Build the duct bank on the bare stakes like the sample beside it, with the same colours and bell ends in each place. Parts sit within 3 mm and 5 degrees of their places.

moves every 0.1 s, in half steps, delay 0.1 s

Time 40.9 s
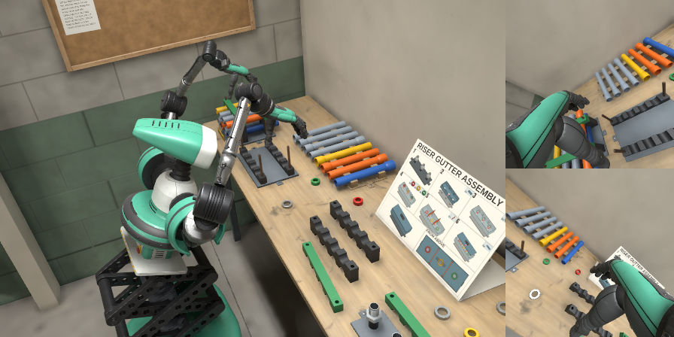C534 R504679557501600500591499541096t515488623i521606624m504606625r487607622l472604602e452681485 L471686669500600501409500459096t515512623i521394624m504394625r487393622l472396602e395698688

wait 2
Li501500500r500511501l500502501
Li502500500m501500500r500542494l502524507
Li502500500m502500500r502563467l506554496
Lr503549448l507560468
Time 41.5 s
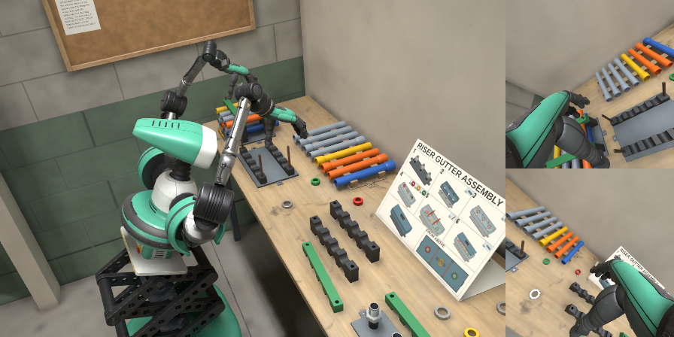C534 R504679557500600500591499541096t515488623i521606624m504606625r487607622l472604602e452681485 L471686669500600501409500459096t515512623i523395624m505394625r487425619l473412608e395698688

Ll505537455
Ll501510466
Ll500500486
Lr500500498l500498495
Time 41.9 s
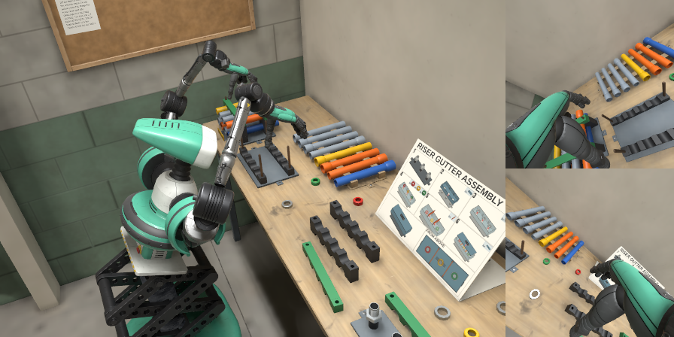C534 R504679557500600500591499541096t515488623i521606624m504606625r487607622l472604602e452681485 L471686669500600501409500459096t515512623i523394624m506394625r490460571l479462564e395698688

Lr500499496l500499497
Ri501500500r500489501l500498501
Ri502500500m501500500r500458494l502476507 Lr500500498
Ri502500500m502500500r502437467l506446496 Lr500500499
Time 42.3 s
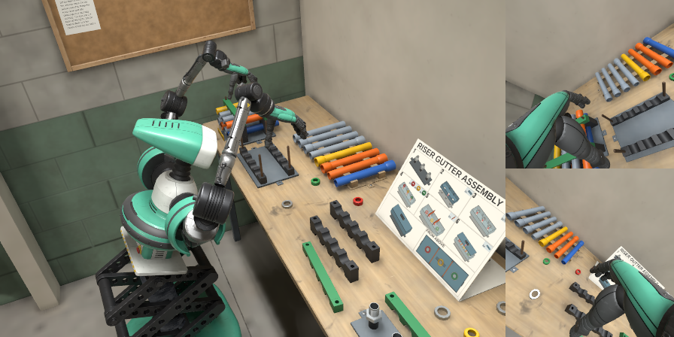C534 R504679557500600500591499541096t515488623i521606624m504606625r487604622l472604603e452681485 L471686669500600501409500459096t515512623i523394624m506394625r490460567l478461560e395698688

Rm502500500r503451448l507440468
Rr502479458l505463455
Rl501490466
hold
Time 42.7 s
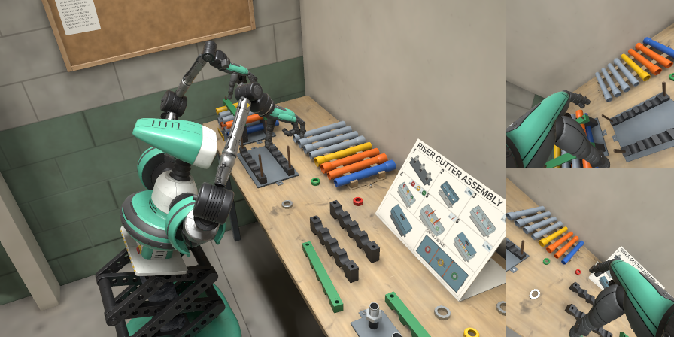C534 R504679557500600500591499541096t515488623i523606624m506606625r490540572l479537569e452681485 L471686669500600501409500459096t515512623i523394624m506394625r490460566l478461560e395698688

Rr500500498l500502495
R496490498r500500498l500501497 L496490498e512502501
R492472497500500498500r500500498l501500498e486472495 L494470496502500498500e532502502
R490454497r500500498e477450494 L492454497e534488497
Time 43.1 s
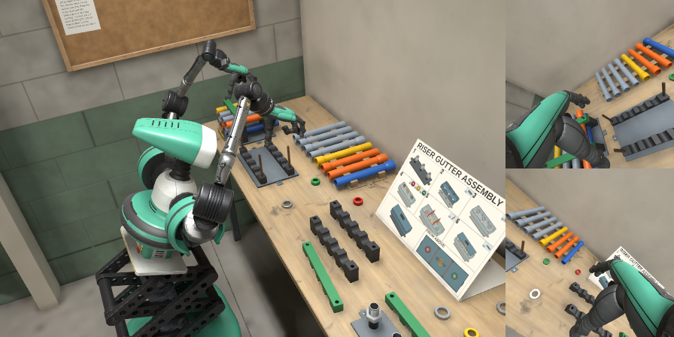C534 R504678557501600500591499541096t515488623i523606624m506606625r490539569l478539561e452680485 L470685669500600501409500460096t515512623i523394624m506394625r490460566l478461560e396698688

R492446497502500498500r500500498e478438496 L492446497e519470492
R498450498e482440497 L496452498e509462491
R506462502r500501499e488444499 L504464502e503464492
R510478503498500502500e492450495 L510480505498500502500e496470498
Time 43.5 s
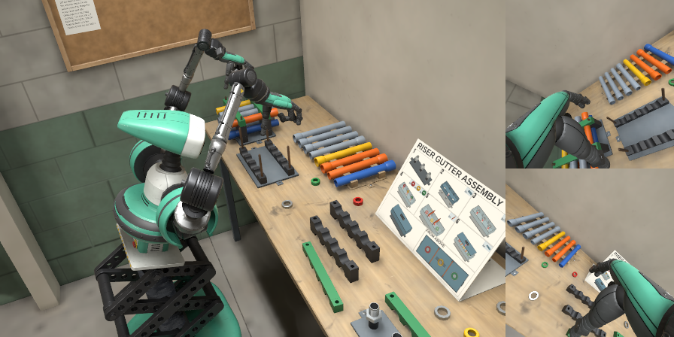C534 R502666556502600501591498541096t515488623i523606624m506606625r490539567l479539560e447668484 L469673668501600501409502460096t515512623i523394624m506394625r490460566l478461560e401693686

R510498505e498470496 L510496505498500502500
R506504504500500502500 L506504504
hold
hold
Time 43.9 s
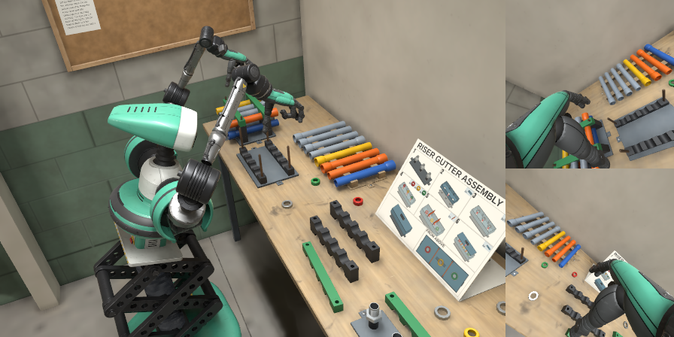C534 R504666557500600500591500541096t515488623i523606624m506606625r490540567l479539560e446661484 L471673669500600500409500460096t515512623i523394624m506394625r490460566l478461560e401689686

R498496498
hold
R492504501500494500500 L496498498
R482520503498476500500e489506485
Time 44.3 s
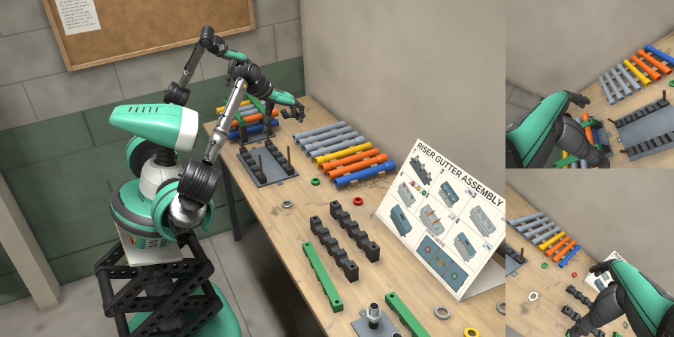C534 R504666557500600500591500542096t515488623i523606624m506606625r490540567l479539560e446661484 L471672669500600501409500460096t515512623i523394624m506394625r490460566l478461560e401689686

R468536506496456500500e478510474
R455548509498444500500e473514468
R451550510502442500500e475518466
R459540509504454500500e482516471
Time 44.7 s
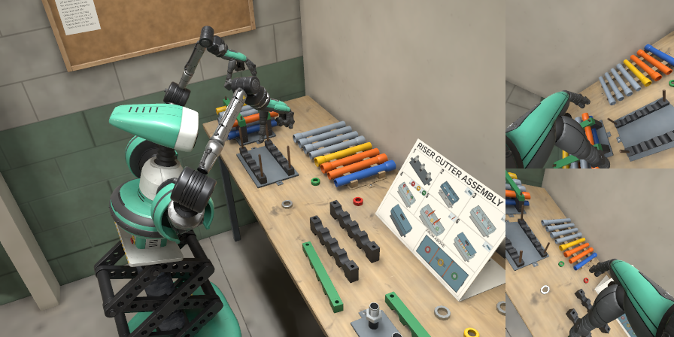C534 R497674559501600498572501570096t515488623i523606624m506606625r490540567l479539560e443664479 L471672669500600500409500460096t515512623i523394624m506394625r490460566l478461560e401689686

R476522506504472502500e491510485
R490508503
hold
L500498500
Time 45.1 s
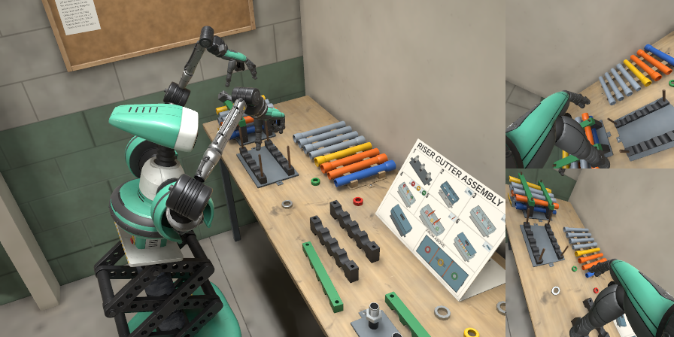C534 R492679560500600500558500581096t515488623i523606624m506606625r490540567l479539560e440666475 L471672669500600500409500460096t515512623i523394624m506394625r490460566l478461560e401689686

hold
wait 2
R512496493
R542494477
R579494452e524508500
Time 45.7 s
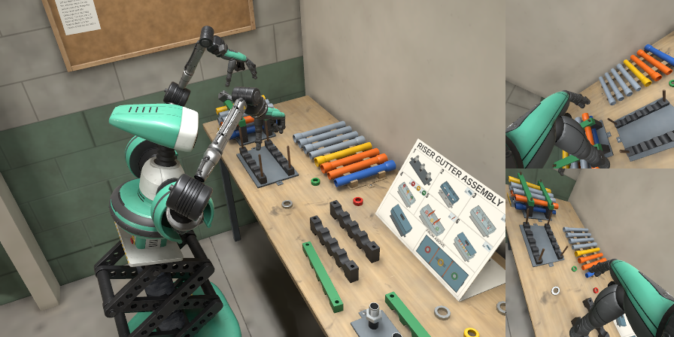C534 R493679560500600500558500581096t515488623i523606624m506606625r490540567l479539560e440666475 L471672669500600500409500460096t515512623i523394624m506394625r490460566l478461560e401689686

R595500435e526510500
R580504442e522510500
R542504469
R509500491
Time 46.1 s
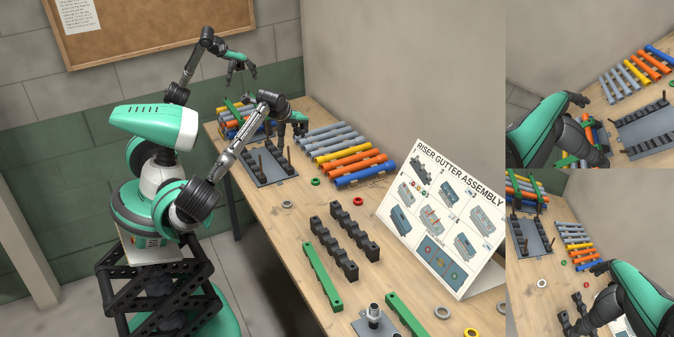C534 R511679548500600501558500581096t515488623i523606624m506606625r490540567l479539560e446668475 L471672669500600501409500460096t515512623i523394624m506394625r490460566l478461560e401689686

hold
hold
hold
R502500498
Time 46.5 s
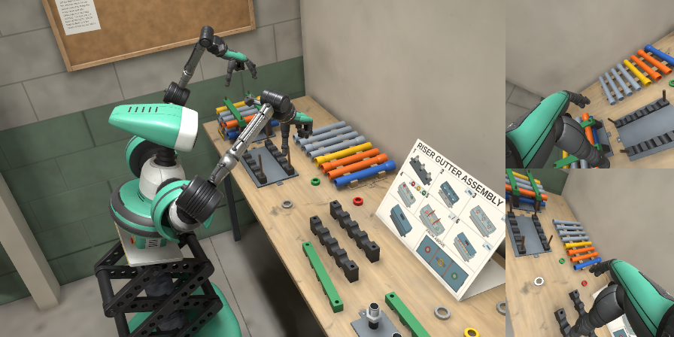C534 R512679547500600500558500581096t515488623i523606624m506606625r490540567l479539560e446669475 L471672669500600500409500460096t515512623i523394624m506394625r490460566l478461560e401689686

R501498492500504500500
R504500480502508500500
R507502465506512502500
R510504453508516505500
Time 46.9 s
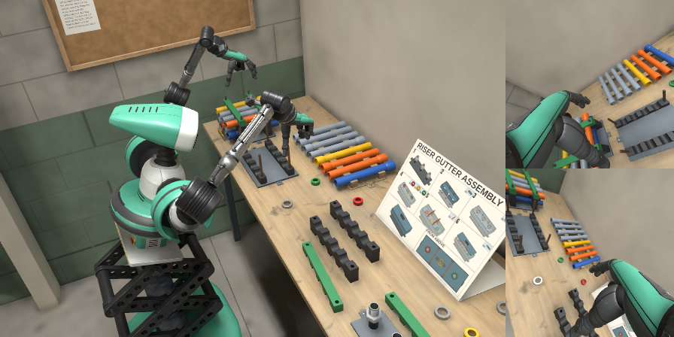C534 R513679545500600501561499579096t515488623i523606624m506606625r490540567l479539560e445669474 L471672669500600500409500460096t515512623i523394624m506394625r490460566l478461560e401689686

R514508443509520507500e486522475
R515514435511524507500e484528471
R515518429513528509500
R514526427513530513500
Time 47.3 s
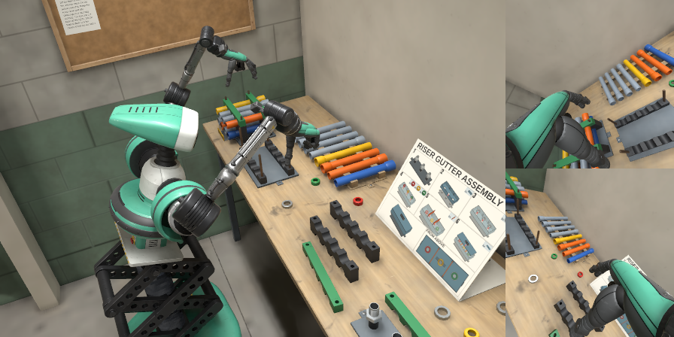C534 R515681533496600509572497569096t515488623i523606624m506606625r490540567l479539560e443675468 L471672669500600500409500460096t515512623i523394624m506394625r490460566l478461560e401689686

R516536427515530517500
R517546433517530519500
R518556442517528519500
R519564454518526521500
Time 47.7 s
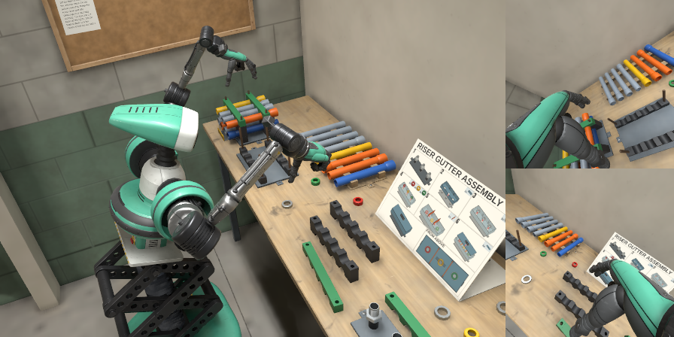C534 R519689518488597523586498551096t515488623i523606624m506606625r490540567l479539560e442687460 L471672669500600500409500460096t515512623i523394624m506394625r490460566l478461560e401689686

R520570472516524525500e519566483
R519572492514520527500e529570490
R521572514512516525500e540568499
R521570535508512525500e549564508
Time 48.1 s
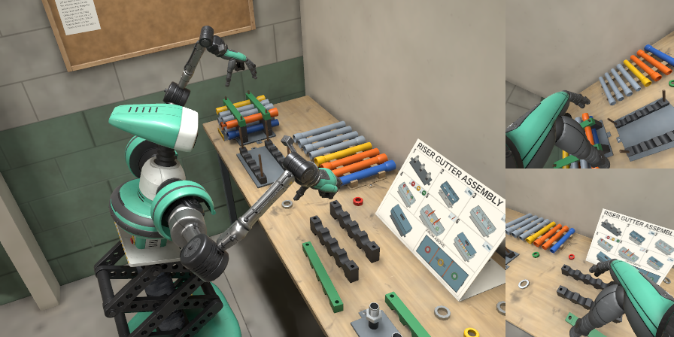C534 R523703513477589539593509535096t515488623i523606624m506606625r490540567l479539560e446702455 L471672669500600500409501460096t515512623i523394624m506394625r490460566l478461560e401689686

R520564555504510524500e555556516
R517556571500508522500e562550527
R513544585495506518500e567542535
R507532596491504515500e567524543
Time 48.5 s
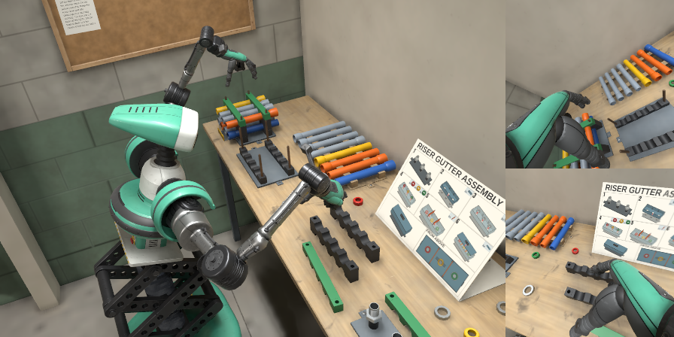C534 R527717524465582545593525528096t515488623i523606624m506606625r490540567l479539560e457715459 L471672669500600501409500460096t515512623i523394624m506394625r490460566l478461560e401689686

R504522600487502509500e564502547
R500514600482502503500e560490552
R495506597480504500500e554478552
R491500591477506494500e550468556
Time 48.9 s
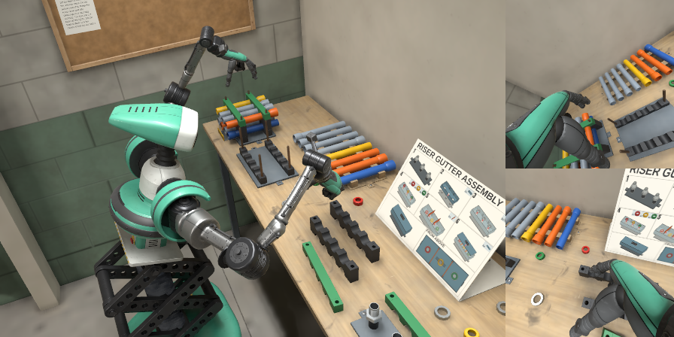C534 R528722542459582539591534524096t515488623i523606624m506606625r490540567l479539560e472717470 L471672669500600501409500460096t515512623i523394624m506394625r490460566l478461560e401689686

R490494583475506490500e542460555
R492488573475508486500e534452554
R493484563477510482500e526452548
R492482553478510480500e519450545
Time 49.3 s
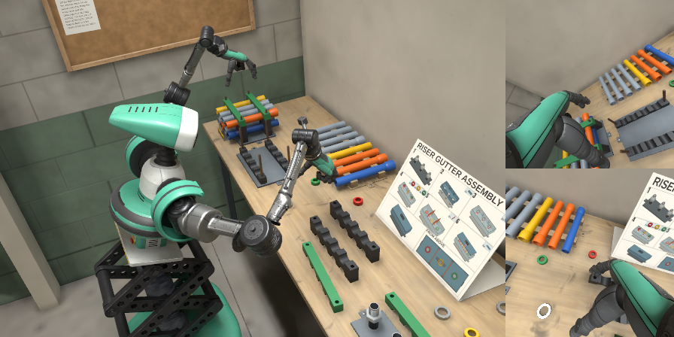C534 R527722563466591523594532512096t515488623i523606624m506606625r490540567l479539560e481708482 L471672669500600501409500460096t515512623i523394624m506394625r490460566l478461560e401689686

R493482543478512478500e509448541
R496480532480512477500e505448538
R498480524484512479500e500454532
R500480520486510479500e496458524
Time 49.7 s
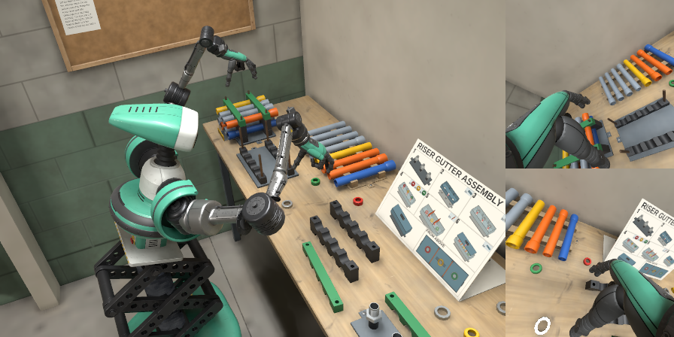C534 R526718572483598510599517500096t515488623i523606624m506606625r490540567l479539560e484697491 L471672669500600501409500460096t515512623i523394624m506394625r490460566l478461560e401689686

R501484514489508481500e496466520
R501484510491508485500e495472516
R498486506493506488500e495476514
R498492504495504492500
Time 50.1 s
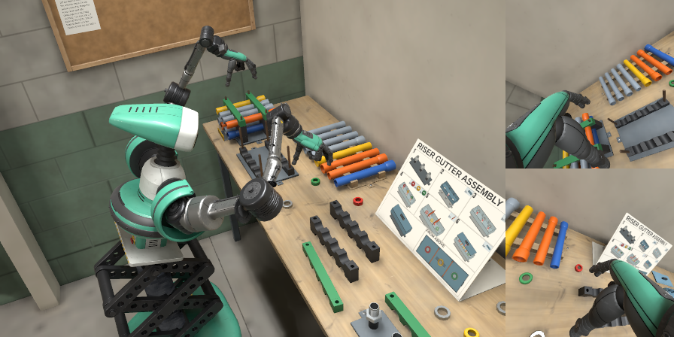C534 R527715575497600502600503492096t515488623i523606624m506606625r490540567l479539560e483689496 L471672669500600501409500460096t515512623i523394624m506394625r490460566l478461560e401689686

R500496502
hold
hold
hold
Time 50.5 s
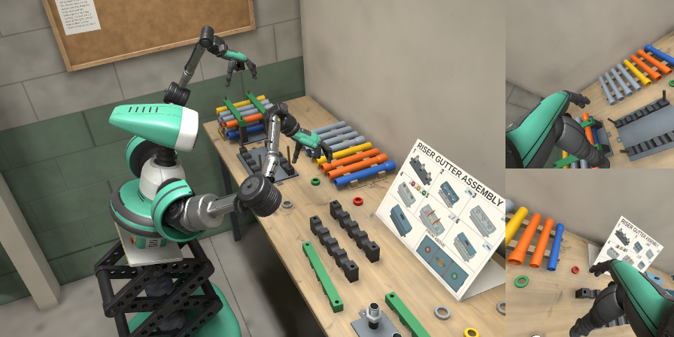C534 R527714576501600500599499490096t515488623i523606624m506606625r490540567l479539560e483687497 L471672669500600500409500460096t515512623i523394624m506394625r490460566l478461560e401689686

B501501499
B506503498
B512507495
B519512493
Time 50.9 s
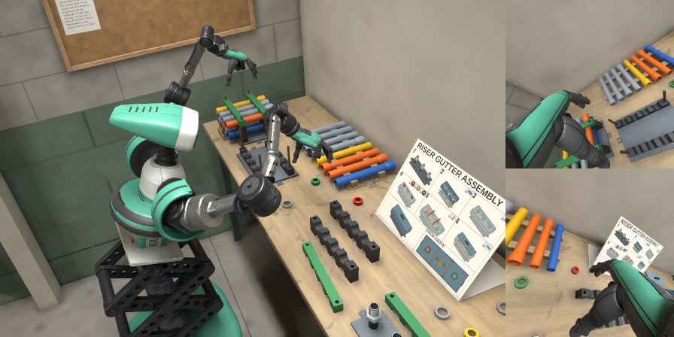C534 R527713576501600500599499490096t515488623i523606624m506606625r490540567l479539560e483687498 L472672669501600501408501460096t515512623i523394624m506394625r490460566l478461560e402689687

B524515490
B529517488
B531519487
B533520487
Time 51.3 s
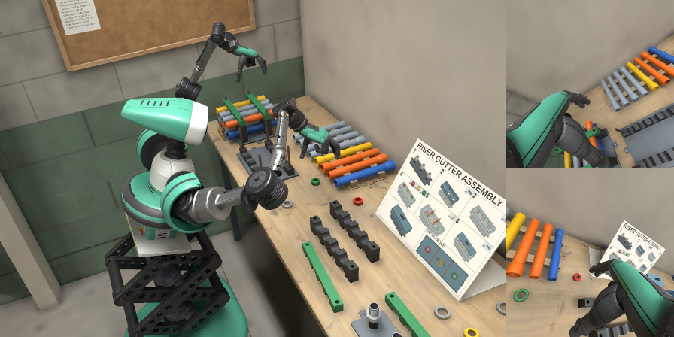C534 R536714582501600500599499486096t515488623i523606624m506606625r490540567l479539560e488688504 L483672677500600501407501463096t515512623i523394624m506394625r490460566l478461560e412689696

B533520487
B532519487
B529517488
B524515490
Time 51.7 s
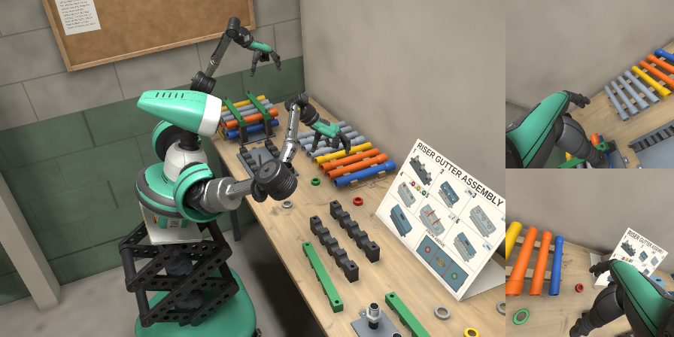C534 R546714590501600500598499483096t515488623i523606624m506606625r490540567l479539560e495688513 L497673687500600500406500467096t515512623i523394624m506394625r490460566l478461560e427689708

R498498496 B519512492
B513508494
B506503497
R498498496
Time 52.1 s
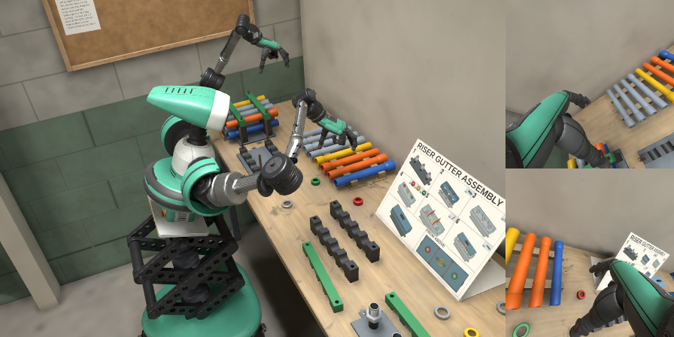C534 R552714593500600500598500480096t515488623i523606624m506606625r490540567l479539560e499688519 L505673691500600500405500469096t515512623i523394624m506394625r490460566l478461560e436689715

hold
hold
hold
hold
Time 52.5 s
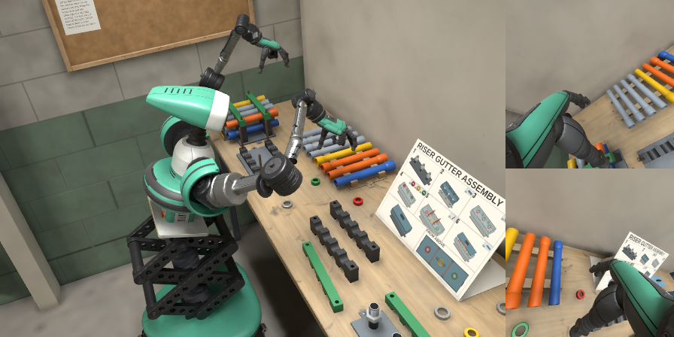C534 R551713592501600500598499480096t515488623i523606624m506606625r490540567l479539560e499687518 L504672690500600501405501469096t515512623i523394624m506394625r490460566l478461560e437689714

hold
hold
R506506502500506500500t500501500i500497501m500499500 Lt500499500i500503501m500501500
R512512505502514500500t500506501i500490501m500493500 Lt500494501i500510501m500507500
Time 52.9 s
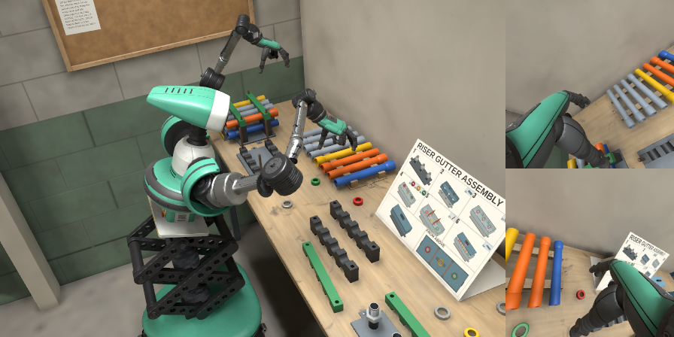C534 R551714592501600500598499480096t515488623i523605624m506606625r490540567l479539560e500688519 L505672690500600500405500469096t515512623i523395624m506394625r490460566l478461560e437689715

R519518509502518500500t500512501i500486501m500488500 Lt500488501i500514501m500512500
R523522510502520498500t500514501i501488500m500488500 Lt500486501i501512500m500512500
R525524510504524498500t500512500i501489500m500488500 Lt500488500i501511500m500512500
R527526512504526498500t500511500i500489500m500488500 Lt500489500i500511500m500512500
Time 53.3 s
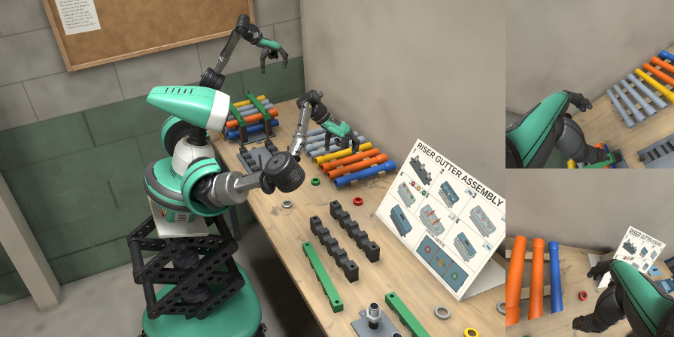C534 R556718595501600502594499466075t515502625i524590626m506593625r490540567l479539560e502688523 L505672691500600500405500469075t515498625i524410626m506407625r490460566l478461560e437689715

R529530514504530498500t500512500i500489500m500488500 Lt500487500i500511500m500512500
R533532516504532498500t500513500i500489500m500488500 Lt500487500i500511500m500512500
R535532515504532496500t500511500i500495500m500489500 Lt500490500i500505500m500510500
R535532515502534496500t500503500i500496500m500495500e513506545 Lt500498500i500504500m500505500
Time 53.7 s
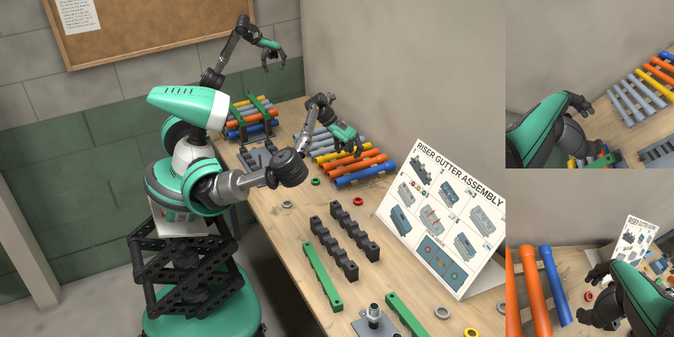C534 R563725598503600504584500446046t515516624i524576626m506578625r490540567l479539560e505689530 L505672691500600501405500469045t515483624i524424626m506422625r490460566l478461560e437689715

R535532515502534496500t500502500i500498500m500497500e512504549 Lt500498500i500502500m501503500
R535534515504534496500t500503499i500496499m500498499r500500499l500500499 Lt500497499i500504499m500502499l501500499
R533534516504534496500t501515497i499491498m500492498r500500497l500500498 Lt501484497i499509498m500508498r500500498l501500498
R533534516502532496500t500502500i500498500m500499500r500500499l500501500 Lt500497500i500502500m500502500r499500500l501500500
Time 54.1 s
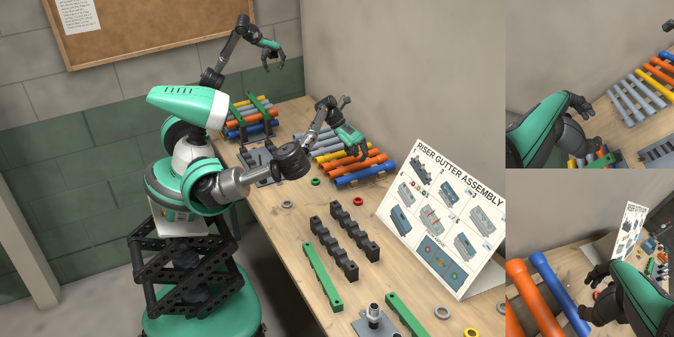C534 R570731601507600505570499428038t515520624i524573625m506573625r490540566l479539560e509691541 L505672691500600500405500469038t515480624i524427625m506427625r490460566l479461560e436689715

R533530516502530496500t500497501i500503501m500502501r500500501l500500501 Lt500503501i500497501m500498501r500500501l500500501
R529528514502528496500 Lr500500501l500500501
R525524512502526496500
R523522510502524496500
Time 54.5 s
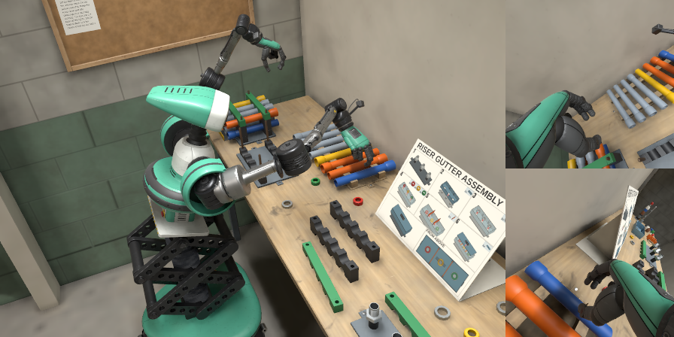C534 R578739604511599504549499413036t515522624i524572626m506573625r490540566l479539560e511696553 L505672691500600501405500469036t515478624i524428626m506427625r490460566l479461560e437689715

R521518508502520496500
R519516509500516496500
R515512507500514496500
R510510505500510498500
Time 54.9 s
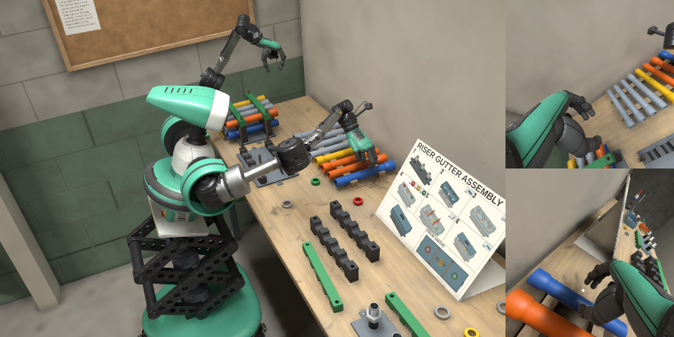C534 R583743606513599503536498407036t515521624i524573626m506573625r490540566l479539560e511700563 L505672691500600501405500469037t515479624i524427626m506427625r490460566l479461560e436689715

hold
R500502500500502500500
hold
hold
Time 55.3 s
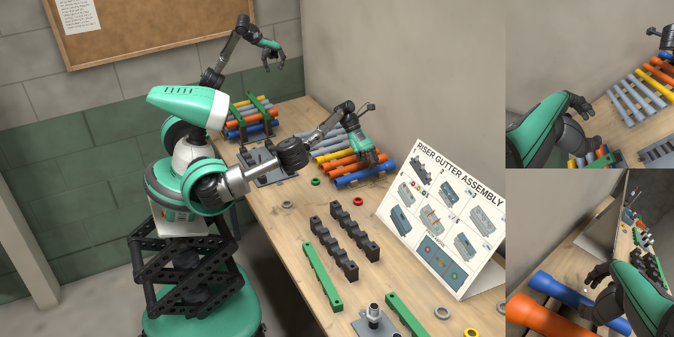C534 R584744607514599503532498405036t515521624i524573626m506573625r490540566l479539560e510701567 L505672691500600500405500469037t515479624i524427626m506427625r490460566l479461560e436689715

R503506508
R505516512
R505520510
R502520504
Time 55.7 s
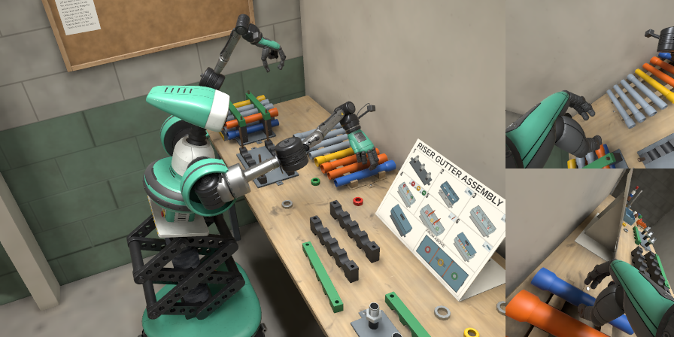C534 R584747608514599503532498405036t515521624i524573626m506573625r490540566l479539560e510703569 L505672691500600500405500469037t515479624i524427626m506427625r490460566l479461560e436689715

R500528500
R500534498
R500528500
R498518500
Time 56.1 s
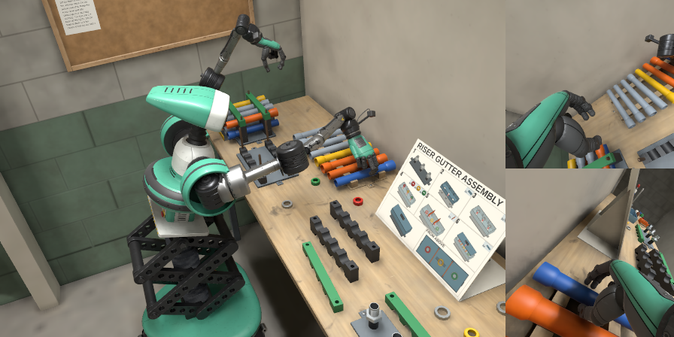C534 R585753608514599503532498405036t515521624i524573626m506573625r490540566l479539560e511706569 L505672690500600500405500469037t515479624i524427626m506427625r490460566l479461560e436689715

hold
hold
R500498500
hold
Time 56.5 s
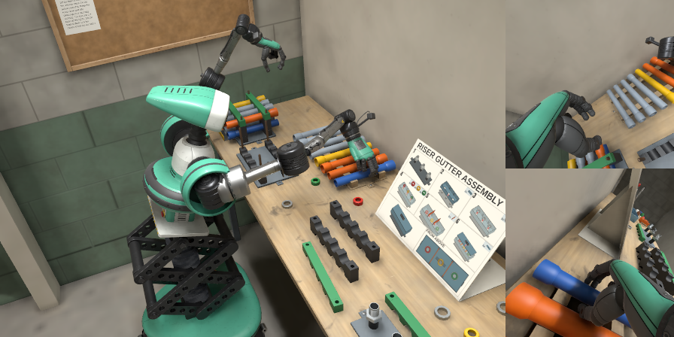C534 R584754608514599503532498405037t515521624i524573626m506573625r490540566l479539560e511707569 L505672691500600500405500469037t515479624i524427626m506427625r490460566l479461560e436689715

Rt500503500i500496500m500497500
Rt500505500i500494500m500495500
Rt500505500i500499500m500499500
Rt500505500
Rt500500499i500497499m500498499
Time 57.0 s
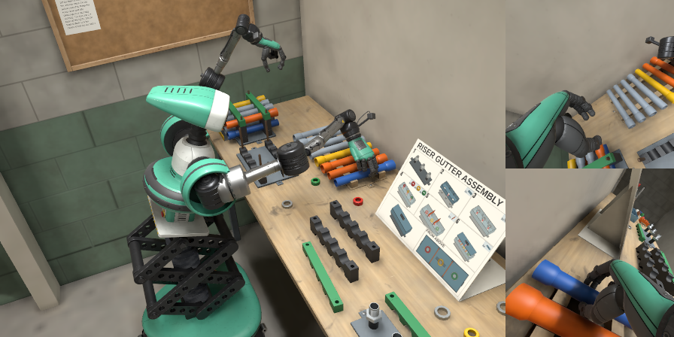C534 R585754608514599503532498405031t515525624i524571626m506571626r490540566l479539560e511707569 L505672690500600500405500469037t515479624i524427626m506427625r490460566l479461560e437689715

Rt500507498i499491498m500493498r500500499l500500499
Rt501514496i499488497m500489497r500500497l501500497
Rt502520494i499486497m500488496
R498494502i499488497r500500497l501501497e498490500
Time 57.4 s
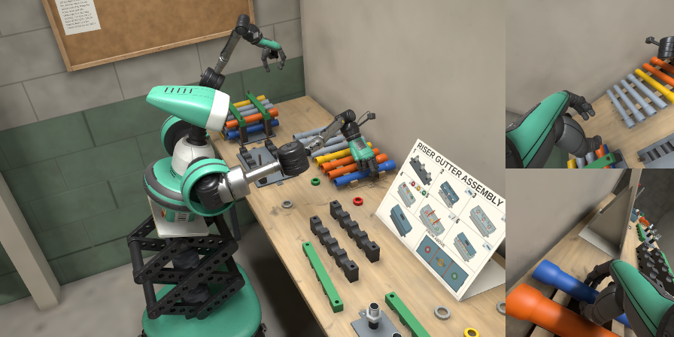C534 R585754608514599503532498405028t515527624i524569625m506570625r490540565l479539559e511707569 L505672690500600500405500469037t515479624i524427626m506427625r490460566l479461560e437689715

R498468502m499490497r500500497l501501497
R494440502500494500500r500500497
R474420504500476500500t502520494r500500497l500500498
R450420508500456500500
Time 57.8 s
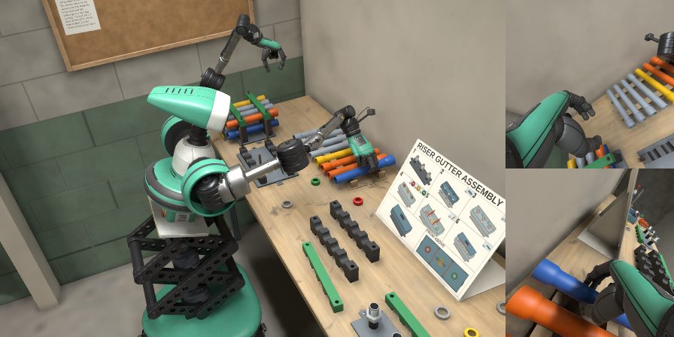C534 R584748609514599503534498406027t515527624i524569625m506569625r490540561l479540555e510703569 L505672691500600500405500469037t515479624i524427626m506427625r490460566l479461560e437689715

R433438511500440498500r500501497l500500498e496446398
R423462512498430498500e492462396
R419474514498426500500e489476403
R421476516500424502500r500501499l500501499e485484413
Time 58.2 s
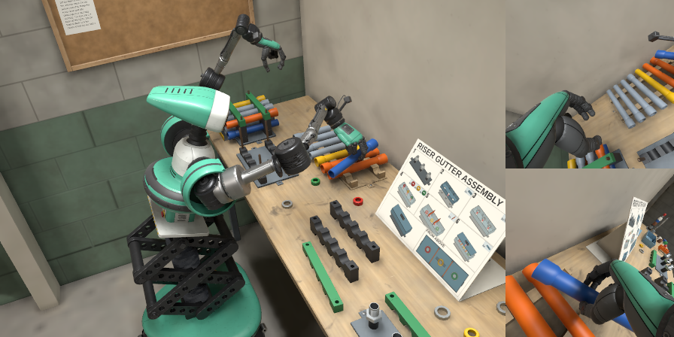C534 R571735611513599508569496428027t515527624i524568625m506569625r490541558l479540553e510693549 L505672690500600500405500469037t515479624i524427626m506427625r490460566l479461560e437689715

R421476516500424500500e484494417
R421476516500424500500e482500423
R419474516500424500500r499501499l500501499e481502433
R419474518500424500500
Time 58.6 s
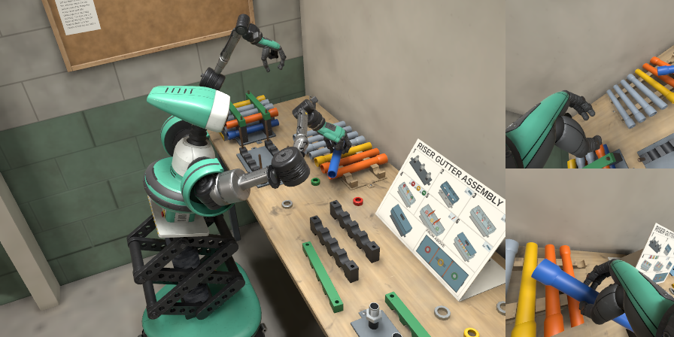C534 R554730615508599513597495476027t515527624i524568625m506569625r490541557l478541552e506691531 L505672691500600500405500469037t515479624i524427626m506427625r490460566l479461560e437689715

R421474518500424500500
R423474516500426500500
R423474516502426500500e485514459
R423474518502424500500e487512467
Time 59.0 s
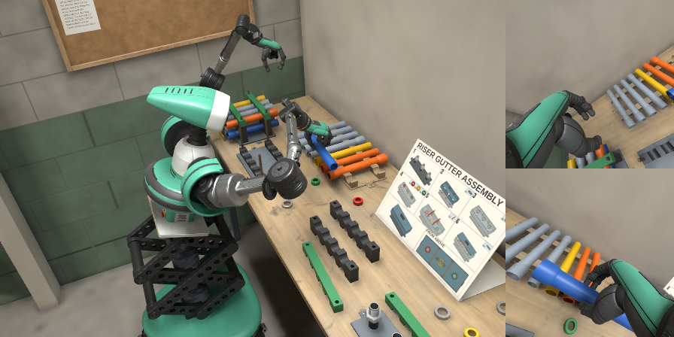C534 R536725619501599514595494531027t515527624i524568625m506569625r490542556l478542551e503693519 L505672691500600500405500469037t515479624i524427626m506427625r490460566l479461560e437689715

R421474518502424500500e492514477
R421474518502424500500e499516488
R423476518502424500500e506518500
R425472520502424500500e509510507
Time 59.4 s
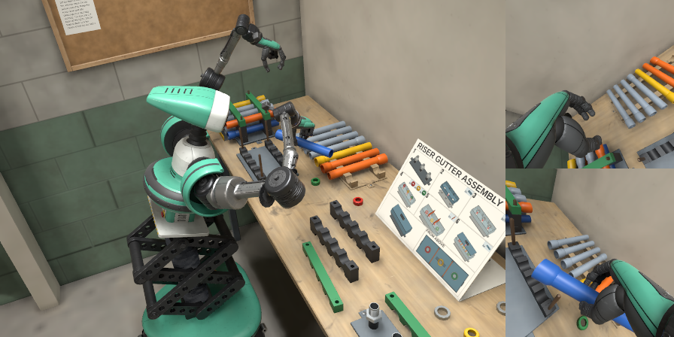C534 R521721622495599514569493572027t515527624i524568625m506569625r490542556l478542551e501696514 L505672690500600500405500469037t515479624i524427626m506427625r490460566l479461560e437689715

R421474520502426500500
R421474520502426502500
R423476520502424502500
R425490520502426502500
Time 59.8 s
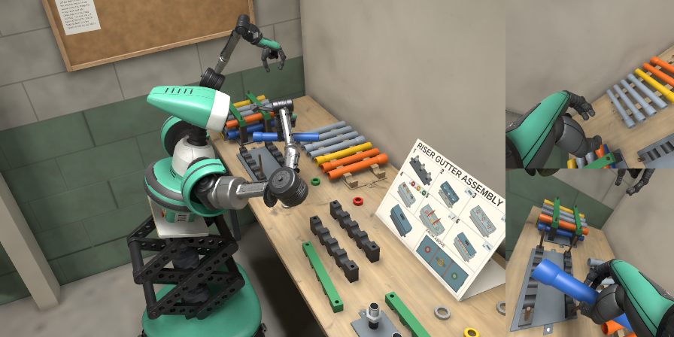C534 R502715626489599509513492599027t515527624i524568625m506569625r490542556l478542551e504698518 L505672691500600500405500469037t515479624i524427626m506427625r490460566l479461560e437689715

R441536517502442502500e521524535
R461582511502462502500
R480604504500480502500
R494602500
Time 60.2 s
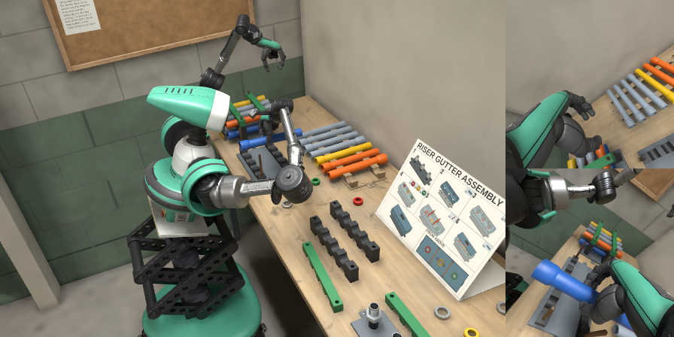C534 R489722630486599505470492595027t515527624i524568625m506569625r490542556l478542551e508704525 L505672691500600500405500469037t515479624i524427626m506427625r490460566l479461560e437689715

R498582500500500502500e499532486
R498558500
R498530500
hold
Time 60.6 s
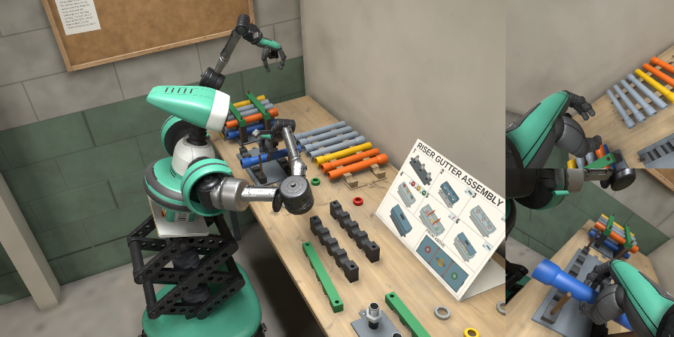C534 R488740630485599504468491594027t515527624i524568625m506569625r490542556l478542551e509711524 L505672690500600500405500469037t515479624i524427626m506427625r490460566l479461560e436689715

hold
hold
hold
hold
hold
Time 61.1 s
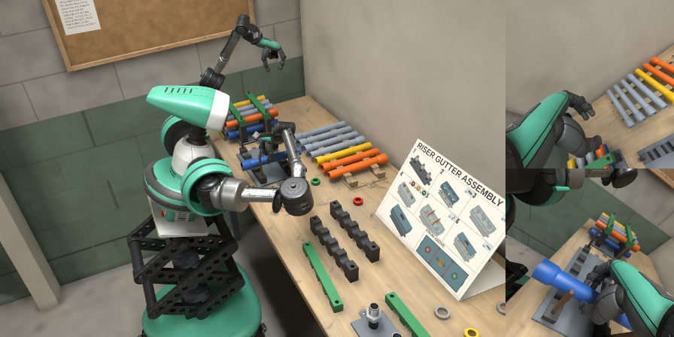C534 R488742630485599504468491594027t515527624i524568625m506569625r490542556l478542551e509712523 L505672691500600500405500469037t515479624i524427626m506427625r490460566l479461560e437689715

hold
R500496500
hold
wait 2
R500520500502500496500
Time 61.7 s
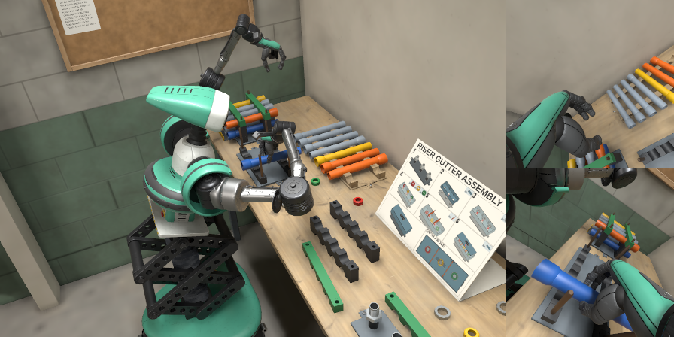C534 R488741630485599504468491594027t515527624i524568625m506569625r490542556l478542551e509712524 L505672691500600500405500469037t515479624i524427626m506427625r490460566l479461560e437689715

R500538500502500494500
R500544500
R500540500
R500528500
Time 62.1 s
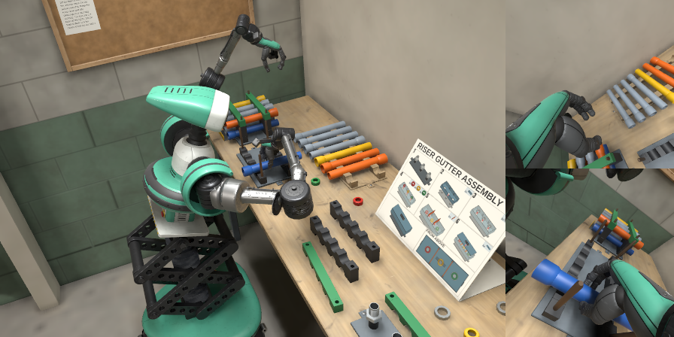C534 R488749630488599505468492594027t515527624i524568625m506569625r490542556l478542551e509715523 L505672691500600500405500469037t515479624i524427626m506427625r490460566l479461560e437689715

R498516500
hold
hold
hold
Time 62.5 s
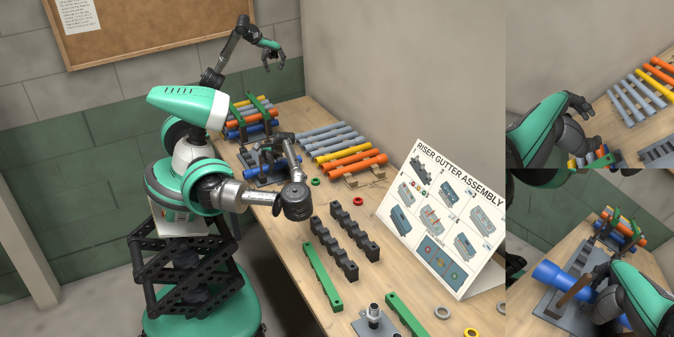C534 R488753630488599505468492594027t515527624i524568625m506569625r490542556l478542551e509717522 L505672691500600500405500469037t515479624i524427626m506427625r490460566l479461560e437689715

R500500500t501511498i499494499m500495499
R500502500t500501500i500499500m500499500
R500500498t500499500i500501500m500501500
R500498498t500499500i500502500m500502500
R500496500t500498500i500502500m500502500
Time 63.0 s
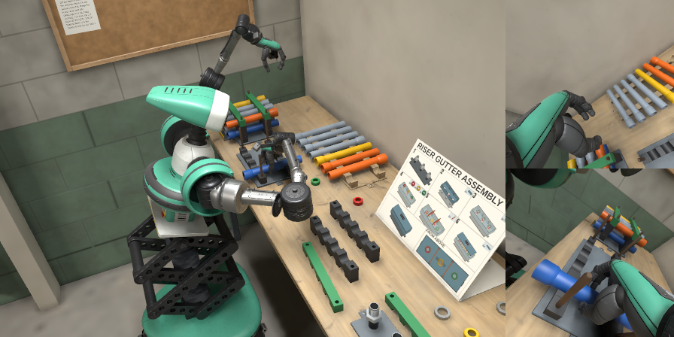C534 R488753630488599505468491594030t515525624i524570626m506570626r490542556l478542551e509717522 L505672691500600500405500469037t515479624i524427626m506427625r490460566l479461560e436689715

R500490500t500498500i500502500m500502500
R500468500t500498500e500480502
R506442504t500498500r500499502l500499502e502470506
R519418511502500498500t500498500r500499504l500499503e503464516
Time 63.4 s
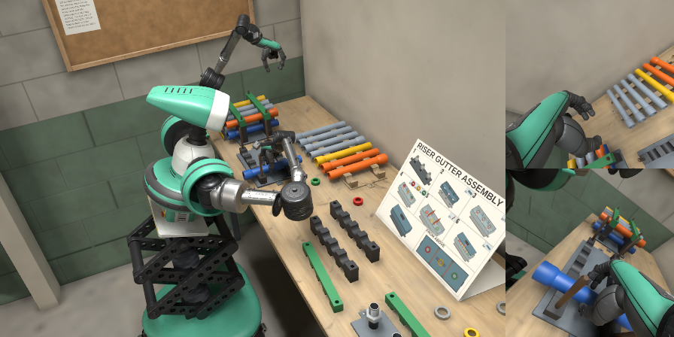C534 R489750630488599505468491594034t515523624i524572626m506572626r490542556l478542551e509715523 L505672691500600500405500469037t515479624i524427626m506427625r490460566l479461560e437689715

R534408519504500496500l501497504
R555412534503500492500r500499506l501499505
R576430544503502488500
R592454553505502486500r500500504l500500503
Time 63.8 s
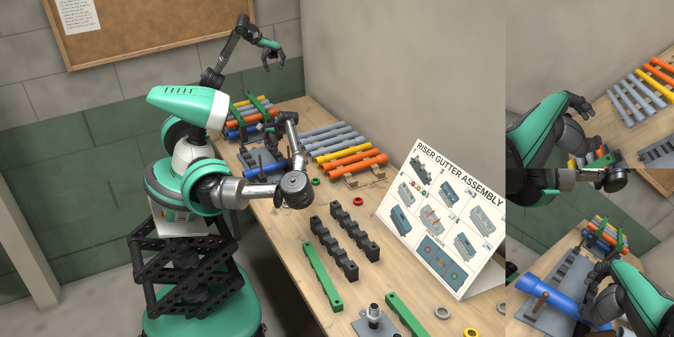C534 R496731634491599507467491594036t515521624i524573626m506573626r490541561l478539556e510708528 L504672690500600501405501469037t515479624i524427626m506427625r490460566l479461560e437689715

R599476557507502485500r500500502e510486557
R601496558507502485500r500500502l500500501e508492558
R603510558507502483500l501500501e506500558
R601524558509502483500
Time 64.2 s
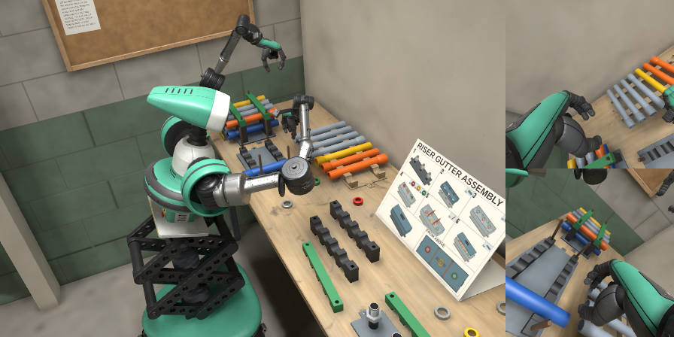C534 R517725647501599511467490594036t515521624i524573626m506573626r490540565l478539559e513705541 L505673691500600501405500469037t515479624i524427626m506427625r490460566l479461560e437689715

R599536557507502483500
R596546555507502483500
R592554553507502483500e499522564
R584554548507502485500e495520563
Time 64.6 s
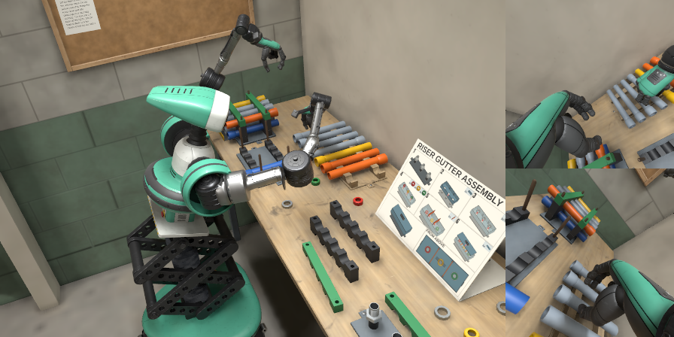C534 R536730658510598514467490594037t515521624i524573626m506573626r490540566l479539559e513708556 L505672691500600501405500469037t515479624i524427626m506427625r490460566l479461560e437689715

R573546543505502488500e488518559
R557538534505502490500
R542530523503502492500
R523516512
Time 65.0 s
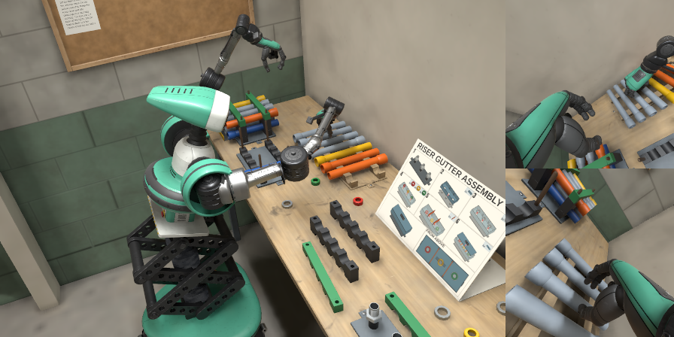C534 R555741668519596519467489594037t515521624i524573626m506573626r490540566l479539559e512712569 L505672691500600501405500469037t515479624i524427626m506427625r490460566l479461560e437689715

hold
hold
R500500498500500498500
R500504498
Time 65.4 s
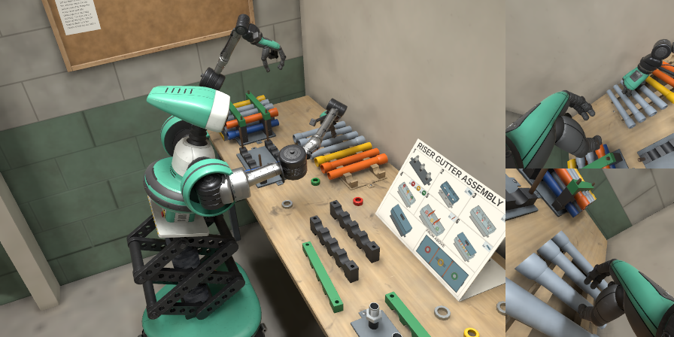C534 R558743670521596519468489594037t515521624i524573626m506573626r490540566l479539559e511713572 L505672691500600500405500469037t515479624i524427626m506427625r490460566l479461560e437689715

R498520498500500498500
R496536498
R498544500
R500542500
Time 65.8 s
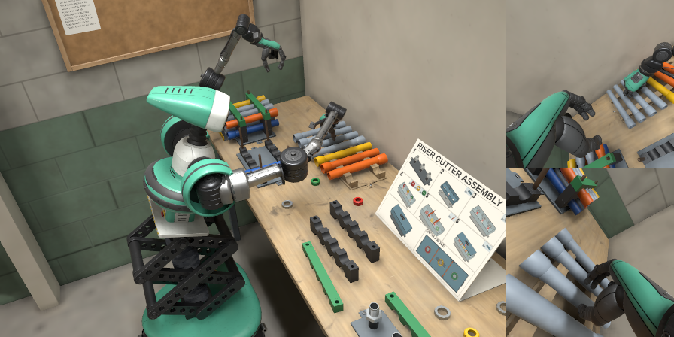C534 R558748670523596519467489594037t515521624i524573626m506573626r490540566l479539559e511715571 L505672691500600500405500469037t515479624i524427626m506427625r490460566l479461560e437689715

R500528500
R500516498
R500506498
Rt500499500
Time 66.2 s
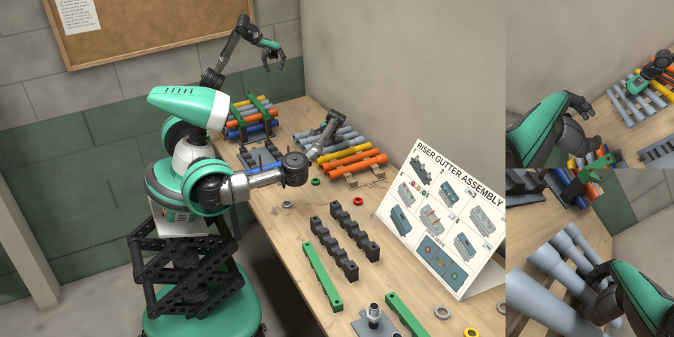C534 R558754670523596519467489594036t515522624i524573626m506573626r490540566l479539559e512719570 L505672691500600500405500469037t515479624i524427626m506427625r490460566l479461560e437689715

R500502500i499500500
hold
Rt500497501
hold
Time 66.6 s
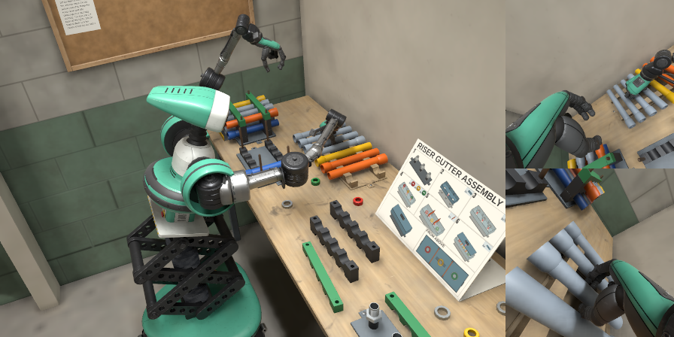C534 R558755670523596519467489594036t515522624i524573626m506573626r490540566l479539559e512719570 L505672691500600500405500469037t515479624i524427626m506427625r490460566l479461560e437689715

Rt500501501i500497500m500496500
Rt500506500i500495500m500494500
Rt500507500i500497500m500499500
Rt500507499i500500499m500500499
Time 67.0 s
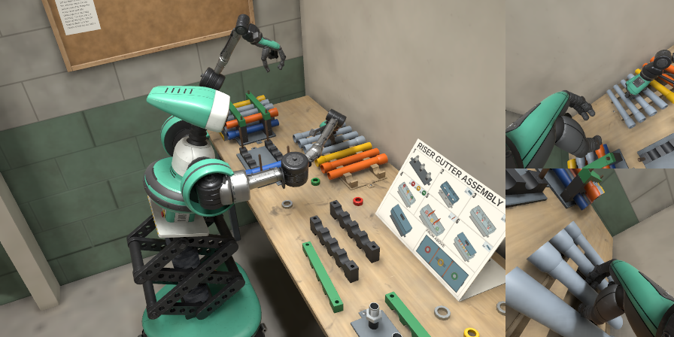C534 R558755670523596519467489594033t515523625i523572626m506571626r490540566l479539559e512719570 L505672691500600500405500469037t515479624i524427626m506427625r490460566l479461560e437689715

Rt500502499i500497499m500497498
Rt501509498i500493499m500492498r500500499l500500499
Rt502516495i499488498m500488497r500500497l500500497
Rt502521493i499487497m500487496
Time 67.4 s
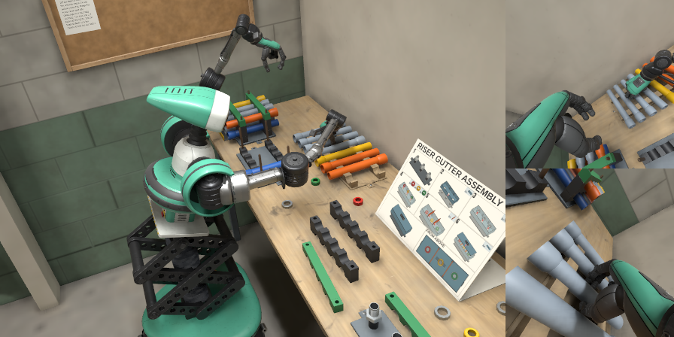C534 R558755670522596519467489594029t515527624i524571625m506571625r490540566l479539559e512719570 L505672691500600500405500469037t515479624i524427626m506427625r490460566l479461560e437689715

R500494498t502521493r500500497l501501497
R496472496r500500497
R490444495i498488497l501501498e501468488
R469422490r500500497l500500498
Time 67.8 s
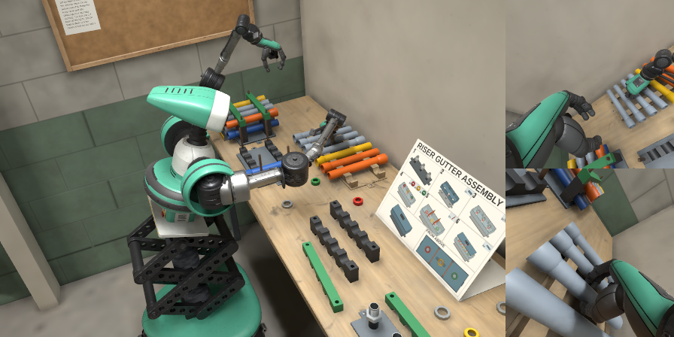C534 R558754670522596519468489594027t515528624i524570625m507570625r490540563l479540556e512718570 L505672691500600500405500469037t515479624i524427626m506427625r490460566l479461560e437689715

R446418482498500498500
R419436470r500501497l500500498
R399462462496500500500e506470423
R389488458494500500500e502476426
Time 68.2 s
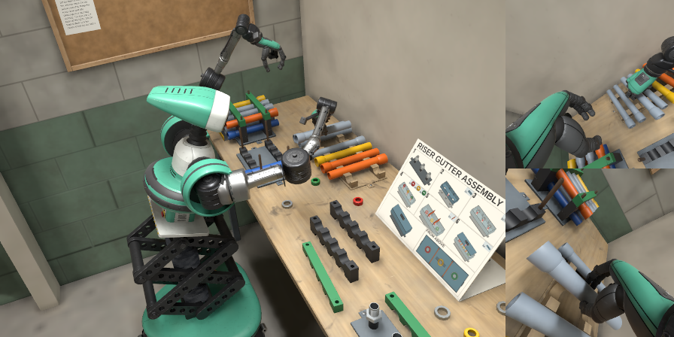C534 R547737666524595518467490594027t515528624i524570625m507569625r490540559l479540553e513710560 L505672691500600500405500469037t515479624i524427626m506427625r490460566l479461560e437689715

R387504459r500501498l500501499e499482434
R387514461496500500500e496484442
R387514459496500500500
R385514459494500500500r499501499l500501499
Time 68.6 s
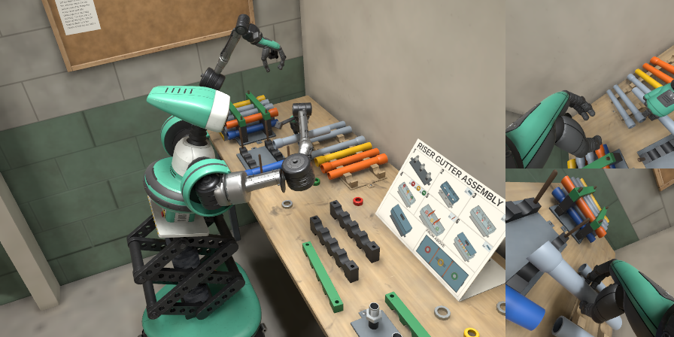C534 R523737657525596515468493594027t515528624i524570625m507569625r490542557l478541552e513705545 L505672691500600500405500469037t515479624i524427626m506427625r490460566l479461560e437689715

R387514461494500500500
R397514464e492480475
R411512467496500500500
R430508473
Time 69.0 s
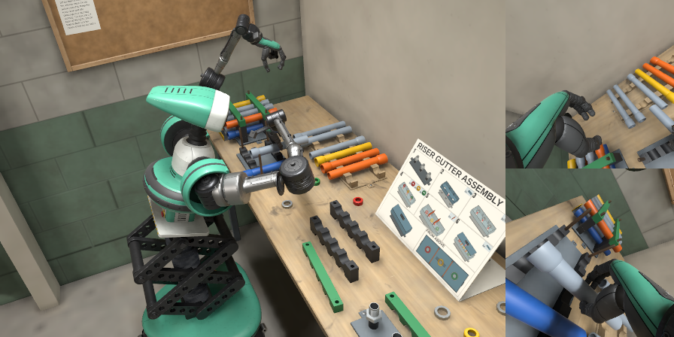C534 R499741648526596512468496595027t515528624i524570625m507569625r489542556l478542551e511702538 L505672691500600500405500469037t515479624i524427626m506427625r490460566l479461560e437689715

R450504482496498500500
R473502492
hold
hold
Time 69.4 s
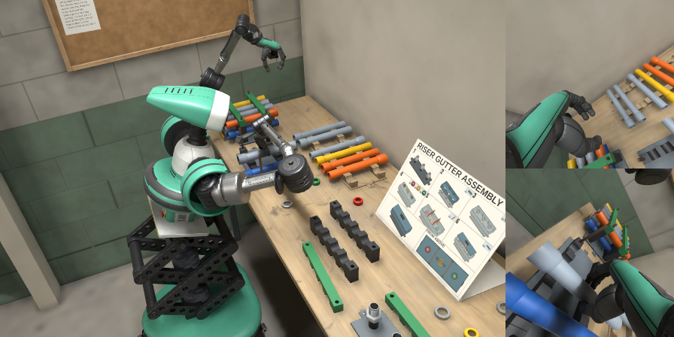C534 R488742644526596510467499595027t515528624i524570625m507569625r489542556l478542551e511700537 L505672691500600500405500469037t515479624i524427626m506427625r490460566l479461560e437689715

hold
R500518500502500498500
R498536500502500496500
R498542500
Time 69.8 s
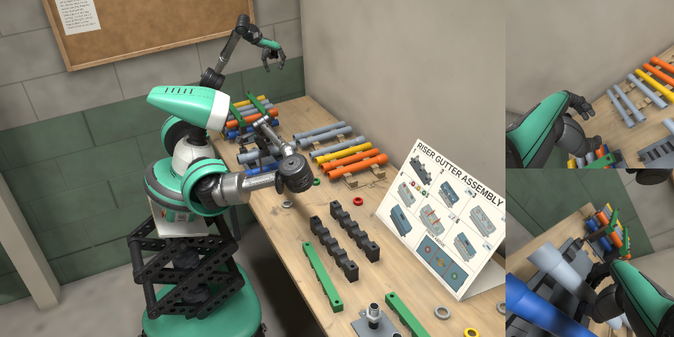C534 R488744644526596511467499595027t515528624i524570625m507569625r489542556l478542551e511701537 L505672691500600500405500469037t515479624i524427626m506427625r490460566l479461560e437689715

R500538500e502510502
R500528500
R500514500
R498506500
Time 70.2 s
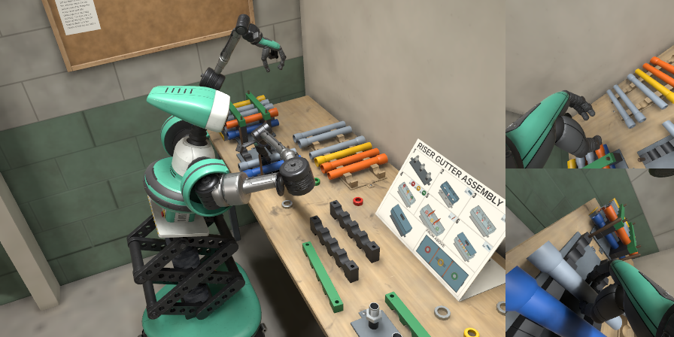C534 R488752644527596511467499595027t515528624i524570625m507569625r489542556l478542551e512703537 L505672691500600500405500469037t515479624i524427626m506427625r490460566l479461560e437689715

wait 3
R500500500t501511498i499494499m499494499
R500502500t499500500i500499500m500499500
R500500500t500499500i500501500m500501500
Rt500499500i500502500m500502500
R500496500t500499500i500503500m500503500
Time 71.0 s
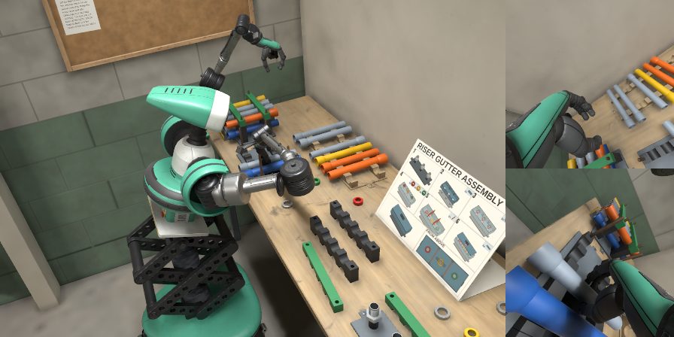C534 R488753644527596511467499595030t515525625i524570626m506570626r489542556l478542551e512704537 L505672691500600500405500469037t515479624i524427626m506427625r490460566l479461560e437689715

R502490500t500498500i500503500m500503500
R508468499t500498500
R522446498t500497500i500499500r500498502l501498502
R552440498502500502500i500499500r500498506l500499503
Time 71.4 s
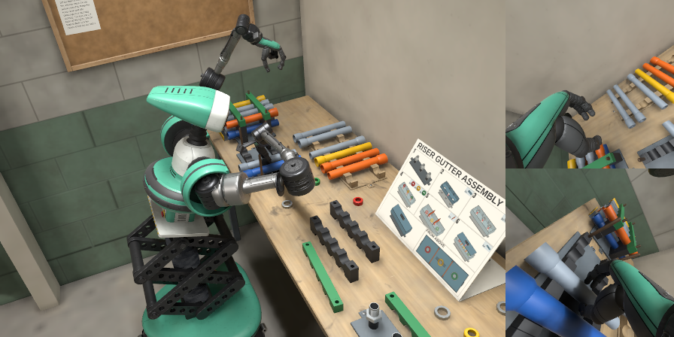C534 R488750644527596511467499595035t515524625i524574626m506573626r489542556l478542551e511703537 L505672691500600500405500469037t515479624i524427626m506427625r490460566l479461560e437689715

R584448498502500504500m500499500l501498506e494498480
R608466496500500506500r500500504l500499504
R620484495500500506500l500500502
R624500495502500506500r500500502l500500502
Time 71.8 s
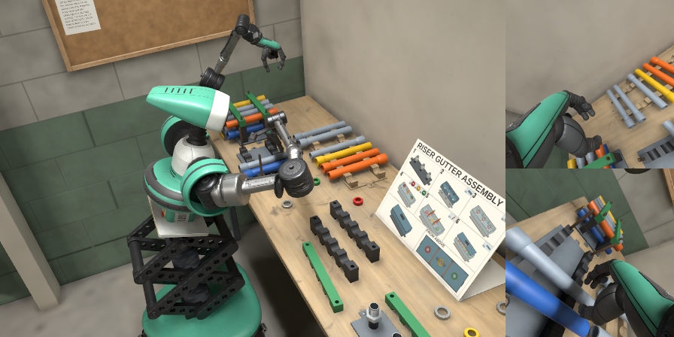C534 R505739644525596512467497594036t515522625i524573626m506573626r490540562l478540556e511703533 L505672690500600500405501469037t515479624i524427626m506427625r490460566l479461560e437689715

R624504493502500504500e507526508
R623508487500500504500r500500502e505518510
R623508481502500506500r500500502l501500501e508520519
R622508473502500506500l501500501e506522520
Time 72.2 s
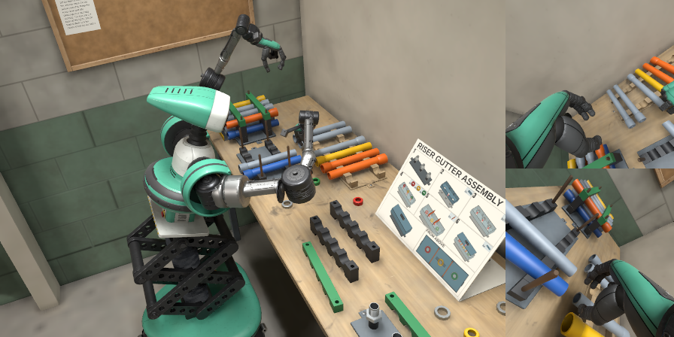C534 R528739642521597513467495594036t515522625i524573626m506573626r490540564l478540558e512709534 L505672691500600500405500469037t515479624i524427626m506427625r490460566l479461560e437689715

R618512467502500506500e506520526
R608510464503500508500
R595510463503502508500
R574508466500502504500
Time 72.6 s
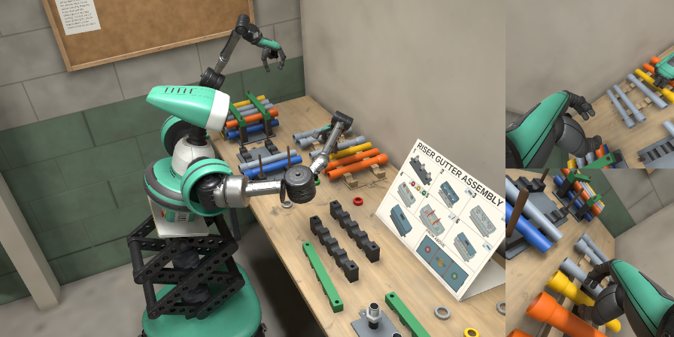C534 R557742635514598515467490594036t515522625i524573626m506573626r490540565l479540559e513713540 L505672690500600500405500469037t515479624i524427626m506427625r490460566l479461560e437689715

R552506474500500502500
R527500486
R510500495
hold
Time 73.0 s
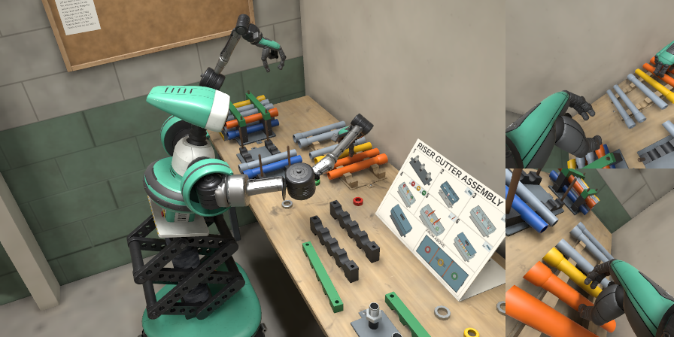C534 R568743630510598516468488594036t515522625i524573626m506573626r490540566l479540559e514714546 L505672691500600500405500469037t515479624i524427626m506427625r490460566l479461560e437689715

hold
R500518502498502500500
R500538504
R500546502 L500500500
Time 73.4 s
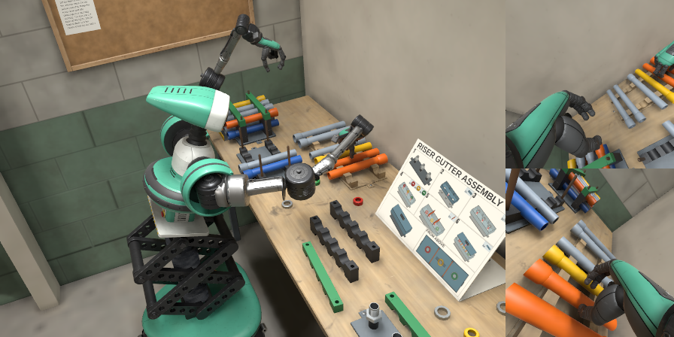C534 R569746630511598515468489594036t515522625i524573626m506573626r490540566l479540559e514715546 L505672691500600500405500469037t515479624i524427626m506427625r490460566l479461560e437689715

R500540500
R500528500e502506498
R500516500
R500506498
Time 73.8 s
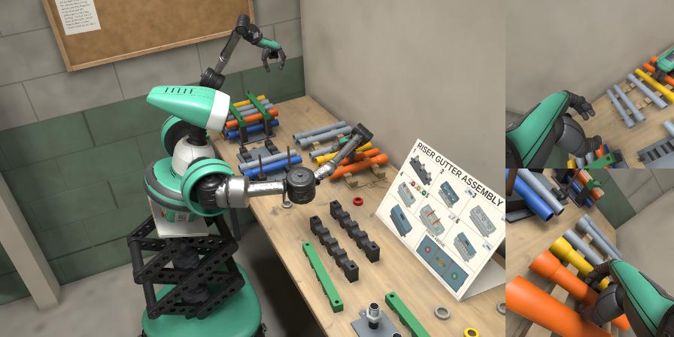C534 R569754630511598515469489594036t515522625i524573626m506573626r490540566l479540559e514719545 L505672691500600500405500469037t515479624i524427626m506427625r490460566l479461560e437689715

Rt501499500
hold
R500500500
Rt500503500i500496500m500496500
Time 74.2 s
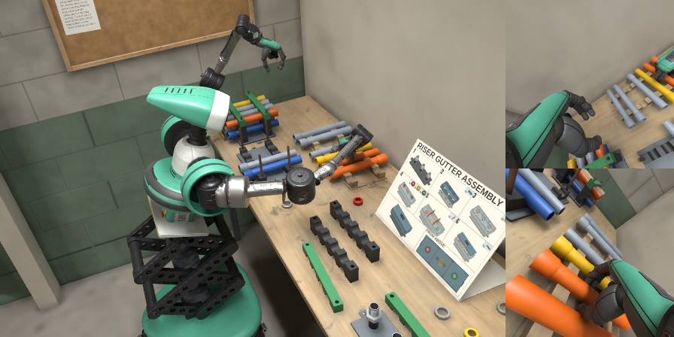C534 R569755630511598515468489594036t515522625i524573626m506573626r490540566l479540559e514719545 L505672691500600500405500469037t515479624i524427626m506427625r490460566l479461560e437689715

Rt500505500i500494500m500494500
Rt500505500i500499500m500499500
R500500498t500505500m500500499
Rt500504499i499496499m500495498
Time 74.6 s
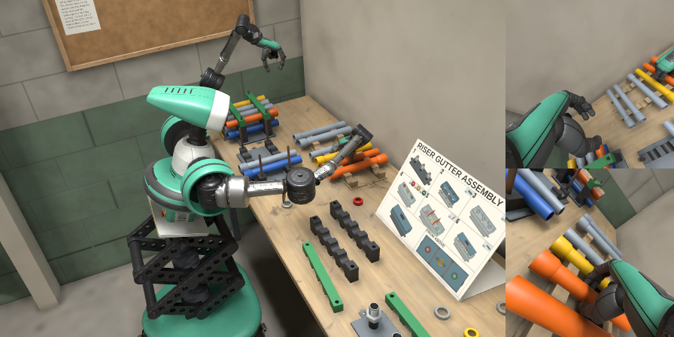C534 R569755630511598515468489594031t515526625i524571626m506571626r490540566l479540559e514719545 L505672691500600500405500469037t515479624i524427626m506427625r490460566l479461560e437689715

Rt501511497i499490498m500490497r500500498l500500499
Rt501518494i499486497m499486496r500500497l500500497
Rt502520494i499486497
R500494498r500500497l501501498
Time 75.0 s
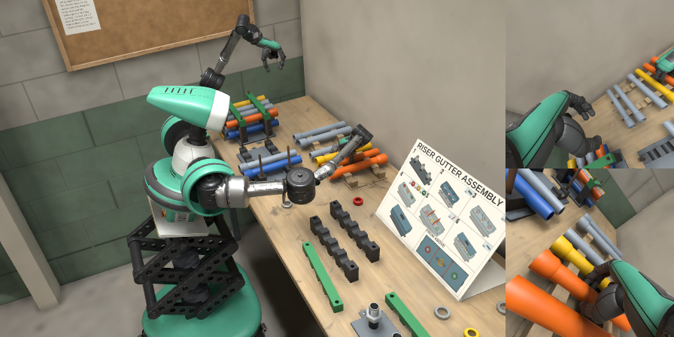C534 R569755631511598515468489594027t515527624i524569626m506569625r490540563l478540557e514719545 L505672691500600500405500469037t515479624i524427626m506427625r490460566l479461560e437689715

R498470500i498488497r500500497l501501498
R494438502l501501498
R477412516498500500500t502521493r500501497l500500498
R456408531
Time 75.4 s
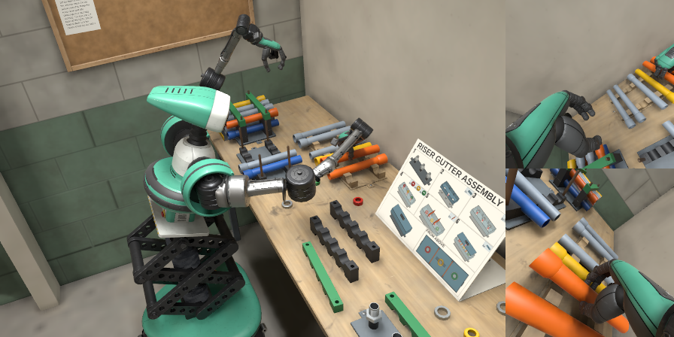C534 R568746631511598515469490594027t515527624i524569626m506568625r490540560l479541554e514716546 L505672690500600500405500469037t515479624i524427626m506427625r490460566l479461560e437689715

R428434550496498498500r500501497l500500498e496464500
R404472561496500498500e498474494
R388498561496500498500e499486490
R382510553496500500500m500490497r500501499l500501499e499492490
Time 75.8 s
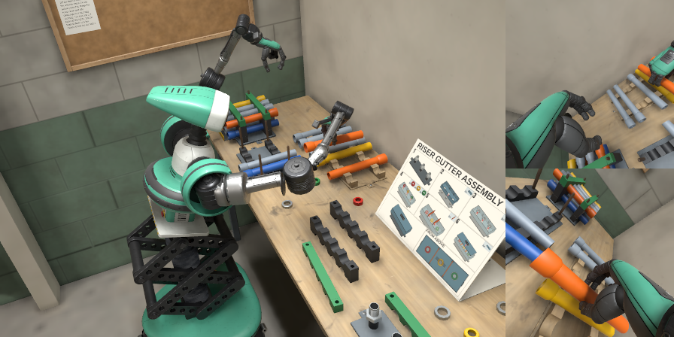C534 R554735640512599512468492595027t515527624i524569626m506568625r490541557l478541552e514709546 L505672691500600500405500469037t515479624i524427626m506427625r490460566l479461560e437689715

R379514543496500500500e497490490
R376508536e498486494
R374508526498500500500e495480492
R371510520498500500500
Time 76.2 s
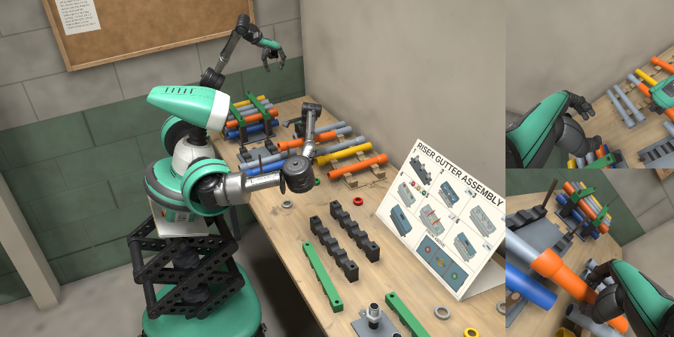C534 R525738651513599509468496595027t515527624i524569626m506568626r490542557l478542551e513706544 L505672691500600500405500469037t515479624i524427626m506427625r490460566l479461560e437689715

R373506518498500500500
R373510518e495474518
R383508515498500500500e494470527
R395506512e494474529
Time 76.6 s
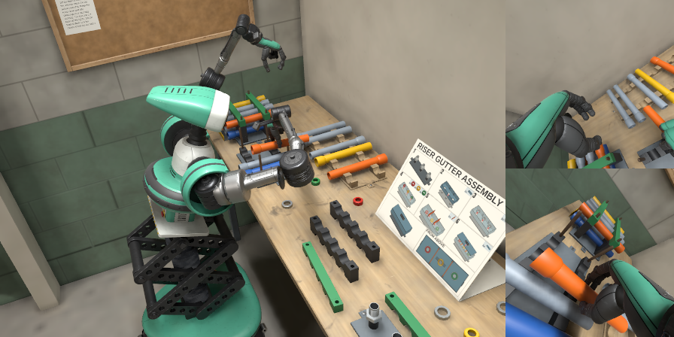C534 R500740655513599507468497595027t515527624i524569626m506568626r490542557l478542551e512701546 L505672691500600500405500469037t515479624i524427626m506427625r490460566l479461560e437689715

R417504510498500500500e494478529
R442502506e494480523
R470500502
R490500501
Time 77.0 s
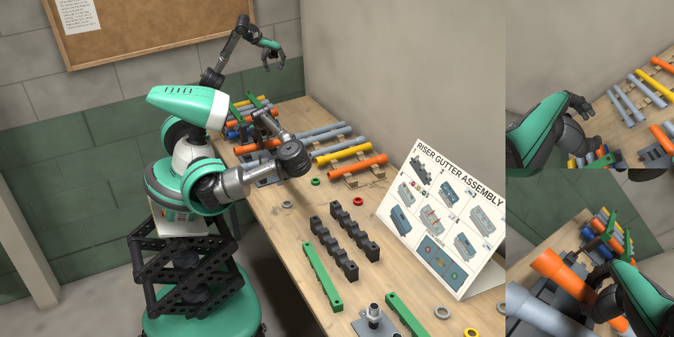C534 R481741657514599506469499595027t515527624i524569626m506568626r490542557l478542551e511696551 L505672691500600500405500469037t515479624i524427626m506427625r490460566l479461560e436689715

Rt501521494r500501499
hold
R500500500500498500500
R500508500502498494500
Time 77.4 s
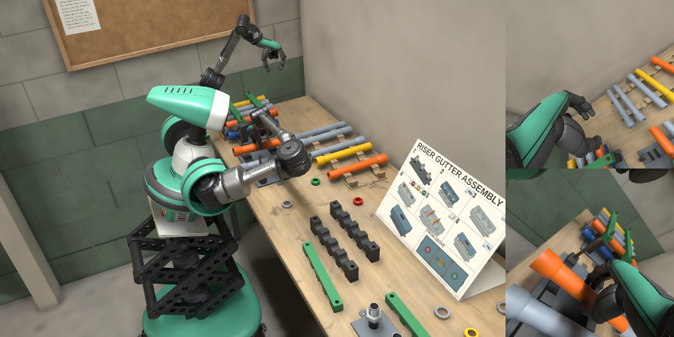C534 R481742657514599506468499595027t515527624i524569626m506568626r490543556l478542551e511696552 L505672691500600500405500469037t515479624i524427626m506427625r490460566l479461560e437689715

R498516498505496488500
R498520498
R500522498
R500528500
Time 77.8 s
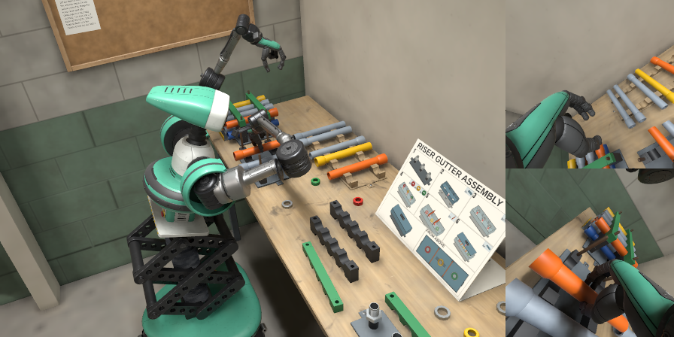C534 R481745657519598508466498594027t515527624i524569626m506568626r490543556l478542551e511696551 L505672691500600500405500469037t515479624i524427626m506427625r490460566l479461560e436689715

R500534500
R500528500
R500516498
R498506498
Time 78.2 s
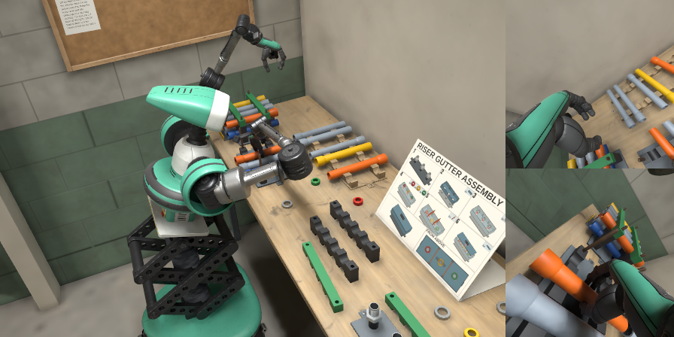C534 R481752657519598508466498594027t515527624i524569626m506568626r490543556l478542551e512699552 L505672691500600500405500469037t515479624i524427626m506427625r490460566l479461560e437689715

hold
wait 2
R500500500t500511497i499494498m500495498
Rt499500500i500499500m500499500
Rt500499500i500501500m500501500
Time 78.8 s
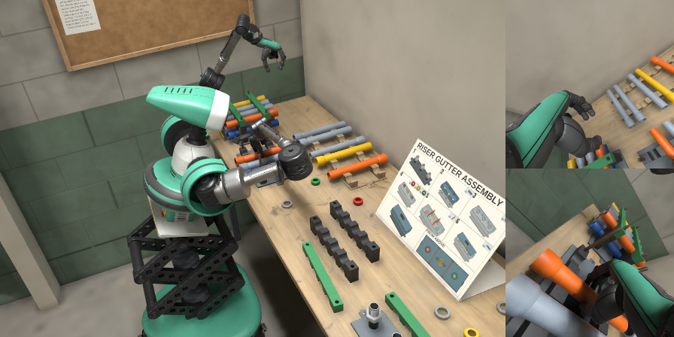C534 R481752657519598508466498594028t515526624i523569625m506569626r490543556l478542551e512699552 L505672691500600500405500469037t515479624i524427626m506427625r490460566l479461560e437689715

R500498500t500499500i500502500m500502500
R500496500t500499500i500502500m500502500
R500490500t500498500i500503500m500503500
R508468501t500497500i500503500m500503500e496486498
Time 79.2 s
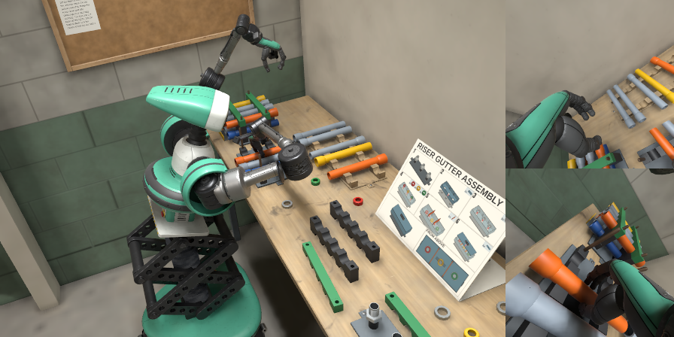C534 R481752657519598508466498594032t515524625i524571626m506571626r490543556l478542551e512699552 L505672691500600500405500469037t515479624i524427626m506427625r490460566l479461560e437689715

R521446508502500500500t500497500i500501500r500499504l500499501e496482494
R552440520504500500500l501497503e498490496
R585450530506500500500r500498507l501498505
R605472538508502499500
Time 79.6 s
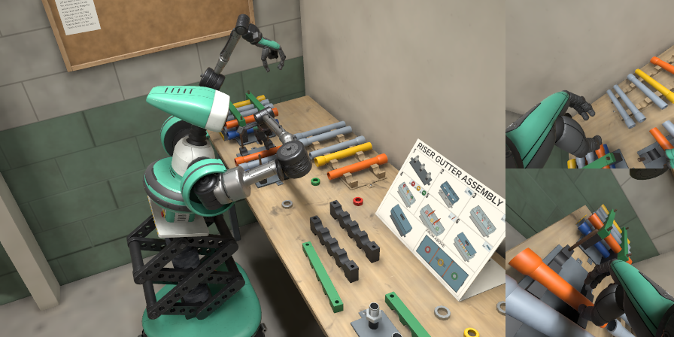C534 R489741660519598510466497594037t515521625i524573626m506574626r490542560l478539553e511697551 L504672691500600500405501469037t515479624i524427626m506427625r490460566l479461560e437689715

R615494541508502499500r500501503l500500502e507532517
R619506541508500499500m500499500r500500502l500500502e506532526
R618510543510500499500r500500502
R618514543510502497500r500499502l500500502
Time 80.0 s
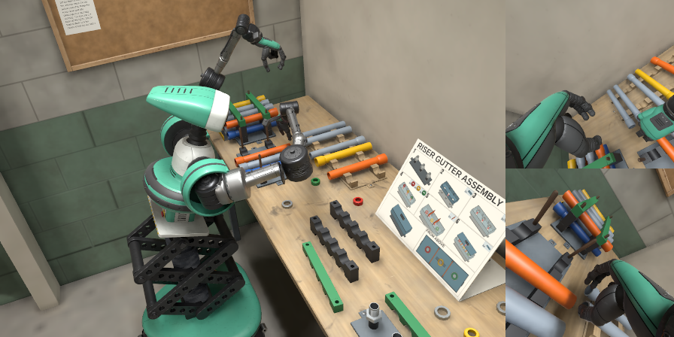C534 R514740669519597516467491594037t515521625i524573626m506573626r490541564l478539557e512703555 L505672691500600500405500469037t515479624i524427626m506427625r490460566l479461560e437689715

R618514543510502497500
R609512540508502497500l501500502e492528559
R597510535508500497500e487520563
R576506528508500497500e486514559
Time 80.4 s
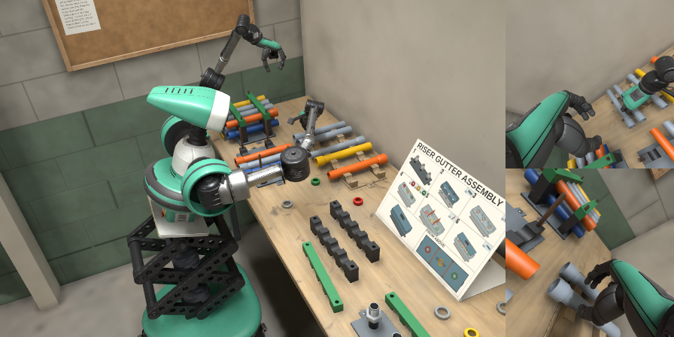C534 R539743678519596521468486593037t515521625i524573626m506573626r490540566l479539559e512711567 L505672691500600501405500469037t515479624i524427626m506427625r490460566l479461560e437689715

R554504520
R527502512
hold
hold
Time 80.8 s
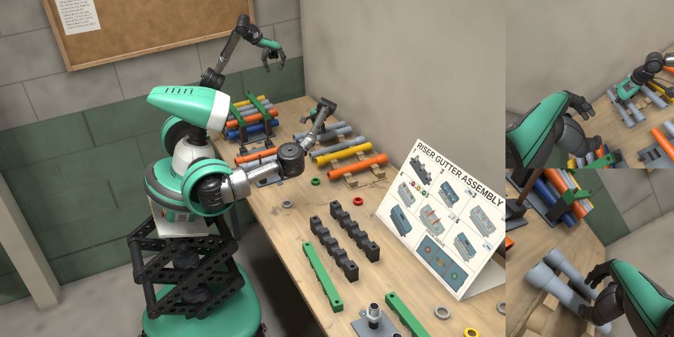C534 R549744682519595524467483593037t515521625i524573626m506573626r490540566l479539560e509713577 L505672691500600500405500469037t515479624i524427626m506427625r490460566l479461560e437689715

R500500498
hold
hold
hold
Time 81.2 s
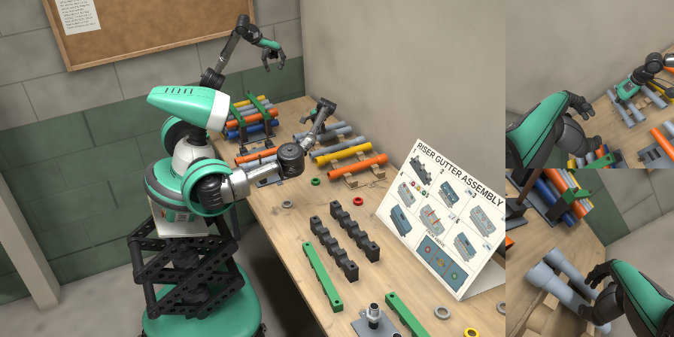C534 R549744682520595524467483593037t515521625i524573626m506573626r490540566l479539560e509713577 L505672691500600500405500469037t515479624i524427626m506427625r490460566l479461560e437689715

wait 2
R498520498502502500500
R500538496
R500544496
R500540498
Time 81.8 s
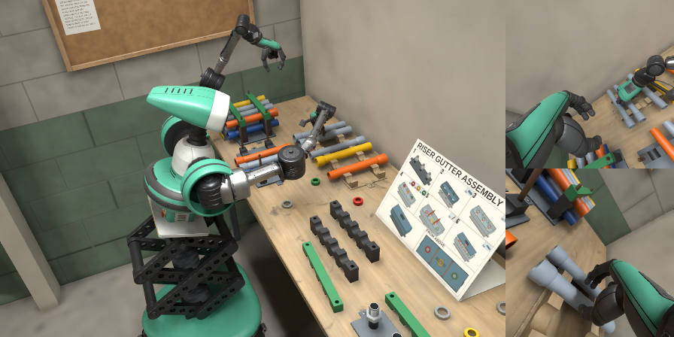C534 R549748682520595525468483593037t515521625i524573626m506573626r490540566l479539560e510716575 L505672691500600500405500469037t515479624i524427626m506427625r490460566l479461560e437689715

R500530500
R500518500
hold
hold
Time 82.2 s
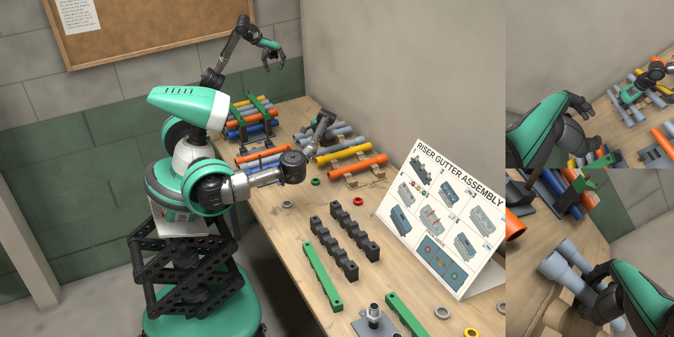C534 R549754681520595525468482593037t515521625i524573626m506573626r490540566l479539560e510719575 L505672691500600500405500469037t515479624i524427626m506427625r490460566l479461560e437689715

hold
hold
Rt500503500i500496500m500496500
Rt500506500i500494500m500494500
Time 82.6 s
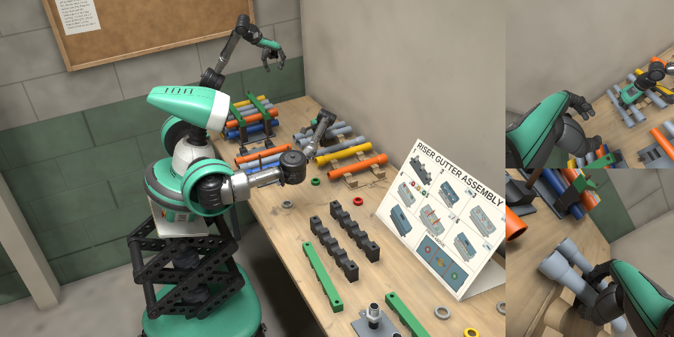C534 R549755681520595525468482593037t515521625i524573626m506573626r490540566l479539560e510720575 L505672691500600500405500469037t515479624i524427626m506427625r490460566l479461560e437689715

Ri500499500m500499500
Rt500505500m500500499
R500500498t500501499i500496499m500497498
Rt501508498i499491498m500491498r500500499l500500499
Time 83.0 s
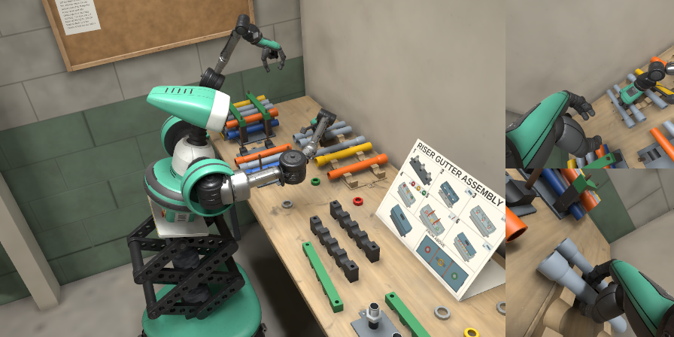C534 R549755681520595525468483593031t515526625i524572626m506571626r490540566l479539560e510720575 L505672691500600500405500469037t515479624i524427626m506427625r490460566l479461560e437689715

Rt502515496i499487498m500488497r500500497l500500497
Rt502520494i498486497m499487496
R500494498t502521494r500500497l501500497 L498502502
R498472498r500500497l501501497 L497514516e477506514
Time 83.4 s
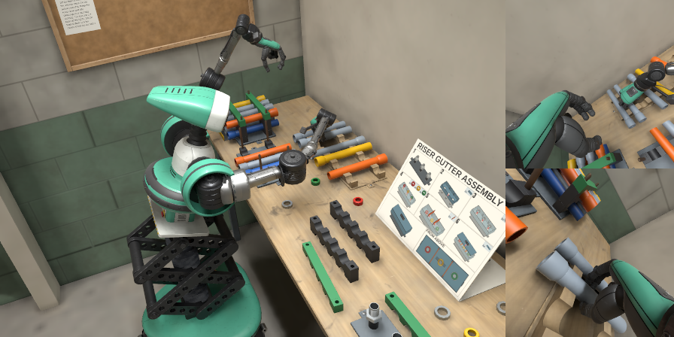C534 R549755682520595525468482593027t515527624i524569626m506568626r490540563l479539557e510720575 L505672691500600500405500469037t515479624i524427626m506427625r490460566l479461560e437689715

R494442498m500489496 L495530537e458506523
R480412500i499489497r500500497l500500498 L490544555e444522532
R462398501498500498500l500500498 L487554569e442536534
R444396500496500498500m500491497r499501497l500500498 L488562577
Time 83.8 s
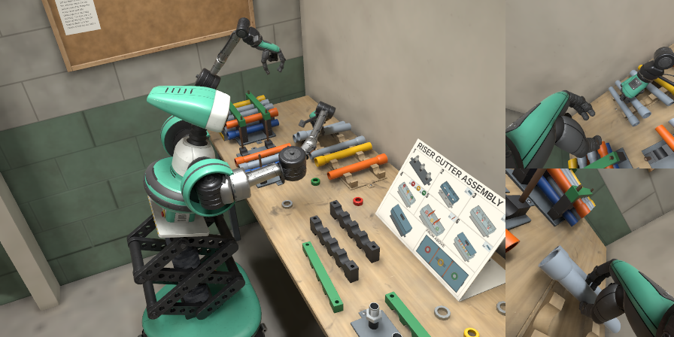C534 R547744681520595525468482593027t515526624i523568626m506567625r491540560l479540554e510714574 L504679698500600501405500469037t515479624i524427626m506427625r490460566l479461560e429692719

R430402499494500498500e493436488 L488566579
R416412498494500498500t502521493l500501498e491436487 L488560573
R406422499494500498500e487440489 L489550563
R408434499494500498500r500501499l500501499 L492538547
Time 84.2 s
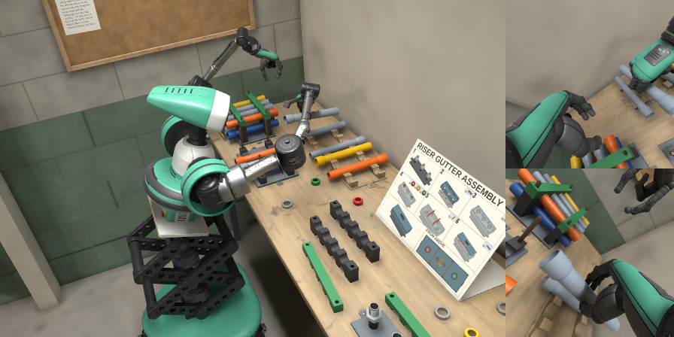C534 R532723681522595521468487594027t515526624i524568626m507567625r490541557l479540552e509701572 L502692715500600500405500469037t515479624i524427626m506427625r490460566l479461560e418701725

R416446500 L493528535
R434460501496500500500 L497516518
R454470500496500500500r500501499l500501500 L500504506
R476484498
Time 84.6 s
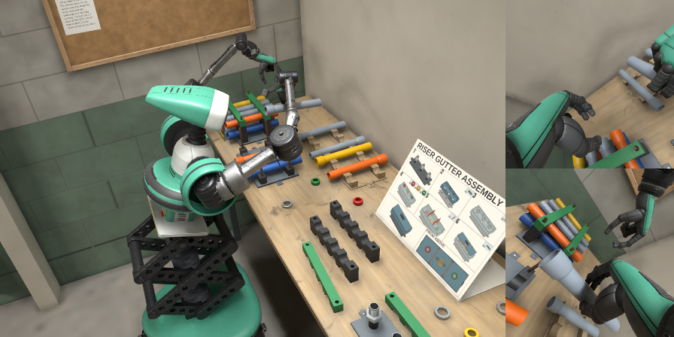C534 R514711681523596517468490594027t515527624i524568626m507568625r490542557l478541551e506692571 L500699723500600500405500469037t515479624i524427626m506427625r490460566l479461560e413704727

R492494499
hold
hold
hold
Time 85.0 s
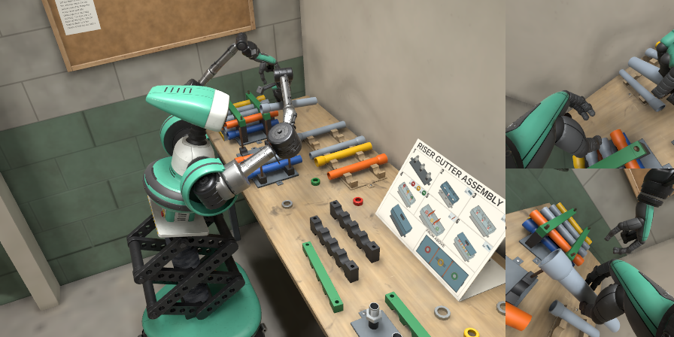C534 R511709681523596517468491594027t515527624i524568626m507568625r490543556l478542551e505690571 L500699723500600500405500469037t515479624i524427626m506427625r490460566l479461560e412705727

hold
R500496498
L498498498
hold
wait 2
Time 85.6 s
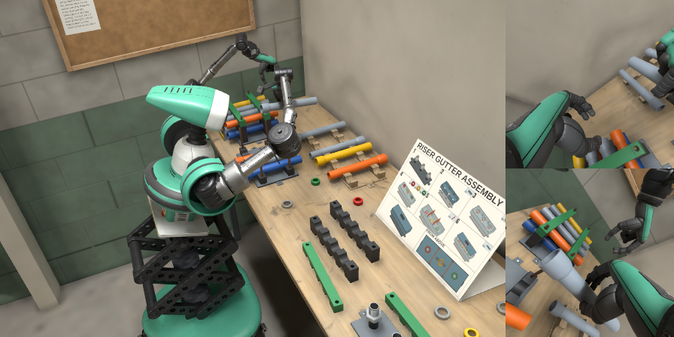C534 R511709681523596517468491594027t515527624i524568626m507568625r490543556l478542551e505690571 L500699723500600500405500469037t515479624i524427626m506427625r490460566l479461560e412705727

B496500500
B485500500
B470500500
L490492495500500500500 B456500500
B447501500
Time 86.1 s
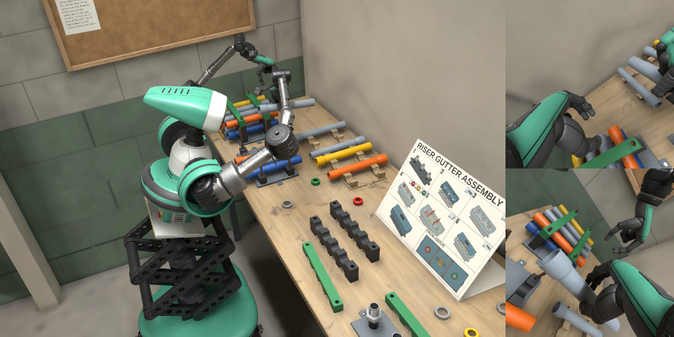C534 R507710679522596516468491594027t515527624i524568626m507568625r490543556l478542551e499690569 L496700721499600500405499469037t515479624i524427626m506427625r490460566l479461560e407705725

B444501499
B447501499
B454500500
B465500500
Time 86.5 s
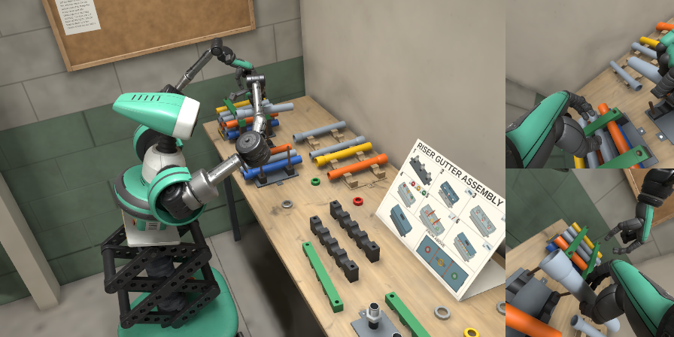C534 R483709672523596517468491594027t515527624i524568626m507568625r490543556l478542551e477690562 L472698713500600500405500469037t515479624i524427626m506427625r490460566l479461560e385704717

B480500500
hold
hold
hold
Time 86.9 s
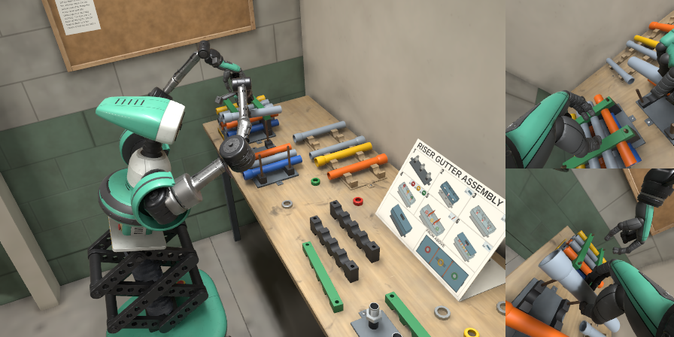C534 R473708668523596517468491594027t515527624i524568626m507568625r490543556l478542551e467690559 L462698710500600500405500469037t515479624i524427626m506427625r490460566l479461560e375704714

hold
hold
hold
hold
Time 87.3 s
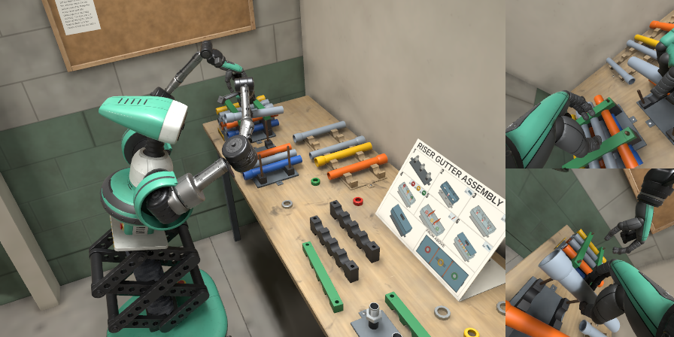C534 R474709669523596517468491594027t515527624i524568626m507568625r490543556l478542551e468690559 L463699710500600500405500469037t515479624i524427626m506427625r490460566l479461560e376704714

hold
hold
hold
R498524498
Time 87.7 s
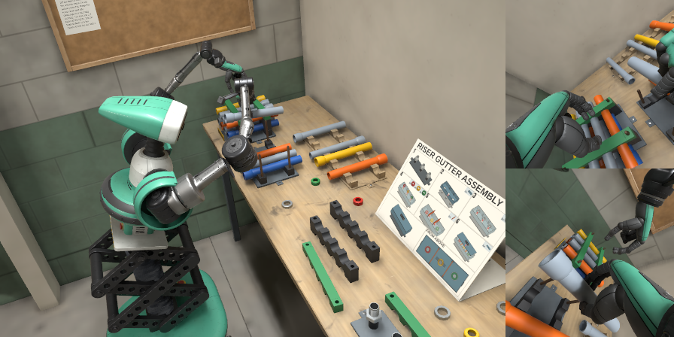C534 R474709669523596517468491594027t515527624i524568626m507568625r490543556l478542551e468690559 L463699710500600500405500469037t515479624i524427626m506427625r490460566l479461560e375704714

R500554500
R502580500
R500592500e517538487
R500594500e513532489
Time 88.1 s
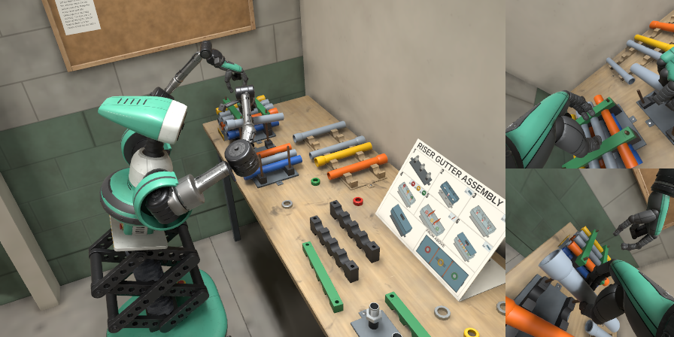C534 R474720669523596517468491594027t515527624i524568626m507568625r490543556l478542551e470695557 L463699710500600500405500469037t515479624i524427626m506427625r490460566l479461560e375704714

R500586500e512534493
R498566500500498500500e508526495
R498550498
R500522500
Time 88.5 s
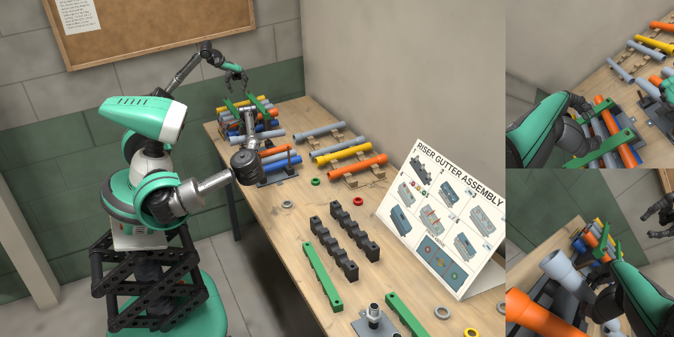C534 R474738669523596517468491594027t515527624i524568626m507568625r490543556l478542551e473702555 L463699710500600500405500469037t515479624i524427626m506427625r490460566l479461560e376705714

hold
R498498500
hold
R498500498502500498500
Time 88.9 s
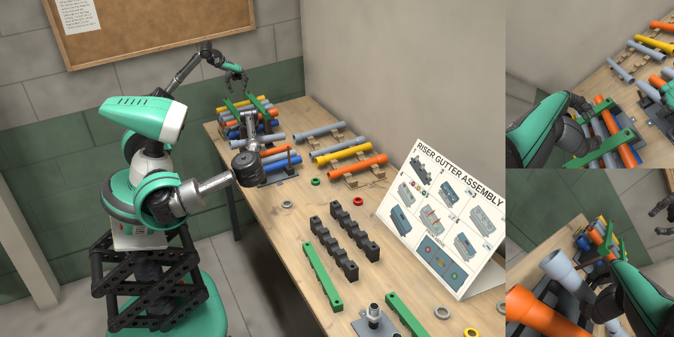C534 R474741669523596517468491594027t515527624i524568626m507568625r490543556l478542551e473703555 L463699710500600500405500469037t515479624i524427626m506427625r490460566l479461560e376705714

R498508496514502493500
R496516496525504490500
R496522494520502494500
R496522496
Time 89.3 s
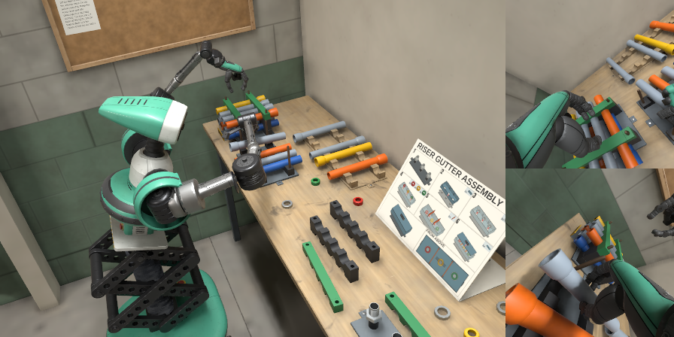C534 R474743669527593525469484594027t515527624i524568626m507568625r490543556l478542551e474704551 L463699710500600500405500469037t515479624i524427626m506427625r490460566l479461560e376705714

R498528500
R500532500
R500528500
R500516500e500502498
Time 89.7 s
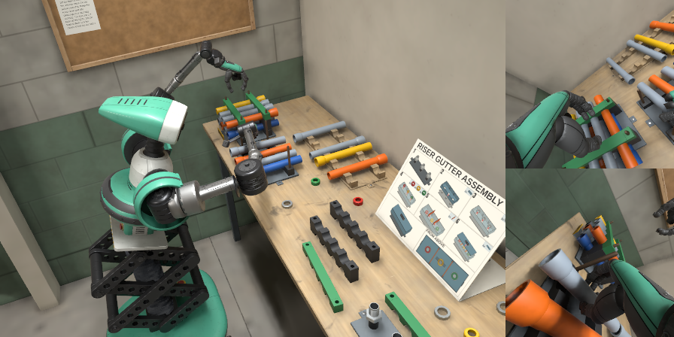C534 R474749669528592528468481593027t515527624i524568626m507568625r490543556l478542551e475708549 L463699710500600500405500469037t515479624i524427626m506427625r490460566l479461560e376705714

R498508500e498494502
Re500498498
hold
hold
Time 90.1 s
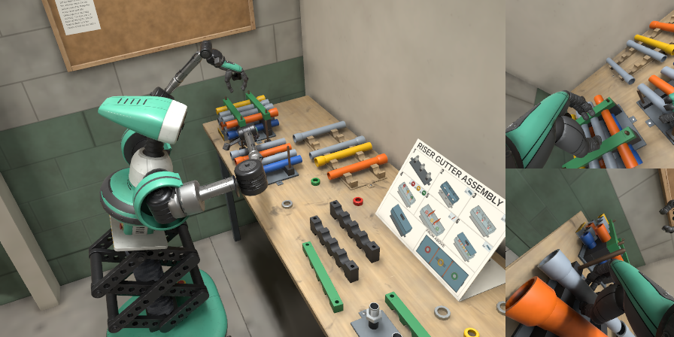C534 R474752669528592528468481593027t515527624i524568626m507568625r490543556l478542551e475708549 L463699710500600500405500469037t515479624i524427626m506427625r490460566l479461560e375704714

hold
hold
R500500498t500511498i499494499m500496499
Rt500499500i500499500m500499500
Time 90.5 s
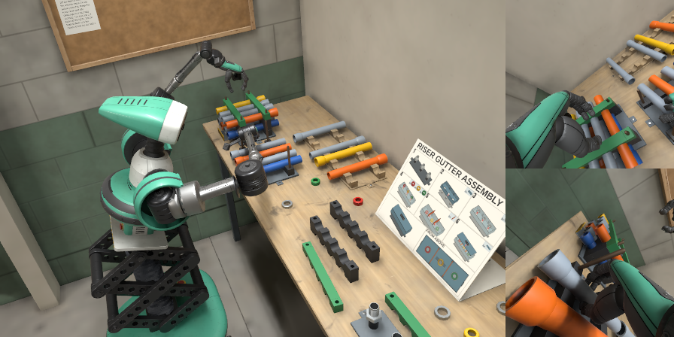C534 R474752669528592528468481593027t515527624i524568626m507568625r490543556l478542551e475708549 L463699710500600500405500469037t515479624i524427626m506427625r490460566l479461560e376705714

Ri500501500m500501500
R500496500t500499500i500502500m500502500
R500494500t500499500i500502500m500502500
R500488498t500498500i500503500m500503500
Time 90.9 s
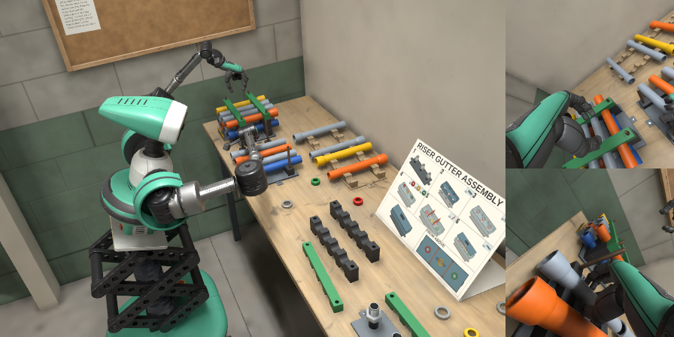C534 R474752669528592528468481593031t515524624i524570626m507569626r490543556l478542551e475708549 L463699710500600500405500469037t515479624i524427626m506427625r490460566l479461560e376705714

R501468492500502500500t500497500i500503500m500503500
R507444481500506500500r500498502l500499501
R517430455498514502500r500498506l501498505e497460458
R526430426496522504500i500499500r500500505l500499503e495454434
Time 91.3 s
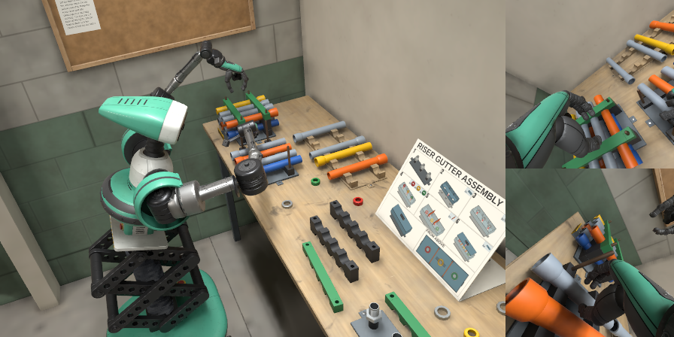C534 R475746667528592528470481594036t515522624i524574626m507572626r490542556l478542551e475706547 L463699710500600500405500469037t515479624i524427626m506427625r490460566l479461560e376705714

R537444403494528506500r500500503l501499505e493466414
R540462391495532508500r500500502l501499504e489474405
R543472384495534508500r500500502
R543478382495534508500r500500502l500500502
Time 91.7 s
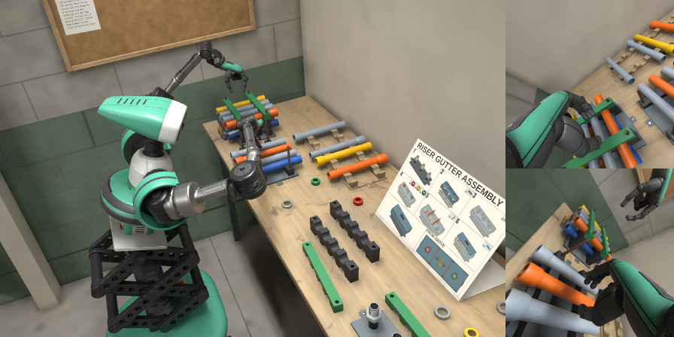C534 R482733647529594520490482598037t515521624i524573626m507573626r490541562l479540557e473698530 L463699710500600500405500469037t515479624i524427626m506427625r490460566l479461560e376705714

R545480382495534508500r500500502l500500501
R545482382495534508500i500500499r500500502e467502412
R545484382495534510500e461500415
R545486382497534510500r500499501e460508421
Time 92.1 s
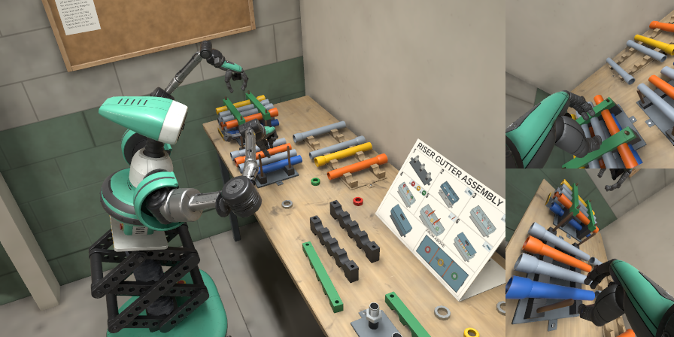C534 R492729621527596510516485598037t515521624i524572626m507573626r490541565l479539559e468698509 L463699710500600500405500469037t515479624i524427626m506427625r490460566l479461560e376705714

R545492382497534510500r500499501e458516427
R547496380497534508500e455516431
R547504380497534510500
R547506380499534510500
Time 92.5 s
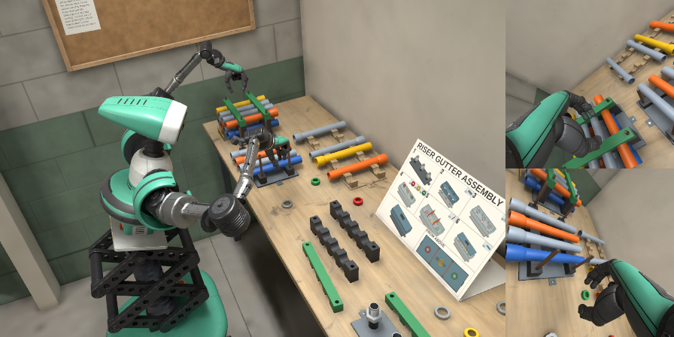C534 R501727595522598503541488590037t515521624i524573625m507573626r490540566l479539559e458701492 L463699710500600500405500469037t515479624i524427626m506427625r490460566l479461560e376705714

R545514380499534510500
R545518382499534508500
R547522384501532508500
R545526384501532508500
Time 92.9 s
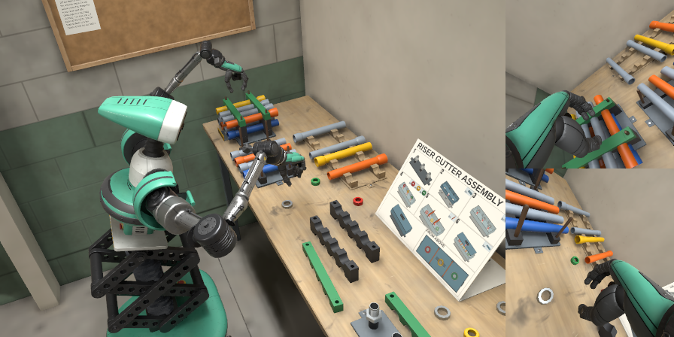C534 R511729569515599498563492577037t515521624i524573625m507573626r490540566l479539559e448707481 L463699710500600500405500469037t515479624i524427626m506427625r490460566l479461560e375704714

R545526382501532508500
R545526382503532508500
R545526382503534508500
R543526384503532508500
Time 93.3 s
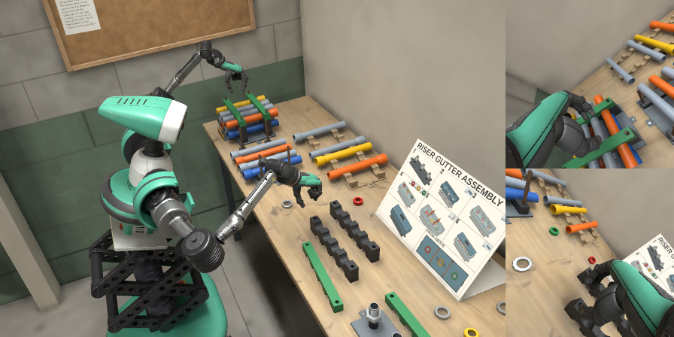C534 R521735544508600498580495559037t515521624i524573625m507573626r490540566l479539559e439713474 L463699710500600500405500469037t515479624i524427626m506427625r490460566l479461560e375704714

R540524393502530506500
R537522405502526506500
R528516426502522504500
R520510446502516502500
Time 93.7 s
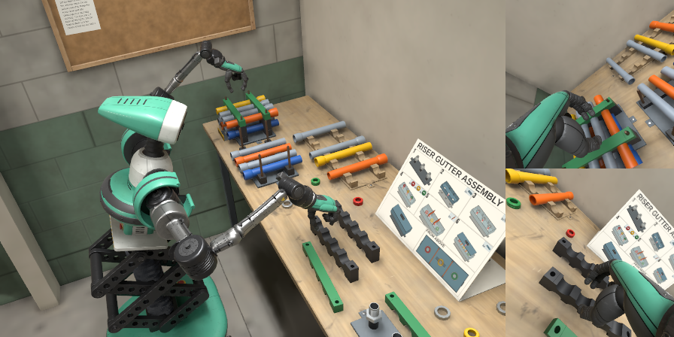C534 R529741520502600499592499540037t515521624i524573625m507573626r490540566l479539559e435715472 L463699710500600500405500469037t515479624i524427626m506427625r490460566l479461560e375704714

R510506471
hold
R500498500
hold
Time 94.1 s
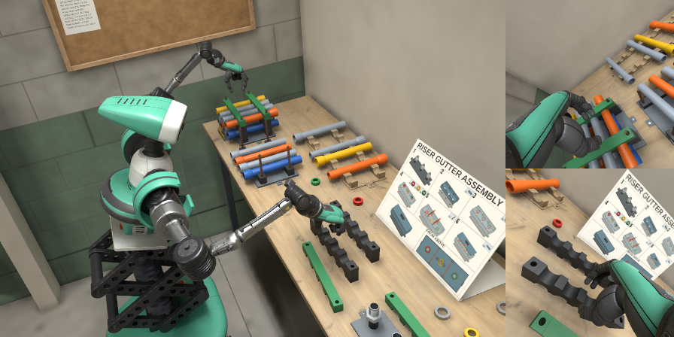C534 R532743513501600500594499533037t515521624i524573625m507573626r490540566l479539559e434715471 L463699710500600500405500469037t515479624i524427626m506427625r490460566l479461560e375704714

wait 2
R504508502498500500500
R506516502
R504522502 L500500500
R502522500
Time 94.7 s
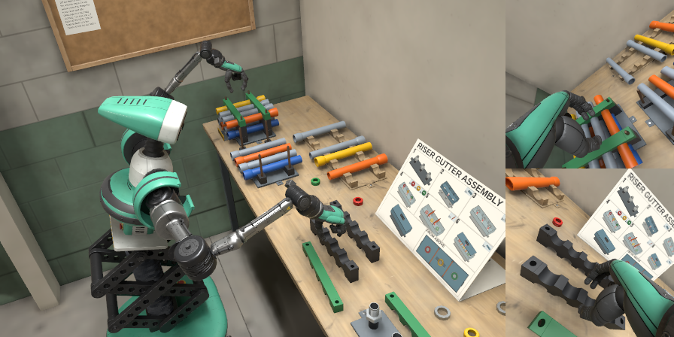C534 R533744513501600499594499533037t515521624i524573625m507573626r490540566l479539559e435715472 L463699710500600500405500469037t515479624i524427626m506427625r490460566l479461560e375704714

R500530498
R498534500
R498528500
R500518500
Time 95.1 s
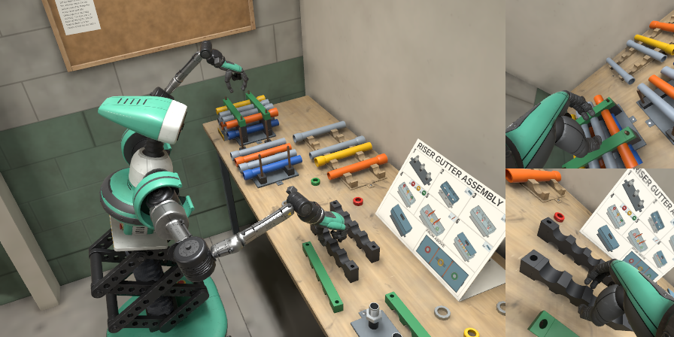C534 R533751513501600499594499533037t515521624i524573625m507573626r490540566l479539559e434716471 L463699710500600500405500469037t515479624i524427626m506427625r490460566l479461560e375704714

hold
hold
hold
Rt500505500i500496500m500494499
hold
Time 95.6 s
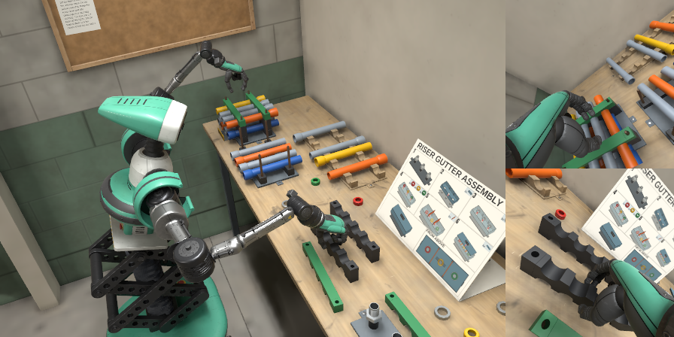C534 R533753513501600499594499533037t515521624i524573625m507573626r490540566l479539559e434716471 L463699710500600500405500469037t515479624i524427626m506427625r490460566l479461560e375704714

Rt500505500i500496501m500494500
Rt500504500i500496500m500501500
Rt500504500i500495500
Rt500499500i500494500
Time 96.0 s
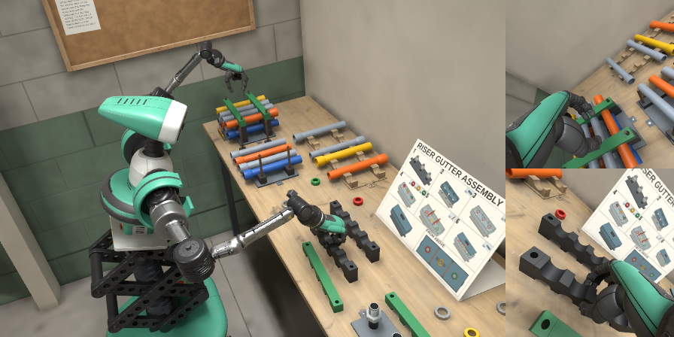C534 R533753513501600499594499533027t515526625i524568626m507568626r490540566l479539559e434716471 L463699710500600500405500469037t515479624i524427626m506427625r490460566l479461560e375704714

Rt501509498i499495499m499494499r500500499
Rt502519494i498492497m499489497r500500497l500500498
Rt503528490i498489495m499487495
Rt503526491i498488496m500489496r500500497l501500497
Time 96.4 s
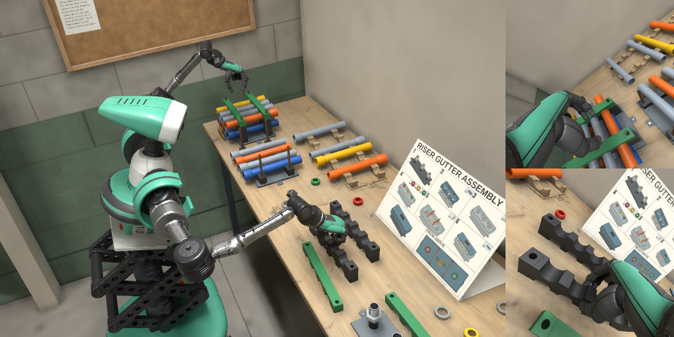C534 R533753513501600499594499533024t515527624i524566626m506566625r490540565l479539559e434716471 L463699710500600500405500469037t515479624i524427626m506427625r490460566l479461560e375704714

R498482502i498487496m500488495r500500497
R496454504m500488496r500500497l501501498
R491424517r500500497l500500498
R485402535
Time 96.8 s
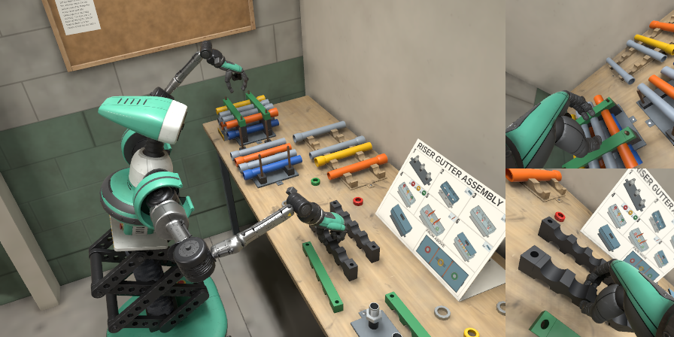C534 R533749513501600499594499533023t515528624i523566625m507566625r490540561l479540555e434716471 L463699710500600500405500469037t515479624i524427626m506427625r490460566l479461560e375704714

R475400560r500501497l500500498
R464410581
R455428596
R450442606t502525491m499488495r499501499l500501498e536476523
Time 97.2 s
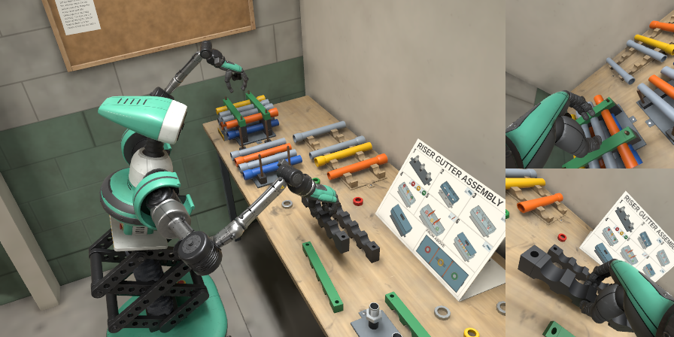C534 R528729525501600500594499533023t515528624i523566625m507566625r490541558l479540553e439713474 L463699710500600500405500469037t515479624i524427626m506427625r490460566l479461560e375704714

R448452610500500502500e536472531
R448458612e541466535
R448462612r500501499l500501499e543464541 Le502506498
R449464614e546462549
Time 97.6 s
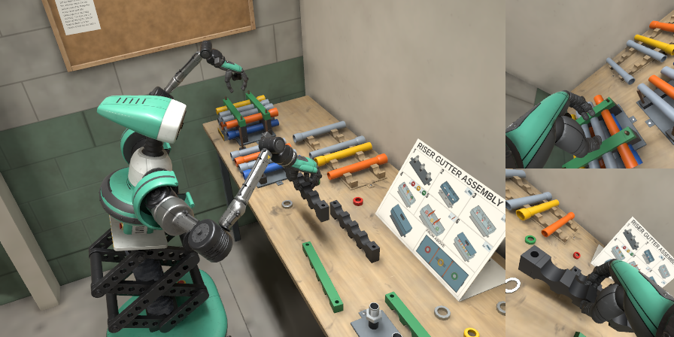C534 R517718549501600499594500533023t515529624i523566625m506566625r490541557l478541551e447707480 L463699710500600500405500469037t515479624i524427626m506427625r490460566l479461560e375704714

R447468614e548464556
R447470616e547460565
R445478617e544456573
R445486617500502500500e540456579
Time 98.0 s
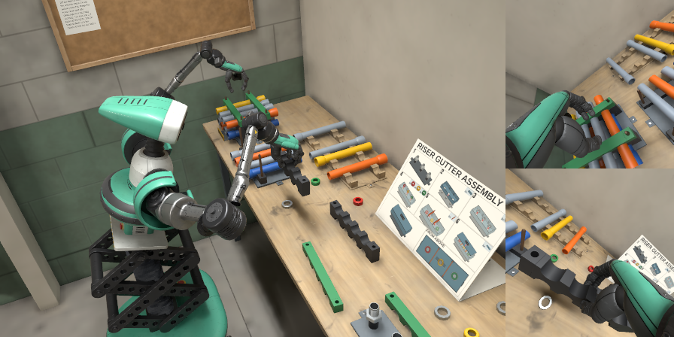C534 R505711574501600499594500533022t515529624i523566625m506566625r490542556l478542551e457698492 L463699710500600500405500469037t515479624i524427626m506427625r490460566l479461560e376704714

R445492619e535456586
R445498619
R445506617
R447506616
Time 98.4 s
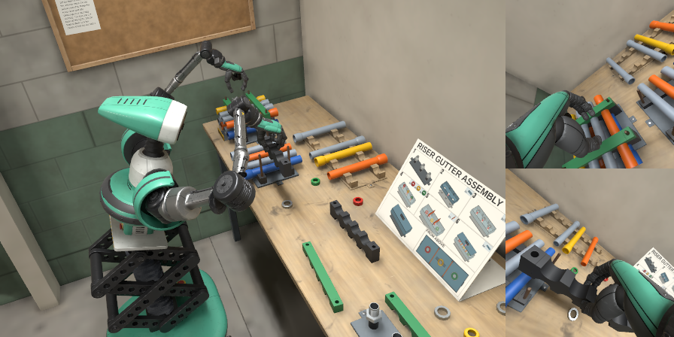C534 R495709597501600499595500532022t515529624i523566625m506566625r490542556l478542551e465689511 L463699710500600500405500469037t515479624i524427626m506427625r490460566l479461560e376705714

R445510617502500500500e510472604
R445510617e500472606
R446508612e492478607
R452510604e486484601
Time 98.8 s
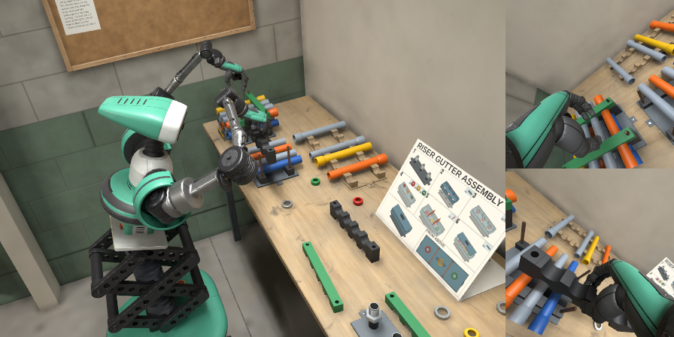C534 R481711626501600499595500532022t515529624i523566625m506566625r490542556l478542551e468683535 L463699710500600500405500469037t515479624i524427626m506427625r490460566l479461560e376704714

R461508587
R469504565
R479502540i499488497r500501500
hold
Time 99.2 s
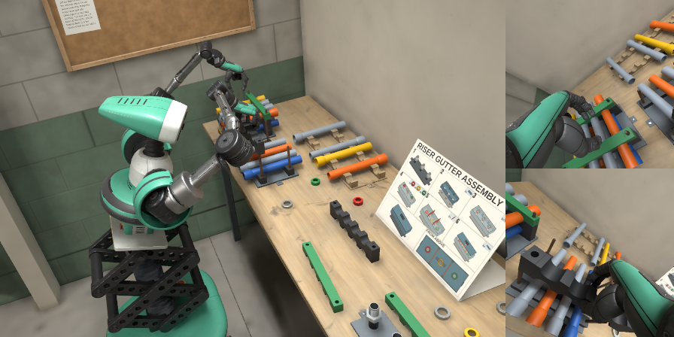C534 R472714645501600499595500532022t515529624i523566625m506566625r490542556l478542551e464681554 L463699710500600500405500469037t515479624i524427626m506427625r490460566l479461560e376705714

R498498502
hold
hold
R500508498502500498500
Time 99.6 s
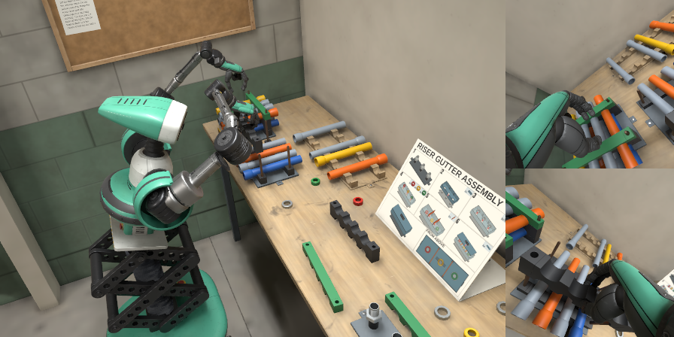C534 R471714647501600500595500532023t515529624i524566625m506566625r490543556l478542551e464681556 L463699710500600500405500469037t515479624i524427626m506427625r490460566l479461560e376705714

R498516496502500496500
R498518496500500496500
R500516498
R500518500
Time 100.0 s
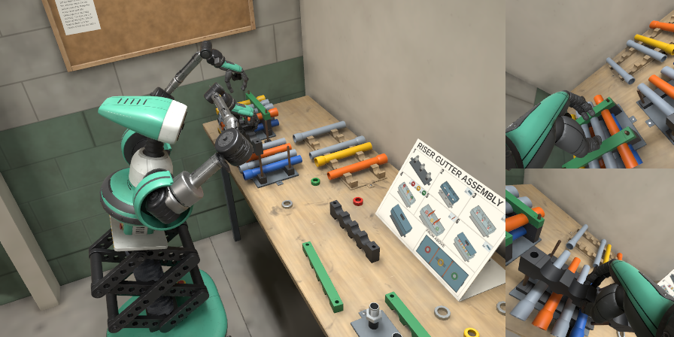C534 R471716647503600500595497532023t515529624i524566625m506566625r490543556l478542551e465682555 L463699710500600500405500469037t515479624i524427626m506427625r490460566l479461560e376705714

R500520500
R500530498
R500542498t501524492m499487495e506508496
R500558500
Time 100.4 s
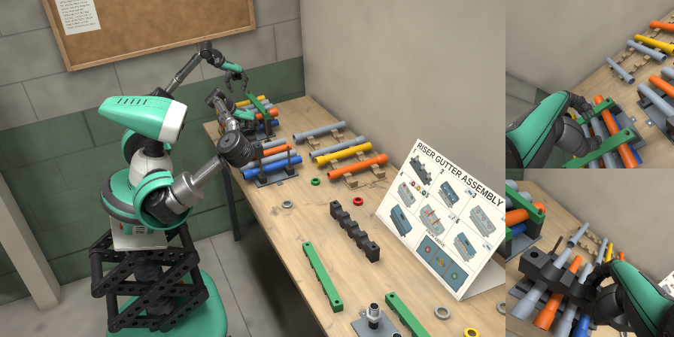C534 R471722647503600500595497532023t515529624i524566625m506566625r490543556l478542551e466684555 L463699710500600500405500469037t515479624i524427626m506427625r490460566l479461560e376705714

R500566500
R500566500
R500556498
R498542498
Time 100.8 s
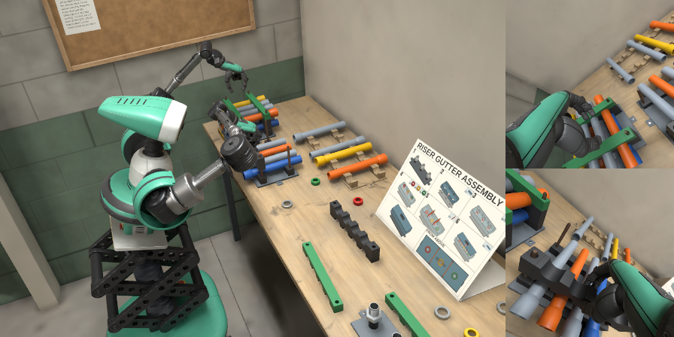C534 R471735647503600500595497532023t514528624i524566625m506566625r490543556l478542551e468688555 L463699710500600500405500469037t515479624i524427626m506427625r490460566l479461560e376705714

R498528498
R500516498
R500508500
hold
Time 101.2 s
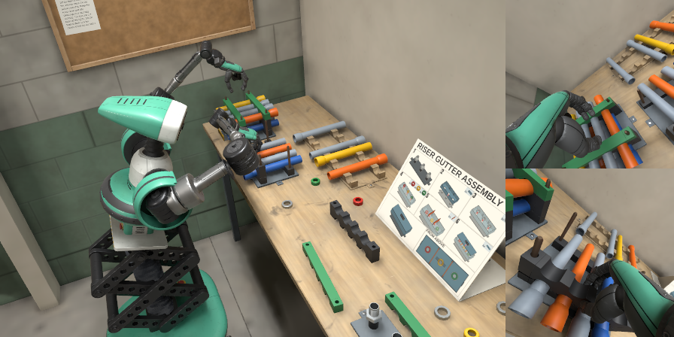C534 R471742647503600500595497532023t514528624i524566625m506566625r490543556l478542551e469691556 L463699710500600500405500469037t515479624i524427626m506427625r490460566l479461560e376704714

hold
R500498498
hold
Rt501519494i499491497m500490496
R500500500t500506499i500497500m500497499
Rt500499500i500501500m500501500
Rt500499500i500501500m500501500
Rt500499500i500502500m500502500
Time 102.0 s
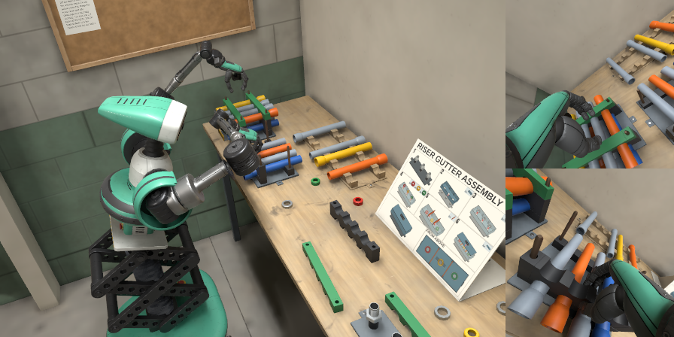C534 R471743647503600500595497532026t514526624i524567626m506567625r490543556l478542551e469692556 L463699710500600500405500469037t515479624i524427626m506427625r490460566l479461560e376704714

R500496500t500498500i500502500m500502500
R500488498t500494500i500505500m500505500r500499501l500499501
R500464498t501494500r500500503e492480499
R502438496t501497500r500499504l500499504e490472495
R509414485r500497504l501499503e491470483
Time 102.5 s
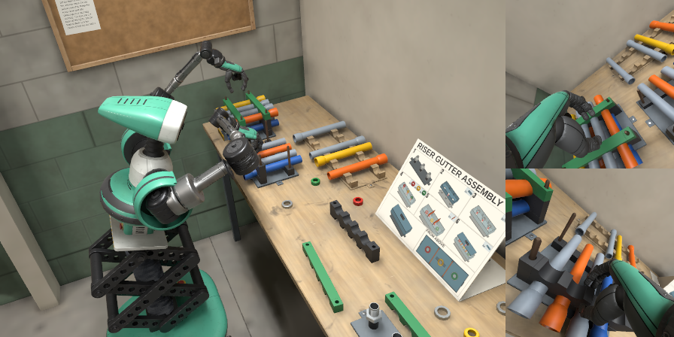C534 R472740647503600500595497532036t514521624i524572626m506572625r490542557l478541551e469690555 L463699710500600500405500469037t515479624i524427626m506427625r490460566l479461560e376705714

R522402468r500497504l501499506e493470466
R542416443r500498504e499476440
R558440419r500500502l500499504e506490417
R567476403r500500502l500500502e511510403
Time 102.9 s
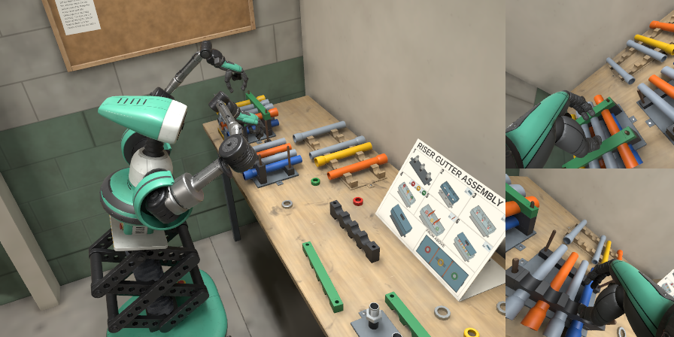C534 R475723642503600500595497532037t515521624i524573626m506573625r490539562l479540557e467684547 L463699710500600500405500469037t515479624i524427626m506427625r490460566l479461560e375704714

R572504398498498502500e510526397
R572518398r500501502e504534395
R570526398e497536402
R570526398e489536407
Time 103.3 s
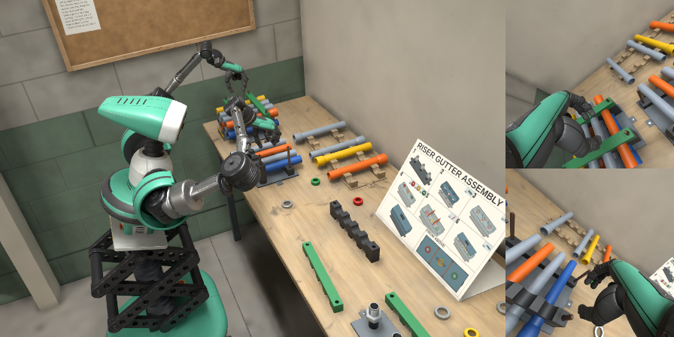C534 R492720618502600500594498533037t515521624i524573626m506573625r490540565l478539559e469688525 L463699710500600500405500469037t515479624i524427626m506427625r490460566l479461560e376705714

R570524398e483538411
R570526398e480540421
R570526398e474536426
R570528398e471534434
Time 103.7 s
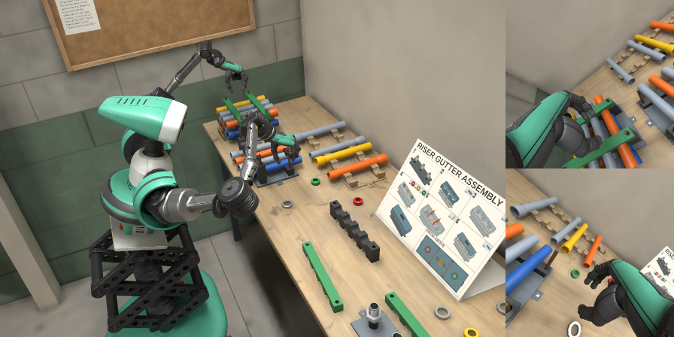C534 R507725596502600500594498533037t515521624i524573626m506573625r490540566l478539559e466697506 L463699710500600500405500469037t515479624i524427626m506427625r490460566l479461560e376705714

R570524398500500500500e469530442
R570526398e472532452
R570524398e473526458
R570526398500500500500e475522466
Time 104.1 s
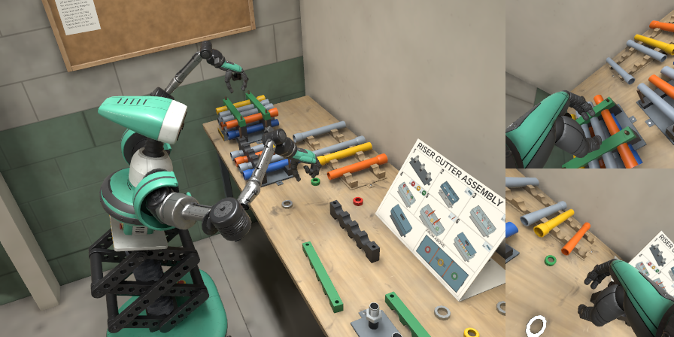C534 R523731574502600500594499533037t515521624i524573626m506573625r490540566l478539559e459704493 L463699710500600500405500469037t515479624i524427626m506427625r490460566l479461560e376705714

R570526398e480520473
R570524398e487514483
R571524400498500500500
R565522407
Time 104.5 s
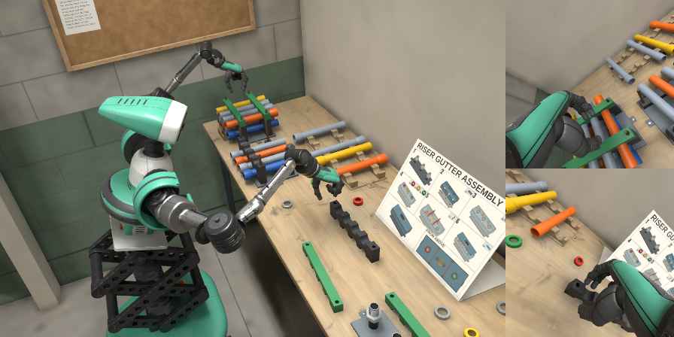C534 R539737552501600500594499533037t515521624i524573626m506573625r490540566l478539559e455708487 L463699710500600500405500469037t515479624i524427626m506427625r490460566l479461560e376705714

R558522419500500500500
R545516436
R533512453
R516504477
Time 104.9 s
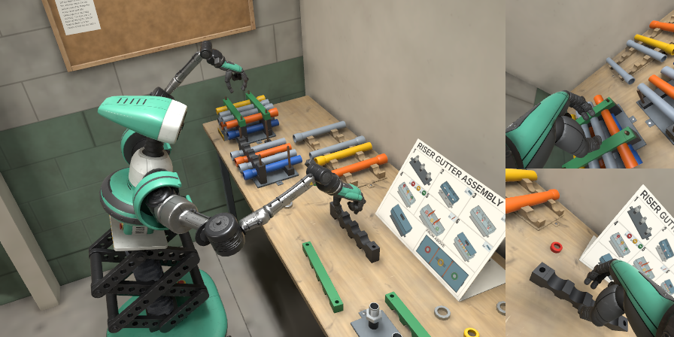C534 R551742534500600499594500533037t515521624i524573626m506573625r490540566l478539559e455710487 L463699710500600500405500469037t515479624i524427626m506427625r490460566l479461560e375704714

hold
hold
hold
R498516498
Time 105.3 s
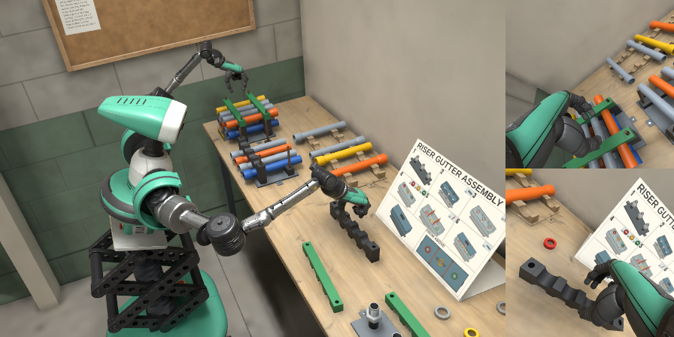C534 R553742531500600499594500533037t515521624i524573626m506573625r490540566l478539559e456711487 L463699710500600500405500469037t515479624i524427626m506427625r490460566l479461560e375704714

R496534498
R496542500
R500538500
R500528500
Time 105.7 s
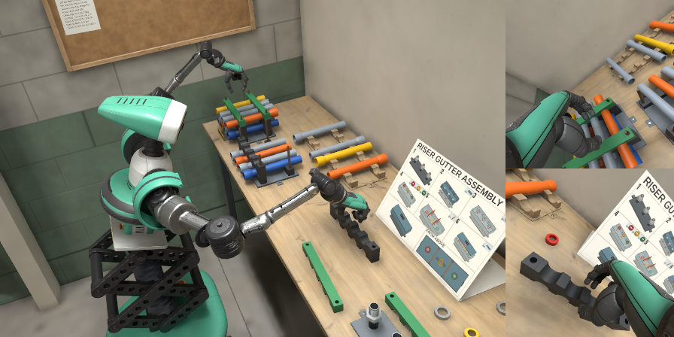C534 R553748531501600499594500533037t515521624i524573626m506573625r490540566l478539559e455712486 L463699710500600500405500469037t515479624i524427626m506427625r490460566l479461560e375704714

R498518500
R498508498
hold
hold
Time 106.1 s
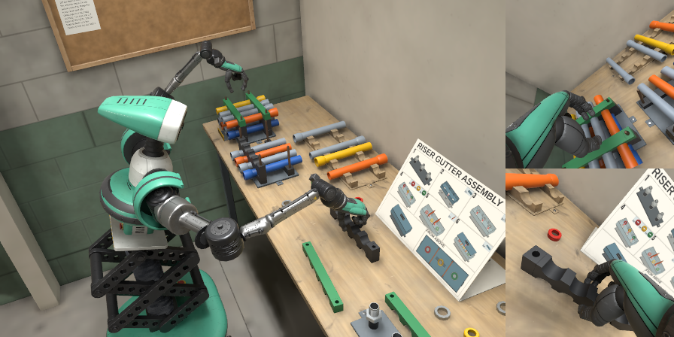C534 R553753531500600499594500533037t515521624i524573626m506573625r490540566l478539559e454714485 L463699710500600500405500469037t515479624i524427626m506427625r490460566l479461560e375704714

hold
Rt500505500i500494500m501495500
hold
Rt500505500i500494500m500495500
Rt500505500i500493500m500495500
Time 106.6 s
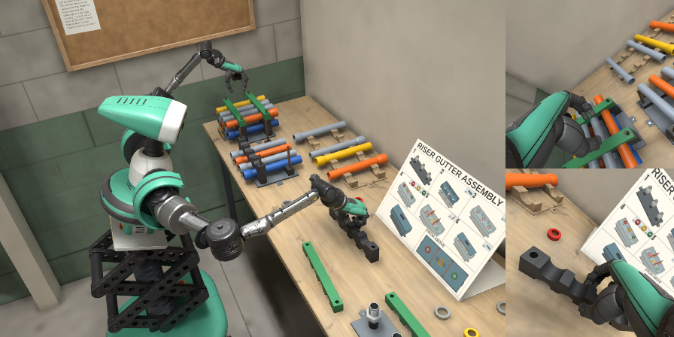C534 R553753531500600499594500533028t515525624i524568626m507568625r490540566l478539559e454714485 L463699710500600500405500469037t515479624i524427626m506427625r490460566l479461560e375704714

Ri500496500m500495500
Rt500501499m500499499
Rt501511497i499494498m500496498r500500499l501500499
Rt502521493i498489496m499492496r500500497l501500497
Rt503527491i498487495m499489496
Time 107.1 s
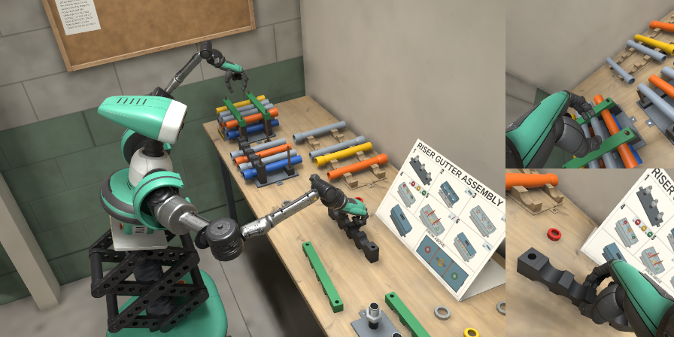C534 R553753531500600499594500533024t515526624i524565626m507565625r490540565l479539559e454714485 L463699710500600500405500469037t515479624i524427626m506427625r490460566l479461560e375704714

Rr500500497l500500497
R498482502i498486496r500500497
R498452506r500500497l500500498e502482504
R493420519r500500497l501501498e507472510
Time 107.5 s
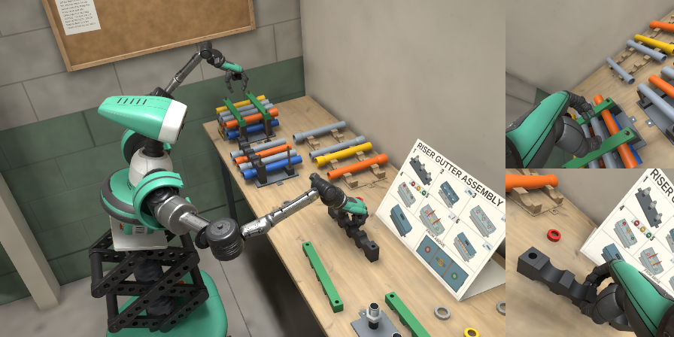C534 R553751531500600499594500533023t515527624i524565626m506565625r490540561l479540555e454714486 L463699710500600500405500469037t515479624i524427626m506427625r490460566l479461560e375704714

R485398537e507470514
R473396562i498486495r500501497l500501498
R462408583
R457426600
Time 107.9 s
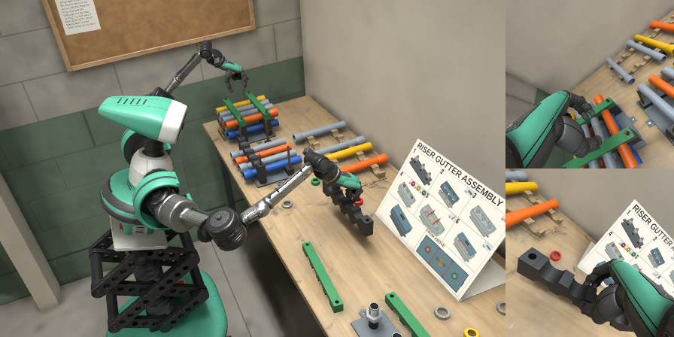C534 R548730541501600499594499533023t515527624i524564626m506565625r490541558l479541553e456707488 L463699710500600500405500469037t515479624i524427626m506427625r490460566l479461560e376704714

R454440610r499501499l500501498e523468534
R451452614e521464542
R451454616
R451460618r500501499
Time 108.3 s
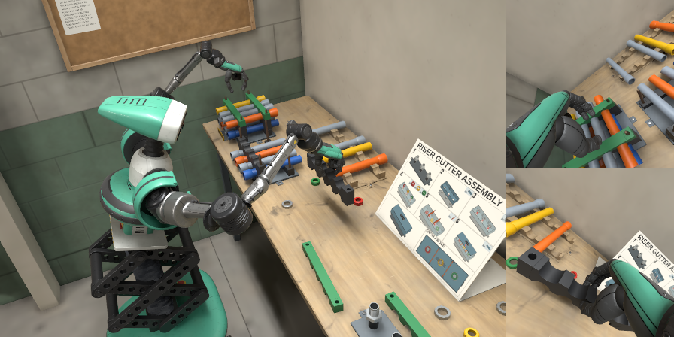C534 R538718565501600499594500533023t515527624i524564626m506565625r490542557l478542551e461700496 L463699710500600500405500469037t515479624i524427626m506427625r490460566l479461560e375704714

R449460618
R447470618e519464565
R447476620e518464573
R449484620e516470579
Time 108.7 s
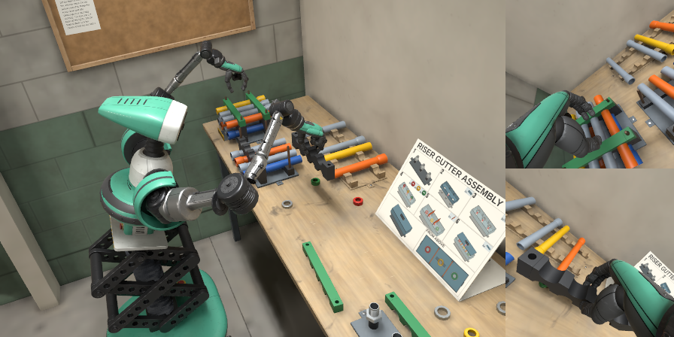C534 R527711591501600499594500533023t515527624i524564626m506565625r490542556l478542551e466693510 L463699710500600500405500469037t515479624i524427626m506427625r490460566l479461560e376705714

R449494622502502500500e515476585
R449500622e509478588
R447504620e505482594
R445510621e499488598
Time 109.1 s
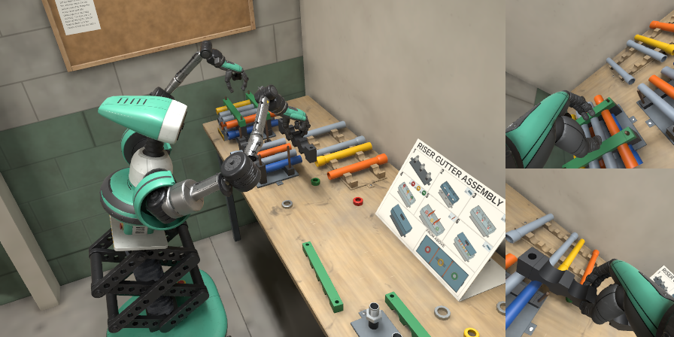C534 R516710618501600500595500532023t515527624i524564626m506565625r490542556l478542551e469687528 L463699710500600500405500469037t515479624i524427626m506427625r490460566l479461560e375704714

R447512622e492490603
R451510616e484490604
R452508608e477494598
R459506589e476500584
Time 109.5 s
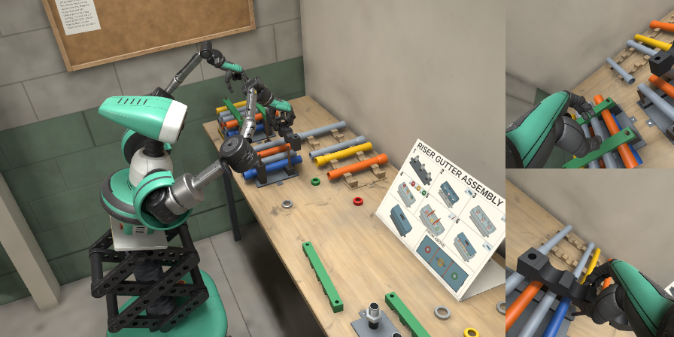C534 R505712643500600499595500532023t515527624i524564626m506565625r490542556l478542551e468685550 L463699710500600500405500469037t515479624i524427626m506427625r490460566l479461560e376705714

R469506569e477500564
R483504541e485502539
R493498517
R498500500
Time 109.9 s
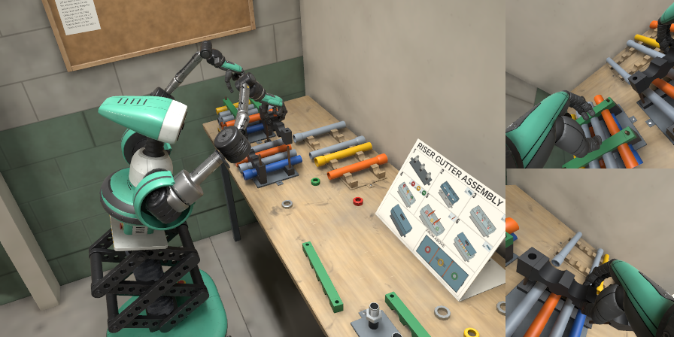C534 R499714657500600500595500532023t515527624i524564626m506565625r490542556l478542551e463685565 L463699710500600500405500469037t515479624i524427626m506427625r490460566l479461560e376704714

hold
hold
R502502500500504498500
R504506500500506498500
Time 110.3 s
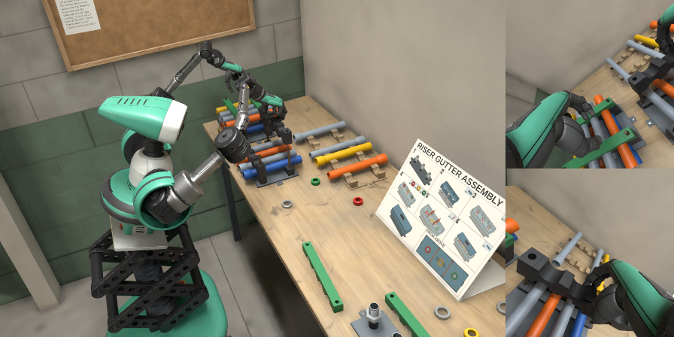C534 R499714656501600500595499532023t515527624i524564626m506565625r490542556l478542551e463685565 L463699710500600500405500469037t515479624i524427626m506427625r490460566l479461560e376705714

R502508500500504498500
R500510500
R500512498
R500514498
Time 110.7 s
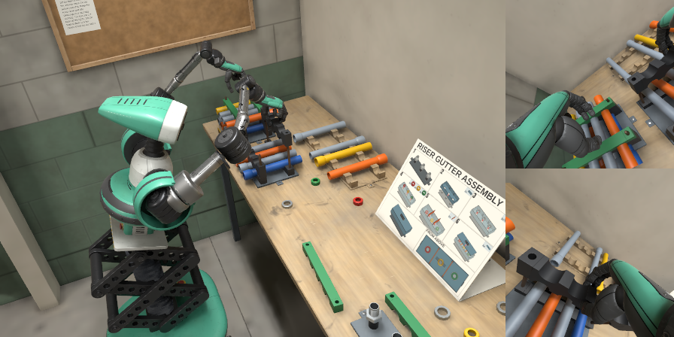C534 R500716657502600500595498530023t515527624i524564626m506565625r490542556l478542551e463686566 L463699710500600500405500469037t515479624i524427626m506427625r490460566l479461560e376705714

R500516500
R498520500
R498530498
R500542498
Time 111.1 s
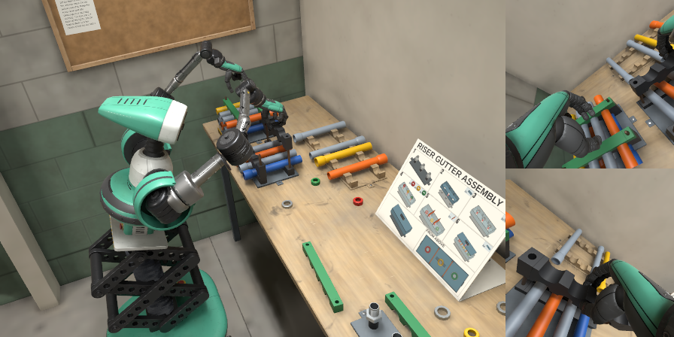C534 R500721657502600500595498530023t515527624i524564626m506565625r490542556l478542551e464687565 L463699710500600500405500469037t515479624i524427626m506427625r490460566l479461560e376705714

R500556500
R500568500e512520495
R500566498
R500556498
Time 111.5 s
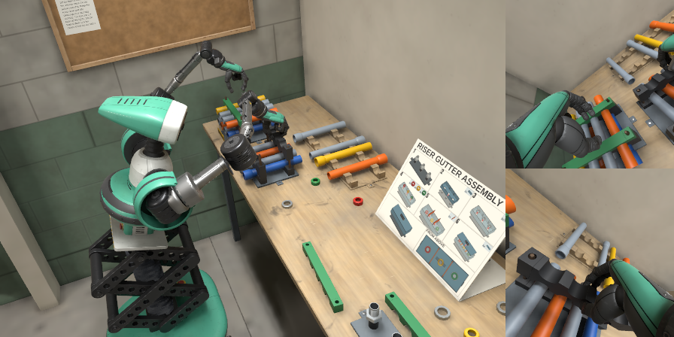C534 R500734657502600500595498530023t515527624i524564626m506565625r490542556l478542551e467692564 L463699710500600500405500469037t515479624i524427626m506427625r490460566l479461560e376705714

R500542498
R500530498
R500516498
R500508498
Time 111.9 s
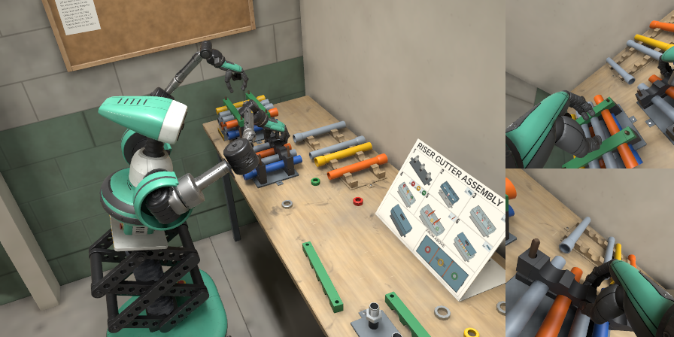C534 R500742657502600500595498530023t515527624i524564626m506565625r490542556l478542551e468696563 L463699710500600500405500469037t515479624i524427626m506427625r490460566l479461560e376705714

hold
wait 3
R498498500t503519495i498489497m500492497r500501500
R498500500t501507499i499496499m500497499r500501500
Rt500499500i500501500m500501500r500499500
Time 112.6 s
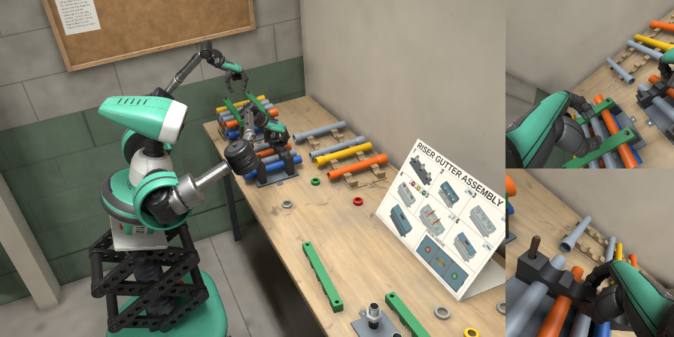C534 R500743657502600500596498530023t515527624i524564626m506565625r490543556l478542551e469696563 L463699710500600500405500469037t515479624i524427626m506427625r490460566l479461560e376705714

R500498498t500499500i500501500r500499500
R500496498t500499500i500502500m500502500
R500490500t500498500i500502500m500502500
R500466500t500495500i500507500m500505500r500500501l500499501
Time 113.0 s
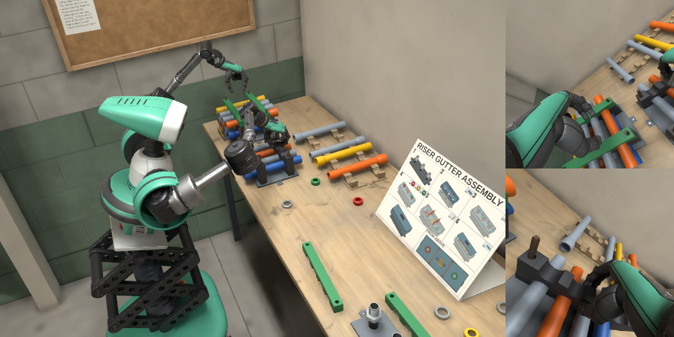C534 R500743656502600500595498530028t515525624i524567626m506567625r490542556l478542551e469696563 L463699710500600500405500469037t515479624i524427626m506427625r490460566l479461560e376705714

R502440498500496500500m500505500r500498503
R511424487498478498500t500498500r500499506l500499504e498470478
R524422474498458496500l500499503e507476455
R533442463498442496500r500500503l501499506e517496438
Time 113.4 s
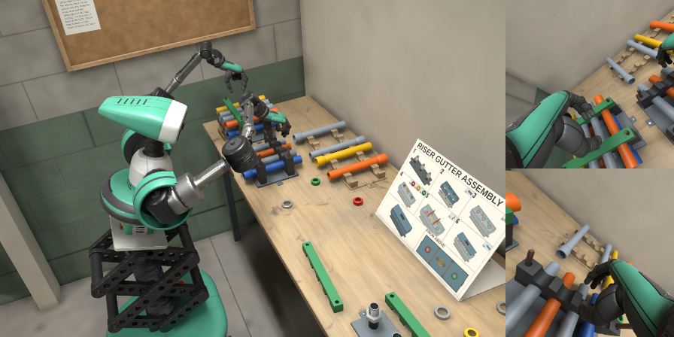C534 R501732655502600499593498536037t515521624i524573626m506572625r490540559l478541552e468692561 L463699710500600500405500469037t515479624i524427626m506427625r490460566l479461560e376705714

R539466459498434496500i499499499r500500502e521512430
R543480457498430494500r500500502l501499504
R543480457497428492500r500500502l500500502
R541478457499428492500r500500502l500500501
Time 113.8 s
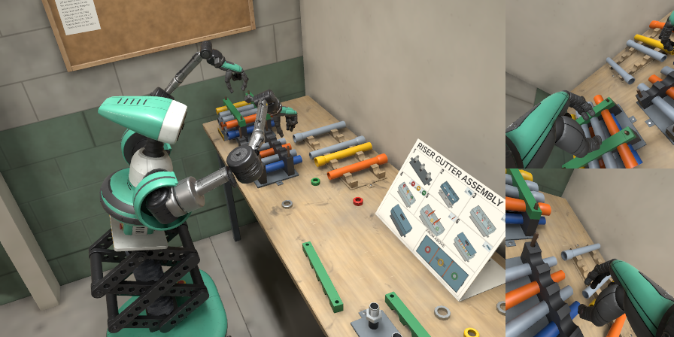C534 R511722646507600499561496579037t515521624i523572625m506573625r490541564l479539559e472694548 L463699710500600500405500469037t515479624i524427626m506427625r490460566l479461560e376705714

R541478455502428494500r500500502
R543480455502428494500
R541480457502428494500
R537482459502434494500
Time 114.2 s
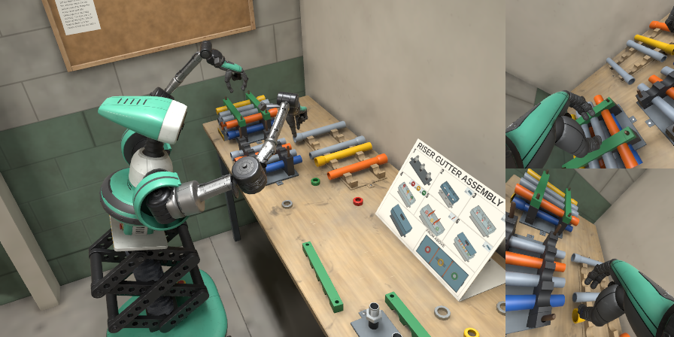C534 R520718636511599505512494599037t515521624i523572625m506573625r490540566l479539559e474701542 L463699710500600500405500469037t515479624i524427626m506427625r490460566l479461560e376705714

R533484465502442494500
R528486472502454494500
R519488481502468496500
R509494489502482498500
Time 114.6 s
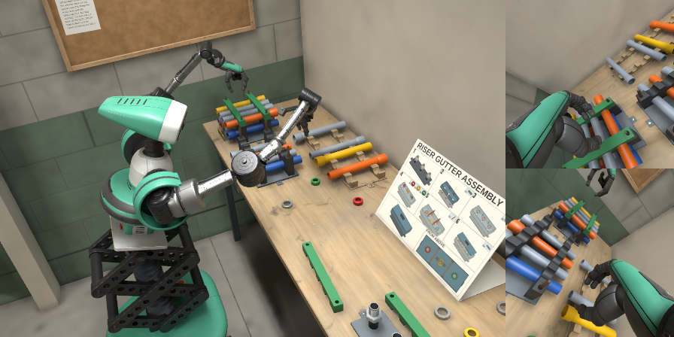C534 R527714630511599511473492596037t515521624i523572625m506573625r490540566l479539559e473701551 L463699710500600500405500469037t515479624i524427626m506427625r490460566l479461560e376705714

R502498496
hold
hold
hold
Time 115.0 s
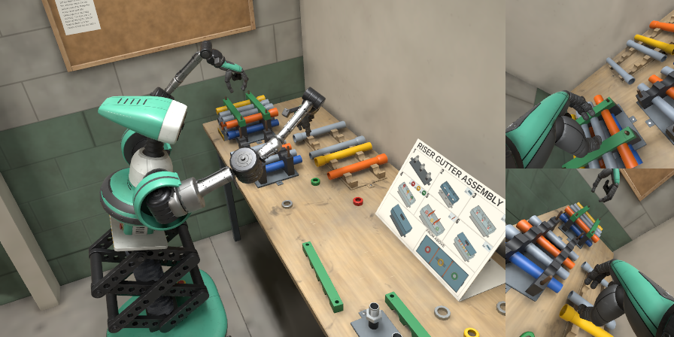C534 R527714629511599513468491594037t515521624i523572625m506573625r490540566l479539559e472699555 L463699710500600500405500469037t515479624i524427626m506427625r490460566l479461560e376705714

B503498500
B508495500
B514491500
B519488500
B523485500
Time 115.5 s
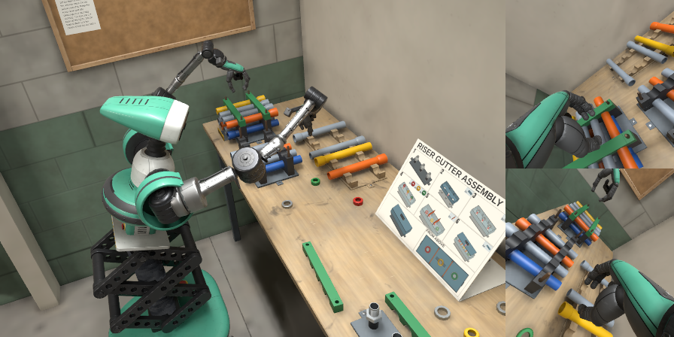C534 R530714628511599513468492594037t515521624i523572625m506573625r490540566l479539559e476699554 L466699709500600500405500469037t515479624i524427626m506427625r490460566l479461560e379705713

B527483500
B530481500
B532480500
B533480500
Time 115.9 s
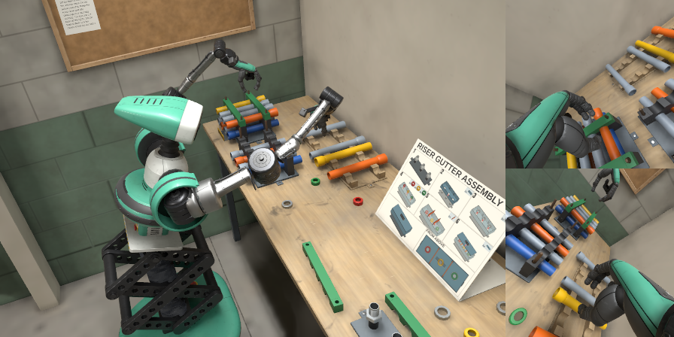C534 R544714625511599513468492594037t515521624i523572625m506573625r490540566l479539559e489699550 L479699706500600500405500469037t515479624i524427626m506427625r490460566l479461560e392705710

B533480500
B532480500
B529481500
B526483500
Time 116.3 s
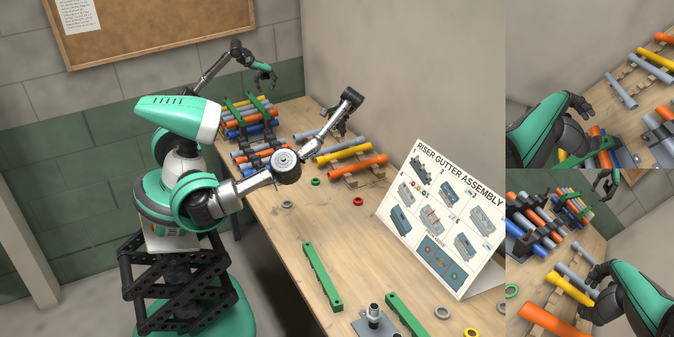C534 R560714621511599513468492594037t515521624i523572625m506573625r490540566l479539559e505699547 L496699702500600500405500469037t515479624i524427626m506427625r490460566l479461560e409705706

B522486500
B518489500
B513492500
B507496500
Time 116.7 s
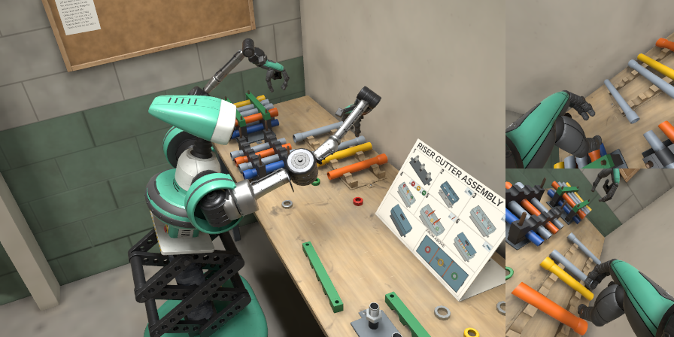C534 R572714618511599513468491594037t515521624i523572625m506573625r490540566l479539559e517699544 L508699699499600500405500469037t515479624i524427626m506427625r490460566l479461560e420705704

hold
R496496500
hold
hold
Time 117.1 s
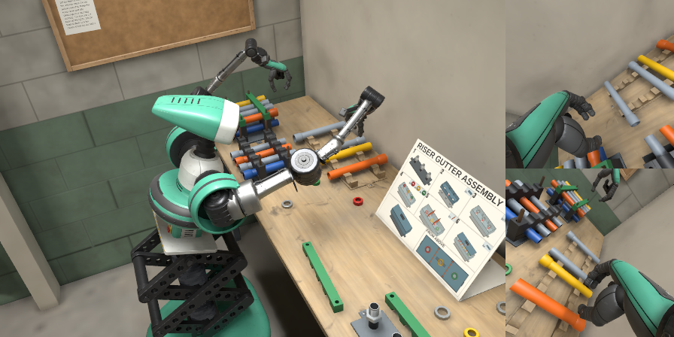C534 R574714618511599513468492594037t515521624i523572625m506573625r490540566l479539559e519699543 L510699699500600500405500469037t515479624i524427626m506427625r490460566l479461560e422704703

hold
R500524500
R498548500
R498574498
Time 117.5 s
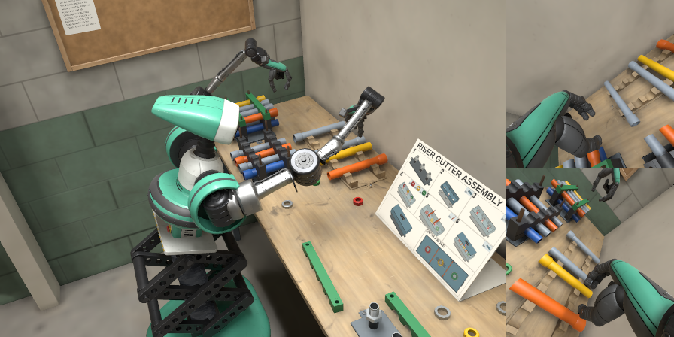C534 R574716618511599513468492594037t515521624i523572625m506573625r490540566l479539559e519701542 L510699699500600500405500469037t515479624i524427626m506427625r490460566l479461560e422705703

R500586498
R500586498
R498576498e506540473
R498562498e504528480
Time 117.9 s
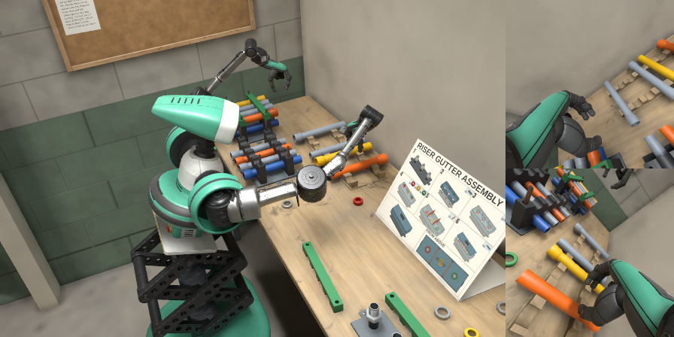C534 R574733618511599512468492594037t515521624i523572625m506573625r490540566l479539559e522712535 L510699699500600500405500469037t515479624i524427626m506427625r490460566l479461560e422705703

R498544498
R498524500
hold
R500500500
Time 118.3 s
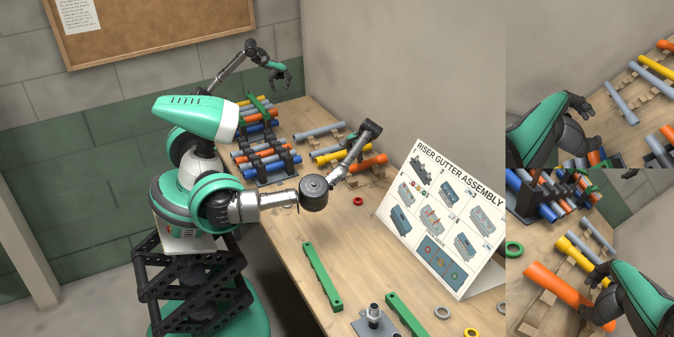C534 R574744617511599513468492594037t515521624i523572625m506573625r490540566l479539559e523717532 L510699699500600500405500469037t515479624i524427626m506427625r490460566l479461560e422705703

hold
R498502500
R496518498
R496536496
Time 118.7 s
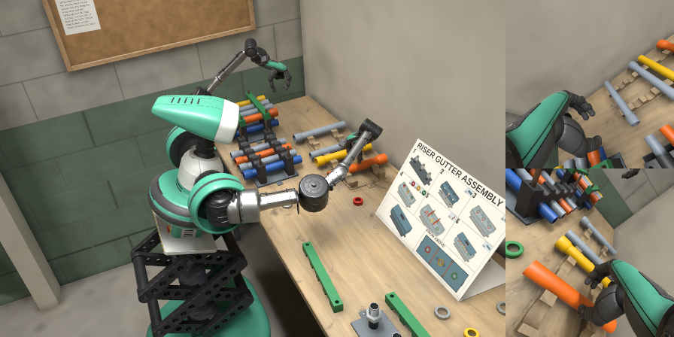C534 R573744618511599513468492594037t515521624i523572625m506573625r490540566l479539559e523717532 L509699699500600500405500469037t515479624i524427626m506427625r490460566l479461560e422705703

R498544496
R500540498
R500528500
R498516500
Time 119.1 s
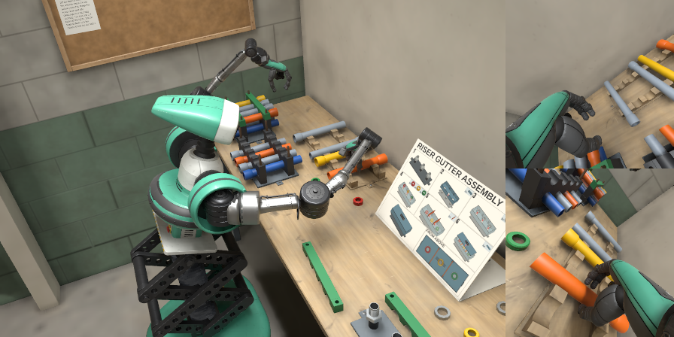C534 R573753617511599513468492594037t515521624i523572625m506573625r490540566l479539559e523722530 L510699699500600500405500469037t515479624i524427626m506427625r490460566l479461560e422705703

R498506500
R500502500
Ri501500501
hold
Rt500503500i500498500m500497500
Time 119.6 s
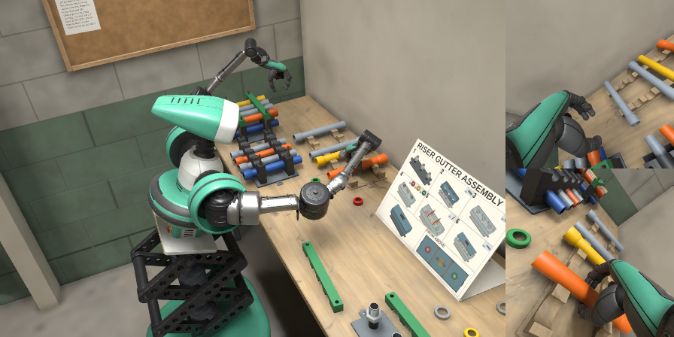C534 R573755617511599513468492594037t515521624i524573626m506573625r490540566l479539559e523723530 L509699699500600500405500469037t515479624i524427626m506427625r490460566l479461560e422705703

Rt500505500i500493500m500495500
Rt500505500m500499500
Rt500504500i500500499m500501500
Rt500501500i499501499
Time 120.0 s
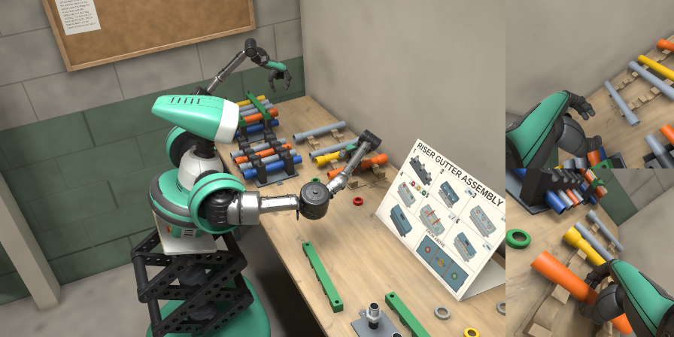C534 R573755617511599513468492594031t515525624i524570626m506571626r490540566l479539559e523723530 L509699699500600500405500469037t515479624i524427626m506427625r490460566l479461560e422705703

Rt500507498i499492498m500495498r500500499
Rt501514496i499487498m500490497r500500497l500500497
Rt502520494i498485497m499488496l501500497
R500494498i498486497m499489497r500500497
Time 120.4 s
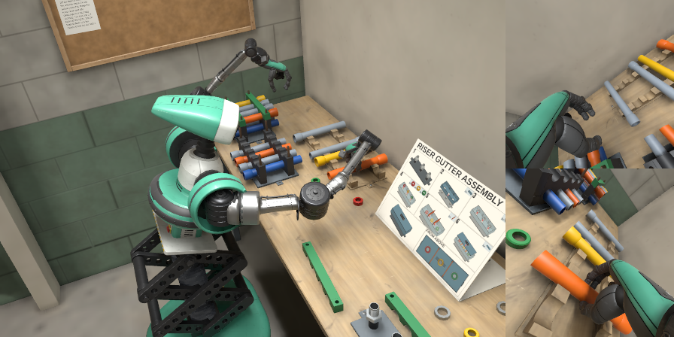C534 R573755617511599513468492594028t515527624i524569626m507570625r490540564l479539558e523723530 L509699699500600500405500469037t515479624i524427626m506427625r490460566l479461560e422705703

R498468498r500500497l501501498
R492436499m500491497l500500498
R476408504r500500497l500500498e502456498
R456394507t502521494m500493498l500500498e501448492
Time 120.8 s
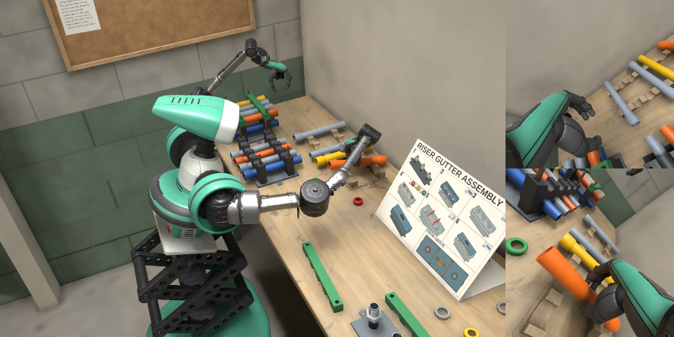C534 R572746617511599513468492594026t515527624i524568626m506568625r490540561l479540555e523721530 L510699699500600500405500469037t515479624i524427626m506427625r490460566l479461560e422705703

R435394511m500494498r500501497l500501498
R413408515
R397424516
R387438519r499501498l500501498
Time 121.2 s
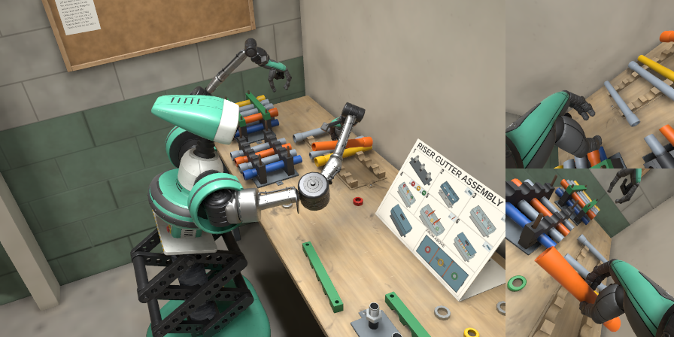C534 R556725620512599512468492594026t515527624i524569626m506568625r490541558l479541553e523711526 L509699699500600500405500469037t515479624i524427626m506427625r490460566l479461560e422704703

R381452519e497478482
R375466520e497478488
R373482520e497482492
R371498520e498486498
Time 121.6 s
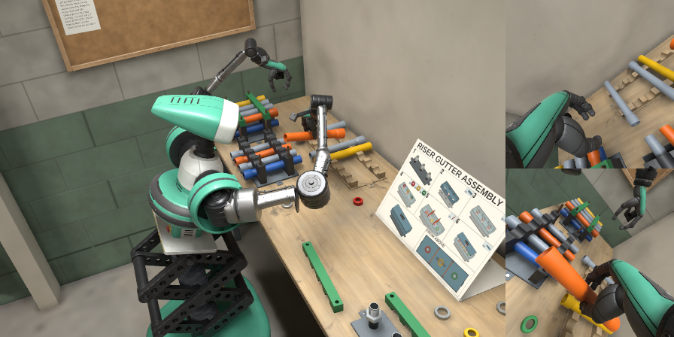C534 R530716624512598513468492594026t515527624i524569626m506568625r490542556l478541551e522707522 L509699699500600500405500469037t515479624i524427626m506427625r490460566l479461560e422704703

R373510520e498488504
R375520520e499490512
R385532519e499494518
R403538515e500496520
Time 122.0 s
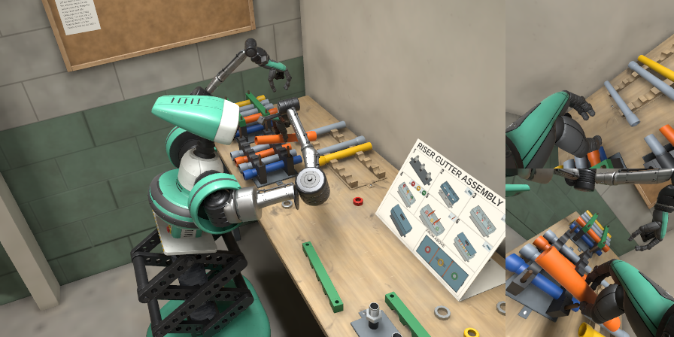C534 R503719629512598512468492594026t515527624i524569626m506568625r490542556l478541551e522704523 L509699699500600500405500469037t515479624i524427626m506427625r490460566l479461560e422705703

R433540509
R460538505
R482522501t503520493r500501500
hold
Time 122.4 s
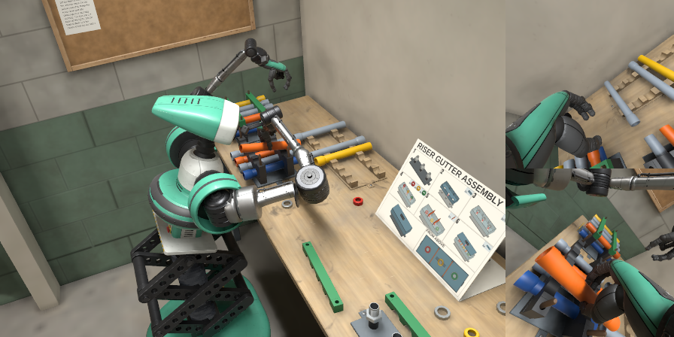C534 R490728631512599513468492594026t515527624i524569626m506568625r490542556l478541551e522704526 L509699699500600500405500469037t515479624i524427626m506427625r490460566l479461560e422705703

hold
hold
R498510502503486492500
R496520502505474484500
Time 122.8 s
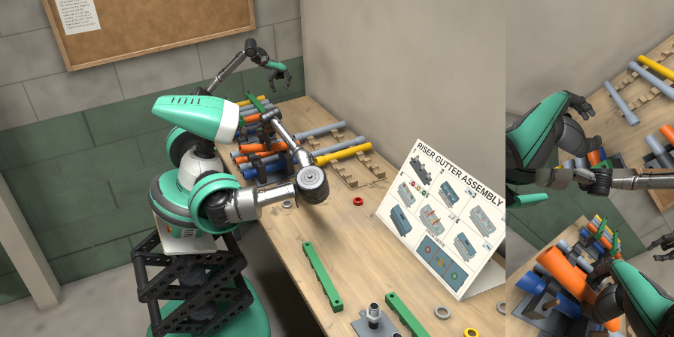C534 R490728631512598513467492594026t515527624i524569626m506568625r490543556l478541551e522705526 L509699699500600500405500469037t515479624i524427626m506427625r490460566l479461560e422705703

R498524500503480488500
R498524500502492496500
R500530500
R500536498
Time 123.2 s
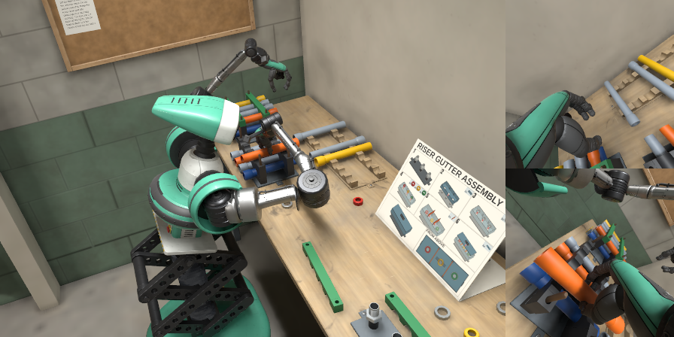C534 R489734631517597517455492589026t515527624i524569626m506568624r490543556l478541551e522709526 L509699699500600500405500469037t515479624i524427626m506427625r490460566l479461560e422705703

R500530498
R500518500i498486496m500495500
R498510500
Rt499520494
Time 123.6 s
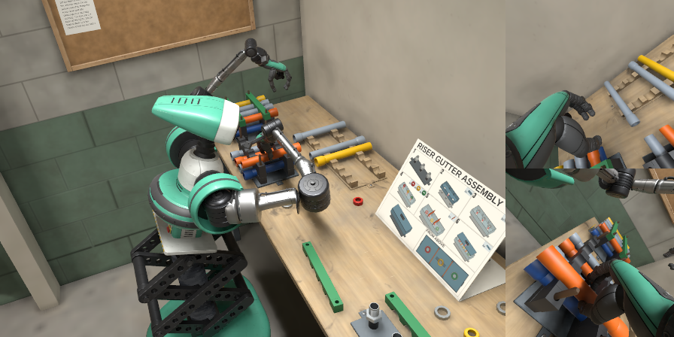C534 R490739631517597517456492589027t518527624i523569626m506567624r490543556l478541551e523712525 L510699699500600500405500469037t515479624i524427626m506427625r490460566l479461560e422705703

hold
hold
R500504502t499510498i499493499m500498500
Rt500501500i500500501m500499500
Rt500499500i500501500m500501500
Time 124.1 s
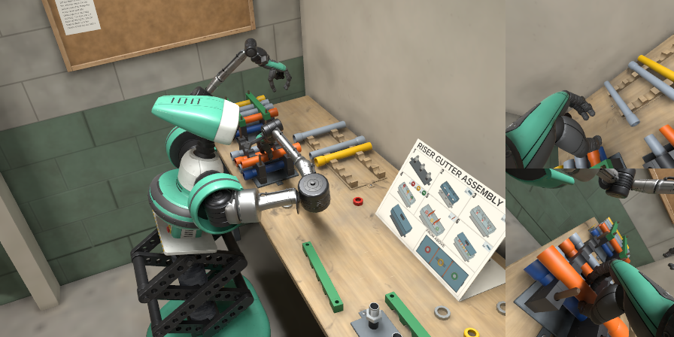C534 R490739631517597517456492589027t518526624i523569626m506567625r490543556l478541551e523712525 L509699699500600500405500469037t515479624i524427626m506427625r490460566l479461560e422705703

Rt500499500i500502500m500502500
R500500500t500499499i500502499m500503500
R500490500t500498500i500503500m500503500e498488500
R502462502t500498500i500503500
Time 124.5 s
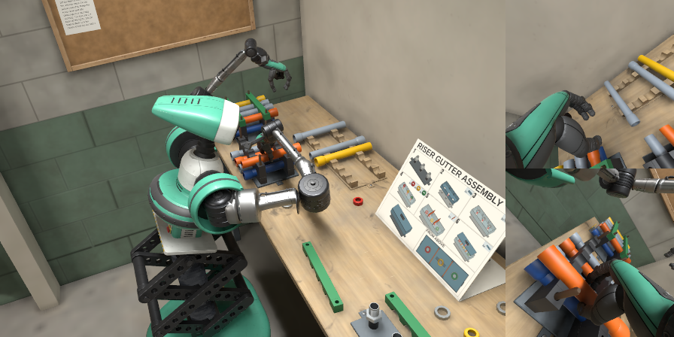C534 R490740631517597517455492589031t518524624i523571626m506569625r490543556l478541551e523712525 L509699699500600500405500469037t515479624i524427626m506427625r490460566l479461560e422705703

R508434503
R527412510500502500500t499499500m500501500r500499502l500500502
R552406520500502498500t498499500i500500499r500498506l500499503
R581426530500504498500i500499499m500501500l501498506e494470527
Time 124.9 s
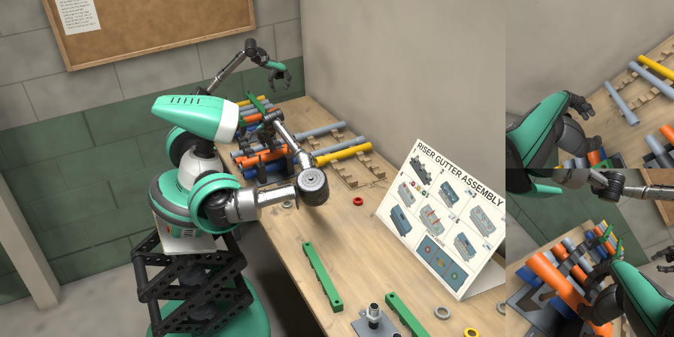C534 R492727632517597517456492589036t518522624i523574626m506572625r490542557l478541551e522706527 L509699699500600500405500469037t515479624i524427626m506427625r490460566l479461560e422704703

R605456538500506498500e494480531
R620490543500508496500t499500500r500500502l500500503
R622516545500508496500r500500502l500500502
R620538543500508496500r500500502l500500502
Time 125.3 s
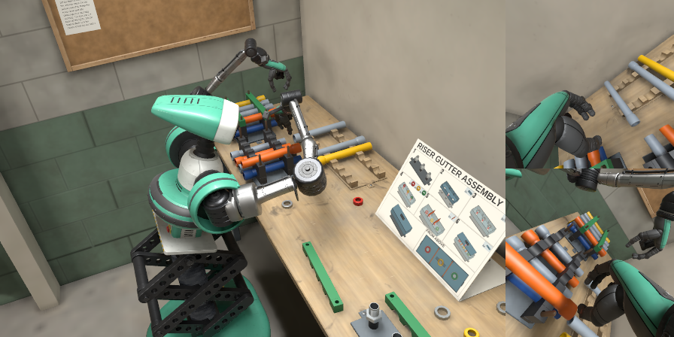C534 R514716640519597516459493591037t516521624i523573625m506572625r490541562l479540557e521702534 L509699699500600500405500469037t515479624i524427626m506427625r490460566l479461560e422704703

R615552541500506496500r500500502e495522542
R609566540500506496500r500500502e493524543
R603572536502506496500e492528547
R593574533502506496500
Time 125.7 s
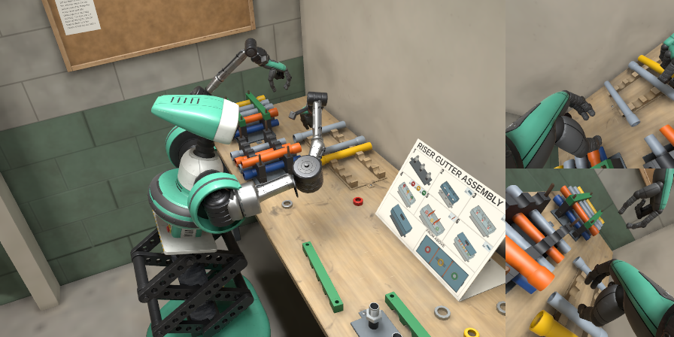C534 R536724648521597514463494593037t515521624i523573625m506572625r490540565l478540559e520707544 L510699699500600500405500469037t515479624i524427626m506427625r490460566l479461560e422704703

R583568530500506496500
R564556525500504496500
R546540519502504496500
R525522510
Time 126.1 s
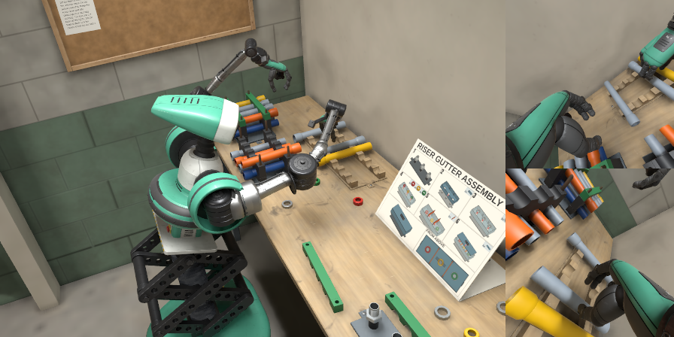C534 R557741655523597513467495594037t515521624i523573625m506572625r490540566l478540559e516712557 L510699699500600500405500469037t515479624i524427626m506427625r490460566l479461560e422704703

Re498494506
R500498500
hold
R500504500
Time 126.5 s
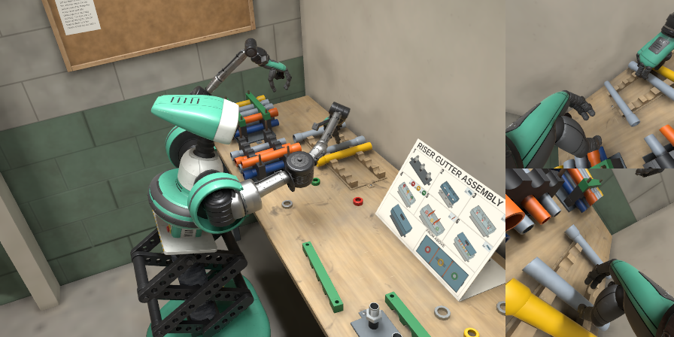C534 R560743656524596513468495595037t515521624i523573625m506572625r490540566l478540559e515712559 L509699699500600500405500469037t515479624i524427626m506427625r490460566l479461560e422704703

R500520498
R498536496
R498544496
R500540498
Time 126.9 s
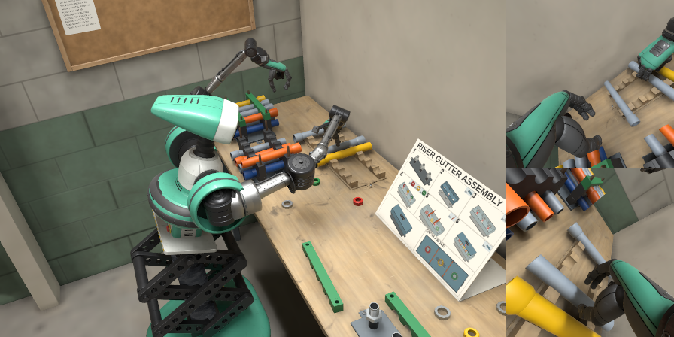C534 R560748656524596513468495595037t515521624i523573625m506572625r490540566l478540559e516715558 L509699699500600500405500469037t515479624i524427626m506427625r490460566l479461560e422704703

R500528500
R500516500
hold
R500502498
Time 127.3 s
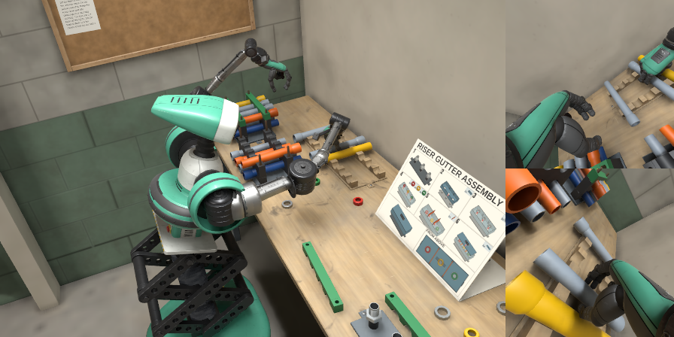C534 R560754656524596513468495595037t515521624i523573625m506572625r490540566l478540559e516718557 L509699699500600500405500469037t515479624i524427626m506427625r490460566l479461560e422704703

Ri501499500
Rt499499500
Rt500502500i500501500m500498500
Rt500504500m500501500
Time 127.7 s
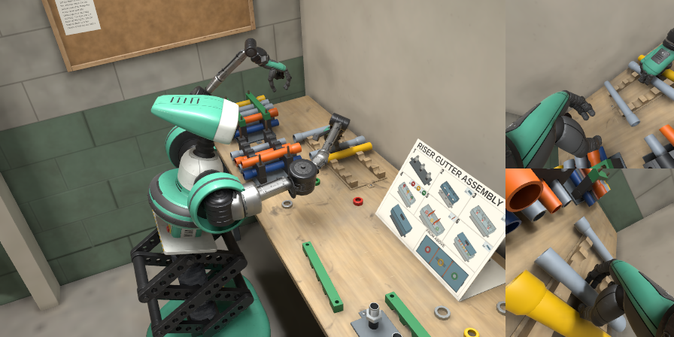C534 R560755656524596513468495595037t515522624i524573625m506573625r490540566l478540559e516718557 L509699699500600500405500469037t515479624i524427626m506427625r490460566l479461560e422704703

Rm500501500
Rt500503500
Rt500503500
Rt500503500
Rt500503500
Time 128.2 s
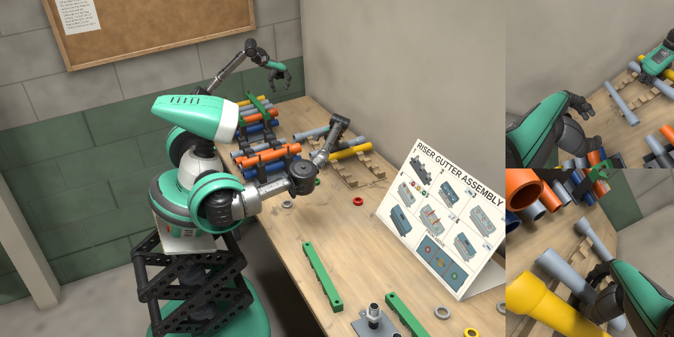C534 R560755656524596513468495595033t515526624i524574625m506574625r490540566l478540559e516718556 L509699699500600500405500469037t515479624i524427626m506427625r490460566l479461560e422704703

Rt500503500
hold
Ri500498500m500498500
Rt501510497i500494499m500494499r500500498l501500498
Rt501518494i499490498m500491497r500500497
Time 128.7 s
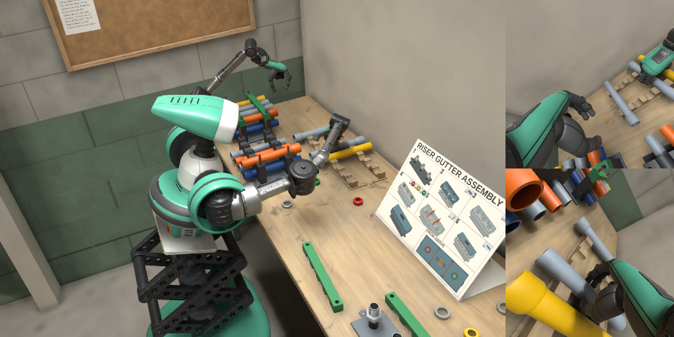C534 R560755656524596513468495595030t515529624i524574625m506574625r490540566l478540559e516718556 L509699699500600500405500469037t515479624i524427626m506427625r490460566l479461560e422704703

R498494500t501519493i499490498m500491497r500500497l501500497
R498470500t501519494i499489498m499490497r500500497
R496440500r500500497l500500498
R490410499t502518494r500500497l500500498
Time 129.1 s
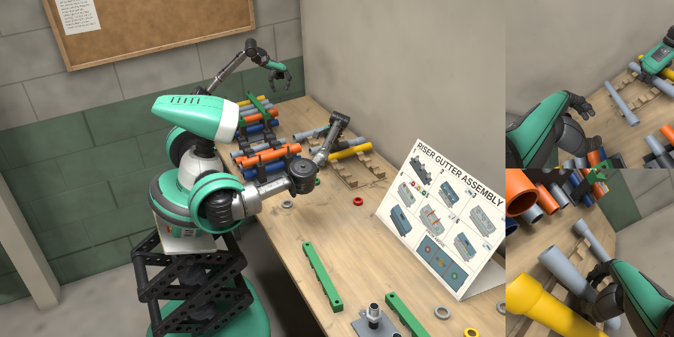C534 R560750656524596513468495595026t515531624i524573625m506571625r490540562l479540556e516717557 L510699699500600500405500469037t515479624i524427626m506427625r490460566l479461560e422704703

R480394496m500492498r500500497l500500498e498444500
R461390493e501442488
R441396490498500500500r500501497l500501498e500450474
R417412486e507458465
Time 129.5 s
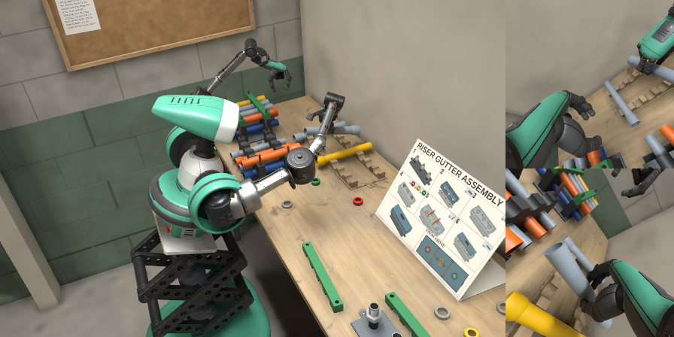C534 R553729655524596513468495595026t515531624i524573625m506570625r490540559l479540553e516707556 L510699699500600500405500469037t515479624i524427626m506427625r490460566l479461560e422705703

R398432482e511468455
R388458480498500500500r500501499l500501499e508474451
R382476481
R378498479498500500500
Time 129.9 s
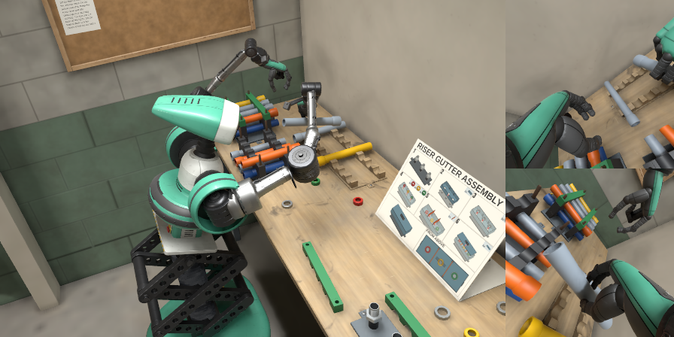C534 R531716651525596512468496595026t515531624i524573625m506570625r490541557l478541552e518699547 L510699699500600500405500469037t515479624i524427626m506427625r490460566l479461560e422705703

R376512479r499501499
R380526479e502490478
R384534481498500502500e499488486
R394538482e498488494
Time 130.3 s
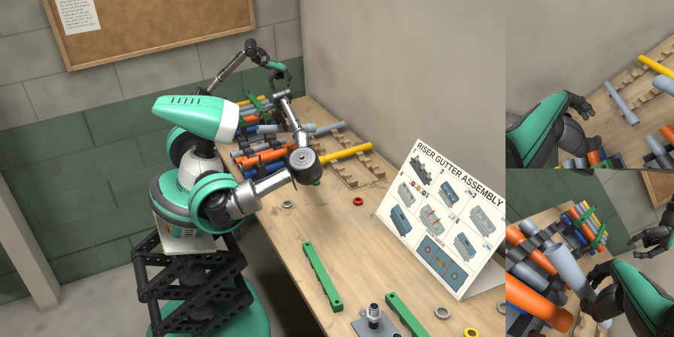C534 R505720647525596511468497595026t515531624i524573625m506570625r490542556l478542551e519696540 L509699699500600500405500469037t515479624i524427626m506427625r490460566l479461560e422705703

R407536485498498500500
R429534487
R449520492
R471510494
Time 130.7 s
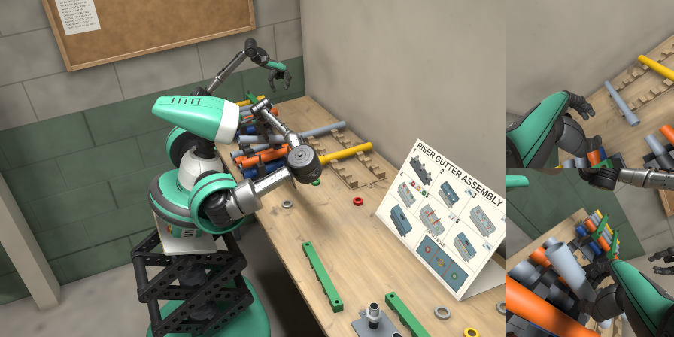C534 R487727644525596510468498595026t516531624i524573625m506570625r490542556l478542551e518695540 L509699699500600500405500469037t515479624i524427626m506427625r490460566l479461560e422705703

hold
hold
hold
R504510500496504504500
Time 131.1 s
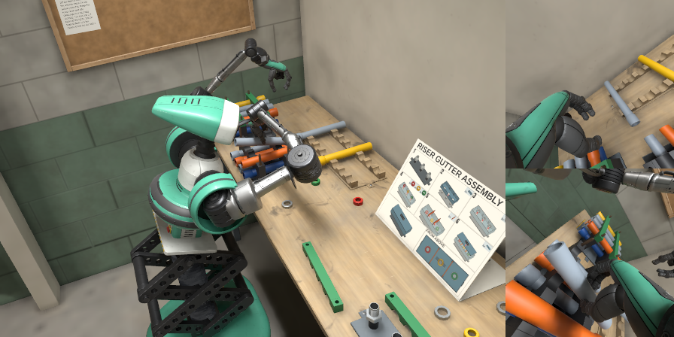C534 R485728643525596510467498595026t515531624i524573625m506570625r490542556l478542551e518695541 L509699699500600500405500469037t515479624i524427626m506427625r490460566l479461560e422705703

R506520500497508508500
R504524500498506506500
R502526498
R500532498
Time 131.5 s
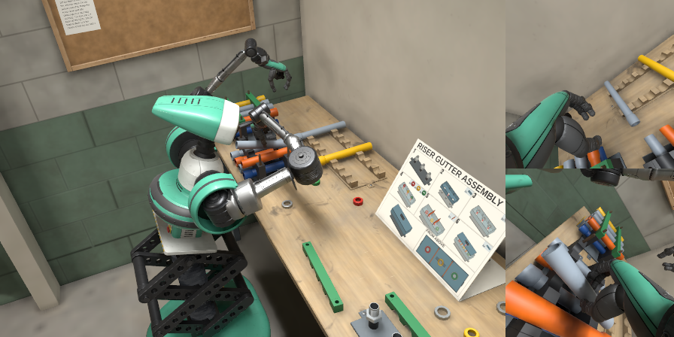C534 R486733643521597508471499596026t515531624i524573625m506571625r490542556l478542551e518696541 L510699699500600500405500469037t515479624i524427626m506427625r490460566l479461560e422705703

R498534500
R500528500e502506498
R500518500
hold
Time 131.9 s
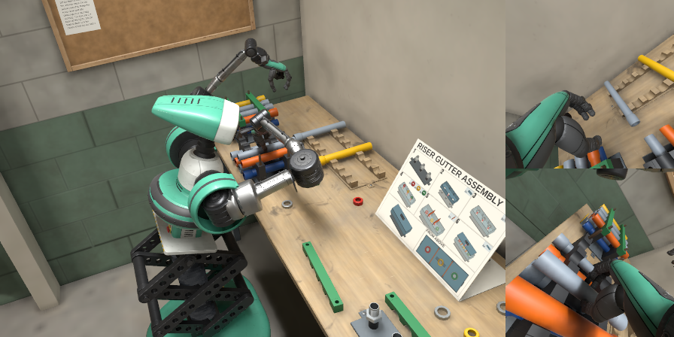C534 R486738643522597508471498596026t515531624i524572625m506571625r490542556l478542551e519699540 L509699699500600500405500469037t515479624i524427626m506427625r490460566l479461560e422705703

R500510500
R502510500
hold
hold
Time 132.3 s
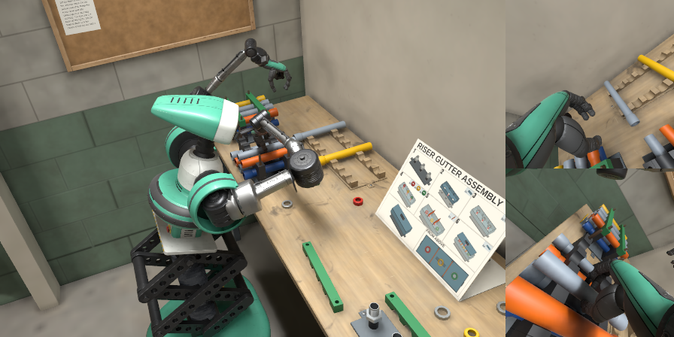C534 R486738643522597509471498596026t514531624i524571625m506571625r490542556l478542551e519699540 L509699699500600500405500469037t515479624i524427626m506427625r490460566l479461560e422704703

hold
R500510498
R498510498
Rt505519494r500501500
R498510498
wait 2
R498506498
R498502498
hold
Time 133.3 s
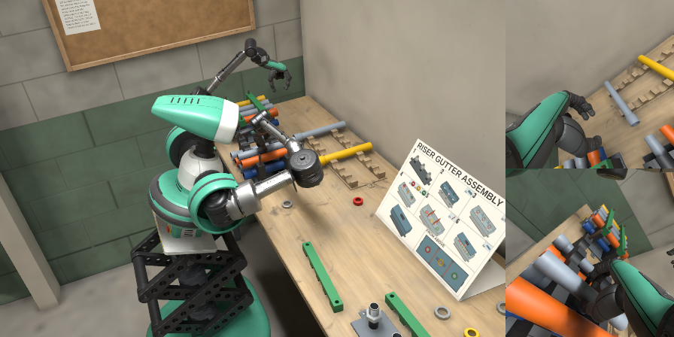C534 R485738643522597509471498596026t514531624i524571625m506571625r490543556l478542551e519699540 L509699699500600500405500469037t515479624i524427626m506427625r490460566l479461560e422704703

hold
Rt504514496i499493498m500494498 L514516499500484498500
Rt501505499i500498500m500498500 L530534498498464496500
Rt500499500i500501500m500501500 L544552497498448496500
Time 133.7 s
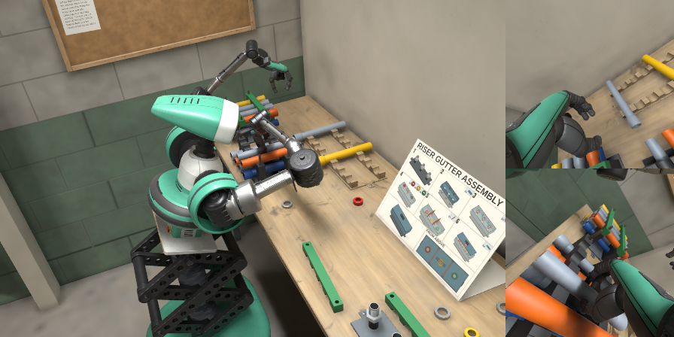C534 R485738643522597508471498596026t515530624i524572625m506571625r490543556l478542551e519699540 L511701699501600500408501461037t515479624i524427626m506427625r490460566l479461560e422705703

Rt500499500i500501500m500501500 L554564496498438494500
R500500500t500498500i500502500m500502500 L560570495499432492500
R500492498t500498500i500502500m500502500 L562572495499428492500
R502468496m500502500 L562574495499428492500e569502481
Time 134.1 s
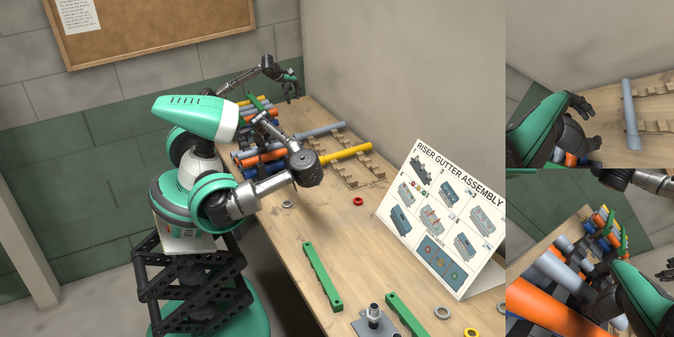C534 R485738643522597508471499596031t514528624i524574625m506573625r490543556l478542551e519699540 L524715698506600499436503423037t515479624i524427626m506427625r490460566l479461560e430707702

R505442490500502502500t500495500m500501500r500499502l500499501 L562574493501428492500
R514420471498508504500t501495500i500499500m500499500r500500504l500498504 L562572493503426492500
R522410448498512504500t501495500i500498500m500498500r500498505l500499503e496466452 L562572493504426494500
R531416427498514506500i500498500r500499503l501499506e497472434 L558566492506432494500
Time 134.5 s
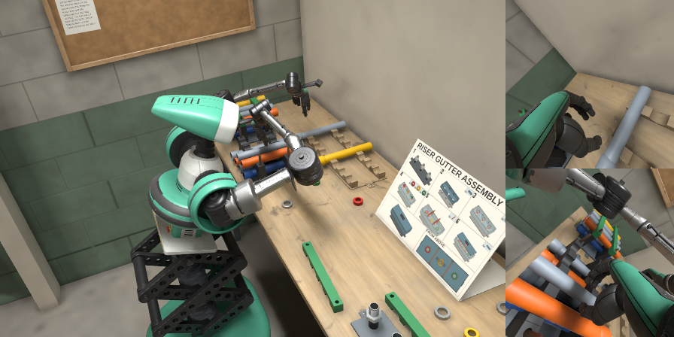C534 R487725639520598507475499597036t515523624i524575625m506574625r490542559l478540554e519695538 L537731697511599504486506401037t515479624i524427626m506427625r490460566l479461560e447708696

R537426413497518508500r500497504l501499504e496480422 L550560492506440494500
R543440400497520508500l501499504 L540546495506454496500
R546454394497522510500r500499503 L528534498504468498500
R548472390497522510500 L514516499502482498500
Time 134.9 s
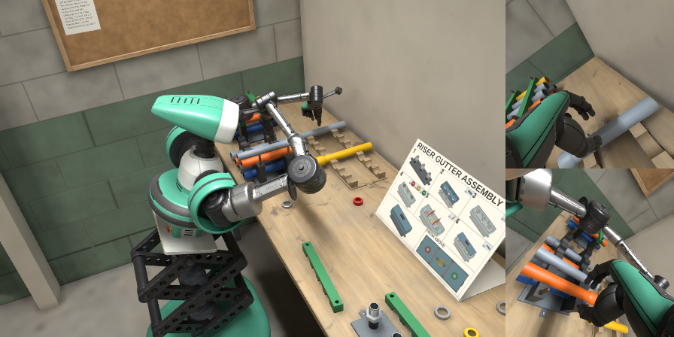C534 R495710619515599503488498599037t515521624i524573625m506573625r490539564l479539559e518691521 L548743696510599512526509404037t515479624i524427626m506427625r490460566l479461560e465712684

R550486388497522510500e480522395 L504504498
R549502386497524512500r500501501e472530390
R547512386497524512500e466540394
R544520396499520510500e459538405 L500498500
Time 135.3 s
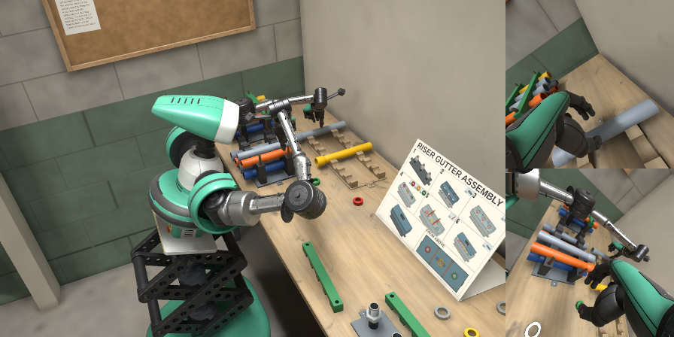C534 R506708595507600501506499600037t515521624i524573625m506573625r490540565l479539560e514696498 L549744696511599513531509405037t515479624i524427626m506427625r490460566l479461560e469713681

R539524409499518508500
R531520429498514506500
R520516450498510504500
R510508473498506502500
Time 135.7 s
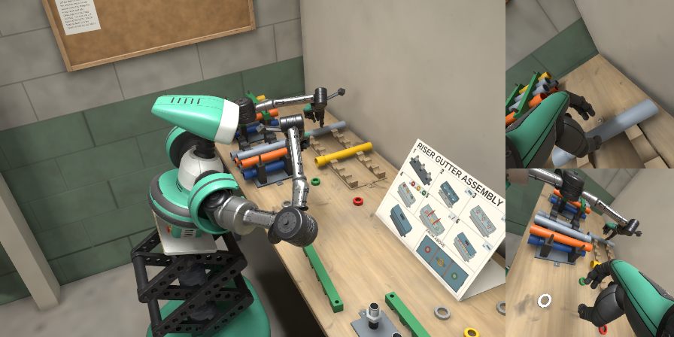C534 R513712577502600500518499598037t515521624i524573625m506573625r490540566l479539560e505704480 L549744696511599513531509405037t515479624i524427626m506427625r490460566l479461560e469713681

hold
hold
hold
R500500500
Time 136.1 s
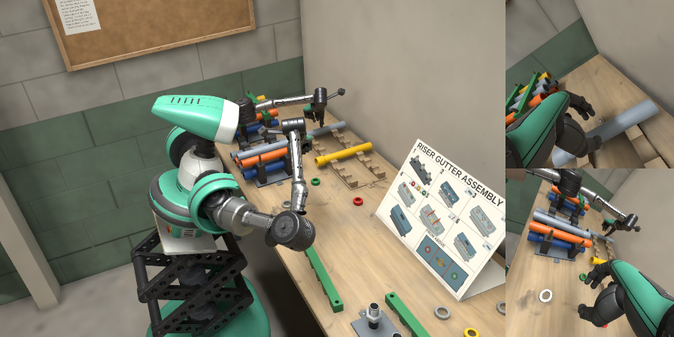C534 R514713574501600500519500598037t515521624i524573625m506573625r490540566l479539560e502705477 L549744696511599513531509405037t515479624i524427626m506427625r490460566l479461560e469713681

L500504500
L502522500
L504540500
L502546500
L500540500
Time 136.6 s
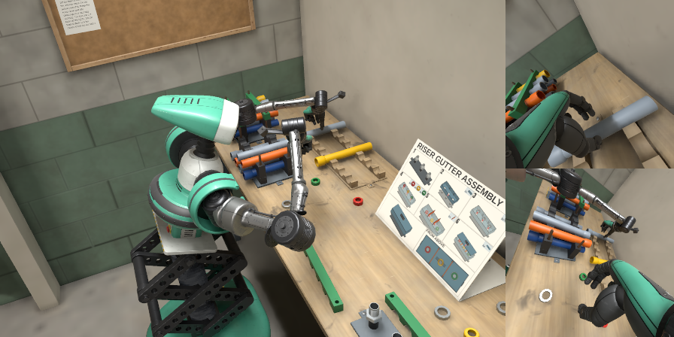C534 R514713574501600500519500598037t515521624i524573625m506573625r490540566l479539560e503705477 L549749696511599513531509405037t515479624i524427626m506427625r490460566l479461560e469715680

L500528500
L500516500
L500508500
hold
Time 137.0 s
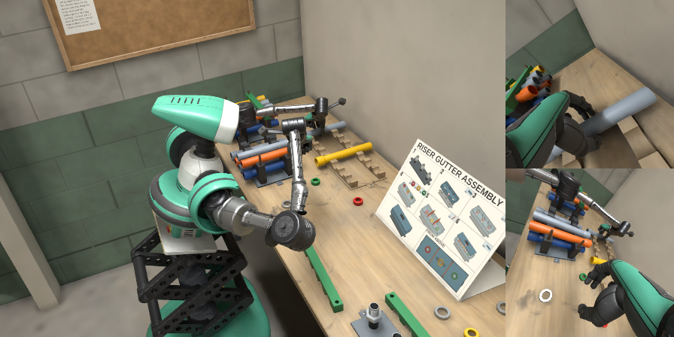C534 R514713574501600500519500598037t515521624i524573625m506573625r490540566l479539560e503705477 L550755696511599513531509405037t515479624i524427626m506427625r490460566l479461560e469718681

hold
hold
Lt500494500i500506500m500505500
hold
Lt500494500i500506500m500505500
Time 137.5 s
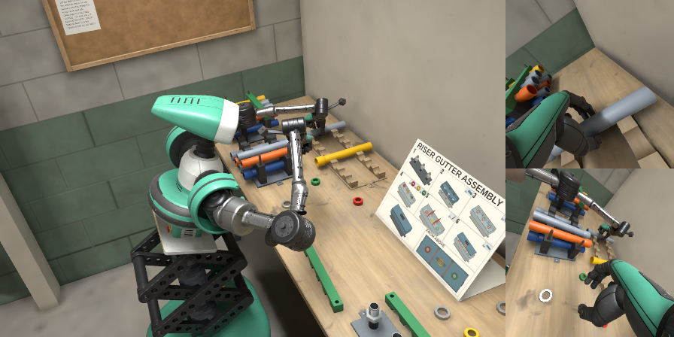C534 R514713574501600500519500598037t515521624i524573625m506573625r490540566l479539560e503705477 L550756696511599513531509405031t515476625i524430626m506430625r490460566l479461560e469718681

Lt500499500i500502500m500501500
Lt500491498i499505499m500504499r500500499l500500499
L498500498t501483495i499509497m500507497r500500497l500500497
Lt502477493i499512496m500510496l501500497
Lr500500497
L498484500i498512497m499510497r500500497l501499497e500486500
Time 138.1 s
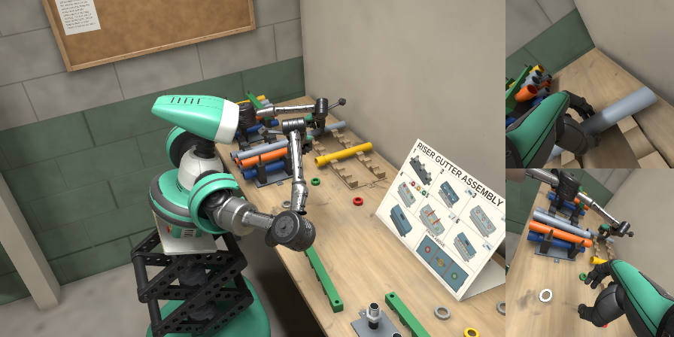C534 R514713574501600500519500598037t515521624i524573625m506573625r490540566l479539560e503705477 L550756696511599513531509405027t515474624i524432625m506432625r490460564l479461557e469718681

L496458498500502500500r500500497e496474502
L492422497500510500500r500500497l500500498
L483400489500522500500m500510496r500500497l500500498
L471392484502538500500
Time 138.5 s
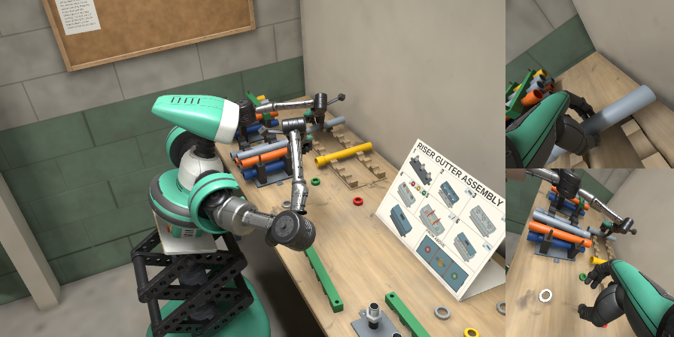C534 R514713574501600500519500598037t515521624i524573625m506573625r490540566l479539560e502705477 L549747696511599513528509404027t515474624i523432625m506432625r490460560l479460554e467714682

L458396479502554500500
L450410474502566500500i499512497r500499498l500499498e420470556
L448428472504570500500e414478553
L448442470504570500500
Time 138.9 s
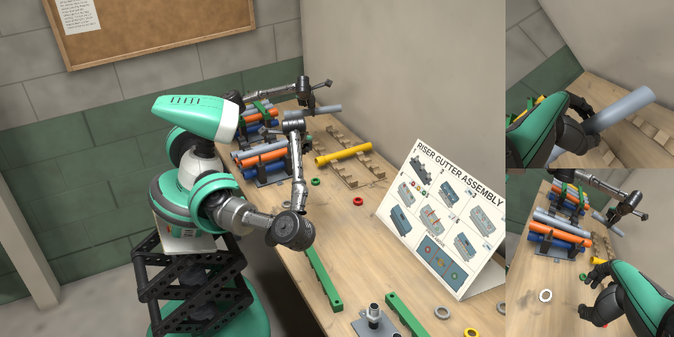C534 R514713574501600500519500598037t515521624i524573625m506573625r490540566l479539560e502705477 L541726691516598509491511401027t515474624i523432625m506432625r490460558l479460552e455706692

L448446470502572500500r499499499l500499499
L448448472502572500500
L446450472502572498500
L448458472500572498500t502478493r500498499
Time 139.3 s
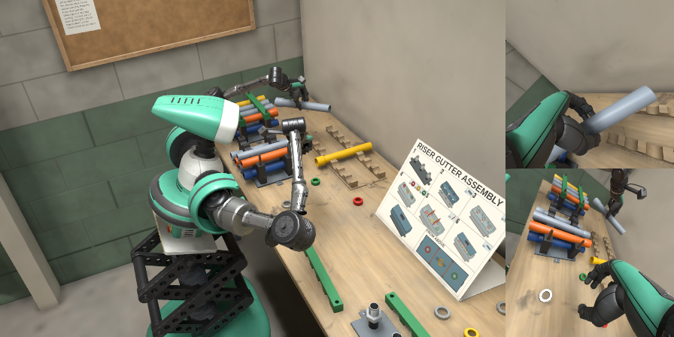C534 R514713574501600500519500598037t515521624i524573625m506573625r490540566l479539560e503705477 L530714685519598503442514420027t515474624i523432626m506432625r490459556l478458551e437706700

L448466472500572498500
L448478472500572498500e423510512
L448490472500572496500
L450502472498572496500
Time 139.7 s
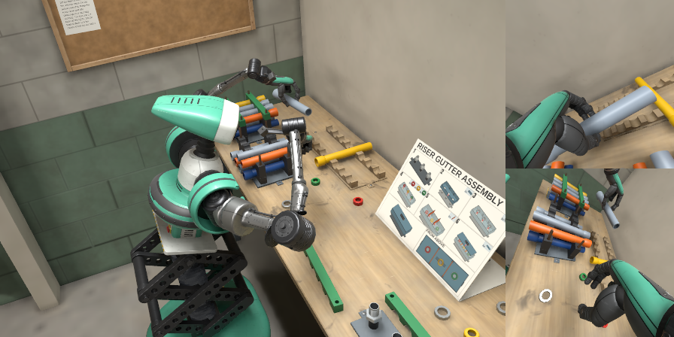C534 R514713574501600500519500598037t515521624i524573625m506573625r490540566l479539560e503705477 L518707678520598494409516461027t515474624i524432626m506432625r490457556l478458550e420708704

L450514474498572498500
L450524474498572498500
L452534472498572496500
L452540472496572496500
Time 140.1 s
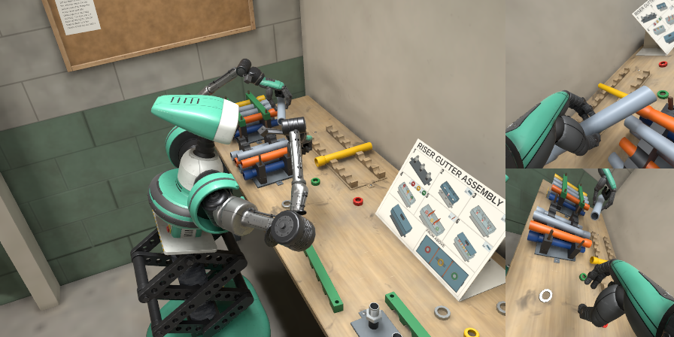C534 R514713574501600500519500598037t515521624i524573625m506573625r490540566l479539560e502705477 L506710672516597485403518514027t515474624i524432626m506432625r490457555l478458550e406712704

L450542472496572498500
L450544472496572498500
L452544472496572498500
L454542473496568500500
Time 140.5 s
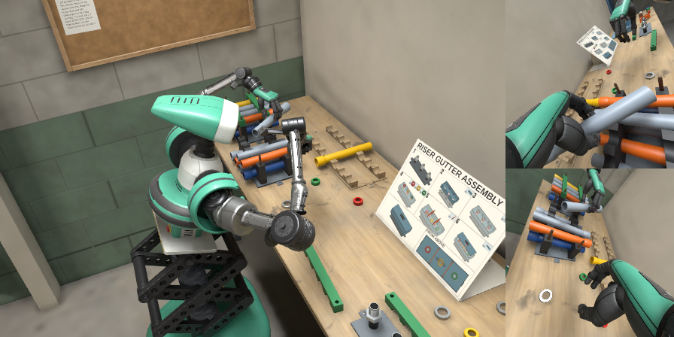C534 R514713574501600500519500598037t515521624i524573625m506573625r490540566l479539560e502705477 L495719665508597477424521561027t515474624i524432626m506432625r490457555l478458550e400714703

L458538475496562500500
L466532479496552500500
L475524484496540500500
L483516489498526502500
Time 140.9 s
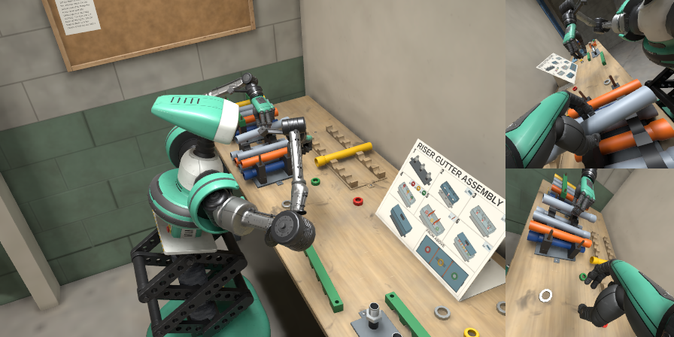C534 R514713574501600500519500598037t515521624i524573625m506573625r490540566l479539560e502705477 L486727659498596474459523588027t515474624i524432626m506432625r490457555l478458550e402715704

hold
hold
hold
L498510496500502498500
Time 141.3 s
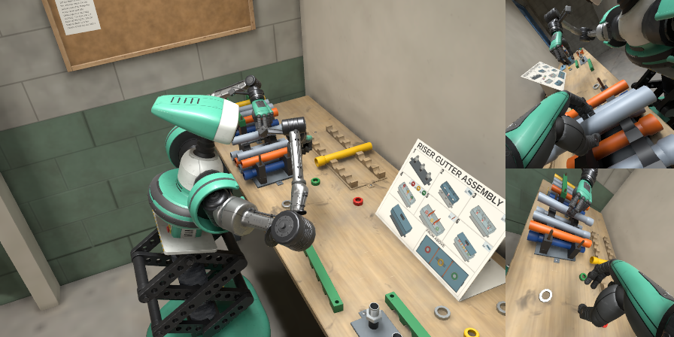C534 R514713574501600500519500598037t515521624i524573625m506573625r490540566l479539560e502705477 L483729658495596473470524592027t515474624i524432626m506432625r490457555l478458550e404716704

L498520494
L498524496500502498500
L500524498
L500530500
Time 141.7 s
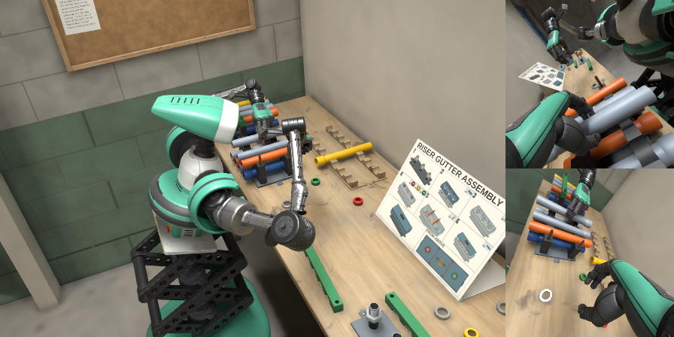C534 R514713574501600500519500598037t515521624i524573625m506573625r490540566l479539560e502705477 L483733657495596473471524593027t515474624i524432626m506432625r490457555l478458550e403716704

L498536500
L498528500
L500516500
L500506500
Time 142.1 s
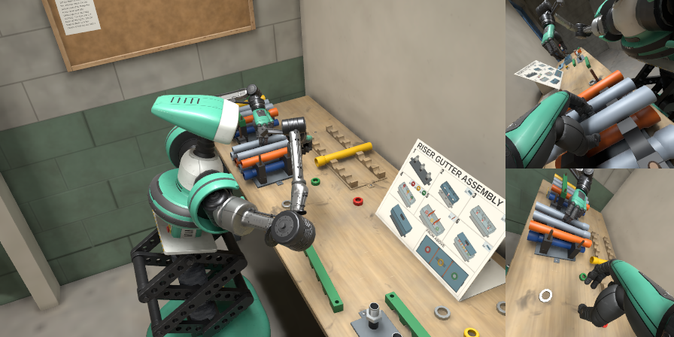C534 R514713574501600500519500598037t515521624i524573625m506573625r490540566l479539560e502705477 L483739657495596473471524593027t515474624i524432626m506432625r490457555l478458550e401716703

hold
hold
L500502500t501489498i500506499m500505499
Lt499500500i500501500m500501500
Lt500501500i500499500m500499500
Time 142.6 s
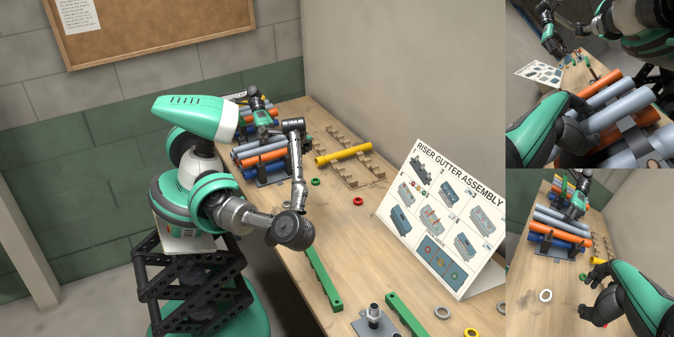C534 R514713574501600500519500598037t515521624i524573625m506573625r490540566l479539560e502705477 L483740657496596473471524593027t516474624i524432626m506432625r490457555l478458550e401716703

L500500500t500501500i500498500m500498500
L500498500t500501500i500498500m500498500
L500490500t500502500i500497500m500497500
L504466500500496500500t500503500
L510440497500486500500
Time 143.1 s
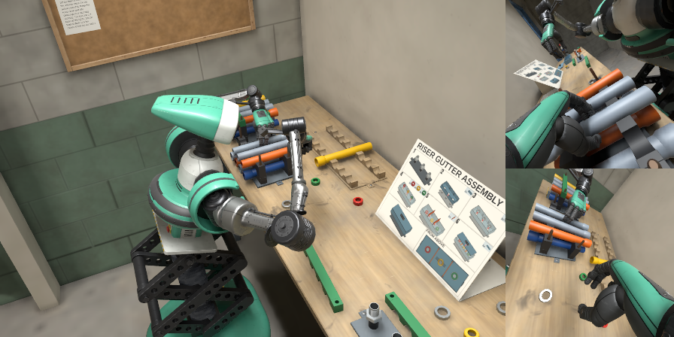C534 R514713574501600500519500598037t515521624i524573625m506573625r490540566l479539560e502705477 L483740657495596473471524593032t515477625i524429626m506430625r490457555l478458550e401717704

L528422494500466502500
L545416491502448504500r500502504l500501503
L557430490502434504500
L563448489500428504500r500502507l501502506e512488503
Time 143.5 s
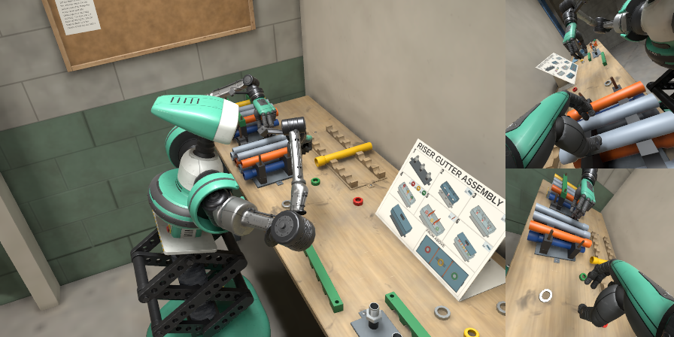C534 R514713574501600500519500598037t515521624i524573625m506573625r490540566l479539560e502705477 L489724656500596474450523583037t515479625i524427626m506428625r490458556l478459551e404715704

L563460487498426504500r500500504l501501503e518486503
L563464487500426504500r500500502e532484504
L565468487500426504500r500500502l500500502e542482505
L567470487498424504500
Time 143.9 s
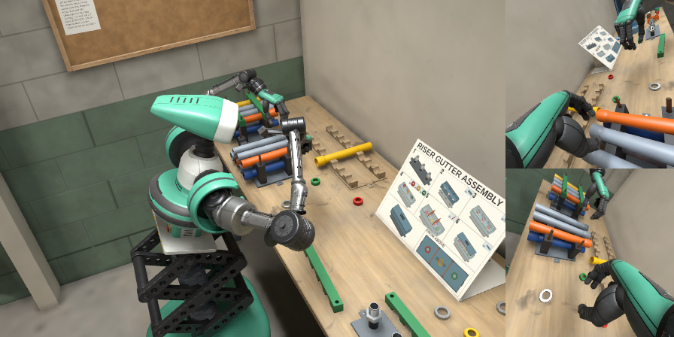C534 R514713574501600500519500598037t515521624i524573625m506573625r490540566l479539560e502705477 L503715654510597477413520545037t515479625i524427626m506428625r490459562l479460556e409713704

L565476487498424502500r500500502
L565486485498424502500r500500502l500500502
L565500485498424502500
L565512487498426502500
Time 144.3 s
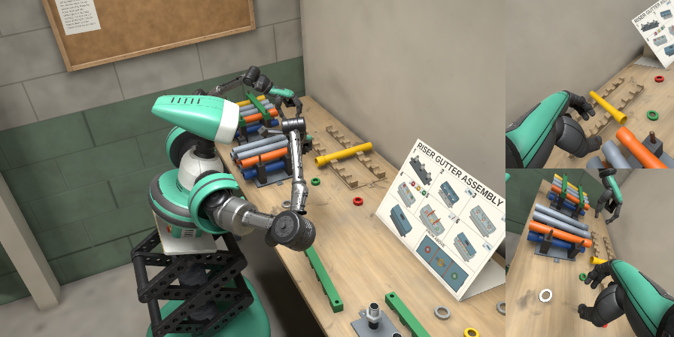C534 R514713574501600500519500598037t515521624i524573625m506573625r490540566l479539560e503705477 L518710651518597483402517492037t515479625i524427626m506428625r490459565l478461558e424707703

L565526487498426502500
L565538487496424502500e599468454
L565550487496424500500
L565560487498424500500
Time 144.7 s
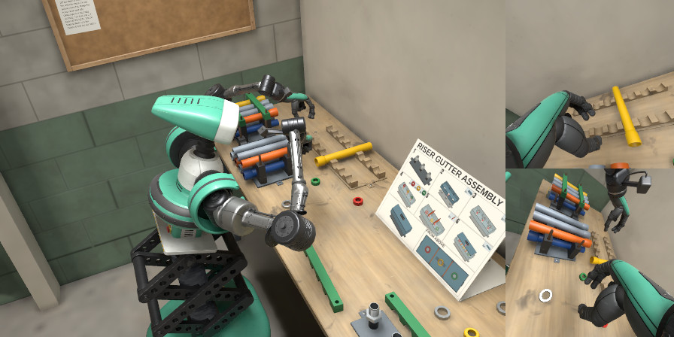C534 R514713574501600499519500598037t515521624i524573625m506573625r490540566l479539560e503705477 L532714649524597491421514440037t515479625i524427626m506428625r490459566l478461559e444701696

L567566485498426500500e601496426
L567570485498426500500e592486415
L565570485498426500500e581476404
L563566487498426498500e574478392
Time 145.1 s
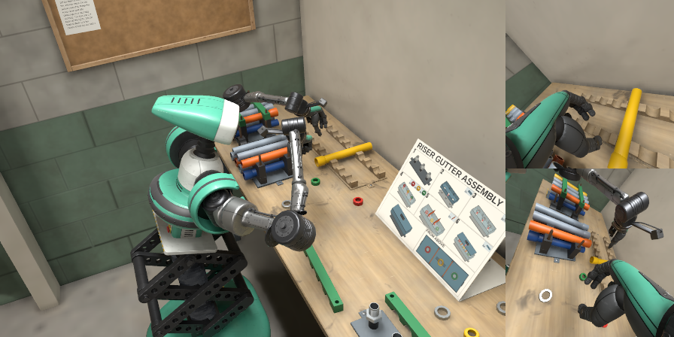C534 R514713574501600499519500598037t515521624i524573625m506573625r490540566l479539560e503705477 L547727646526597502465511407037t515479625i524427626m506428625r490459566l478461559e465698681

L559558487498430496500e566490387
L553554490498438496500e560516389
L544542493500452496500
L530528496500466498500
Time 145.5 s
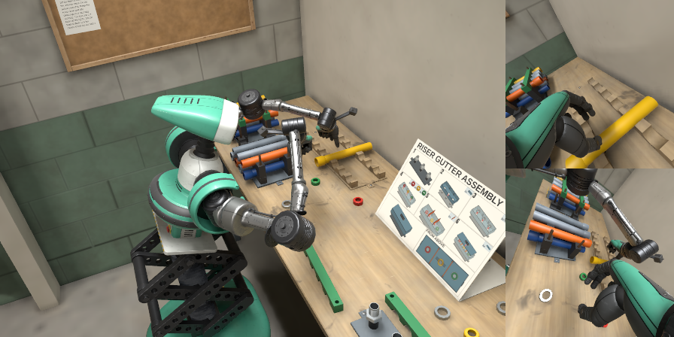C534 R514713574501600499519500598037t515521624i524573625m506573625r490540566l479539560e503705477 L560741644523596513516509402037t515479625i524427626m506428625r490459566l478461559e480697657

L514514497500482498500
hold
hold
hold
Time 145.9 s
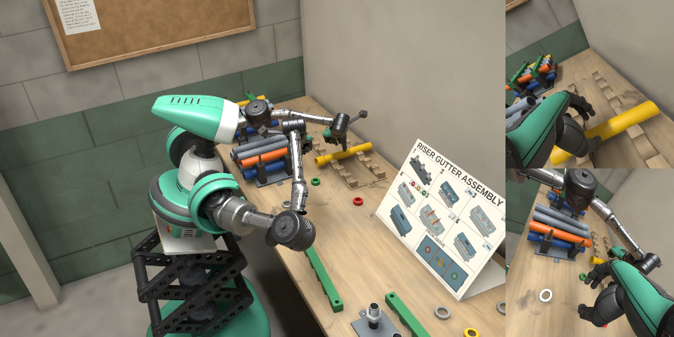C534 R514713574501600500519500598037t515521624i524573625m506573625r490540566l479539560e503705477 L564745643522596516531509406037t515479625i524427626m506428625r490459566l478461559e484702646

hold
L500500502
hold
hold
hold
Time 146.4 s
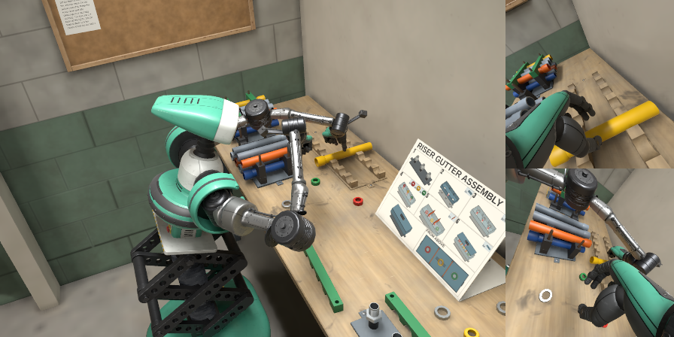C534 R514713574501600500519500598037t515521624i524573625m506573625r490540566l479539560e502705477 L564745643522596516531509405037t515479625i524427626m506428625r490459566l478461559e484702647

L502518500
L504536500
L504542500
L502538500
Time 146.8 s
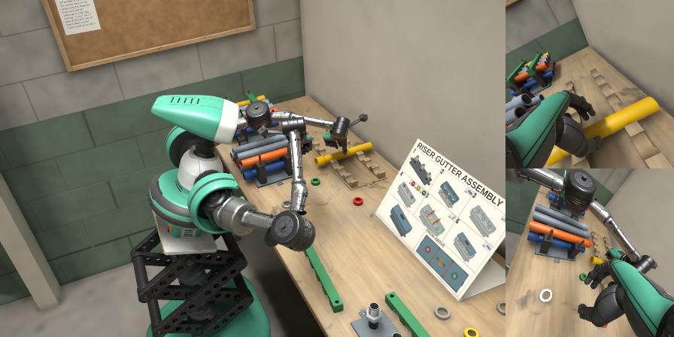C534 R514713574501600500519500598037t515521624i524573625m506573625r490540566l479539560e502705477 L565750643522596516531509405037t515479625i524427626m506428625r490459566l478461559e485704646

L500530500
L498518500
hold
hold
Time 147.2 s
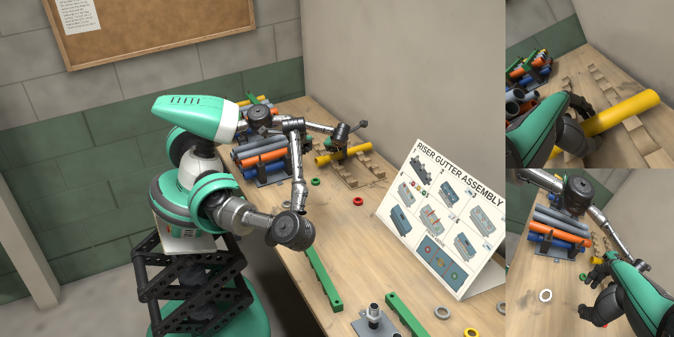C534 R514713574501600500519500598037t515521624i524573625m506573625r490540566l479539560e502705477 L565755643522596516531509405037t515479625i524427626m506428625r490459566l478461559e485707647

hold
Lt500494500i500507500m500505500
hold
Lt500494500i500507500m500505500
Lt500496499i499504499m500502499
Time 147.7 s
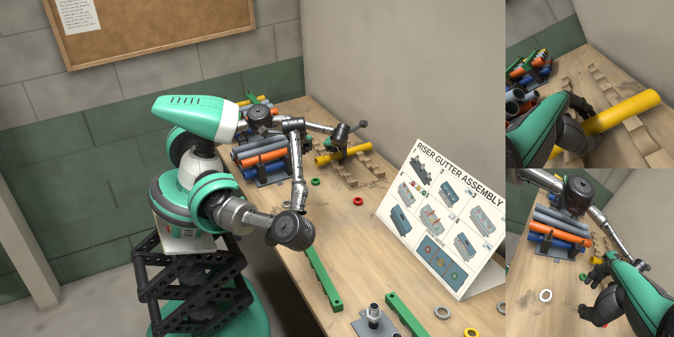C534 R514713574501600500519500598037t515521624i524573625m506573625r490540566l479539560e503705477 L565755643522596516531509405030t515476625i524431626m506431626r490459566l478461559e485707647

Lt500488497i499508498m500505498r500500498l501500499
Lt501480494i498511496m500508496r500500497l501500497
L500482500500502500500t502478493i498513496m499510496
L496452500500504500500t502478493i498513496r500500497l501500497
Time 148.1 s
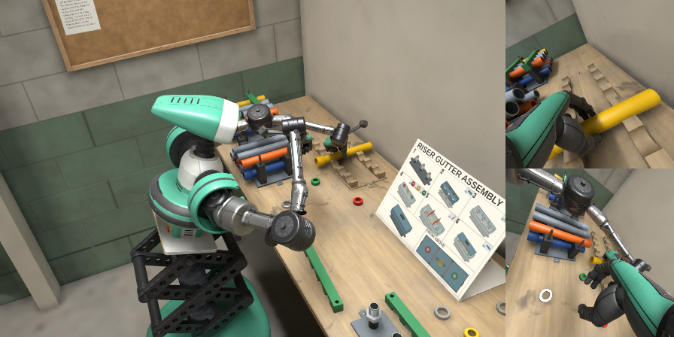C534 R514713574501600500519500598037t515521624i524573625m506573625r490540566l479539560e502705477 L565755643522596516531509405028t515475624i524432626m507432625r490459564l479461558e485707647

L486418505500514500500r500500497e480448532
L471394510500530500500l500500498e463426563
L455396517500548500500r500500497l500500498e441424595
L442416523502562500500e416424609
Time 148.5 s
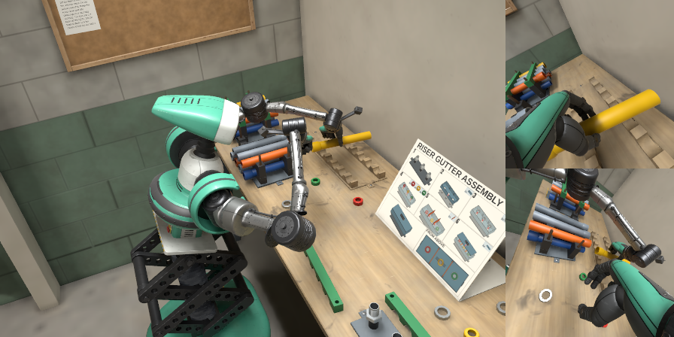C534 R514713574501600500519500598037t515521624i524573625m506573625r490540566l479539560e503705477 L561737644525596513515509402027t515474624i523432626m506432625r490459560l479460555e481697654

L432440525502570500500r500499497l500499498e400442614
L428460524502574500500e392476615
L428468524502576500500e390510611
L430472525502578500500r499499499l500499499
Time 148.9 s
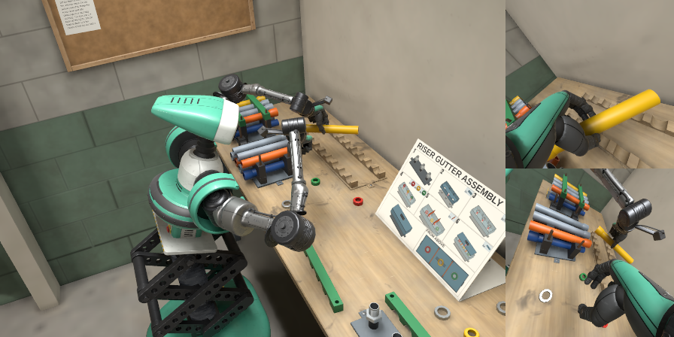C534 R514713574501600500519500598037t515521624i524573625m506573625r490540566l479539560e503705477 L546726649529596500463511408027t515474624i523432626m506432625r490459557l479459552e461686678

L430470527502576500500
L428476526502576498500
L430480525502576498500r500499499l500499499
L432486527502576498500
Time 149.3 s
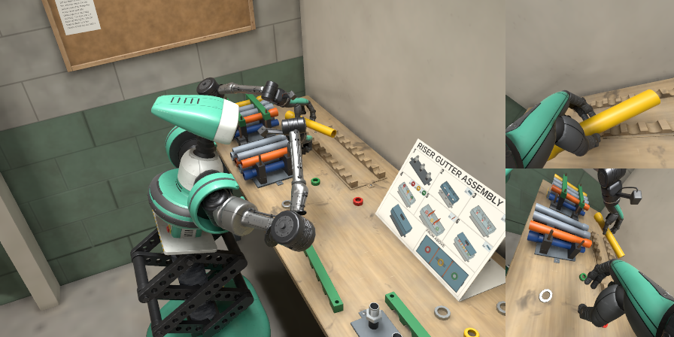C534 R514713574501600500519500598037t515521624i524573625m506573625r490540566l479539560e502705477 L531720654526596486419514443027t515474624i523432626m506432625r490458557l478459552e435694698

L432494527500576498500
L432502527500578498500
L434506527498578498500
L434512527498576498500
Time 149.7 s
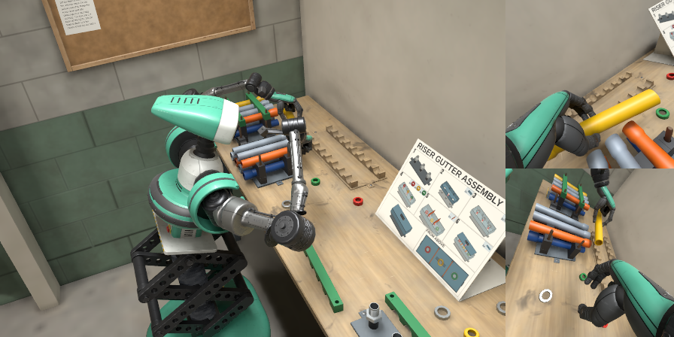C534 R514713574501600500519500598037t515521624i524573625m506573625r490540566l479539560e502705477 L516719660517595475401516497027t515474624i523432626m506432625r490457556l478458551e413707704

L434518525498576498500
L434522525498578500500
L434522525496578500500
L434522523496578500500
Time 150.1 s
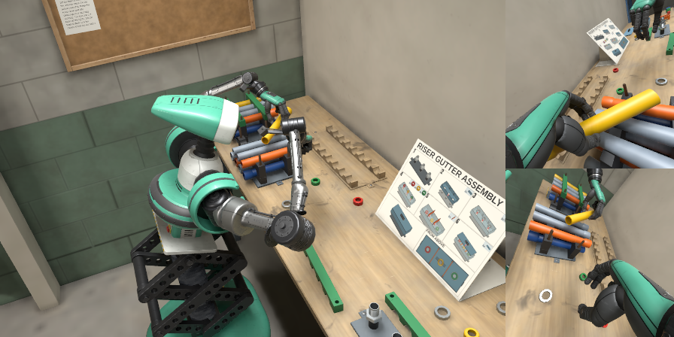C534 R514713574501600500519500598037t515521624i524573625m506573625r490540566l479539560e502705477 L501723665502595470416518551027t515474624i523432626m506432625r490457556l478458551e403712704

L435520521496576500500
L439520519496572500500
L449516516498562500500e522494504
L461512513498548502500e520492504
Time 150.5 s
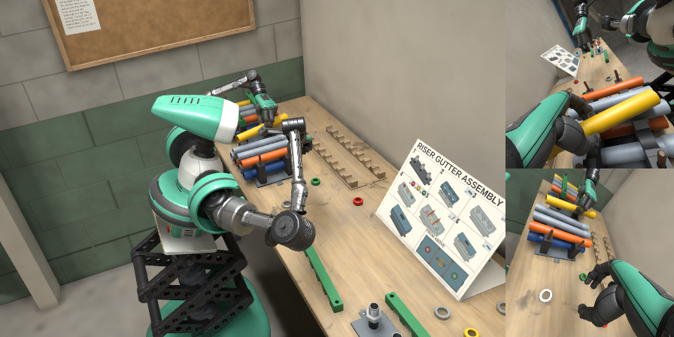C534 R514713574501600500519500598037t515521624i524573625m506573625r490540566l479539560e502705477 L487728669488595470454521586027t515474624i523432626m506432625r490457556l478458551e405713704

L475506508498530504500e514494503
L488504503498514504500e510498501
hold
hold
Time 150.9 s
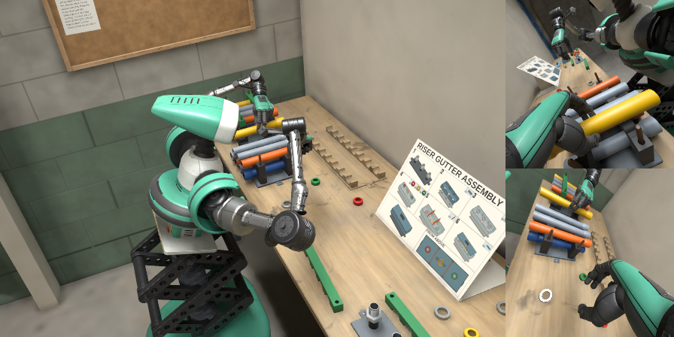C534 R514713574501600500519500598037t515521624i524573625m506573625r490540566l479539560e502705477 L482729671482594472470521593027t515474624i523432626m506432625r490457556l478458551e407712704

hold
L498516502502500502500
L496534502
L496542500
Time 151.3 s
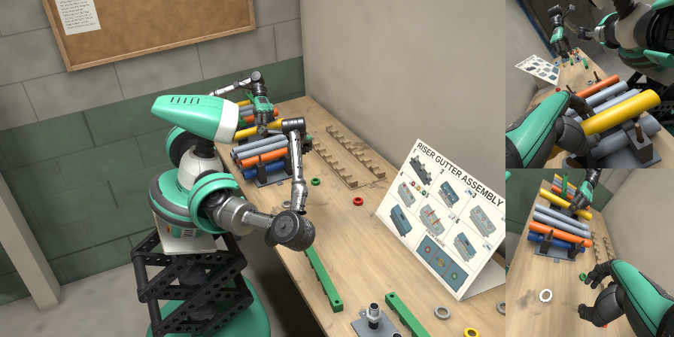C534 R514713574501600500519500598037t515521624i524573625m506573625r490540566l479539560e502705477 L482732671481594473470520593027t515474624i523432626m506432625r490457556l478458551e407712704

L498538500
L500528500
L500516500
L500506500
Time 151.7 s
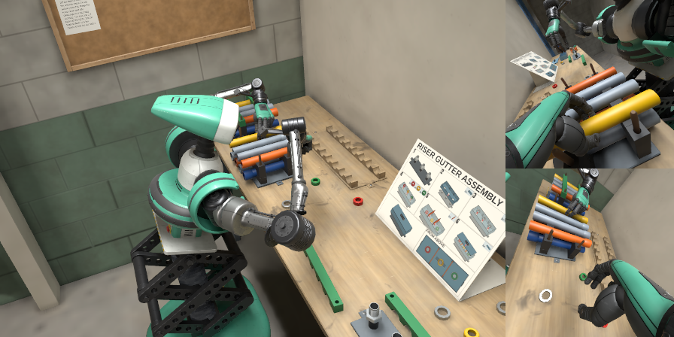C534 R514713574501600500519500598037t515521624i524573625m506573625r490540566l479539560e502705477 L481739671481594473470520593027t515474624i523432626m506432625r490457556l478458551e406714704

hold
hold
R512500473500506500500 L498500500t501483496i499510498m500507499
R524500442500512500500 L500502500t500494499i500503500m500502500
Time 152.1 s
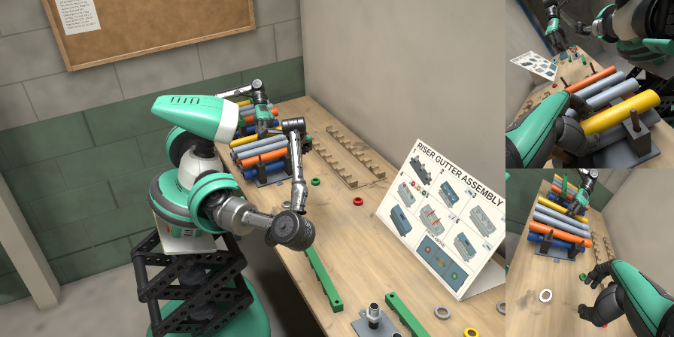C534 R514713574501600500520500598037t515521624i524573625m506573625r490540566l479539560e502705477 L481740672481594473470520593027t515474624i523432626m506432625r490457556l478458551e405714704

R534500415500518500500 L500500498t500501500i500499500m500500499
R540500399500520500500 L500498498t500501500m500499499
R546502388500522500500 L500496500t500502500i500498500m500498500
R549502386500524500500 L500488500500498500500t500502500i500498500m500498500
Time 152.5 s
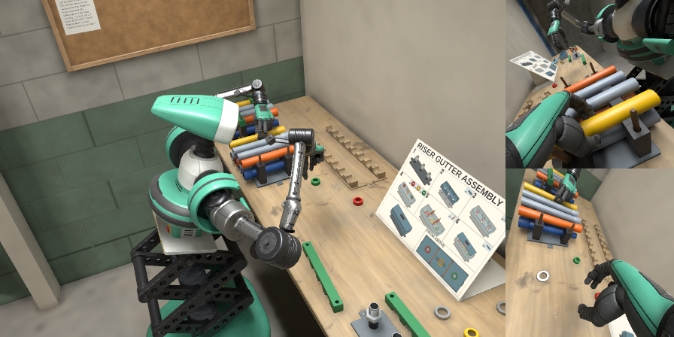C534 R523713555501600500533500594037t515521624i524573625m506573625r490540566l479539560e492709467 L481740671481594473470520593031t515477624i523431626m506431625r490457556l478458551e405714704

R549502384498526500500 L504464504502496498500t500503500i500497500m500497500
R549502384498526500500 L511436511504494498500m500498500r500501502l500501501
R547502382498524500500 L526414526508486495500t500501500r500500504l500501502
R549504384498524500500e459512483 L541402541514476493500r500501504l501502505
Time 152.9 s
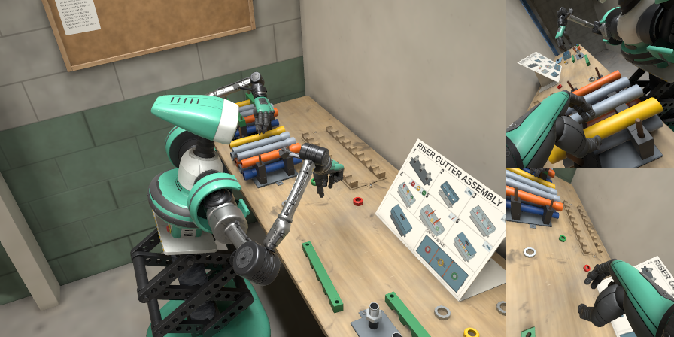C534 R533714529501600500550500586037t515521624i524573625m506573625r490540566l479539560e476713458 L483730673483595474467519592037t515479624i524427626m506428625r490458557l478458551e407713704

R549510384498524498500e467514488 L557408558519466490500r500502506l501501503e538462497
R549516386498524498500 L570426571523460490500l501501505e540458495
R547520386498524500500 L576458576527456490500r500501505e540466495
R547528386498524500500 L574490575527456492500r500500502l501501503e532478496
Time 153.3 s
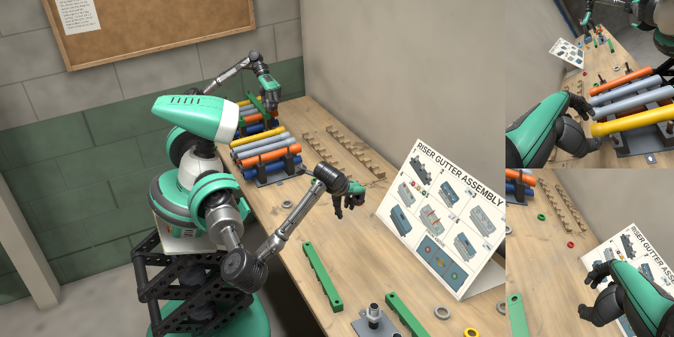C534 R544717504501600499565500576037t515521624i524573625m506573625r490540566l479539560e468715456 L497712687495599486445509583037t515479624i524427626m506428625r490460564l479460557e415706704

R548534388498524498500 L561508562524464496500r500500502l500500502
R546538390498524498500 L543514543518474497500l500500501
R546542390500524498500 L524512522510486497500l500500501
R546546392500522498500 L509506507504494500500
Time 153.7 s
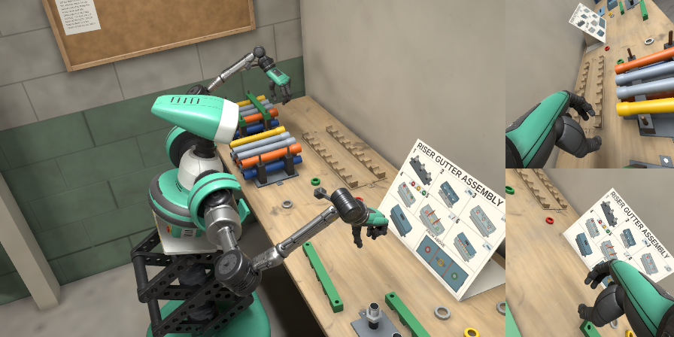C534 R554724479500600499578500563037t515521624i524573625m506573625r490540566l479539560e464716455 L509713699500600500427500568037t515479624i524427626m506428625r490460566l479461559e421702703

R546546392498522500500
R548546394498522500500
R548546394498524498500
R546546394498524498500
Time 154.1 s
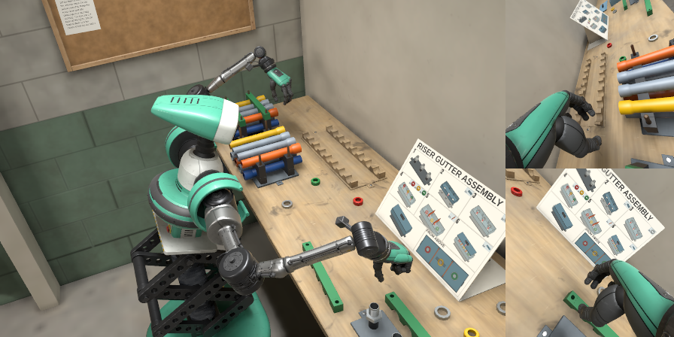C534 R562733458500600500586500551037t515521624i524573625m506573625r490540566l479539560e467715455 L509714699500600500426500567037t515479624i524427626m506428625r490460566l479461560e421702703

R543542400498520498500
R539538413498518498500
R533530433498516498500
R525520454498512498500
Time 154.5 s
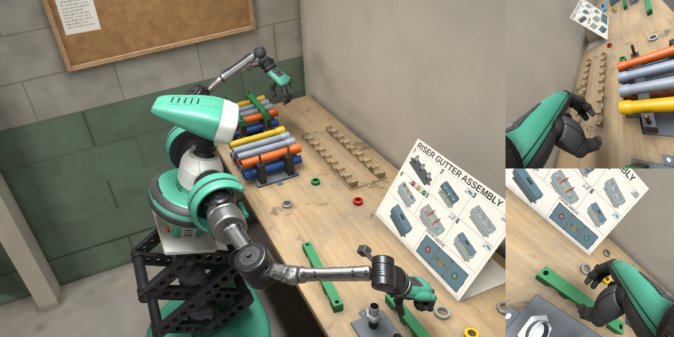C534 R572744435500600499594500535037t515521624i524573625m506573625r490540566l479539560e476715458 L509714699500600501426500567037t515479624i524427626m506428625r490460566l479461560e421702703

R514508477
hold
hold
hold
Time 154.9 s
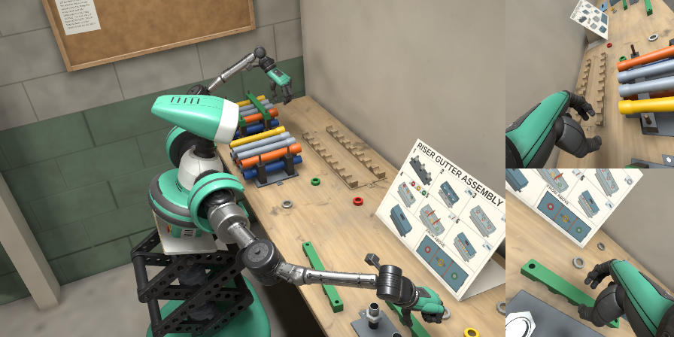C534 R574746430500600499595500532037t515521624i524573625m506573625r490540566l479539560e482715461 L509714699500600500426500567037t515479624i524427626m506428625r490460566l479461560e421702703

R502500500
hold
R502512502
R502532502
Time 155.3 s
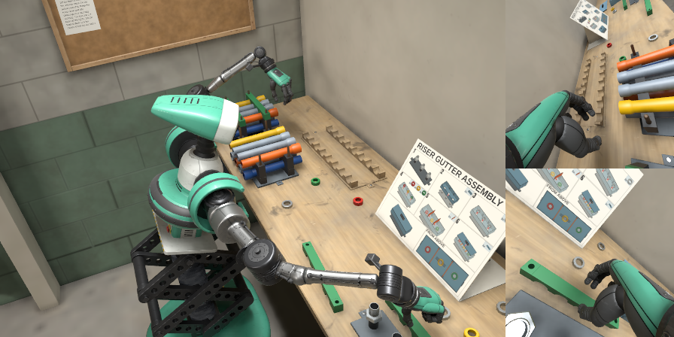C534 R575746430501600499595500532037t515521624i524573625m506573625r490540566l479539560e482715461 L509714699500600500426500567037t515479624i524427626m506428625r490460566l479461560e421702703

R502546500502500500500
R502546500
R500536500
R498522500
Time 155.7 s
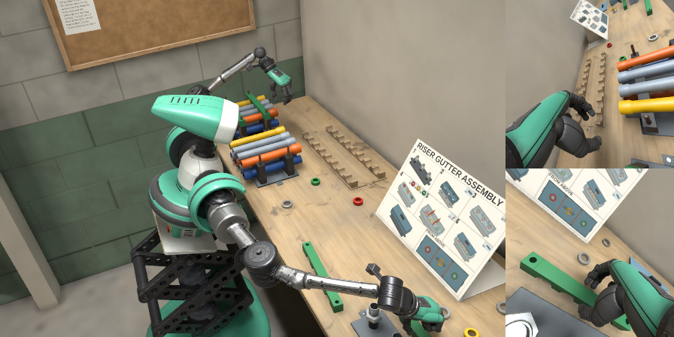C534 R575755430500600499595500532037t515521624i524573625m506573625r490540566l479539560e481716460 L509714699500600500426499567037t515479624i524427626m506428625r490460566l479461560e421702703

R498512500
R500504500
hold
hold
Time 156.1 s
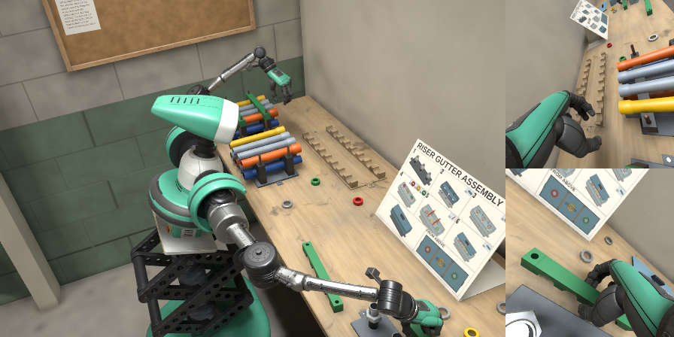C534 R575758430501600499595500532037t515521624i524573625m506573625r490540566l479539560e480716460 L509714699500600500426500567037t515479624i524427626m506428625r490460566l479461560e421702703

hold
Rt500504500i500496500m500496500
hold
Ri500496500m500496500
Rt500503500i500496500m500496500
Ri500496500m500496500
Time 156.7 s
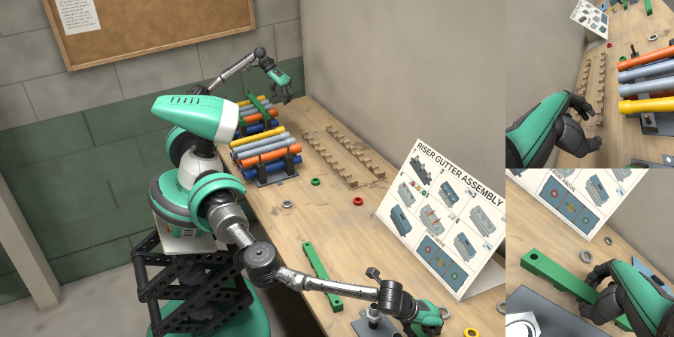C534 R575758430501600499595500532029t515525624i524569625m506569625r490540566l479539560e480716460 L509714699500600500426500567037t515479624i524427626m506428625r490460566l479461560e421702703

Rt500503500i500495500m500496500
Rt500502500i500499500m500499500
Rt501511497i499496498m500496498r500500498l500501498
Rt502520494i499492497m500492496r500500497l501500497
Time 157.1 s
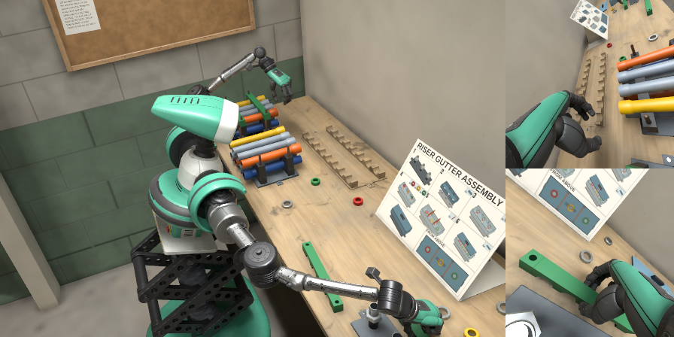C534 R575758430501600499595500532026t515525624i524566626m506566625r490540566l479539560e480716460 L509714699500600500426500567037t515479624i524427626m506428625r490460566l479461560e421702703

Rt502522493i499490497m500491496r500500497l501500497
R498482502m500490497r500500497l501501497
R496452506i498489497r500500497l501500498
R494424521r500500497l500500498
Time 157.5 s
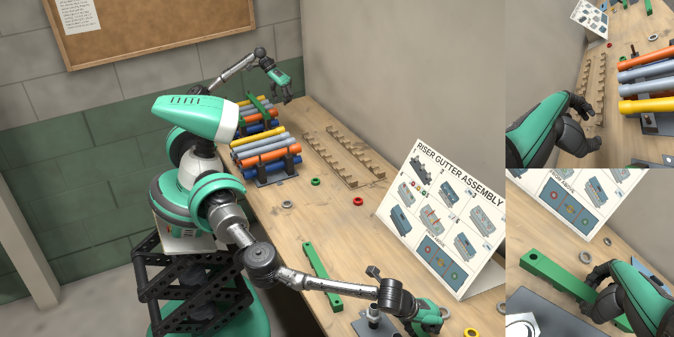C534 R575755431501600499595500532023t516528624i524566625m507566625r490540561l479540556e480716460 L510714699500600500426499567037t515479624i524427626m506428625r490460566l479461560e421702703

R487404543m499490496r500501497l500500498
R477406568
R467420591r500501498l500501498e456502481
R462440609e454506481
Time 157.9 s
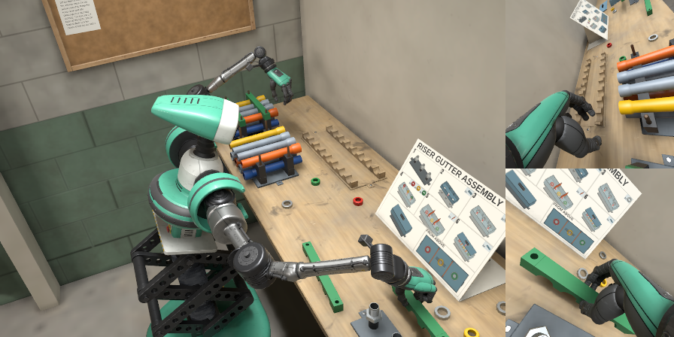C534 R571736442501600499595500532023t516528624i523565625m506565625r490541558l479540553e476714458 L509714699500600500426499567037t515479624i524427626m506428625r490460566l479461560e421702703

R461460619e457510485
R459468623r500501499l500501499
R457476626502498502500
R457476626
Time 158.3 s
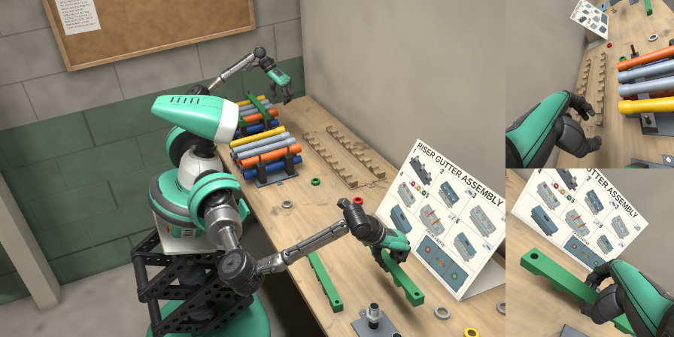C534 R563727467501600498595499532023t516528624i523565625m506565625r490542557l478541552e466716455 L509714699500600500426499567037t515479624i524427626m506428625r490460566l479461560e421702703

R459476625i499490497r499501499
R459474625
R457474626
R457476626
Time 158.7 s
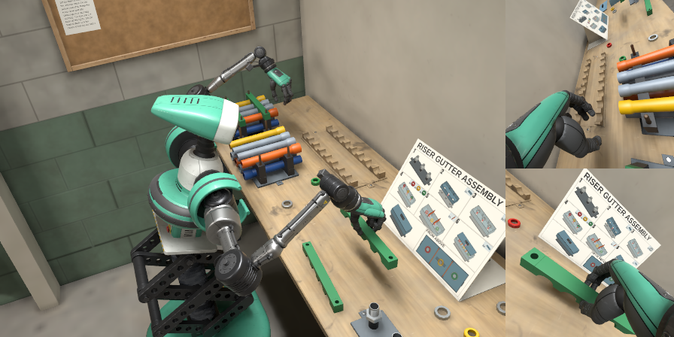C534 R554721494501600499595499532023t516528624i523566625m506565625r490543556l478541551e464715455 L509714699500600500426499567037t515479624i524427626m506428625r490460566l479461560e421702703

R459476625
R459474625
R459476625
R457478624
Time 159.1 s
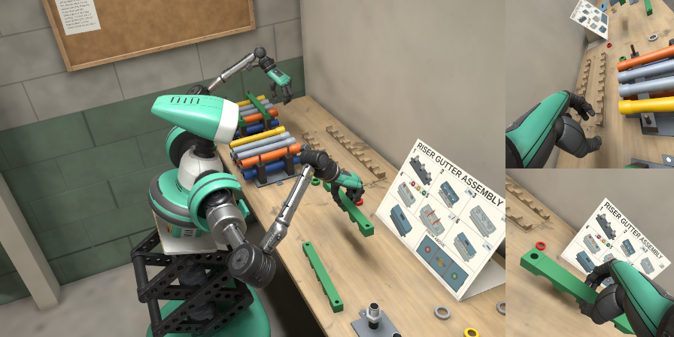C534 R545716521501600499595499532023t516528624i523566625m506565625r490543556l478541551e473713457 L509714699500600501426499567037t515479624i524427626m506428625r490460566l479461560e421702703

R457482624
R457488626e587472558 Le500500498
R459492625e585466568
R457494624e584464580
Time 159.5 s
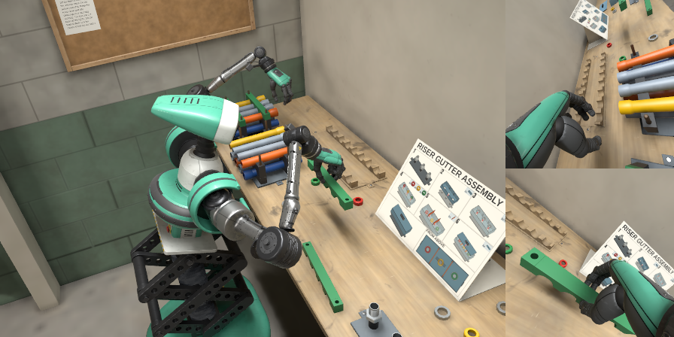C534 R536713548501600499595499532023t516528624i523566625m506565625r490543556l478541551e492709467 L509714699500600501426499567037t515479624i524427626m506428625r490460566l479461560e421702703

R457500624e579466592
R457504626e572464603
R457504626e560460608
R457506624e538446607
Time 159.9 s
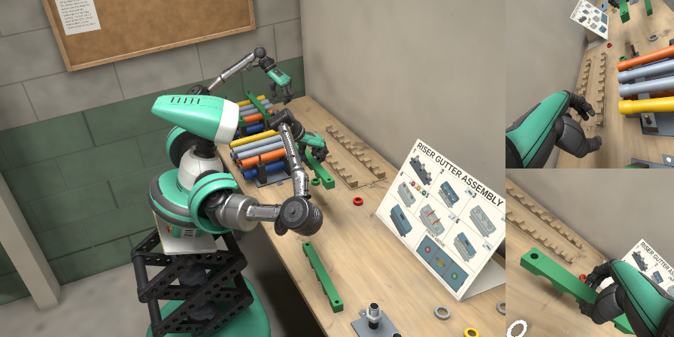C534 R527713576501600499595500532023t516528624i523566625m506565625r490543556l478541551e509701487 L509714699500600501426499567037t515479624i524427626m506428625r490460566l479461560e421702703

R457506624e526446610
R457506624t500520494e515446613
R457506626e503448616
R457502626e493456621
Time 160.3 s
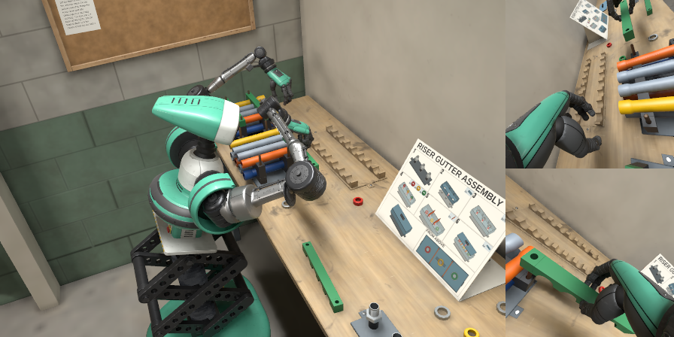C534 R518715603500600499595500532023t515528624i523565625m506565625r490543556l478541551e516690512 L510714699500600501426499567037t515479624i524427626m506428625r490460566l479461560e421703703

R455508626e488474625
R457506626e471468619
R459506625e457466614
R461504619e450476610 L498498500
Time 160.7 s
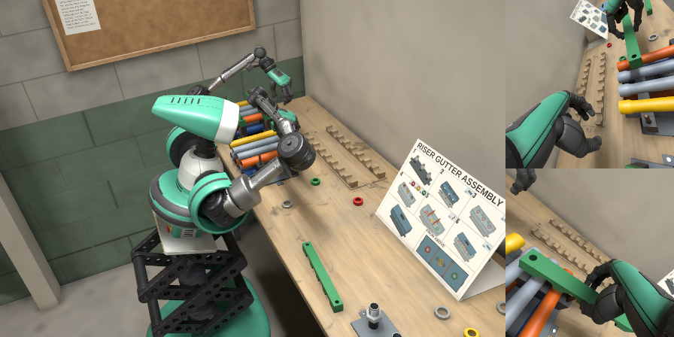C534 R508717630500600499595500532023t514528624i523565625m506565625r490543556l478541551e512682539 L510714699500600500426499567037t515479624i524427626m506428625r490460566l479461560e421703703

R462504611e443478597
R469502593e446486580
R475500570e461500561
R485500543e477506538
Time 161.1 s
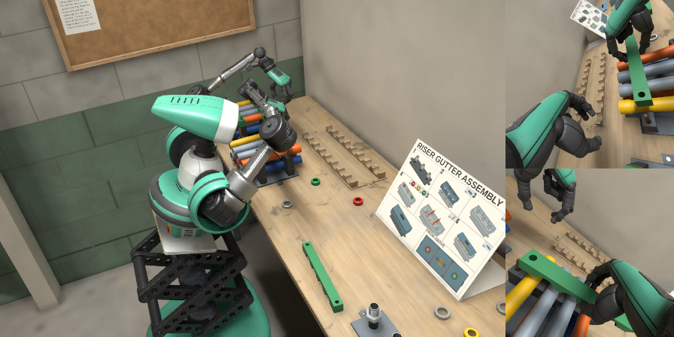C534 R500718653501600498595500532023t514528624i523565625m506565625r490543556l478541551e500677560 L509714699500600500426500567037t515479624i524427626m506428625r490460566l479461560e421702703

R495498518t502521494i499491498
hold
hold
R500498498502500500500
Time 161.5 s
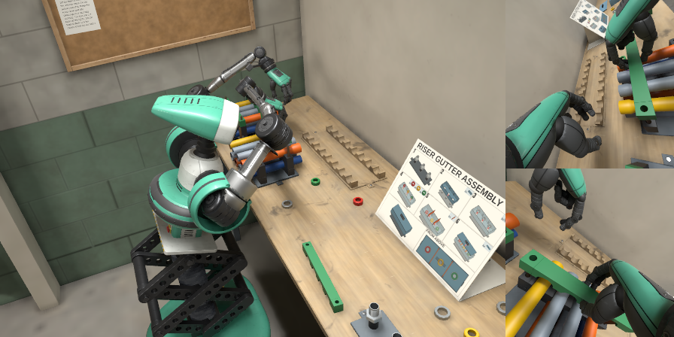C534 R499718657500600499595500532023t515528624i523566625m506566625r490543556l478541551e497678566 L509714699500600500426499567037t515479624i524427626m506428625r490460566l479461560e421703703

R500498500
hold
R500504500
R500512500502500500500
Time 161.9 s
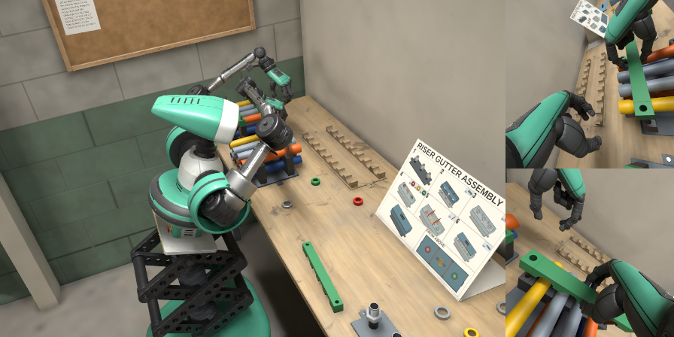C534 R499718657501600500595500532023t515528624i523566625m506566625r490543556l478541551e497678565 L509714699500600500426500567037t515479624i524427626m506428625r490460566l479461560e421703703

R502518500
R502516500
R500516500
R500518500
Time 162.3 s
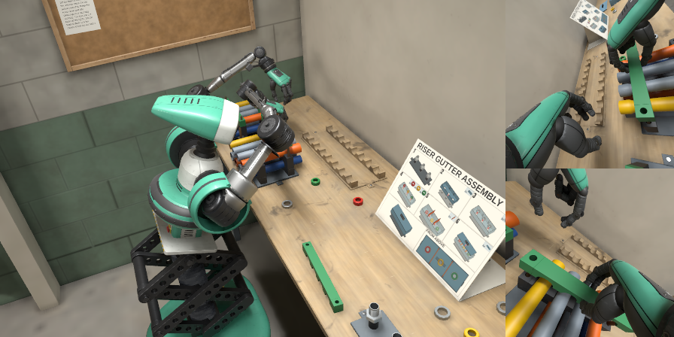C534 R500721657501600501595499532023t515528624i523566625m506566625r490543556l478541551e499679565 L509714699500600500426500567037t515479624i524427626m506428625r490460566l479461560e421703703

R500524498
R500530498
R498534500
R498534500e502506504
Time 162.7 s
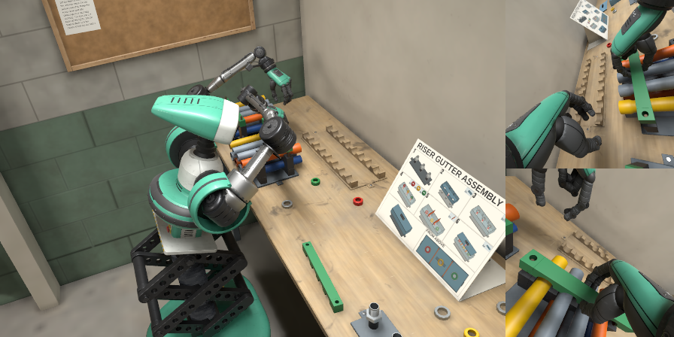C534 R500728657501600501595499532023t515528624i523566625m506566625r490543556l478541551e500681565 L509714699500600500426500567037t515479624i524427626m506428625r490460566l479461560e421703703

R498528500
R500518498t503520493i499490497m499489495
R500510498
hold
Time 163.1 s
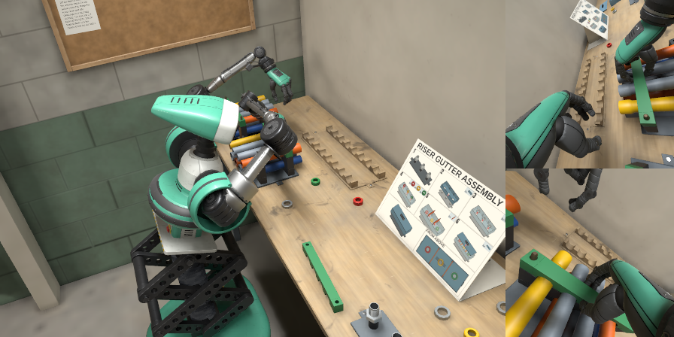C534 R500733657501600501595499532023t515528624i524566625m506565625r490543556l478541551e501682566 L509714699500600500426500567037t515479624i524427626m506428625r490460566l479461560e421702703

hold
hold
R500500500t501510497i500495498m500495498
Rt500500501i500500501m500499500
Rt500499500i500501500m500501500
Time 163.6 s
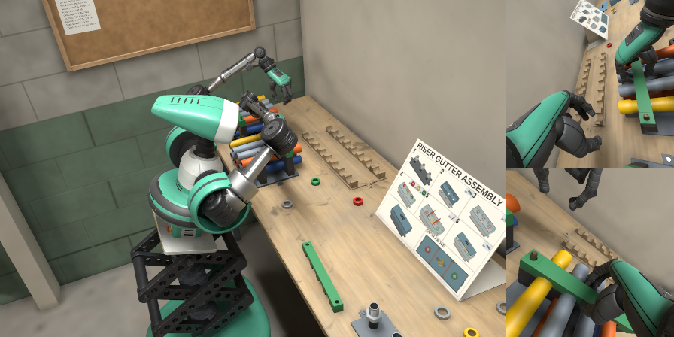C534 R500734657501600501595499532024t515527624i524566625m506566625r490543556l478541551e501683566 L509714699500600500426500567037t515479624i524427626m506428625r490460566l479461560e421702703

R498496500t500499500i500502500m500502500
R498496500t500499500i500502500m500502500
R500490498t500498500i500503500m500503500
R502466496t500496500i500505500m500504500r500499502l500499502
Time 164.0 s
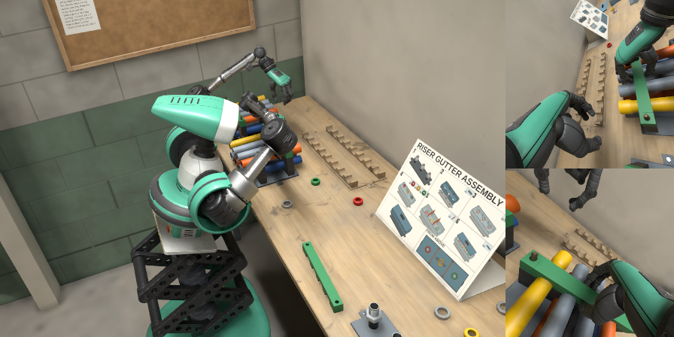C534 R500733657501600501595499532028t515525624i524568626m506568625r490543556l478541551e501683566 L509714699500600500426500567037t515479624i524427626m506428625r490460566l479461560e421702703

R505440492m500504500r500498506l501497503
R516418475l501498505
R529410454e506466453
R541420429m501501500r500500502e517466429
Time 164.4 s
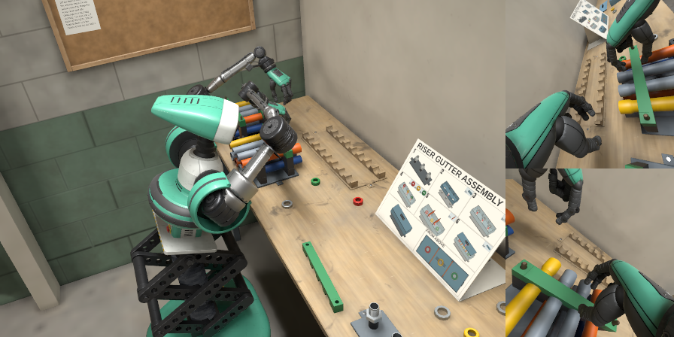C534 R502719653501600501595499532036t515521624i524573625m506572625r490541562l479539556e501679563 L509714699500600500426500567037t515479624i524427626m506428625r490460566l479461560e421702703

R551436410r500500502l500500502 L502498494
R560458399r500500502 L504498470500492500500
R564472395r500500502l500500502 L510500441500482500500
R564482393r500500502e526508396 L511500413502474500500
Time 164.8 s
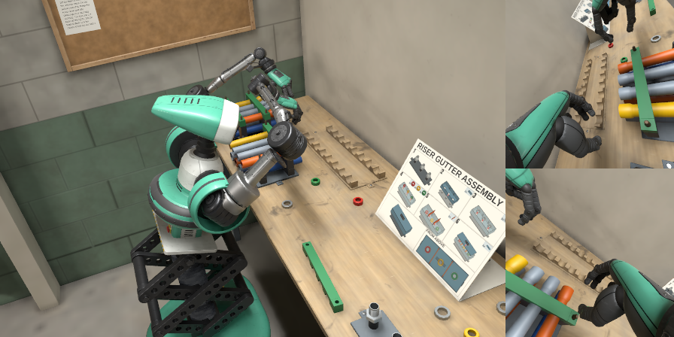C534 R514707633501600501595499532037t515521624i524573625m507573625r490541564l478539558e506675544 L510714695500600500423500564037t515479624i524427626m506428625r490460566l479461560e420703703

R562484393496502500500l501500501e516510396 L514500391500468498500
R562484391e510516401 L515500381500464498500e496486496
R564484393498500500500e506522401 L517500376500462500500e512476493
R564484393e499526404 L516500374498462500500e527468492
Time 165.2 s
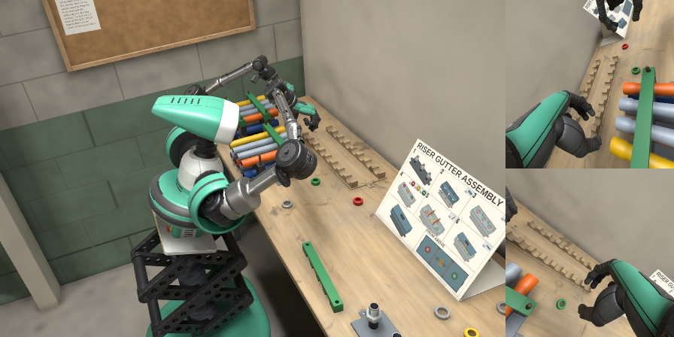C534 R528704610501600500595499532037t515521624i524573625m507573625r490541566l479539559e511678522 L513714672500600501410499543037t515479624i524427626m506428625r490460566l479461560e418702703

R564486393e493528410 L516502372498462500500
R564486393e488530417 L516502374500462498500
R564484395498500500500e484528425 L518500374500462498500
R559484403e483526437 L518500374498462500500
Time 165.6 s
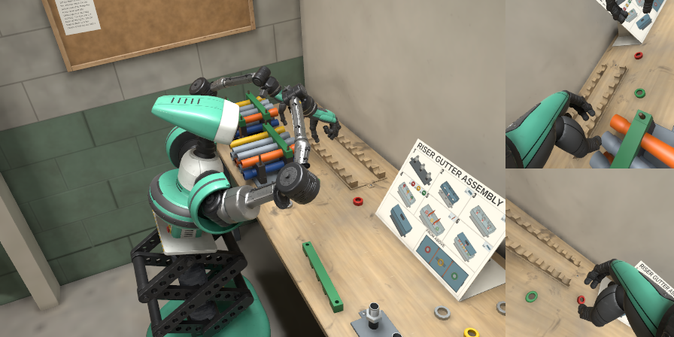C534 R542701586501600500595499532037t515521624i524573625m507573625r490541566l479539559e510684501 L517715644500600502401500516037t515479624i524427626m506428625r490460566l479461560e427693699

R552486414e484522451 L517500376498462500500
R539492433e487520463 L513502387498464500500
R528492452e490512475 L512500399498468498500
R514494475 L510500421498476498500
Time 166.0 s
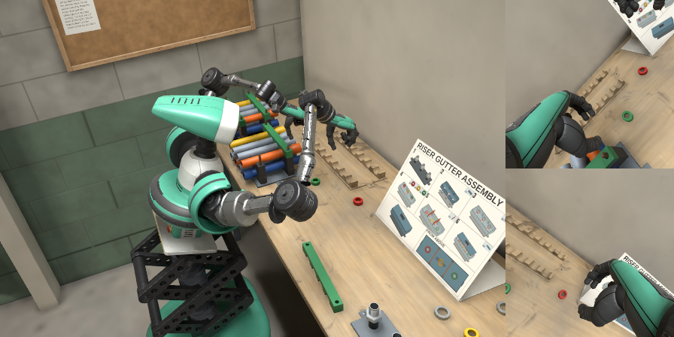C534 R552698569500600500595500532037t515521624i524573625m507573625r490541566l479539559e506689490 L520715619500600501401500489037t515479624i524427626m506428625r490460566l479461560e443679687

L506500443500484500500
L504500472500490500500
hold
hold
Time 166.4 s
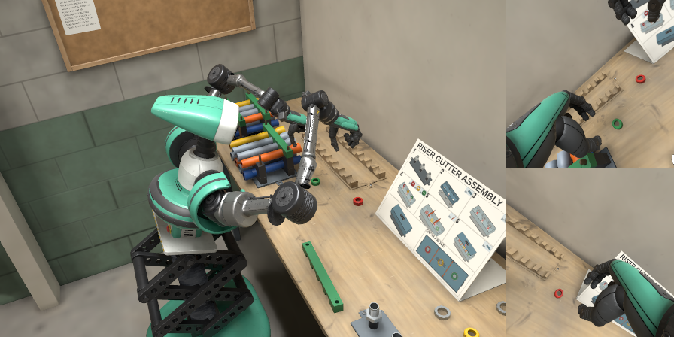C534 R553698567501600500595500532037t515521624i524573625m507573625r490541566l479539559e505690488 L522716608500600501403500478037t515479624i524427626m506428625r490460566l479461560e452673676

hold
hold
hold
B499499500
B498495500
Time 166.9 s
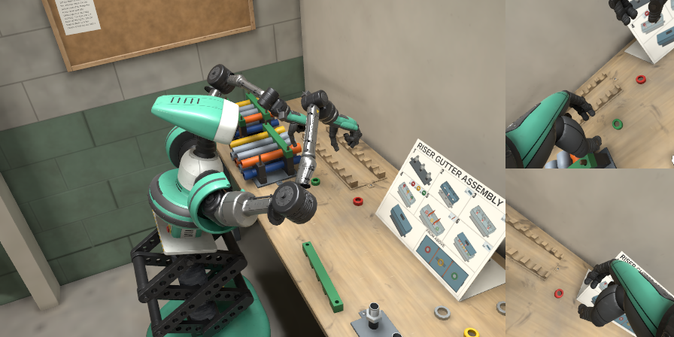C534 R553698567501600499595500532037t515521624i524573625m507573625r490541566l479539559e505690488 L522716609500600501402500478037t515479624i524427626m506428625r490460566l479461560e452673676

B496489500
B494483500
B492478500
B490473500
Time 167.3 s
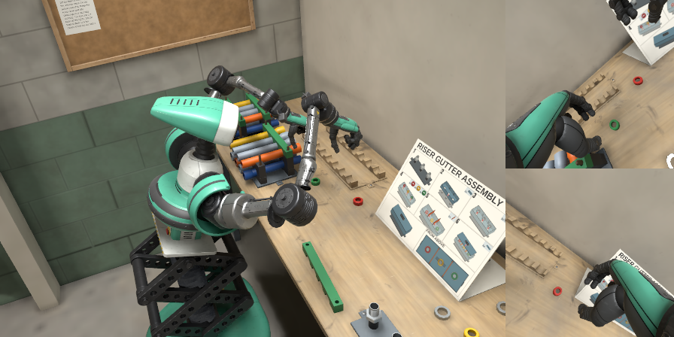C534 R553698563501600499595500532037t515521624i524573625m507573625r490541566l479539559e505690483 L521716605500600501402500478037t515479624i524427626m506428625r490460566l479461560e452673671

B489468500
B487463500
B486459500
B484456500
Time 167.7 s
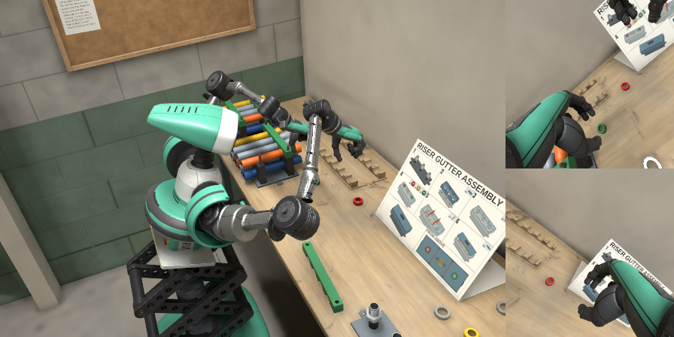C534 R553698549501600499595500532037t515521624i524573625m507573625r490541566l479539559e505690469 L521716590500600501402500478037t515479624i524427626m506428625r490460566l479461560e452673657

B483453499
B482450499
B482447500
B481446500
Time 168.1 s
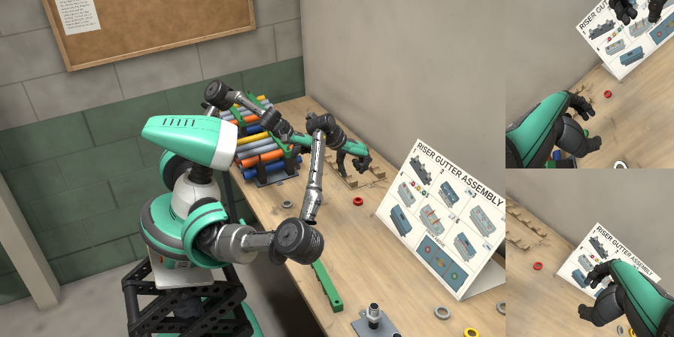C534 R552698527501600499595500532037t515521624i524573625m507573625r490541566l479539559e504690447 L521716568500600501402500478037t515479624i524427626m506428625r490460566l479461560e451673635

L500500498 B480445500
B480445500
B481445500
B481446499
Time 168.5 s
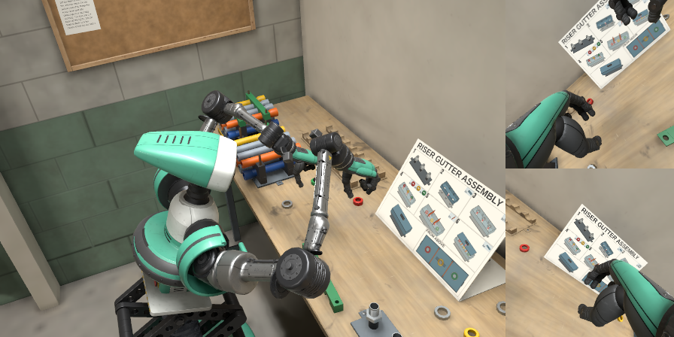C534 R552698504501600499595500532037t515521624i524573625m507573625r490541566l479539559e504690422 L520716546500600501402500478037t515479624i524427626m506428625r490460566l479461560e451673610

B481448499
R500500500 B482450500
B484452500
B485456500
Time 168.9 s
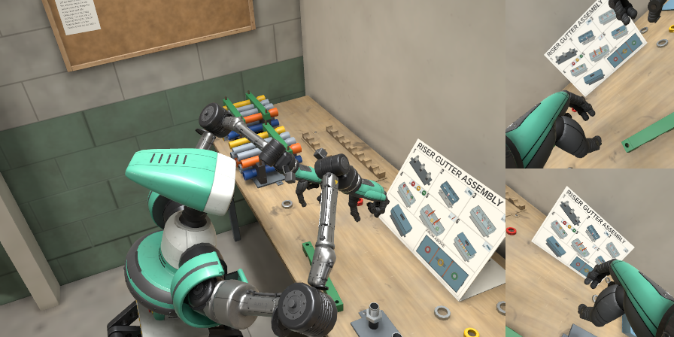C534 R552698476501600500595500532037t515521624i524573625m507573625r490541566l479539559e503690397 L520716518500600501402500478037t515479624i524427626m506428625r490460566l479461560e450673585

B485460499
B487463499
B489467500
B490473500
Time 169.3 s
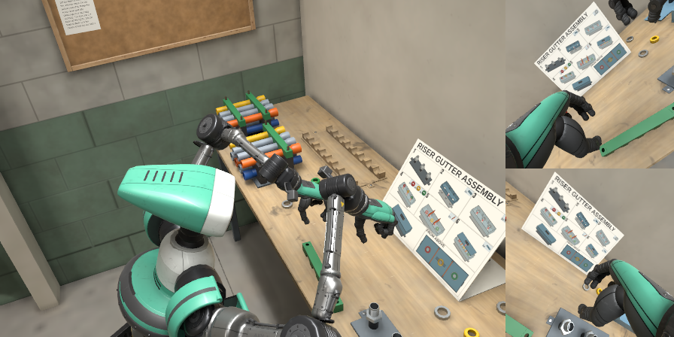C534 R551698457501600500595500531037t515521624i524573625m507573625r490541566l479539559e503690378 L520716498500600501402500478037t515479624i524427626m506428625r490460566l479461560e450673566

B492478500
B494484500
B496489500
hold
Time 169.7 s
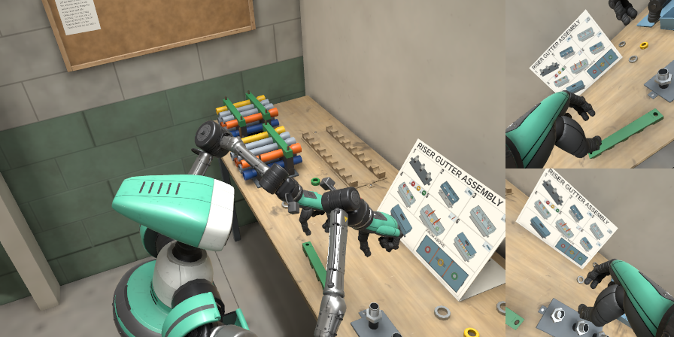C534 R551698446501600500595500532037t515521624i524573625m507573625r490541566l479539559e503690367 L519716488500600501402500478037t515479624i524427626m506428625r490460566l479461560e450673556

hold
hold
hold
hold
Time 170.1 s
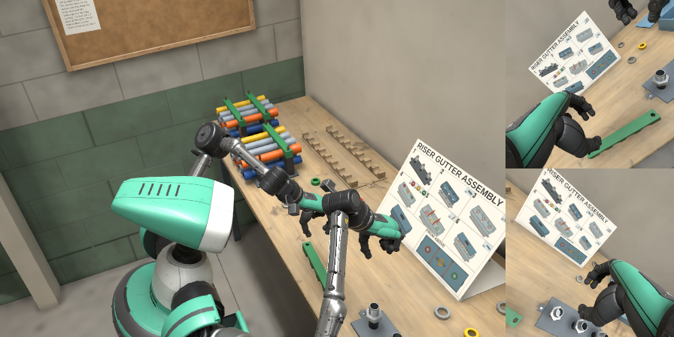C534 R551698445501600499595500531037t515521624i524573625m507573625r490541566l479539559e503690366 L519716487500600501402500478037t515479624i524427626m506428625r490460566l479461560e450673554

hold
hold
hold
L500526500
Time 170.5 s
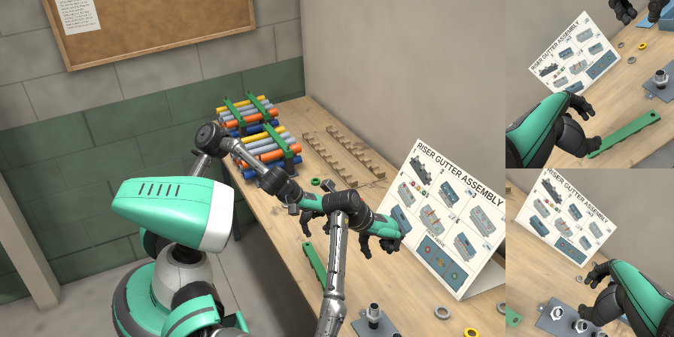C534 R551698445501600499595500531037t515521624i524573625m507573625r490541566l479539559e503690366 L519716487500600501402500478037t515479624i524427626m506428625r490460566l479461560e450673554

L500554500
L502578502
L504592504e515524509
L502594502e517524507
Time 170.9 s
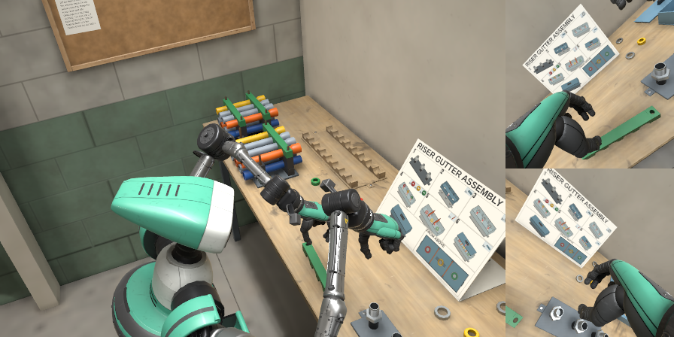C534 R551698445501600499595500531037t515521624i524573625m507573625r490541566l479539559e503690366 L520726487500600501402500478037t515479624i524427626m506428625r490460566l479461560e452676556

L502586500498500500500e518524505
L502568500
L500550502
L498526502
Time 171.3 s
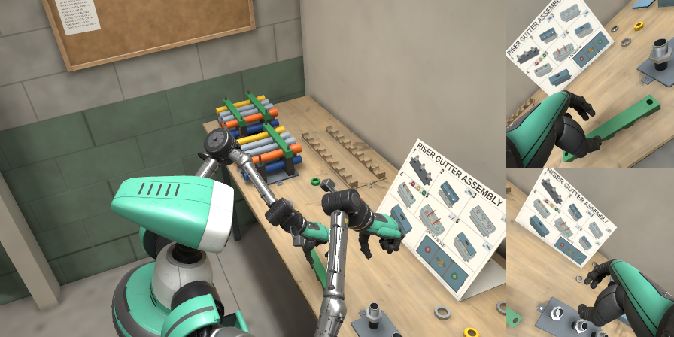C534 R551698445501600499595500531037t515521624i524573625m507573625r490541566l479539559e503690366 L521744487500600500402500478037t515479624i524427626m506428625r490460566l479461560e456681557

L498508500
hold
hold
L500516500
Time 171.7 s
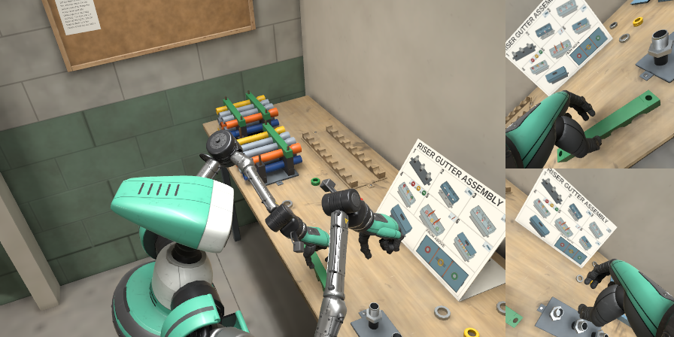C534 R551698445501600499595500531037t515521624i524573625m507573625r490541566l479539559e503690366 L520748487500600500402500478037t515479624i524427626m506428625r490460566l479461560e457683557

L500534502
L500542502
L500540500e510508495
L500530500
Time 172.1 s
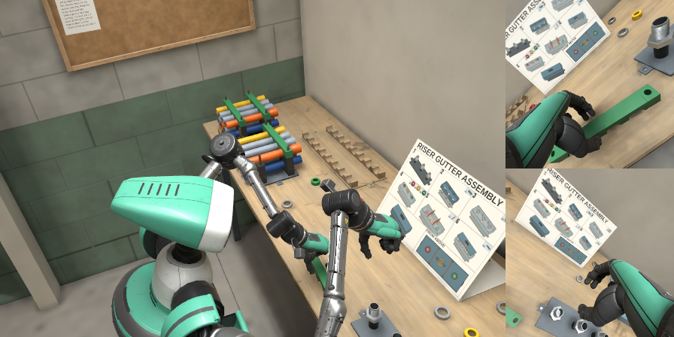C534 R551698445501600499595500531037t515521624i524573625m507573625r490541566l479539559e503690366 L521754488500600500402500478037t515479624i524427626m506428625r490460566l479461560e459685557

L500516500
L500506500
hold
hold
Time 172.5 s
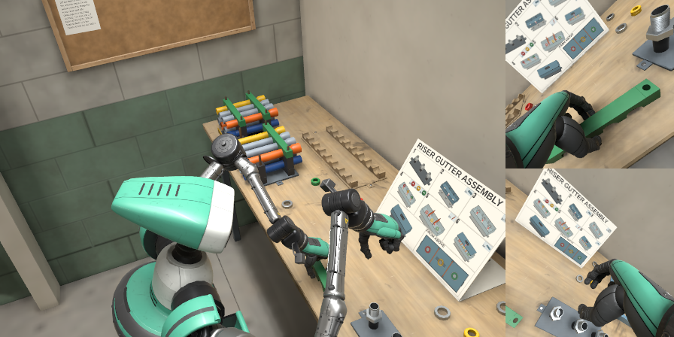C534 R551698445501600499595500531037t515521624i524573625m507573625r490541566l479539559e503690366 L521759488500600500402500478037t515479624i524427626m506428625r490460566l479461560e460686556

hold
Lt500495500i500507500m501504501
hold
Lt500495500i500507499m500505500
Lt500495500i500507500m500506500
Lt501500500i500502500m500506500
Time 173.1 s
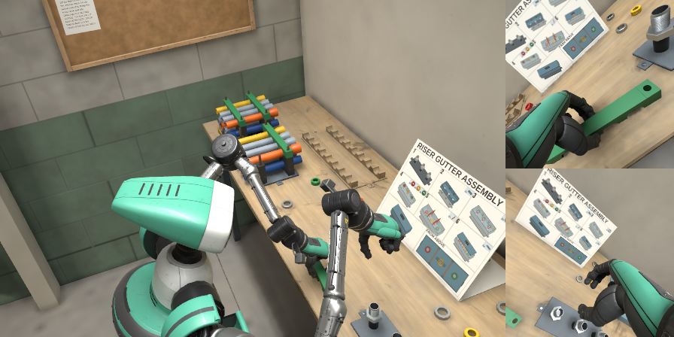C534 R551698445501600499595500531037t515521624i524573625m507573625r490541566l479539559e503690366 L521759488500600500402500478026t515475625i524434626m506433626r490460566l479461560e460686556

Lm500503500
Lt501489497i499505498m500503498r500500499l500500499
Lt501479495i499509497m499506497r500500497l500500497
Lt502474492i498512496m499509495l501500497
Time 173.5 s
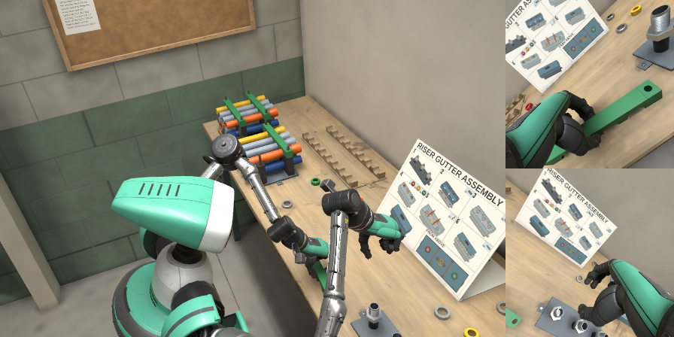C534 R551698445501600499595500531037t515521624i524573625m507573625r490541566l479539559e503690366 L521759488500600500402500478024t515475624i524436626m507435625r490460566l478461559e460686556

Lm499510495r500500497
L498482502i498513496m500511496r500500497l501499498
L496452504r500500497l501500498
L493422519r500500497l500500498
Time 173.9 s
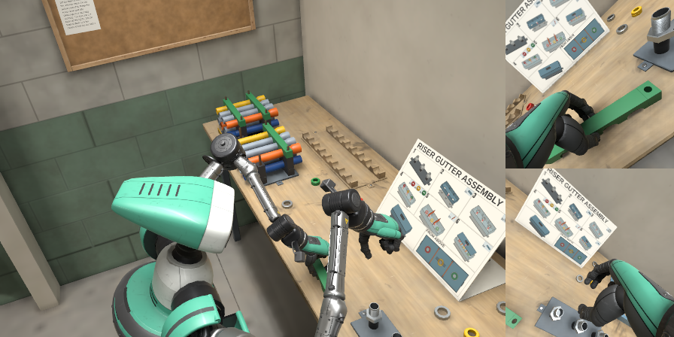C534 R551698445501600499595500531037t515521624i524573625m507573625r490541566l479539559e503690366 L520756488500600500402500478022t515473624i523436626m506435625r490460562l479460556e459686557

L487402541500498500500r500500497l500500498e442472531
L479400566
L471412588502498500500r500499498l500499498
L466432605
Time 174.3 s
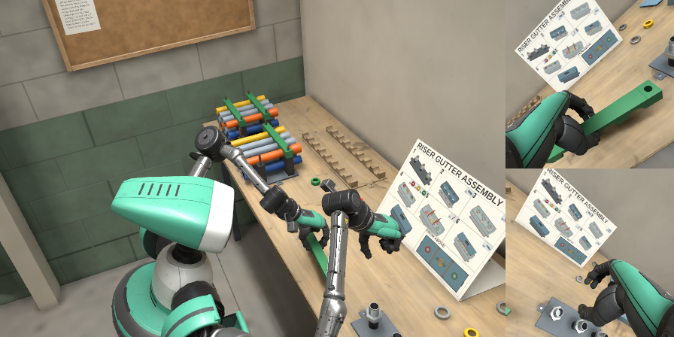C534 R551698445501600500595500531037t515521624i524573625m507573625r490541566l479539559e503690366 L517736499500600500403500477022t515473624i523436626m507435625r490460559l479460553e447681563

L465448615500498500500
L461458621r500499498l500499499
L461464625500498502500
L461464625502496502500
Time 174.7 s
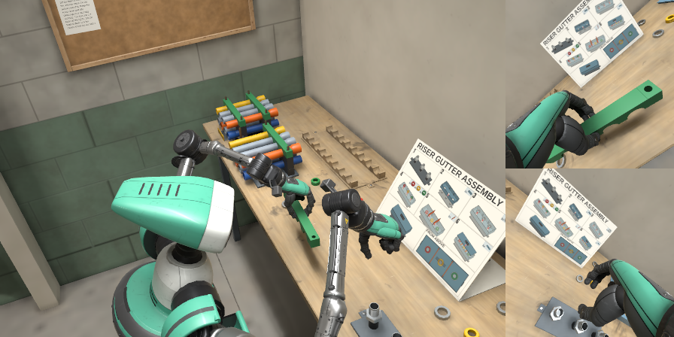C534 R551698445500600499595500531037t515521624i524573625m507573625r490541566l479539559e503690366 L509725524501600500403501476022t515473624i523436626m507435625r490459557l478459552e427689576

L461464623r499498499e424560524
L461468623
L461472625500496502500
L459476625
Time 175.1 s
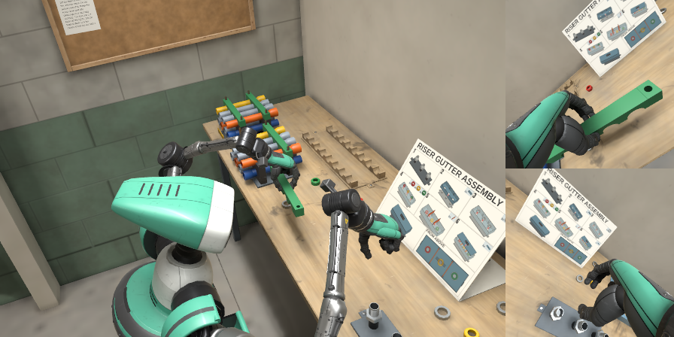C534 R551698445501600499595500531037t515521624i524573625m507573625r490541566l479539559e503690366 L501718550501600500403501475022t515473624i523436626m507435625r490457556l478458551e409702582

L459482625
L462486627502498500500
L460494627502496500500
L460500627
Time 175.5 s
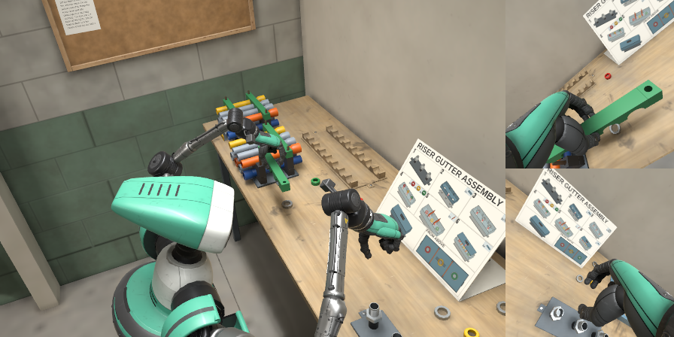C534 R551698445501600499595500531037t515521624i524573625m507573625r490541566l479539559e503690366 L493714578501600500404501473022t515473624i523436626m507435625r490457556l478458551e399710582

L459506625502498500500
L459508625502498500500
L461508625502496500500
L461510625
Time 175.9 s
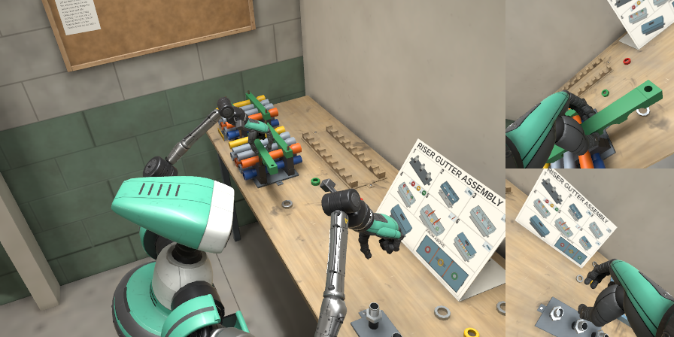C534 R551698445501600499595500531037t515521624i524573625m507573625r490541566l479539559e503690366 L484715606501600500404501471022t515473624i523436626m507435625r490457556l478458551e393714581

L461510625502498502500
L461508621502498502500
L464508611
L471506592502498500500
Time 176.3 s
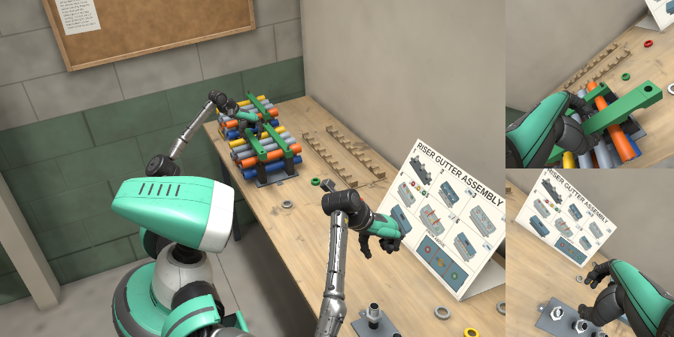C534 R551698445501600499595500531037t515521624i524573625m507573625r490541566l479539559e503690366 L475718633500600500405500470022t515473624i523436626m507435625r490457556l478458551e396713581

L479504570e530478502
L489500543502498500500e520480498
L497498518e508488499
L500498502
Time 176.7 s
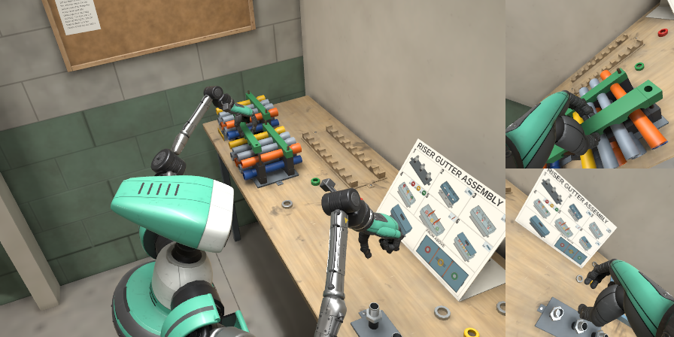C534 R551698445501600499595500531037t515521624i524573625m507573625r490541566l479539559e503689366 L471719646501600500405501468022t515473624i523436626m507435625r490457556l478458551e402709582

hold
hold
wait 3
L502498500
hold
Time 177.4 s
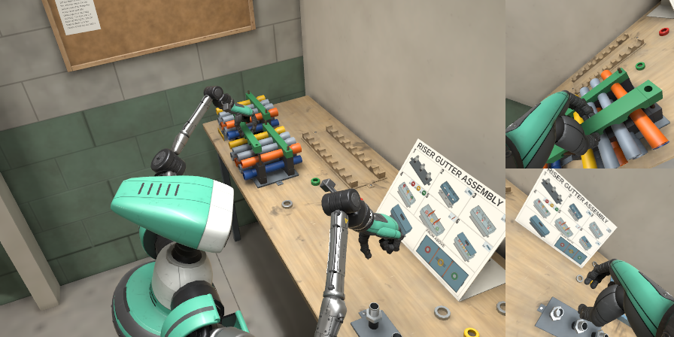C534 R551698445501600499595500531037t515521624i524573625m507573625r490541566l479539559e503690366 L472719646501600500405501468022t515473624i523436626m507435625r490457556l478458551e402708582

hold
hold
L500506498
L502516498500498498500
L502520500
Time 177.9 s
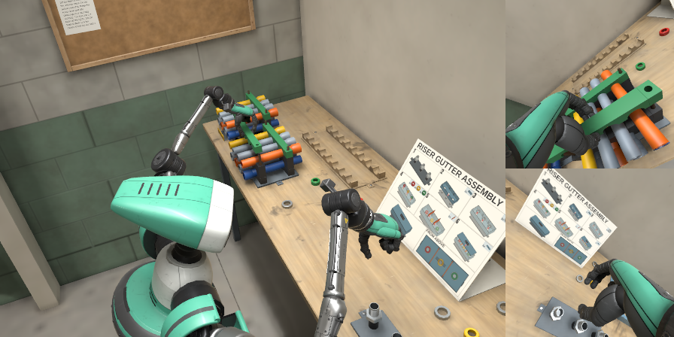C534 R551698445501600499595500531037t515521624i524573625m507573625r490541566l479539559e503690366 L472719646501600500405501468022t515473624i523436626m507435625r490457556l478458551e402708582

L500518500
L500516500
L500518498
L500526498
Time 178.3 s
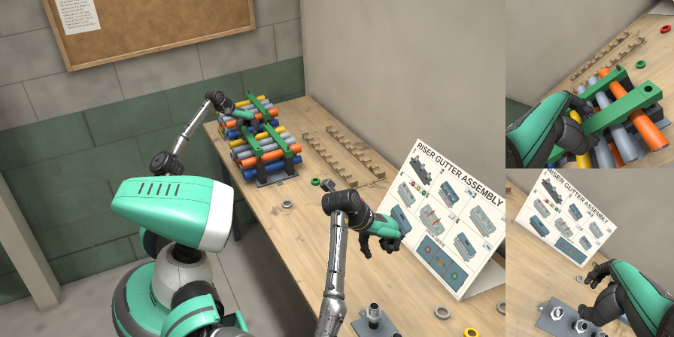C534 R551698445501600499595500531037t515521624i524573625m507573625r490541566l479539559e503690366 L472723646501600500405501467022t515473624i523436626m507435625r490457556l478458551e400710582

L500534500
L500536500i499513496m499512495
L498532500
L498522500
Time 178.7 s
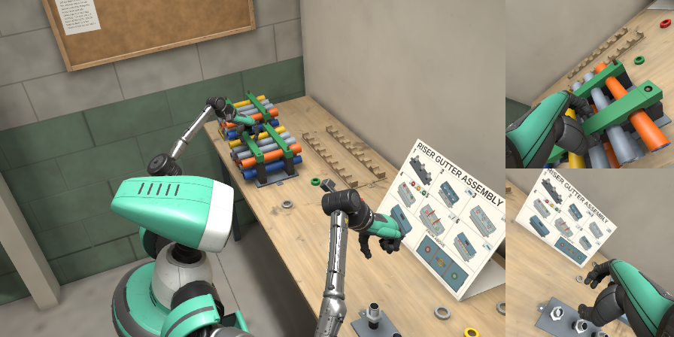C534 R551698445501600499595500531037t515521624i524573625m507573625r490541566l479539559e503690366 L473729646501600500405501468022t515473624i523436626m507435625r490457556l478458551e397713582

L498512500
L500506498
L500500498
hold
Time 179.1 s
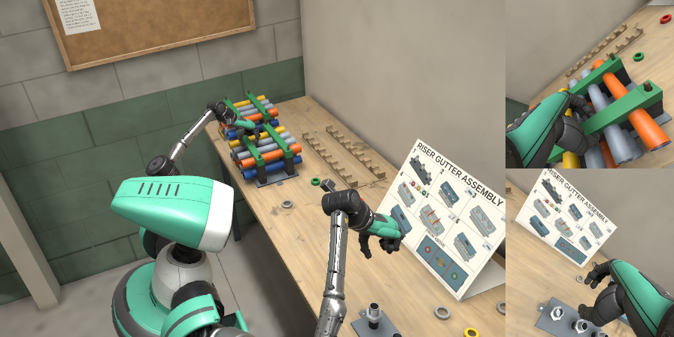C534 R551698445501600499595500531037t515521624i524573625m507573625r490541566l479539559e503690366 L472734646501600500405501467022t515473624i524436626m507435625r490457556l478458551e396714581

hold
L500500500t502482495i499509497m499509496
Lt500494499i500503499m500503499
Lt500501500i500499500m500499500
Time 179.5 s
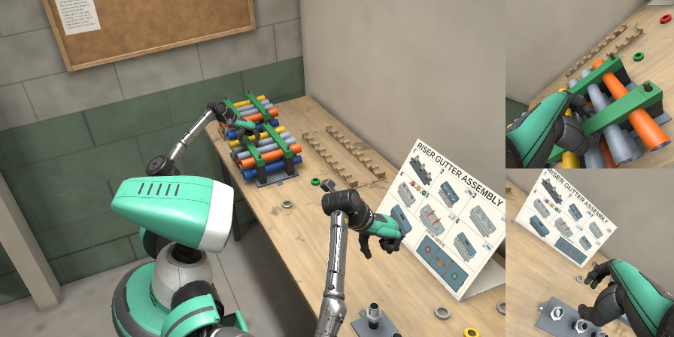C534 R551698445501600499595500531037t515521624i524573625m507573625r490541566l479539559e503690366 L472734646501600500405501467023t515473624i525436626m506435625r490457556l478458551e396714581

L500496500t500501500i500499500m500499500
Lt500501500i500498500m500498500
L500490500t500502500i500498500m500498500
L498472498t500505500i500494500m500495500r500501501l500501501
L496450498t500510500i499489500m500490500r500501502l500500503
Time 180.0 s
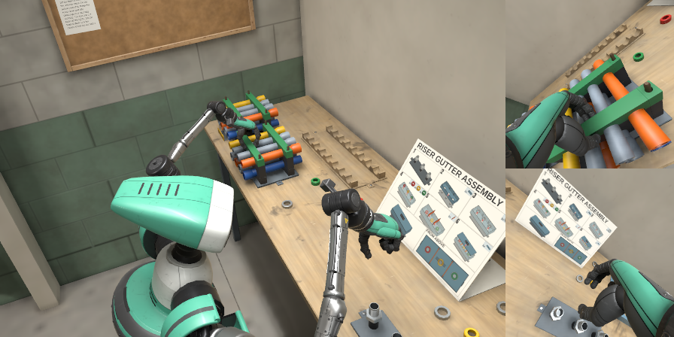C534 R551698445501600499595500531037t515521624i524573625m507573625r490541566l479539559e503690366 L472733646501600500405501468028t515476625i525433626m507433626r490457556l478458551e396714581

L492428497t500513500i499486500m500486500r500502506l500501504
L488416495t500509500r500501504
L484416495l501502504
L484424495r500502503
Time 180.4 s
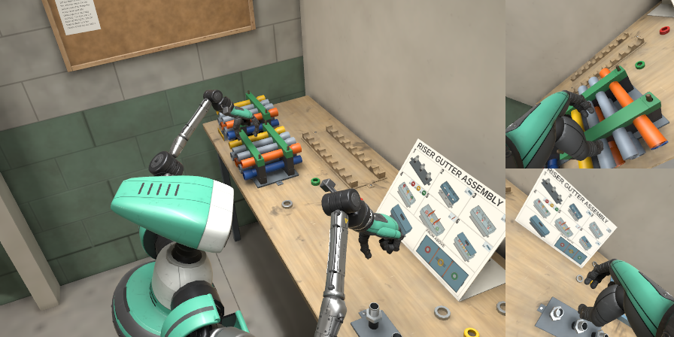C534 R551698445501600499595500531037t515521624i524573625m507573625r490541566l479539559e503690366 L471722645502600500405502468052t515487625i524420626m507420626r490459560l478459555e400710582

L488440495r500502503l501501503
L492456497r500501503
L494476498l500500502
Lr500499501
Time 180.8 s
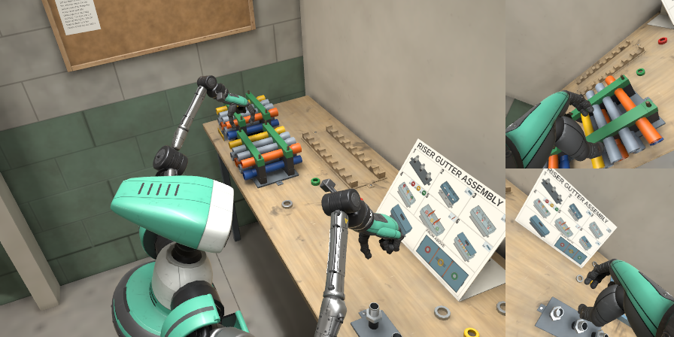C534 R551698445501600499595500531037t515521624i524573625m507573625r490541566l479539559e503690366 L468706644502600500405502468057t515490625i524418626m507417626r490461564l479461559e405705582

L500498500r500499501
Lr500499501
hold
hold
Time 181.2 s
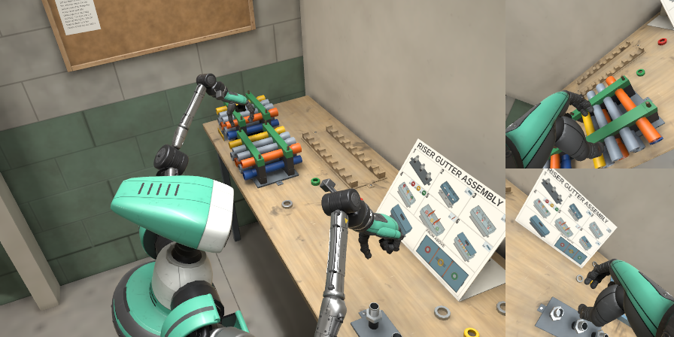C534 R551698445501600499595500531037t515521624i524573625m507573625r490541566l479539559e503690366 L468705644501600500405501468057t515490625i524418626m507417626r490460566l478461560e405704582

hold
hold
hold
hold
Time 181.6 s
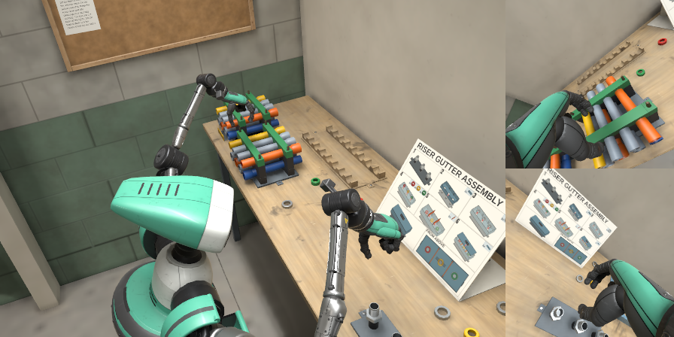C534 R551698445501600499595500531037t515521624i524573625m507573625r490541566l479539559e503690366 L468705644501600500405501468057t515490625i524418626m507417626r490460566l478461560e405704582

done
